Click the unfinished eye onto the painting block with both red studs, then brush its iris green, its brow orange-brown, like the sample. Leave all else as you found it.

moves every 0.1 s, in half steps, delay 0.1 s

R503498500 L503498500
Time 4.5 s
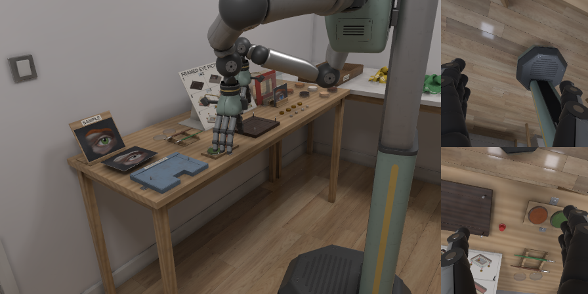C524 R516614622500600500457500410126t500425645i523574647m500574647r477574647e601587618 L502609519500600499541500591126t500576645i523426647m500426647r477426647e510507454

R501500504500506503500t500503500i500496500m500496500r500496500
R498504510500514506500t500507500i500493500m500493500r500493500
R496506517501522510500t500510500i500491500m500491500r500491500
R494506521501530513500t500510500i500490500m500490500r500490500
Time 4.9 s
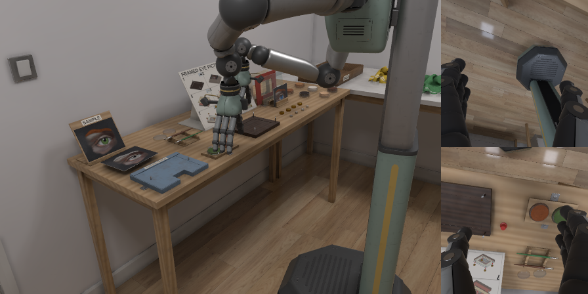C524 R515615624496600501449499414117t500431646i523566647m500566647r477566647e603588619 L502609519501600499541500591126t500576645i523426647m500426647r477426647e510507454

R494508524501534513500t500509499i500490499m500490499r500490499
R494508524502534514500t500507499i500489499m500489499r500489499
R493508522500534516500t500506500i500490500m500490500r500490500
R493508522500536516500t500506500i500490500m500490500r500490500
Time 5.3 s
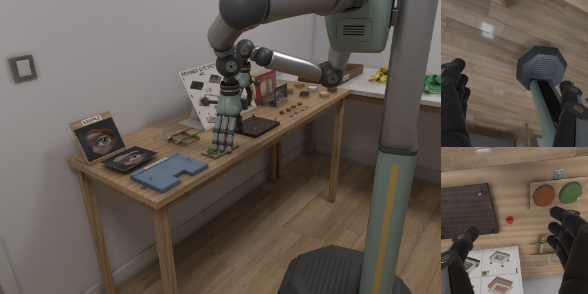C524 R513616629486599504429492430095t500441645i523553646m500553646r477553646e607589622 L502609519500600499542500591126t500576645i523426647m500426647r477426647e510507454

R493510522502536514500t500507500i500489500m500489500r500489500
R491510524502534514500t500509500i500488500m500488500r500488500
R493508522500534516500t500510500i500488500m500488500r500488500
R494508524500534516500t500510500i500488500m500488500r500488500
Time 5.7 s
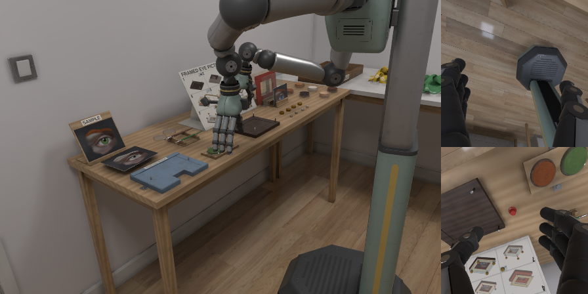C524 R510619634477597510414484451073t500449645i523540647m500540647r477540647e610589627 L502609519501600499541500591126t500576645i523426647m500426647r477426647e510507454

R493508522500534516500t500510500i500488500m500488500r500488500
R491508524502536514500t500510499i500488500m500488500r500488500
R491508524502536514500t500509500i500489500m500489500r500489500
R491508524499534514500t500510500i500495500m500495500r500495500
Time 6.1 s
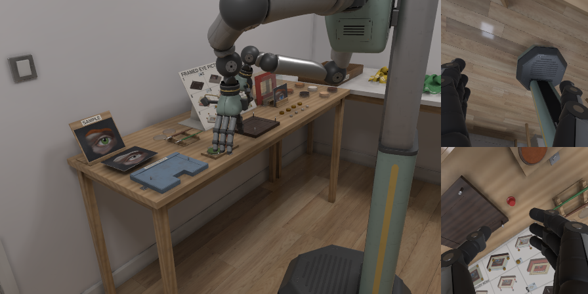C524 R508621639470594518406475475048t500460645i523526647m500526647r477526647e612588634 L502609519500600499542500591126t500576645i523426647m500426647r477426647e510507454

R493510522499534514500t500511500i500495500m500495500r500495500
R493508522502534514500t500512500
R492508521502534514500t500512500i500497500m500497500r500497500
R493508522500534516500t500505498i500497499m500497499r500497499
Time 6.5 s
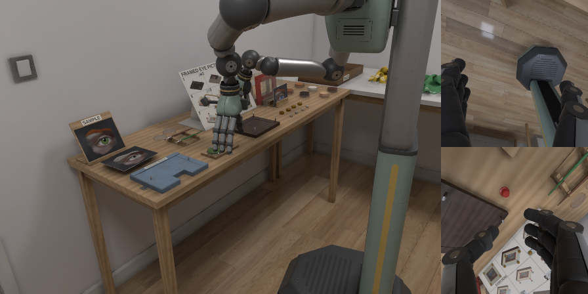C524 R505623644466590526406465500032t500472645i523521647m500521647r477521647e612586641 L502609519500600499541500591126t500576645i523426647m500426647r477426647e510507454

R491508524500534516500t500515495i500491498m500491498r500491498
R490510522502534514500t500502500i500500501m500500501r500500501
R490508522502536514500t500502500i500499500m500499500r500499500
R493508522501536513500t500510498i500496499m500496499r500496499
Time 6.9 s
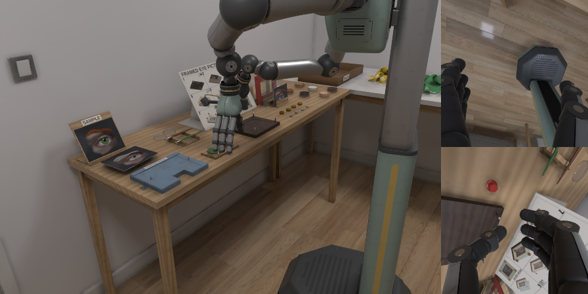C524 R503625649465586537414455523022t500479644i523518646m500518646r477518646e608583648 L502609519500600499542500591126t500576645i523426647m500426647r477426647e510507454

R493508522501534513500t500500501i500502500m500502500r500502500
R492508521502534514500
R490508522500534516500t500495502
R490508522500534516500
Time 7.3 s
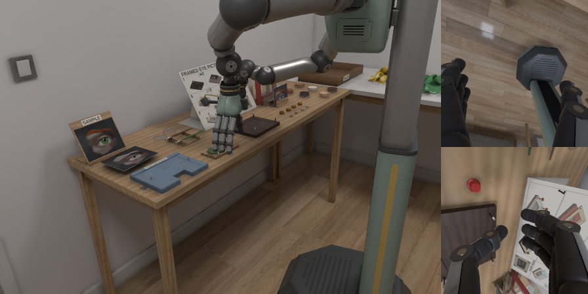C524 R500627654467582546428446544021t500480644i523519646m500519646r477519646e602580652 L502609519500600499541500591126t500576645i523426647m500426647r477426647e510507454

R492508521502534514500
R492506521502534514500
R490508522501534513500
R490508522501534513500
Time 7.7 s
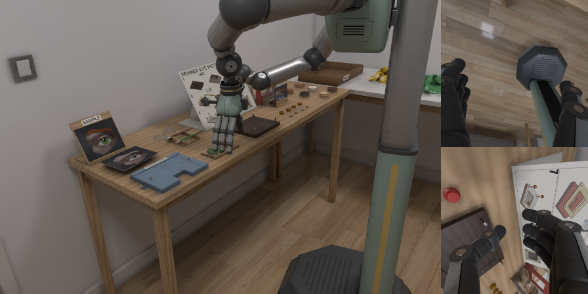C524 R498629659471579555448439560023t500479645i523519646m500519646r477519646e594577651 L502609519500600499541500591126t500576645i523426647m500426647r477426647e510507454

R490506522500534516500
R492506521500534516500
R492506518501530513500
R495506515501522507500
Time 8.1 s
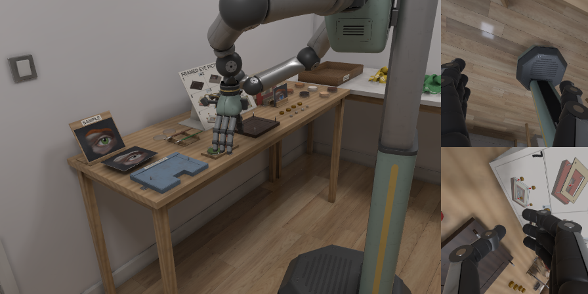C524 R495631663478576562471435570023t500479645i523519646m500519646r477519646e587576646 L502609519500600499541500591126t500576645i523426647m500426647r477426647e510507454

R498502510501514504500
hold
hold
hold
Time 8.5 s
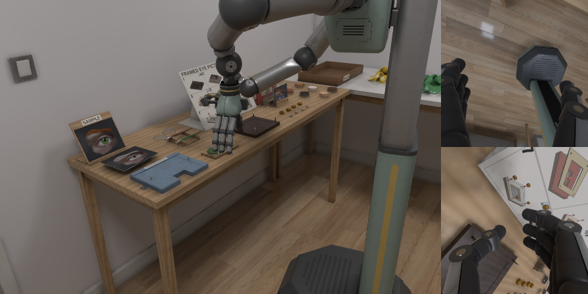C524 R495631664480575563477434571023t500479645i523519646m500519646r477519646e585575644 L502609519500600499541500591126t500576645i523426647m500426647r477426647e510507454

hold
R504498502
R506498500
R506498500
hold
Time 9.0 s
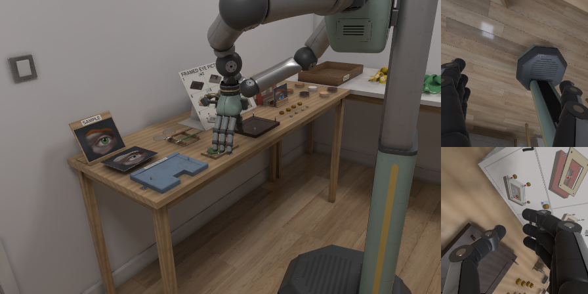C524 R495631664480575563477434571023t500479645i523519646m500519646r477519646e585575645 L502609519500600499542500591126t500576645i523426647m500426647r477426647e510507454

hold
hold
B501501504
B504503513
B507505526
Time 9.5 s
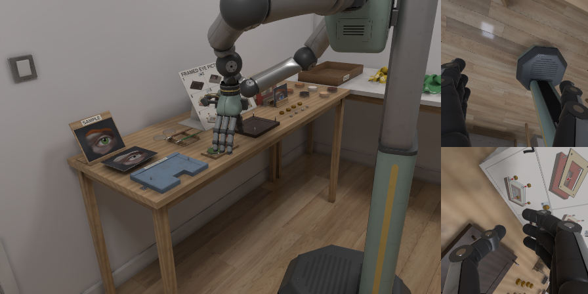C524 R493631663479575563476434571023t500479645i523519646m500519646r477519646e583575644 L503609518500600499540501592126t500576645i523426647m500426647r477426647e511507452

B510508539
B513510550
B516513560
B518514567
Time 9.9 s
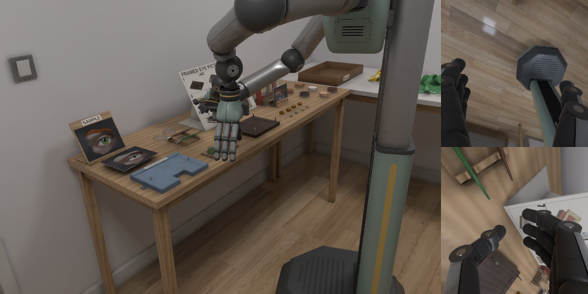C524 R472632642470575559466434567023t500479645i523519646m500519646r477519646e564575636 L502609500501600499526500596126t500576645i523426647m500426647r477426647e520507436

L503498500 B519516572
B520516574
R504496502 B520516575
B518515572
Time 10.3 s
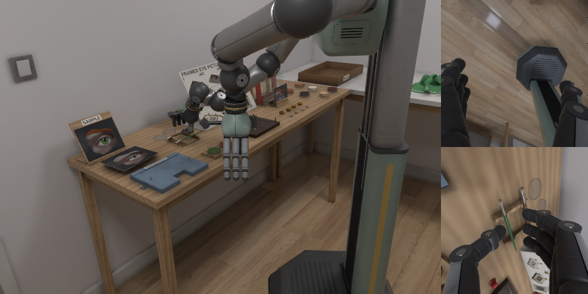C524 R446631604458575551452434557023t500479645i523519646m500519646r477519646e537575619 L507610472501600500504500600126t500576645i523426647m500426647r477426647e539507414

R503498503499500501500 B517515568
B516513562
B514511552
B511509542
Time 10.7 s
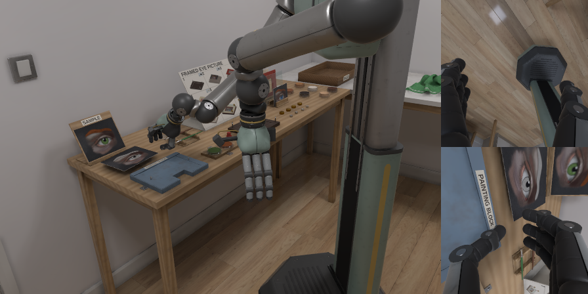C524 R431631568449575542442434548023t500479645i523519646m500519646r477519646e518575600 L516610450501600500485500599126t500576645i523426647m500426647r477426647e558507399

R502498506 B508506530
B504503516
hold
hold
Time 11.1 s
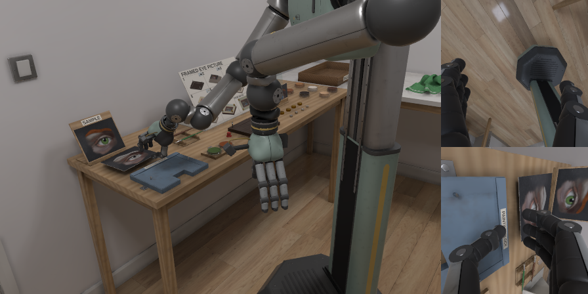C524 R428631556447575539439434544023t500479645i523519646m500519646r477519646e513575594 L520610443501600500480500598126t500576645i523426647m500426647r477426647e565507395

hold
hold
hold
hold
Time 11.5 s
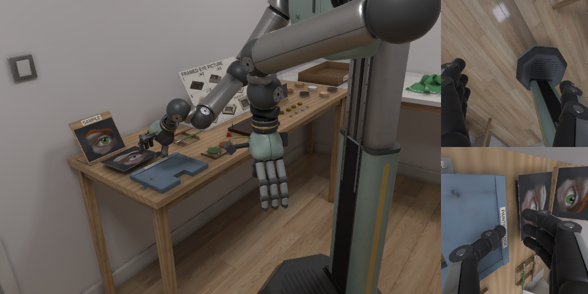C524 R428631557447575539439434544023t500479645i523519646m500519646r477519646e513575594 L520609444501600500480500598126t500576645i523426647m500426647r477426647e565507396

hold
hold
hold
hold
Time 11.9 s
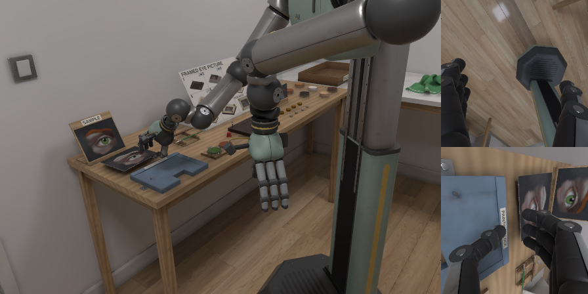C524 R428631557447575539439434544023t500479645i523519646m500519646r477519646e513575594 L520609444501600500480500598126t500576645i523426647m500426647r477426647e564507396

R485500516
R467504532
R452506545
R445506549
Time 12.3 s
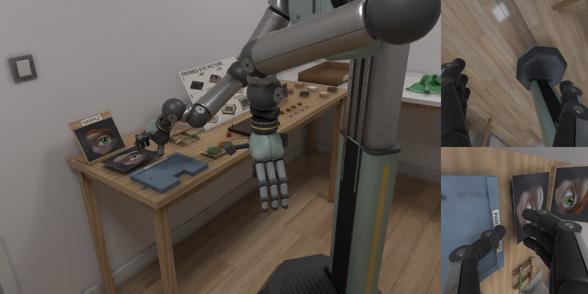C524 R421632562447575539439434544023t500479645i523519646m500519646r477519646e514576594 L520609444501600500480500598126t500576645i523426647m500426647r477426647e564507396

R452504545
R465502533
R482500519
hold
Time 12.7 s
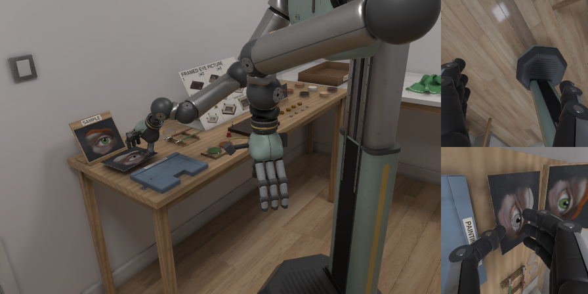C524 R413633570447575539439434544023t500479645i523519646m500519646r477519646e514576594 L520609444501600500480500598126t500576645i523426647m500426647r477426647e565507396

hold
hold
hold
R503520513
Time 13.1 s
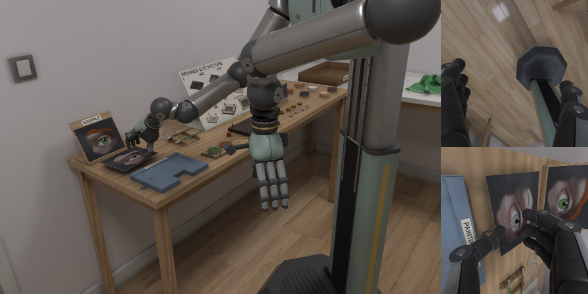C524 R413633569447575539439434544023t500479645i523519646m500519646r477519646e514576594 L520609444501600500480500598126t500576645i523426647m500426647r477426647e565507396

R507542523
R510550523500502500500
R507542517499502501500
R499530514
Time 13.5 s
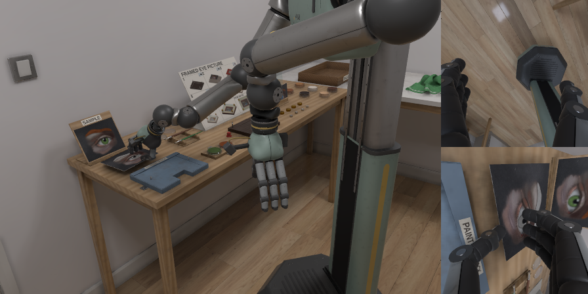C524 R414643573447575540440434545023t500479645i523519646m500519646r477519646e517578593 L520609444501600500480500598126t500576645i523426647m500426647r477426647e564507396

R494520514
R484510515
R479504519
R482504516
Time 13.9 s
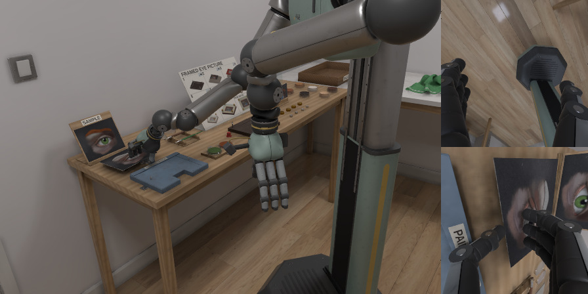C524 R411646576447575540440434545023t500479645i523519646m500519646r477519646e516577591 L520609444501600500480500598126t500576645i523426647m500426647r477426647e565507396

R486510515
R485512516
R483512517
R491504511505500506500
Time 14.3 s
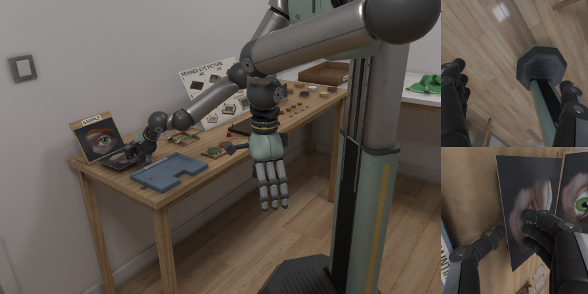C524 R407649580447575540440434545023t500478645i523519646m500519646r477519646e514576590 L520609444501600500480500598126t500576645i523426647m500426647r477426647e565507396

R500494503509500513500t500501500i500499500m500499500r500499500
R504490499513500518500t500505500i500496500m500496500r500496500
R506490500516500521500
R504488499514500519500t500505500i500496500m500496500r500496500
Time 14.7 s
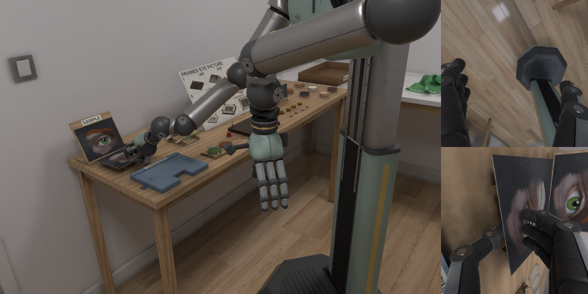C524 R407647580438564546449423538018t500481645i523517646m500517646r477517646e514576587 L520609444501600500480500598126t500576645i523426647m500426647r477426647e565507396

R504490502510500515500t500505500i500496500m500496500r500496500
R501494501505500509500t500505500i500496500m500496500r500496500
Rt500505500i500496500m500496500r500496500
Rt500505500i500496500m500496500r500496500
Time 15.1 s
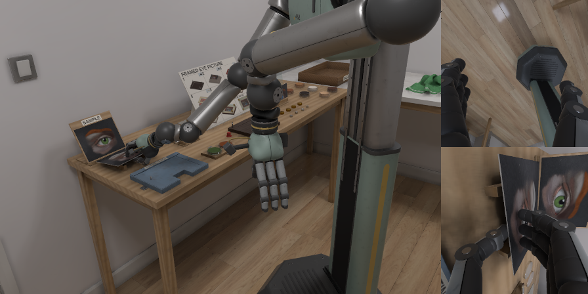C524 R407646579434557549455418534008t500487645i523512646m500512646r477512646e514575585 L520609444501600500480500598126t500576645i523426647m500426647r477426647e564507396

Rt500505500i500496500m500496500r500496500
R503498503t500505500i500495500m500495500r500495500
Rt500503500i500495500m500495500r500495500
Rt500501500i500499500m500499500r500499500
Rt500505498i500499499m500499499r500499499
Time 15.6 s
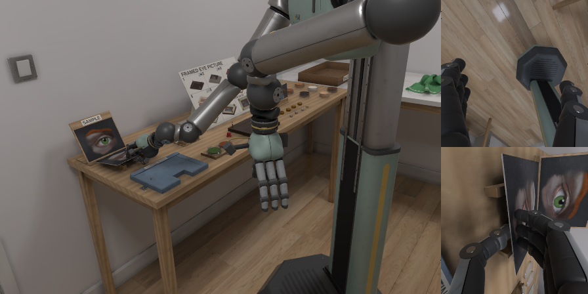C524 R407646579434557549455418534001t500489646i523508647m500508647r477508647e514575585 L520609444501600500480500598126t500576645i523426647m500426647r477426647e564507396

Rt500509496i500498498m500498498r500498498
Rt500510495i500496498m500496498r500496498
R501494504t500508496
R497476505t500508496i500495498m500495498r500495498
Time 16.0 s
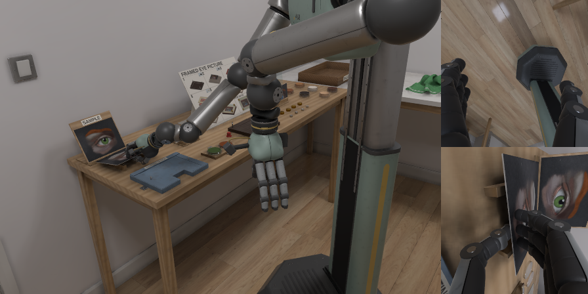C524 R407646579434557549455418534000t500491645i523509646m500509646r477509646e514575585 L520609444501600500480500598126t500576645i523426647m500426647r477426647e564507396

R492454509
R485432516e489496542
R479418521
R472406522
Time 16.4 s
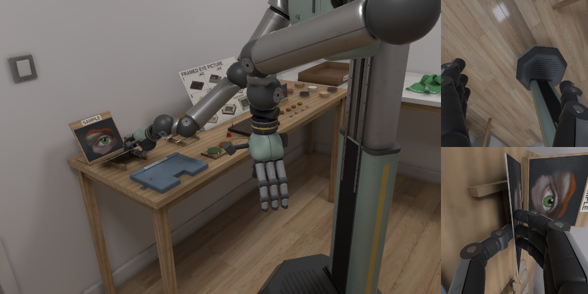C524 R404635582434557549455418534000t500493644i523508646m500508646r477508646e512575594 L520609444501600500480500598126t500576645i523426647m500426647r477426647e564507396

R475404517500498500500
R505424488500490500500
R540450454500480500500
R562474432501476501500e517510531
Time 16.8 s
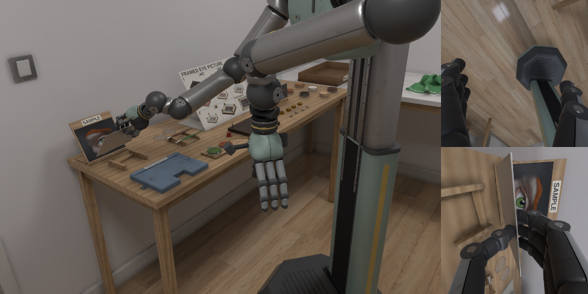C524 R402617581432558545452418532000t500493644i523508646m500508646r477508646e512574602 L520609444501600500480500598126t500576645i523426647m500426647r477426647e565507396

R570490425501474501500e516508521
R573496419500474500500e518510511
R571498421500474500500t500505498m500495498r500495498e515510502
R571498421500474500500e513510499
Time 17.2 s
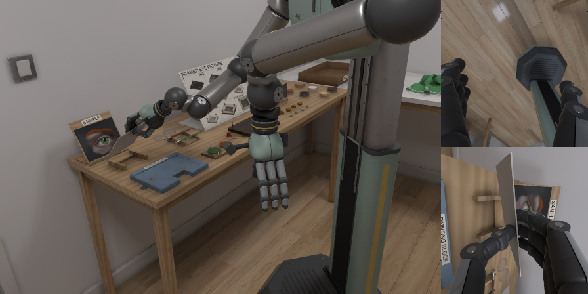C524 R417615563424557531447418522000t500493644i523508646m500508646r477508646e515576606 L520609444501600500480500598126t500576645i523426647m500426647r477426647e565507396

R571496421500474500500
R571496421500474500500
R573496422500474500500
R573496422500474500500e509508484
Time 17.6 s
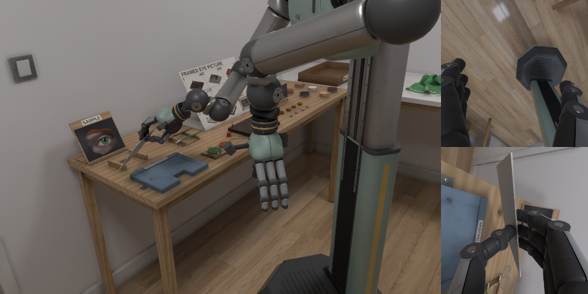C524 R432615545419557515444418511000t500493644i523508646m500508646r477508646e518578604 L520609444501600500480500598126t500576645i523426647m500426647r477426647e564507396

R571494421500474500500e508506482
R570494422499474501500
R571496421499474501500e540524473
R570498422500476500500e564534464
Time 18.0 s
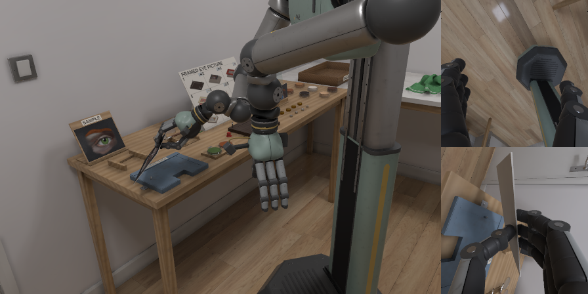C524 R448614527418557499443418499000t500493644i523508646m500508646r477508646e523581600 L520609444501600500480500598126t500576645i523426647m500426647r477426647e564507396

R568496426500476500500e573532465
R556494440500480500500e551520476
R539496460500486500500
R521498479500492500500
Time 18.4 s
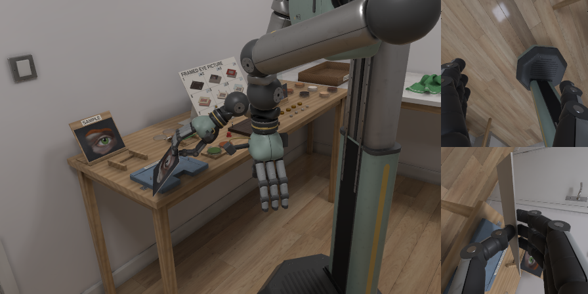C524 R461614512419557486444418490000t500493644i523508646m500508646r477508646e534586593 L520609444501600500480500598126t500576645i523426647m500426647r477426647e564507396

hold
R501498501497498500500
hold
R503498503500500500500
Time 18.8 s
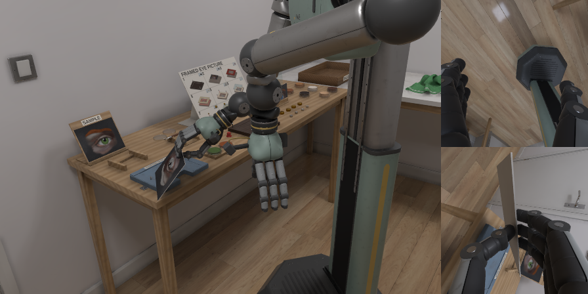C524 R462614510420557483444418489000t500493644i523508646m500508646r477508646e534586594 L520609444501600500480500598126t500576645i523426647m500426647r477426647e564507396

hold
hold
Rt500504499i500495498
B501503495
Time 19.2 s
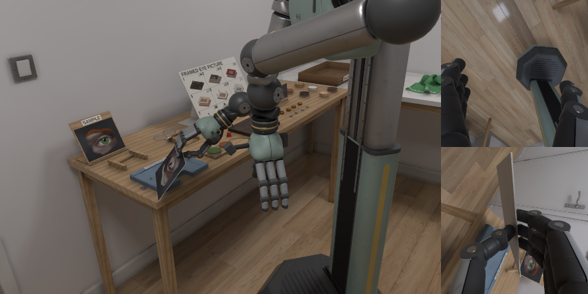C524 R462614510420557483444418489000t500493644i523508646m500508646r477508646e534586594 L520609444501600500480500598126t500576645i523426647m500426647r477426647e564507396

B502509485
B504516474
B506522465
B508528456
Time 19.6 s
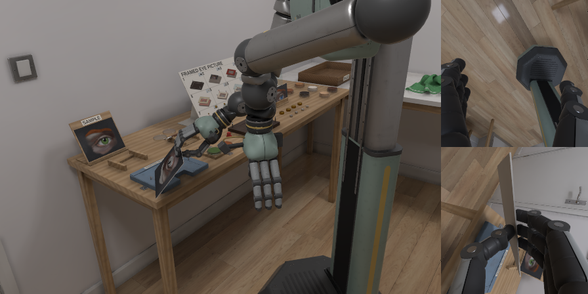C524 R460614513419557488443418492000t500493644i523508646m500508646r477508646e538586591 L514609443501600500485501599126t500576645i523426647m500426647r477426647e554507392

B510533448
B511537441
B513541433
B514544427
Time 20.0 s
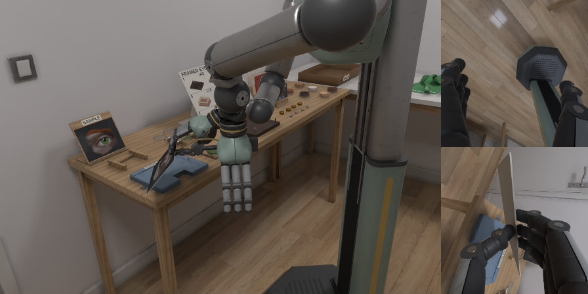C524 R455614519418557501443418501000t500493644i523508646m500508646r477508646e545586584 L497609442501600500502500600126t500576645i523426647m500426647r477426647e525507384

B515546424
B516548422
B516549420
B516548420
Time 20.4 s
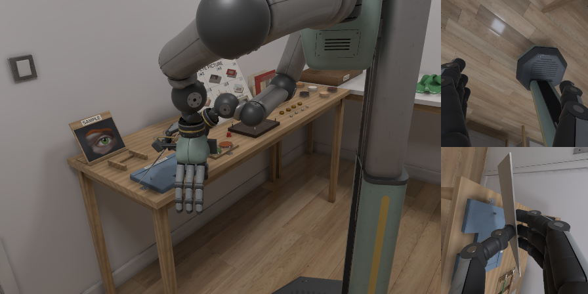C524 R450614530421557520445418515000t500493644i523508646m500508646r477508646e553586572 L473609445501600500525500597126t500576645i523426647m500426647r477426647e486507383

B515546424
B514545427
B513542431
B512539436
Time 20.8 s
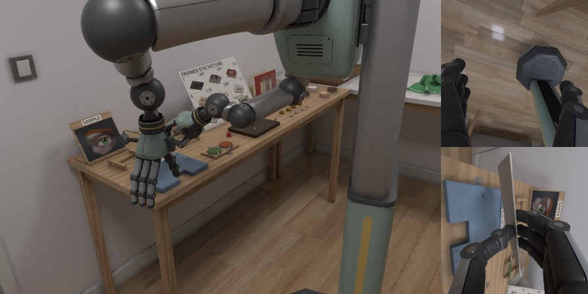C524 R448614542428557538449418527000t500493644i523508646m500508646r477508646e558586560 L451610454501600499547500589126t500576645i523426647m500426647r477426647e450507390

B511535443
B509530451
B507525459
B505519469
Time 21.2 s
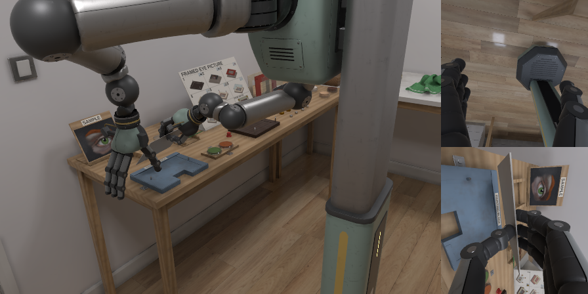C524 R448614550435557550454418535000t500493644i523508646m500508646r477508646e559586551 L436610463501600499561500580126t500576645i523426647m500426647r477426647e427507400

B503512481
B502505491
hold
hold
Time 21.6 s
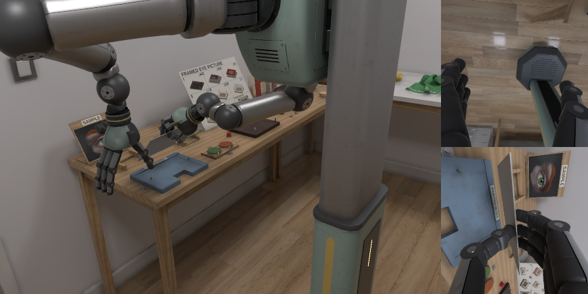C524 R449614553437557553456418537000t500493644i523508646m500508646r477508646e559586548 L432609467500600499565500576126t500576645i523426647m500426647r477426647e422507403

hold
hold
hold
hold
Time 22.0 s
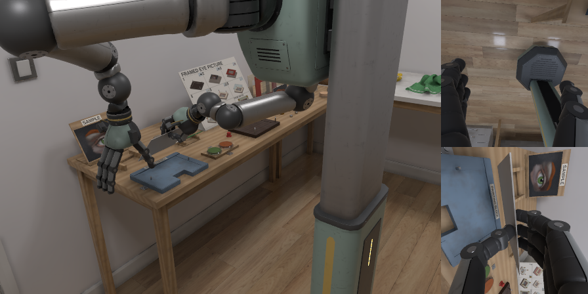C524 R449614553437557553456418537000t500493644i523508646m500508646r477508646e559586548 L432609467500600499565500576126t500576645i523426647m500426647r477426647e422507402

hold
hold
R507522502
R510546502
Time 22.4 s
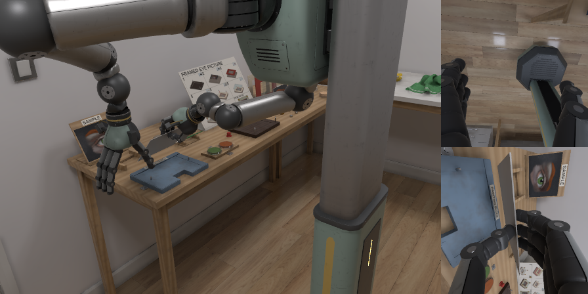C524 R449614553437557553456418537000t500493644i523508646m500508646r477508646e560586548 L432609467500600499564500576126t500576645i523426647m500426647r477426647e422507402

R516558500
R522562494
R526562485e522506491
R531556478e518506490
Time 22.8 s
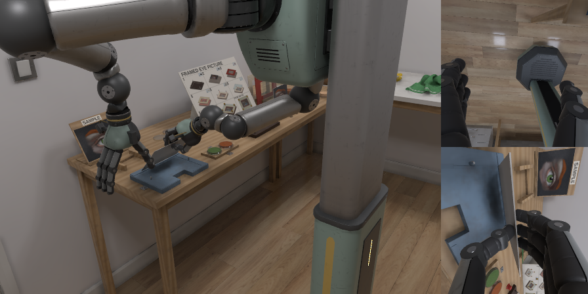C524 R452628553438557553456418537000t500493644i523508646m500508646r477508646e565588546 L432609467500600499564500576126t500576645i523426647m500426647r477426647e422507402

R527550482e515504487
R518548487e511504488
R510544494
R506536498
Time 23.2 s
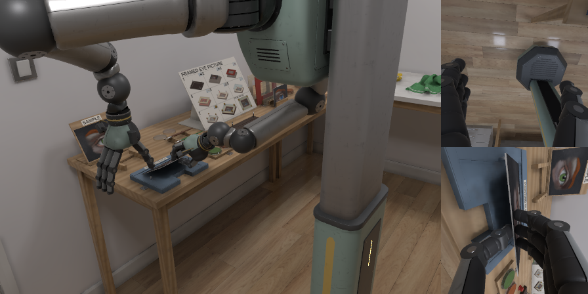C524 R456639549437557553456418537000t500492645i523508646m500508646r477508646e568589544 L432609467500600499564500576126t500576645i523426647m500426647r477426647e422507402

R503520500
hold
hold
hold
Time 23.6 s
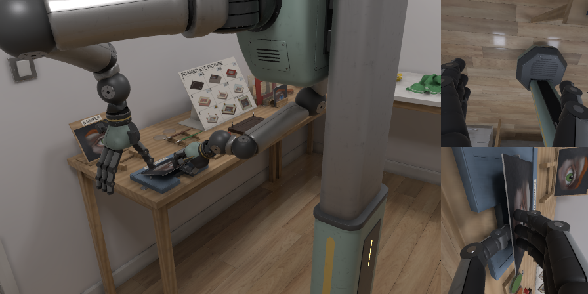C524 R456643549437557553457418537000t500491645i523507646m500508646r477508646e568589543 L432609467500600499564500576126t500576645i523426647m500426647r477426647e422507402

R502504496500502500500
R500510494
R502518496500502500500
R504522499
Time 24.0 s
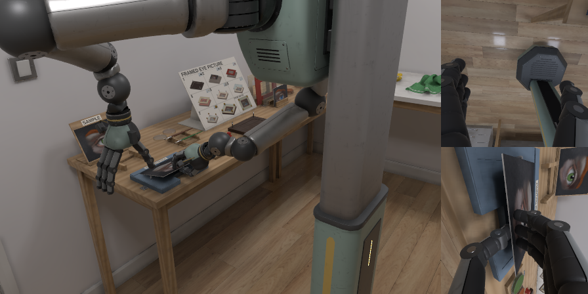C524 R456646548438557554457418537000t500491645i523507646m500507646r477507646e567589541 L432609467500600499564500576126t500576645i523426647m500426647r477426647e422507402

R506522498
R503518497
R504516499t500508497i500497499m500496499
R503514500499500499500t500507497m500497499r500497499
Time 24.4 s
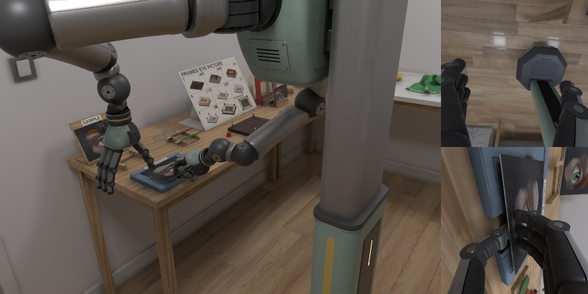C524 R456650548438557554457418537000t500490646i523507646m500508646r477507646e567589539 L432609467500600499564500576126t500576645i523426647m500426647r477426647e422507402

R500508503495500494500t500503499i500499500m500499500r500499500
R497498505489500488500t500501500i500500499m500500499r500501500
R495494507485500484500t500501499i500501500m500501500
R494494508484500482500t500501499r500501500e492496518
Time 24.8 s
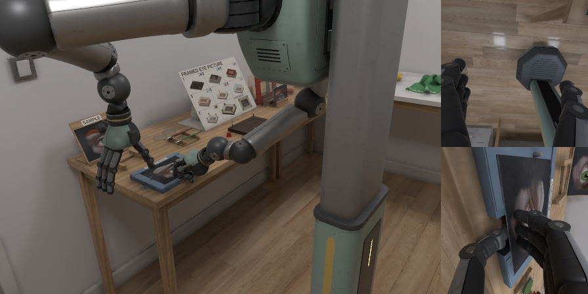C524 R456651548443565550451424543004t500486647i523508646m500508646r477508646e567589541 L432609467500600499564500576126t500576645i523426647m500426647r477426647e422507402

R492494509484500482500t500501498i500502500m500502500r500501500e488494516
R491494511485500484500t500500498i500504500m500504500r500503500
R491496511485500484500t500497498i500508500m500508500r500508500
R491496511484500482500t500494498i500512501m500512501r500513501
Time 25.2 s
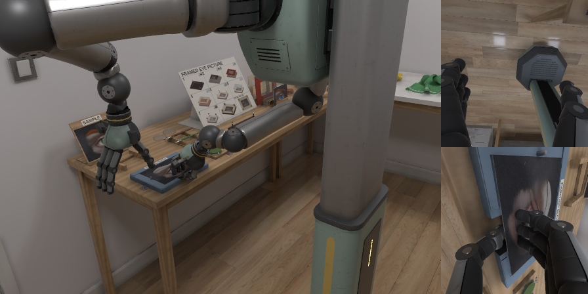C524 R455650549452577542442436550013t500482646i523512646m500512646r477512646e565588543 L432609467500600499564500576126t500576645i523426647m500426647r477426647e422507402

R491496511484500482500t500491498i500512501m500512501r500517501
R494496508483500483500t500487498i500512501m500511501r500515500
R498496504484500485500t500484498i500511500m500511500r500511500
R501498499487500485500t500484499r500505500
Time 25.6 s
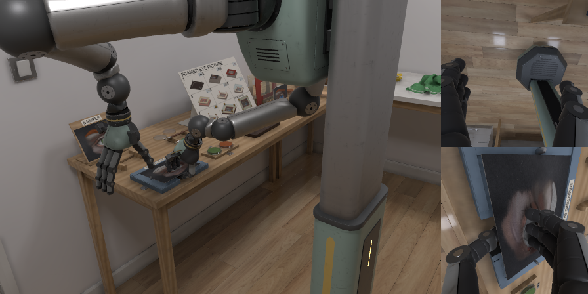C524 R453650551462587533435450557036t500472643i523527647m500526647r477530647e562588540 L432609467500600499564500576126t500576645i523426647m500426647r477426647e422507402

R506500498489500488500t500487500
R509500495491500490500t500489500
R512498492492500491500t500492501
R512492492493500493500t500490501i500504500m500504500r500504500
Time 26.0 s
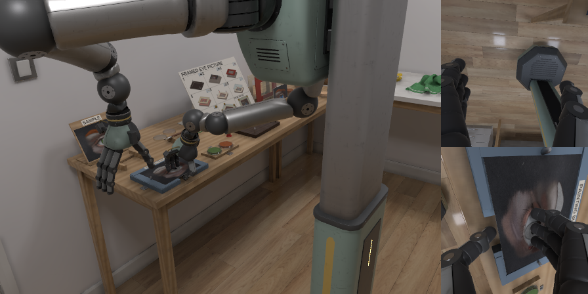C524 R454650550470592526431460560050t500463643i523531646m500531647r477531647e560588538 L432609467500600499564500576126t500576645i523426647m500426647r477426647e422507402

R507472493496500496500t500488501i500507500m500507500r500507500 L503498500
R499450496497500497500t500495501
R472442495493500493500t500502501
R448444495489500488500t500506501
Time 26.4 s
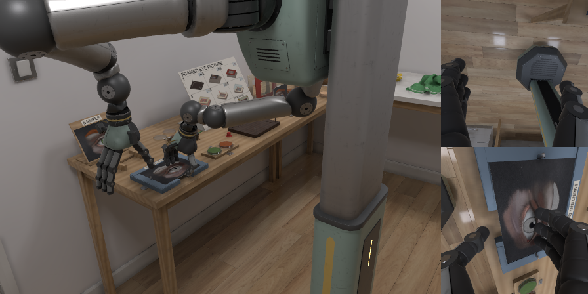C524 R453642549474594522429466562064t500455644i523537646m500537647r477537647e557587539 L432609467500600499564500576126t500576645i523426647m500426647r477426647e422507402

R441450494488498487500
R455464494491498487500
R478480496
hold
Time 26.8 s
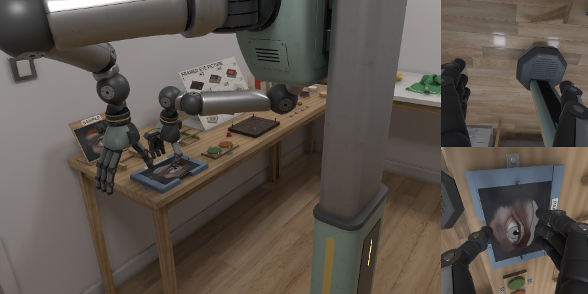C524 R442634547482597516426476563060t500460645i523538646m500538647r477538647e543583536 L432610467500600499564500576126t500576645i523426647m500426647r477426647e422507402

hold
hold
R501498501i500501500r500501500
Rt500495502i500511502m500506502r500509501
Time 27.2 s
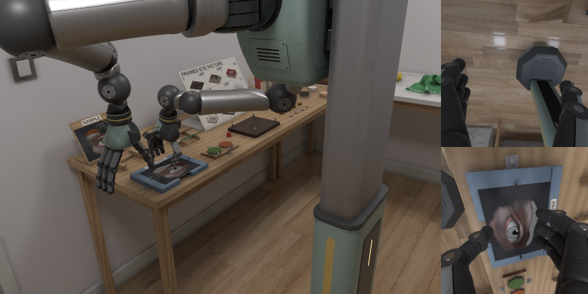C524 R443634547482597516426476563060t500460645i523538646m500538647r477538647e543583536 L432609467500600499565500576126t500576645i523426647m500426647r477426647e422507402

Rt500483504i500529501m500517503r500526501
Rt500474502i500547493m500528501r500543495
Rt500472499i500543488m500529498r500547487
Ri500530486m500520497r500535485
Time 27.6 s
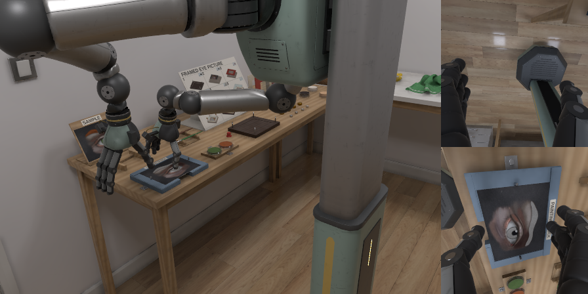C524 R443634547481597516426475563109t500438648i523582643m500564649r477579644e543583536 L432609467500600499564500576126t500576645i523426647m500426647r477426647e422507402

Rt500486497i500516490r500518490
Rt500493498i500510493r500511492
Ri500507495r500507494
R505498503t500500499i500506495m500499500
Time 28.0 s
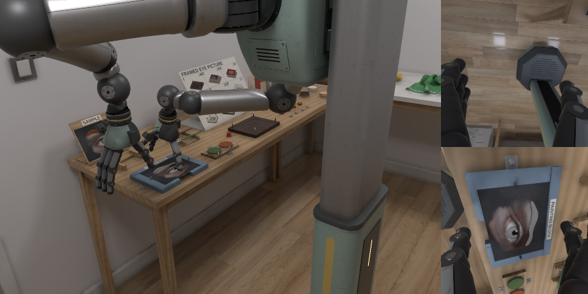C524 R443634547482597516426476563126t500425645i523599632m500574647r477600631e543583536 L432609467500600499564500576126t500576645i523426647m500426647r477426647e422507402

R516498524499500499500t500504500i500504497m500495500
R530498549499500496500t500508500m500492500
R545498572499502493500t500510500m500490500
R553498587501502492500t500510499m500490499
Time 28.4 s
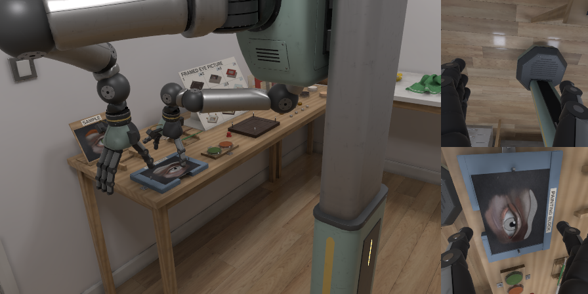C524 R448634557484598516426478564115t500433646i523603629m500565647r477602629e546584539 L432609467500600499564500576126t500576645i523426647m500426647r477426647e422507402

R557498594501502492500t500508499m500490499
R555498593501502492500t500507500m500490500
R557498594499502490500t500506500m500490500
R557496594499500490500t500506500m500489500
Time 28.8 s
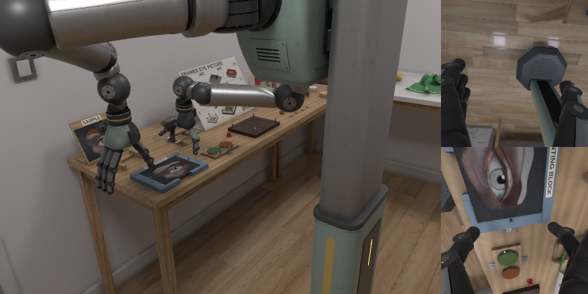C524 R460634577491598515426483565093t500441645i523603629m500552647r477602629e552585545 L432609467500600499565500576126t500576645i523426647m500426647r477426647e422507402

R555498593499500490500t500507500m500488500
R555498595501502492500t500508499m500488500
R555498595501502492500t500509499m500488500
R557498594501502492500t500509500m500488500
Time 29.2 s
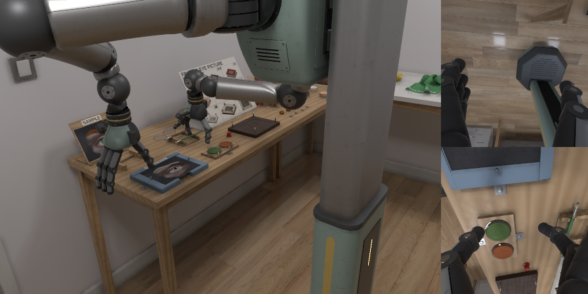C524 R472633598498599515425489565071t500450645i523603629m500538647r477602629e554584550 L432609467500600499564500576126t500576645i523426647m500426647r477426647e422507402

R557498594502502490500t500509500m500489500
R555498593501502489500t500509500m500489500
R558496596499502490500t500509500m500495500
R557496594501502492500t500510500m500495500
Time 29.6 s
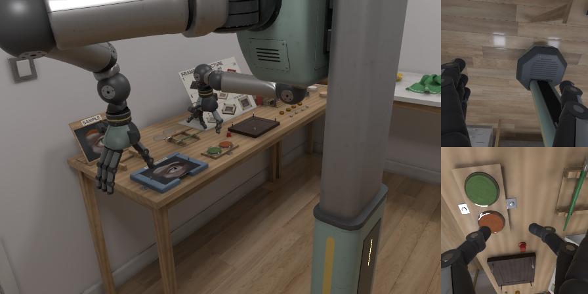C524 R484633618506599515425495566049t500459645i523603629m500526647r477602629e555582558 L432609467500600499564500576126t500576645i523426647m500426647r477426647e422507402

R555498593501502492500t500511500m500496500
R551498588501500492500t500512500
R544498571500500494500m500499500
R534498553500502494500t500503499i500499501m500494498r500499501
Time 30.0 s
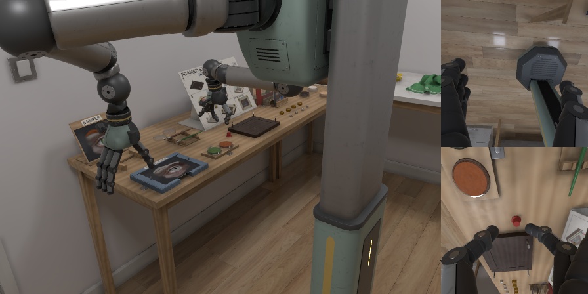C524 R495633637512598514426499567034t500471645i523603629m500523647r477602629e555578567 L432609467500600499564500576126t500576645i523426647m500426647r477426647e422507402

R518498527t500501500i500499500m500499500r500501500
R507498507t500504500
Rt500502500m500499500r500499501
Rt500506499i500501499m500493498r500497503
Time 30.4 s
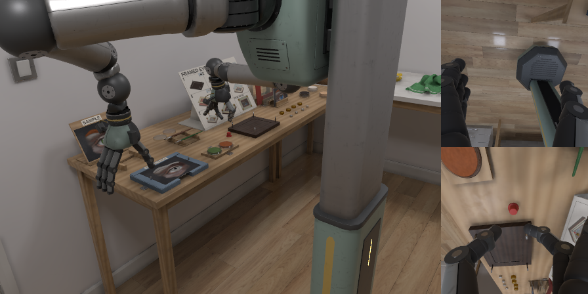C524 R497633641513598514426500567029t500474645i523598633m500521646r477602630e555576569 L432609467500600499564500576126t500576645i523426647m500426647r477426647e422507402

R503500500t500502500i500504496m500501500r500501499
R505514503497500505500i500502498
R511532506491498511500r500502498
R516548509484498515500i500505496r500502498
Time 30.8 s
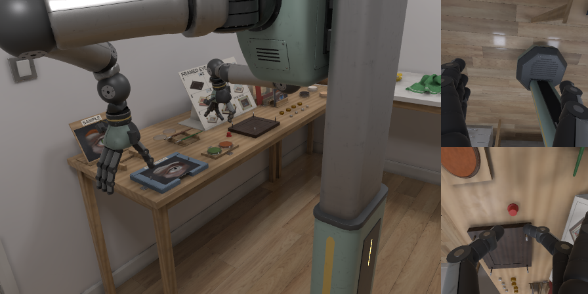C524 R498636641510599511426500567027t500476645i523597634m500521646r477601631e554577568 L432609467500600499564500576126t500576645i523426647m500426647r477426647e422507402

R516554512482500516500
R512550508488500513500i500507494
R511542504492500509500i500503497
R507536502
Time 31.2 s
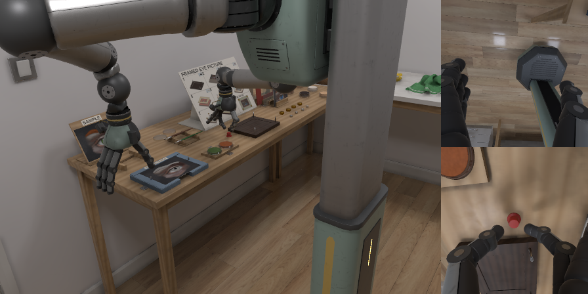C524 R500648643500600501426499567028t500476645i523602630m500521646r477601631e550575568 L432609467500600499564500576126t500576645i523426647m500426647r477426647e422507402

R503530500499500501500
R503516497
hold
R501498499
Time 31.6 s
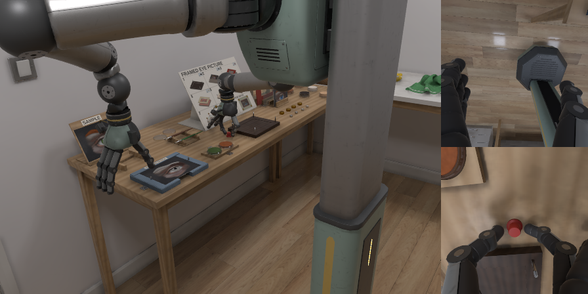C524 R500652643500600500426500567028t500476645i523602629m500521646r477601631e549575568 L432609467500600499564500576126t500576645i523426647m500426647r477426647e422507402

Rt500501500m500499500r500502498
Rt500505500m500496500
hold
Rt500505500m500496500
Rt500505500m500496500
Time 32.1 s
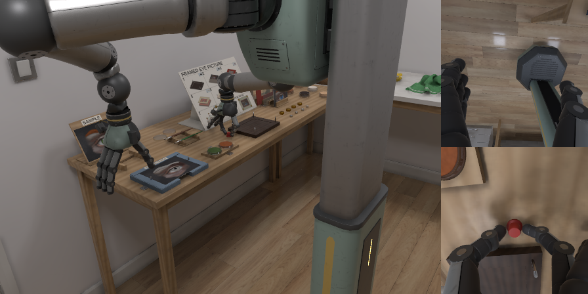C524 R500652643500600500426500567020t500480645i523602629m500518646r477600631e549575569 L432609467500600499564500576126t500576645i523426647m500426647r477426647e422507402

Rt500504500m500496500
Rt500504500m500496500
Rt500505498m500493497r500502498
Rt500516493i500495504m500476488r500499500
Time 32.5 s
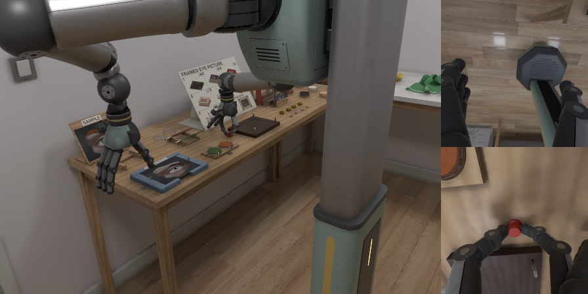C524 R500652643500600500426500567015t500483645i523602629m500515646r477600632e549575569 L432609467500600499564500576126t500576645i523426647m500426647r477426647e422507402

Rt500525486i500494505m500463476r500497503
Rt500528484i500494505m500460473r500495504
Ri500494505r500495504
Ri500494505m500461474r500495504
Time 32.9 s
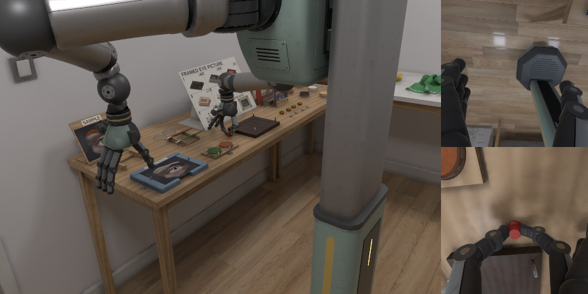C524 R500652643500600500426500567010t500485643i523596635m500513645r477594636e549575569 L432609467500600499564500576126t500576645i523426647m500426647r477426647e422507402

Ri500493505r500495503
Ri500493504
Rt500520490i500496503m500468482r500499501
Rt500507498i500502499m500488496r500502499
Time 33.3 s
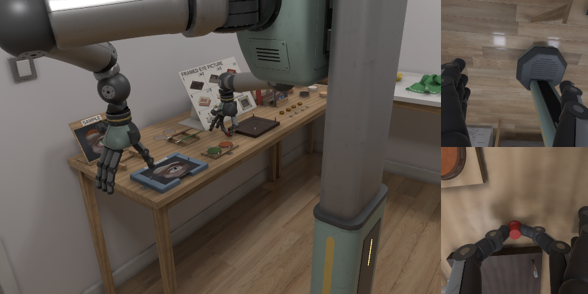C524 R500652643500600500426500567010t500485643i523588640m500513645r477590639e549575569 L432609467500600499564500576126t500576645i523426647m500426647r477426647e422507402

Rt500499500i500505497m500500501r500502499
Ri500503498m500500499
Rt500500499i500503498m500500499
Rt500500499m500500499
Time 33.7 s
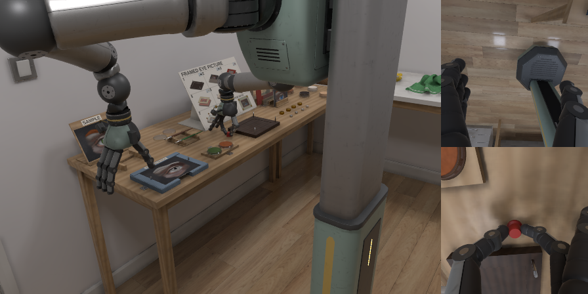C524 R500652643500600500426500567015t500483644i523592638m500516646r477592638e549575569 L432609467500600499564500576126t500576645i523426647m500426647r477426647e422507402

Rt500499499m500501499
hold
Rt500499500
R504498502
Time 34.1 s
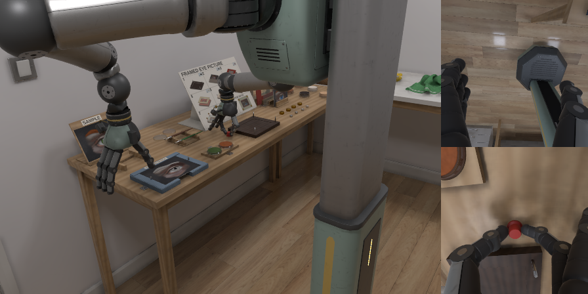C524 R500652643500600500426500567017t500482643i523593637m500517645r477592638e549575569 L432609467500600499564500576126t500576645i523426647m500426647r477426647e422507402

R505498503
hold
hold
Rt500498502i500509492m500502502r500511491
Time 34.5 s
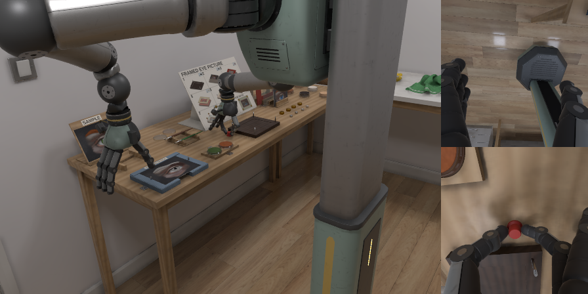C524 R501652644500600500426500567017t500482643i523593637m500517645r477592638e549574569 L432609467500600499564500576126t500576645i523426647m500426647r477426647e422507402

Rt500501502m500499502
hold
Rt500504500m500496500
Rt500505500m500495500
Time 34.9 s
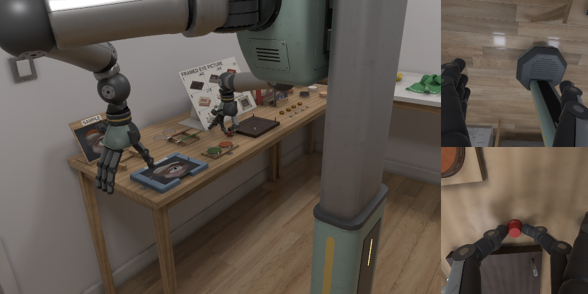C524 R501652644500600500426500567016t500483645i523598633m500517647r477602630e549574569 L432609467500600499564500576126t500576645i523426647m500426647r477426647e422507402

Rt500501500m500499500
Rt500511496i500503497m500483493r500499501
Rt500521489i500501500m500467481r500496504
Rt500529483i500497502m500458471r500493506
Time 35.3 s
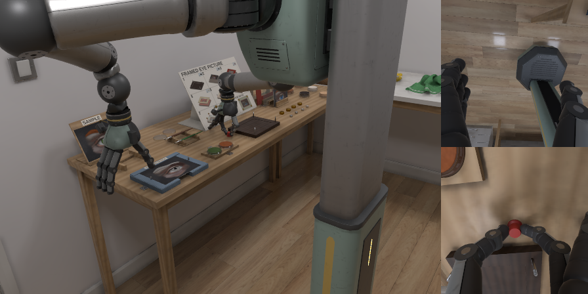C524 R501652644500600500426500567011t500485645i523597634m500514646r477601631e550574569 L432609467500600499564500576126t500576645i523426647m500426647r477426647e422507402

Ri500495504m500460472r500493506
Rt500528484i500493505m500459472r500493505
Ri500493505r500493505
Rt500527485
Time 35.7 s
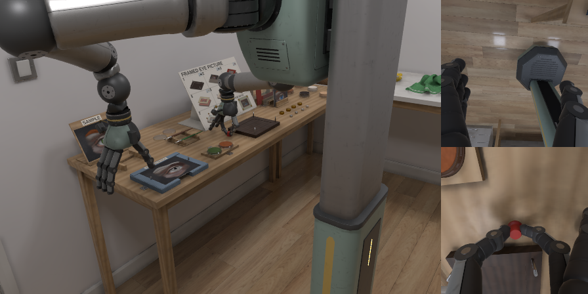C524 R501652644500600500426500567010t500486644i523591639m500514646r477592638e550574569 L432609467500600499564500576126t500576645i523426647m500426647r477426647e422507402

Rt500521489m500467481r500496502
Rt500507497i500501499m500488495r500501500
Rt500499500i500503498m500500501r500503498
Rm500501500
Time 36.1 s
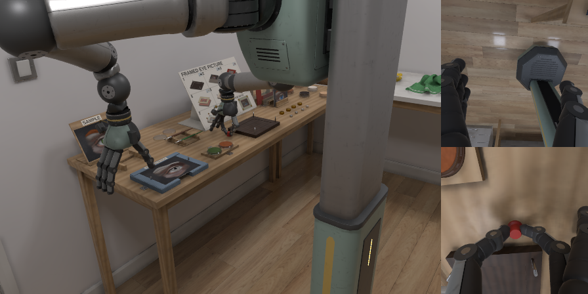C524 R501652644500600500426500567013t500485644i523590639m500515646r477591638e549574569 L432609467500600499564500576126t500576645i523426647m500426647r477426647e422507402

hold
Rt500499500
Rt500497500m500501499
Rt500497500m500502499
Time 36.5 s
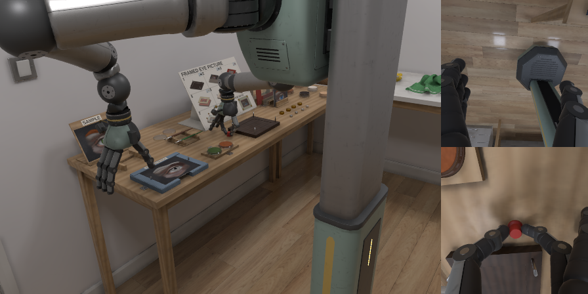C524 R501652644500600500426500567016t500483644i523592638m500517646r477592638e549574569 L432609467500600499564500576126t500576645i523426647m500426647r477426647e422507402

Rt500497499
Rt500498500i500503498r500503498
Rt500498501i500507495m500501501r500507495
R504500502t500498501i500507494m500501501r500507494
R505500503r500505496
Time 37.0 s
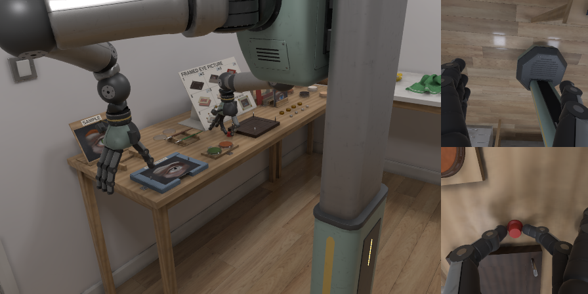C524 R501652644500600500426500567021t500480644i523596635m500519646r477597634e550574569 L432609467500600499564500576126t500576645i523426647m500426647r477426647e422507402

Ri500504497r500504496
Rt500499500i500508493
Rt500501500i500507494m500498500r500504496
Rt500504500m500495500
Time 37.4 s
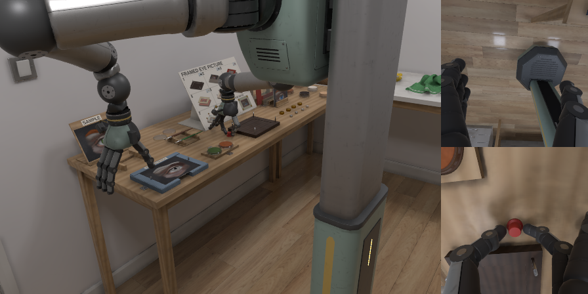C524 R501652644500600500426500567023t500479645i523600632m500520647r477598633e550574569 L432609467500600499564500576126t500576645i523426647m500426647r477426647e422507402

hold
Rt500504500m500495500
Rt500504500m500495500
Rt500510496i500498501m500484493r500503497
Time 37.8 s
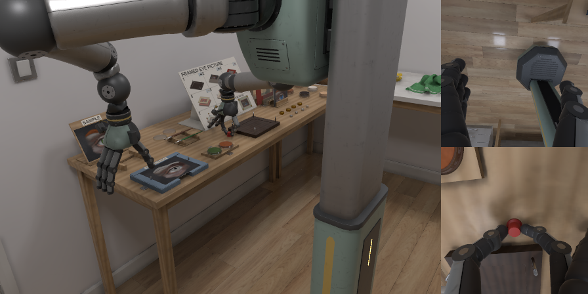C524 R501652644500600500426500567016t500482645i523603629m500516647r477598633e550574569 L432609467500600499564500576126t500576645i523426647m500426647r477426647e422507402

Rt500520490i500496504m500468482r500501500
Rt500528484i500494505m500458471r500497502
Ri500494505m500460472r500495504
Rt500527485i500494505m500459472r500494505
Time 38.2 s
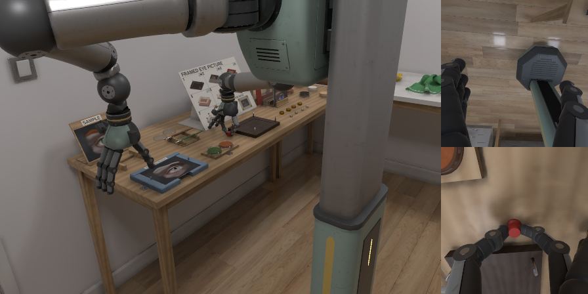C524 R501652644500600500426500567011t500485643i523598633m500513646r477596635e550574569 L432609467500600499564500576126t500576645i523426647m500426647r477426647e422507402

Ri500494505r500493505
Rt500526486i500493505r500495503
hold
R503494500m500458471r500496502
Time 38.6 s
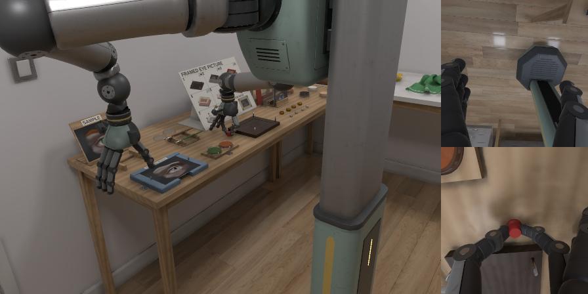C524 R501652644500600500426500567010t500486643i523591639m500514646r477589640e550574569 L432609467500600499564500576126t500576645i523426647m500426647r477426647e422507402

R503472500i500497502r500494503
R502450496500498500500
R489436478500492500500i500497501r500494503
R477438456500486500500i500499501r500495503
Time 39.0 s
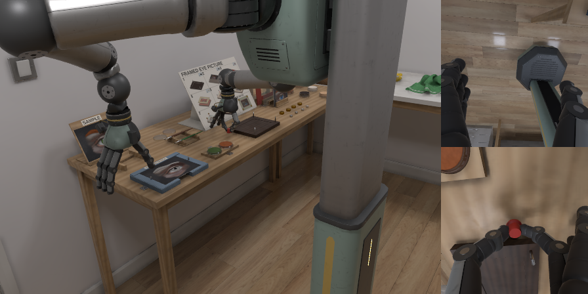C524 R501645644500600501425499566010t500486643i523587641m500514646r477583643e551576567 L432609467500600499564500576126t500576645i523426647m500426647r477426647e422507402

R460458434500478500500i500498501r500495502
R454484418500474500500
R449496412499470501500i500501499
R447496410499470501500
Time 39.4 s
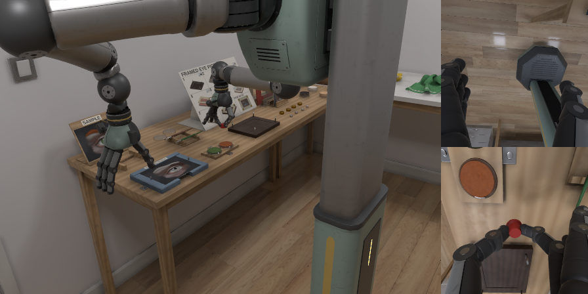C524 R492637629499600501415499552010t500486643i523582644m500514646r477578645e551581557 L432609467500600499564500576126t500576645i523426647m500426647r477426647e422507402

R447496410500470500500
R450496413500470500500
R450496413497470500500
R449496412497470500500
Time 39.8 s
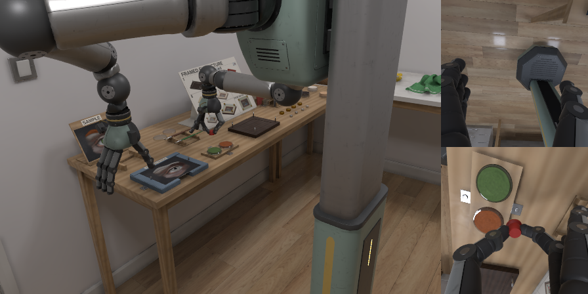C524 R480637609499600501405499531010t500486643i523584643m500514646r477577645e549583549 L432609467500600499564500576126t500576645i523426647m500426647r477426647e422507402

R449496412500470500500
R449496412500470500500
R451496415499472501500
R452496419499474501500
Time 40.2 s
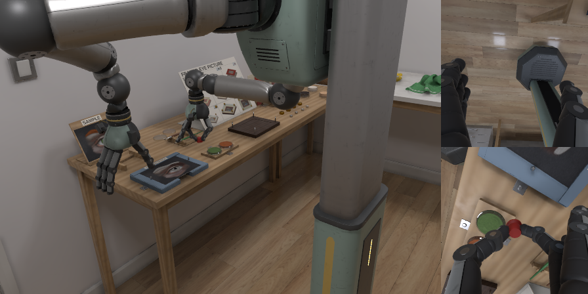C524 R468636590500600501400500509010t500486643i523584643m500514646r477577645e546583544 L432609467500600499564500576126t500576645i523426647m500426647r477426647e422507402

R462498433499478501500
R473498452499484501500
R486496475499490501500
R498496494
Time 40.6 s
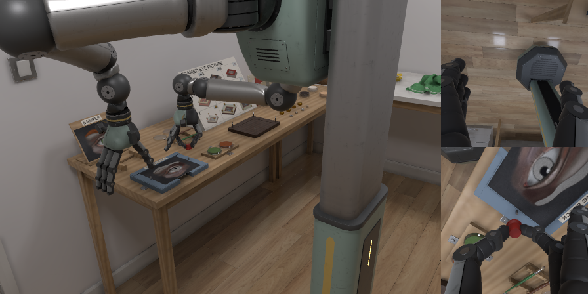C524 R460636577500600500400500494010t500486643i523584643m500514646r477577645e543582541 L432609467500600499564500576126t500576645i523426647m500426647r477426647e422507402

hold
hold
R506516500501500507500
R506532500501500513500
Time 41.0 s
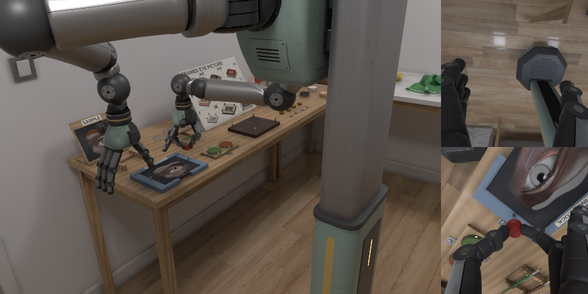C524 R459636577499600500400499493010t500486643i523584643m500514646r477577645e544583540 L432609467500600499565500576126t500576645i523426647m500426647r477426647e422507402

R507536502501500513500
R505530503499500511500
R507526502
R504520499
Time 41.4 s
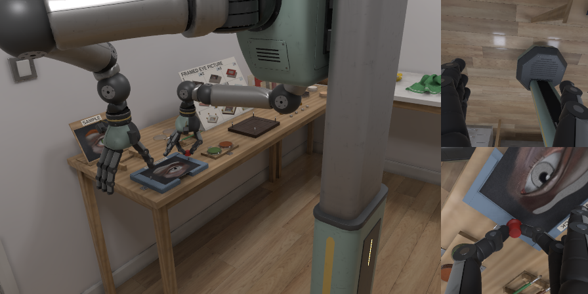C524 R460644577490600500401490493010t500486643i523584643m500514646r477578645e548585538 L432609467500600499564500576126t500576645i523426647m500426647r477426647e422507402

R503510500
hold
hold
R503498500
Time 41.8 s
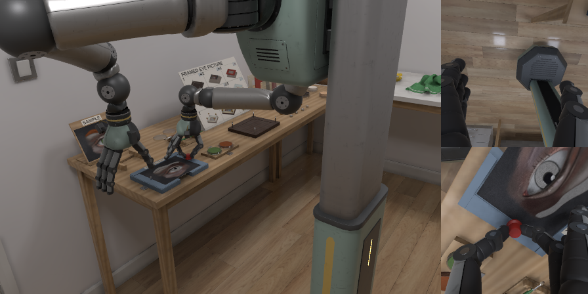C524 R460646577490600500401490493010t500486643i523584643m500514646r477577645e548585538 L432609467500600499564500576126t500576645i523426647m500426647r477426647e422507402

R503500500
R503512500
R504524502
R506528500
R507534499
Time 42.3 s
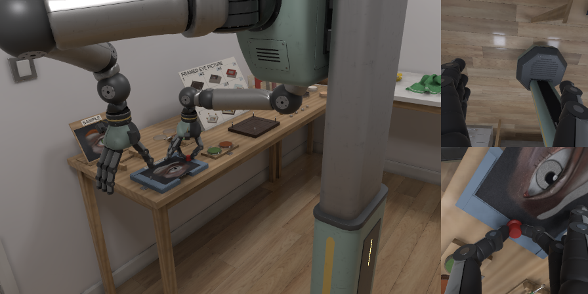C524 R460648577490599500401490493010t500486643i523584643m500514646r477578645e548584539 L432609467500600499564500576126t500576645i523426647m500426647r477426647e422507402

R507538499
R507536499
R504526499
R504514499
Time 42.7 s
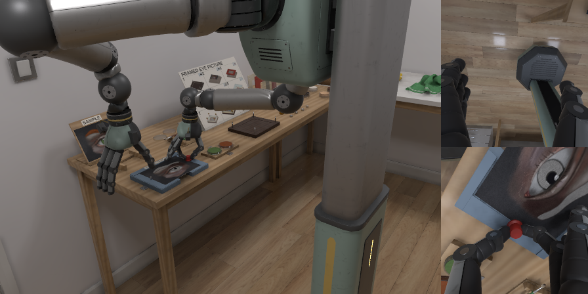C524 R460648577489599500401489493010t500487642i523584643m500515646r477578645e548584539 L433609466500600499564500576126t500576645i523426647m500426647r477426647e422507403

R504504499499502499500
R503496500
R503494500
hold
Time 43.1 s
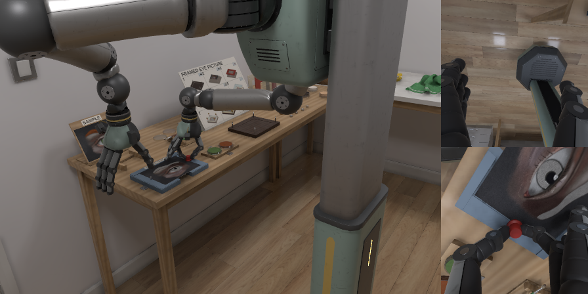C524 R460648577490600500401490493010t500486643i523584643m500514646r477577645e548585538 L432610467500600499564500576126t500576645i523426647m500426647r477426647e422507402

Rt500526486m500458472
hold
Rt500520490i500504498m500467481
R503498500t500507497i500501499m500488495
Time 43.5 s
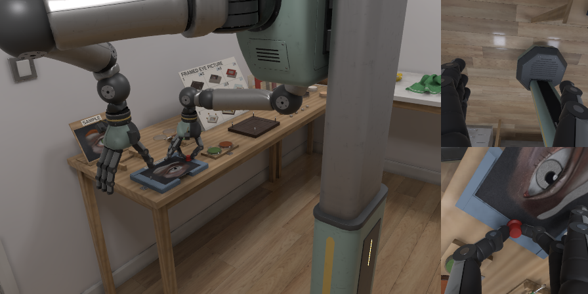C524 R460648577490600500401490493011t500486643i523584643m500514646r477577645e548585538 L432609467500600499564500576126t500576645i523426647m500426647r477426647e422507402

R503500500t500499500i500499500m500500501
Rm500501500
R503496500t500499500
R503476500i500502500m500500499
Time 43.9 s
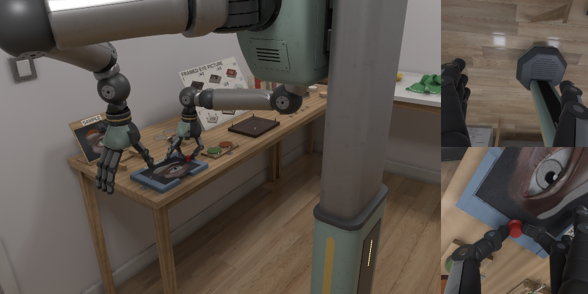C524 R460648577490600500401490494015t500484643i523583643m500517647r477578645e548585538 L432609467500600499564500576126t500576645i523426647m500426647r477426647e422507402

R501452504t500498500i500504498m500501499r500505498
R500430521500496500500t500495500m500504499
R500420540499492499500t500495501i500507496m500505500r500511494
R497422556497490497500t500496501i500511492r500514492
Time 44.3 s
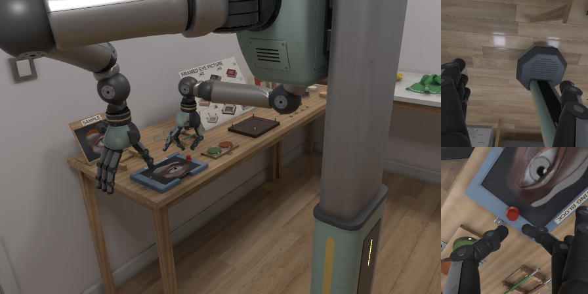C524 R460634581490600499401490491022t500480643i523588640m500520646r477583642e545584539 L432609467500600499564500576126t500576645i523426647m500426647r477426647e422507402

R496428568496490496500t500497502i500509493m500502501r500515490
R497428575498490494500t500497501i500508494r500512491
R497430575499488496500i500507494r500508493
R498430574499488496500r500505496
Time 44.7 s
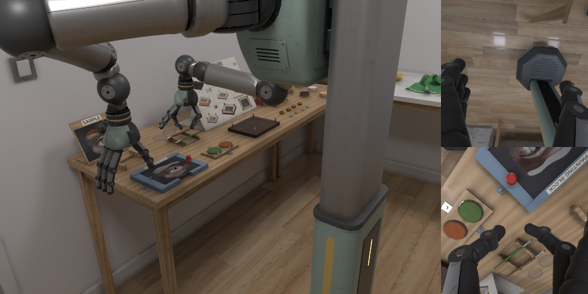C524 R459619597494600497402493483027t500477645i523599632m500522647r477599632e535577547 L432609467500600499564500576126t500576645i523426647m500426647r477426647e422507402

R498428574499490496500i500503497r500503497
R497428575497490497500
R497430575497488497500i500501499r500501499
R497430575499488496500
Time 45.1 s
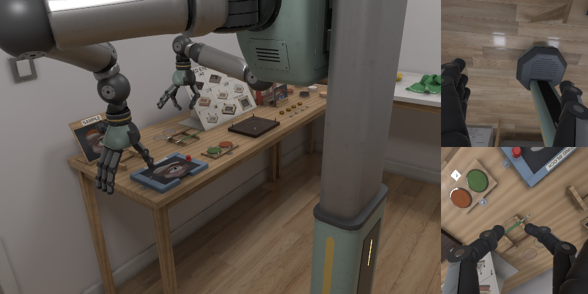C524 R458604613497600494403495475028t500477645i523602629m500522647r477602629e527566559 L432609467500600499564500576126t500576645i523426647m500426647r477426647e422507402

R498428574499488496500
R498428574497490497500
R499432571497490497500
R499432571499490496500
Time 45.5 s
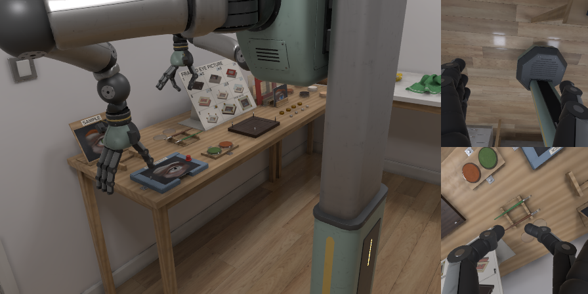C524 R457589629501600492406498467028t500477645i523602629m500522647r477603629e521550573 L432609467500600499564500576126t500576645i523426647m500426647r477426647e422507402

R500436567499490496500
R500446554499492499500
R500460540500494500500
R503478519
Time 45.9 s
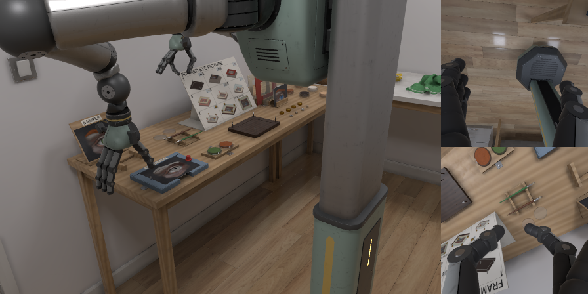C524 R456577641503600491408500461028t500477645i523602629m500522647r477603629e519531584 L432609467500600499564500576126t500576645i523426647m500426647r477426647e422507402

R504492504500498500500
hold
hold
hold
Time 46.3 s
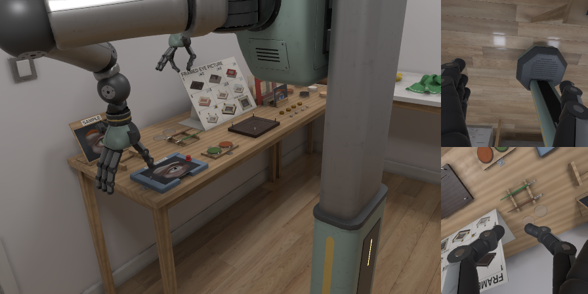C524 R456576642504600491408500460028t500477645i523602629m500522647r477603629e519529585 L432609467500600499564500576126t500576645i523426647m500426647r477426647e422507402

hold
R507498496
hold
hold
R504498496
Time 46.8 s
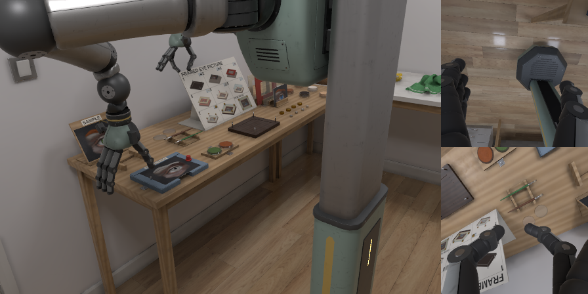C524 R456577642504600491408500460028t500477645i523602629m500522647r477603629e519530585 L432609467500600499564500576126t500576645i523426647m500426647r477426647e422507402

hold
hold
B500499500
B500495501
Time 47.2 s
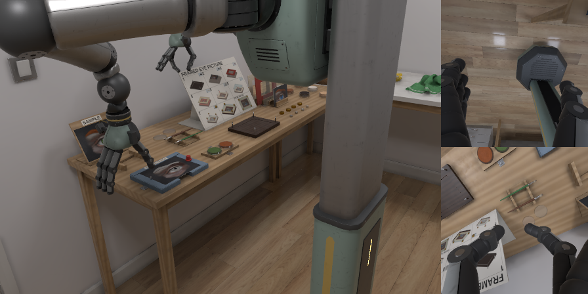C524 R456576641504600491408500460028t500477645i523602629m500522647r477603629e519530585 L432609467500600499564500576126t500576645i523426647m500426647r477426647e422507402

B500488503
B501482504
B501476505
B501471506
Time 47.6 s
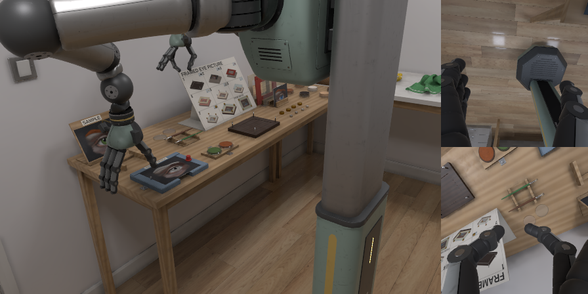C524 R458576645504600491409500459028t500477645i523602629m500522647r477603629e522530590 L436610470500600499564500577126t500576645i523426647m500426647r477426647e427507406

B502465508
B502460509
B502456510
B502451511
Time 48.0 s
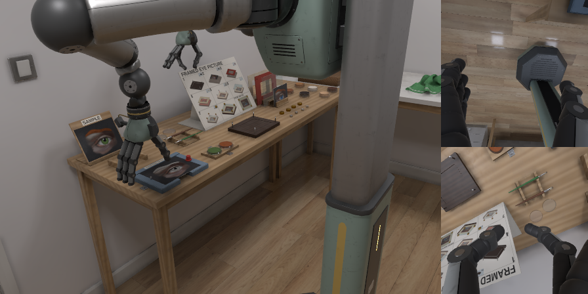C524 R463577655504600491410500457028t500477645i523602629m500522647r477603629e529530602 L446609480500600499562500579126t500576645i523426647m500426647r477426647e440507416

B503447512
B503443512
B503439513
B503435514
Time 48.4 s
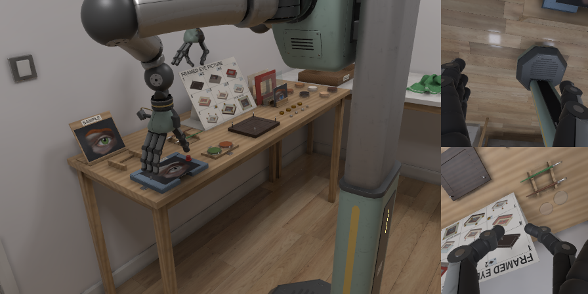C524 R471576671504600491411500454028t500477645i523602629m500522647r477603629e539530621 L460609495500600499559500581126t500576645i523426647m500426647r477426647e456507432

B503432515
B503431515
B504430516
B504427517
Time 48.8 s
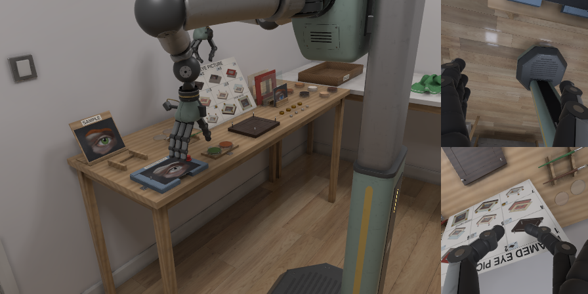C524 R480576691505600491414500450028t500477645i523602629m500522647r477603629e550530644 L477609514500600499555500583126t500576645i523426647m500426647r477426647e477507451

B504427517
B504428516
B504426516
B503427516
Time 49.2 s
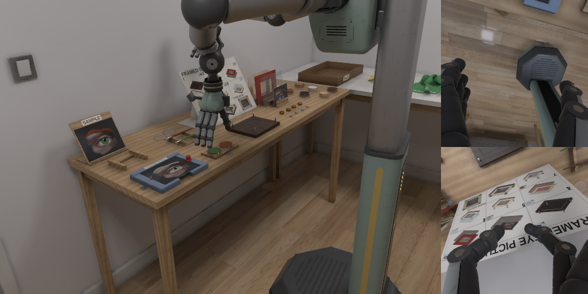C524 R488576712505600492416500445028t500477645i523602629m500522647r477603629e561530669 L494609536500600499551500586126t500576645i523426647m500426647r477426647e497507473

R504498499 B503428516
B504431515
B504432515
B503436514
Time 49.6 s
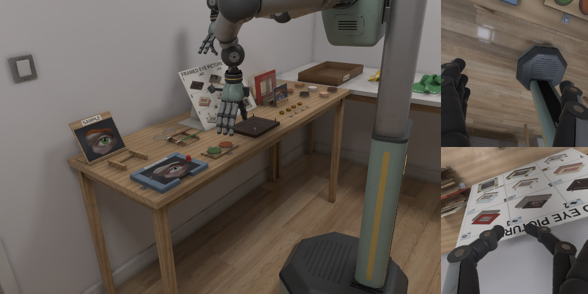C524 R496576734505600492419500441028t500477645i523602629m500522647r477603629e570530694 L510609558500600499547500588126t500576645i523426647m500426647r477426647e516507495

B503437514
B503441513
B503445512
B502449511
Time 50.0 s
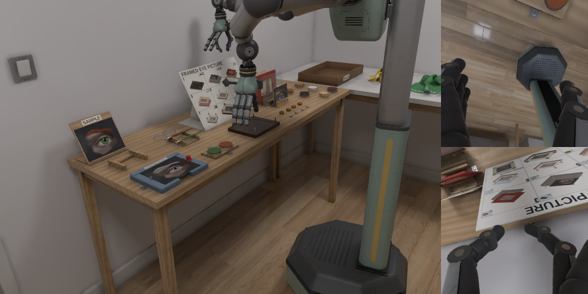C524 R501577753506600492421500438028t500477645i523602629m500522647r477603629e577530715 L522609577500600499543500590126t500576645i523426647m500426647r477426647e530507514

B502454510
B502459509
B502464508
B501470507
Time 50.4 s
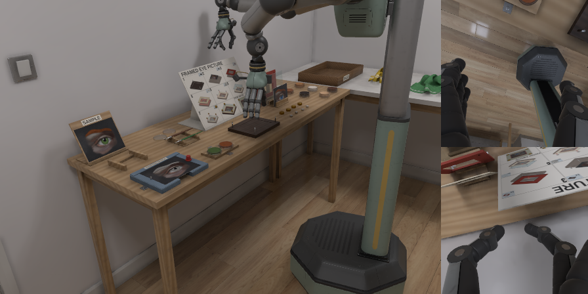C524 R505577767506600492423500436028t500477645i523602629m500522647r477603629e581530731 L531609592500600499540501591126t500576645i523426647m500426647r477426647e540507528

B501476506
B501481504
B500486503
B500493502
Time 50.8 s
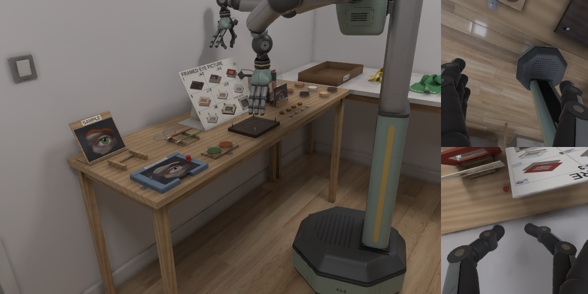C524 R506577774506600492424500435028t500477645i523602629m500522647r477603629e583530738 L535609600500600499539501592126t500576645i523426647m500426647r477426647e545507535

hold
hold
hold
hold
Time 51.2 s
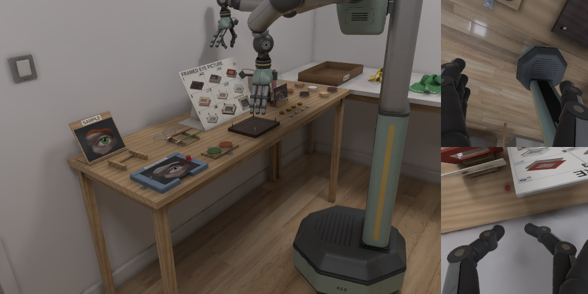C524 R506577774506600492424500434028t500477645i523602629m500522647r477603629e583530738 L536609600500600499539500592126t500576645i523426647m500426647r477426647e545507535

hold
hold
R512502505500510500500
R519504507500520500500
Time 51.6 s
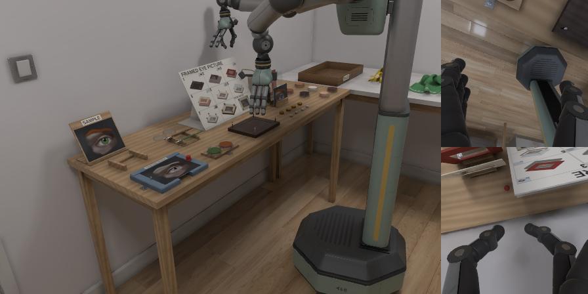C524 R506576774506600492424500435028t500477645i523602629m500522647r477603629e583531738 L536609600500600499539500592126t500576645i523426647m500426647r477426647e545507535

R525508507499528501500
R528510510497532500500
R530512513499534499500
R532510515500536500500
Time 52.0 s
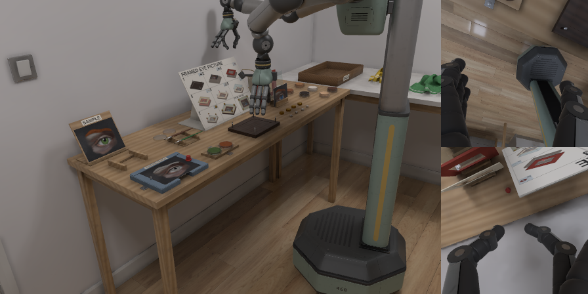C524 R511579776504599490412499453028t500477645i523602629m500522647r477603629e586539738 L536609600501600499539500592126t500576645i523426647m500426647r477426647e545507535

R530510513500536500500
R528510513499536499500
R529512512499538499500
R529512512499538499500
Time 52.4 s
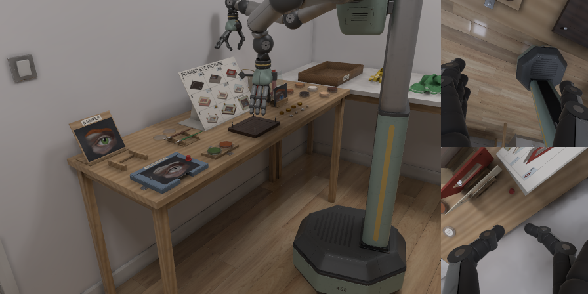C524 R517581779502599489402499480028t500477645i523602629m500522647r477603629e590546737 L536609600500600499539500592126t500576645i523426647m500426647r477426647e545507535

R528512513500536500500
R528514513499536501500
R525520510497536500500
R522522510499536499500
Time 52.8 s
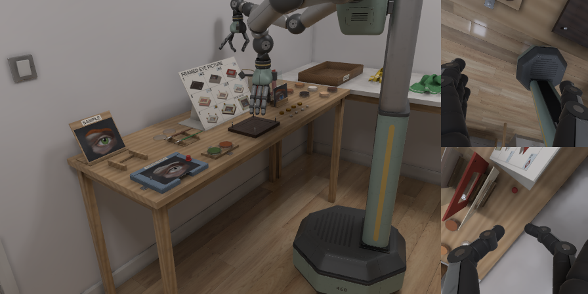C524 R522585781498599487400499508028t500477645i523602629m500522647r477603629e594552737 L536609600501600499539500592126t500576645i523426647m500426647r477426647e545507535

R516526509500536500500
R515532508500536500500
R514536506500536500500
R510540505499536501500
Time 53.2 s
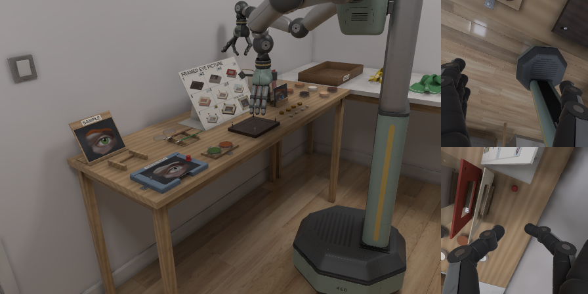C524 R525591783495599488406500535028t500477645i523602629m500522647r477603629e598557736 L536609600501600499539500592126t500576645i523426647m500426647r477426647e545507535

R508542503499536501500
R508542503500536500500
R507542505500536500500
R507542505500536503500
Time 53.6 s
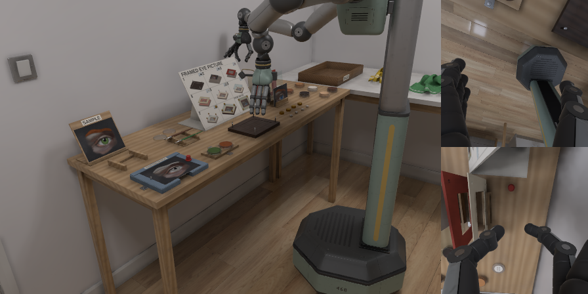C524 R526601784492599489419500559028t500477645i523602629m500522647r477603629e601561735 L536609600500600499539500592126t500576645i523426647m500426647r477426647e545507535

R508544503500536503500
R508546503500536500500
R506552500500536500500
R500560494500534500500
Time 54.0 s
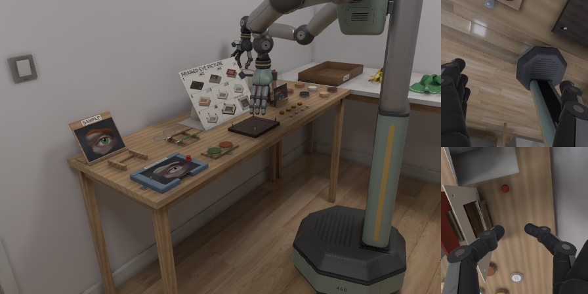C524 R527611785488599491439500579028t500477645i523602629m500522647r477603629e603564732 L536609600500600499539500592126t500576645i523426647m500426647r477426647e545507535

R497568487499530501500
R493570480500524503500
R490572474501518501500
R488572471500512500500
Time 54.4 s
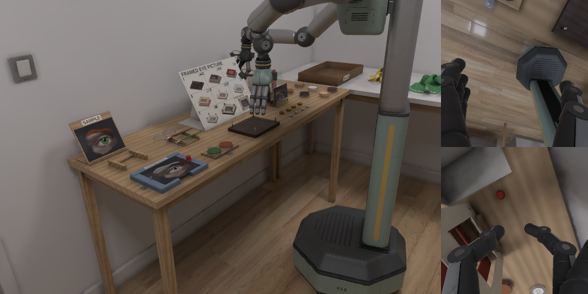C524 R525626782486599493457500590028t500477645i523602629m500522647r477603629e602566728 L536609600500600499539500592126t500576645i523426647m500426647r477426647e545507535

R489560475500508500500
R493546480501506501500
R498524489
hold
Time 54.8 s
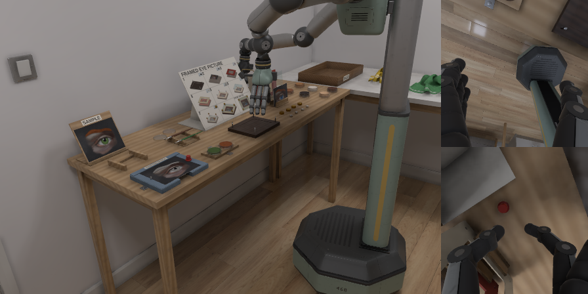C524 R522639777485599494462500593028t500477645i523602629m500522647r477603629e600565725 L536609600501600499539500592126t500576645i523426647m500426647r477426647e545507535

R503498500
hold
R501500499
R501514489
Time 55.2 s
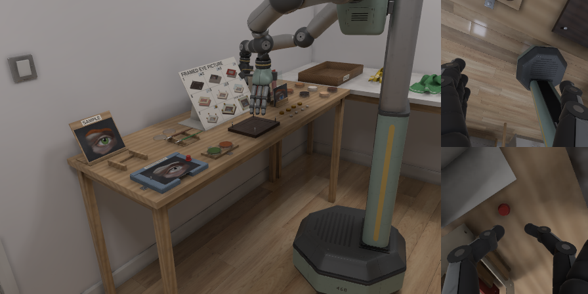C524 R522639777485599494462500593028t500477645i523602629m500522647r477603629e600565725 L536609600500600499539500592126t500576645i523426647m500426647r477426647e545507535

R499532477
R496540474
R496538477
R497534484
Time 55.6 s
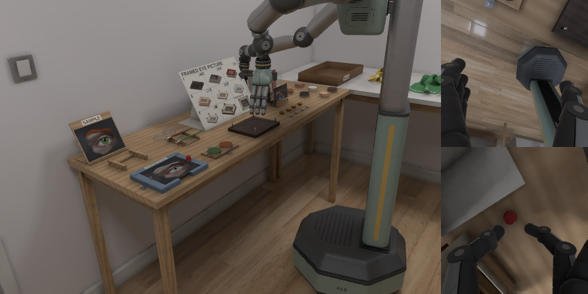C524 R521647772485599494462500593028t500477645i523602629m500522647r477603629e599564724 L536609600501600499539500592126t500576645i523426647m500426647r477426647e545507535

R499532490
R502518496
hold
hold
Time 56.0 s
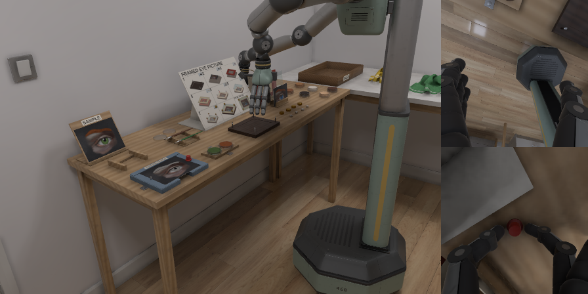C524 R520652771485599494462500593028t500477645i523602629m500522647r477603629e598563725 L536609600501600499539500592126t500576645i523426647m500426647r477426647e545507535

Rt500501500m500498500
Rt500504500m500495500
Rm500495500
Rt500504500m500495500
Rt500504500m500495500
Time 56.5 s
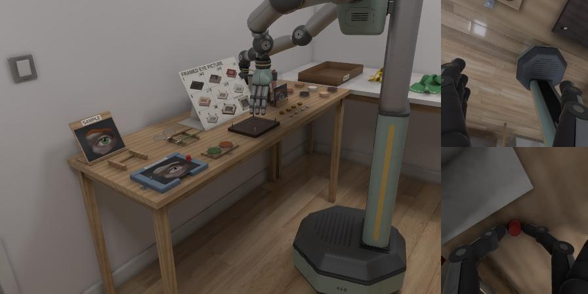C524 R520652771485599494462500593020t500480645i523602629m500518647r477603629e598563725 L536609600501600499539500592126t500576645i523426647m500426647r477426647e545507535

Rt500504500m500495500
Rt500504500m500494500
Rt500505498m500491496r500499501
Rt500516493i500496504m500474486r500497503
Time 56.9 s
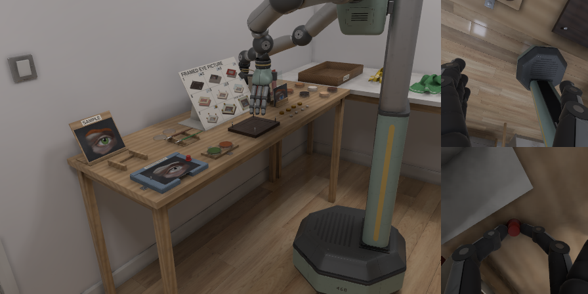C524 R520652771485599494462500593015t500482645i523602629m500514648r477602629e598563725 L536609600500600499539500592126t500576645i523426647m500426647r477426647e545507535

Rt500526486i500494505m500461474r500495505
Rt500529484i500494505m500460472r500494505
Ri500494505m500459472r500494505
Ri500494505r500494505
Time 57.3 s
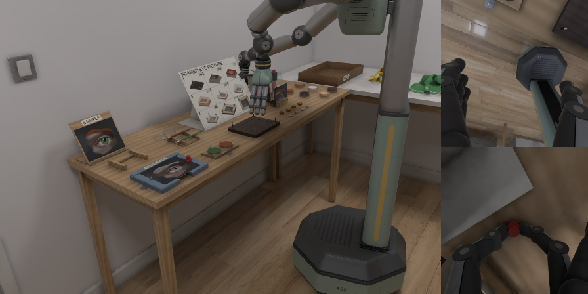C524 R520652771485599494462500593010t500484644i523597634m500513646r477597634e598563725 L536609600501600499539500592126t500576645i523426647m500426647r477426647e545507535

Ri500493505r500493505
Rm500459471r500493505
hold
Ri500496502r500495503
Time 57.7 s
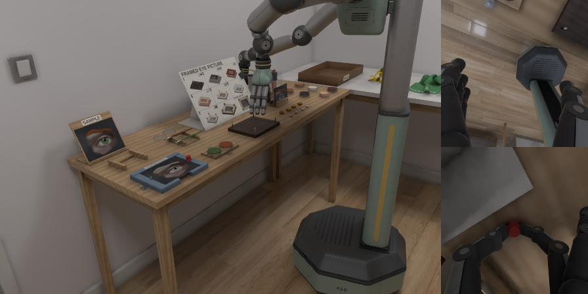C524 R520652771485599494462500593010t500485643i523589640m500513646r477590639e598563725 L536609600501600499539500592126t500576645i523426647m500426647r477426647e545507535

R501496501i500496503r500497502
Ri500495503
Ri500497502r500498501
Ri500500499r500499500
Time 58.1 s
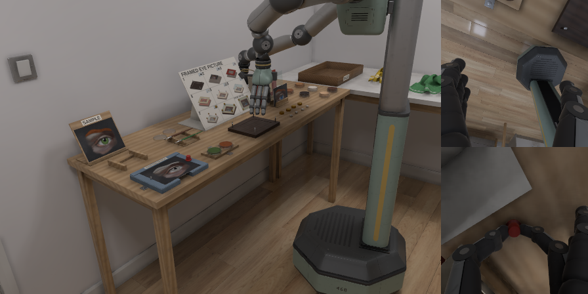C524 R520652771485599494462500593010t500485643i523585643m500513646r477587642e597562725 L536609600501600499539500592126t500576645i523426647m500426647r477426647e545507535

Ri500500499
Ri500499500r500498501
R502488506i500495502r500496502
R501470513
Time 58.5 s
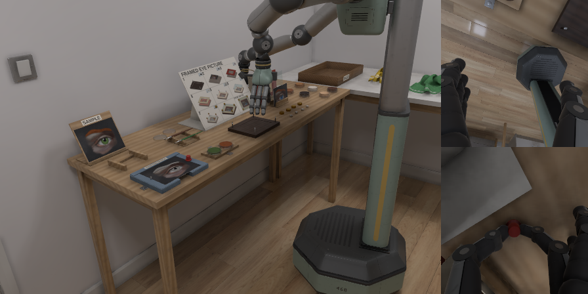C524 R520652771485599494462500593010t500485643i523584642m500513646r477584642e598562726 L536609600501600499539500592126t500576645i523426647m500426647r477426647e545507535

R500456521t500527486i500495502
R501450526r500497501
R505440530
R512428535
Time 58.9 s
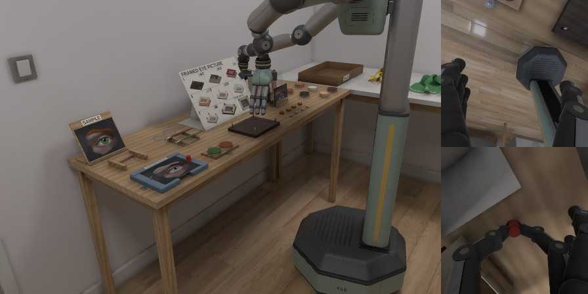C524 R519642776485599494462500593010t500485643i523578645m500513646r477580644e598562727 L536609600501600499539500592126t500576645i523426647m500426647r477426647e545507535

R519420537r500498501
R519416537
R517414531501498501500
R514410525505492506500
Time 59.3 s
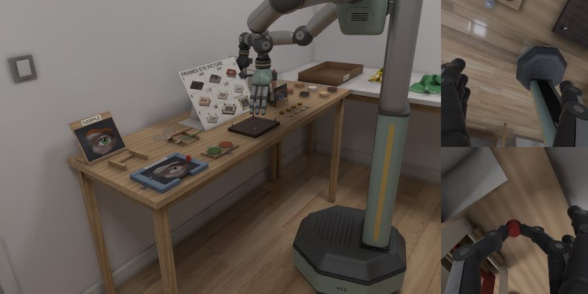C524 R522625783484599495462499593010t500485643i523578645m500513646r477578645e601564729 L536609600501600499539500592126t500576645i523426647m500426647r477426647e545507535

R510406515509488508500
R505400503512484511500
R503400492515480511500
R504404483518476511500
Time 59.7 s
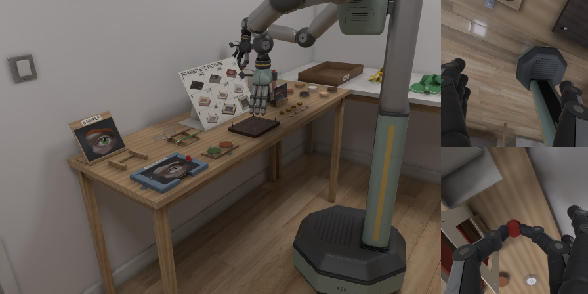C524 R524604785478598501453489588010t500485643i523578645m500513646r477578645e605567730 L536609600501600499539500592126t500576645i523426647m500426647r477426647e545507535

R504416478518474508500
R505422472521474506500
R508434466522474504500
R508442464523474501500
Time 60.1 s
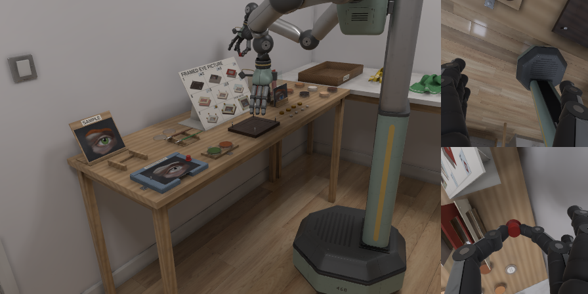C524 R524586780471595511439473574010t500485643i523578645m500513646r477578645e610571731 L536609600501600499539500592126t500576645i523426647m500426647r477426647e545507535

R509454468518480500500
R507464475514484501500
R505478485508488501500
R503490495
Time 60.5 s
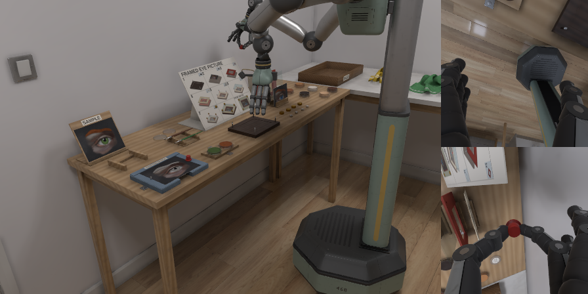C524 R525576773468593520429463560010t500485643i523578645m500513646r477577645e613572733 L536609600501600499539500592126t500576645i523426647m500426647r477426647e545507535

hold
hold
hold
B501502501
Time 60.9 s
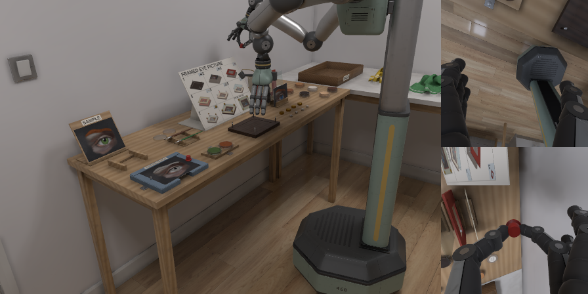C524 R525576773469593520428463559010t500485643i523578645m500513646r477577645e613572733 L536609600501600499539500592126t500576645i523426647m500426647r477426647e545507535

B503507505
B507514510
B510522516
R496498493503500500500 B514529521
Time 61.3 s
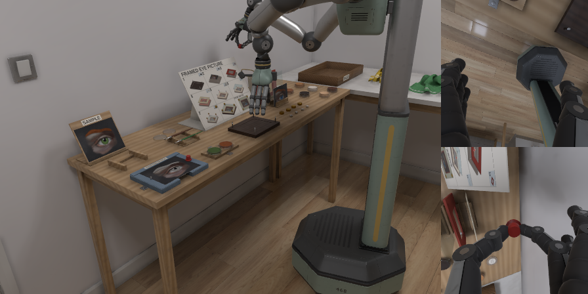C524 R520576769468593519427463557010t500485643i523578645m500513646r477577645e605572727 L534609596500600499537501593126t500576645i523426647m500426647r477426647e544507528

B517536526
B519543531
B521548535
B523552537
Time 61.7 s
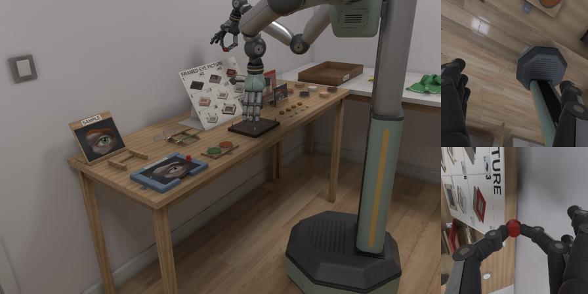C524 R495576744466593517422463551010t500485643i523578645m500513646r477577645e584572710 L524609573501600499529501596126t500576645i523426647m500426647r477426647e540507505

B525557541
B526559543
B527562546
B528564547
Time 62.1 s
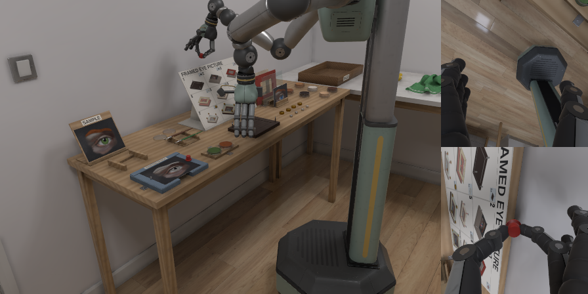C524 R464576704465593512417463540010t500485643i523578645m500513646r477577645e555572681 L514609538501600499516501599126t500576645i523426647m500426647r477426647e539507472

B528565547
B528565546
B528563545
B527561545
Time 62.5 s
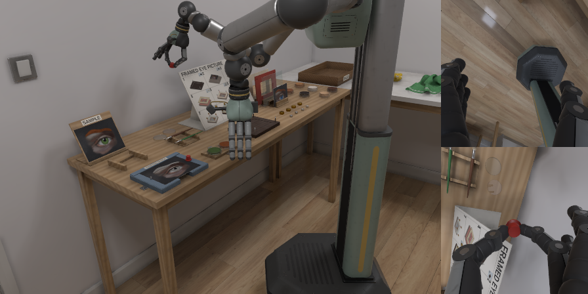C524 R435576655463593508412463528010t500485643i523578645m500513646r477577645e529572645 L508610498501600500502500600126t500576645i523426647m500426647r477426647e542507437

B525557542
B524554539
B522548535
B519543531
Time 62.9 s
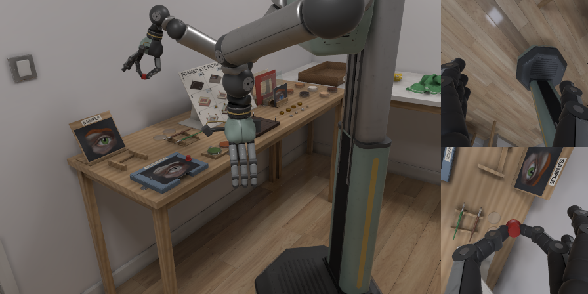C524 R415576609463593503409463517010t500485643i523578645m500513646r477577645e510572613 L507610462501600500490500599126t500576645i523426647m500426647r477426647e548507407

B517538527
B514530522
B511524518
B508517513
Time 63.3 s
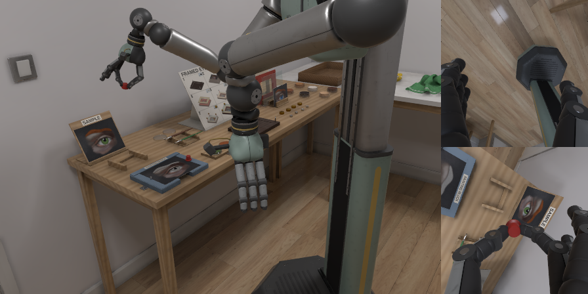C524 R406576579462593500408463510010t500485643i523578645m500513646r477577645e502572592 L509610440501600500482500598126t500576645i523426647m500426647r477426647e553507390

B505509507
hold
hold
hold
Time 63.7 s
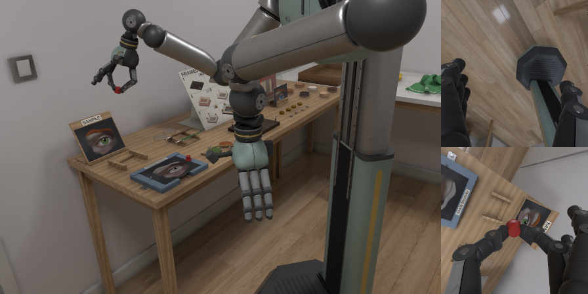C524 R404576573462593499408463508010t500485643i523578645m500513646r477577645e500572589 L510610435501600500480500598126t500576645i523426647m500426647r477426647e554507387

hold
hold
R508512491500492497500 L501500499
R512528487500482494500
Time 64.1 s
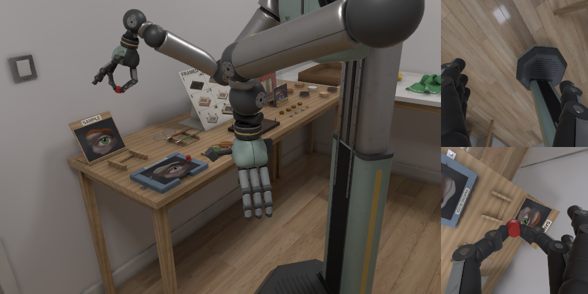C524 R405576573462593499408463507010t500485643i523578645m500513646r477577645e500572588 L510609436501600500480500598126t500576645i523426647m500426647r477426647e554507387

R518540481503472492500
R523546477503466492500
R524552476502466490500
R521554473504464489500 L501498501
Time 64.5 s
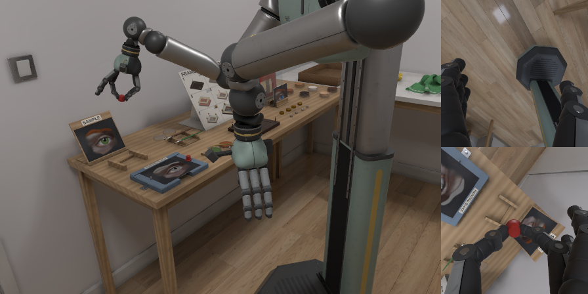C524 R408586568469595493406469487010t500485643i523578645m500513646r477577645e505575582 L510609436501600500480500598126t500576645i523426647m500426647r477426647e554507387

R521554473504464489500
R521552473504464489500
R521552473502464490500
R521552473502466490500
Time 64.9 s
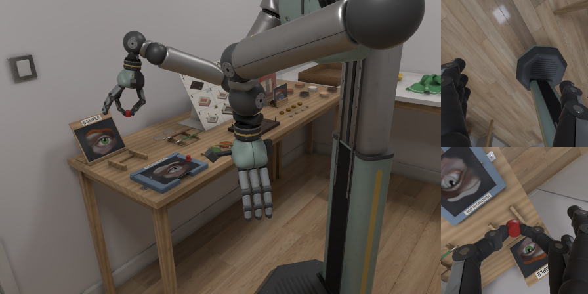C524 R413598561480597489411477461010t500485643i523578645m500513646r477577645e508577576 L510609436501600500480500598126t500576645i523426647m500426647r477426647e554507387

R523552474504466489500
R523550474504464489500
R524552473502464490500
R523552472502466490500t500526486m500458470
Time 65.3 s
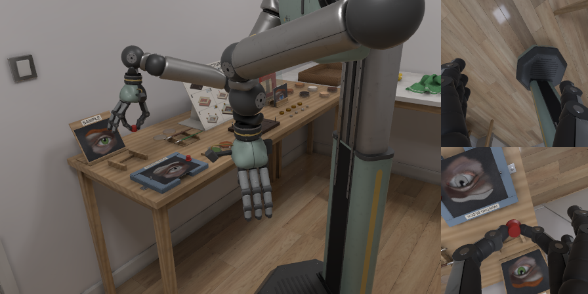C524 R417610555491599488423486438010t500485643i523578645m500513646r477577645e510577572 L510609436501600500480500598126t500576645i523426647m500426647r477426647e554507387

R521552473504466489500
R520550474504466489500
R523552474502466490500
R524552473502464490500
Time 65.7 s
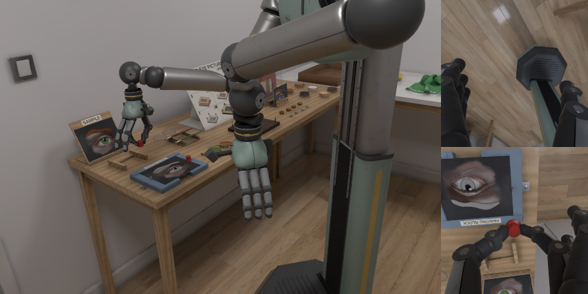C524 R422622549503599490441493419010t500485643i523578645m500513646r477577645e509577570 L510609436501600500480500598126t500576645i523426647m500426647r477426647e554507387

R523552472502464490500
R520548474502468490500
R517540480502474490500
R512528487500480494500
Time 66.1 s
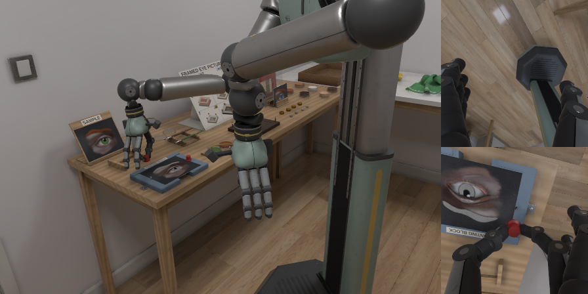C524 R427633542513599494463499407010t500485643i523578645m500513646r477577645e507575568 L510609436501600500480500598126t500576645i523426647m500426647r477426647e554507387

R507514493500488497500
hold
hold
hold
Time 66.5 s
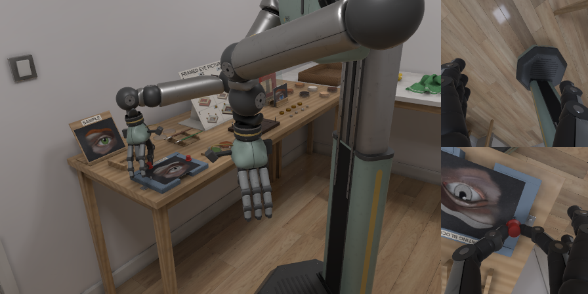C524 R428636541515599495470500404010t500485643i523578645m500513646r477577645e506574568 L510609436501600500480500598126t500576645i523426647m500426647r477426647e554507387

hold
hold
hold
R501498504
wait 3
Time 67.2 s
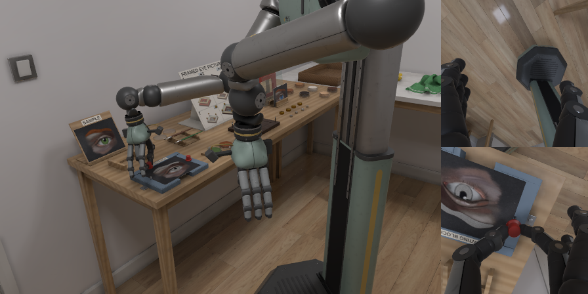C524 R428636541515599495470500405010t500485643i523578645m500513646r477577645e506574568 L510609436501600500480500598126t500576645i523426647m500426647r477426647e554507387

R503514500493500504500
R504530502487500506500
R504534502486500505500
R503530500488500505500
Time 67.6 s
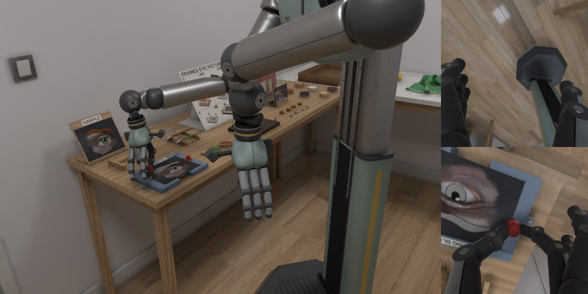C524 R428641541513598488470492405010t500485643i523578645m500513646r477577645e509576568 L510609436501600500480500598126t500576645i523426647m500426647r477426647e554507387

R504528502493500504500
R504520502
R501510501499500501500
hold
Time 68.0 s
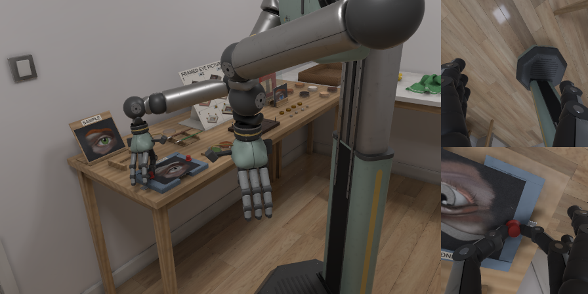C524 R428646541511598485470489405010t500485643i523578645m500512646r477577645e510576568 L510609436501600500480500598126t500576645i523426647m500426647r477426647e554507387

hold
hold
R503510503
R504524502
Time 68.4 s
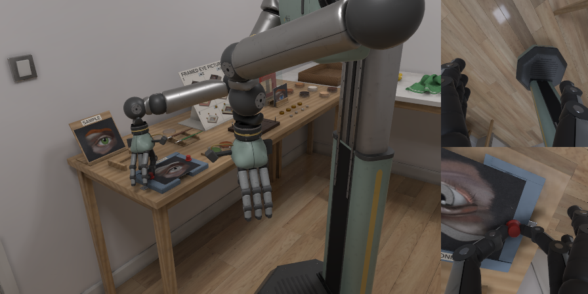C524 R428647541511598485471489405010t500485643i523578645m500513646r477577645e510576568 L510609436501600500480500598126t500576645i523426647m500426647r477426647e554507387

R504530502
R505534503t500526486m500458471
R505536503
hold
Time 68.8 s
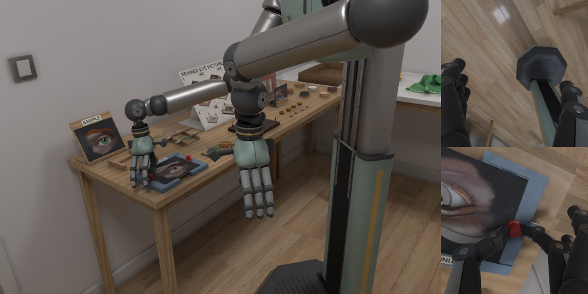C524 R428648541510598485471489405010t500486642i523578645m500514646r477577645e508575569 L511609436500600500480500598126t500576645i523426647m500426647r477426647e554507387

R504524502
R503514500
R503504500
R503494500
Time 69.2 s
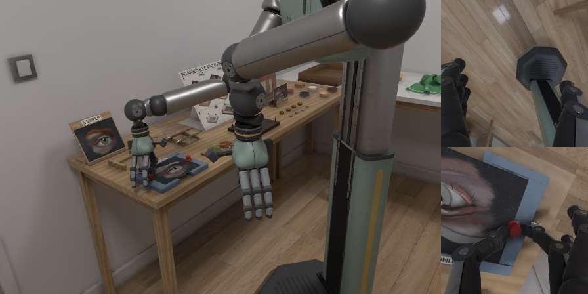C524 R428648541511598485470489405010t500486642i523578645m500514646r477577645e509576568 L510610436501600500480500598126t500576645i523426647m500426647r477426647e554507387

R503494500
R503494500
hold
hold
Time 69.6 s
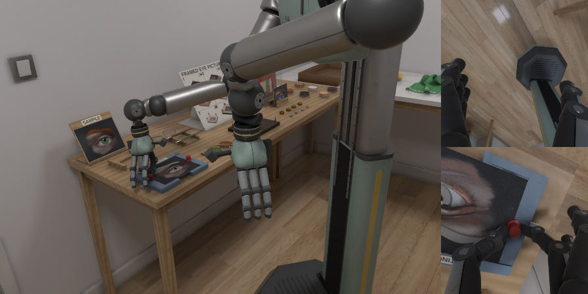C524 R428648541511598485470489405010t500485642i523578645m500513646r477577645e509576568 L510609436501600500480500598126t500576645i523426647m500426647r477426647e554507387

hold
R503496500t500520491m500467481
R503498500t500507497m500488495
Rt500499500m500500501
R503496500t500500499m500499500
R501480501t500501500m500500499
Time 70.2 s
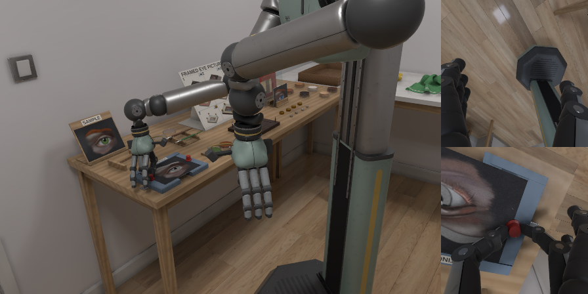C524 R428648541511598485471489405014t500483643i523578645m500515647r477577645e510576568 L510609436501600500480500598126t500576645i523426647m500426647r477426647e554507387

R501462501t500501500m500500499
R501444501t500499500m500502499
R503438503t500494500i500506497m500507500r500506497
R501446504t500488501i500513493m500511500r500514492
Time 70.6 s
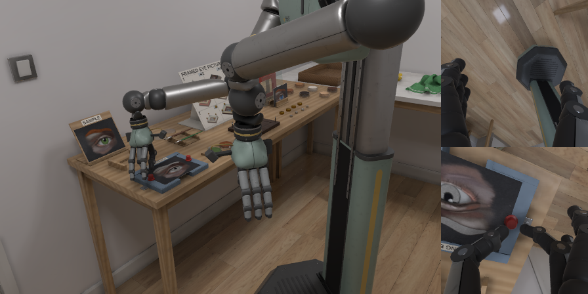C524 R428637541510598485471488405018t500482643i523579644m500517646r477579645e511577566 L510609435501600500480500598126t500576645i523426647m500426647r477426647e554507387

R500460503t500485501i500514492m500513500r500514492
R501478501t500489501i500513492r500513491
Ri500510493m500506500r500511492
Rt500498501i500509494r500509493
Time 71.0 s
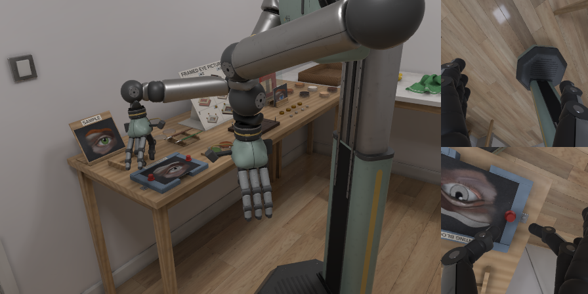C524 R428632541511598485470488405043t500469644i523595635m500529646r477595635e511576565 L510609436501600500480500598126t500576645i523426647m500426647r477426647e554507387

Ri500507495
Rr500504497
Rt500493502m500507502
Rt500479504m500521504
Rt500465502i500501499m500534502
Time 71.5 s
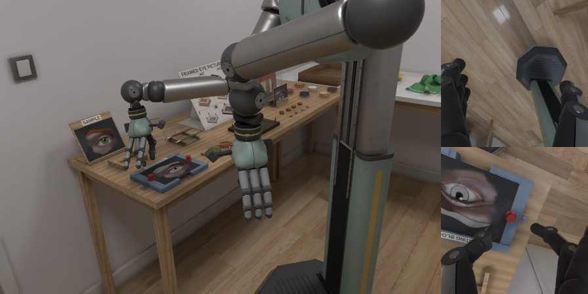C524 R428632541511598485470489405052t500465646i523601630m500534648r477602629e511576565 L510609436501600500480500598126t500576645i523426647m500426647r477426647e554507387

Rt500467499m500535498
Rt500473496i500502498m500524496
hold
hold
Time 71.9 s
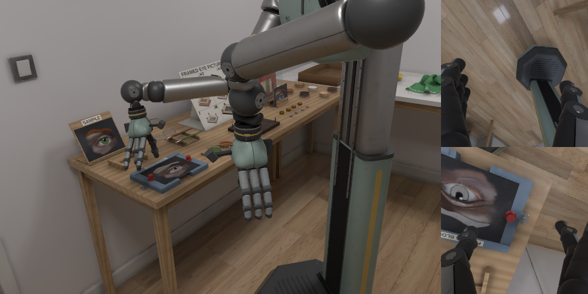C524 R428632541511598485470489405124t500430647i523601631m500571647r477602629e511576565 L510609436501600500480500598126t500576645i523426647m500426647r477426647e554507387

hold
R508502527499492501500t500500499i500502498m500499500
R517504555497482503500t500504500m500495500
R525506579496472504500t500508500m500491500
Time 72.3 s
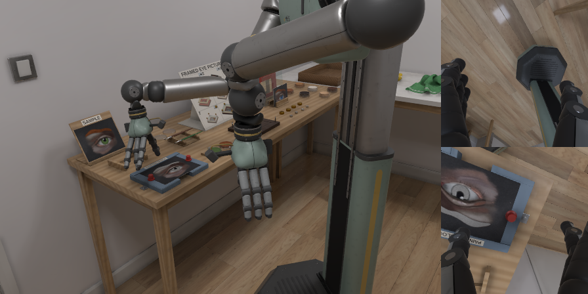C524 R429632544511598485475488404126t500426645i523601631m500573647r477602629e513578567 L510609435501600500480500598126t500576645i523426647m500426647r477426647e554507387

R527508594496466504500t500510500i500502498m500490500
R529510602496464504500t500510499m500490499
R531510604496464504500t500508499m500490499
R529510600497464505500t500507500m500490500
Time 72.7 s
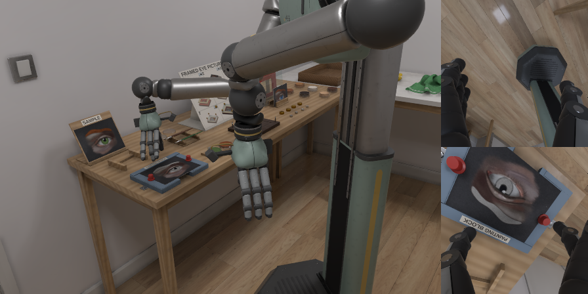C524 R435634565511598484500484401105t500437645i523600631m500560647r477602629e518581571 L510609436501600500480500598126t500576645i523426647m500426647r477426647e554507387

R531510601498464504500t500506500m500490500
R529508602496464504500t500507500m500489500
R531508601496464504500t500508499m500488495
R529510602496464504500t500508500m500488491
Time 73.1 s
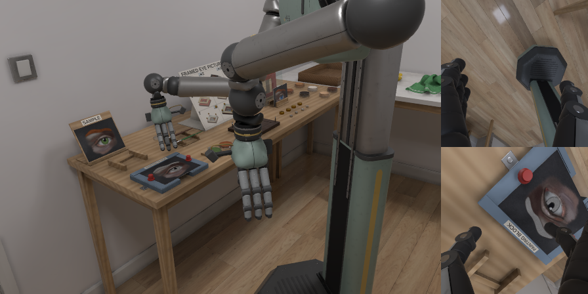C524 R441637587512598484528481406085t500444645i523600631m500547646r477602629e520583575 L510609436501600500480500598126t500576645i523426647m500426647r477426647e554507387

R529510602497464505500t500508500m500489487
R529510602497464505500t500508498m500490489
R531508601497464503500t500509494m500491493
R529508600496464504500t500509491m500490497
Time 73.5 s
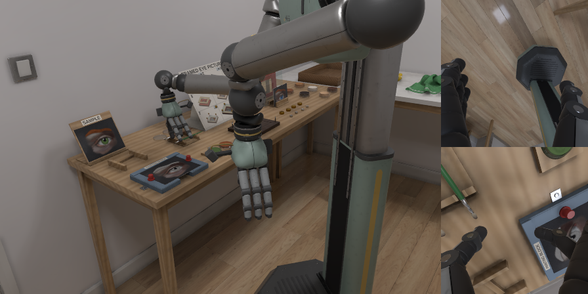C524 R448639609513598485553480418060t500454644i523600631m500531632r477602629e519583582 L510609436501600500480500598126t500576645i523426647m500426647r477426647e554507387

R528508595497466505500t500509488m500491499
R524506578498472504500t500509489m500495500
R518504556499480501500t500510492m500495500
R509502532499490501500t500508496m500495500
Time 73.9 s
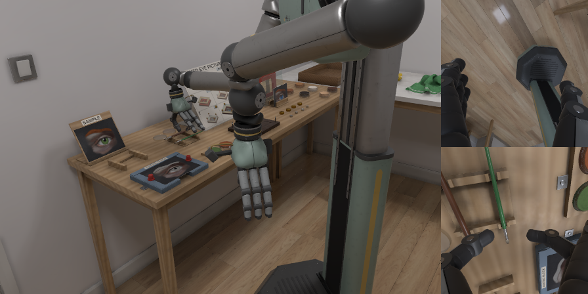C524 R453641627513598486571480433038t500466631i523600631m500522631r477602629e517582591 L510609436501600500480500598126t500576645i523426647m500426647r477426647e554507387

Rt500507499
Rt500506501
Rt500506501
hold
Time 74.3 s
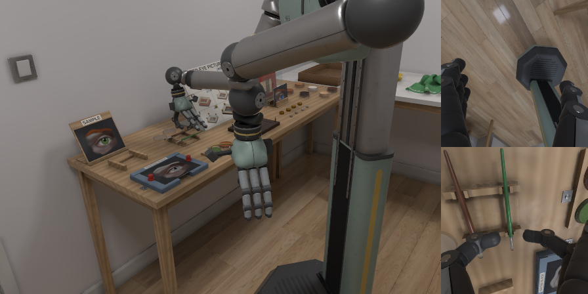C524 R454641630514598486573480435026t500474629i523600631m500518631r477602629e517582591 L510609436501600500480500598126t500576645i523426647m500426647r477426647e554507387

Rt500505500
Rt500502500
R504510502t500502498i500501499m500494497r500499501
R505528503503500500500t500502499i500502498m500499500r500501500
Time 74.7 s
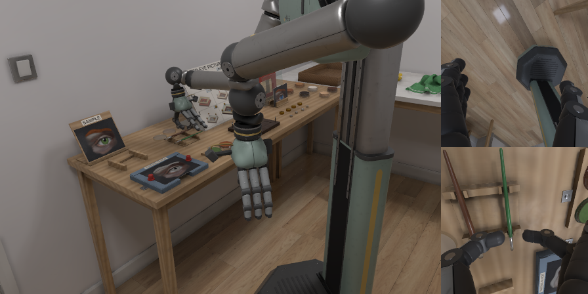C524 R454641630513598486573480435021t500479630i523600631m500518631r477602629e517582592 L510609436501600500480500598126t500576645i523426647m500426647r477426647e554507387

R507538505t500502499m500497499r500500501
R505536506500502500500t500501500i500504496m500503501r500500499
R504530504
R501526501r500501499
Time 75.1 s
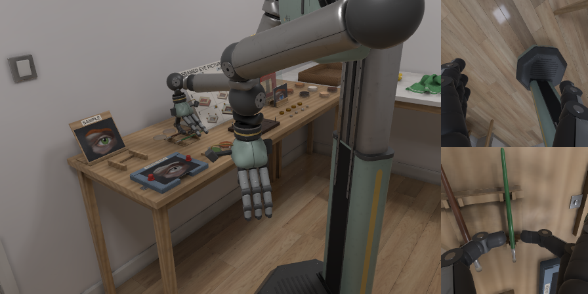C524 R455649631514598486573481434018t500480629i523600632m500516630r477601630e520583597 L510609436501600500480500598126t500576645i523426647m500426647r477426647e554507387

R501518501
R503508500
hold
hold
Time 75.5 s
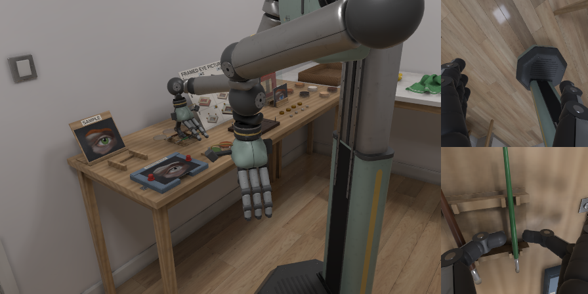C524 R455653631514598487573481434020t500480629i523600632m500518630r477602629e521583599 L510609436501600500480500598126t500576645i523426647m500426647r477426647e554507387

Rt500504500i500503497m500497500
Rt500505500m500495500
Rt500505500
Rt500504500m500495500
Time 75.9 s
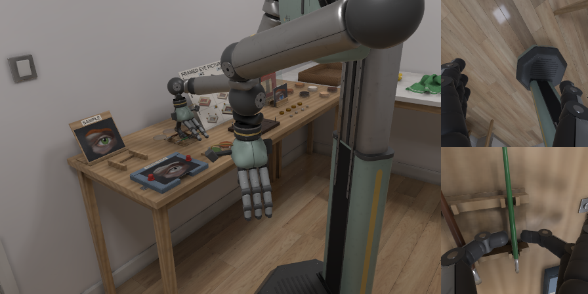C524 R455652631514598487573481434012t500484629i523599632m500514630r477602629e521583599 L510609436501600500480500598126t500576645i523426647m500426647r477426647e554507387

Rt500503500m500495500
Rt500503500m500495500
Rt500504500m500495500
Rt500504500m500495500
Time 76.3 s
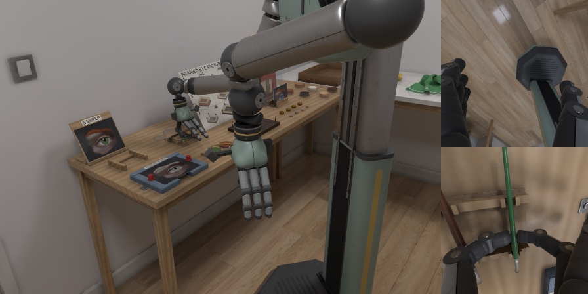C524 R455652631514598487573481434004t500487629i523599632m500509631r477602629e521583599 L510609436501600500480500598126t500576645i523426647m500426647r477426647e554507387

Rt500501499i500503497m500497499
Rt500503496i500501499m500492494r500496503
Rt500507494i500498502m500487490r500494505
Ri500495504m500487491r500494505
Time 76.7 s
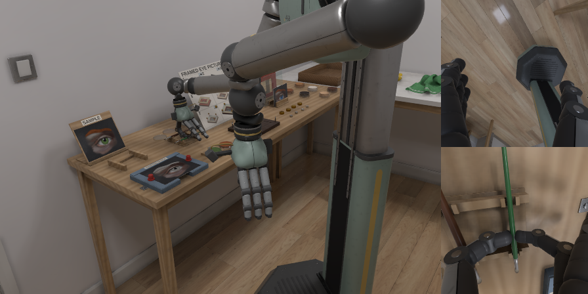C524 R455652631514598486573481434001t500488628i523597634m500507629r477599632e521583599 L510609436501600500480500598126t500576645i523426647m500426647r477426647e554507387

Rt500509496i500494504r500494505
Ri500494504r500494505
Ri500495504r500493504
Ri500493504m500487493r500493504
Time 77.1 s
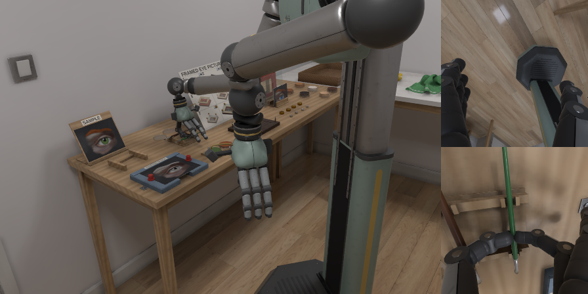C524 R455652631514598486573481434000t500489628i523590639m500507629r477592637e521583599 L510609436501600500480500598126t500576645i523426647m500426647r477426647e554507387

Rt500508495r500493504
R500486500t500513491i500498501m500480485r500494503
R500462500t500518486i500497501m500472476r500494503
R500444500500502500500i500496502m500472475r500495503
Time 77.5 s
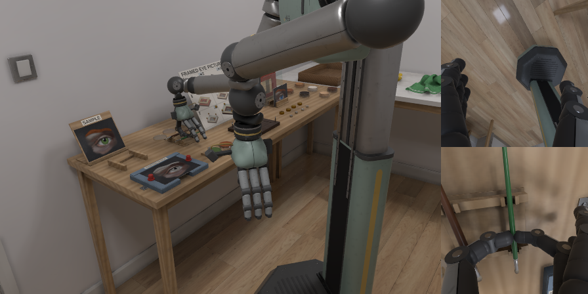C524 R454649631513598486573481434000t500490628i523585642m500506629r477584642e520583596 L510609436501600500480500598126t500576645i523426647m500426647r477426647e554507387

R499438499499508499500t500519486m500471475r500496502
R493446498496516496500i500495502r500496502
R490464498494526490500
R489484496491532487500
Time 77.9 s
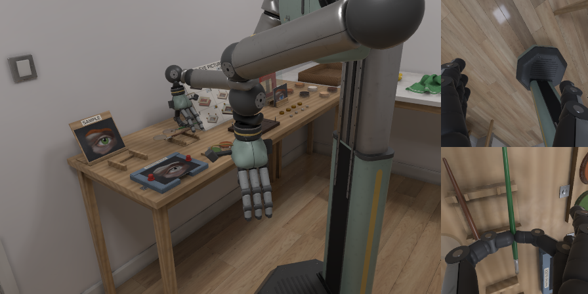C524 R453638630515597482563476426000t500490628i523579645m500507630r477579644e514581591 L510609436501600500480500598126t500576645i523426647m500426647r477426647e554507387

R487490498491534487500
R487490498492534488500
R489492496492534488500
R489492496491536490500e487490512
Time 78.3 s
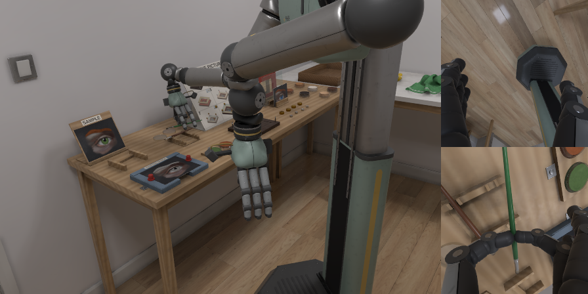C524 R450636629518594471540466415000t500490628i523578645m500507630r477579644e509578593 L510609436501600500480500598126t500576645i523426647m500426647r477426647e554507387

R489492496491536490500e492494512
R487490498492534488500e492494512
R487490498492534488500e489494512
R489492496491534490500e491492511
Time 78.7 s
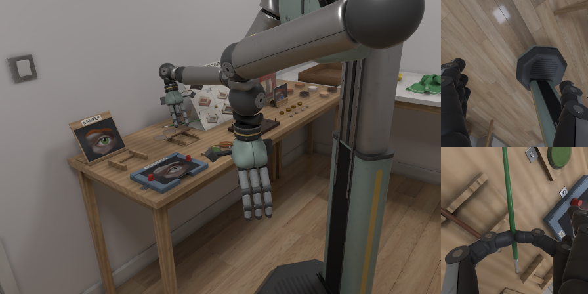C524 R447634628517590460513458410000t500490628i523578645m500507630r477579644e507577595 L510609436501600500480500598126t500576645i523426647m500426647r477426647e554507387

R490492495491534490500e491492511
R492492497494530490500e492494509
R493494498495524491500e495496510
R496496498496516496500
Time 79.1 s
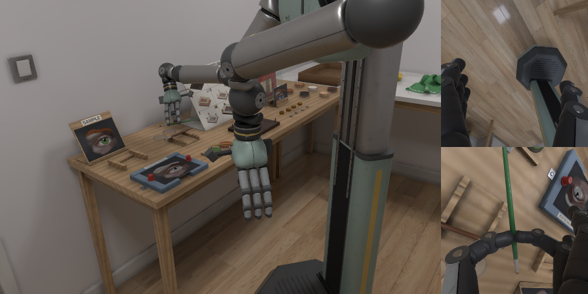C524 R444633627513586451489452413000t500490628i523578645m500507630r477579644e506576597 L510609436501600500480500598126t500576645i523426647m500426647r477426647e554507387

hold
Rm500470473r500499501
hold
hold
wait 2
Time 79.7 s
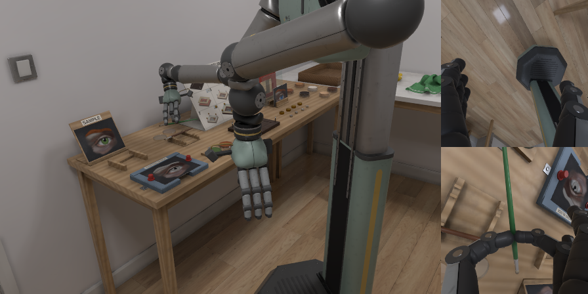C524 R444633627512586450486452414000t500490628i523578645m500507630r477578645e506576597 L510609436501600500480500598126t500576645i523426647m500426647r477426647e554507387

B495504500
B486512500
R504496499500500500500 B476521500
B467529501
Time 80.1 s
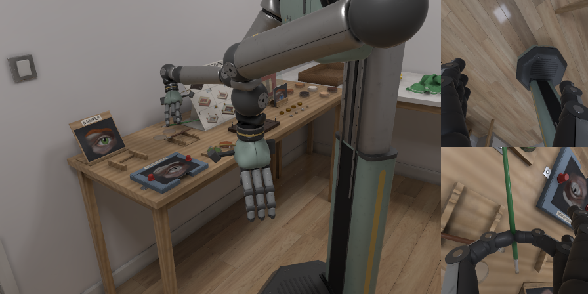C524 R449634624513585450486451414000t500490628i523578645m500507630r477578645e512576594 L515609433501600499480501598126t500576645i523426647m500426647r477426647e561507383

B461534501
B456539501
B454541501
B452541501
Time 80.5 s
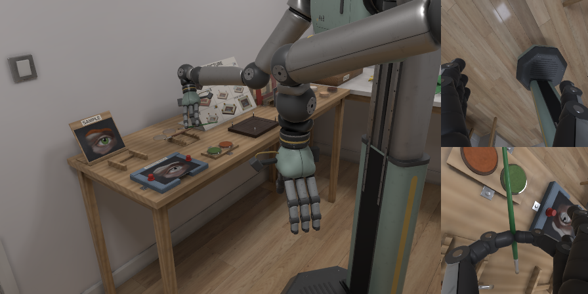C524 R472633610513586450487452414000t500490628i523578645m500507630r477578645e534575581 L538609419501600500480500598126t500576645i523426647m500426647r477426647e583507371

B455539500
B459536501
B464531501
B472524501
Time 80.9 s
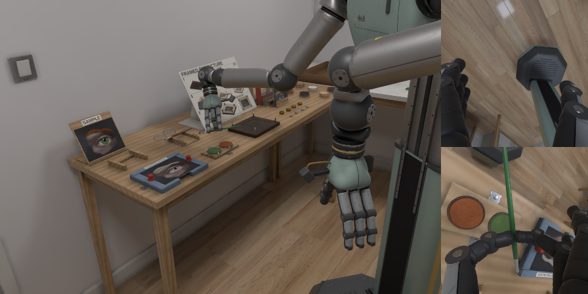C524 R493632597513586450487452413000t500490628i523578645m500507630r477578645e554575569 L560609407500600500480500598126t500576645i523426647m500426647r477426647e604507359

R498502504 B481517500
B491508500
hold
hold
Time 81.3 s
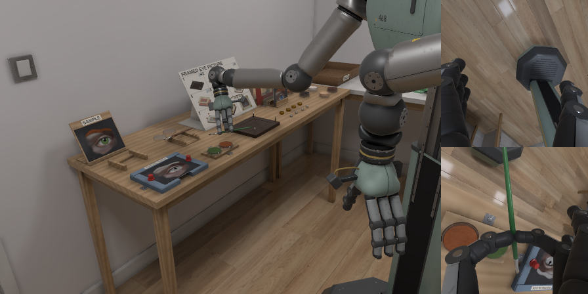C524 R498633594513586450487452413000t500490628i523578645m500507630r477578645e560575566 L566609403501600500480500598126t500576645i523426647m500426647r477426647e609507356

hold
hold
hold
hold
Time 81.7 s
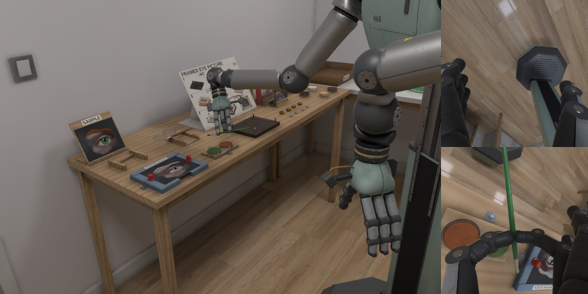C524 R498633594513586450487452414000t500490628i523578645m500507630r477578645e560575565 L565609404501600500480500598126t500576645i523426647m500426647r477426647e610507356

hold
hold
hold
R497498500497508497500
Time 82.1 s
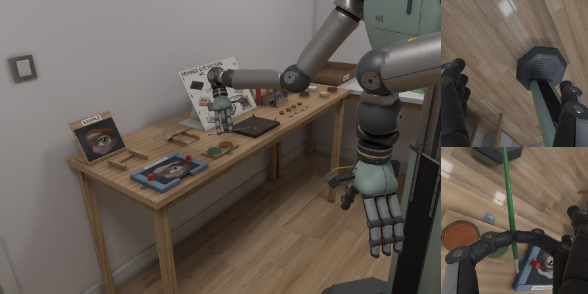C524 R498633594513586450487452413000t500490628i523578645m500507630r477578645e560575565 L565609404501600500480500598126t500576645i523426647m500426647r477426647e610507355

R496496498495518494500
R493494495493526493500
R490494495494532490500
R490494495492534488500
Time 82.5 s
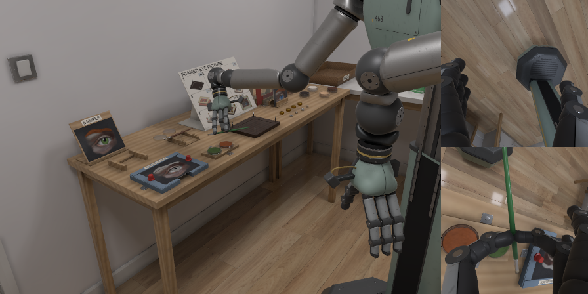C524 R496632593508583444469449420000t500490628i523578645m500507630r477578645e558574566 L565609404501600500480500598126t500576645i523426647m500426647r477426647e610507355

R489494496491534490500
R488494495491532490500
R489494494492532488500
R490494495492534488500
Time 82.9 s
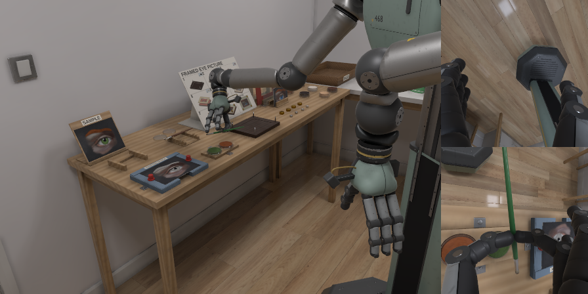C524 R493631592500578438446448434000t500490628i523578645m500507630r477578645e556573565 L565609404501600500480500598126t500576645i523426647m500426647r477426647e610507355

R490494495491534490500
R490494495491534490500
R488494495492534488500
R488494495492534488500
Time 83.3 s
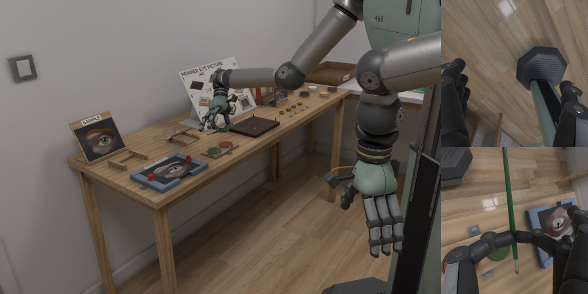C524 R490630591490574434426450455000t500490628i523578645m500507630r477578645e555572563 L565609404501600500480500598126t500576645i523426647m500426647r477426647e610507355

R490494495491534490500
R492494494491534490500
R489494494492532488500
R488494495492532488500
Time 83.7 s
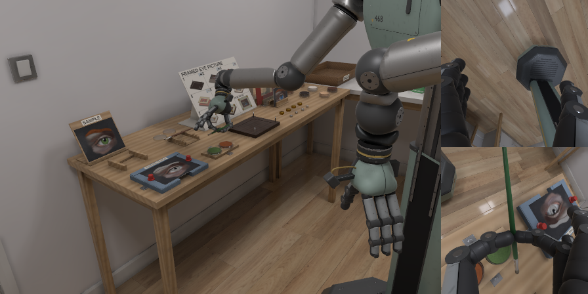C524 R487629589479571433414454479000t500490628i523578645m500507630r477578645e554572560 L565609404501600500480500598126t500576645i523426647m500426647r477426647e610507355

R489494494491534490500
R491494492491534490500
R489492494492534488500
R489494494492534488500
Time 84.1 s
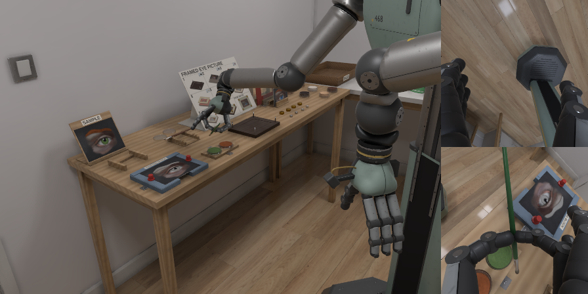C524 R484628588468569435408462505000t500490628i523578645m500507630r477578645e554571556 L565609404501600500480500598126t500576645i523426647m500426647r477426647e610507355

R490494495492534488500
R489494494491534490500
R489492494491534490500
R489492494492532488500
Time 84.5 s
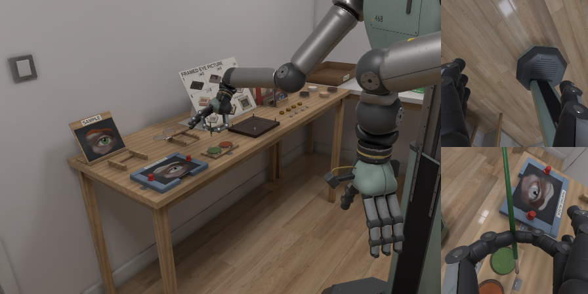C524 R481627587457567440410471531000t500490628i523578645m500507630r477578645e553570550 L565609404501600500480500598126t500576645i523426647m500426647r477426647e610507355

R489494494494530490500
R492496494493526493500
R495496497495520494500t500518487m500470472
hold
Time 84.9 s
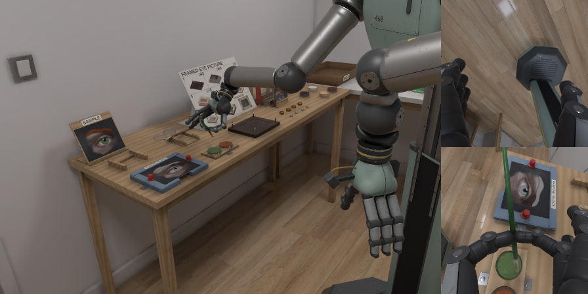C524 R479626585450567445416479550000t500490628i523578645m500507630r477578645e552569545 L565609404501600500480500598126t500576645i523426647m500426647r477426647e610507355

hold
R503498503500500500500
hold
R503502500
R500518494
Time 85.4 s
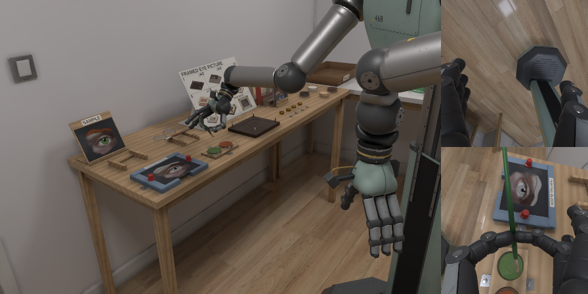C524 R479626586450568446417479551000t500490628i523578645m500507630r477578645e552569545 L565609404501600500480500598126t500576645i523426647m500426647r477426647e610507355

R499534487
R500546482
R500550482
R499546487
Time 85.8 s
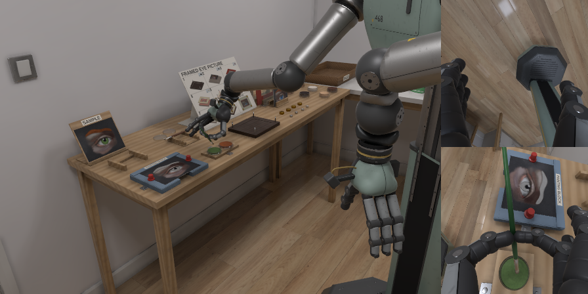C524 R478636582450567446416479551000t500490628i523578645m500507630r477578645e550567544 L565609404501600500480500598126t500576645i523426647m500426647r477426647e610507355

R502534493e488490511
R511516501
R522504507
R525502516
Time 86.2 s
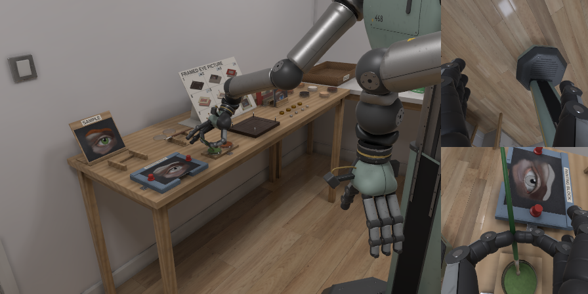C524 R480641581450568446416479551000t500490628i523578645m500507630r477578645e550567545 L565609404501600500480500598126t500576645i523426647m500426647r477426647e610507355

R514500522
R498502525
R487502522
R479500513
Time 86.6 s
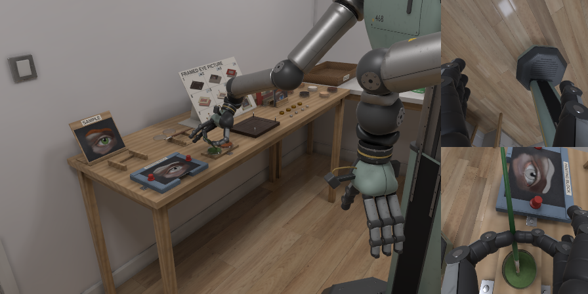C524 R480641586450568446416479551000t500490628i523578645m500507630r477578645e549567549 L565609404501600500480500598126t500576645i523426647m500426647r477426647e610507355

R477498499
R482498486
R491498478
R506500476
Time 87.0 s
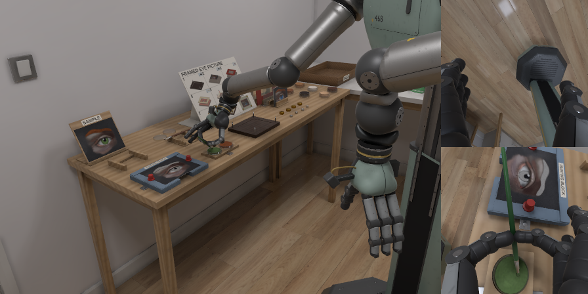C524 R476641584450568446416479551000t500490628i523578645m500507630r477578645e547565549 L565609404501600500480500598126t500576645i523426647m500426647r477426647e610507355

R517498480
R523498490
R527500503
R522502515
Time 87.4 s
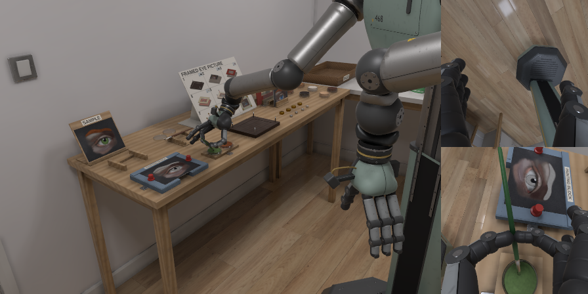C524 R480641581450568446416479551000t500490628i523578645m500507630r477578645e550567544 L565609404501600500480500598126t500576645i523426647m500426647r477426647e610507355

R511500525
R498500528
R487500522
R480500510
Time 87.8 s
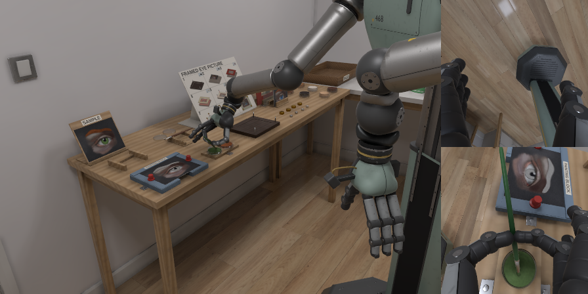C524 R480641586450568446416479551000t500490628i523578645m500507630r477578645e549567549 L565609404501600500480500598126t500576645i523426647m500426647r477426647e610507355

R476496500
R479474492
R481454485
R463458461
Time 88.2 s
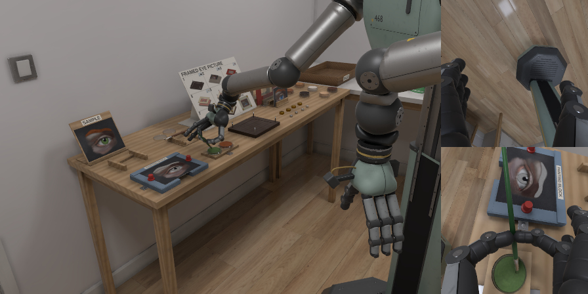C524 R475636585450568446416479551000t500490628i523578645m500507630r477578645e548566548 L565609404501600500480500598126t500576645i523426647m500426647r477426647e610507355

R441472437
R429486426
R427496423
R428498425m500470470e465454485
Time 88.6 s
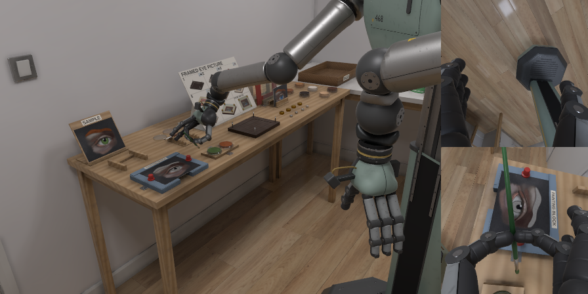C524 R460633570450568446416480551000t500490628i523578645m500507630r477578645e542559542 L565609404501600500480500598126t500576645i523426647m500426647r477426647e610507355

R428498425e466454492
R435502429
R443508438
R457520455
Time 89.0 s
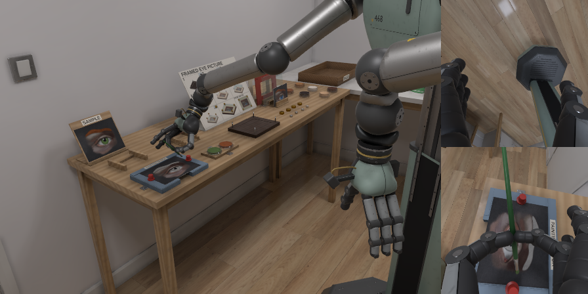C524 R445634554451568445416480551000t500490628i523578645m500507630r477578645e536551542 L565609404501600500480500598126t500576645i523426647m500426647r477426647e610507355

R476528476
R491520490
hold
hold
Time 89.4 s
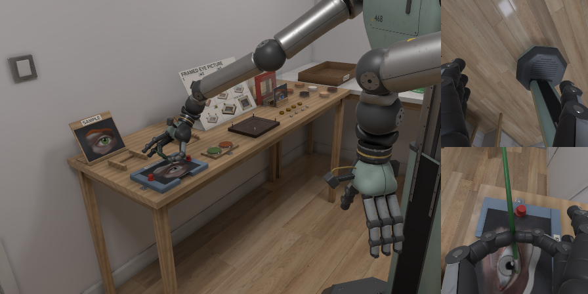C524 R441638550451568445416480551000t500490628i523578645m500507630r477578645e536551546 L565609404501600500480500598126t500576645i523426647m500426647r477426647e610507355

hold
hold
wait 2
R503498500
hold
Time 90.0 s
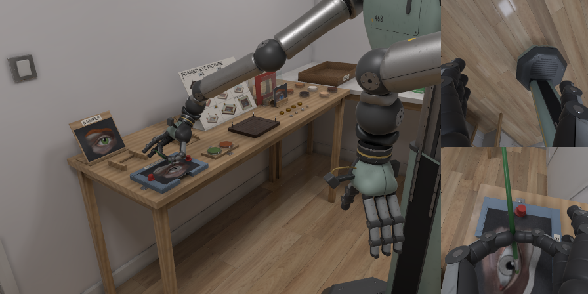C524 R442638550450568446416480551000t500490628i523578645m500507630r477578645e536551546 L565609404501600500480500598126t500576645i523426647m500426647r477426647e610507355

hold
R504496502
hold
R507500499
R513504494501502501500
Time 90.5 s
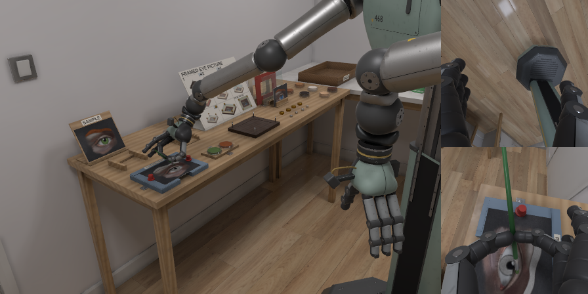C524 R442638550450568446416480551000t500490628i523578645m500507630r477578645e536551545 L565609404501600500480500598126t500576645i523426647m500426647r477426647e610507355

R515508492
R509508492
R503508497499500501500
hold
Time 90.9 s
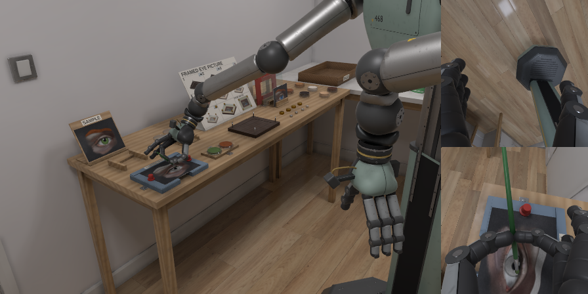C524 R444640548450568446417479551000t500490628i523578645m500507630r477578645e537552542 L565609404501600500480500598126t500576645i523426647m500426647r477426647e610507355

hold
hold
hold
R509498498
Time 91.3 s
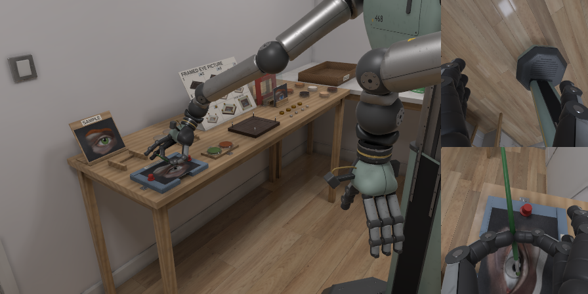C524 R444640548449567446417479551000t500490628i523578645m500507630r477578645e537552542 L565609404501600500480500598126t500576645i523426647m500426647r477426647e610507355

R516496494
R516496488
R512498484
R505498485
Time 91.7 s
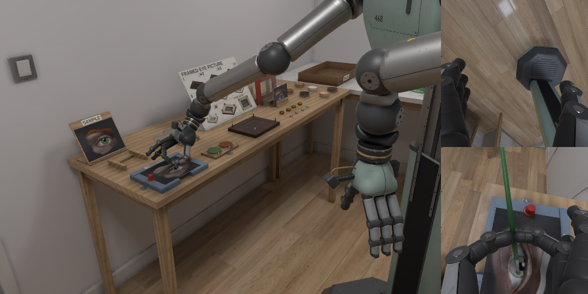C524 R446640546449567446417478551000t500490628i523578645m500507630r477578645e538552538 L565609404501600500480500598126t500576645i523426647m500426647r477426647e610507355

R498498483
R489498488
R483498493
R480498502
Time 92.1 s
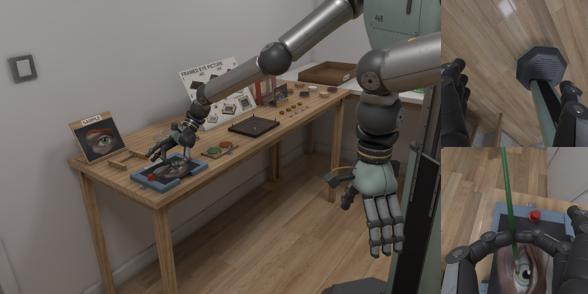C524 R444640543449567446417479551000t500490628i523578645m500507630r477578645e538551538 L565609404501600500480500598126t500576645i523426647m500426647r477426647e610507355

R481498506
R485498510
R494498508
R503498500
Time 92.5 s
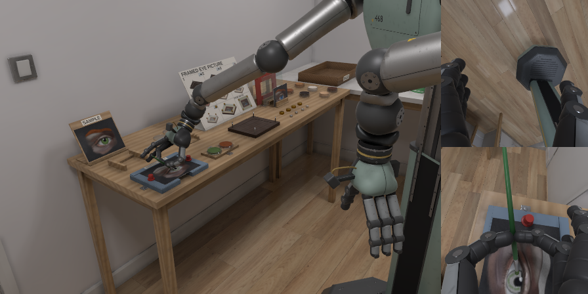C524 R440640544449567446417479551000t500490628i523578645m500507630r477578645e536551543 L565609404501600500480500598126t500576645i523426647m500426647r477426647e610507355

R512498492
R518498490
R523498493
R527500500
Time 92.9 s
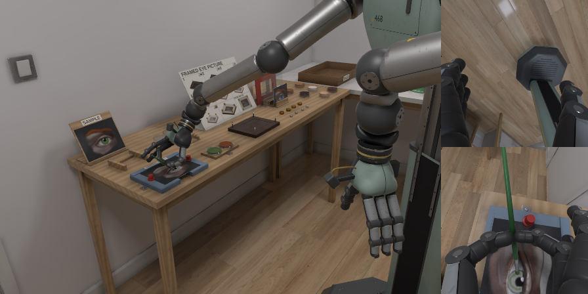C524 R443640542449567446417479551000t500490628i523578645m500507630r477578645e538551538 L565609404501600500480500598126t500576645i523426647m500426647r477426647e610507355

R525498510
R517498519e498500507
R507500523
R497500527
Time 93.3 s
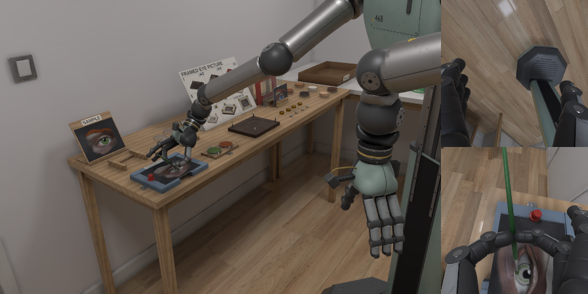C524 R447640544449567446417479552000t500490628i523578645m500507630r477578645e538552537 L565609404501600500480500598126t500576645i523426647m500426647r477426647e610507355

R490500525
R488498516
R491498508
R500498497
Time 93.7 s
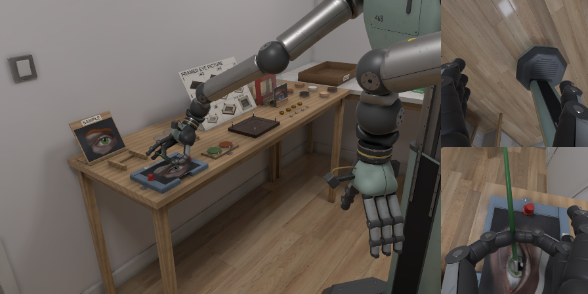C524 R444640548449567446417479552000t500490628i523578645m500507630r477578645e537552542 L565609404501600500480500598126t500576645i523426647m500426647r477426647e610507355

R509498492
R513498488
R511498485
R504498483
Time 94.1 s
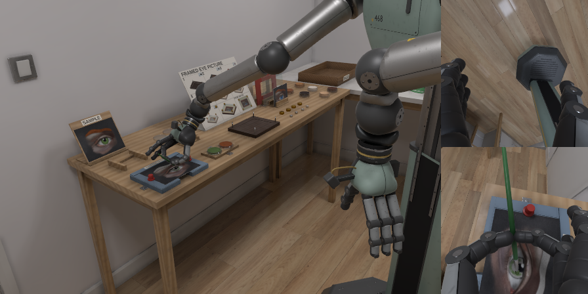C524 R446640546449567446417479551000t500490628i523578645m500507630r477578645e538552538 L565609404501600500480500598126t500576645i523426647m500426647r477426647e610507355

R497498484
R491498490
R486498496t500518488m500470469
R484498500
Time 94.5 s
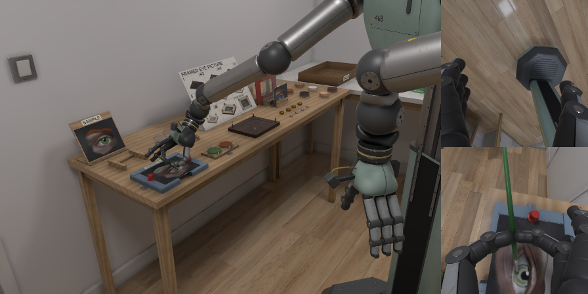C524 R444640543449567446417479551000t500490628i523578645m500507630r477578645e537551539 L565609404501600500480500598126t500576645i523426647m500426647r477426647e610507355

R486498505
R487498509
R493498507
R503498500500500500500
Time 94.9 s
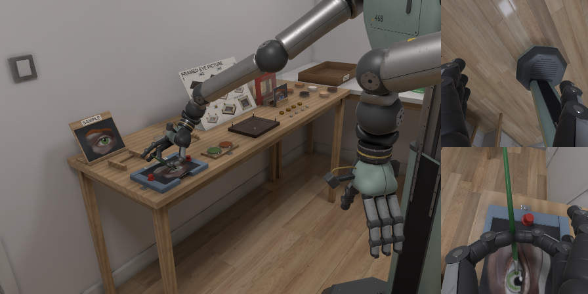C524 R441640544449567446417479551000t500490628i523578645m500507630r477578645e536551543 L565609404501600500480500598126t500576645i523426647m500426647r477426647e610507355

R512498492
R518498490
R522498491
R524500500
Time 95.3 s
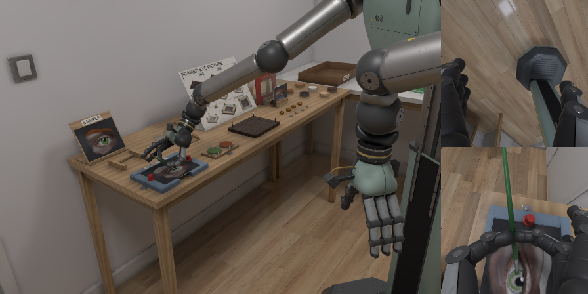C524 R443640543450568446417479551000t500490628i523578645m500507630r477578645e537551538 L565609404501600500480500598126t500576645i523426647m500426647r477426647e610507355

R523500511
R516498518
R507498523
R498500525
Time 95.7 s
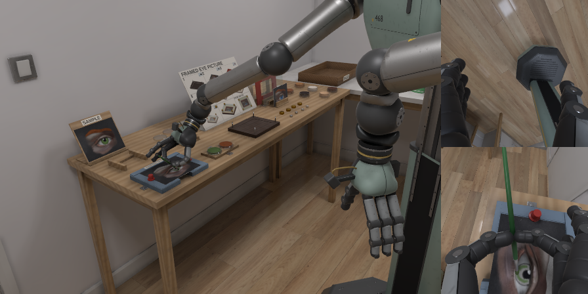C524 R446640544449568446417479551000t500490628i523578645m500507630r477578645e538552537 L565609404501600500480500598126t500576645i523426647m500426647r477426647e610507355

R493500522
R489498515
R491498508
R501498499
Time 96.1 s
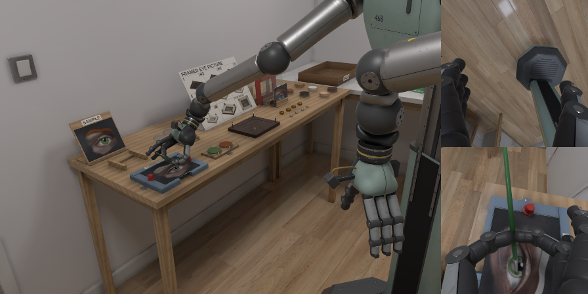C524 R444640548450568446417479552000t500490628i523578645m500507630r477578645e537552542 L565609404501600500480500598126t500576645i523426647m500426647r477426647e610507355

R512498492
R513498488
R511498485
R505498485
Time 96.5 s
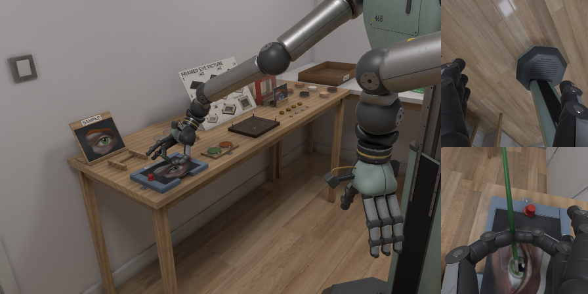C524 R446640546449568446417479551000t500490628i523578645m500507630r477578645e538552538 L565609404501600500480500598126t500576645i523426647m500426647r477426647e610507355

R497500484
R489498488
R486498494
R483498502
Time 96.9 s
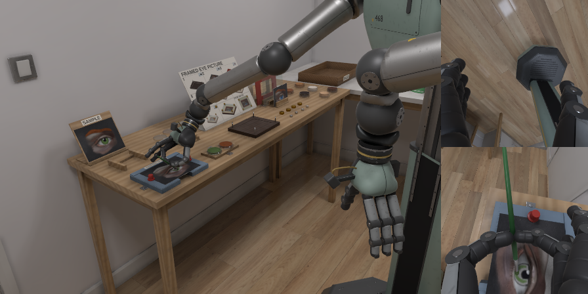C524 R444640543450568446417479551000t500490628i523578645m500507630r477578645e538551538 L565609404501600500480500598126t500576645i523426647m500426647r477426647e610507355

R483498507
R487498509
R493498507
R501498499
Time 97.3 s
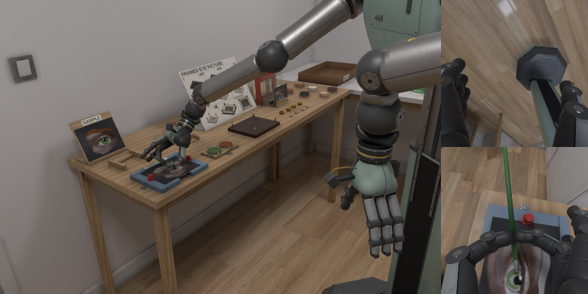C524 R441640544450568446417479551000t500490628i523578645m500507630r477578645e536551543 L565609404501600500480500598126t500576645i523426647m500426647r477426647e610507355

R510498491
R519498488e500498482
R523498493
R524498500
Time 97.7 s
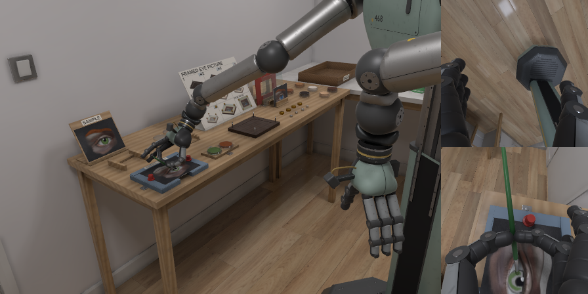C524 R443640542449568446417479551000t500490628i523578645m500507630r477578645e537551538 L565609404501600500480500598126t500576645i523426647m500426647r477426647e610507355

R525500510
R517498519
R507498526
R497500527
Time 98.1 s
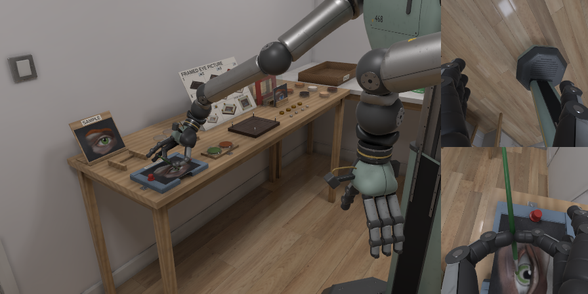C524 R446640545449568446417479551000t500490628i523578645m500507630r477578645e538552537 L565609404501600500480500598126t500576645i523426647m500426647r477426647e610507355

R491500524
R489498515
R490498509
hold
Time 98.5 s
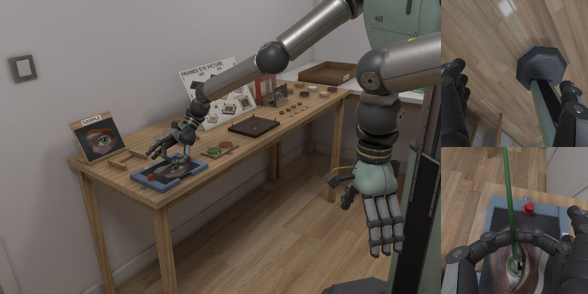C524 R444640548450568446417479552000t500490628i523578645m500507630r477578645e537552542 L565609404501600500480500598126t500576645i523426647m500426647r477426647e610507355

hold
hold
R508476509
R519456521
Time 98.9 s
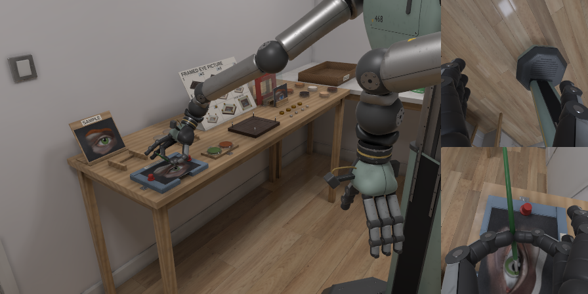C524 R444640549450568446417479552000t500490628i523578645m500507630r477578645e537551541 L565609404501600500480500598126t500576645i523426647m500426647r477426647e610507355

R539458541
R560474562
R571488574
R572496578
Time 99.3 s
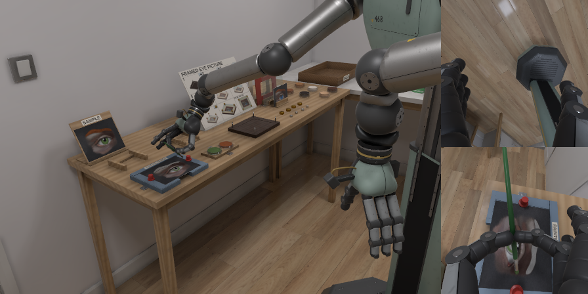C524 R453632559449568447417478552000t500490628i523578645m500507630r477578645e540555537 L565609404501600500480500598126t500576645i523426647m500426647r477426647e610507355

R573500580
R572500578
R569500575
R565502568
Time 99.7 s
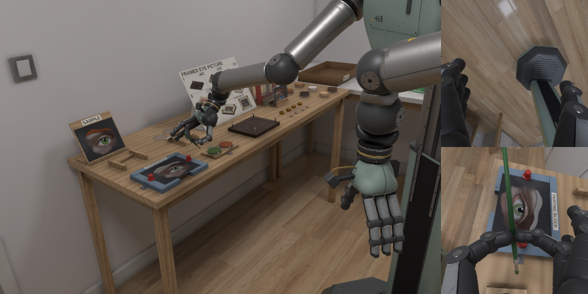C524 R469632576449567447417478552000t500490628i523578645m500507630r477578645e547564542 L565609404501600500480500598126t500576645i523426647m500426647r477426647e610507355

R552512553
R539526538
R523536523
R514536509e493494525
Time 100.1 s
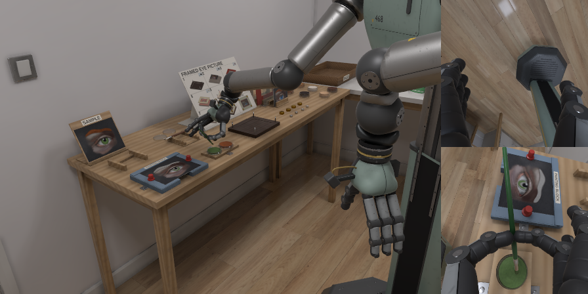C524 R479636586449567446417478552000t500490628i523578645m500507630r477578645e549567547 L565609404501600500480500598126t500576645i523426647m500426647r477426647e610507355

R514522498e497498508
R518506487e508504488
R511500477e507504478
R499498474e501496480
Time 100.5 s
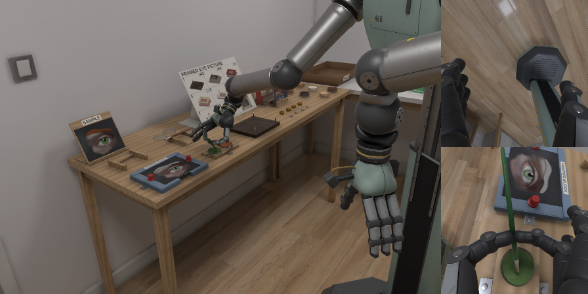C524 R482640585449567446417478551000t500489628i523578645m500507630r477578645e550568546 L565609404501600500480500598126t500576645i523426647m500426647r477426647e610507355

R486500481
R478500493
R477498507
R483498517
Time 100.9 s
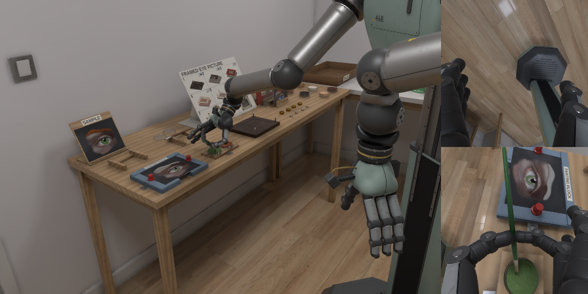C524 R478640581449567446417479552000t500489628i523578645m500507630r477578645e548566546 L565609404501600500480500598126t500576645i523426647m500426647r477426647e610507355

R494498524
R504500526
R517500519
R525498510
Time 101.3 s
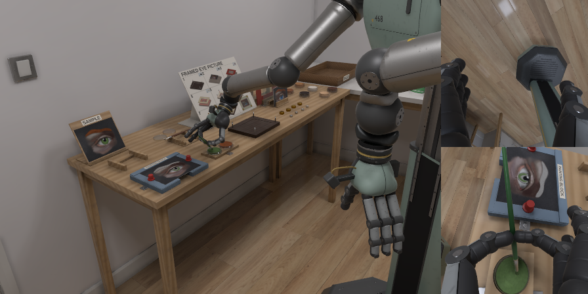C524 R477640586449567446417479552000t500489628i523578645m500507630r477578645e548566550 L565609404501600500480500598126t500576645i523426647m500426647r477426647e610507355

R527500497
R522500486
R510500478
R500496476
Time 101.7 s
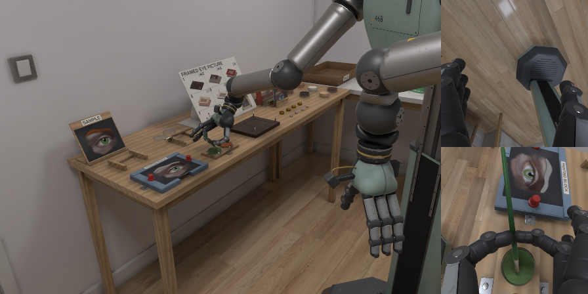C524 R482640585449568447417478551000t500489628i523578645m500507630r477578645e550568546 L565609404501600500480500598126t500576645i523426647m500426647r477426647e610507355

R498488486
R500480500
R502484506
hold
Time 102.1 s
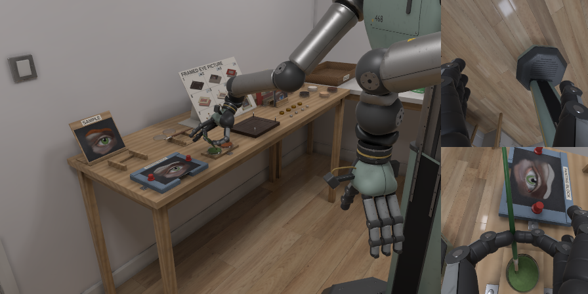C524 R481637582449567447417478552000t500489628i523578645m500507630r477578645e551568544 L565609404501600500480500598126t500576645i523426647m500426647r477426647e610507355

hold
hold
hold
hold
R493476493499498499500
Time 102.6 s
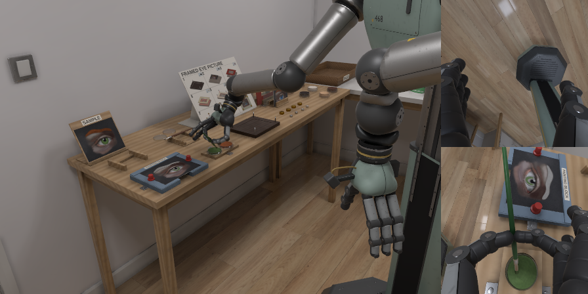C524 R481637582449567446417479552000t500489628i523578645m500507630r477578645e551568544 L565609404501600500480500598126t500576645i523426647m500426647r477426647e610507355

R483456483
R460462464
R438476445
R427488436
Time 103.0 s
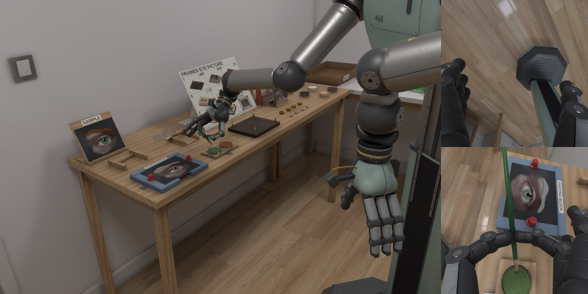C524 R473630575450567445416479551000t500489628i523578645m500507630r477578645e549565540 L565609404501600500480500598126t500576645i523426647m500426647r477426647e610507355

R426494435
R425496433
R426498435e460450498
R429500438
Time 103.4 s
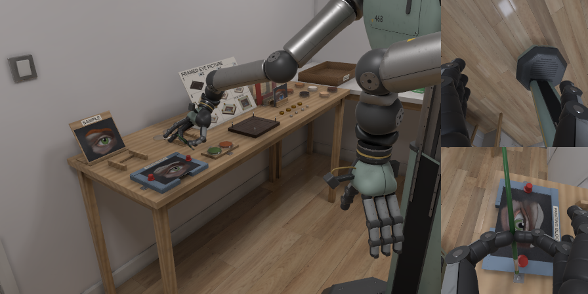C524 R456630560451567445416480551000t500489628i523578645m500507630r477578645e541555537 L565609404501600500480500598126t500576645i523426647m500426647r477426647e610507355

R435504445
R452524457
R472542474
R485542486
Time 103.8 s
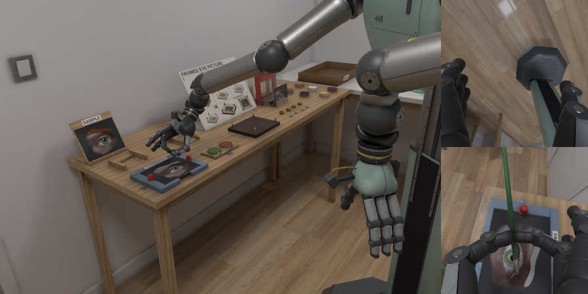C524 R444635550451568445416480551000t500489628i523578645m500507630r477578645e536551541 L565609404501600500480500598126t500576645i523426647m500426647r477426647e610507355

R495534491
R509518495
R517504495
R520500490
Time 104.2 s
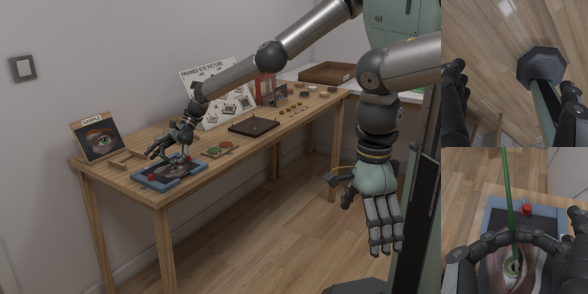C524 R444640549450568445416480551000t500489628i523578645m500507630r477578645e537552542 L565609404501600500480500598126t500576645i523426647m500426647r477426647e610507355

R518500481
R509500476
R497500476
R483498481
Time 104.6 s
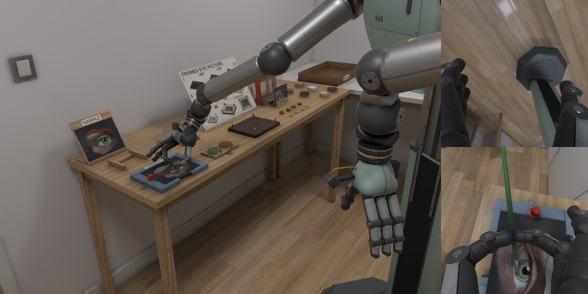C524 R446640544450568446416480551000t500489629i523578645m500507630r477578645e538552538 L565609404501600500480500598126t500576645i523426647m500426647r477426647e610507355

R475498487
R473498500
R477498510
R485498513
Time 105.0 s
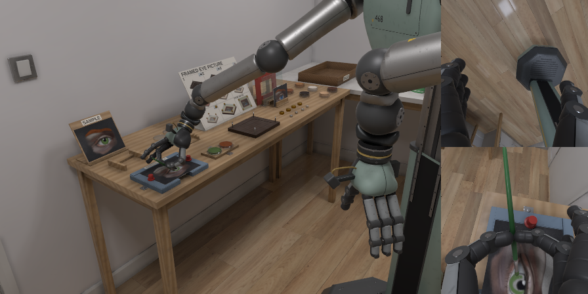C524 R440640543451568446416480551000t500489628i523578645m500507630r477578645e536551544 L565609404501600500480500598126t500576645i523426647m500426647r477426647e610507355

R495498512t500518489m500470468
R505498512
R512498511
R515500502
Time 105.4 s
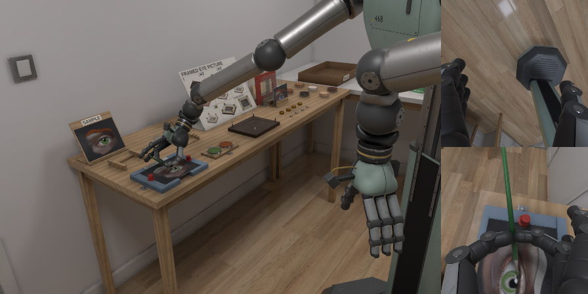C524 R440640545451568446416480551000t500489629i523578645m500507630r477578645e536551546 L565609404501600500480500598126t500576645i523426647m500426647r477426647e610507355

R517500495
R517498495
R516498497
R514498501e500498494
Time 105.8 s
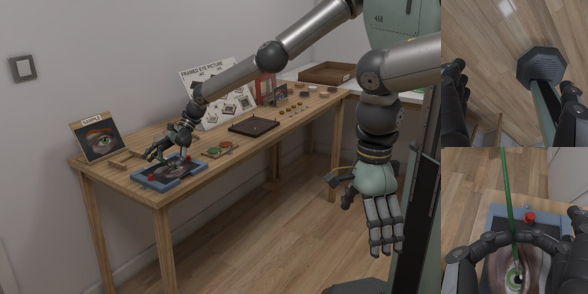C524 R443640544450568446416480551000t500489629i523578645m500507630r477578645e537551541 L565609404501600500480500598126t500576645i523426647m500426647r477426647e610507355

R514498506e499498499
R511498509e498500504
R505500512
R498498515
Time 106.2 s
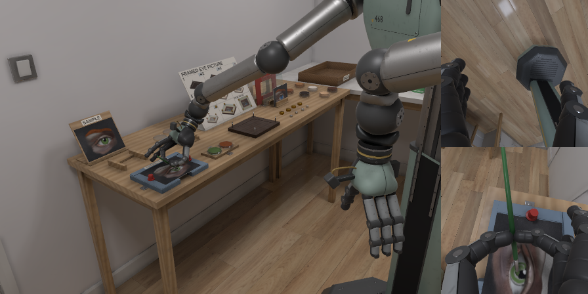C524 R445640545450568446416480551000t500489629i523578645m500507630r477578645e537551540 L565609404501600500480500598126t500576645i523426647m500426647r477426647e610507355

R495498518
R495498518
R495500515
R504500507
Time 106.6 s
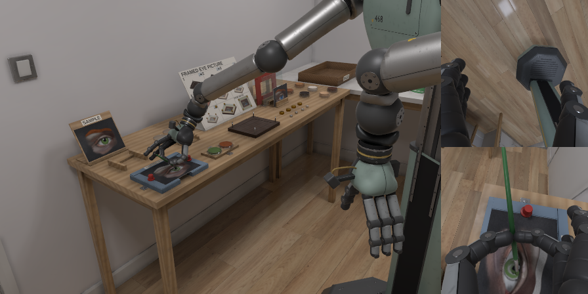C524 R443640548451568446416480551000t500489629i523578645m500507630r477578645e536551545 L565609404501600500480500598126t500576645i523426647m500426647r477426647e610507355

R514498501
R515498490
R510498481
R504498478
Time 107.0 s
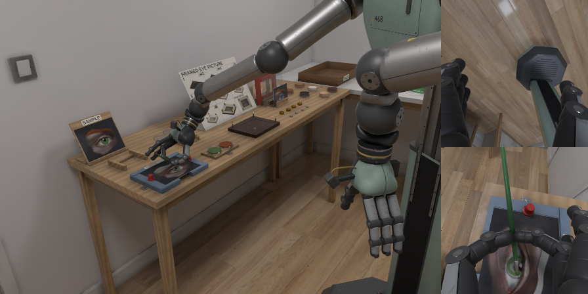C524 R445640547450568446416480551000t500489629i523578645m500507630r477578645e537552541 L565609404501600500480500598126t500576645i523426647m500426647r477426647e610507355

R498498480
R489498488
R483498496
R479498503
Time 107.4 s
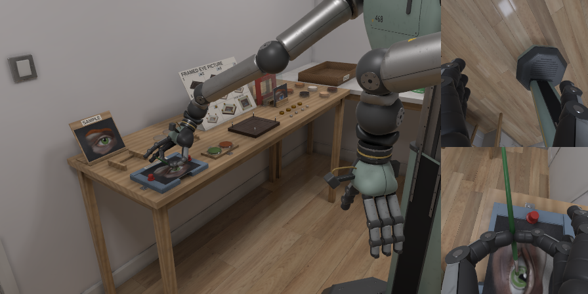C524 R443640543451568446416480551000t500489629i523578645m500507630r477578645e536551541 L565609404501600500480500598126t500576645i523426647m500426647r477426647e610507355

R481500506
R488498508
R494498505
R502498496
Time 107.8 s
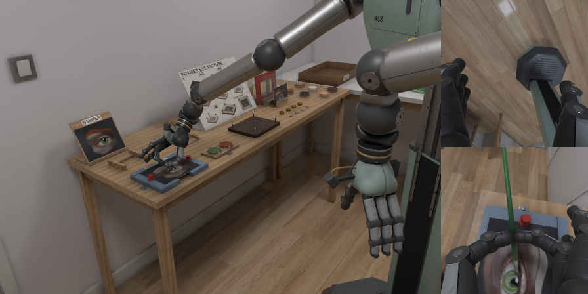C524 R439640544451568446416480551000t500489629i523578645m500507630r477578645e535550547 L565609404501600500480500598126t500576645i523426647m500426647r477426647e610507355

R510498491
R521498487
R526498487
R530498500
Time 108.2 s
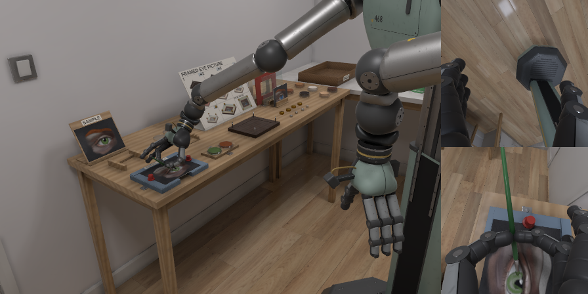C524 R442640542450568446416480551000t500489629i523578645m500507630r477578645e537551540 L565609404501600500480500598126t500576645i523426647m500426647r477426647e610507355

R530498513
R521500524
R508500527
R497500530
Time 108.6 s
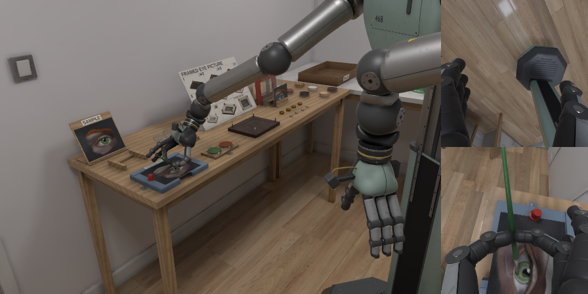C524 R446640545450568446416480551000t500489629i523578645m500507630r477578645e538552538 L565609404501600500480500598126t500576645i523426647m500426647r477426647e610507355

R488500526
R485500516
R487498503
R498498494e495494510
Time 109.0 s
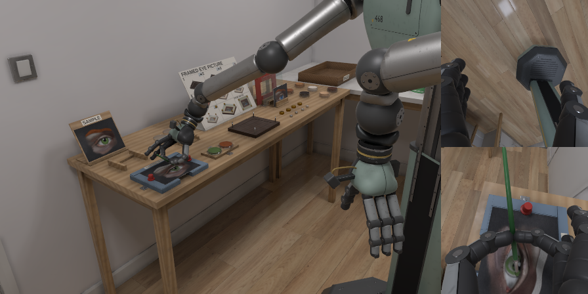C524 R443640549451568446416480551000t500489629i523578645m500507630r477578645e536552544 L565609404501600500480500598126t500576645i523426647m500426647r477426647e610507355

R508498488e499496493
R511496482e502498485
R509498484
R505498488
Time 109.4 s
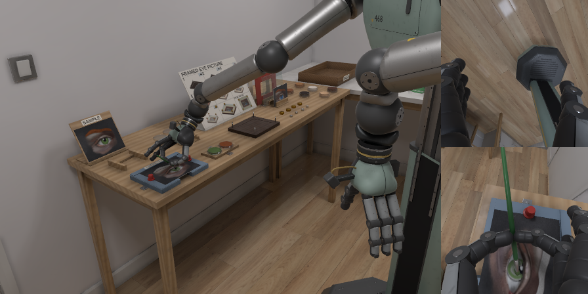C524 R444640546451568446416480551000t500489629i523578645m500507630r477578645e537551541 L565609404501600500480500598126t500576645i523426647m500426647r477426647e610507355

R499498490
R493498493
R490498498
R494498500
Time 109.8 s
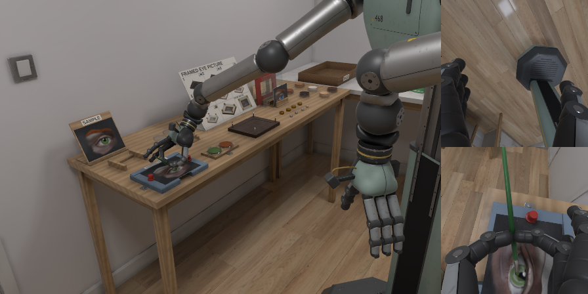C524 R443640544451568445416480551000t500489629i523578645m500507630r477578645e536551542 L565609404501600500480500598126t500576645i523426647m500426647r477426647e610507355

hold
hold
R496498504
R487498506
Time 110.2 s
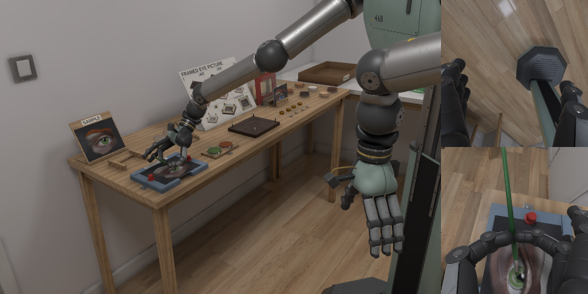C524 R442640544451568446416480551000t500489629i523578645m500507630r477578645e536551543 L565609404501600500480500598126t500576645i523426647m500426647r477426647e610507355

R487498509
R493500507
R504498502
R514498495
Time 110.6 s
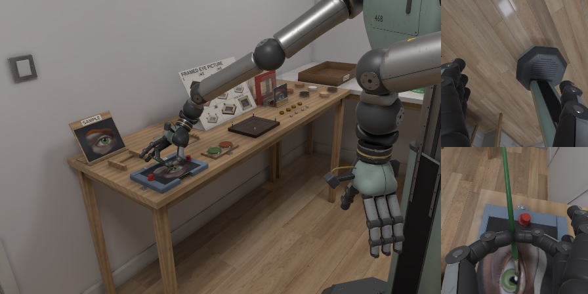C524 R440640545451568446416480551000t500489629i523578645m500507630r477578645e535550546 L565609404501600500480500598126t500576645i523426647m500426647r477426647e610507355

R517498493
R519498494
R520498501
R517500507
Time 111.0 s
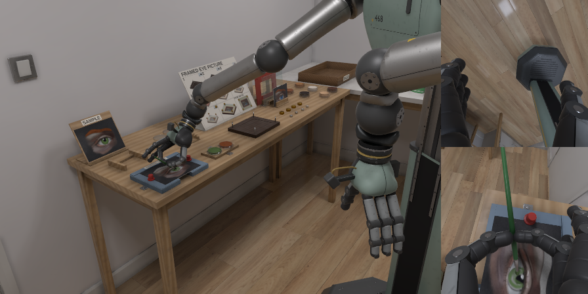C524 R443640544450568446416480551000t500489629i523578645m500507630r477578645e537551541 L565609404501600500480500598126t500576645i523426647m500426647r477426647e610507355

R512500511
R506498516
R499498520
R493500519
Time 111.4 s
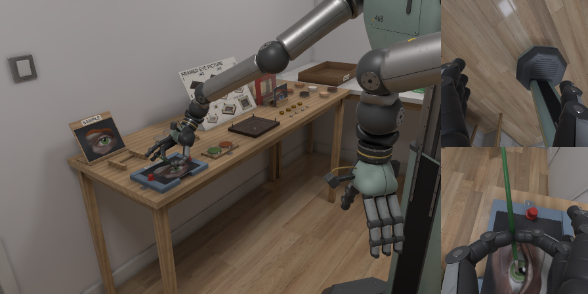C524 R444640546451568446416480551000t500489629i523578645m500507630r477578645e537551542 L565609404501600500480500598126t500576645i523426647m500426647r477426647e610507355

R492500515
R495494512
R505476512
R517458519
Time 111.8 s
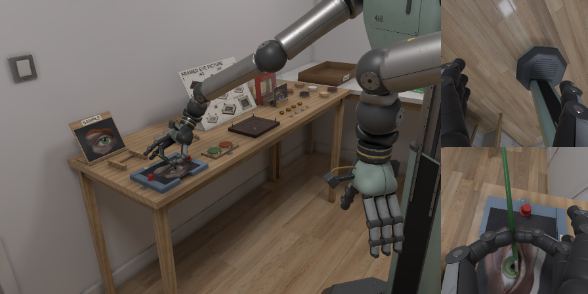C524 R443639549451568446416480551000t500489629i523578645m500506630r477578645e536551543 L565609404501600500480500598126t500576645i523426647m500426647r477426647e610507355

R542460538
R563474556e512516484
R575486570e520528498
R578494573e525536510
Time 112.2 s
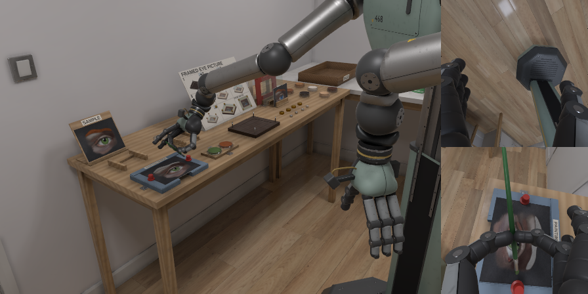C524 R455632560450568446417479551000t500489629i523578645m500506630r477578645e540554538 L565609404501600500480500598126t500576645i523426647m500426647r477426647e610507355

R578500573
R576502574
R575502570
R572502567
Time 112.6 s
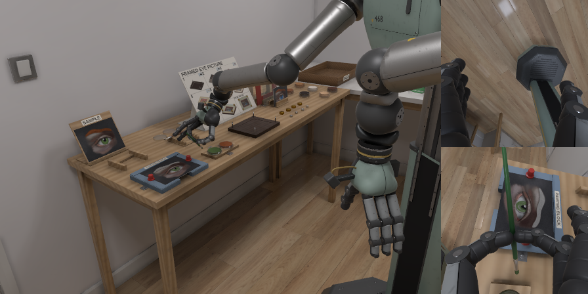C524 R471632575450568446417479551000t500489629i523578645m500506630r477578645e547564542 L565609404501600500480500598126t500576645i523426647m500426647r477426647e610507355

R558512553
R542526538
R524534521
R513538512
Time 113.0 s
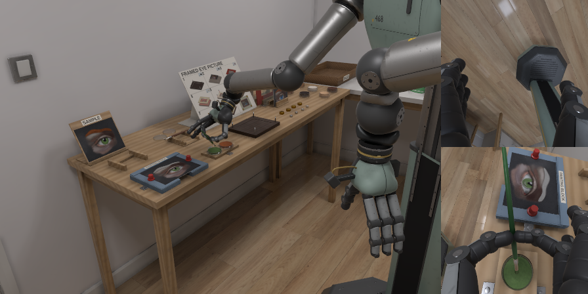C524 R481637584450567446417479551000t500489629i523578645m500506630r477578645e550568547 L565609404501600500480500598126t500576645i523426647m500426647r477426647e610507355

R499524511
R488506516
R481498509
R477500499
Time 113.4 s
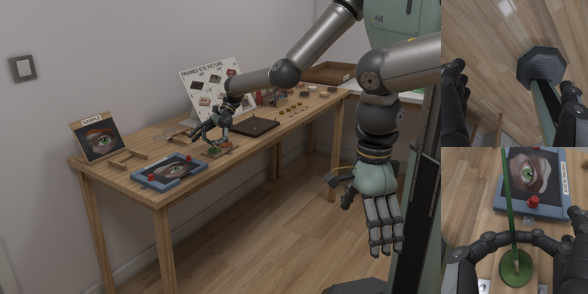C524 R479640586450568446416479551000t500489629i523578645m500507630r477578645e548566550 L565609404501600500480500598126t500576645i523426647m500426647r477426647e610507355

R482500486
R491500478
R504498475
R517498480
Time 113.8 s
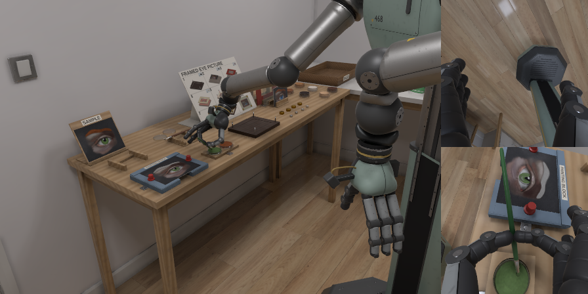C524 R476640582450568446416479551000t500489629i523578645m500507630r477578645e547565548 L565609404501600500480500598126t500576645i523426647m500426647r477426647e610507355

R525498492
R527498506
R522500515
R511500525
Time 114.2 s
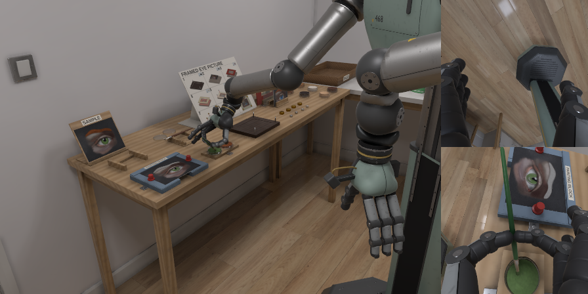C524 R481640582450568446417479551000t500489629i523578645m500507630r477578645e550567545 L565609404501600500480500598126t500576645i523426647m500426647r477426647e610507355

R497500527
R486500520
R478500509
R479498500
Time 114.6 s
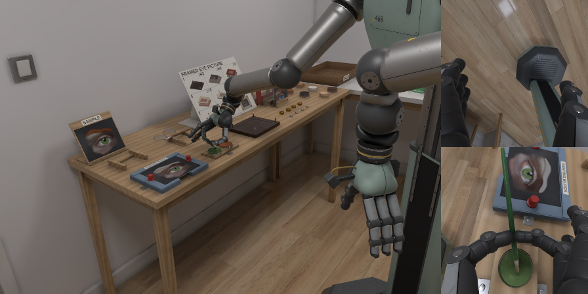C524 R478640586450568446416480551000t500489629i523578645m500507630r477578645e548566550 L565609404501600500480500598126t500576645i523426647m500426647r477426647e610507355

R489488499
R498480504
R503484503
hold
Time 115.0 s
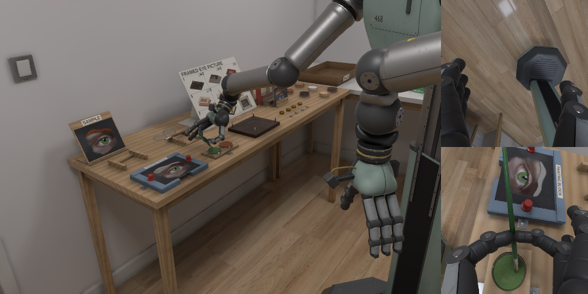C524 R477638587450568446416479551000t500489629i523578645m500507631r477578645e548566550 L565609404501600500480500598126t500576645i523426647m500426647r477426647e610507355

hold
hold
R501498501
R500494500
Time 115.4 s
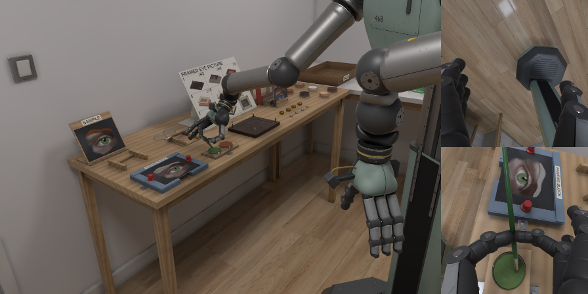C524 R477638586450567446416479551000t500489629i523578645m500507631r477578645e548566550 L565609404501600500480500598126t500576645i523426647m500426647r477426647e610507355

R496476493
R487460482
R467462460e486484478
R448474439
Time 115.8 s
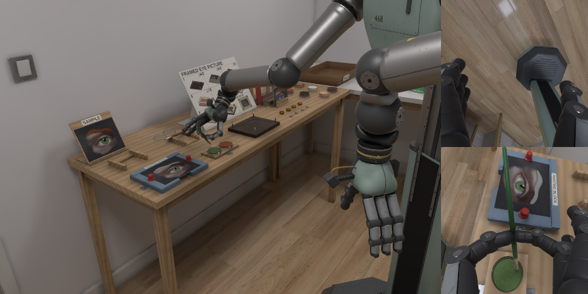C524 R473632582450567446417479551000t500489629i523578645m500507631r477578645e547565547 L565609404501600500480500598126t500576645i523426647m500426647r477426647e610507355

R438486430
R435496427
R435498427
R438498427501500501500
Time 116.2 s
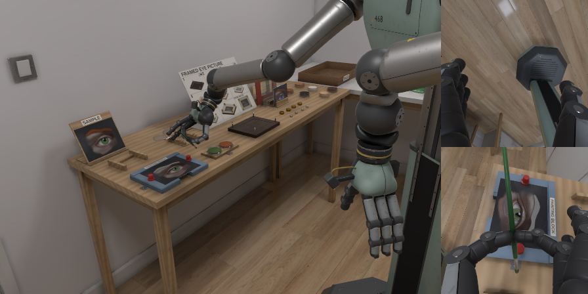C524 R458630566450567445416480551000t500489629i523578645m500507631r477578645e541556540 L565609404501600500480500598126t500576645i523426647m500426647r477426647e610507355

R439498428
R443502433
R458522449
R472540469
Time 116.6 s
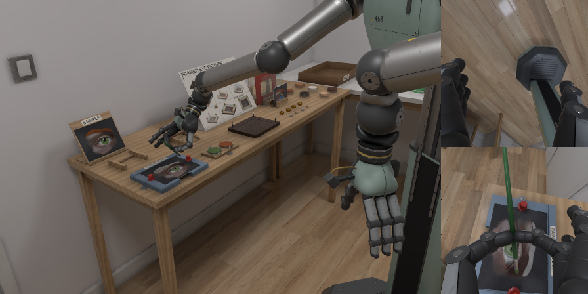C524 R446633551451568445416479550000t500489629i523578645m500507631r477578645e536550539 L565609404501600500480500598126t500576645i523426647m500426647r477426647e610507355

R487540485
R496530493
R507518493
R515504490
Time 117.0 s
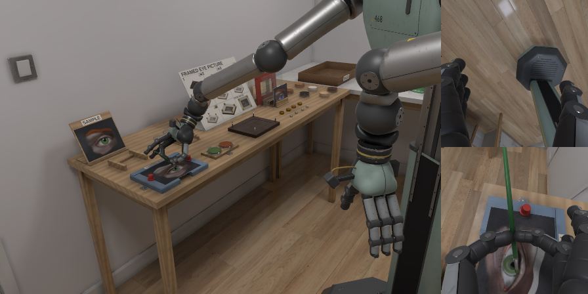C524 R444640549450568446416479551000t500489629i523578645m500507631r477578645e536551543 L565609404501600500480500598126t500576645i523426647m500426647r477426647e610507355

R515500487
R511498488
R504498486
R498498486
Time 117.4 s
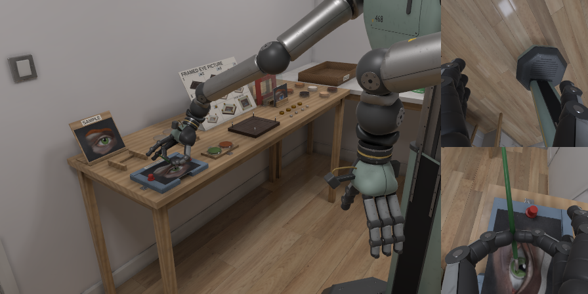C524 R446640545450568446416479551000t500489629i523578645m500507631r477578645e537551539 L565609404501600500480500598126t500576645i523426647m500426647r477426647e610507355

R492498488
R485498492
R482498497
R483498505
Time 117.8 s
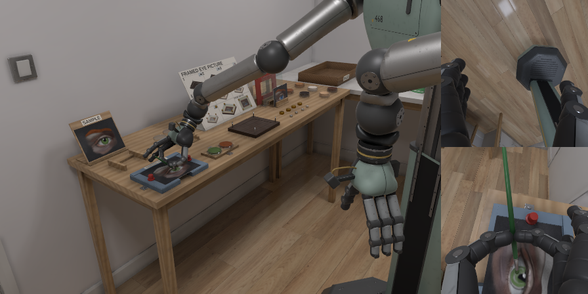C524 R442640543450568446416479551000t500489629i523578645m500507631r477578645e536551541 L565609404501600500480500598126t500576645i523426647m500426647r477426647e610507355

R487500509
R492498509
R504498502e497496508
R514498495e501496489
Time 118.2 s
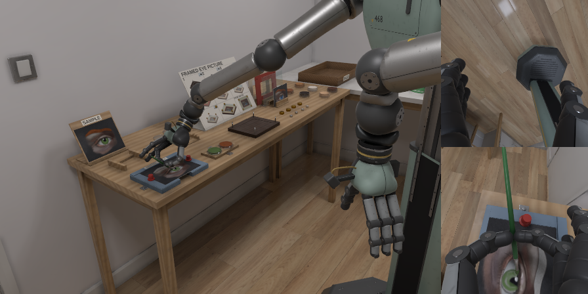C524 R440640544450568446416479551000t500489629i523578645m500507631r477578645e535550545 L565609404501600500480500598126t500576645i523426647m500426647r477426647e610507355

R522498494t500519488m500469466
R524498497
R522498504
R519500510
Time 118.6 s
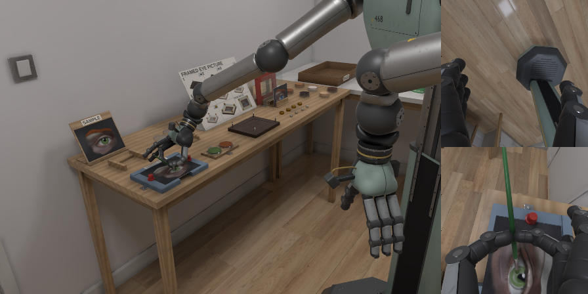C524 R444640543450568446416479551000t500489629i523578645m500507631r477578645e537550539 L565609404501600500480500598126t500576645i523426647m500426647r477426647e610507355

R512500516
R506500519
R499498520
R495498518
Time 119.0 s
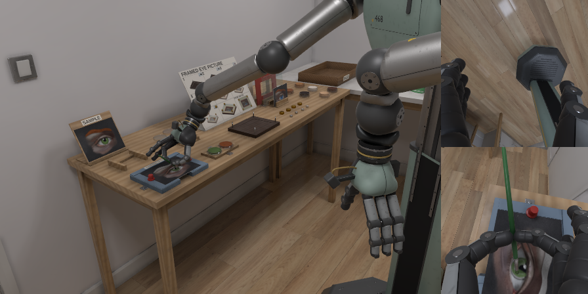C524 R446640547450568446416479551000t500489629i523578645m500507631r477578645e537551540 L565609404501600500480500598126t500576645i523426647m500426647r477426647e610507355

R493498517
R496498514
R505498506
R514498495
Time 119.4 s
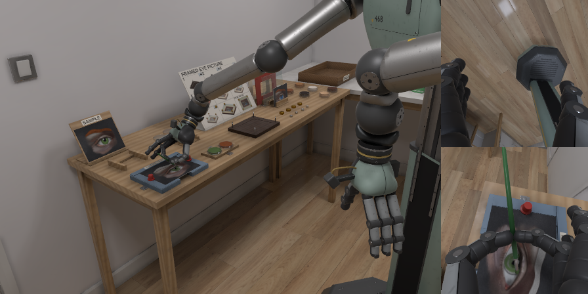C524 R445640549450568446416479551000t500489629i523578645m500507631r477578645e536551543 L565609404501600500480500598126t500576645i523426647m500426647r477426647e610507355

R516498491
R512498489
R509500486
R505500488
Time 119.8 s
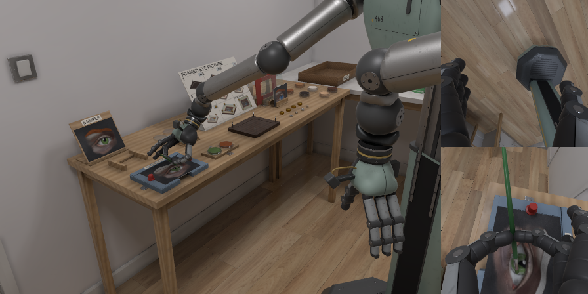C524 R447640547450568446416479551000t500489629i523578645m500507631r477578645e538552538 L565609404501600500480500598126t500576645i523426647m500426647r477426647e610507355

R501498486
R499498487
R501498499
R503498513
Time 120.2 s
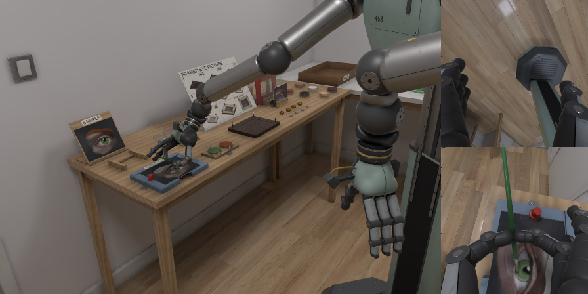C524 R447640544450568446416479551000t500489629i523578645m500507631r477578645e538551537 L565609404501600500480500598126t500576645i523426647m500426647r477426647e610507355

R502498520
R499500520
R493500517
R492498515
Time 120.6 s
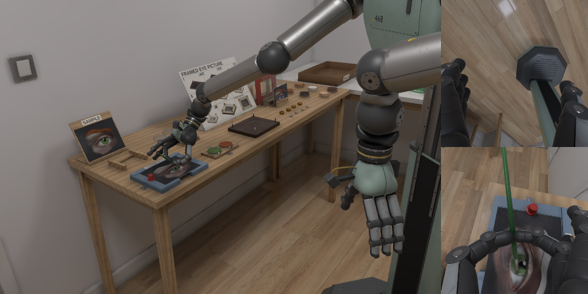C524 R446640548450568446416479551000t500489629i523578645m500507631r477578645e537552540 L565609404501600500480500598126t500576645i523426647m500426647r477426647e610507355

R492498512
R493498507
R494498500
R499498493
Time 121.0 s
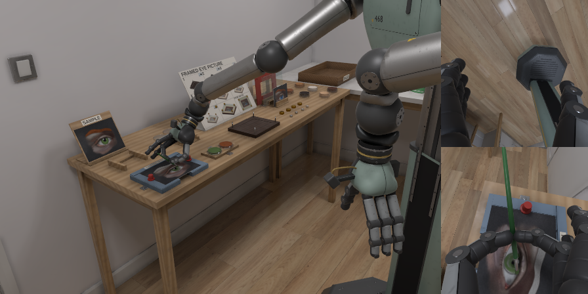C524 R444640549450568446416479551000t500489629i523578645m500507631r477578645e536551543 L565609404501600500480500598126t500576645i523426647m500426647r477426647e610507355

R508498491
R513498491
R512500489
R508500488
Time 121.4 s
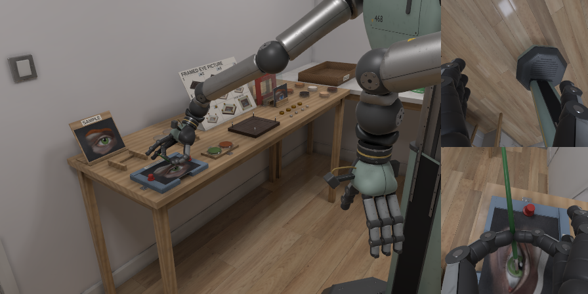C524 R445640547450568446416479551000t500489629i523578645m500507631r477578645e537551540 L565609404501600500480500598126t500576645i523426647m500426647r477426647e610507355

R502498487
R498498489
R491498490
R486498494
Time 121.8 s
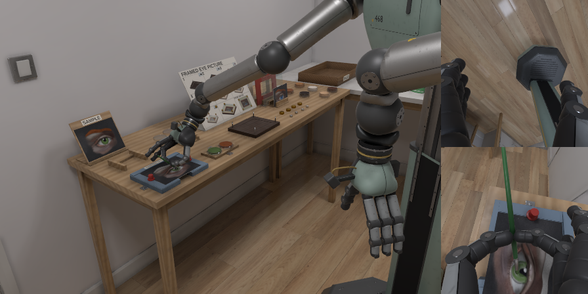C524 R444640544450568446416479551000t500489629i523578645m500507631r477578645e537551539 L565609404501600500480500598126t500576645i523426647m500426647r477426647e610507355

R484498500
R485498508
R490498509
R494494511
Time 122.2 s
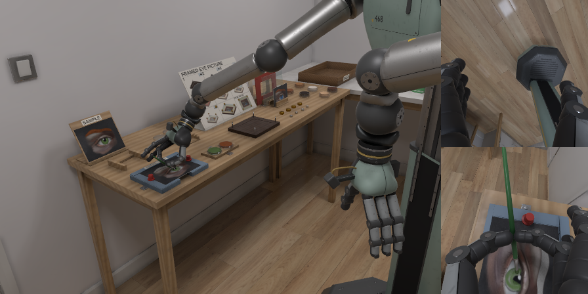C524 R441640545450568446416479551000t500489629i523578645m500507631r477578645e536550544 L565609404501600500480500598126t500576645i523426647m500426647r477426647e610507355

R498474507e491486502
R502452509500498500500
R511444509503490503500
R519448512505482506500
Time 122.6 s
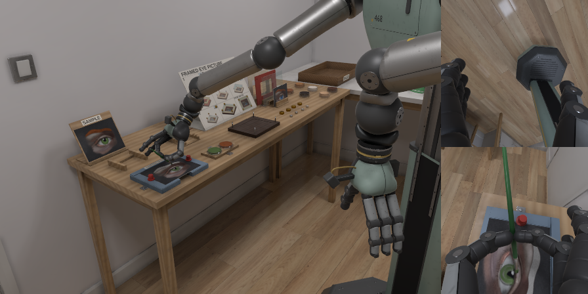C524 R441632546451568445415478548000t500489629i523578645m500507631r477578645e535548540 L565609404501600500480500598126t500576645i523426647m500426647r477426647e610507355

R515470511504486504500
R507488505
hold
hold
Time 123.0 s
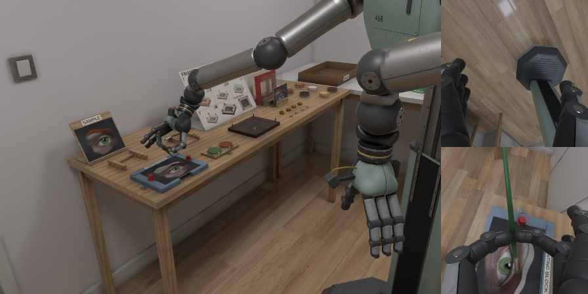C524 R443628547453568443413475542000t500489629i523578645m500507631r477578645e535548539 L565609404501600500480500598126t500576645i523426647m500426647r477426647e610507355

R514498509504486504500
R526498517508470509500
R533500522511466509500
R531500520509466508500
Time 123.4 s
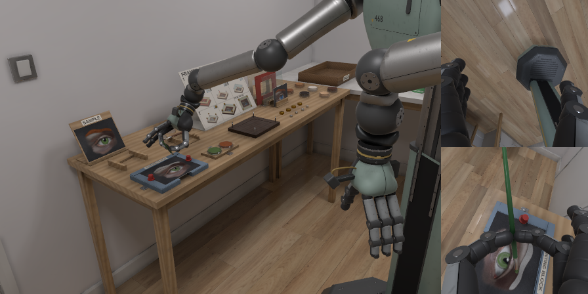C524 R447628550460569440408469525000t500489629i523578645m500507631r477578645e537551542 L565609404501600500480500598126t500576645i523426647m500426647r477426647e610507355

R530500522508466509500
R529500520509466510500
R530500519509466510500
R530498519509466510500
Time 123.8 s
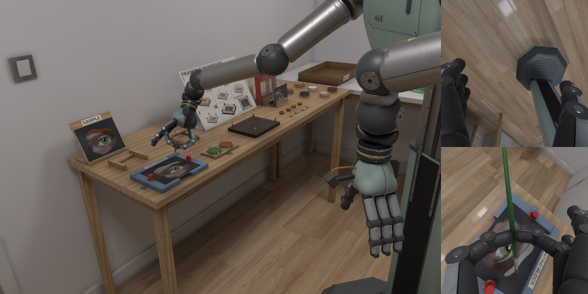C524 R453628554471571436408461499000t500489629i523578645m500507631r477578645e539555547 L565609404501600500480500598126t500576645i523426647m500426647r477426647e610507355

R531498520509466510500
R531498520509466510500
R530498519509466510500
R529500520511466509500
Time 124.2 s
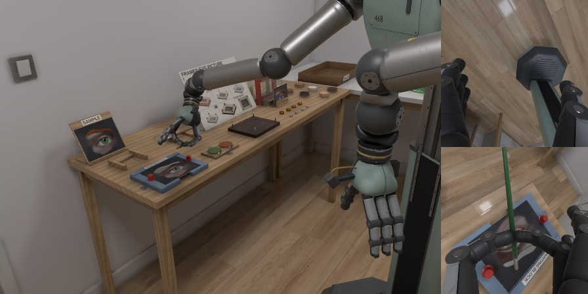C524 R459628558482574436415455472000t500489629i523578645m500507631r477578645e542559551 L565609404501600500480500598126t500576645i523426647m500426647r477426647e610507355

R527498519511466509500
R529498517509466510500
R530498519509468510500
R530500519508466509500
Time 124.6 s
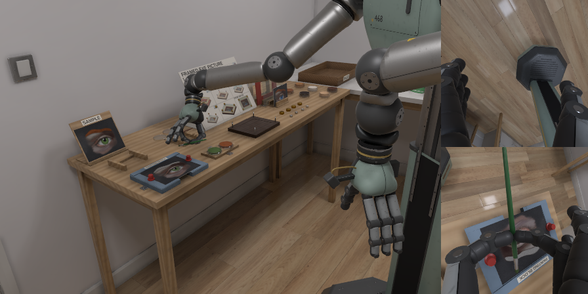C524 R465628562492579439429453448000t500489629i523578645m500507631r477578645e545563553 L565609404501600500480500598126t500576645i523426647m500426647r477426647e610507355

R530498519508466509500
R530498519509466510500
R530498516511466509500
R529498517511468509500
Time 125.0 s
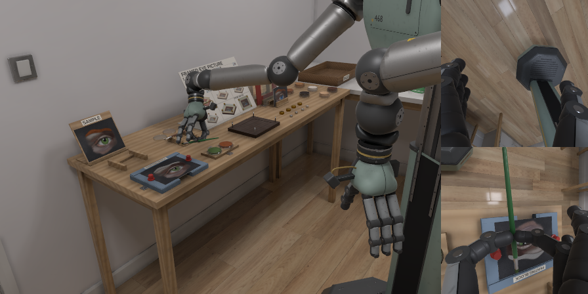C524 R472628566502583444448453428000t500489629i523578645m500507631r477578645e548567555 L565609404501600500480500598126t500576645i523426647m500426647r477426647e610507355

R529500517509468510500
R529498517509466510500
R530498519509466510500
R530498519509466510500
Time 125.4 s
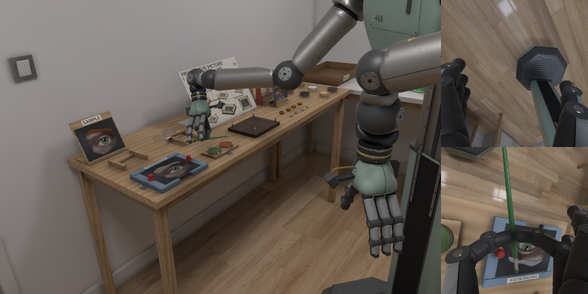C524 R478628570508588452472456415000t500489629i523578645m500507631r477578645e553571556 L565609404501600500480500598126t500576645i523426647m500426647r477426647e610507355

R529500517509466510500
R530500516511466509500
R530498516511466509500
R530498516509466510500
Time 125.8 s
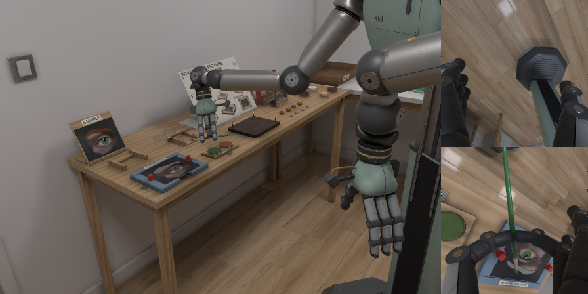C524 R484628573513592463498462407000t500489629i523578645m500507631r477578645e559575556 L565609404501600500480500598126t500576645i523426647m500426647r477426647e610507355

R532500517509466510500e529518512
R530500519509468510500e529518512
R530498519511466509500
R530498516511466509500
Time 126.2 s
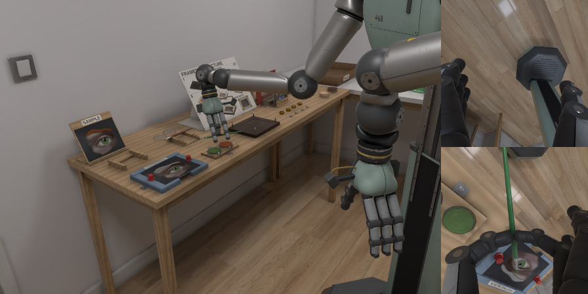C524 R490629577514595473525471408000t500489629i523578645m500507631r477578645e566580558 L565609404501600500480500598126t500576645i523426647m500426647r477426647e610507355

R529500517509468510500
R529500517508468509500
R526500514507474507500
R519500510505480506500
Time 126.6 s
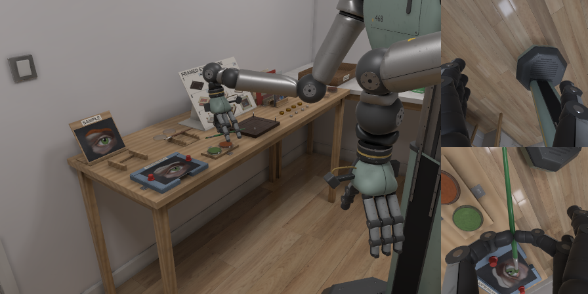C524 R496629581512598483547479414000t500489629i523578645m500507631r477578645e573583558 L565609404501600500480500598126t500576645i523426647m500426647r477426647e610507355

R510498505
hold
R501500501500500500500
R501500501
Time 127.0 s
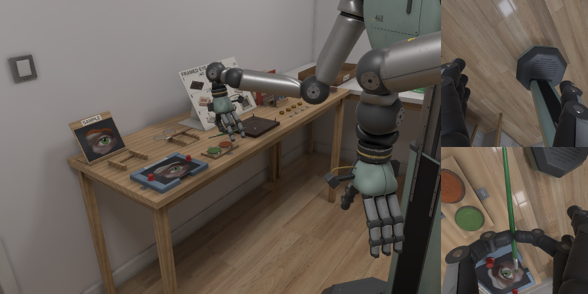C524 R497629581512598485551481416000t500489629i523578645m500507631r477578645e575584558 L565609404501600500480500598126t500576645i523426647m500426647r477426647e610507355

hold
hold
B500498501
B499491504
B498481509
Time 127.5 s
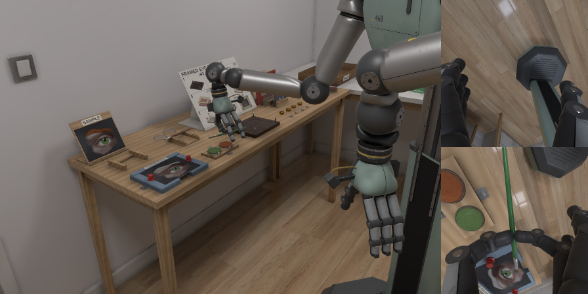C524 R497629581512598485552481417000t500489629i523578645m500507631r477578645e574584559 L565610404501600500479500598126t500576645i523426647m500426647r477426647e610507357

B498470513
B498460517
B497453520
B497446524
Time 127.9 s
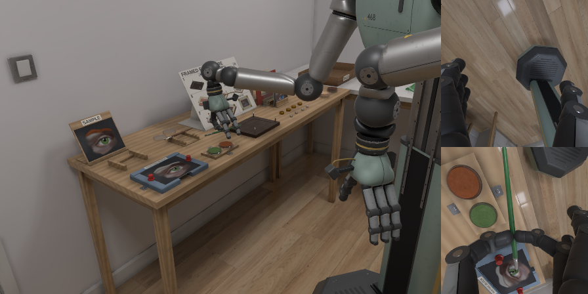C524 R491629591512598486556481419000t500489629i523578645m500507631r477578645e569584572 L568609417501600500475500597126t500576645i523426647m500426647r477426647e615507372

B497440526
B497436528
B497434529
B497433530
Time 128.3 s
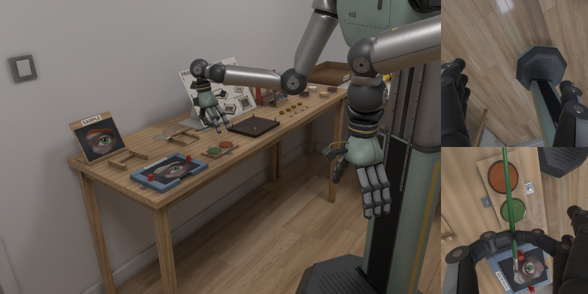C524 R479629606514598487562481424000t500489629i523578645m500507631r477578645e559584593 L571609439501600500467500594126t500576645i523426647m500426647r477426647e621507397

B497433530
B497434529
B497439527
B497445524
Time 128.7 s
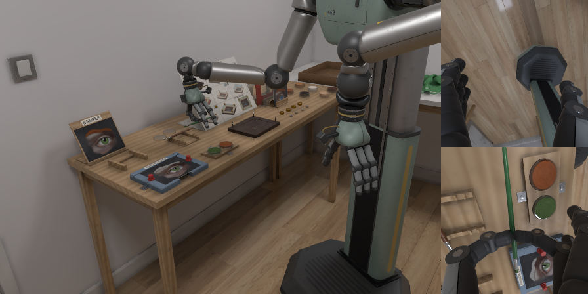C524 R466629620515598488569481430000t500489629i523578645m500507631r477578645e546584614 L572609462501600500458501591126t500576645i523426647m500426647r477426647e626507424

B497450522
B497458518
B498467515
B499477510
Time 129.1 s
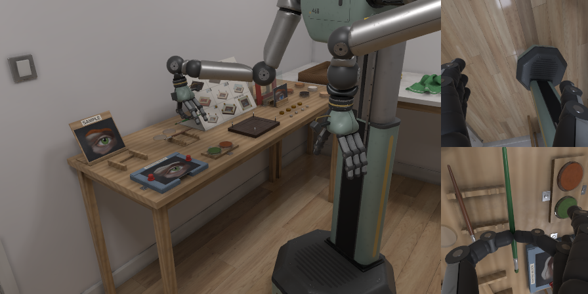C524 R456629629516598488573481434000t500489629i523578645m500507631r477578645e537584628 L571609477501600500453501588126t500576645i523426647m500426647r477426647e627507443

B499487506
hold
hold
hold
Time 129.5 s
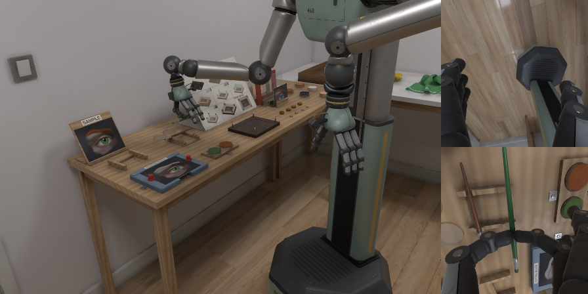C524 R455629629516598489573481435000t500489629i523578645m500507631r477578645e536584630 L571609479501600500452500588126t500576645i523426647m500426647r477426647e628507446

hold
hold
hold
hold
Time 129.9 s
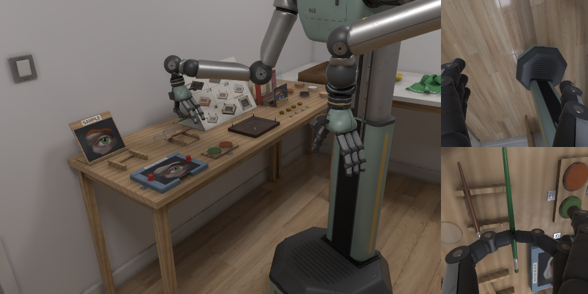C524 R455629629516598489573481435000t500489629i523578645m500507631r477578645e536584630 L571609479501600500452500588126t500576645i523426647m500426647r477426647e628507446

hold
hold
R501520501
R499546501
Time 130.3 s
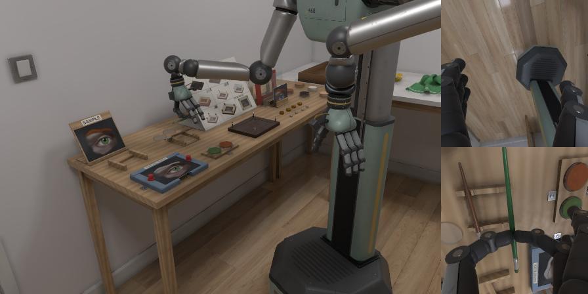C524 R455630629516598489573481435000t500489629i523578645m500507631r477578645e536584630 L571609479501600500452500588126t500576645i523426647m500426647r477426647e628507446

R499568501
R497574503499500501500
R499566501
R499548501
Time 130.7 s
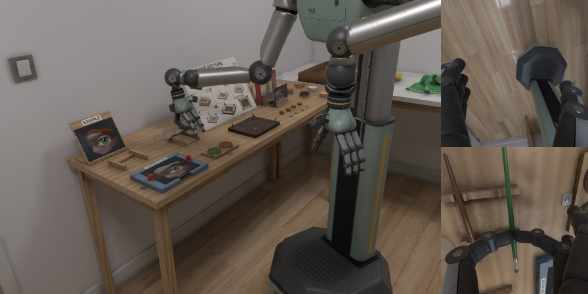C524 R454645629516598488573481435000t500489629i523578645m500507631r477578645e536584630 L571609479501600500452500588126t500576645i523426647m500426647r477426647e628507446

R501536501
R501528501t500515491m500474476
R501516501t500505497m500489493
Rt500499500m500499500
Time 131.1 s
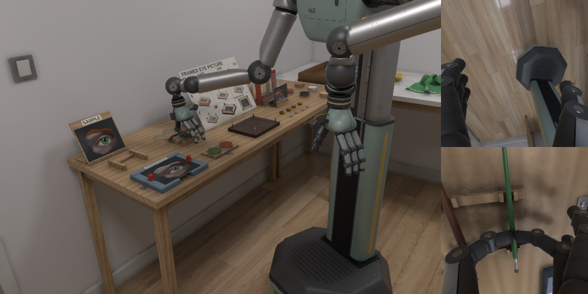C524 R454652629515598488573481435000t500489629i523578645m500507631r477578645e535583631 L571609479501600500452500588126t500576645i523426647m500426647r477426647e628507446

Rm500501500
Rt500499500
Rt500499500m500501500
Rt500496500m500503500
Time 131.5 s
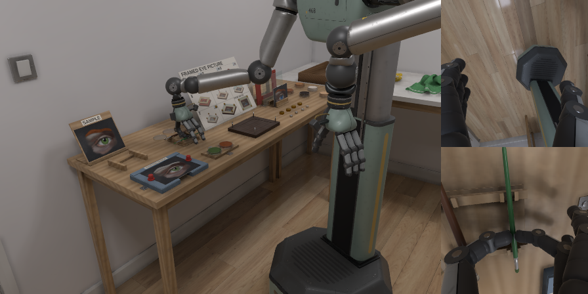C524 R454652629515598488573481435003t500488629i523578645m500508631r477578645e535584631 L571609479501600500452500588126t500576645i523426647m500426647r477426647e628507446

Rt500492500i500508496m500509500r500508496
Rt500491500i500514493m500511500r500514492
Rt500495500i500514492m500507500r500517490
Rt500499500i500513491r500513491
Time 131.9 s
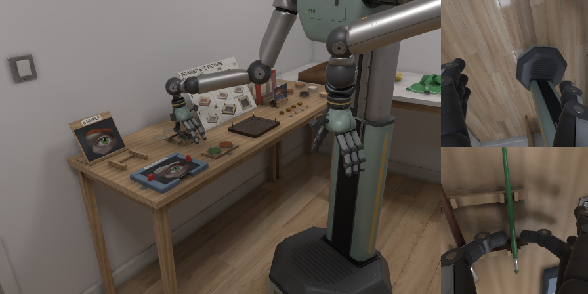C524 R454652629515598488573481435020t500480629i523590639m500517631r477590639e535584631 L571609479501600500452500588126t500576645i523426647m500426647r477426647e628507446

Ri500512491r500511492
Rr500507494
R501498501i500505496r500505496
Ri500502498
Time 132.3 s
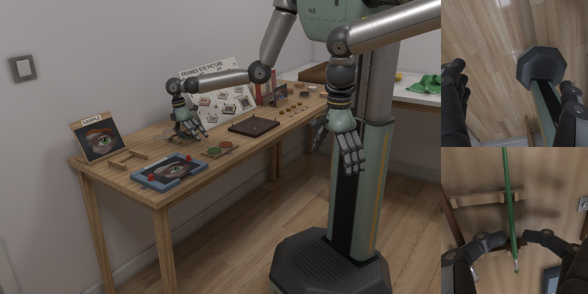C524 R454652629515598488573481435019t500481629i523601630m500518631r477600632e535584631 L571609479501600500452500588126t500576645i523426647m500426647r477426647e628507446

Rr500503497
Ri500501499r500502498
hold
Rr500503497
Rr500503497
R499500501
hold
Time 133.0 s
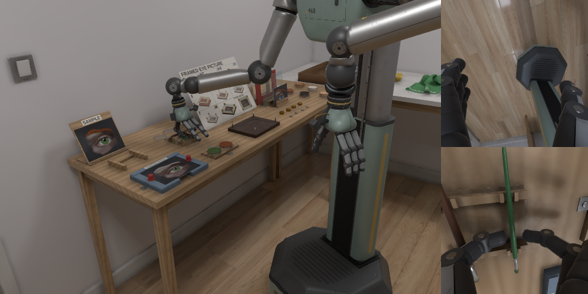C524 R454652629515598488573481435019t500481629i523602629m500518631r477601631e535584631 L571609479501600500452500588126t500576645i523426647m500426647r477426647e628507446

R501498501
hold
hold
R501472501
R495448507
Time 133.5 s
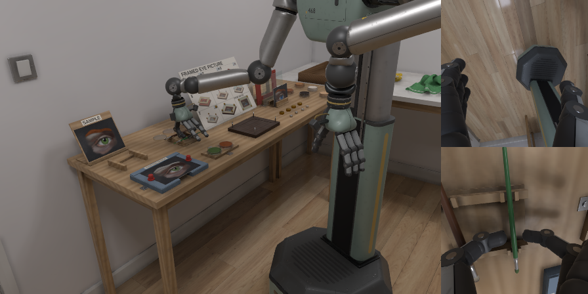C524 R454650629515598488573481435019t500481629i523602629m500518631r477601631e535584630 L571609479501600500452500588126t500576645i523426647m500426647r477426647e628507446

R471448528495500497500
R447460549488502492500
R444476552486504491500
R455490543491502492500
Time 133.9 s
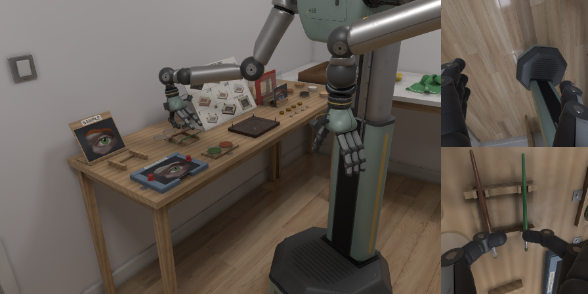C524 R445641637519596481571473435019t500481629i523602629m500518631r477601631e523577633 L571609479501600500452500588126t500576645i523426647m500426647r477426647e628507446

R479498524
R495496510499502501500
hold
R504496499500500500500
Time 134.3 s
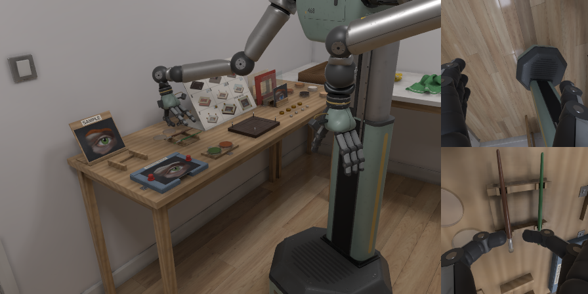C524 R442641640520596479571471435019t500481629i523602629m500518631r477601631e519575635 L571609479501600500452500588126t500576645i523426647m500426647r477426647e628507446

hold
R499502501
R501520504
R504536504500498500500
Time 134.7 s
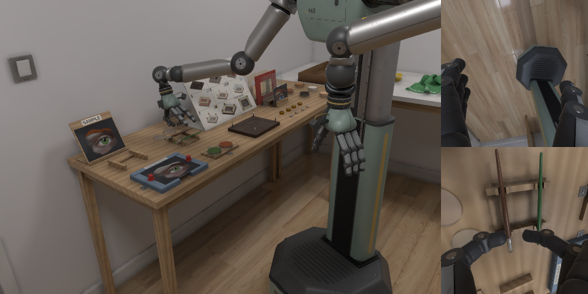C524 R442642640521596479571471436019t500481629i523602629m500518631r477601631e518574636 L571609479501600500452500588126t500576645i523426647m500426647r477426647e628507446

R505538503
R504532502
R504528502
R503522500
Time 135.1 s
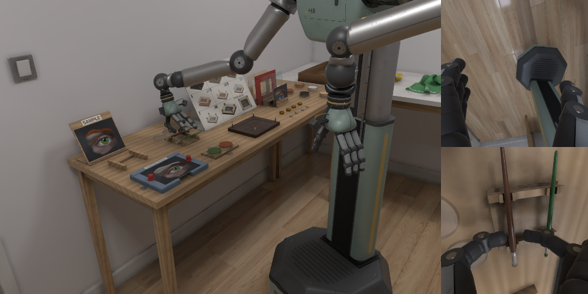C524 R442650641521596480571471436019t500481629i523602629m500518631r477601631e517574637 L571609479501600500452500588126t500576645i523426647m500426647r477426647e628507446

R501512501
hold
hold
R503498500t500502500m500498500r500502498
Rt500505500m500495500
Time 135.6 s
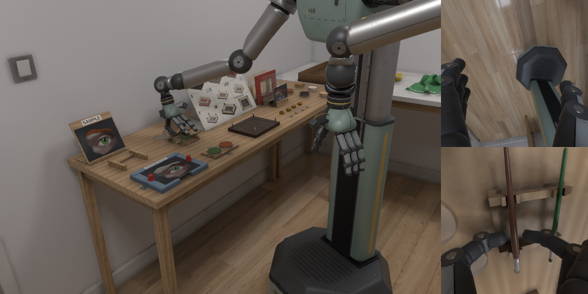C524 R442652641521596480571471436019t500481629i523602629m500518631r477601631e517573638 L571609479501600500452500588126t500576645i523426647m500426647r477426647e628507446

Rm500495500
Rt500504500m500495500
Rt500504500m500495500
Rm500495500
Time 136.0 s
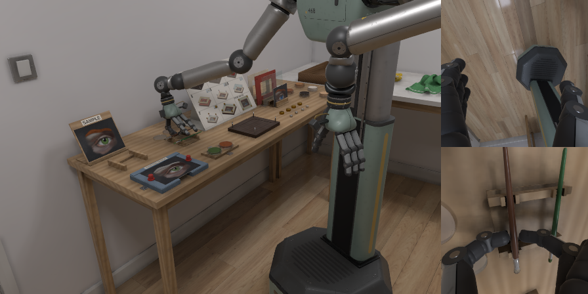C524 R442652641521596480571471436009t500485629i523602629m500512631r477600632e517573638 L571609479501600500452500588126t500576645i523426647m500426647r477426647e628507446

Rt500504500m500495500
Rt500501498m500497498
Rt500504496i500495504m500492494r500499500
Rt500507494i500494505m500487491r500497503
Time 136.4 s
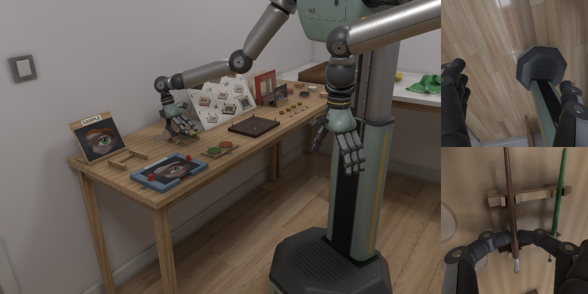C524 R442652641521596480571471436005t500487630i523602629m500510631r477600632e517573638 L571609479501600500452500588126t500576645i523426647m500426647r477426647e628507446

Rt500508494i500494505m500487491r500494504
Rt500509495i500494505m500487493r500495504
Ri500493505r500494504
Ri500493505r500493504
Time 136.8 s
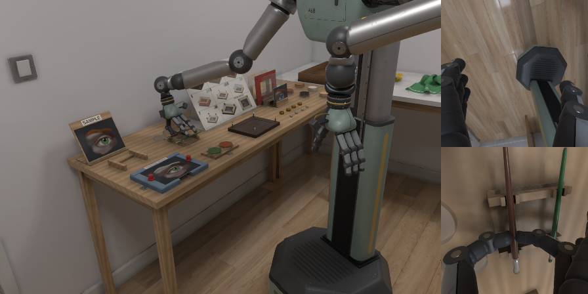C524 R442652641521596480571471436002t500488628i523595636m500508629r477593637e517573638 L571609479501600500452500588126t500576645i523426647m500426647r477426647e628507446

Ri500493504r500495503
R501496501t500510494i500493504m500484490r500495503
R501478501t500516489i500493504m500475481r500495503
R501458501t500519486i500493504m500472476
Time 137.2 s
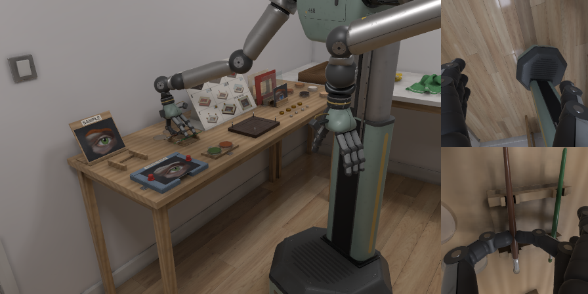C524 R442651641521596480571471436002t500488628i523586641m500508630r477586641e517574637 L571609479501600500452500588126t500576645i523426647m500426647r477426647e628507446

R503446500500502500500t500520486i500494503m500471475r500497502
R503442500499506499500m500470474r500497501
R501452501498514494500i500497501r500498501
R500464503495522491500
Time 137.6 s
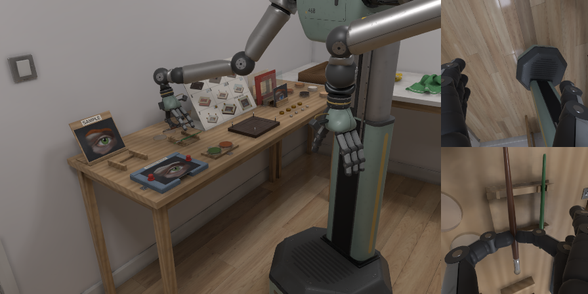C524 R442640641521595478569470434001t500490628i523580644m500508630r477581644e518575635 L571609479501600500452500588126t500576645i523426647m500426647r477426647e628507446

R500476503492528488500r500498501
R501486501492530488500
R501488501495530488500
R501488501495528488500
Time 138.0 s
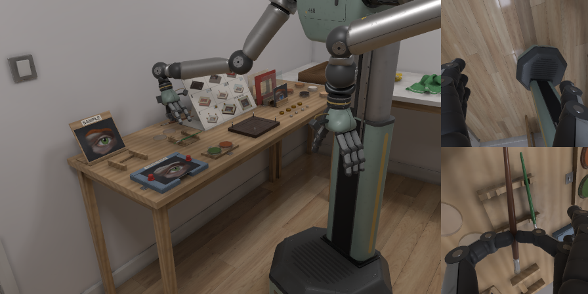C524 R442636641523592469551461423001t500490628i523578645m500508630r477580645e516573635 L571609479501600500452500588126t500576645i523426647m500426647r477426647e628507446

R503488503494528490500
R503490503494528490500
R501490501495522491500
R501492501498516494500
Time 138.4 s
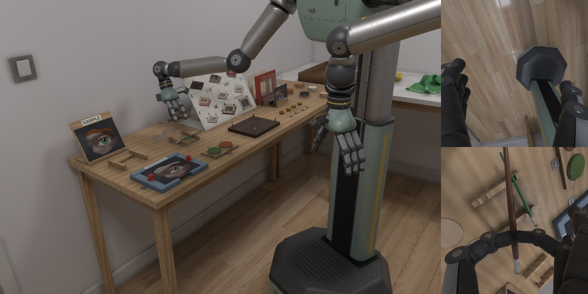C524 R442634641523589460530454416001t500490628i523578645m500508630r477579645e514571635 L571609479501600500452500588126t500576645i523426647m500426647r477426647e628507446

hold
hold
R501498501500500500500
hold
hold
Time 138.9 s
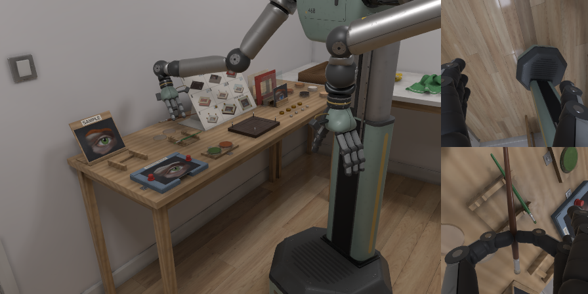C524 R442633641523588458525453415001t500490628i523578645m500508630r477579645e514571635 L571609479501600500452500588126t500576645i523426647m500426647r477426647e628507446

B501504498
B504512495
B507521491
B509528488
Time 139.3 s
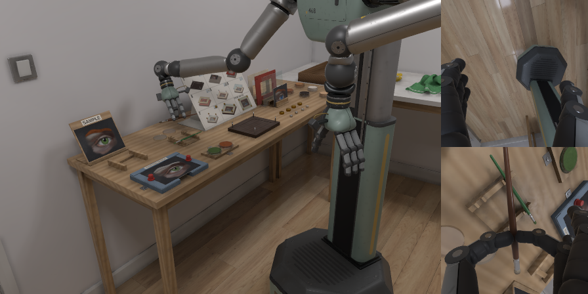C524 R443633640522588457524453415001t500490628i523578645m500508630r477579645e515571631 L570609476501600499454501589126t500576645i523426647m500426647r477426647e626507441

B511536484
B514543481
B516550478
B518554476
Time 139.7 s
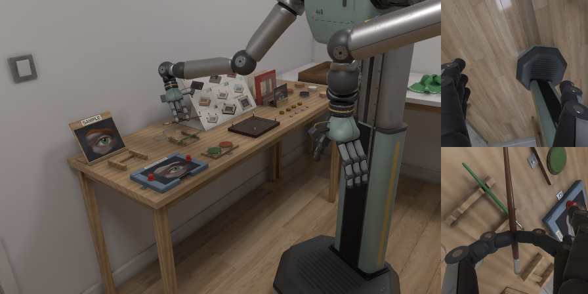C524 R450633629520588456519453414001t500490628i523578645m500508630r477579645e521571618 L567609459501600500459501591126t500576645i523426647m500426647r477426647e621507421

B519559474
Rt500519487m500470472r500499500 B520562473
B521563472
B522565472
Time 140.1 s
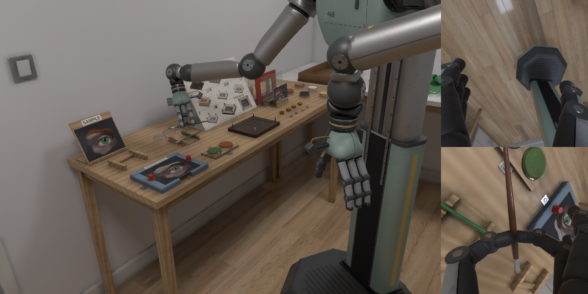C524 R458633614516588455512453412001t500490628i523578645m500508630r477578645e528571597 L561609435501600500466500594126t500576645i523426647m500426647r477426647e611507393

B522566471
B521565471
B521563472
B520561473
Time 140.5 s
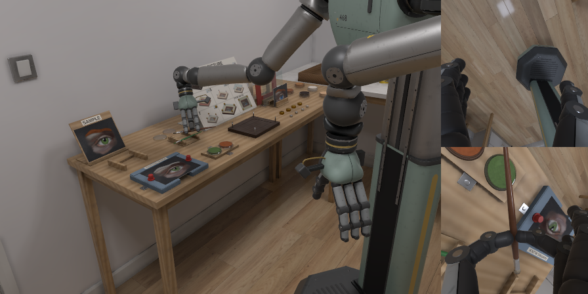C524 R465633598512588454504453412001t500490628i523578645m500508630r477578645e533571575 L551609410501600500475500597126t500576645i523426647m500426647r477426647e598507364

B519557475
B517551478
B515546480
B513539482
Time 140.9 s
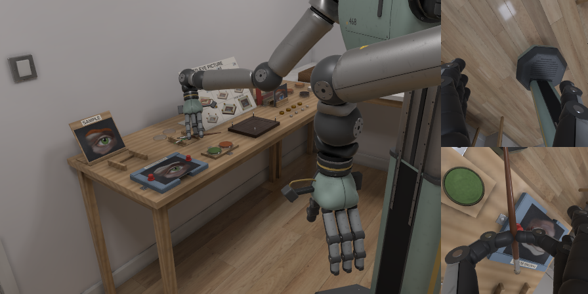C524 R469633584509588453498453412001t500490628i523578645m500508630r477578645e536571557 L542610390501600500481500598126t500576645i523426647m500426647r477426647e586507342

B511533485
B508525489
B505517493
R503500503499500501500 B502508496
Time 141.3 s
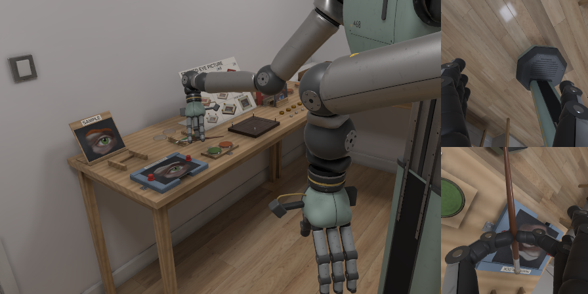C524 R471633577507588453495453412001t500490628i523578645m500508630r477578645e536571547 L537610381501600500485500599126t500576645i523426647m500426647r477426647e579507331

R504500504
hold
hold
hold
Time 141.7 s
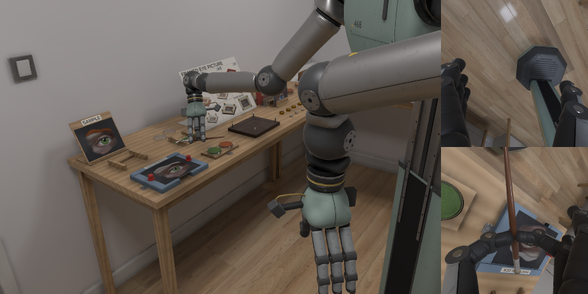C524 R472633578506588452495453412001t500490628i523578645m500508630r477578645e537571547 L537609382501600500485501599126t500576645i523426647m500426647r477426647e579507331

hold
hold
hold
hold
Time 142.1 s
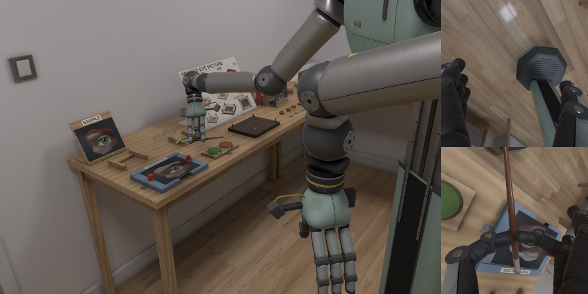C524 R471633577506588453495453412001t500490628i523578645m500508630r477578645e537571547 L537609381501600500485500599126t500576645i523426647m500426647r477426647e579507331

hold
R501498501500502500500
R504498504497508497500
R507496507493516495500
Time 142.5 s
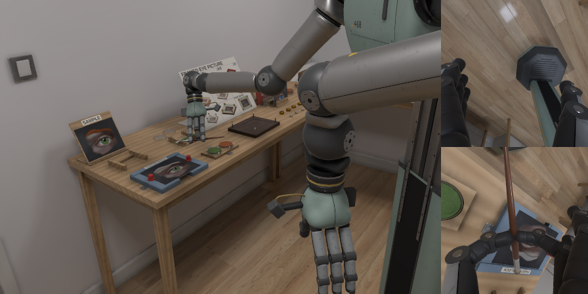C524 R472633578506587452492452413001t500490628i523578645m500508630r477578645e537571547 L537609381501600500485500599126t500576645i523426647m500426647r477426647e579507331

R509496510492524494500
R511496512491532492500
R510494515489534491500
R510494515489534491500
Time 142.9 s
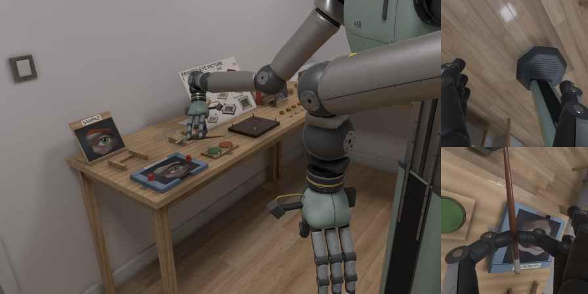C524 R473632581499583445471447420001t500490628i523578645m500508630r477578645e536571549 L537609381501600500485500599126t500576645i523426647m500426647r477426647e579507331

R512496513489532491500t500518488m500469471r500499500
R512496513489532491500
R512494516489534491500
R512494516489534491500
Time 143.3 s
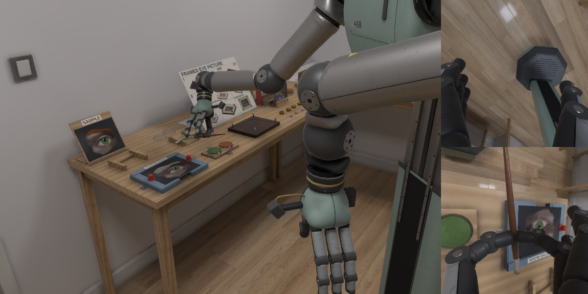C524 R475631584490579439448444436001t500490628i523578645m500508630r477577645e537570550 L537609381501600500485500599126t500576645i523426647m500426647r477426647e579507331

R512494513489534491500
R512494513489534491500
R512496513489532491500
R512496513489532491500
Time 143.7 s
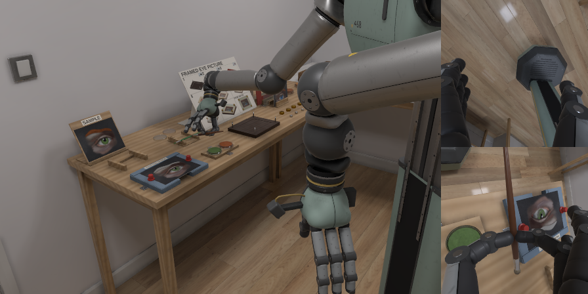C524 R477631587479574436430443456001t500490628i523578645m500508630r477577645e537571550 L537609381501600500485500599126t500576645i523426647m500426647r477426647e579507331

R512494513489532491500
R511494512489534491500
R511496512489534491500
R512496513489534491500
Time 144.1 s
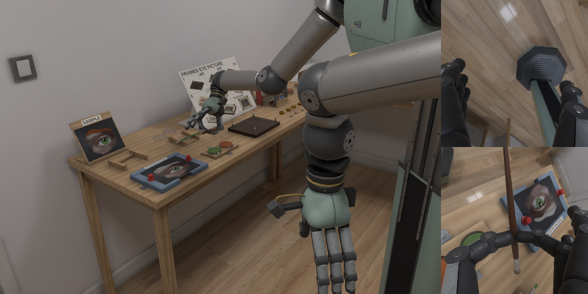C524 R479630589468571437418446481001t500490628i523578645m500508630r477577645e538572549 L537609381501600500485500599126t500576645i523426647m500426647r477426647e579507331

R512494513489532491500
R512494513489532491500
R512496513489532491500
R512496513491534490500
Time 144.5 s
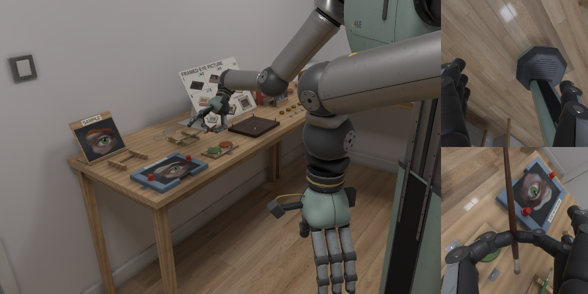C524 R481629593457568440413451506001t500490628i523578645m500508630r477577645e538572547 L537609381501600500485500599126t500576645i523426647m500426647r477426647e579507331

R511494512491534490500
R512494511489534491500
R511494512489534491500
R511496512489532491500e502502496
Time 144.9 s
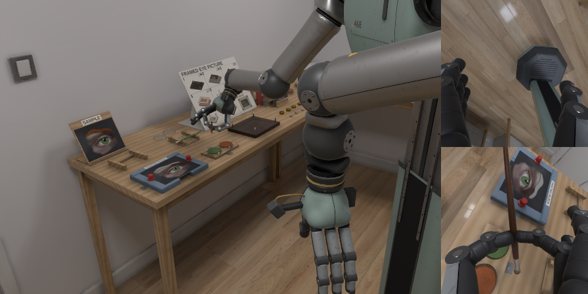C524 R483628595448567447415459533001t500490628i523578645m500508630r477577645e539573545 L537609381501600500485500599126t500576645i523426647m500426647r477426647e579507331

R511496512491532492500e502502496
R512494513489534491500
R512494511489534491500
R511494512489532491500
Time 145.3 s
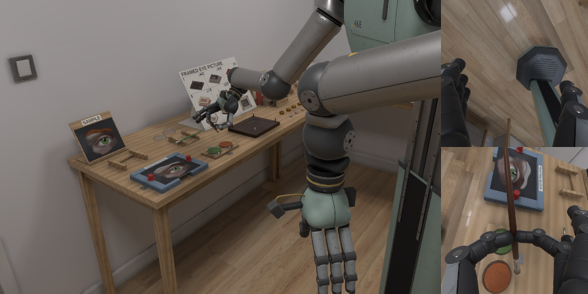C524 R485627598440567456424468557001t500490628i523578645m500508630r477577645e540574543 L537609381501600500485500599126t500576645i523426647m500426647r477426647e579507331

R511494512489532491500
R509496510491532492500
R508496509492526494500m500469470
R507496507493518495500
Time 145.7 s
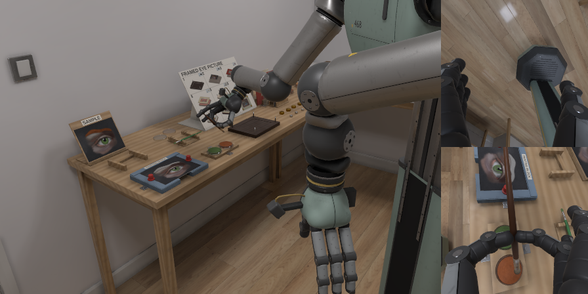C524 R486626601435567466438477575001t500490628i523578645m500508630r477577645e539574540 L537609381501600500485500599126t500576645i523426647m500426647r477426647e579507331

R504496504497510497500
hold
hold
hold
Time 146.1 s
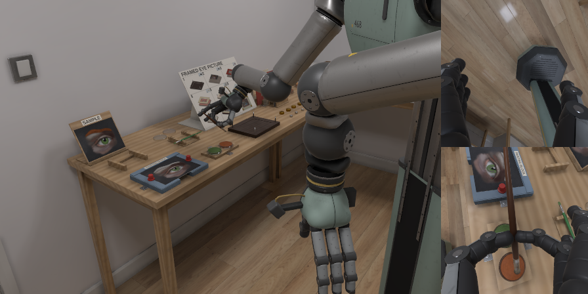C524 R487626601434568468441479578001t500490628i523578645m500508630r477577645e539574539 L537609381501600500485500599126t500576645i523426647m500426647r477426647e579507331

hold
R500518494
R499536490499500501500
R497546487
R497548487
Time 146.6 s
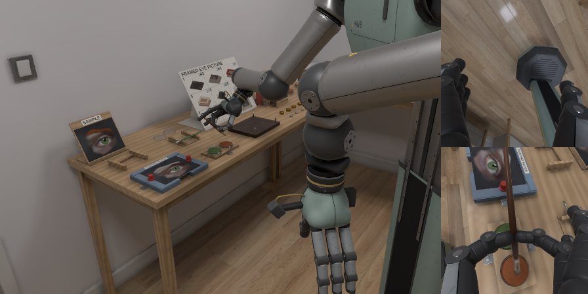C524 R486633599434567467441479578001t500490628i523578645m500508630r477577645e536572539 L537609381501600500485500599126t500576645i523426647m500426647r477426647e579507331

R498542489
R499532493
R510516499
R522504504
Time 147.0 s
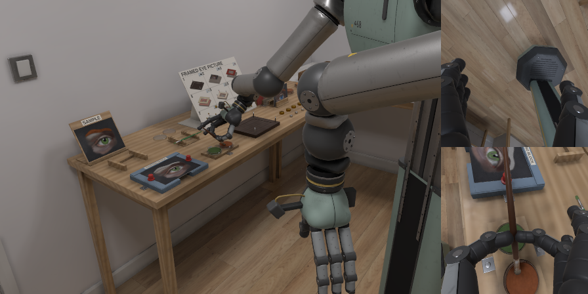C524 R486640598434567467441479578001t500490628i523578645m500508630r477577645e534570540 L537609381501600500485500599126t500576645i523426647m500426647r477426647e579507331

R523500514
R516500524
R501500526
R489500521
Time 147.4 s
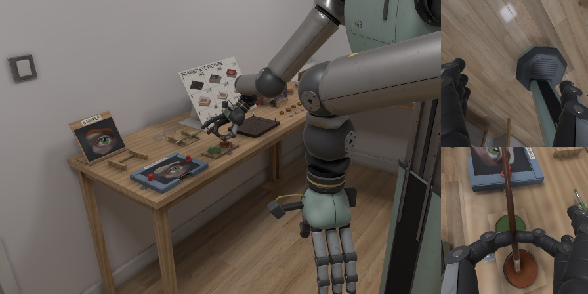C524 R489640602434568468441479578001t500490628i523578645m500508630r477577645e535571543 L537609381501600500485500599126t500576645i523426647m500426647r477426647e579507331

R479498513
R476498500t500518489m500469469
R481498488
R490500477
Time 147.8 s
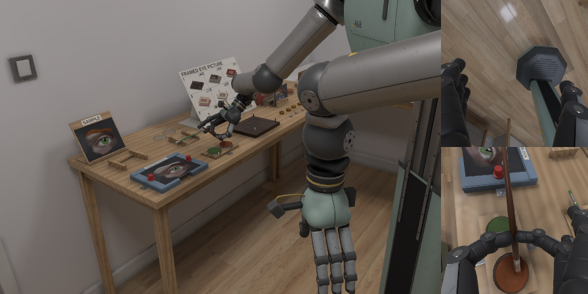C524 R484640602434568467441479578001t500490628i523578645m500508630r477577645e533568544 L537609382501600500485500599126t500576645i523426647m500426647r477426647e579507331

R504500475
R515498478
R523498490
R525500502
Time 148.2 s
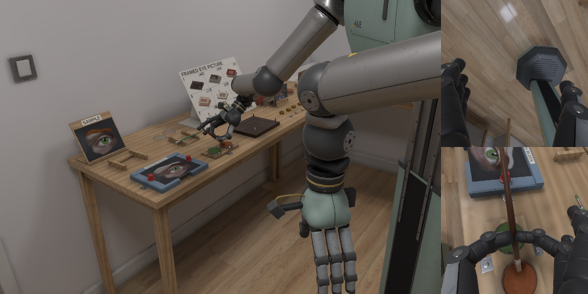C524 R486640598434568468441479578001t500490628i523578645m500508630r477577645e534570539 L537609381501600500485500599126t500576645i523426647m500426647r477426647e579507331

R520500514
R514500522
R501500526
R490500522
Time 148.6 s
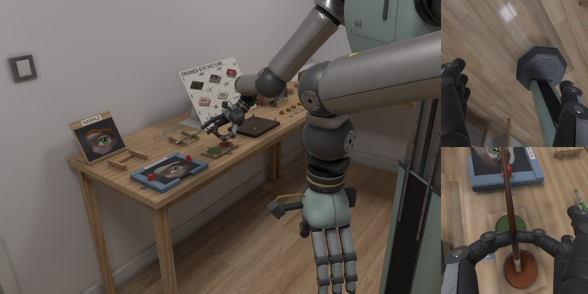C524 R489640602434568468441479578001t500490628i523578645m500508630r477577645e535571543 L537609381501600500485500599126t500576645i523426647m500426647r477426647e579507331

R481498512
R476494500
R476476491e492494499
R480456483e498502486
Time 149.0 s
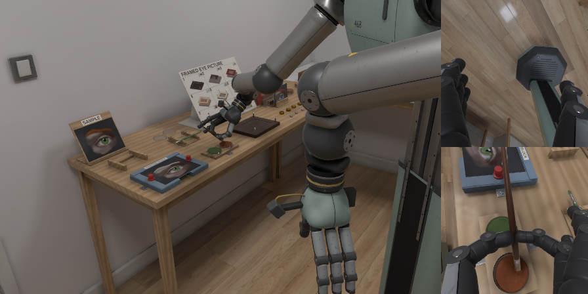C524 R484638602434568467441479578001t500490628i523578645m500508630r477577645e533569544 L537609382501600500485500599126t500576645i523426647m500426647r477426647e579507331

R464460465e489496464
R441472443
R429486432
R424494429
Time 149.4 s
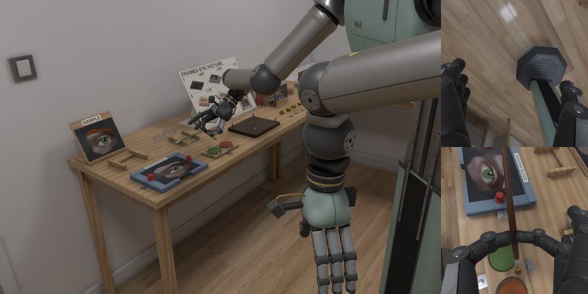C524 R472632592434568467441479578001t500490628i523578645m500508630r477577645e528566535 L537609381501600500485500599126t500576645i523426647m500426647r477426647e579507331

R424498429
R425496430
R426496432
R426498432e462444469
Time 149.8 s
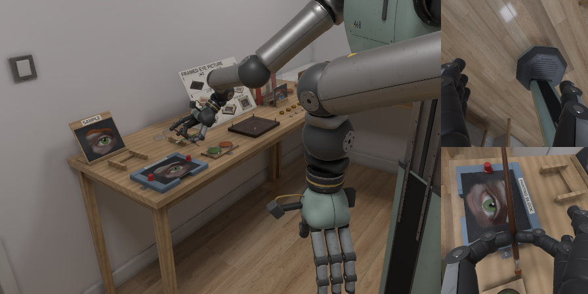C524 R455632576434567467441480578001t500490628i523578645m500508630r477577645e519556525 L537609381501600500485500599126t500576645i523426647m500426647r477426647e579507331

R432502435501500501500e467448475
R440508444
R459522459
R474528477
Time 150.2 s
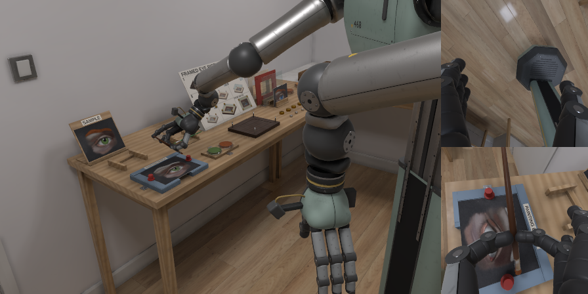C524 R442635564434567467441479578001t500490628i523578645m500508630r477577645e514547521 L537609381501600500485500599126t500576645i523426647m500426647r477426647e579507331

R491518492
R499506499
hold
hold
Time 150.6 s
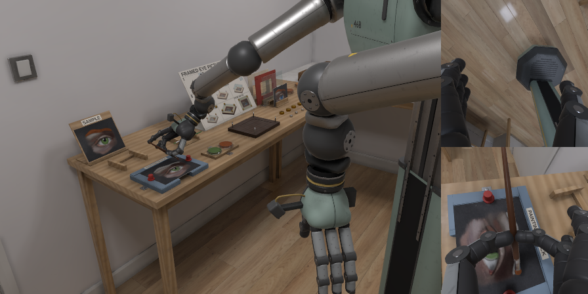C524 R440638563434567467441479578001t500490628i523578645m500508630r477577645e514547522 L537609381501600500485500599126t500576645i523426647m500426647r477426647e579507331

hold
hold
R504508496
R505516493
R504512496t500517490m500469468
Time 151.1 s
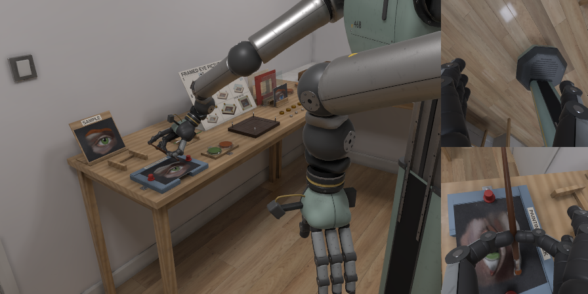C524 R441640562434567467441479578001t500490628i523578645m500508630r477577645e514548521 L537609381501600500485500599126t500576645i523426647m500426647r477426647e579507331

hold
R503500500
hold
hold
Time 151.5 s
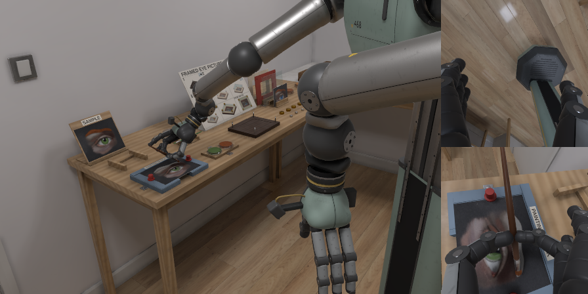C524 R441640561434567468441479578001t500489628i523578645m500508630r477577645e514548521 L537609381501600500485500599126t500576645i523426647m500426647r477426647e579507331

hold
R486500499
R472500495
R468500491
R471500486
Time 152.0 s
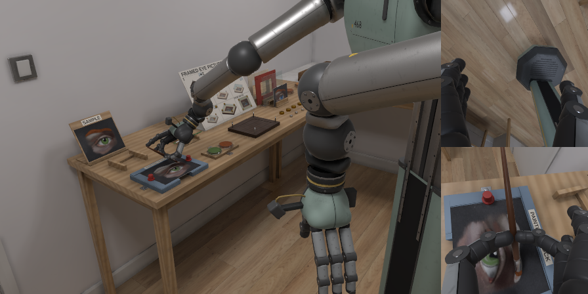C524 R437640561434568467441479578001t500489628i523578645m500508630r477577645e514547523 L537609381501600500485500599126t500576645i523426647m500426647r477426647e579507331

R477498480
R479498476
R479498476
R476498479
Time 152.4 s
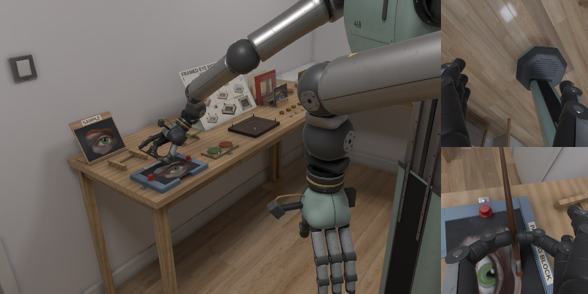C524 R431641556434568468440479578001t500489628i523578645m500508630r477577645e513546523 L537609381501600500485500599126t500576645i523426647m500426647r477426647e579507331

R473498481
R473498484
R474498483
R480500480e496494514
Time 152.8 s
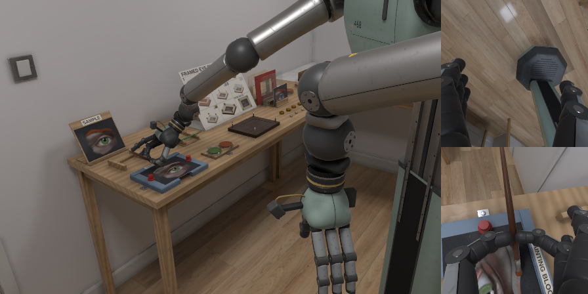C524 R425641552434568467440479578001t500489628i523578645m500508630r477577645e513545524 L537609381501600500485500599126t500576645i523426647m500426647r477426647e579507331

R483498475e495492507
R486498472e499498499
R489498470
R493498471
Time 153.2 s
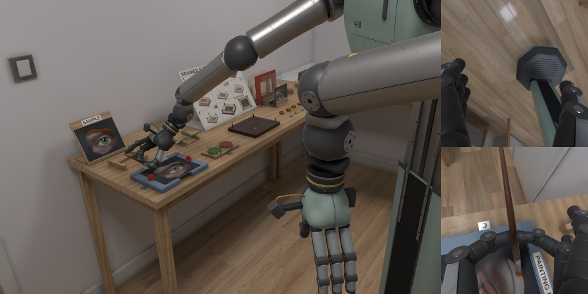C524 R421641547434568467440479578001t500489628i523578645m500508630r477577645e512544523 L537609381501600500485500599126t500576645i523426647m500426647r477426647e579507331

R500498494
R511498522
R519500534
R522500534
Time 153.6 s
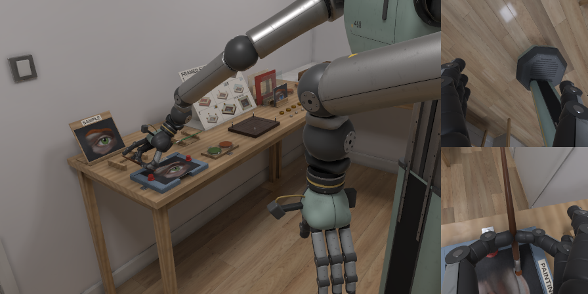C524 R421640546434568468440479578001t500489628i523578645m500508630r477577645e512544523 L537609381501600500485500599126t500576645i523426647m500426647r477426647e579507331

R525500528
R527500521
R529500520
R530500519
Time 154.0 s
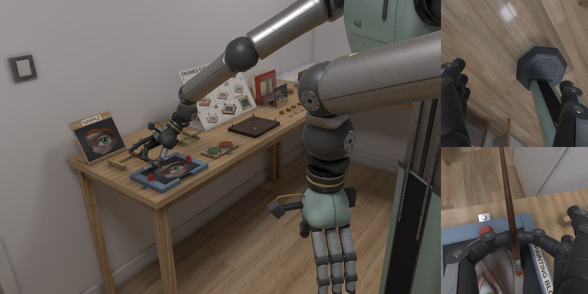C524 R426640552434568467441479578001t500489628i523578645m500508630r477577645e513545523 L537609381501600500485500599126t500576645i523426647m500426647r477426647e579507331

R530500522
R526500523
R524500524
R524500524
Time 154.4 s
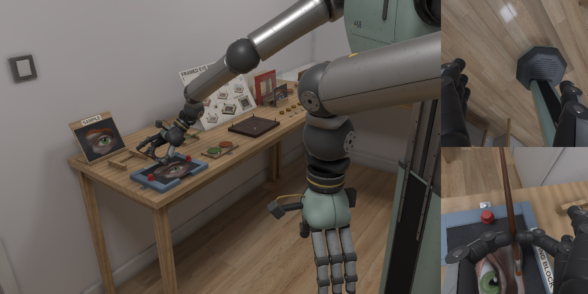C524 R432641556434568468441479578001t500489628i523578645m500508630r477577645e513546522 L537609381501600500485500599126t500576645i523426647m500426647r477426647e579507331

R527498524e501504513
R530498519
R532500515m500469467
R532496512
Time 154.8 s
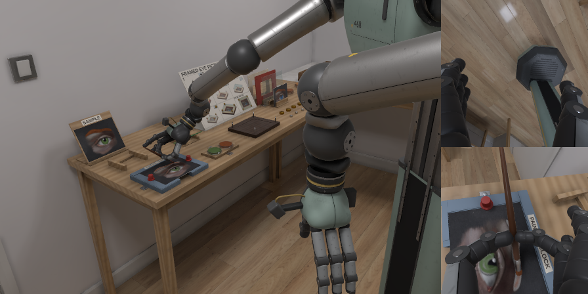C524 R438640561434568468441479578001t500489628i523578645m500508630r477577645e514547522 L537609381501600500485500599126t500576645i523426647m500426647r477426647e579507331

R528476513
R525458516
R538458533
R561472553
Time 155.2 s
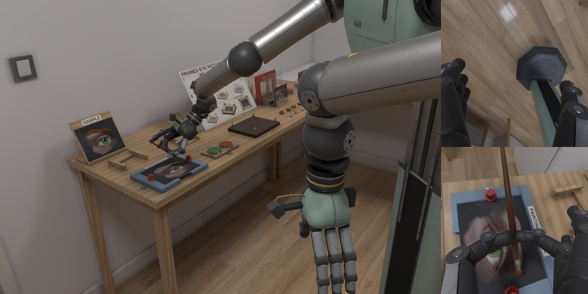C524 R444635564434567468441479578001t500489628i523578645m500508630r477577645e515549519 L537609381501600500485500599126t500576645i523426647m500426647r477426647e579507331

R574486565
R578496570e527546543
R578500573e534548550
R575500570497498500500e540550548
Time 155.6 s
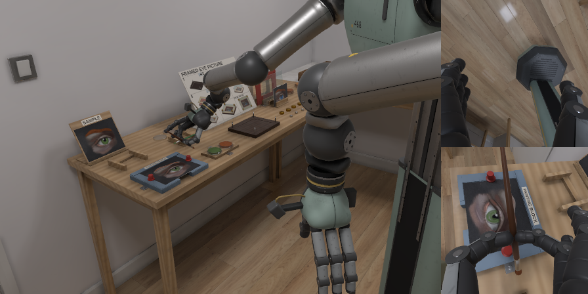C524 R459632578433567468441479578001t500489628i523578645m500508630r477577645e522559526 L537609381501600500485500599126t500576645i523426647m500426647r477426647e579507331

R579500569e545550548
R579500569e544542549
R577500568e541536549
R568502562e535526549
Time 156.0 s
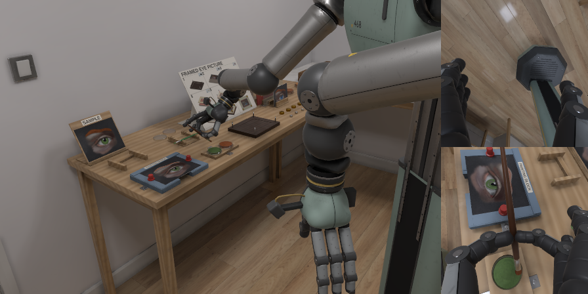C524 R476632593434567467440479577001t500489628i523578645m500508630r477577645e532569537 L537609381501600500485500599126t500576645i523426647m500426647r477426647e579507331

R558512550e524514543
R540524534e509502535
R524536518
R514536509
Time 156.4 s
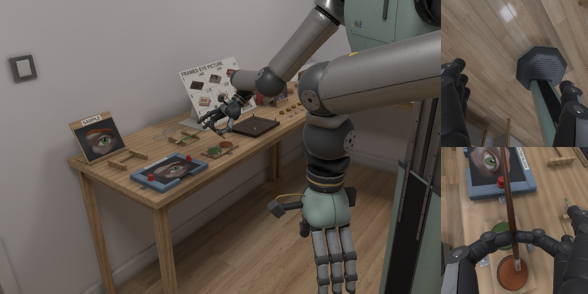C524 R487636602434567467440479577001t500489628i523578645m500508630r477577645e535570545 L537609381501600500485500599126t500576645i523426647m500426647r477426647e579507331

R513522494
R515506484
R510500475
R499500474
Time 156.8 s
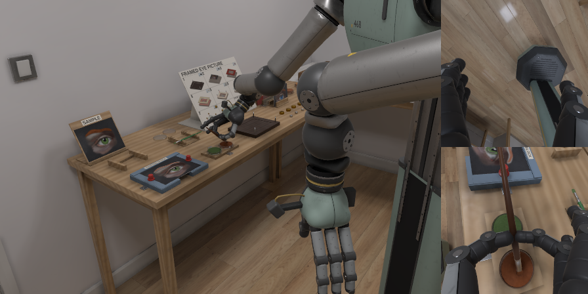C524 R489640601434567467440479577001t500489628i523578645m500508630r477577645e535571542 L537609382501600500485500599126t500576645i523426647m500426647r477426647e579507331

R485498484
R478498493
R477500507
R482500519
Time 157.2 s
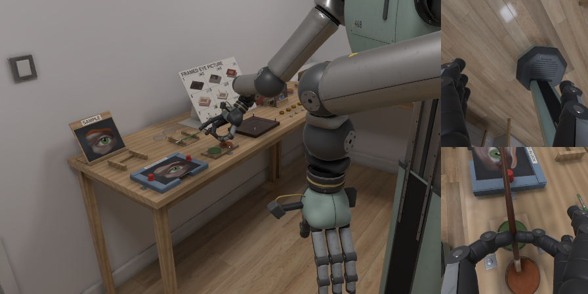C524 R485640598434567467440479577001t500489628i523578645m500508630r477577645e533569541 L537609381501600500485500599126t500576645i523426647m500426647r477426647e579507331

R496498522
R508498525
R519500518
R526500509
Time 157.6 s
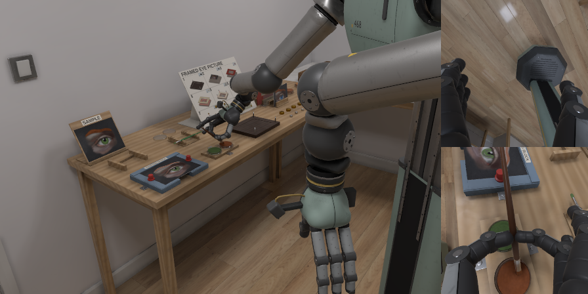C524 R485640603434567467440479577001t500489628i523578645m500508630r477577645e533569546 L537609381501600500485500599126t500576645i523426647m500426647r477426647e579507331

R524500494
R519498483
R509498476
R500498476
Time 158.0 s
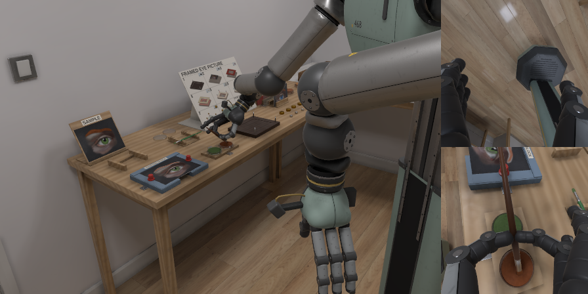C524 R489640601434567467440479577001t500489628i523578645m500508630r477577645e535571542 L537609381501600500485500599126t500576645i523426647m500426647r477426647e579507331

R498488489
R501480499
R503484503
R503494500
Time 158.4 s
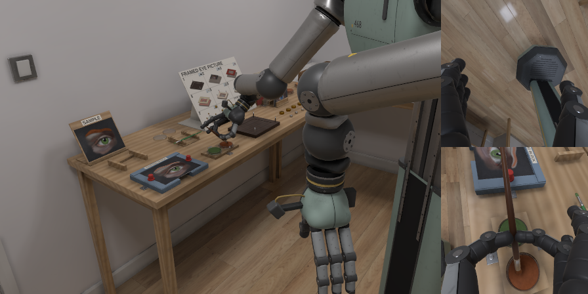C524 R489638599434567467440479577001t500489628i523578645m500508630r477577645e536572540 L537609381501600500485500599126t500576645i523426647m500426647r477426647e579507331

hold
hold
R493476495
R481458485501502499500t500517491m500469466
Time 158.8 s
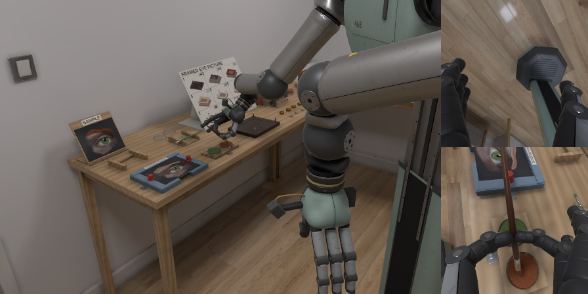C524 R488636598434567467440479578001t500489628i523578645m500508630r477577645e537573539 L537609381501600500485500599126t500576645i523426647m500426647r477426647e579507331

R458462465
R438474448e471480464
R426488440e458466465
R420496437
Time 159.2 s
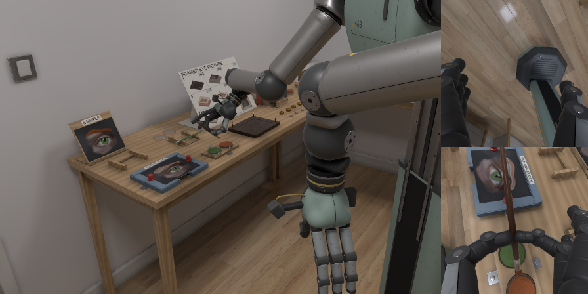C524 R476630588434568468441479578001t500489629i523578645m500508630r477577645e532569530 L537609381501600500485500599126t500576645i523426647m500426647r477426647e579507331

R422498439
R423496437
R424496439
R426498440
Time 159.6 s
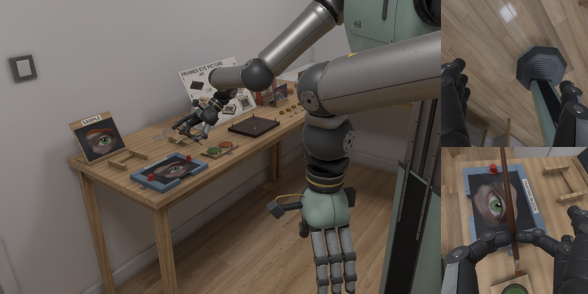C524 R458630575434568468441480578001t500489629i523578645m500508630r477577645e521557522 L537609381501600500485500599126t500576645i523426647m500426647r477426647e579507331

R426500440501500501500
R432508448
R451526460e477466501
R473544479
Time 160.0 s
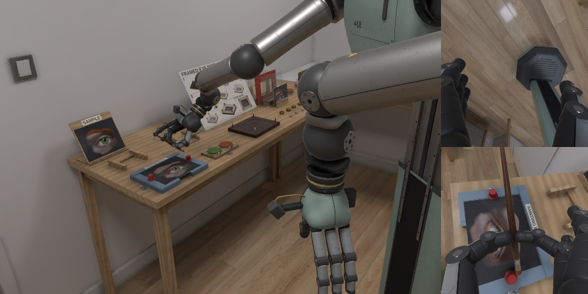C524 R444633563434568467440479578001t500489629i523578645m500508630r477577645e514547519 L537609381501600500485500599126t500576645i523426647m500426647r477426647e579507331

R486542491
R492532494
R485518498
R473506500
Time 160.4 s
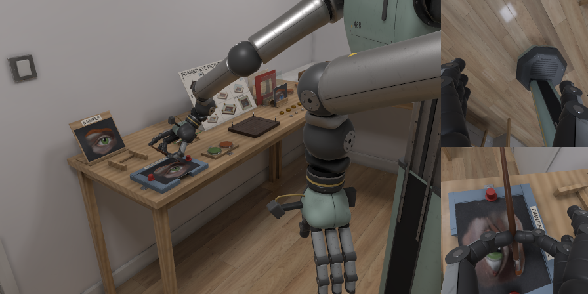C524 R440641561434568468441479578001t500489629i523578645m500508630r477577645e514548522 L537609381501600500485500599126t500576645i523426647m500426647r477426647e579507331

R469500495
R474500488
R478498482
R480498478
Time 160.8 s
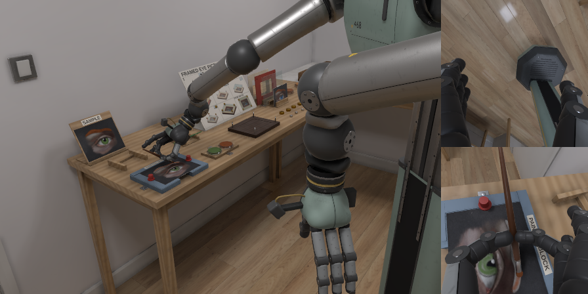C524 R434641559434568468441479578001t500489629i523578645m500508630r477577645e513546524 L537609381501600500485500599126t500576645i523426647m500426647r477426647e579507331

R479498476
R474498477
R473498481
R474498486
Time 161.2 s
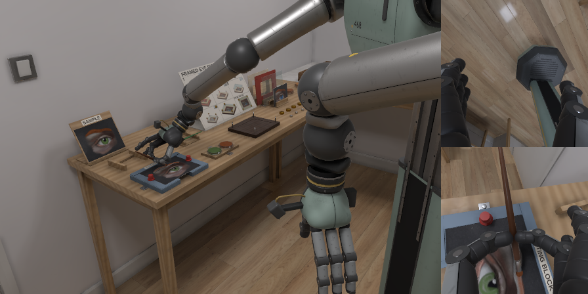C524 R428641554434568468440479578001t500489629i523578645m500508630r477577645e513545523 L537609381501600500485500599126t500576645i523426647m500426647r477426647e579507331

R474498486
R475500484
R480500480
R484498476e497494505
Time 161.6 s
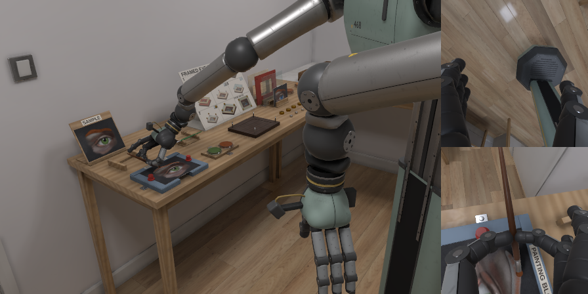C524 R422641550434568468440479578001t500489629i523578645m500508630r477577645e512545525 L537609381501600500485500599126t500576645i523426647m500426647r477426647e579507331

R492498470
R495498467
R498498467
R497498473
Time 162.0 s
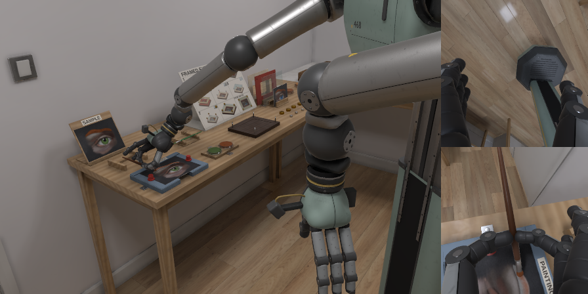C524 R420641543434568468440479578001t500489629i523578645m500508630r477577645e512543521 L537609381501600500485500599126t500576645i523426647m500426647r477426647e579507331

R504498496
R513498521
R521500532
R525500534
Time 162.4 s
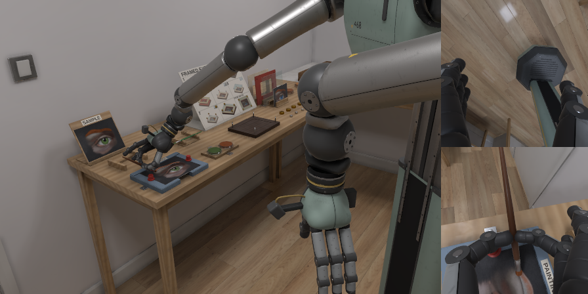C524 R422641545434568468441479578001t500489629i523578645m500508630r477577645e512544521 L537609381501600500485500599126t500576645i523426647m500426647r477426647e579507331

R527500530
R528500526
R530500522
R531500520
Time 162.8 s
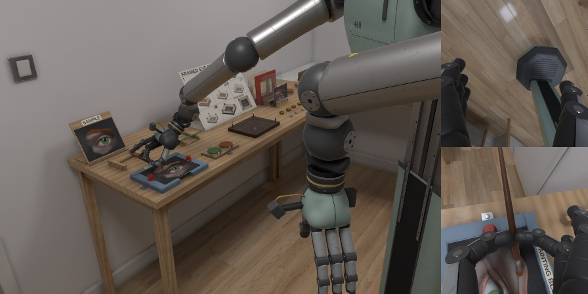C524 R428641551434568468441479578001t500489629i523578645m500508630r477577645e512545521 L537609381501600500485500599126t500576645i523426647m500426647r477426647e579507331

R531500523
R528500526
R525500528e500502516
R524500527
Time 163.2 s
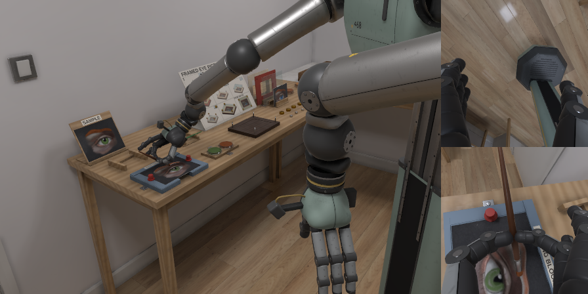C524 R434641556434568468441479578001t500489629i523578645m500508630r477577645e513546521 L537609381501600500485500599126t500576645i523426647m500426647r477426647e579507331

R526498523
R532500517
R532498515
R530496513
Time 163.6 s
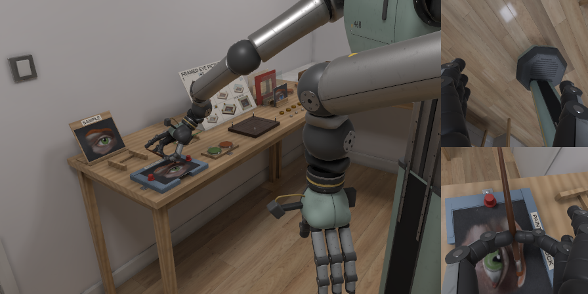C524 R440641560434568468441479578001t500489629i523578645m500508630r477577645e514547521 L537609381501600500485500599126t500576645i523426647m500426647r477426647e579507331

R525478513
R523458517
R540458534
R561472550
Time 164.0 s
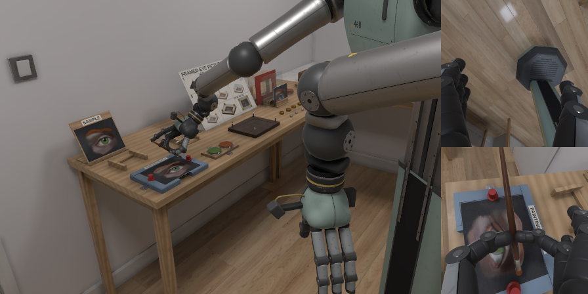C524 R446634564434568468441479578001t500489629i523578645m500508630r477577645e515549518 L537609381501600500485500599126t500576645i523426647m500426647r477426647e579507331

R574484563
R578494567e529548539
R581500570e535552546
R579500569e543552545
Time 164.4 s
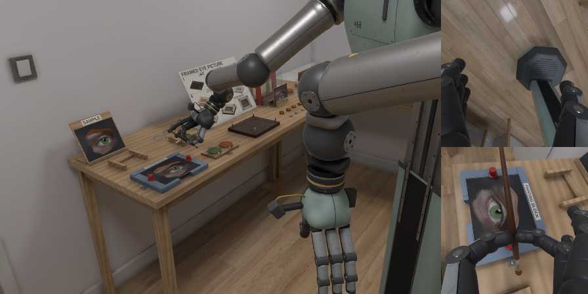C524 R462632579434568468441478578001t500489629i523578645m500508630r477577645e522560525 L537609381501600500485500599126t500576645i523426647m500426647r477426647e579507331

R578502564
R578500564497500500500
R580500566
R574502560
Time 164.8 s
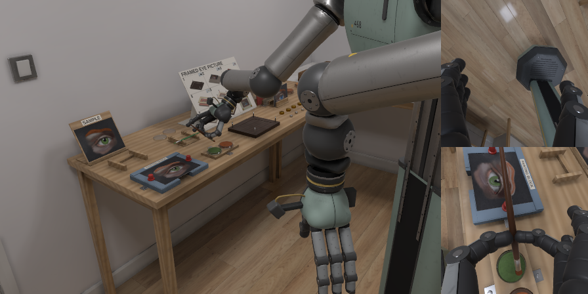C524 R479632593434568468441479578001t500489629i523578645m500508630r477577645e533570534 L537609381501600500485500599126t500576645i523426647m500426647r477426647e579507331

R557512546
R540526534500500500500
R526536520
R512538511
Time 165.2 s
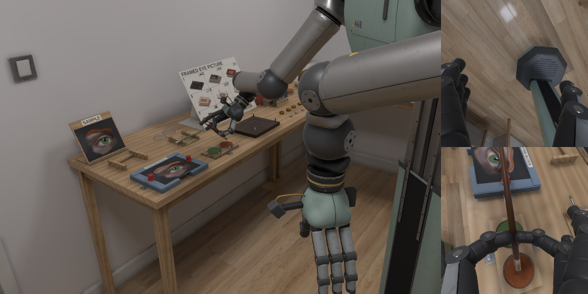C524 R489637600434568468441479578001t500489629i523578645m500508630r477577645e536572541 L537609381501600500485500599126t500576645i523426647m500426647r477426647e579507331

R498522513
R488506516
R482500510
R477498499
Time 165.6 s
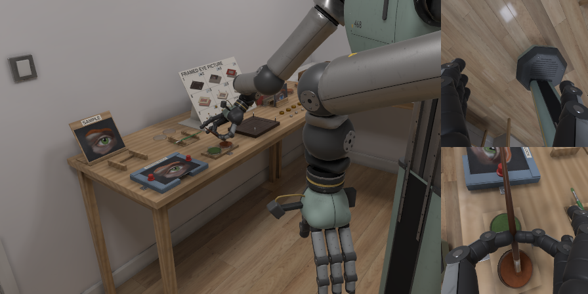C524 R486641603434568468441479578001t500489629i523578645m500508630r477577645e534569545 L537609381501600500485500599126t500576645i523426647m500426647r477426647e579507331

R480498486
R489498478
R497498484
hold
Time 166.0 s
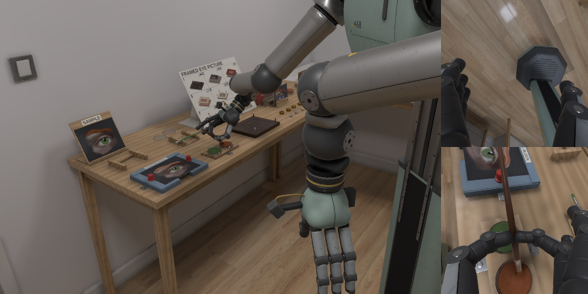C524 R483640600434568468441479578001t500489629i523578645m500508630r477577645e532568542 L537609381501600500485500599126t500576645i523426647m500426647r477426647e579507331

hold
R503500500
hold
hold
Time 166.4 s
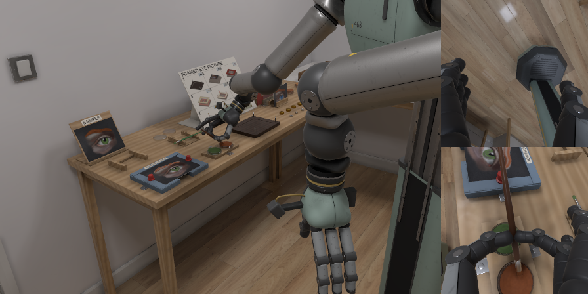C524 R483640599434568468441479578001t500489629i523578645m500508630r477577645e532568542 L537609381501600500485500599126t500576645i523426647m500426647r477426647e579507331

R509498492
R518498484
R525500489
R525500502
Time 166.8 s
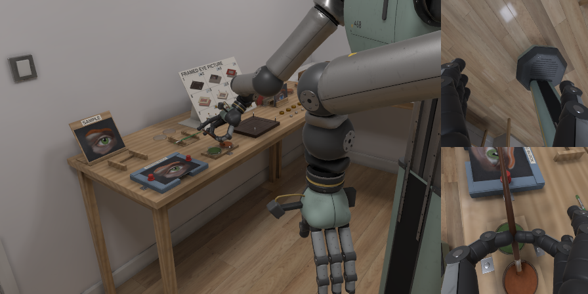C524 R486640597434568468441479578001t500489629i523578645m500508630r477577645e534570539 L537609381501600500485500599126t500576645i523426647m500426647r477426647e579507331

R522500515
R513500523
R501500526
R489500521
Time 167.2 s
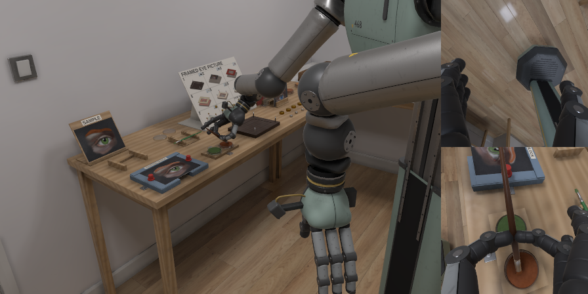C524 R489641601434568468441479578001t500489629i523578645m500508630r477577645e535571543 L537609381501600500485500599126t500576645i523426647m500426647r477426647e579507331

R480498510
R477496501
R487488501
R499480501e501500504
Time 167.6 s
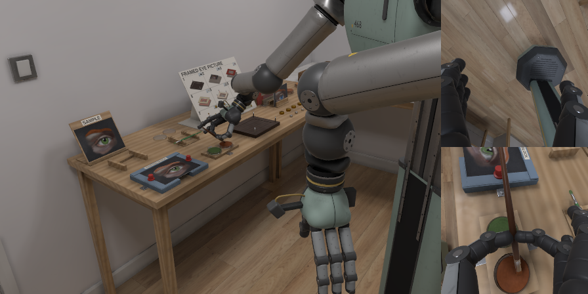C524 R484640603434568468441479578001t500489629i523578645m500508630r477577645e533569545 L537609381501600500485500599126t500576645i523426647m500426647r477426647e579507331

R504484502
R504492502
hold
hold
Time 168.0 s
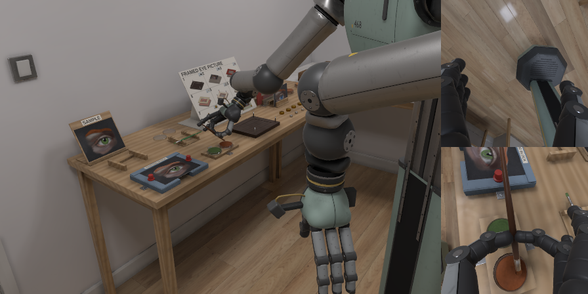C524 R485638603434568468441479578001t500489629i523578645m500508630r477577645e534569545 L537609381501600500485500599126t500576645i523426647m500426647r477426647e579507331

R500498500
hold
hold
R501496499
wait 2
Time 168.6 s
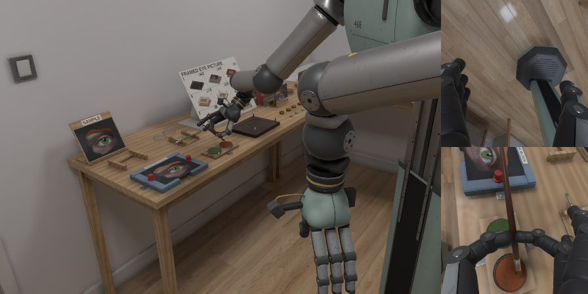C524 R485637603434568468441479578001t500489629i523578645m500508630r477577645e534569545 L537609381501600500485500599126t500576645i523426647m500426647r477426647e579507331

hold
R495478494
R484458482
R463462461
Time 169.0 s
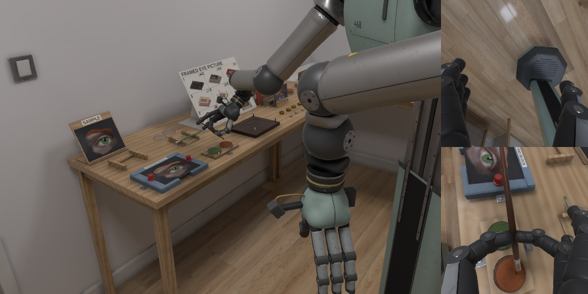C524 R483633601434568468441479578001t500489629i523578645m500508630r477577645e534570542 L537609382501600500485501599126t500576645i523426647m500426647r477426647e579507331

R444476443
R430486433
R429494432
R428498430
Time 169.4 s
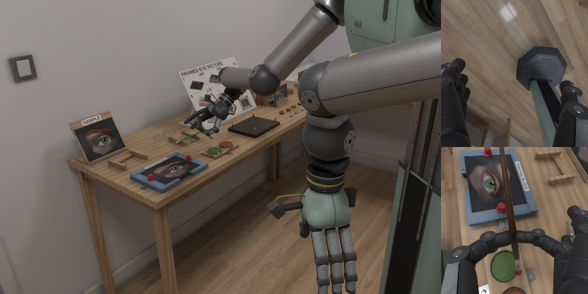C524 R468630588434568468441479578001t500489629i523578645m500508630r477577645e527565531 L537609381501600500485500599126t500576645i523426647m500426647r477426647e579507331

R429498432501500501500
R429496432e454440460
R428498430e458438465
R432502435m500470465e466446471
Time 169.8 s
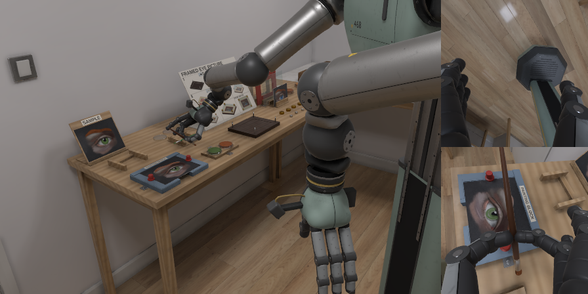C524 R453630573434567468441479578001t500489629i523578645m500508630r477577645e518553522 L537609381501600500485500599126t500576645i523426647m500426647r477426647e579507331

R440508441e474456477
R459528459e485474495
R476544476
R488544489
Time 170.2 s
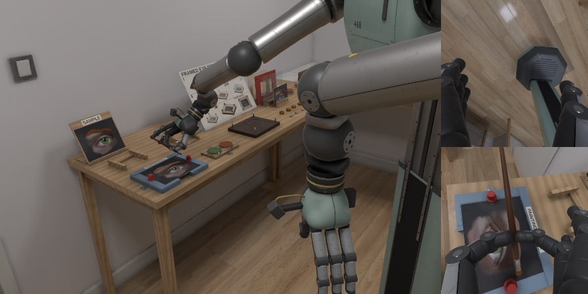C524 R442636563434568468441479578001t500489629i523578645m500508630r477577645e514547520 L537609381501600500485500599126t500576645i523426647m500426647r477426647e579507331

R493534493
R491518492
R484504491
R481498490
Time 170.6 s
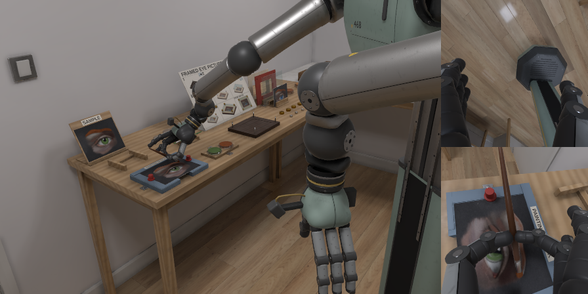C524 R439641561434568468441479578001t500489629i523578645m500508630r477577645e514547522 L537609381501600500485500599126t500576645i523426647m500426647r477426647e579507331

R479498489
R478500487
R475500484
R479498479
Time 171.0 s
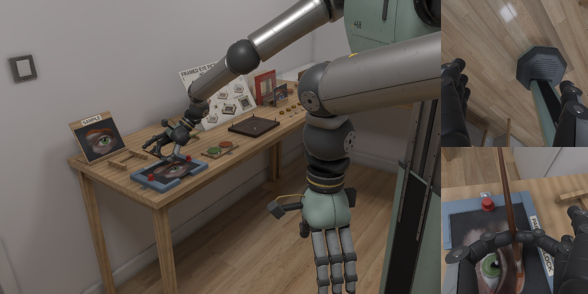C524 R434641558434568468441479578001t500489629i523578645m500508630r477577645e513546523 L537609381501600500485500599126t500576645i523426647m500426647r477426647e579507331

R480498475
R480498475
R479498479
R476500482
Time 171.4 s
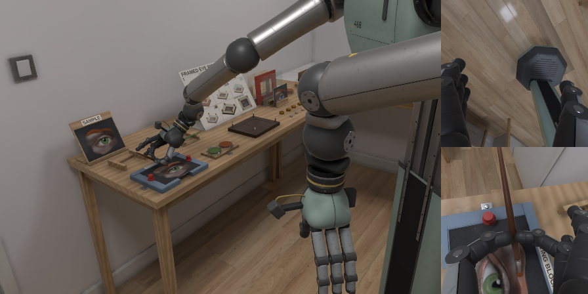C524 R429641552434568468441479578001t500489629i523578645m500508630r477577645e513545522 L537609381501600500485500599126t500576645i523426647m500426647r477426647e579507331

R475500484
R477498483e496494514
R480498480
R480498478
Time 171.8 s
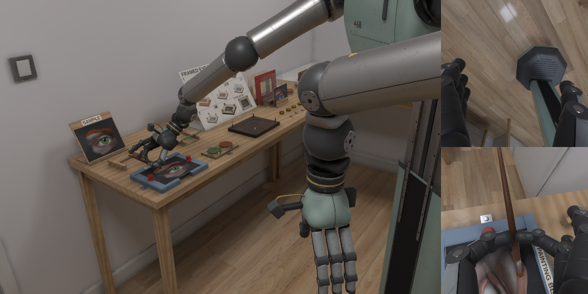C524 R424641548434568468441479578001t500489629i523578645m500508630r477577645e512544523 L537609381501600500485500599126t500576645i523426647m500426647r477426647e579507331

R482498473
R482498471
R486498472
R497498497
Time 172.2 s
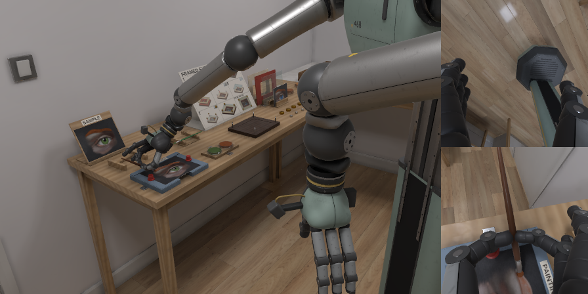C524 R419641542434568468440479578001t500489629i523578645m500508630r477577645e512543522 L537609381501600500485500599126t500576645i523426647m500426647r477426647e579507331

R510500523
R519500537
R523500535
R524500530
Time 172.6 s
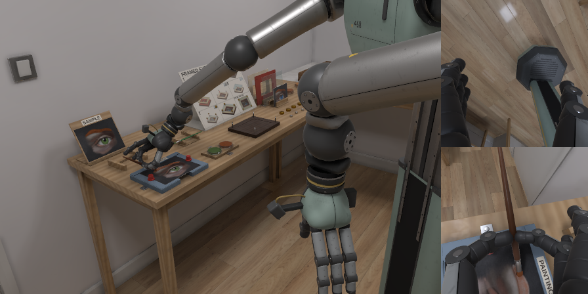C524 R422641548434568468441479578001t500489629i523578645m500508630r477577645e512544523 L537609381501600500485500599126t500576645i523426647m500426647r477426647e579507331

R524500524
R526500520
R532500517
R532500517
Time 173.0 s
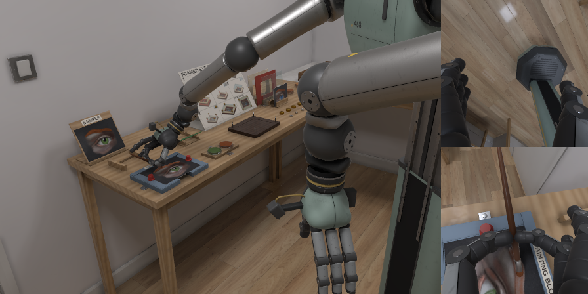C524 R427641552434568468441479578001t500489629i523578645m500508630r477577645e512545522 L537609381501600500485500599126t500576645i523426647m500426647r477426647e579507331

R530500519e500502506
R527500524
R525500528
R525500526
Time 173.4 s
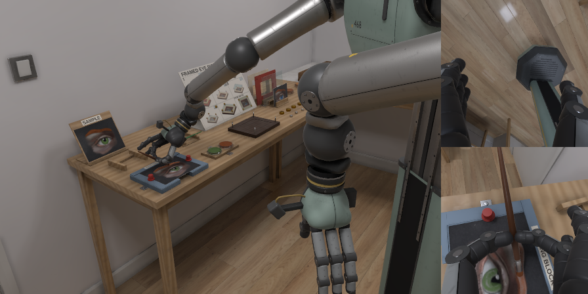C524 R433641557434568468441479578001t500489629i523578645m500508630r477577645e513545523 L537609381501600500485500599126t500576645i523426647m500426647r477426647e579507331

R527500524
R527500519
R527498516
R525500513
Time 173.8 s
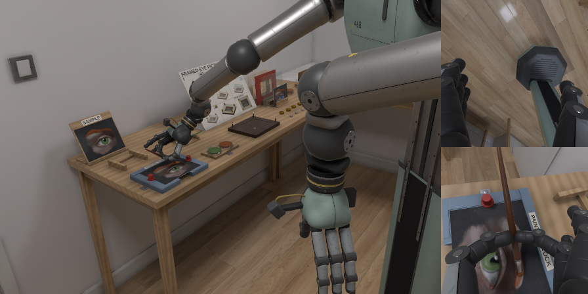C524 R438641561434568468441479578001t500489629i523578645m500508630r477577645e514547523 L537609381501600500485500599126t500576645i523426647m500426647r477426647e579507331

R521496511
R518478511
R522458515
R539458532
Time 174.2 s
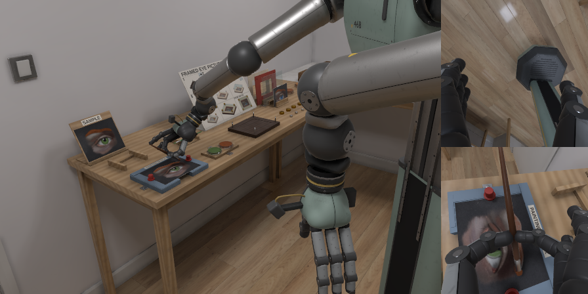C524 R443636563434568468441479578001t500489629i523578645m500508630r477577645e514547520 L537609381501600500485500599126t500576645i523426647m500426647r477426647e579507331

R561472553e515526516
R574484565e522538531
R578494570
R577500568
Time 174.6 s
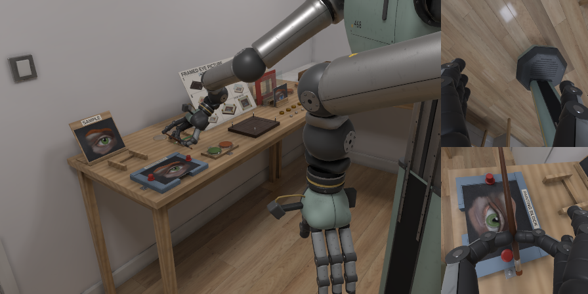C524 R457632576434568468441479578001t500489629i523578645m500508630r477577645e519555524 L537609381501600500485500599126t500576645i523426647m500426647r477426647e579507331

R578500570
R578500567
R578500567
R575500567
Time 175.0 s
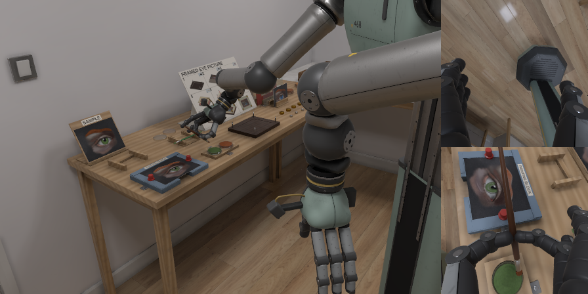C524 R474633591434568468441479578001t500489629i523578645m500508630r477577645e529566534 L537609381501600500485500599126t500576645i523426647m500426647r477426647e579507331

R571502562
R555512547
R539526532
R523536520
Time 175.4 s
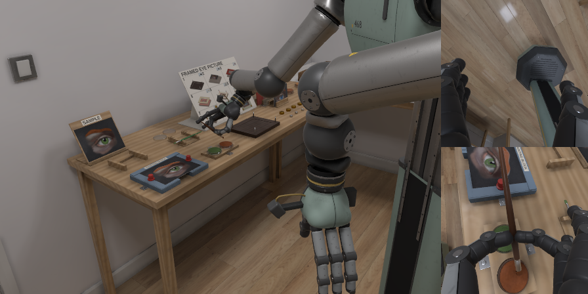C524 R486635602433567468441479578001t500489629i523578645m500508630r477577645e535571542 L537609382501600500485500599126t500576645i523426647m500426647r477426647e579507331

R514536509
R513522494
R517506483
R510498475
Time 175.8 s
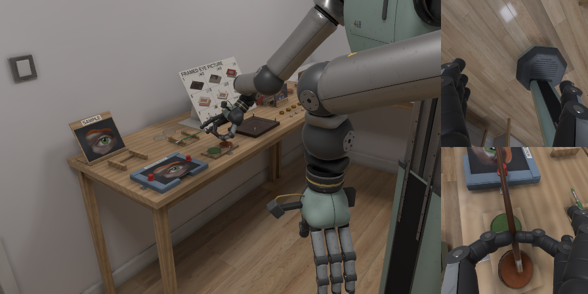C524 R489641601433567468441478578001t500489629i523578645m500508630r477577645e535571543 L537609382501600500485500599126t500576645i523426647m500426647r477426647e579507331

R500498476
R497500484
hold
hold
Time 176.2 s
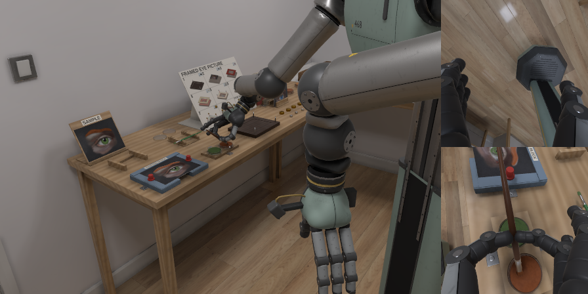C524 R488641598434568468441478578001t500489629i523578645m500508630r477577645e534571539 L537609381501600500485500599126t500576645i523426647m500426647r477426647e579507331

hold
hold
hold
R490500498
R479500497e486486515
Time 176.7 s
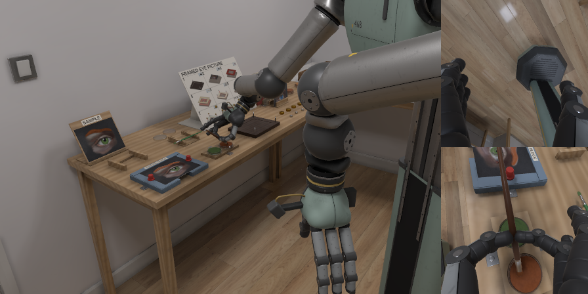C524 R488641598434568468441479578001t500489629i523578645m500508630r477577645e534571539 L537609381501600500485500599126t500576645i523426647m500426647r477426647e579507331

R476498506e485484522
R482498519e490486525
R494500524e496490525
R508498525e503496524
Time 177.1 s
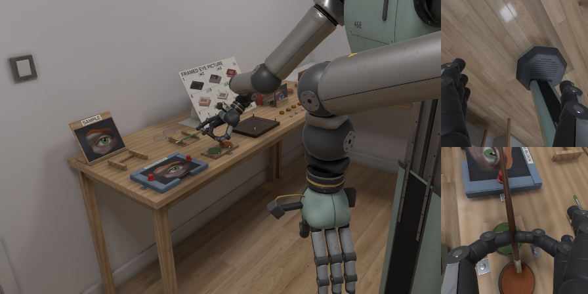C524 R483641601434568468441479578001t500489629i523578645m500508630r477577645e532568544 L537609381501600500485500599126t500576645i523426647m500426647r477426647e579507331

R520498517e509504516
R526498509e512508505
R524500494e512510489
R519500483e510512481
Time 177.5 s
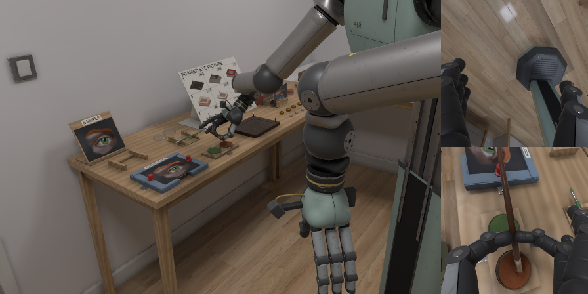C524 R488641602434568468441478578001t500489629i523578645m500508630r477577645e534570545 L537609382501600500485500599126t500576645i523426647m500426647r477426647e579507331

R509500476e504508478
R499498477e499502477
R498488489e502502485
R503478497e509506492
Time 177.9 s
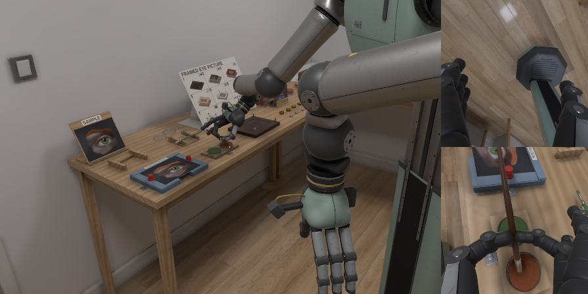C524 R488640598434568468441478578001t500489629i523578645m500508630r477577645e535571540 L537609381501600500485500599126t500576645i523426647m500426647r477426647e579507331

R504484502e507504499
Re501500501
R501498501
hold
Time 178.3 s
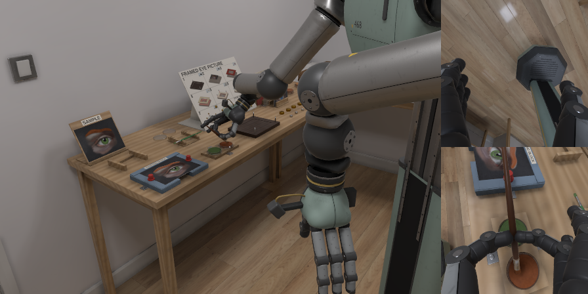C524 R489638598433568468441478578001t500489629i523578645m500508630r477577645e536572540 L537609381501600500485500599126t500576645i523426647m500426647r477426647e579507331

R500494500
R495478494499498499500
R484460485
R461464468
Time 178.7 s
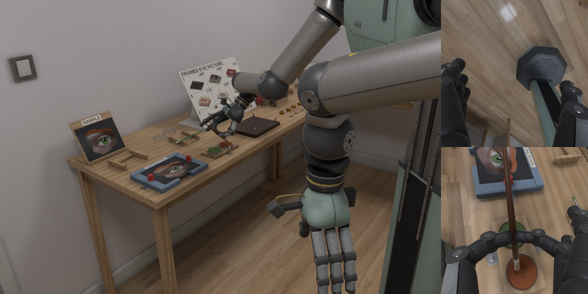C524 R487633597434568467440479577001t500489629i523578645m500508630r477577645e538574538 L537609382501600500485500599126t500576645i523426647m500426647r477426647e579507331

R438474451499500501500
R424486444
R421494441
R420498440
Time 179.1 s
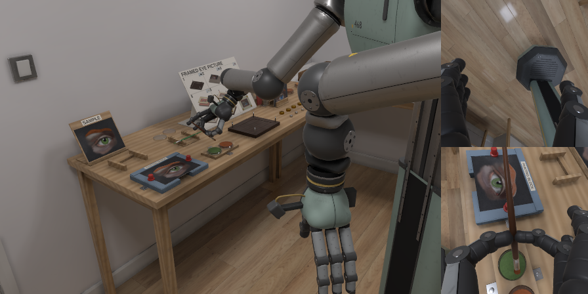C524 R471630585434567467440480578001t500489629i523578645m500508630r477577645e529567530 L537609381501600500485500599126t500576645i523426647m500426647r477426647e579507331

R421498441
R423496440
R424498442
R427500445
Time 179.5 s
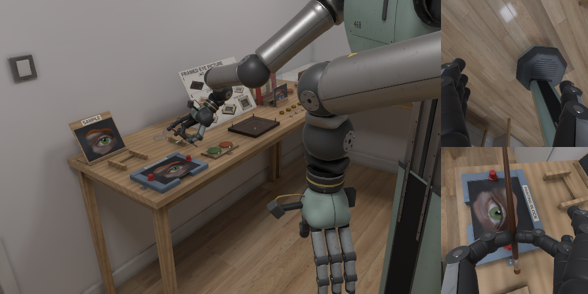C524 R454630572434567466440480578001t500489629i523578645m500508630r477577645e518554523 L537609381501600500485500599126t500576645i523426647m500426647r477426647e579507331

R431506446e467446484
R449524460
R470540478
R485542489501502501500
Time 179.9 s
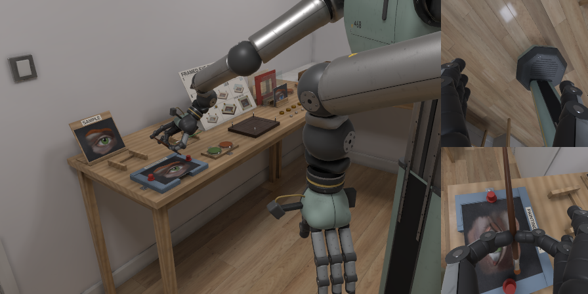C524 R442636563434568466440480577001t500489629i523578645m500508630r477577645e514547522 L537609381501600500485500599126t500576645i523426647m500426647r477426647e579507331

R491532492
R486518496
R477504499
R471498494
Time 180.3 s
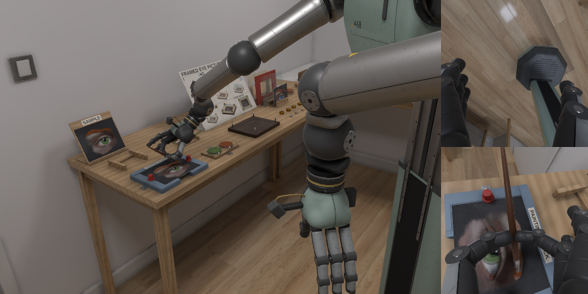C524 R438640562434567467441480578001t500489629i523578645m500508630r477577645e514547524 L537609381501600500485500599126t500576645i523426647m500426647r477426647e579507331

R472500487
R477500480
R479498476
R477498475
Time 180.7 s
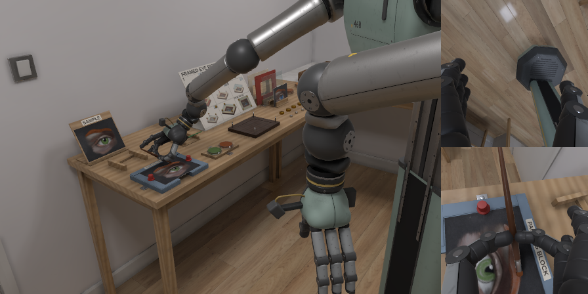C524 R432641558434568467440480578001t500489629i523578645m500508630r477577645e513546525 L537609381501600500485500599126t500576645i523426647m500426647r477426647e579507331

R474498480
R474498483
R477498486
R478498487
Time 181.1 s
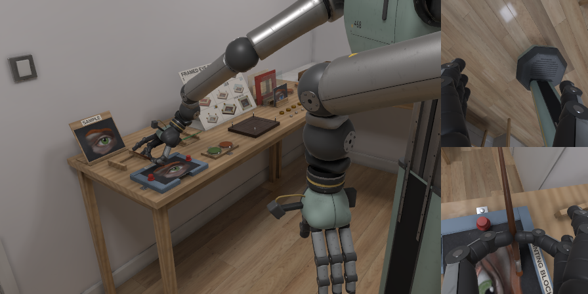C524 R426640554434568467440480578001t500489629i523578645m500508630r477577645e512545525 L537609381501600500485500599126t500576645i523426647m500426647r477426647e579507331

R480498486
R483498483e496496514
R486498481
R490498474
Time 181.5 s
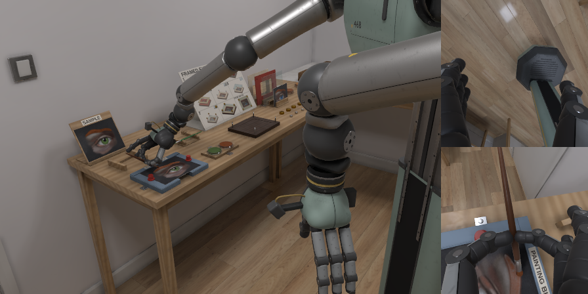C524 R421641550434568467440480578001t500489629i523578645m500508630r477577645e512544527 L537609381501600500485500599126t500576645i523426647m500426647r477426647e579507331

R495498467
R495498464
R496498469
R505498493
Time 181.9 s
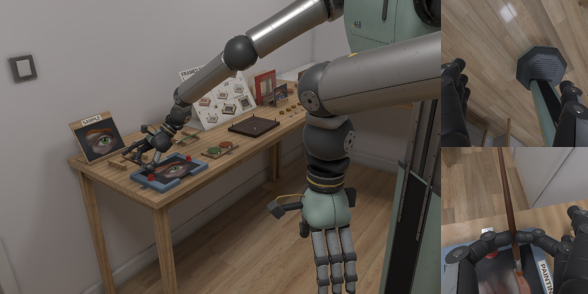C524 R420641543434568467440480578001t500489629i523578645m500508630r477577645e512543522 L537609381501600500485500599126t500576645i523426647m500426647r477426647e579507331

R514498525
R522500537
R524500533
R522500528
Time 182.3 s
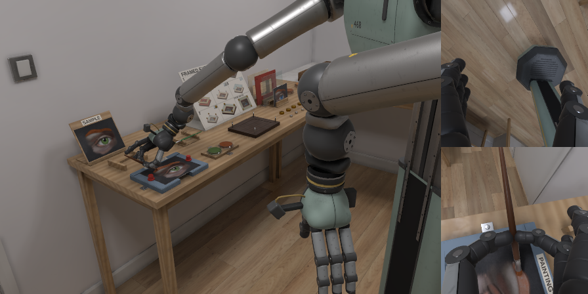C524 R423640548434568467440480578001t500489629i523578645m500508630r477577645e512544523 L537609381501600500485500599126t500576645i523426647m500426647r477426647e579507331

R524498524
R528498523
R532498517
R530500519
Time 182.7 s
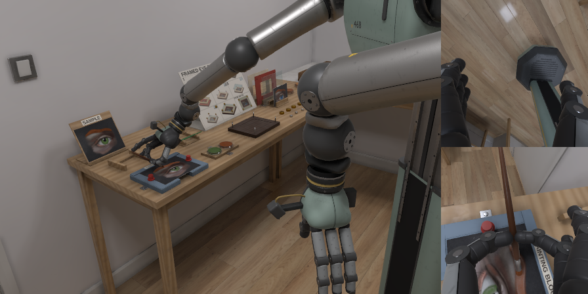C524 R429640553434567467441479578001t500489629i523578645m500508630r477577645e513545522 L537609381501600500485500599126t500576645i523426647m500426647r477426647e579507331

R527500521e501502513
R524500527e502504517
R525500531e502508514
R530500524
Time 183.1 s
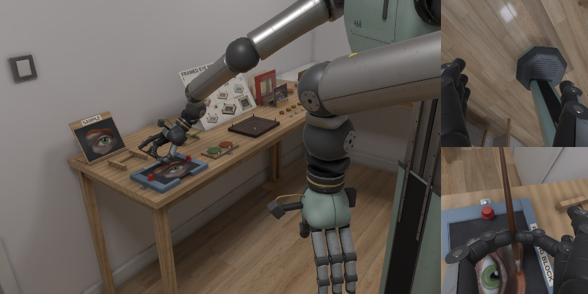C524 R434641558434567467441479578001t500489629i523578645m500508630r477577645e513546524 L537609381501600500485500599126t500576645i523426647m500426647r477426647e579507331

R532498517
R530498513
R530494513
R519474510
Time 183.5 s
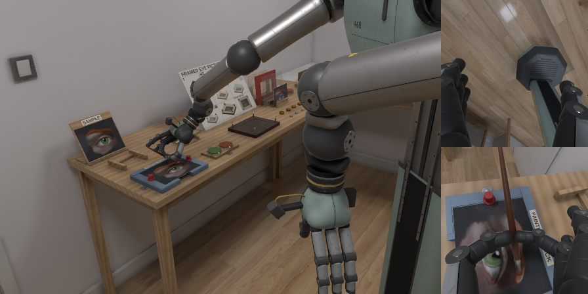C524 R440640561434567467441479578001t500489629i523578645m500508630r477577645e514547522 L537609381501600500485500599126t500576645i523426647m500426647r477426647e579507331

R510454505
R503444503
R503448503
R501468501
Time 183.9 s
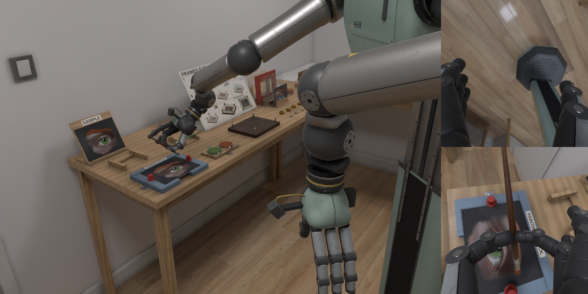C524 R441630562434567467441479578001t500489629i523578645m500508630r477577645e514546517 L537609381501600500485500599126t500576645i523426647m500426647r477426647e579507331

hold
hold
hold
hold
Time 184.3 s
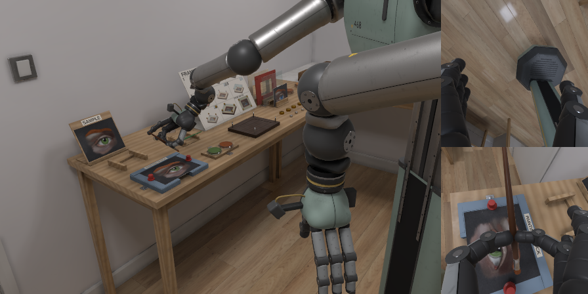C524 R441629562434567467441479578001t500489629i523578645m500508630r477577645e514546517 L537609381501600500485500599126t500576645i523426647m500426647r477426647e579507331

hold
R504498502
Re498496507
R504500502
hold
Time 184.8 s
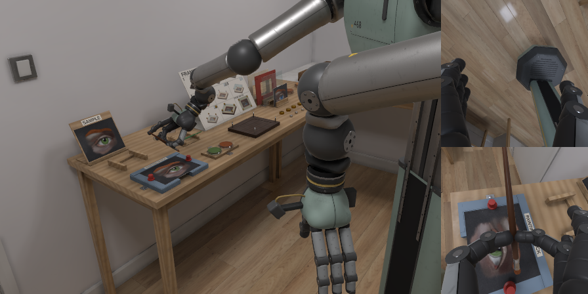C524 R442629562434567467441479578001t500489629i523578645m500508630r477577645e514545518 L537609381501600500485500599126t500576645i523426647m500426647r477426647e579507331

hold
hold
R507498502501490501500
R510498505505482503500
R512500508508474506500
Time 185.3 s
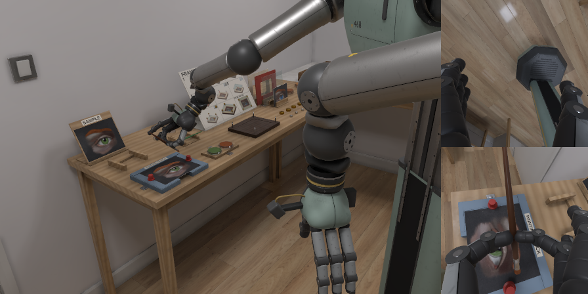C524 R442629562435567465437478575001t500489629i523578645m500508630r477577645e515548519 L537609381501600500485500599126t500576645i523426647m500426647r477426647e579507331

R514498509508470509500
R516500509511466509500
R516500509511466509500
R515500508508466509500
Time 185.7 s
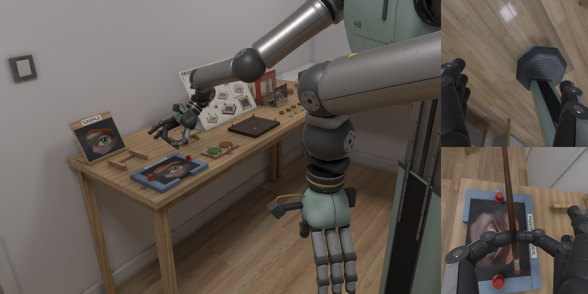C524 R445629564440567456423469556001t500489629i523578645m500508630r477577645e519555525 L537609381501600500485500599126t500576645i523426647m500426647r477426647e579507331

R516498509509466510500
R516498509511466509500
R515498508509468508500
R514498509511468509500
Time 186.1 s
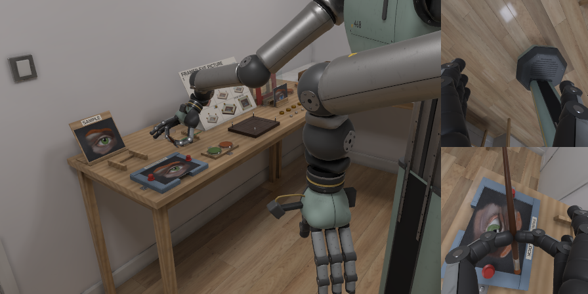C524 R448629566449567447414460532001t500489629i523578645m500508630r477577645e523560532 L537609381501600500485500599126t500576645i523426647m500426647r477426647e579507331

R515498508511468509500e506504534
R516500509509466508500e505502536
R516498509508466509500e507504532
R515498508509466510500e505504527
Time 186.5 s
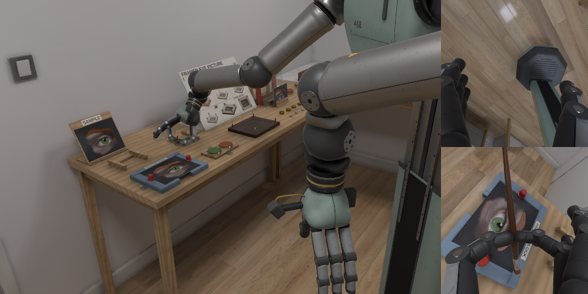C524 R451629567459569440412453506001t500489629i523578645m500508630r477577645e525562539 L537609381501600500485500599126t500576645i523426647m500426647r477426647e579507331

R515498508511466509500e504502526
R514498506511468509500
R515498508511468509500
R517498507509466508500
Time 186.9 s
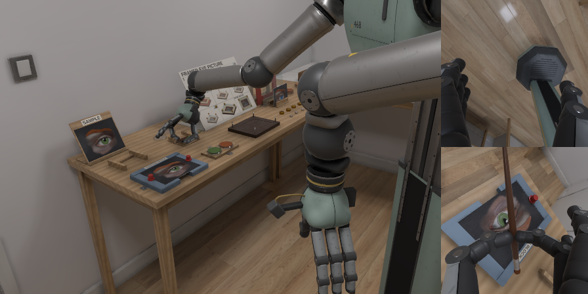C524 R454629569470571437417447480001t500489629i523578645m500508630r477577645e526563543 L537609381501600500485500599126t500576645i523426647m500426647r477426647e579507331

R515498508509468508500
R514498509511468509500
R514498506511466509500
R515496508511466509500
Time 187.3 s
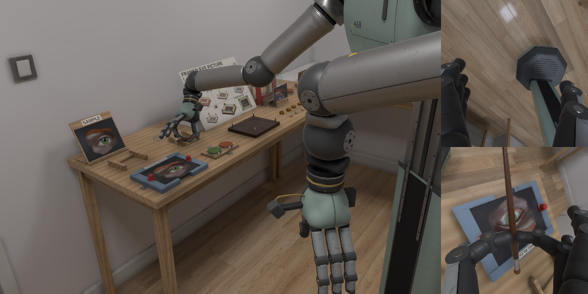C524 R457629570481575437429445456001t500489629i523578645m500508630r477577645e527563546 L537609381501600500485500599126t500576645i523426647m500426647r477426647e579507331

R515498508511468509500
R515498505509466510500
R515498505508466509500
R515498508509466508500
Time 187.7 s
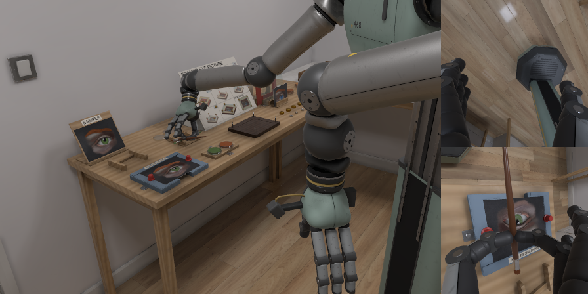C524 R460629572492579439447445435001t500489629i523578645m500508630r477577645e529564548 L537609381501600500485500599126t500576645i523426647m500426647r477426647e579507331

R515498508511468509500
R514498506511468509500
R515496505511466509500
R515496505511466509500
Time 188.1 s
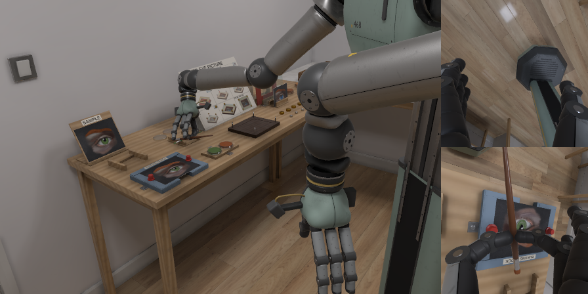C524 R463629573502584445469448420001t500489629i523578645m500508630r477577645e531566549 L537609381501600500485500599126t500576645i523426647m500426647r477426647e579507331

R515498505511466509500
R515498505509466508500
R517498507509468508500
R514498506511468509500
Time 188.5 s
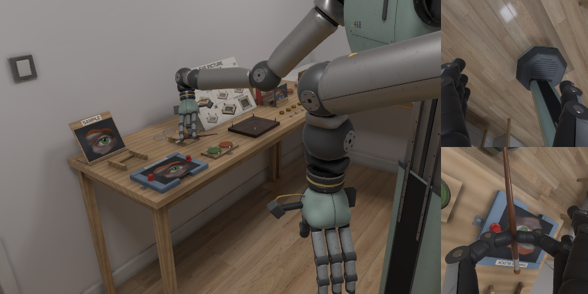C524 R466629575510588454494454411001t500489629i523578645m500508630r477577645e534569548 L537609381501600500485500599126t500576645i523426647m500426647r477426647e579507331

R515498505511466509500
R515498505511466509500
R515498505509468508500
R515498505509468508500
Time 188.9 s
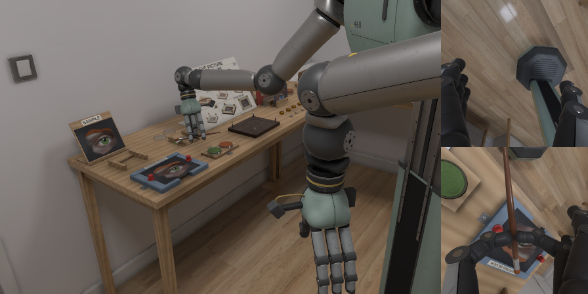C524 R469629576514593465520463409001t500489629i523578645m500508630r477577645e538572547 L537609381501600500485500599126t500576645i523426647m500426647r477426647e579507331

R515498505508468509500
R514500504507474507500
R511500504507482505500
R505498503504490502500
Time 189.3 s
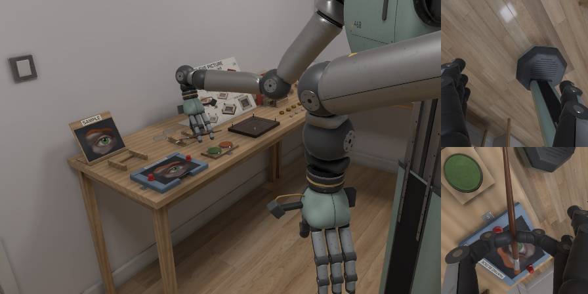C524 R472629577515595474541470414001t500489629i523578645m500508630r477577645e541575546 L537609381501600500485500599126t500576645i523426647m500426647r477426647e579507331

hold
R501498501
hold
hold
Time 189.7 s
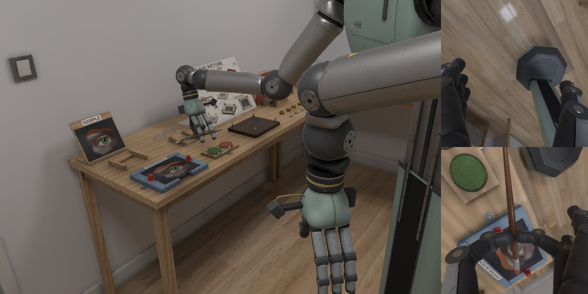C524 R472629578516596475543471415001t500489629i523578645m500508630r477577645e542575546 L537609381501600500485500599126t500576645i523426647m500426647r477426647e579507331

B499496502
B496488505
B494479510
R504500507499500501500 B492471513
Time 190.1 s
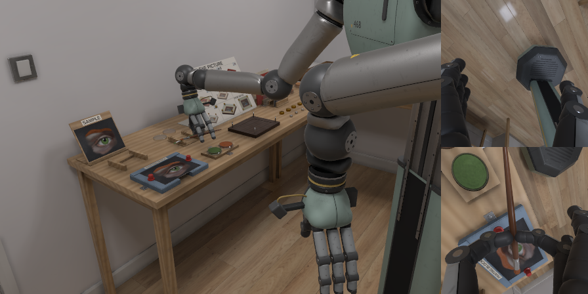C524 R471629579516596476544471415001t500489629i523578645m500508630r477577645e541575550 L539610384501600500484500599126t500576645i523426647m500426647r477426647e582507335

B489463516
B487456519
B486451523
B485445525
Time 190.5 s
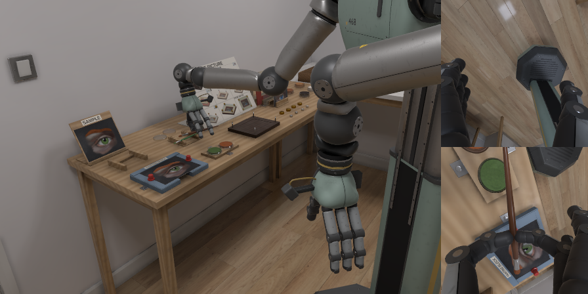C524 R468629591517596476549471418001t500489629i523578645m500508630r477577645e539575564 L547609400501600500478500598126t500576645i523426647m500426647r477426647e592507352

B483440527
B482437528
B482435530
B482434530
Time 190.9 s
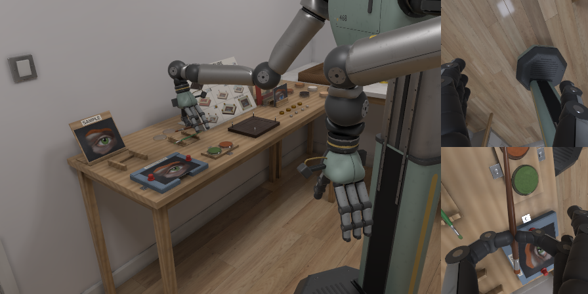C524 R462629606519596478556471423001t500489629i523578645m500508630r477577645e535575585 L557609422501600500470500595126t500576645i523426647m500426647r477426647e606507379

R500500500 B482433530
B482434530
B483436529
B483438528
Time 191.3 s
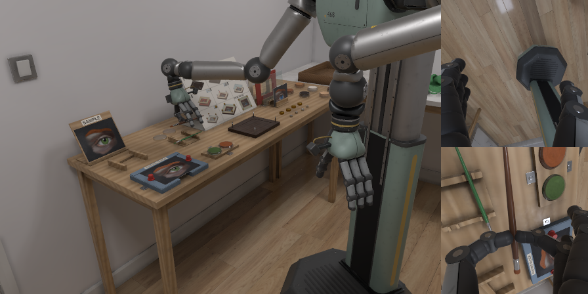C524 R453629621521596480563471428001t500489629i523578645m500508630r477577645e529575608 L565609447501600500461500592126t500576645i523426647m500426647r477426647e618507408

B484443526
B485449523
B486454521
B489461518
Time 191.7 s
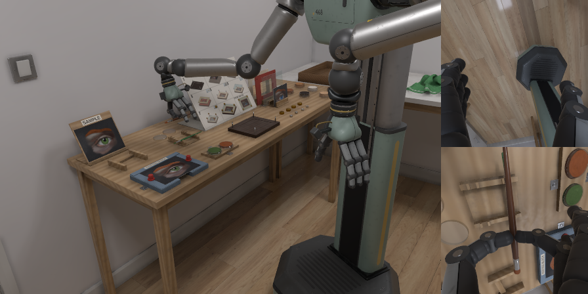C524 R446629633522596481568471433001t500489629i523578645m500508630r477577645e522575625 L570609468501600500455501589126t500576645i523426647m500426647r477426647e626507433

B491468515
B493476511
B495484507
B497492504
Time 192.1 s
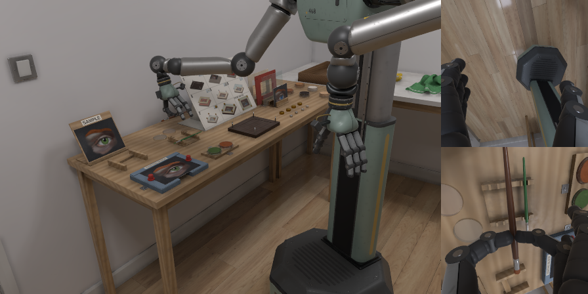C524 R442629639523596482570471435001t500489629i523578645m500508630r477577645e518575633 L572609478501600500452501587126t500576645i523426647m500426647r477426647e629507445

hold
hold
hold
hold
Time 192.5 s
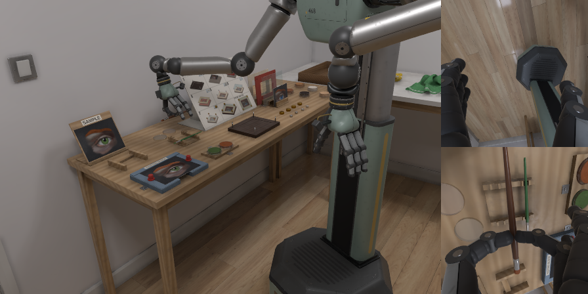C524 R442629638523596482571471435001t500489629i523578645m500508630r477577645e518575633 L573610477501600500451500587126t500576645i523426647m500426647r477426647e629507445

hold
hold
hold
hold
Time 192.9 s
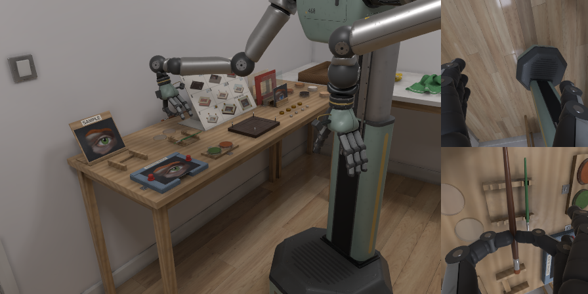C524 R442629639523596482571471435001t500489629i523578645m500508630r477577645e518575633 L572609478501600500451500587126t500576645i523426647m500426647r477426647e629507445

R503520503
R502544506499500501500
R502566509
R502574509499500501500
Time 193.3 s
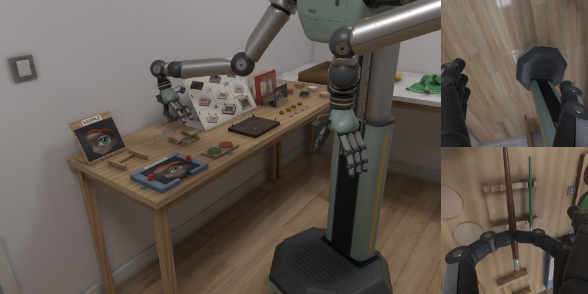C524 R442638639523596482571471436001t500489629i523578645m500507630r477577645e518575634 L572609478501600500451500587126t500576645i523426647m500426647r477426647e629507445

R504562507
R504548504
R503534503
R501524501t500513494m500474475
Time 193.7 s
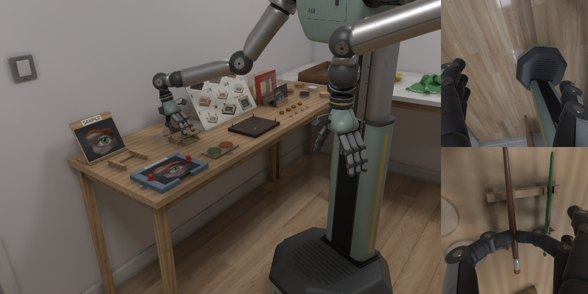C524 R442650640523596481571471436001t500489629i523578645m500508630r477577645e516574636 L572609478501600500451500587126t500576645i523426647m500426647r477426647e629507445

R501514501t500504498m500489493
R501504501499500501500t500499500m500499500
Rm500501500
R503498500t500500499
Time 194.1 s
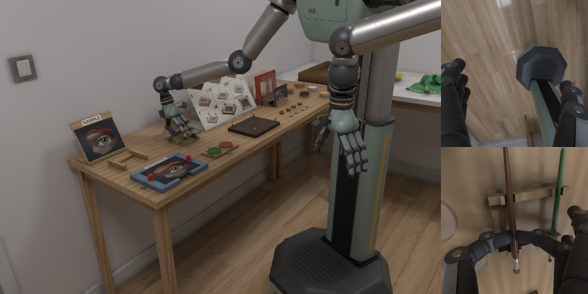C524 R442652641522596481571471436004t500487630i523578645m500509631r477577645e516573637 L572609478501600500451500587126t500576645i523426647m500426647r477426647e629507445

Rt500500499m500501499
Rt500497499i500502499m500503499r500502499
Rt500493499i500509495m500508499r500509495
Rt500492500i500516491m500508500r500514493
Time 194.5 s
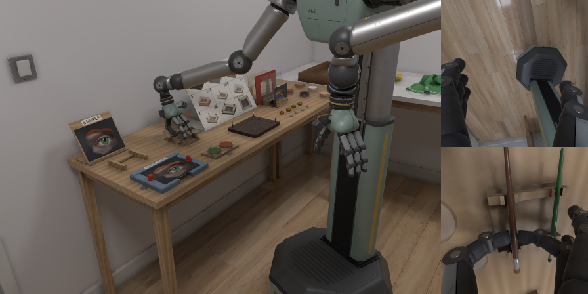C524 R442652640522596481571471436010t500485629i523581643m500512630r477580644e516574637 L572609478501600500451500587126t500576645i523426647m500426647r477426647e629507445

Rt500495500i500516490m500505500r500518490
Rt500499500i500514491r500512492
Rr500510492
Ri500506495
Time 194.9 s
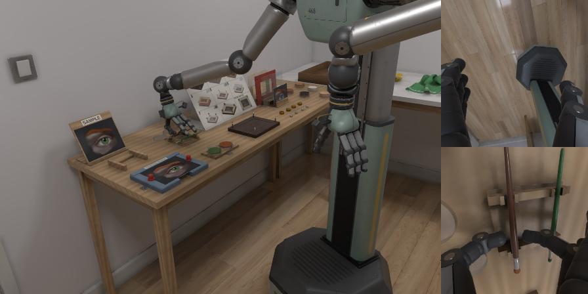C524 R442652640522596481571471436019t500480628i523600632m500517630r477597634e516574637 L572609478501600500451500587126t500576645i523426647m500426647r477426647e629507445

Rm500500501r500505496
Ri500502498r500503498
hold
Ri500503498
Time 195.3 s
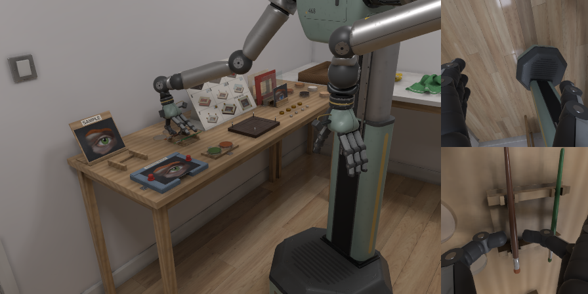C524 R442652640522596481571471436019t500481629i523600632m500517631r477603629e516574637 L572609478501600500451500587126t500576645i523426647m500426647r477426647e629507445

R501494501i500504496
R501474501i500502498
R503452500t500498501m500502500
R510430494t500495501m500505500
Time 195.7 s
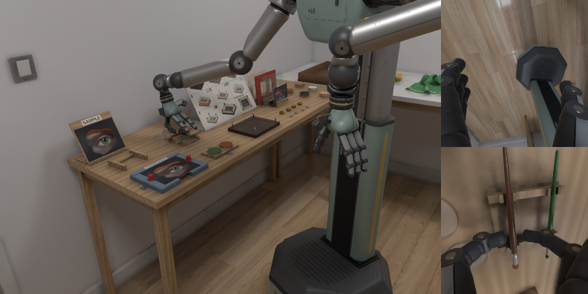C524 R442646640522596481571471436019t500481629i523602629m500518631r477603629e518575636 L572609478501600500451500587126t500576645i523426647m500426647r477426647e629507445

R519418486t500492500m500508499
R533418474t500491500m500509500
R539428466
R534448472500500500500
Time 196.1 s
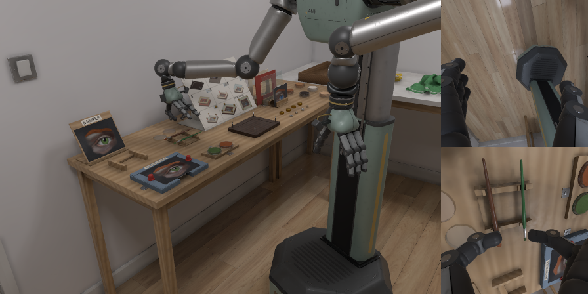C524 R448630635521596481571471436037t500472629i523602629m500527631r477603629e525579630 L572609478501600500451500587126t500576645i523426647m500426647r477426647e629507445

R518472487
R506492498
hold
hold
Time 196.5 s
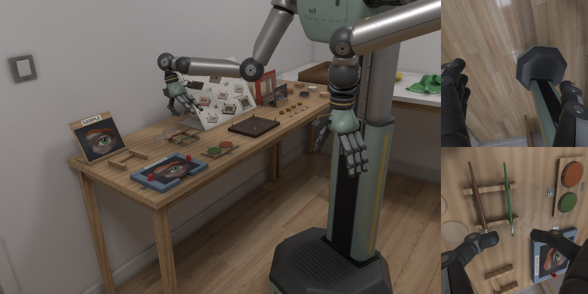C524 R450626633521596481571471436040t500471629i523602629m500528631r477603629e527580628 L572609478501600500451500587126t500576645i523426647m500426647r477426647e629507445

hold
hold
hold
hold
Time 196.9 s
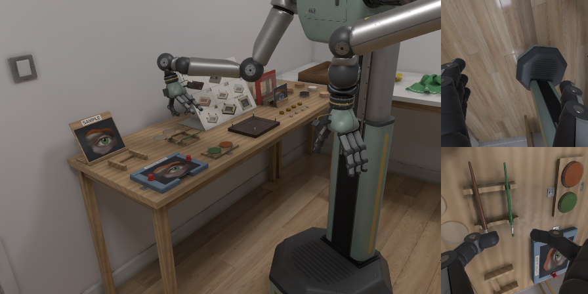C524 R450626633522596481571471436040t500471629i523602629m500528631r477603629e527580628 L572609478501600500451500587126t500576645i523426647m500426647r477426647e629507445

hold
hold
hold
hold
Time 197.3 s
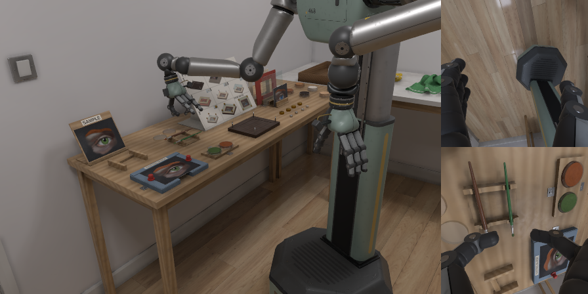C524 R450626633522596481571471436040t500471629i523602629m500528631r477603629e527580628 L572609478501600500451500587126t500576645i523426647m500426647r477426647e629507445

hold
hold
hold
hold
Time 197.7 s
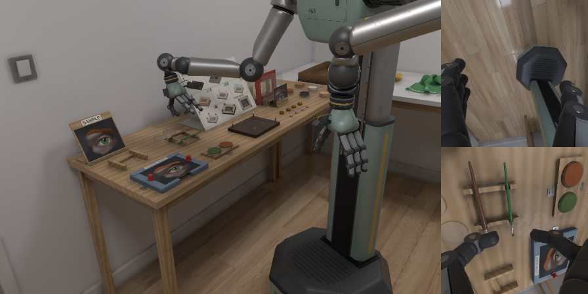C524 R450626633522596481571471436040t500471629i523602629m500528631r477603629e527580628 L572609478501600500451500587126t500576645i523426647m500426647r477426647e629507445

done
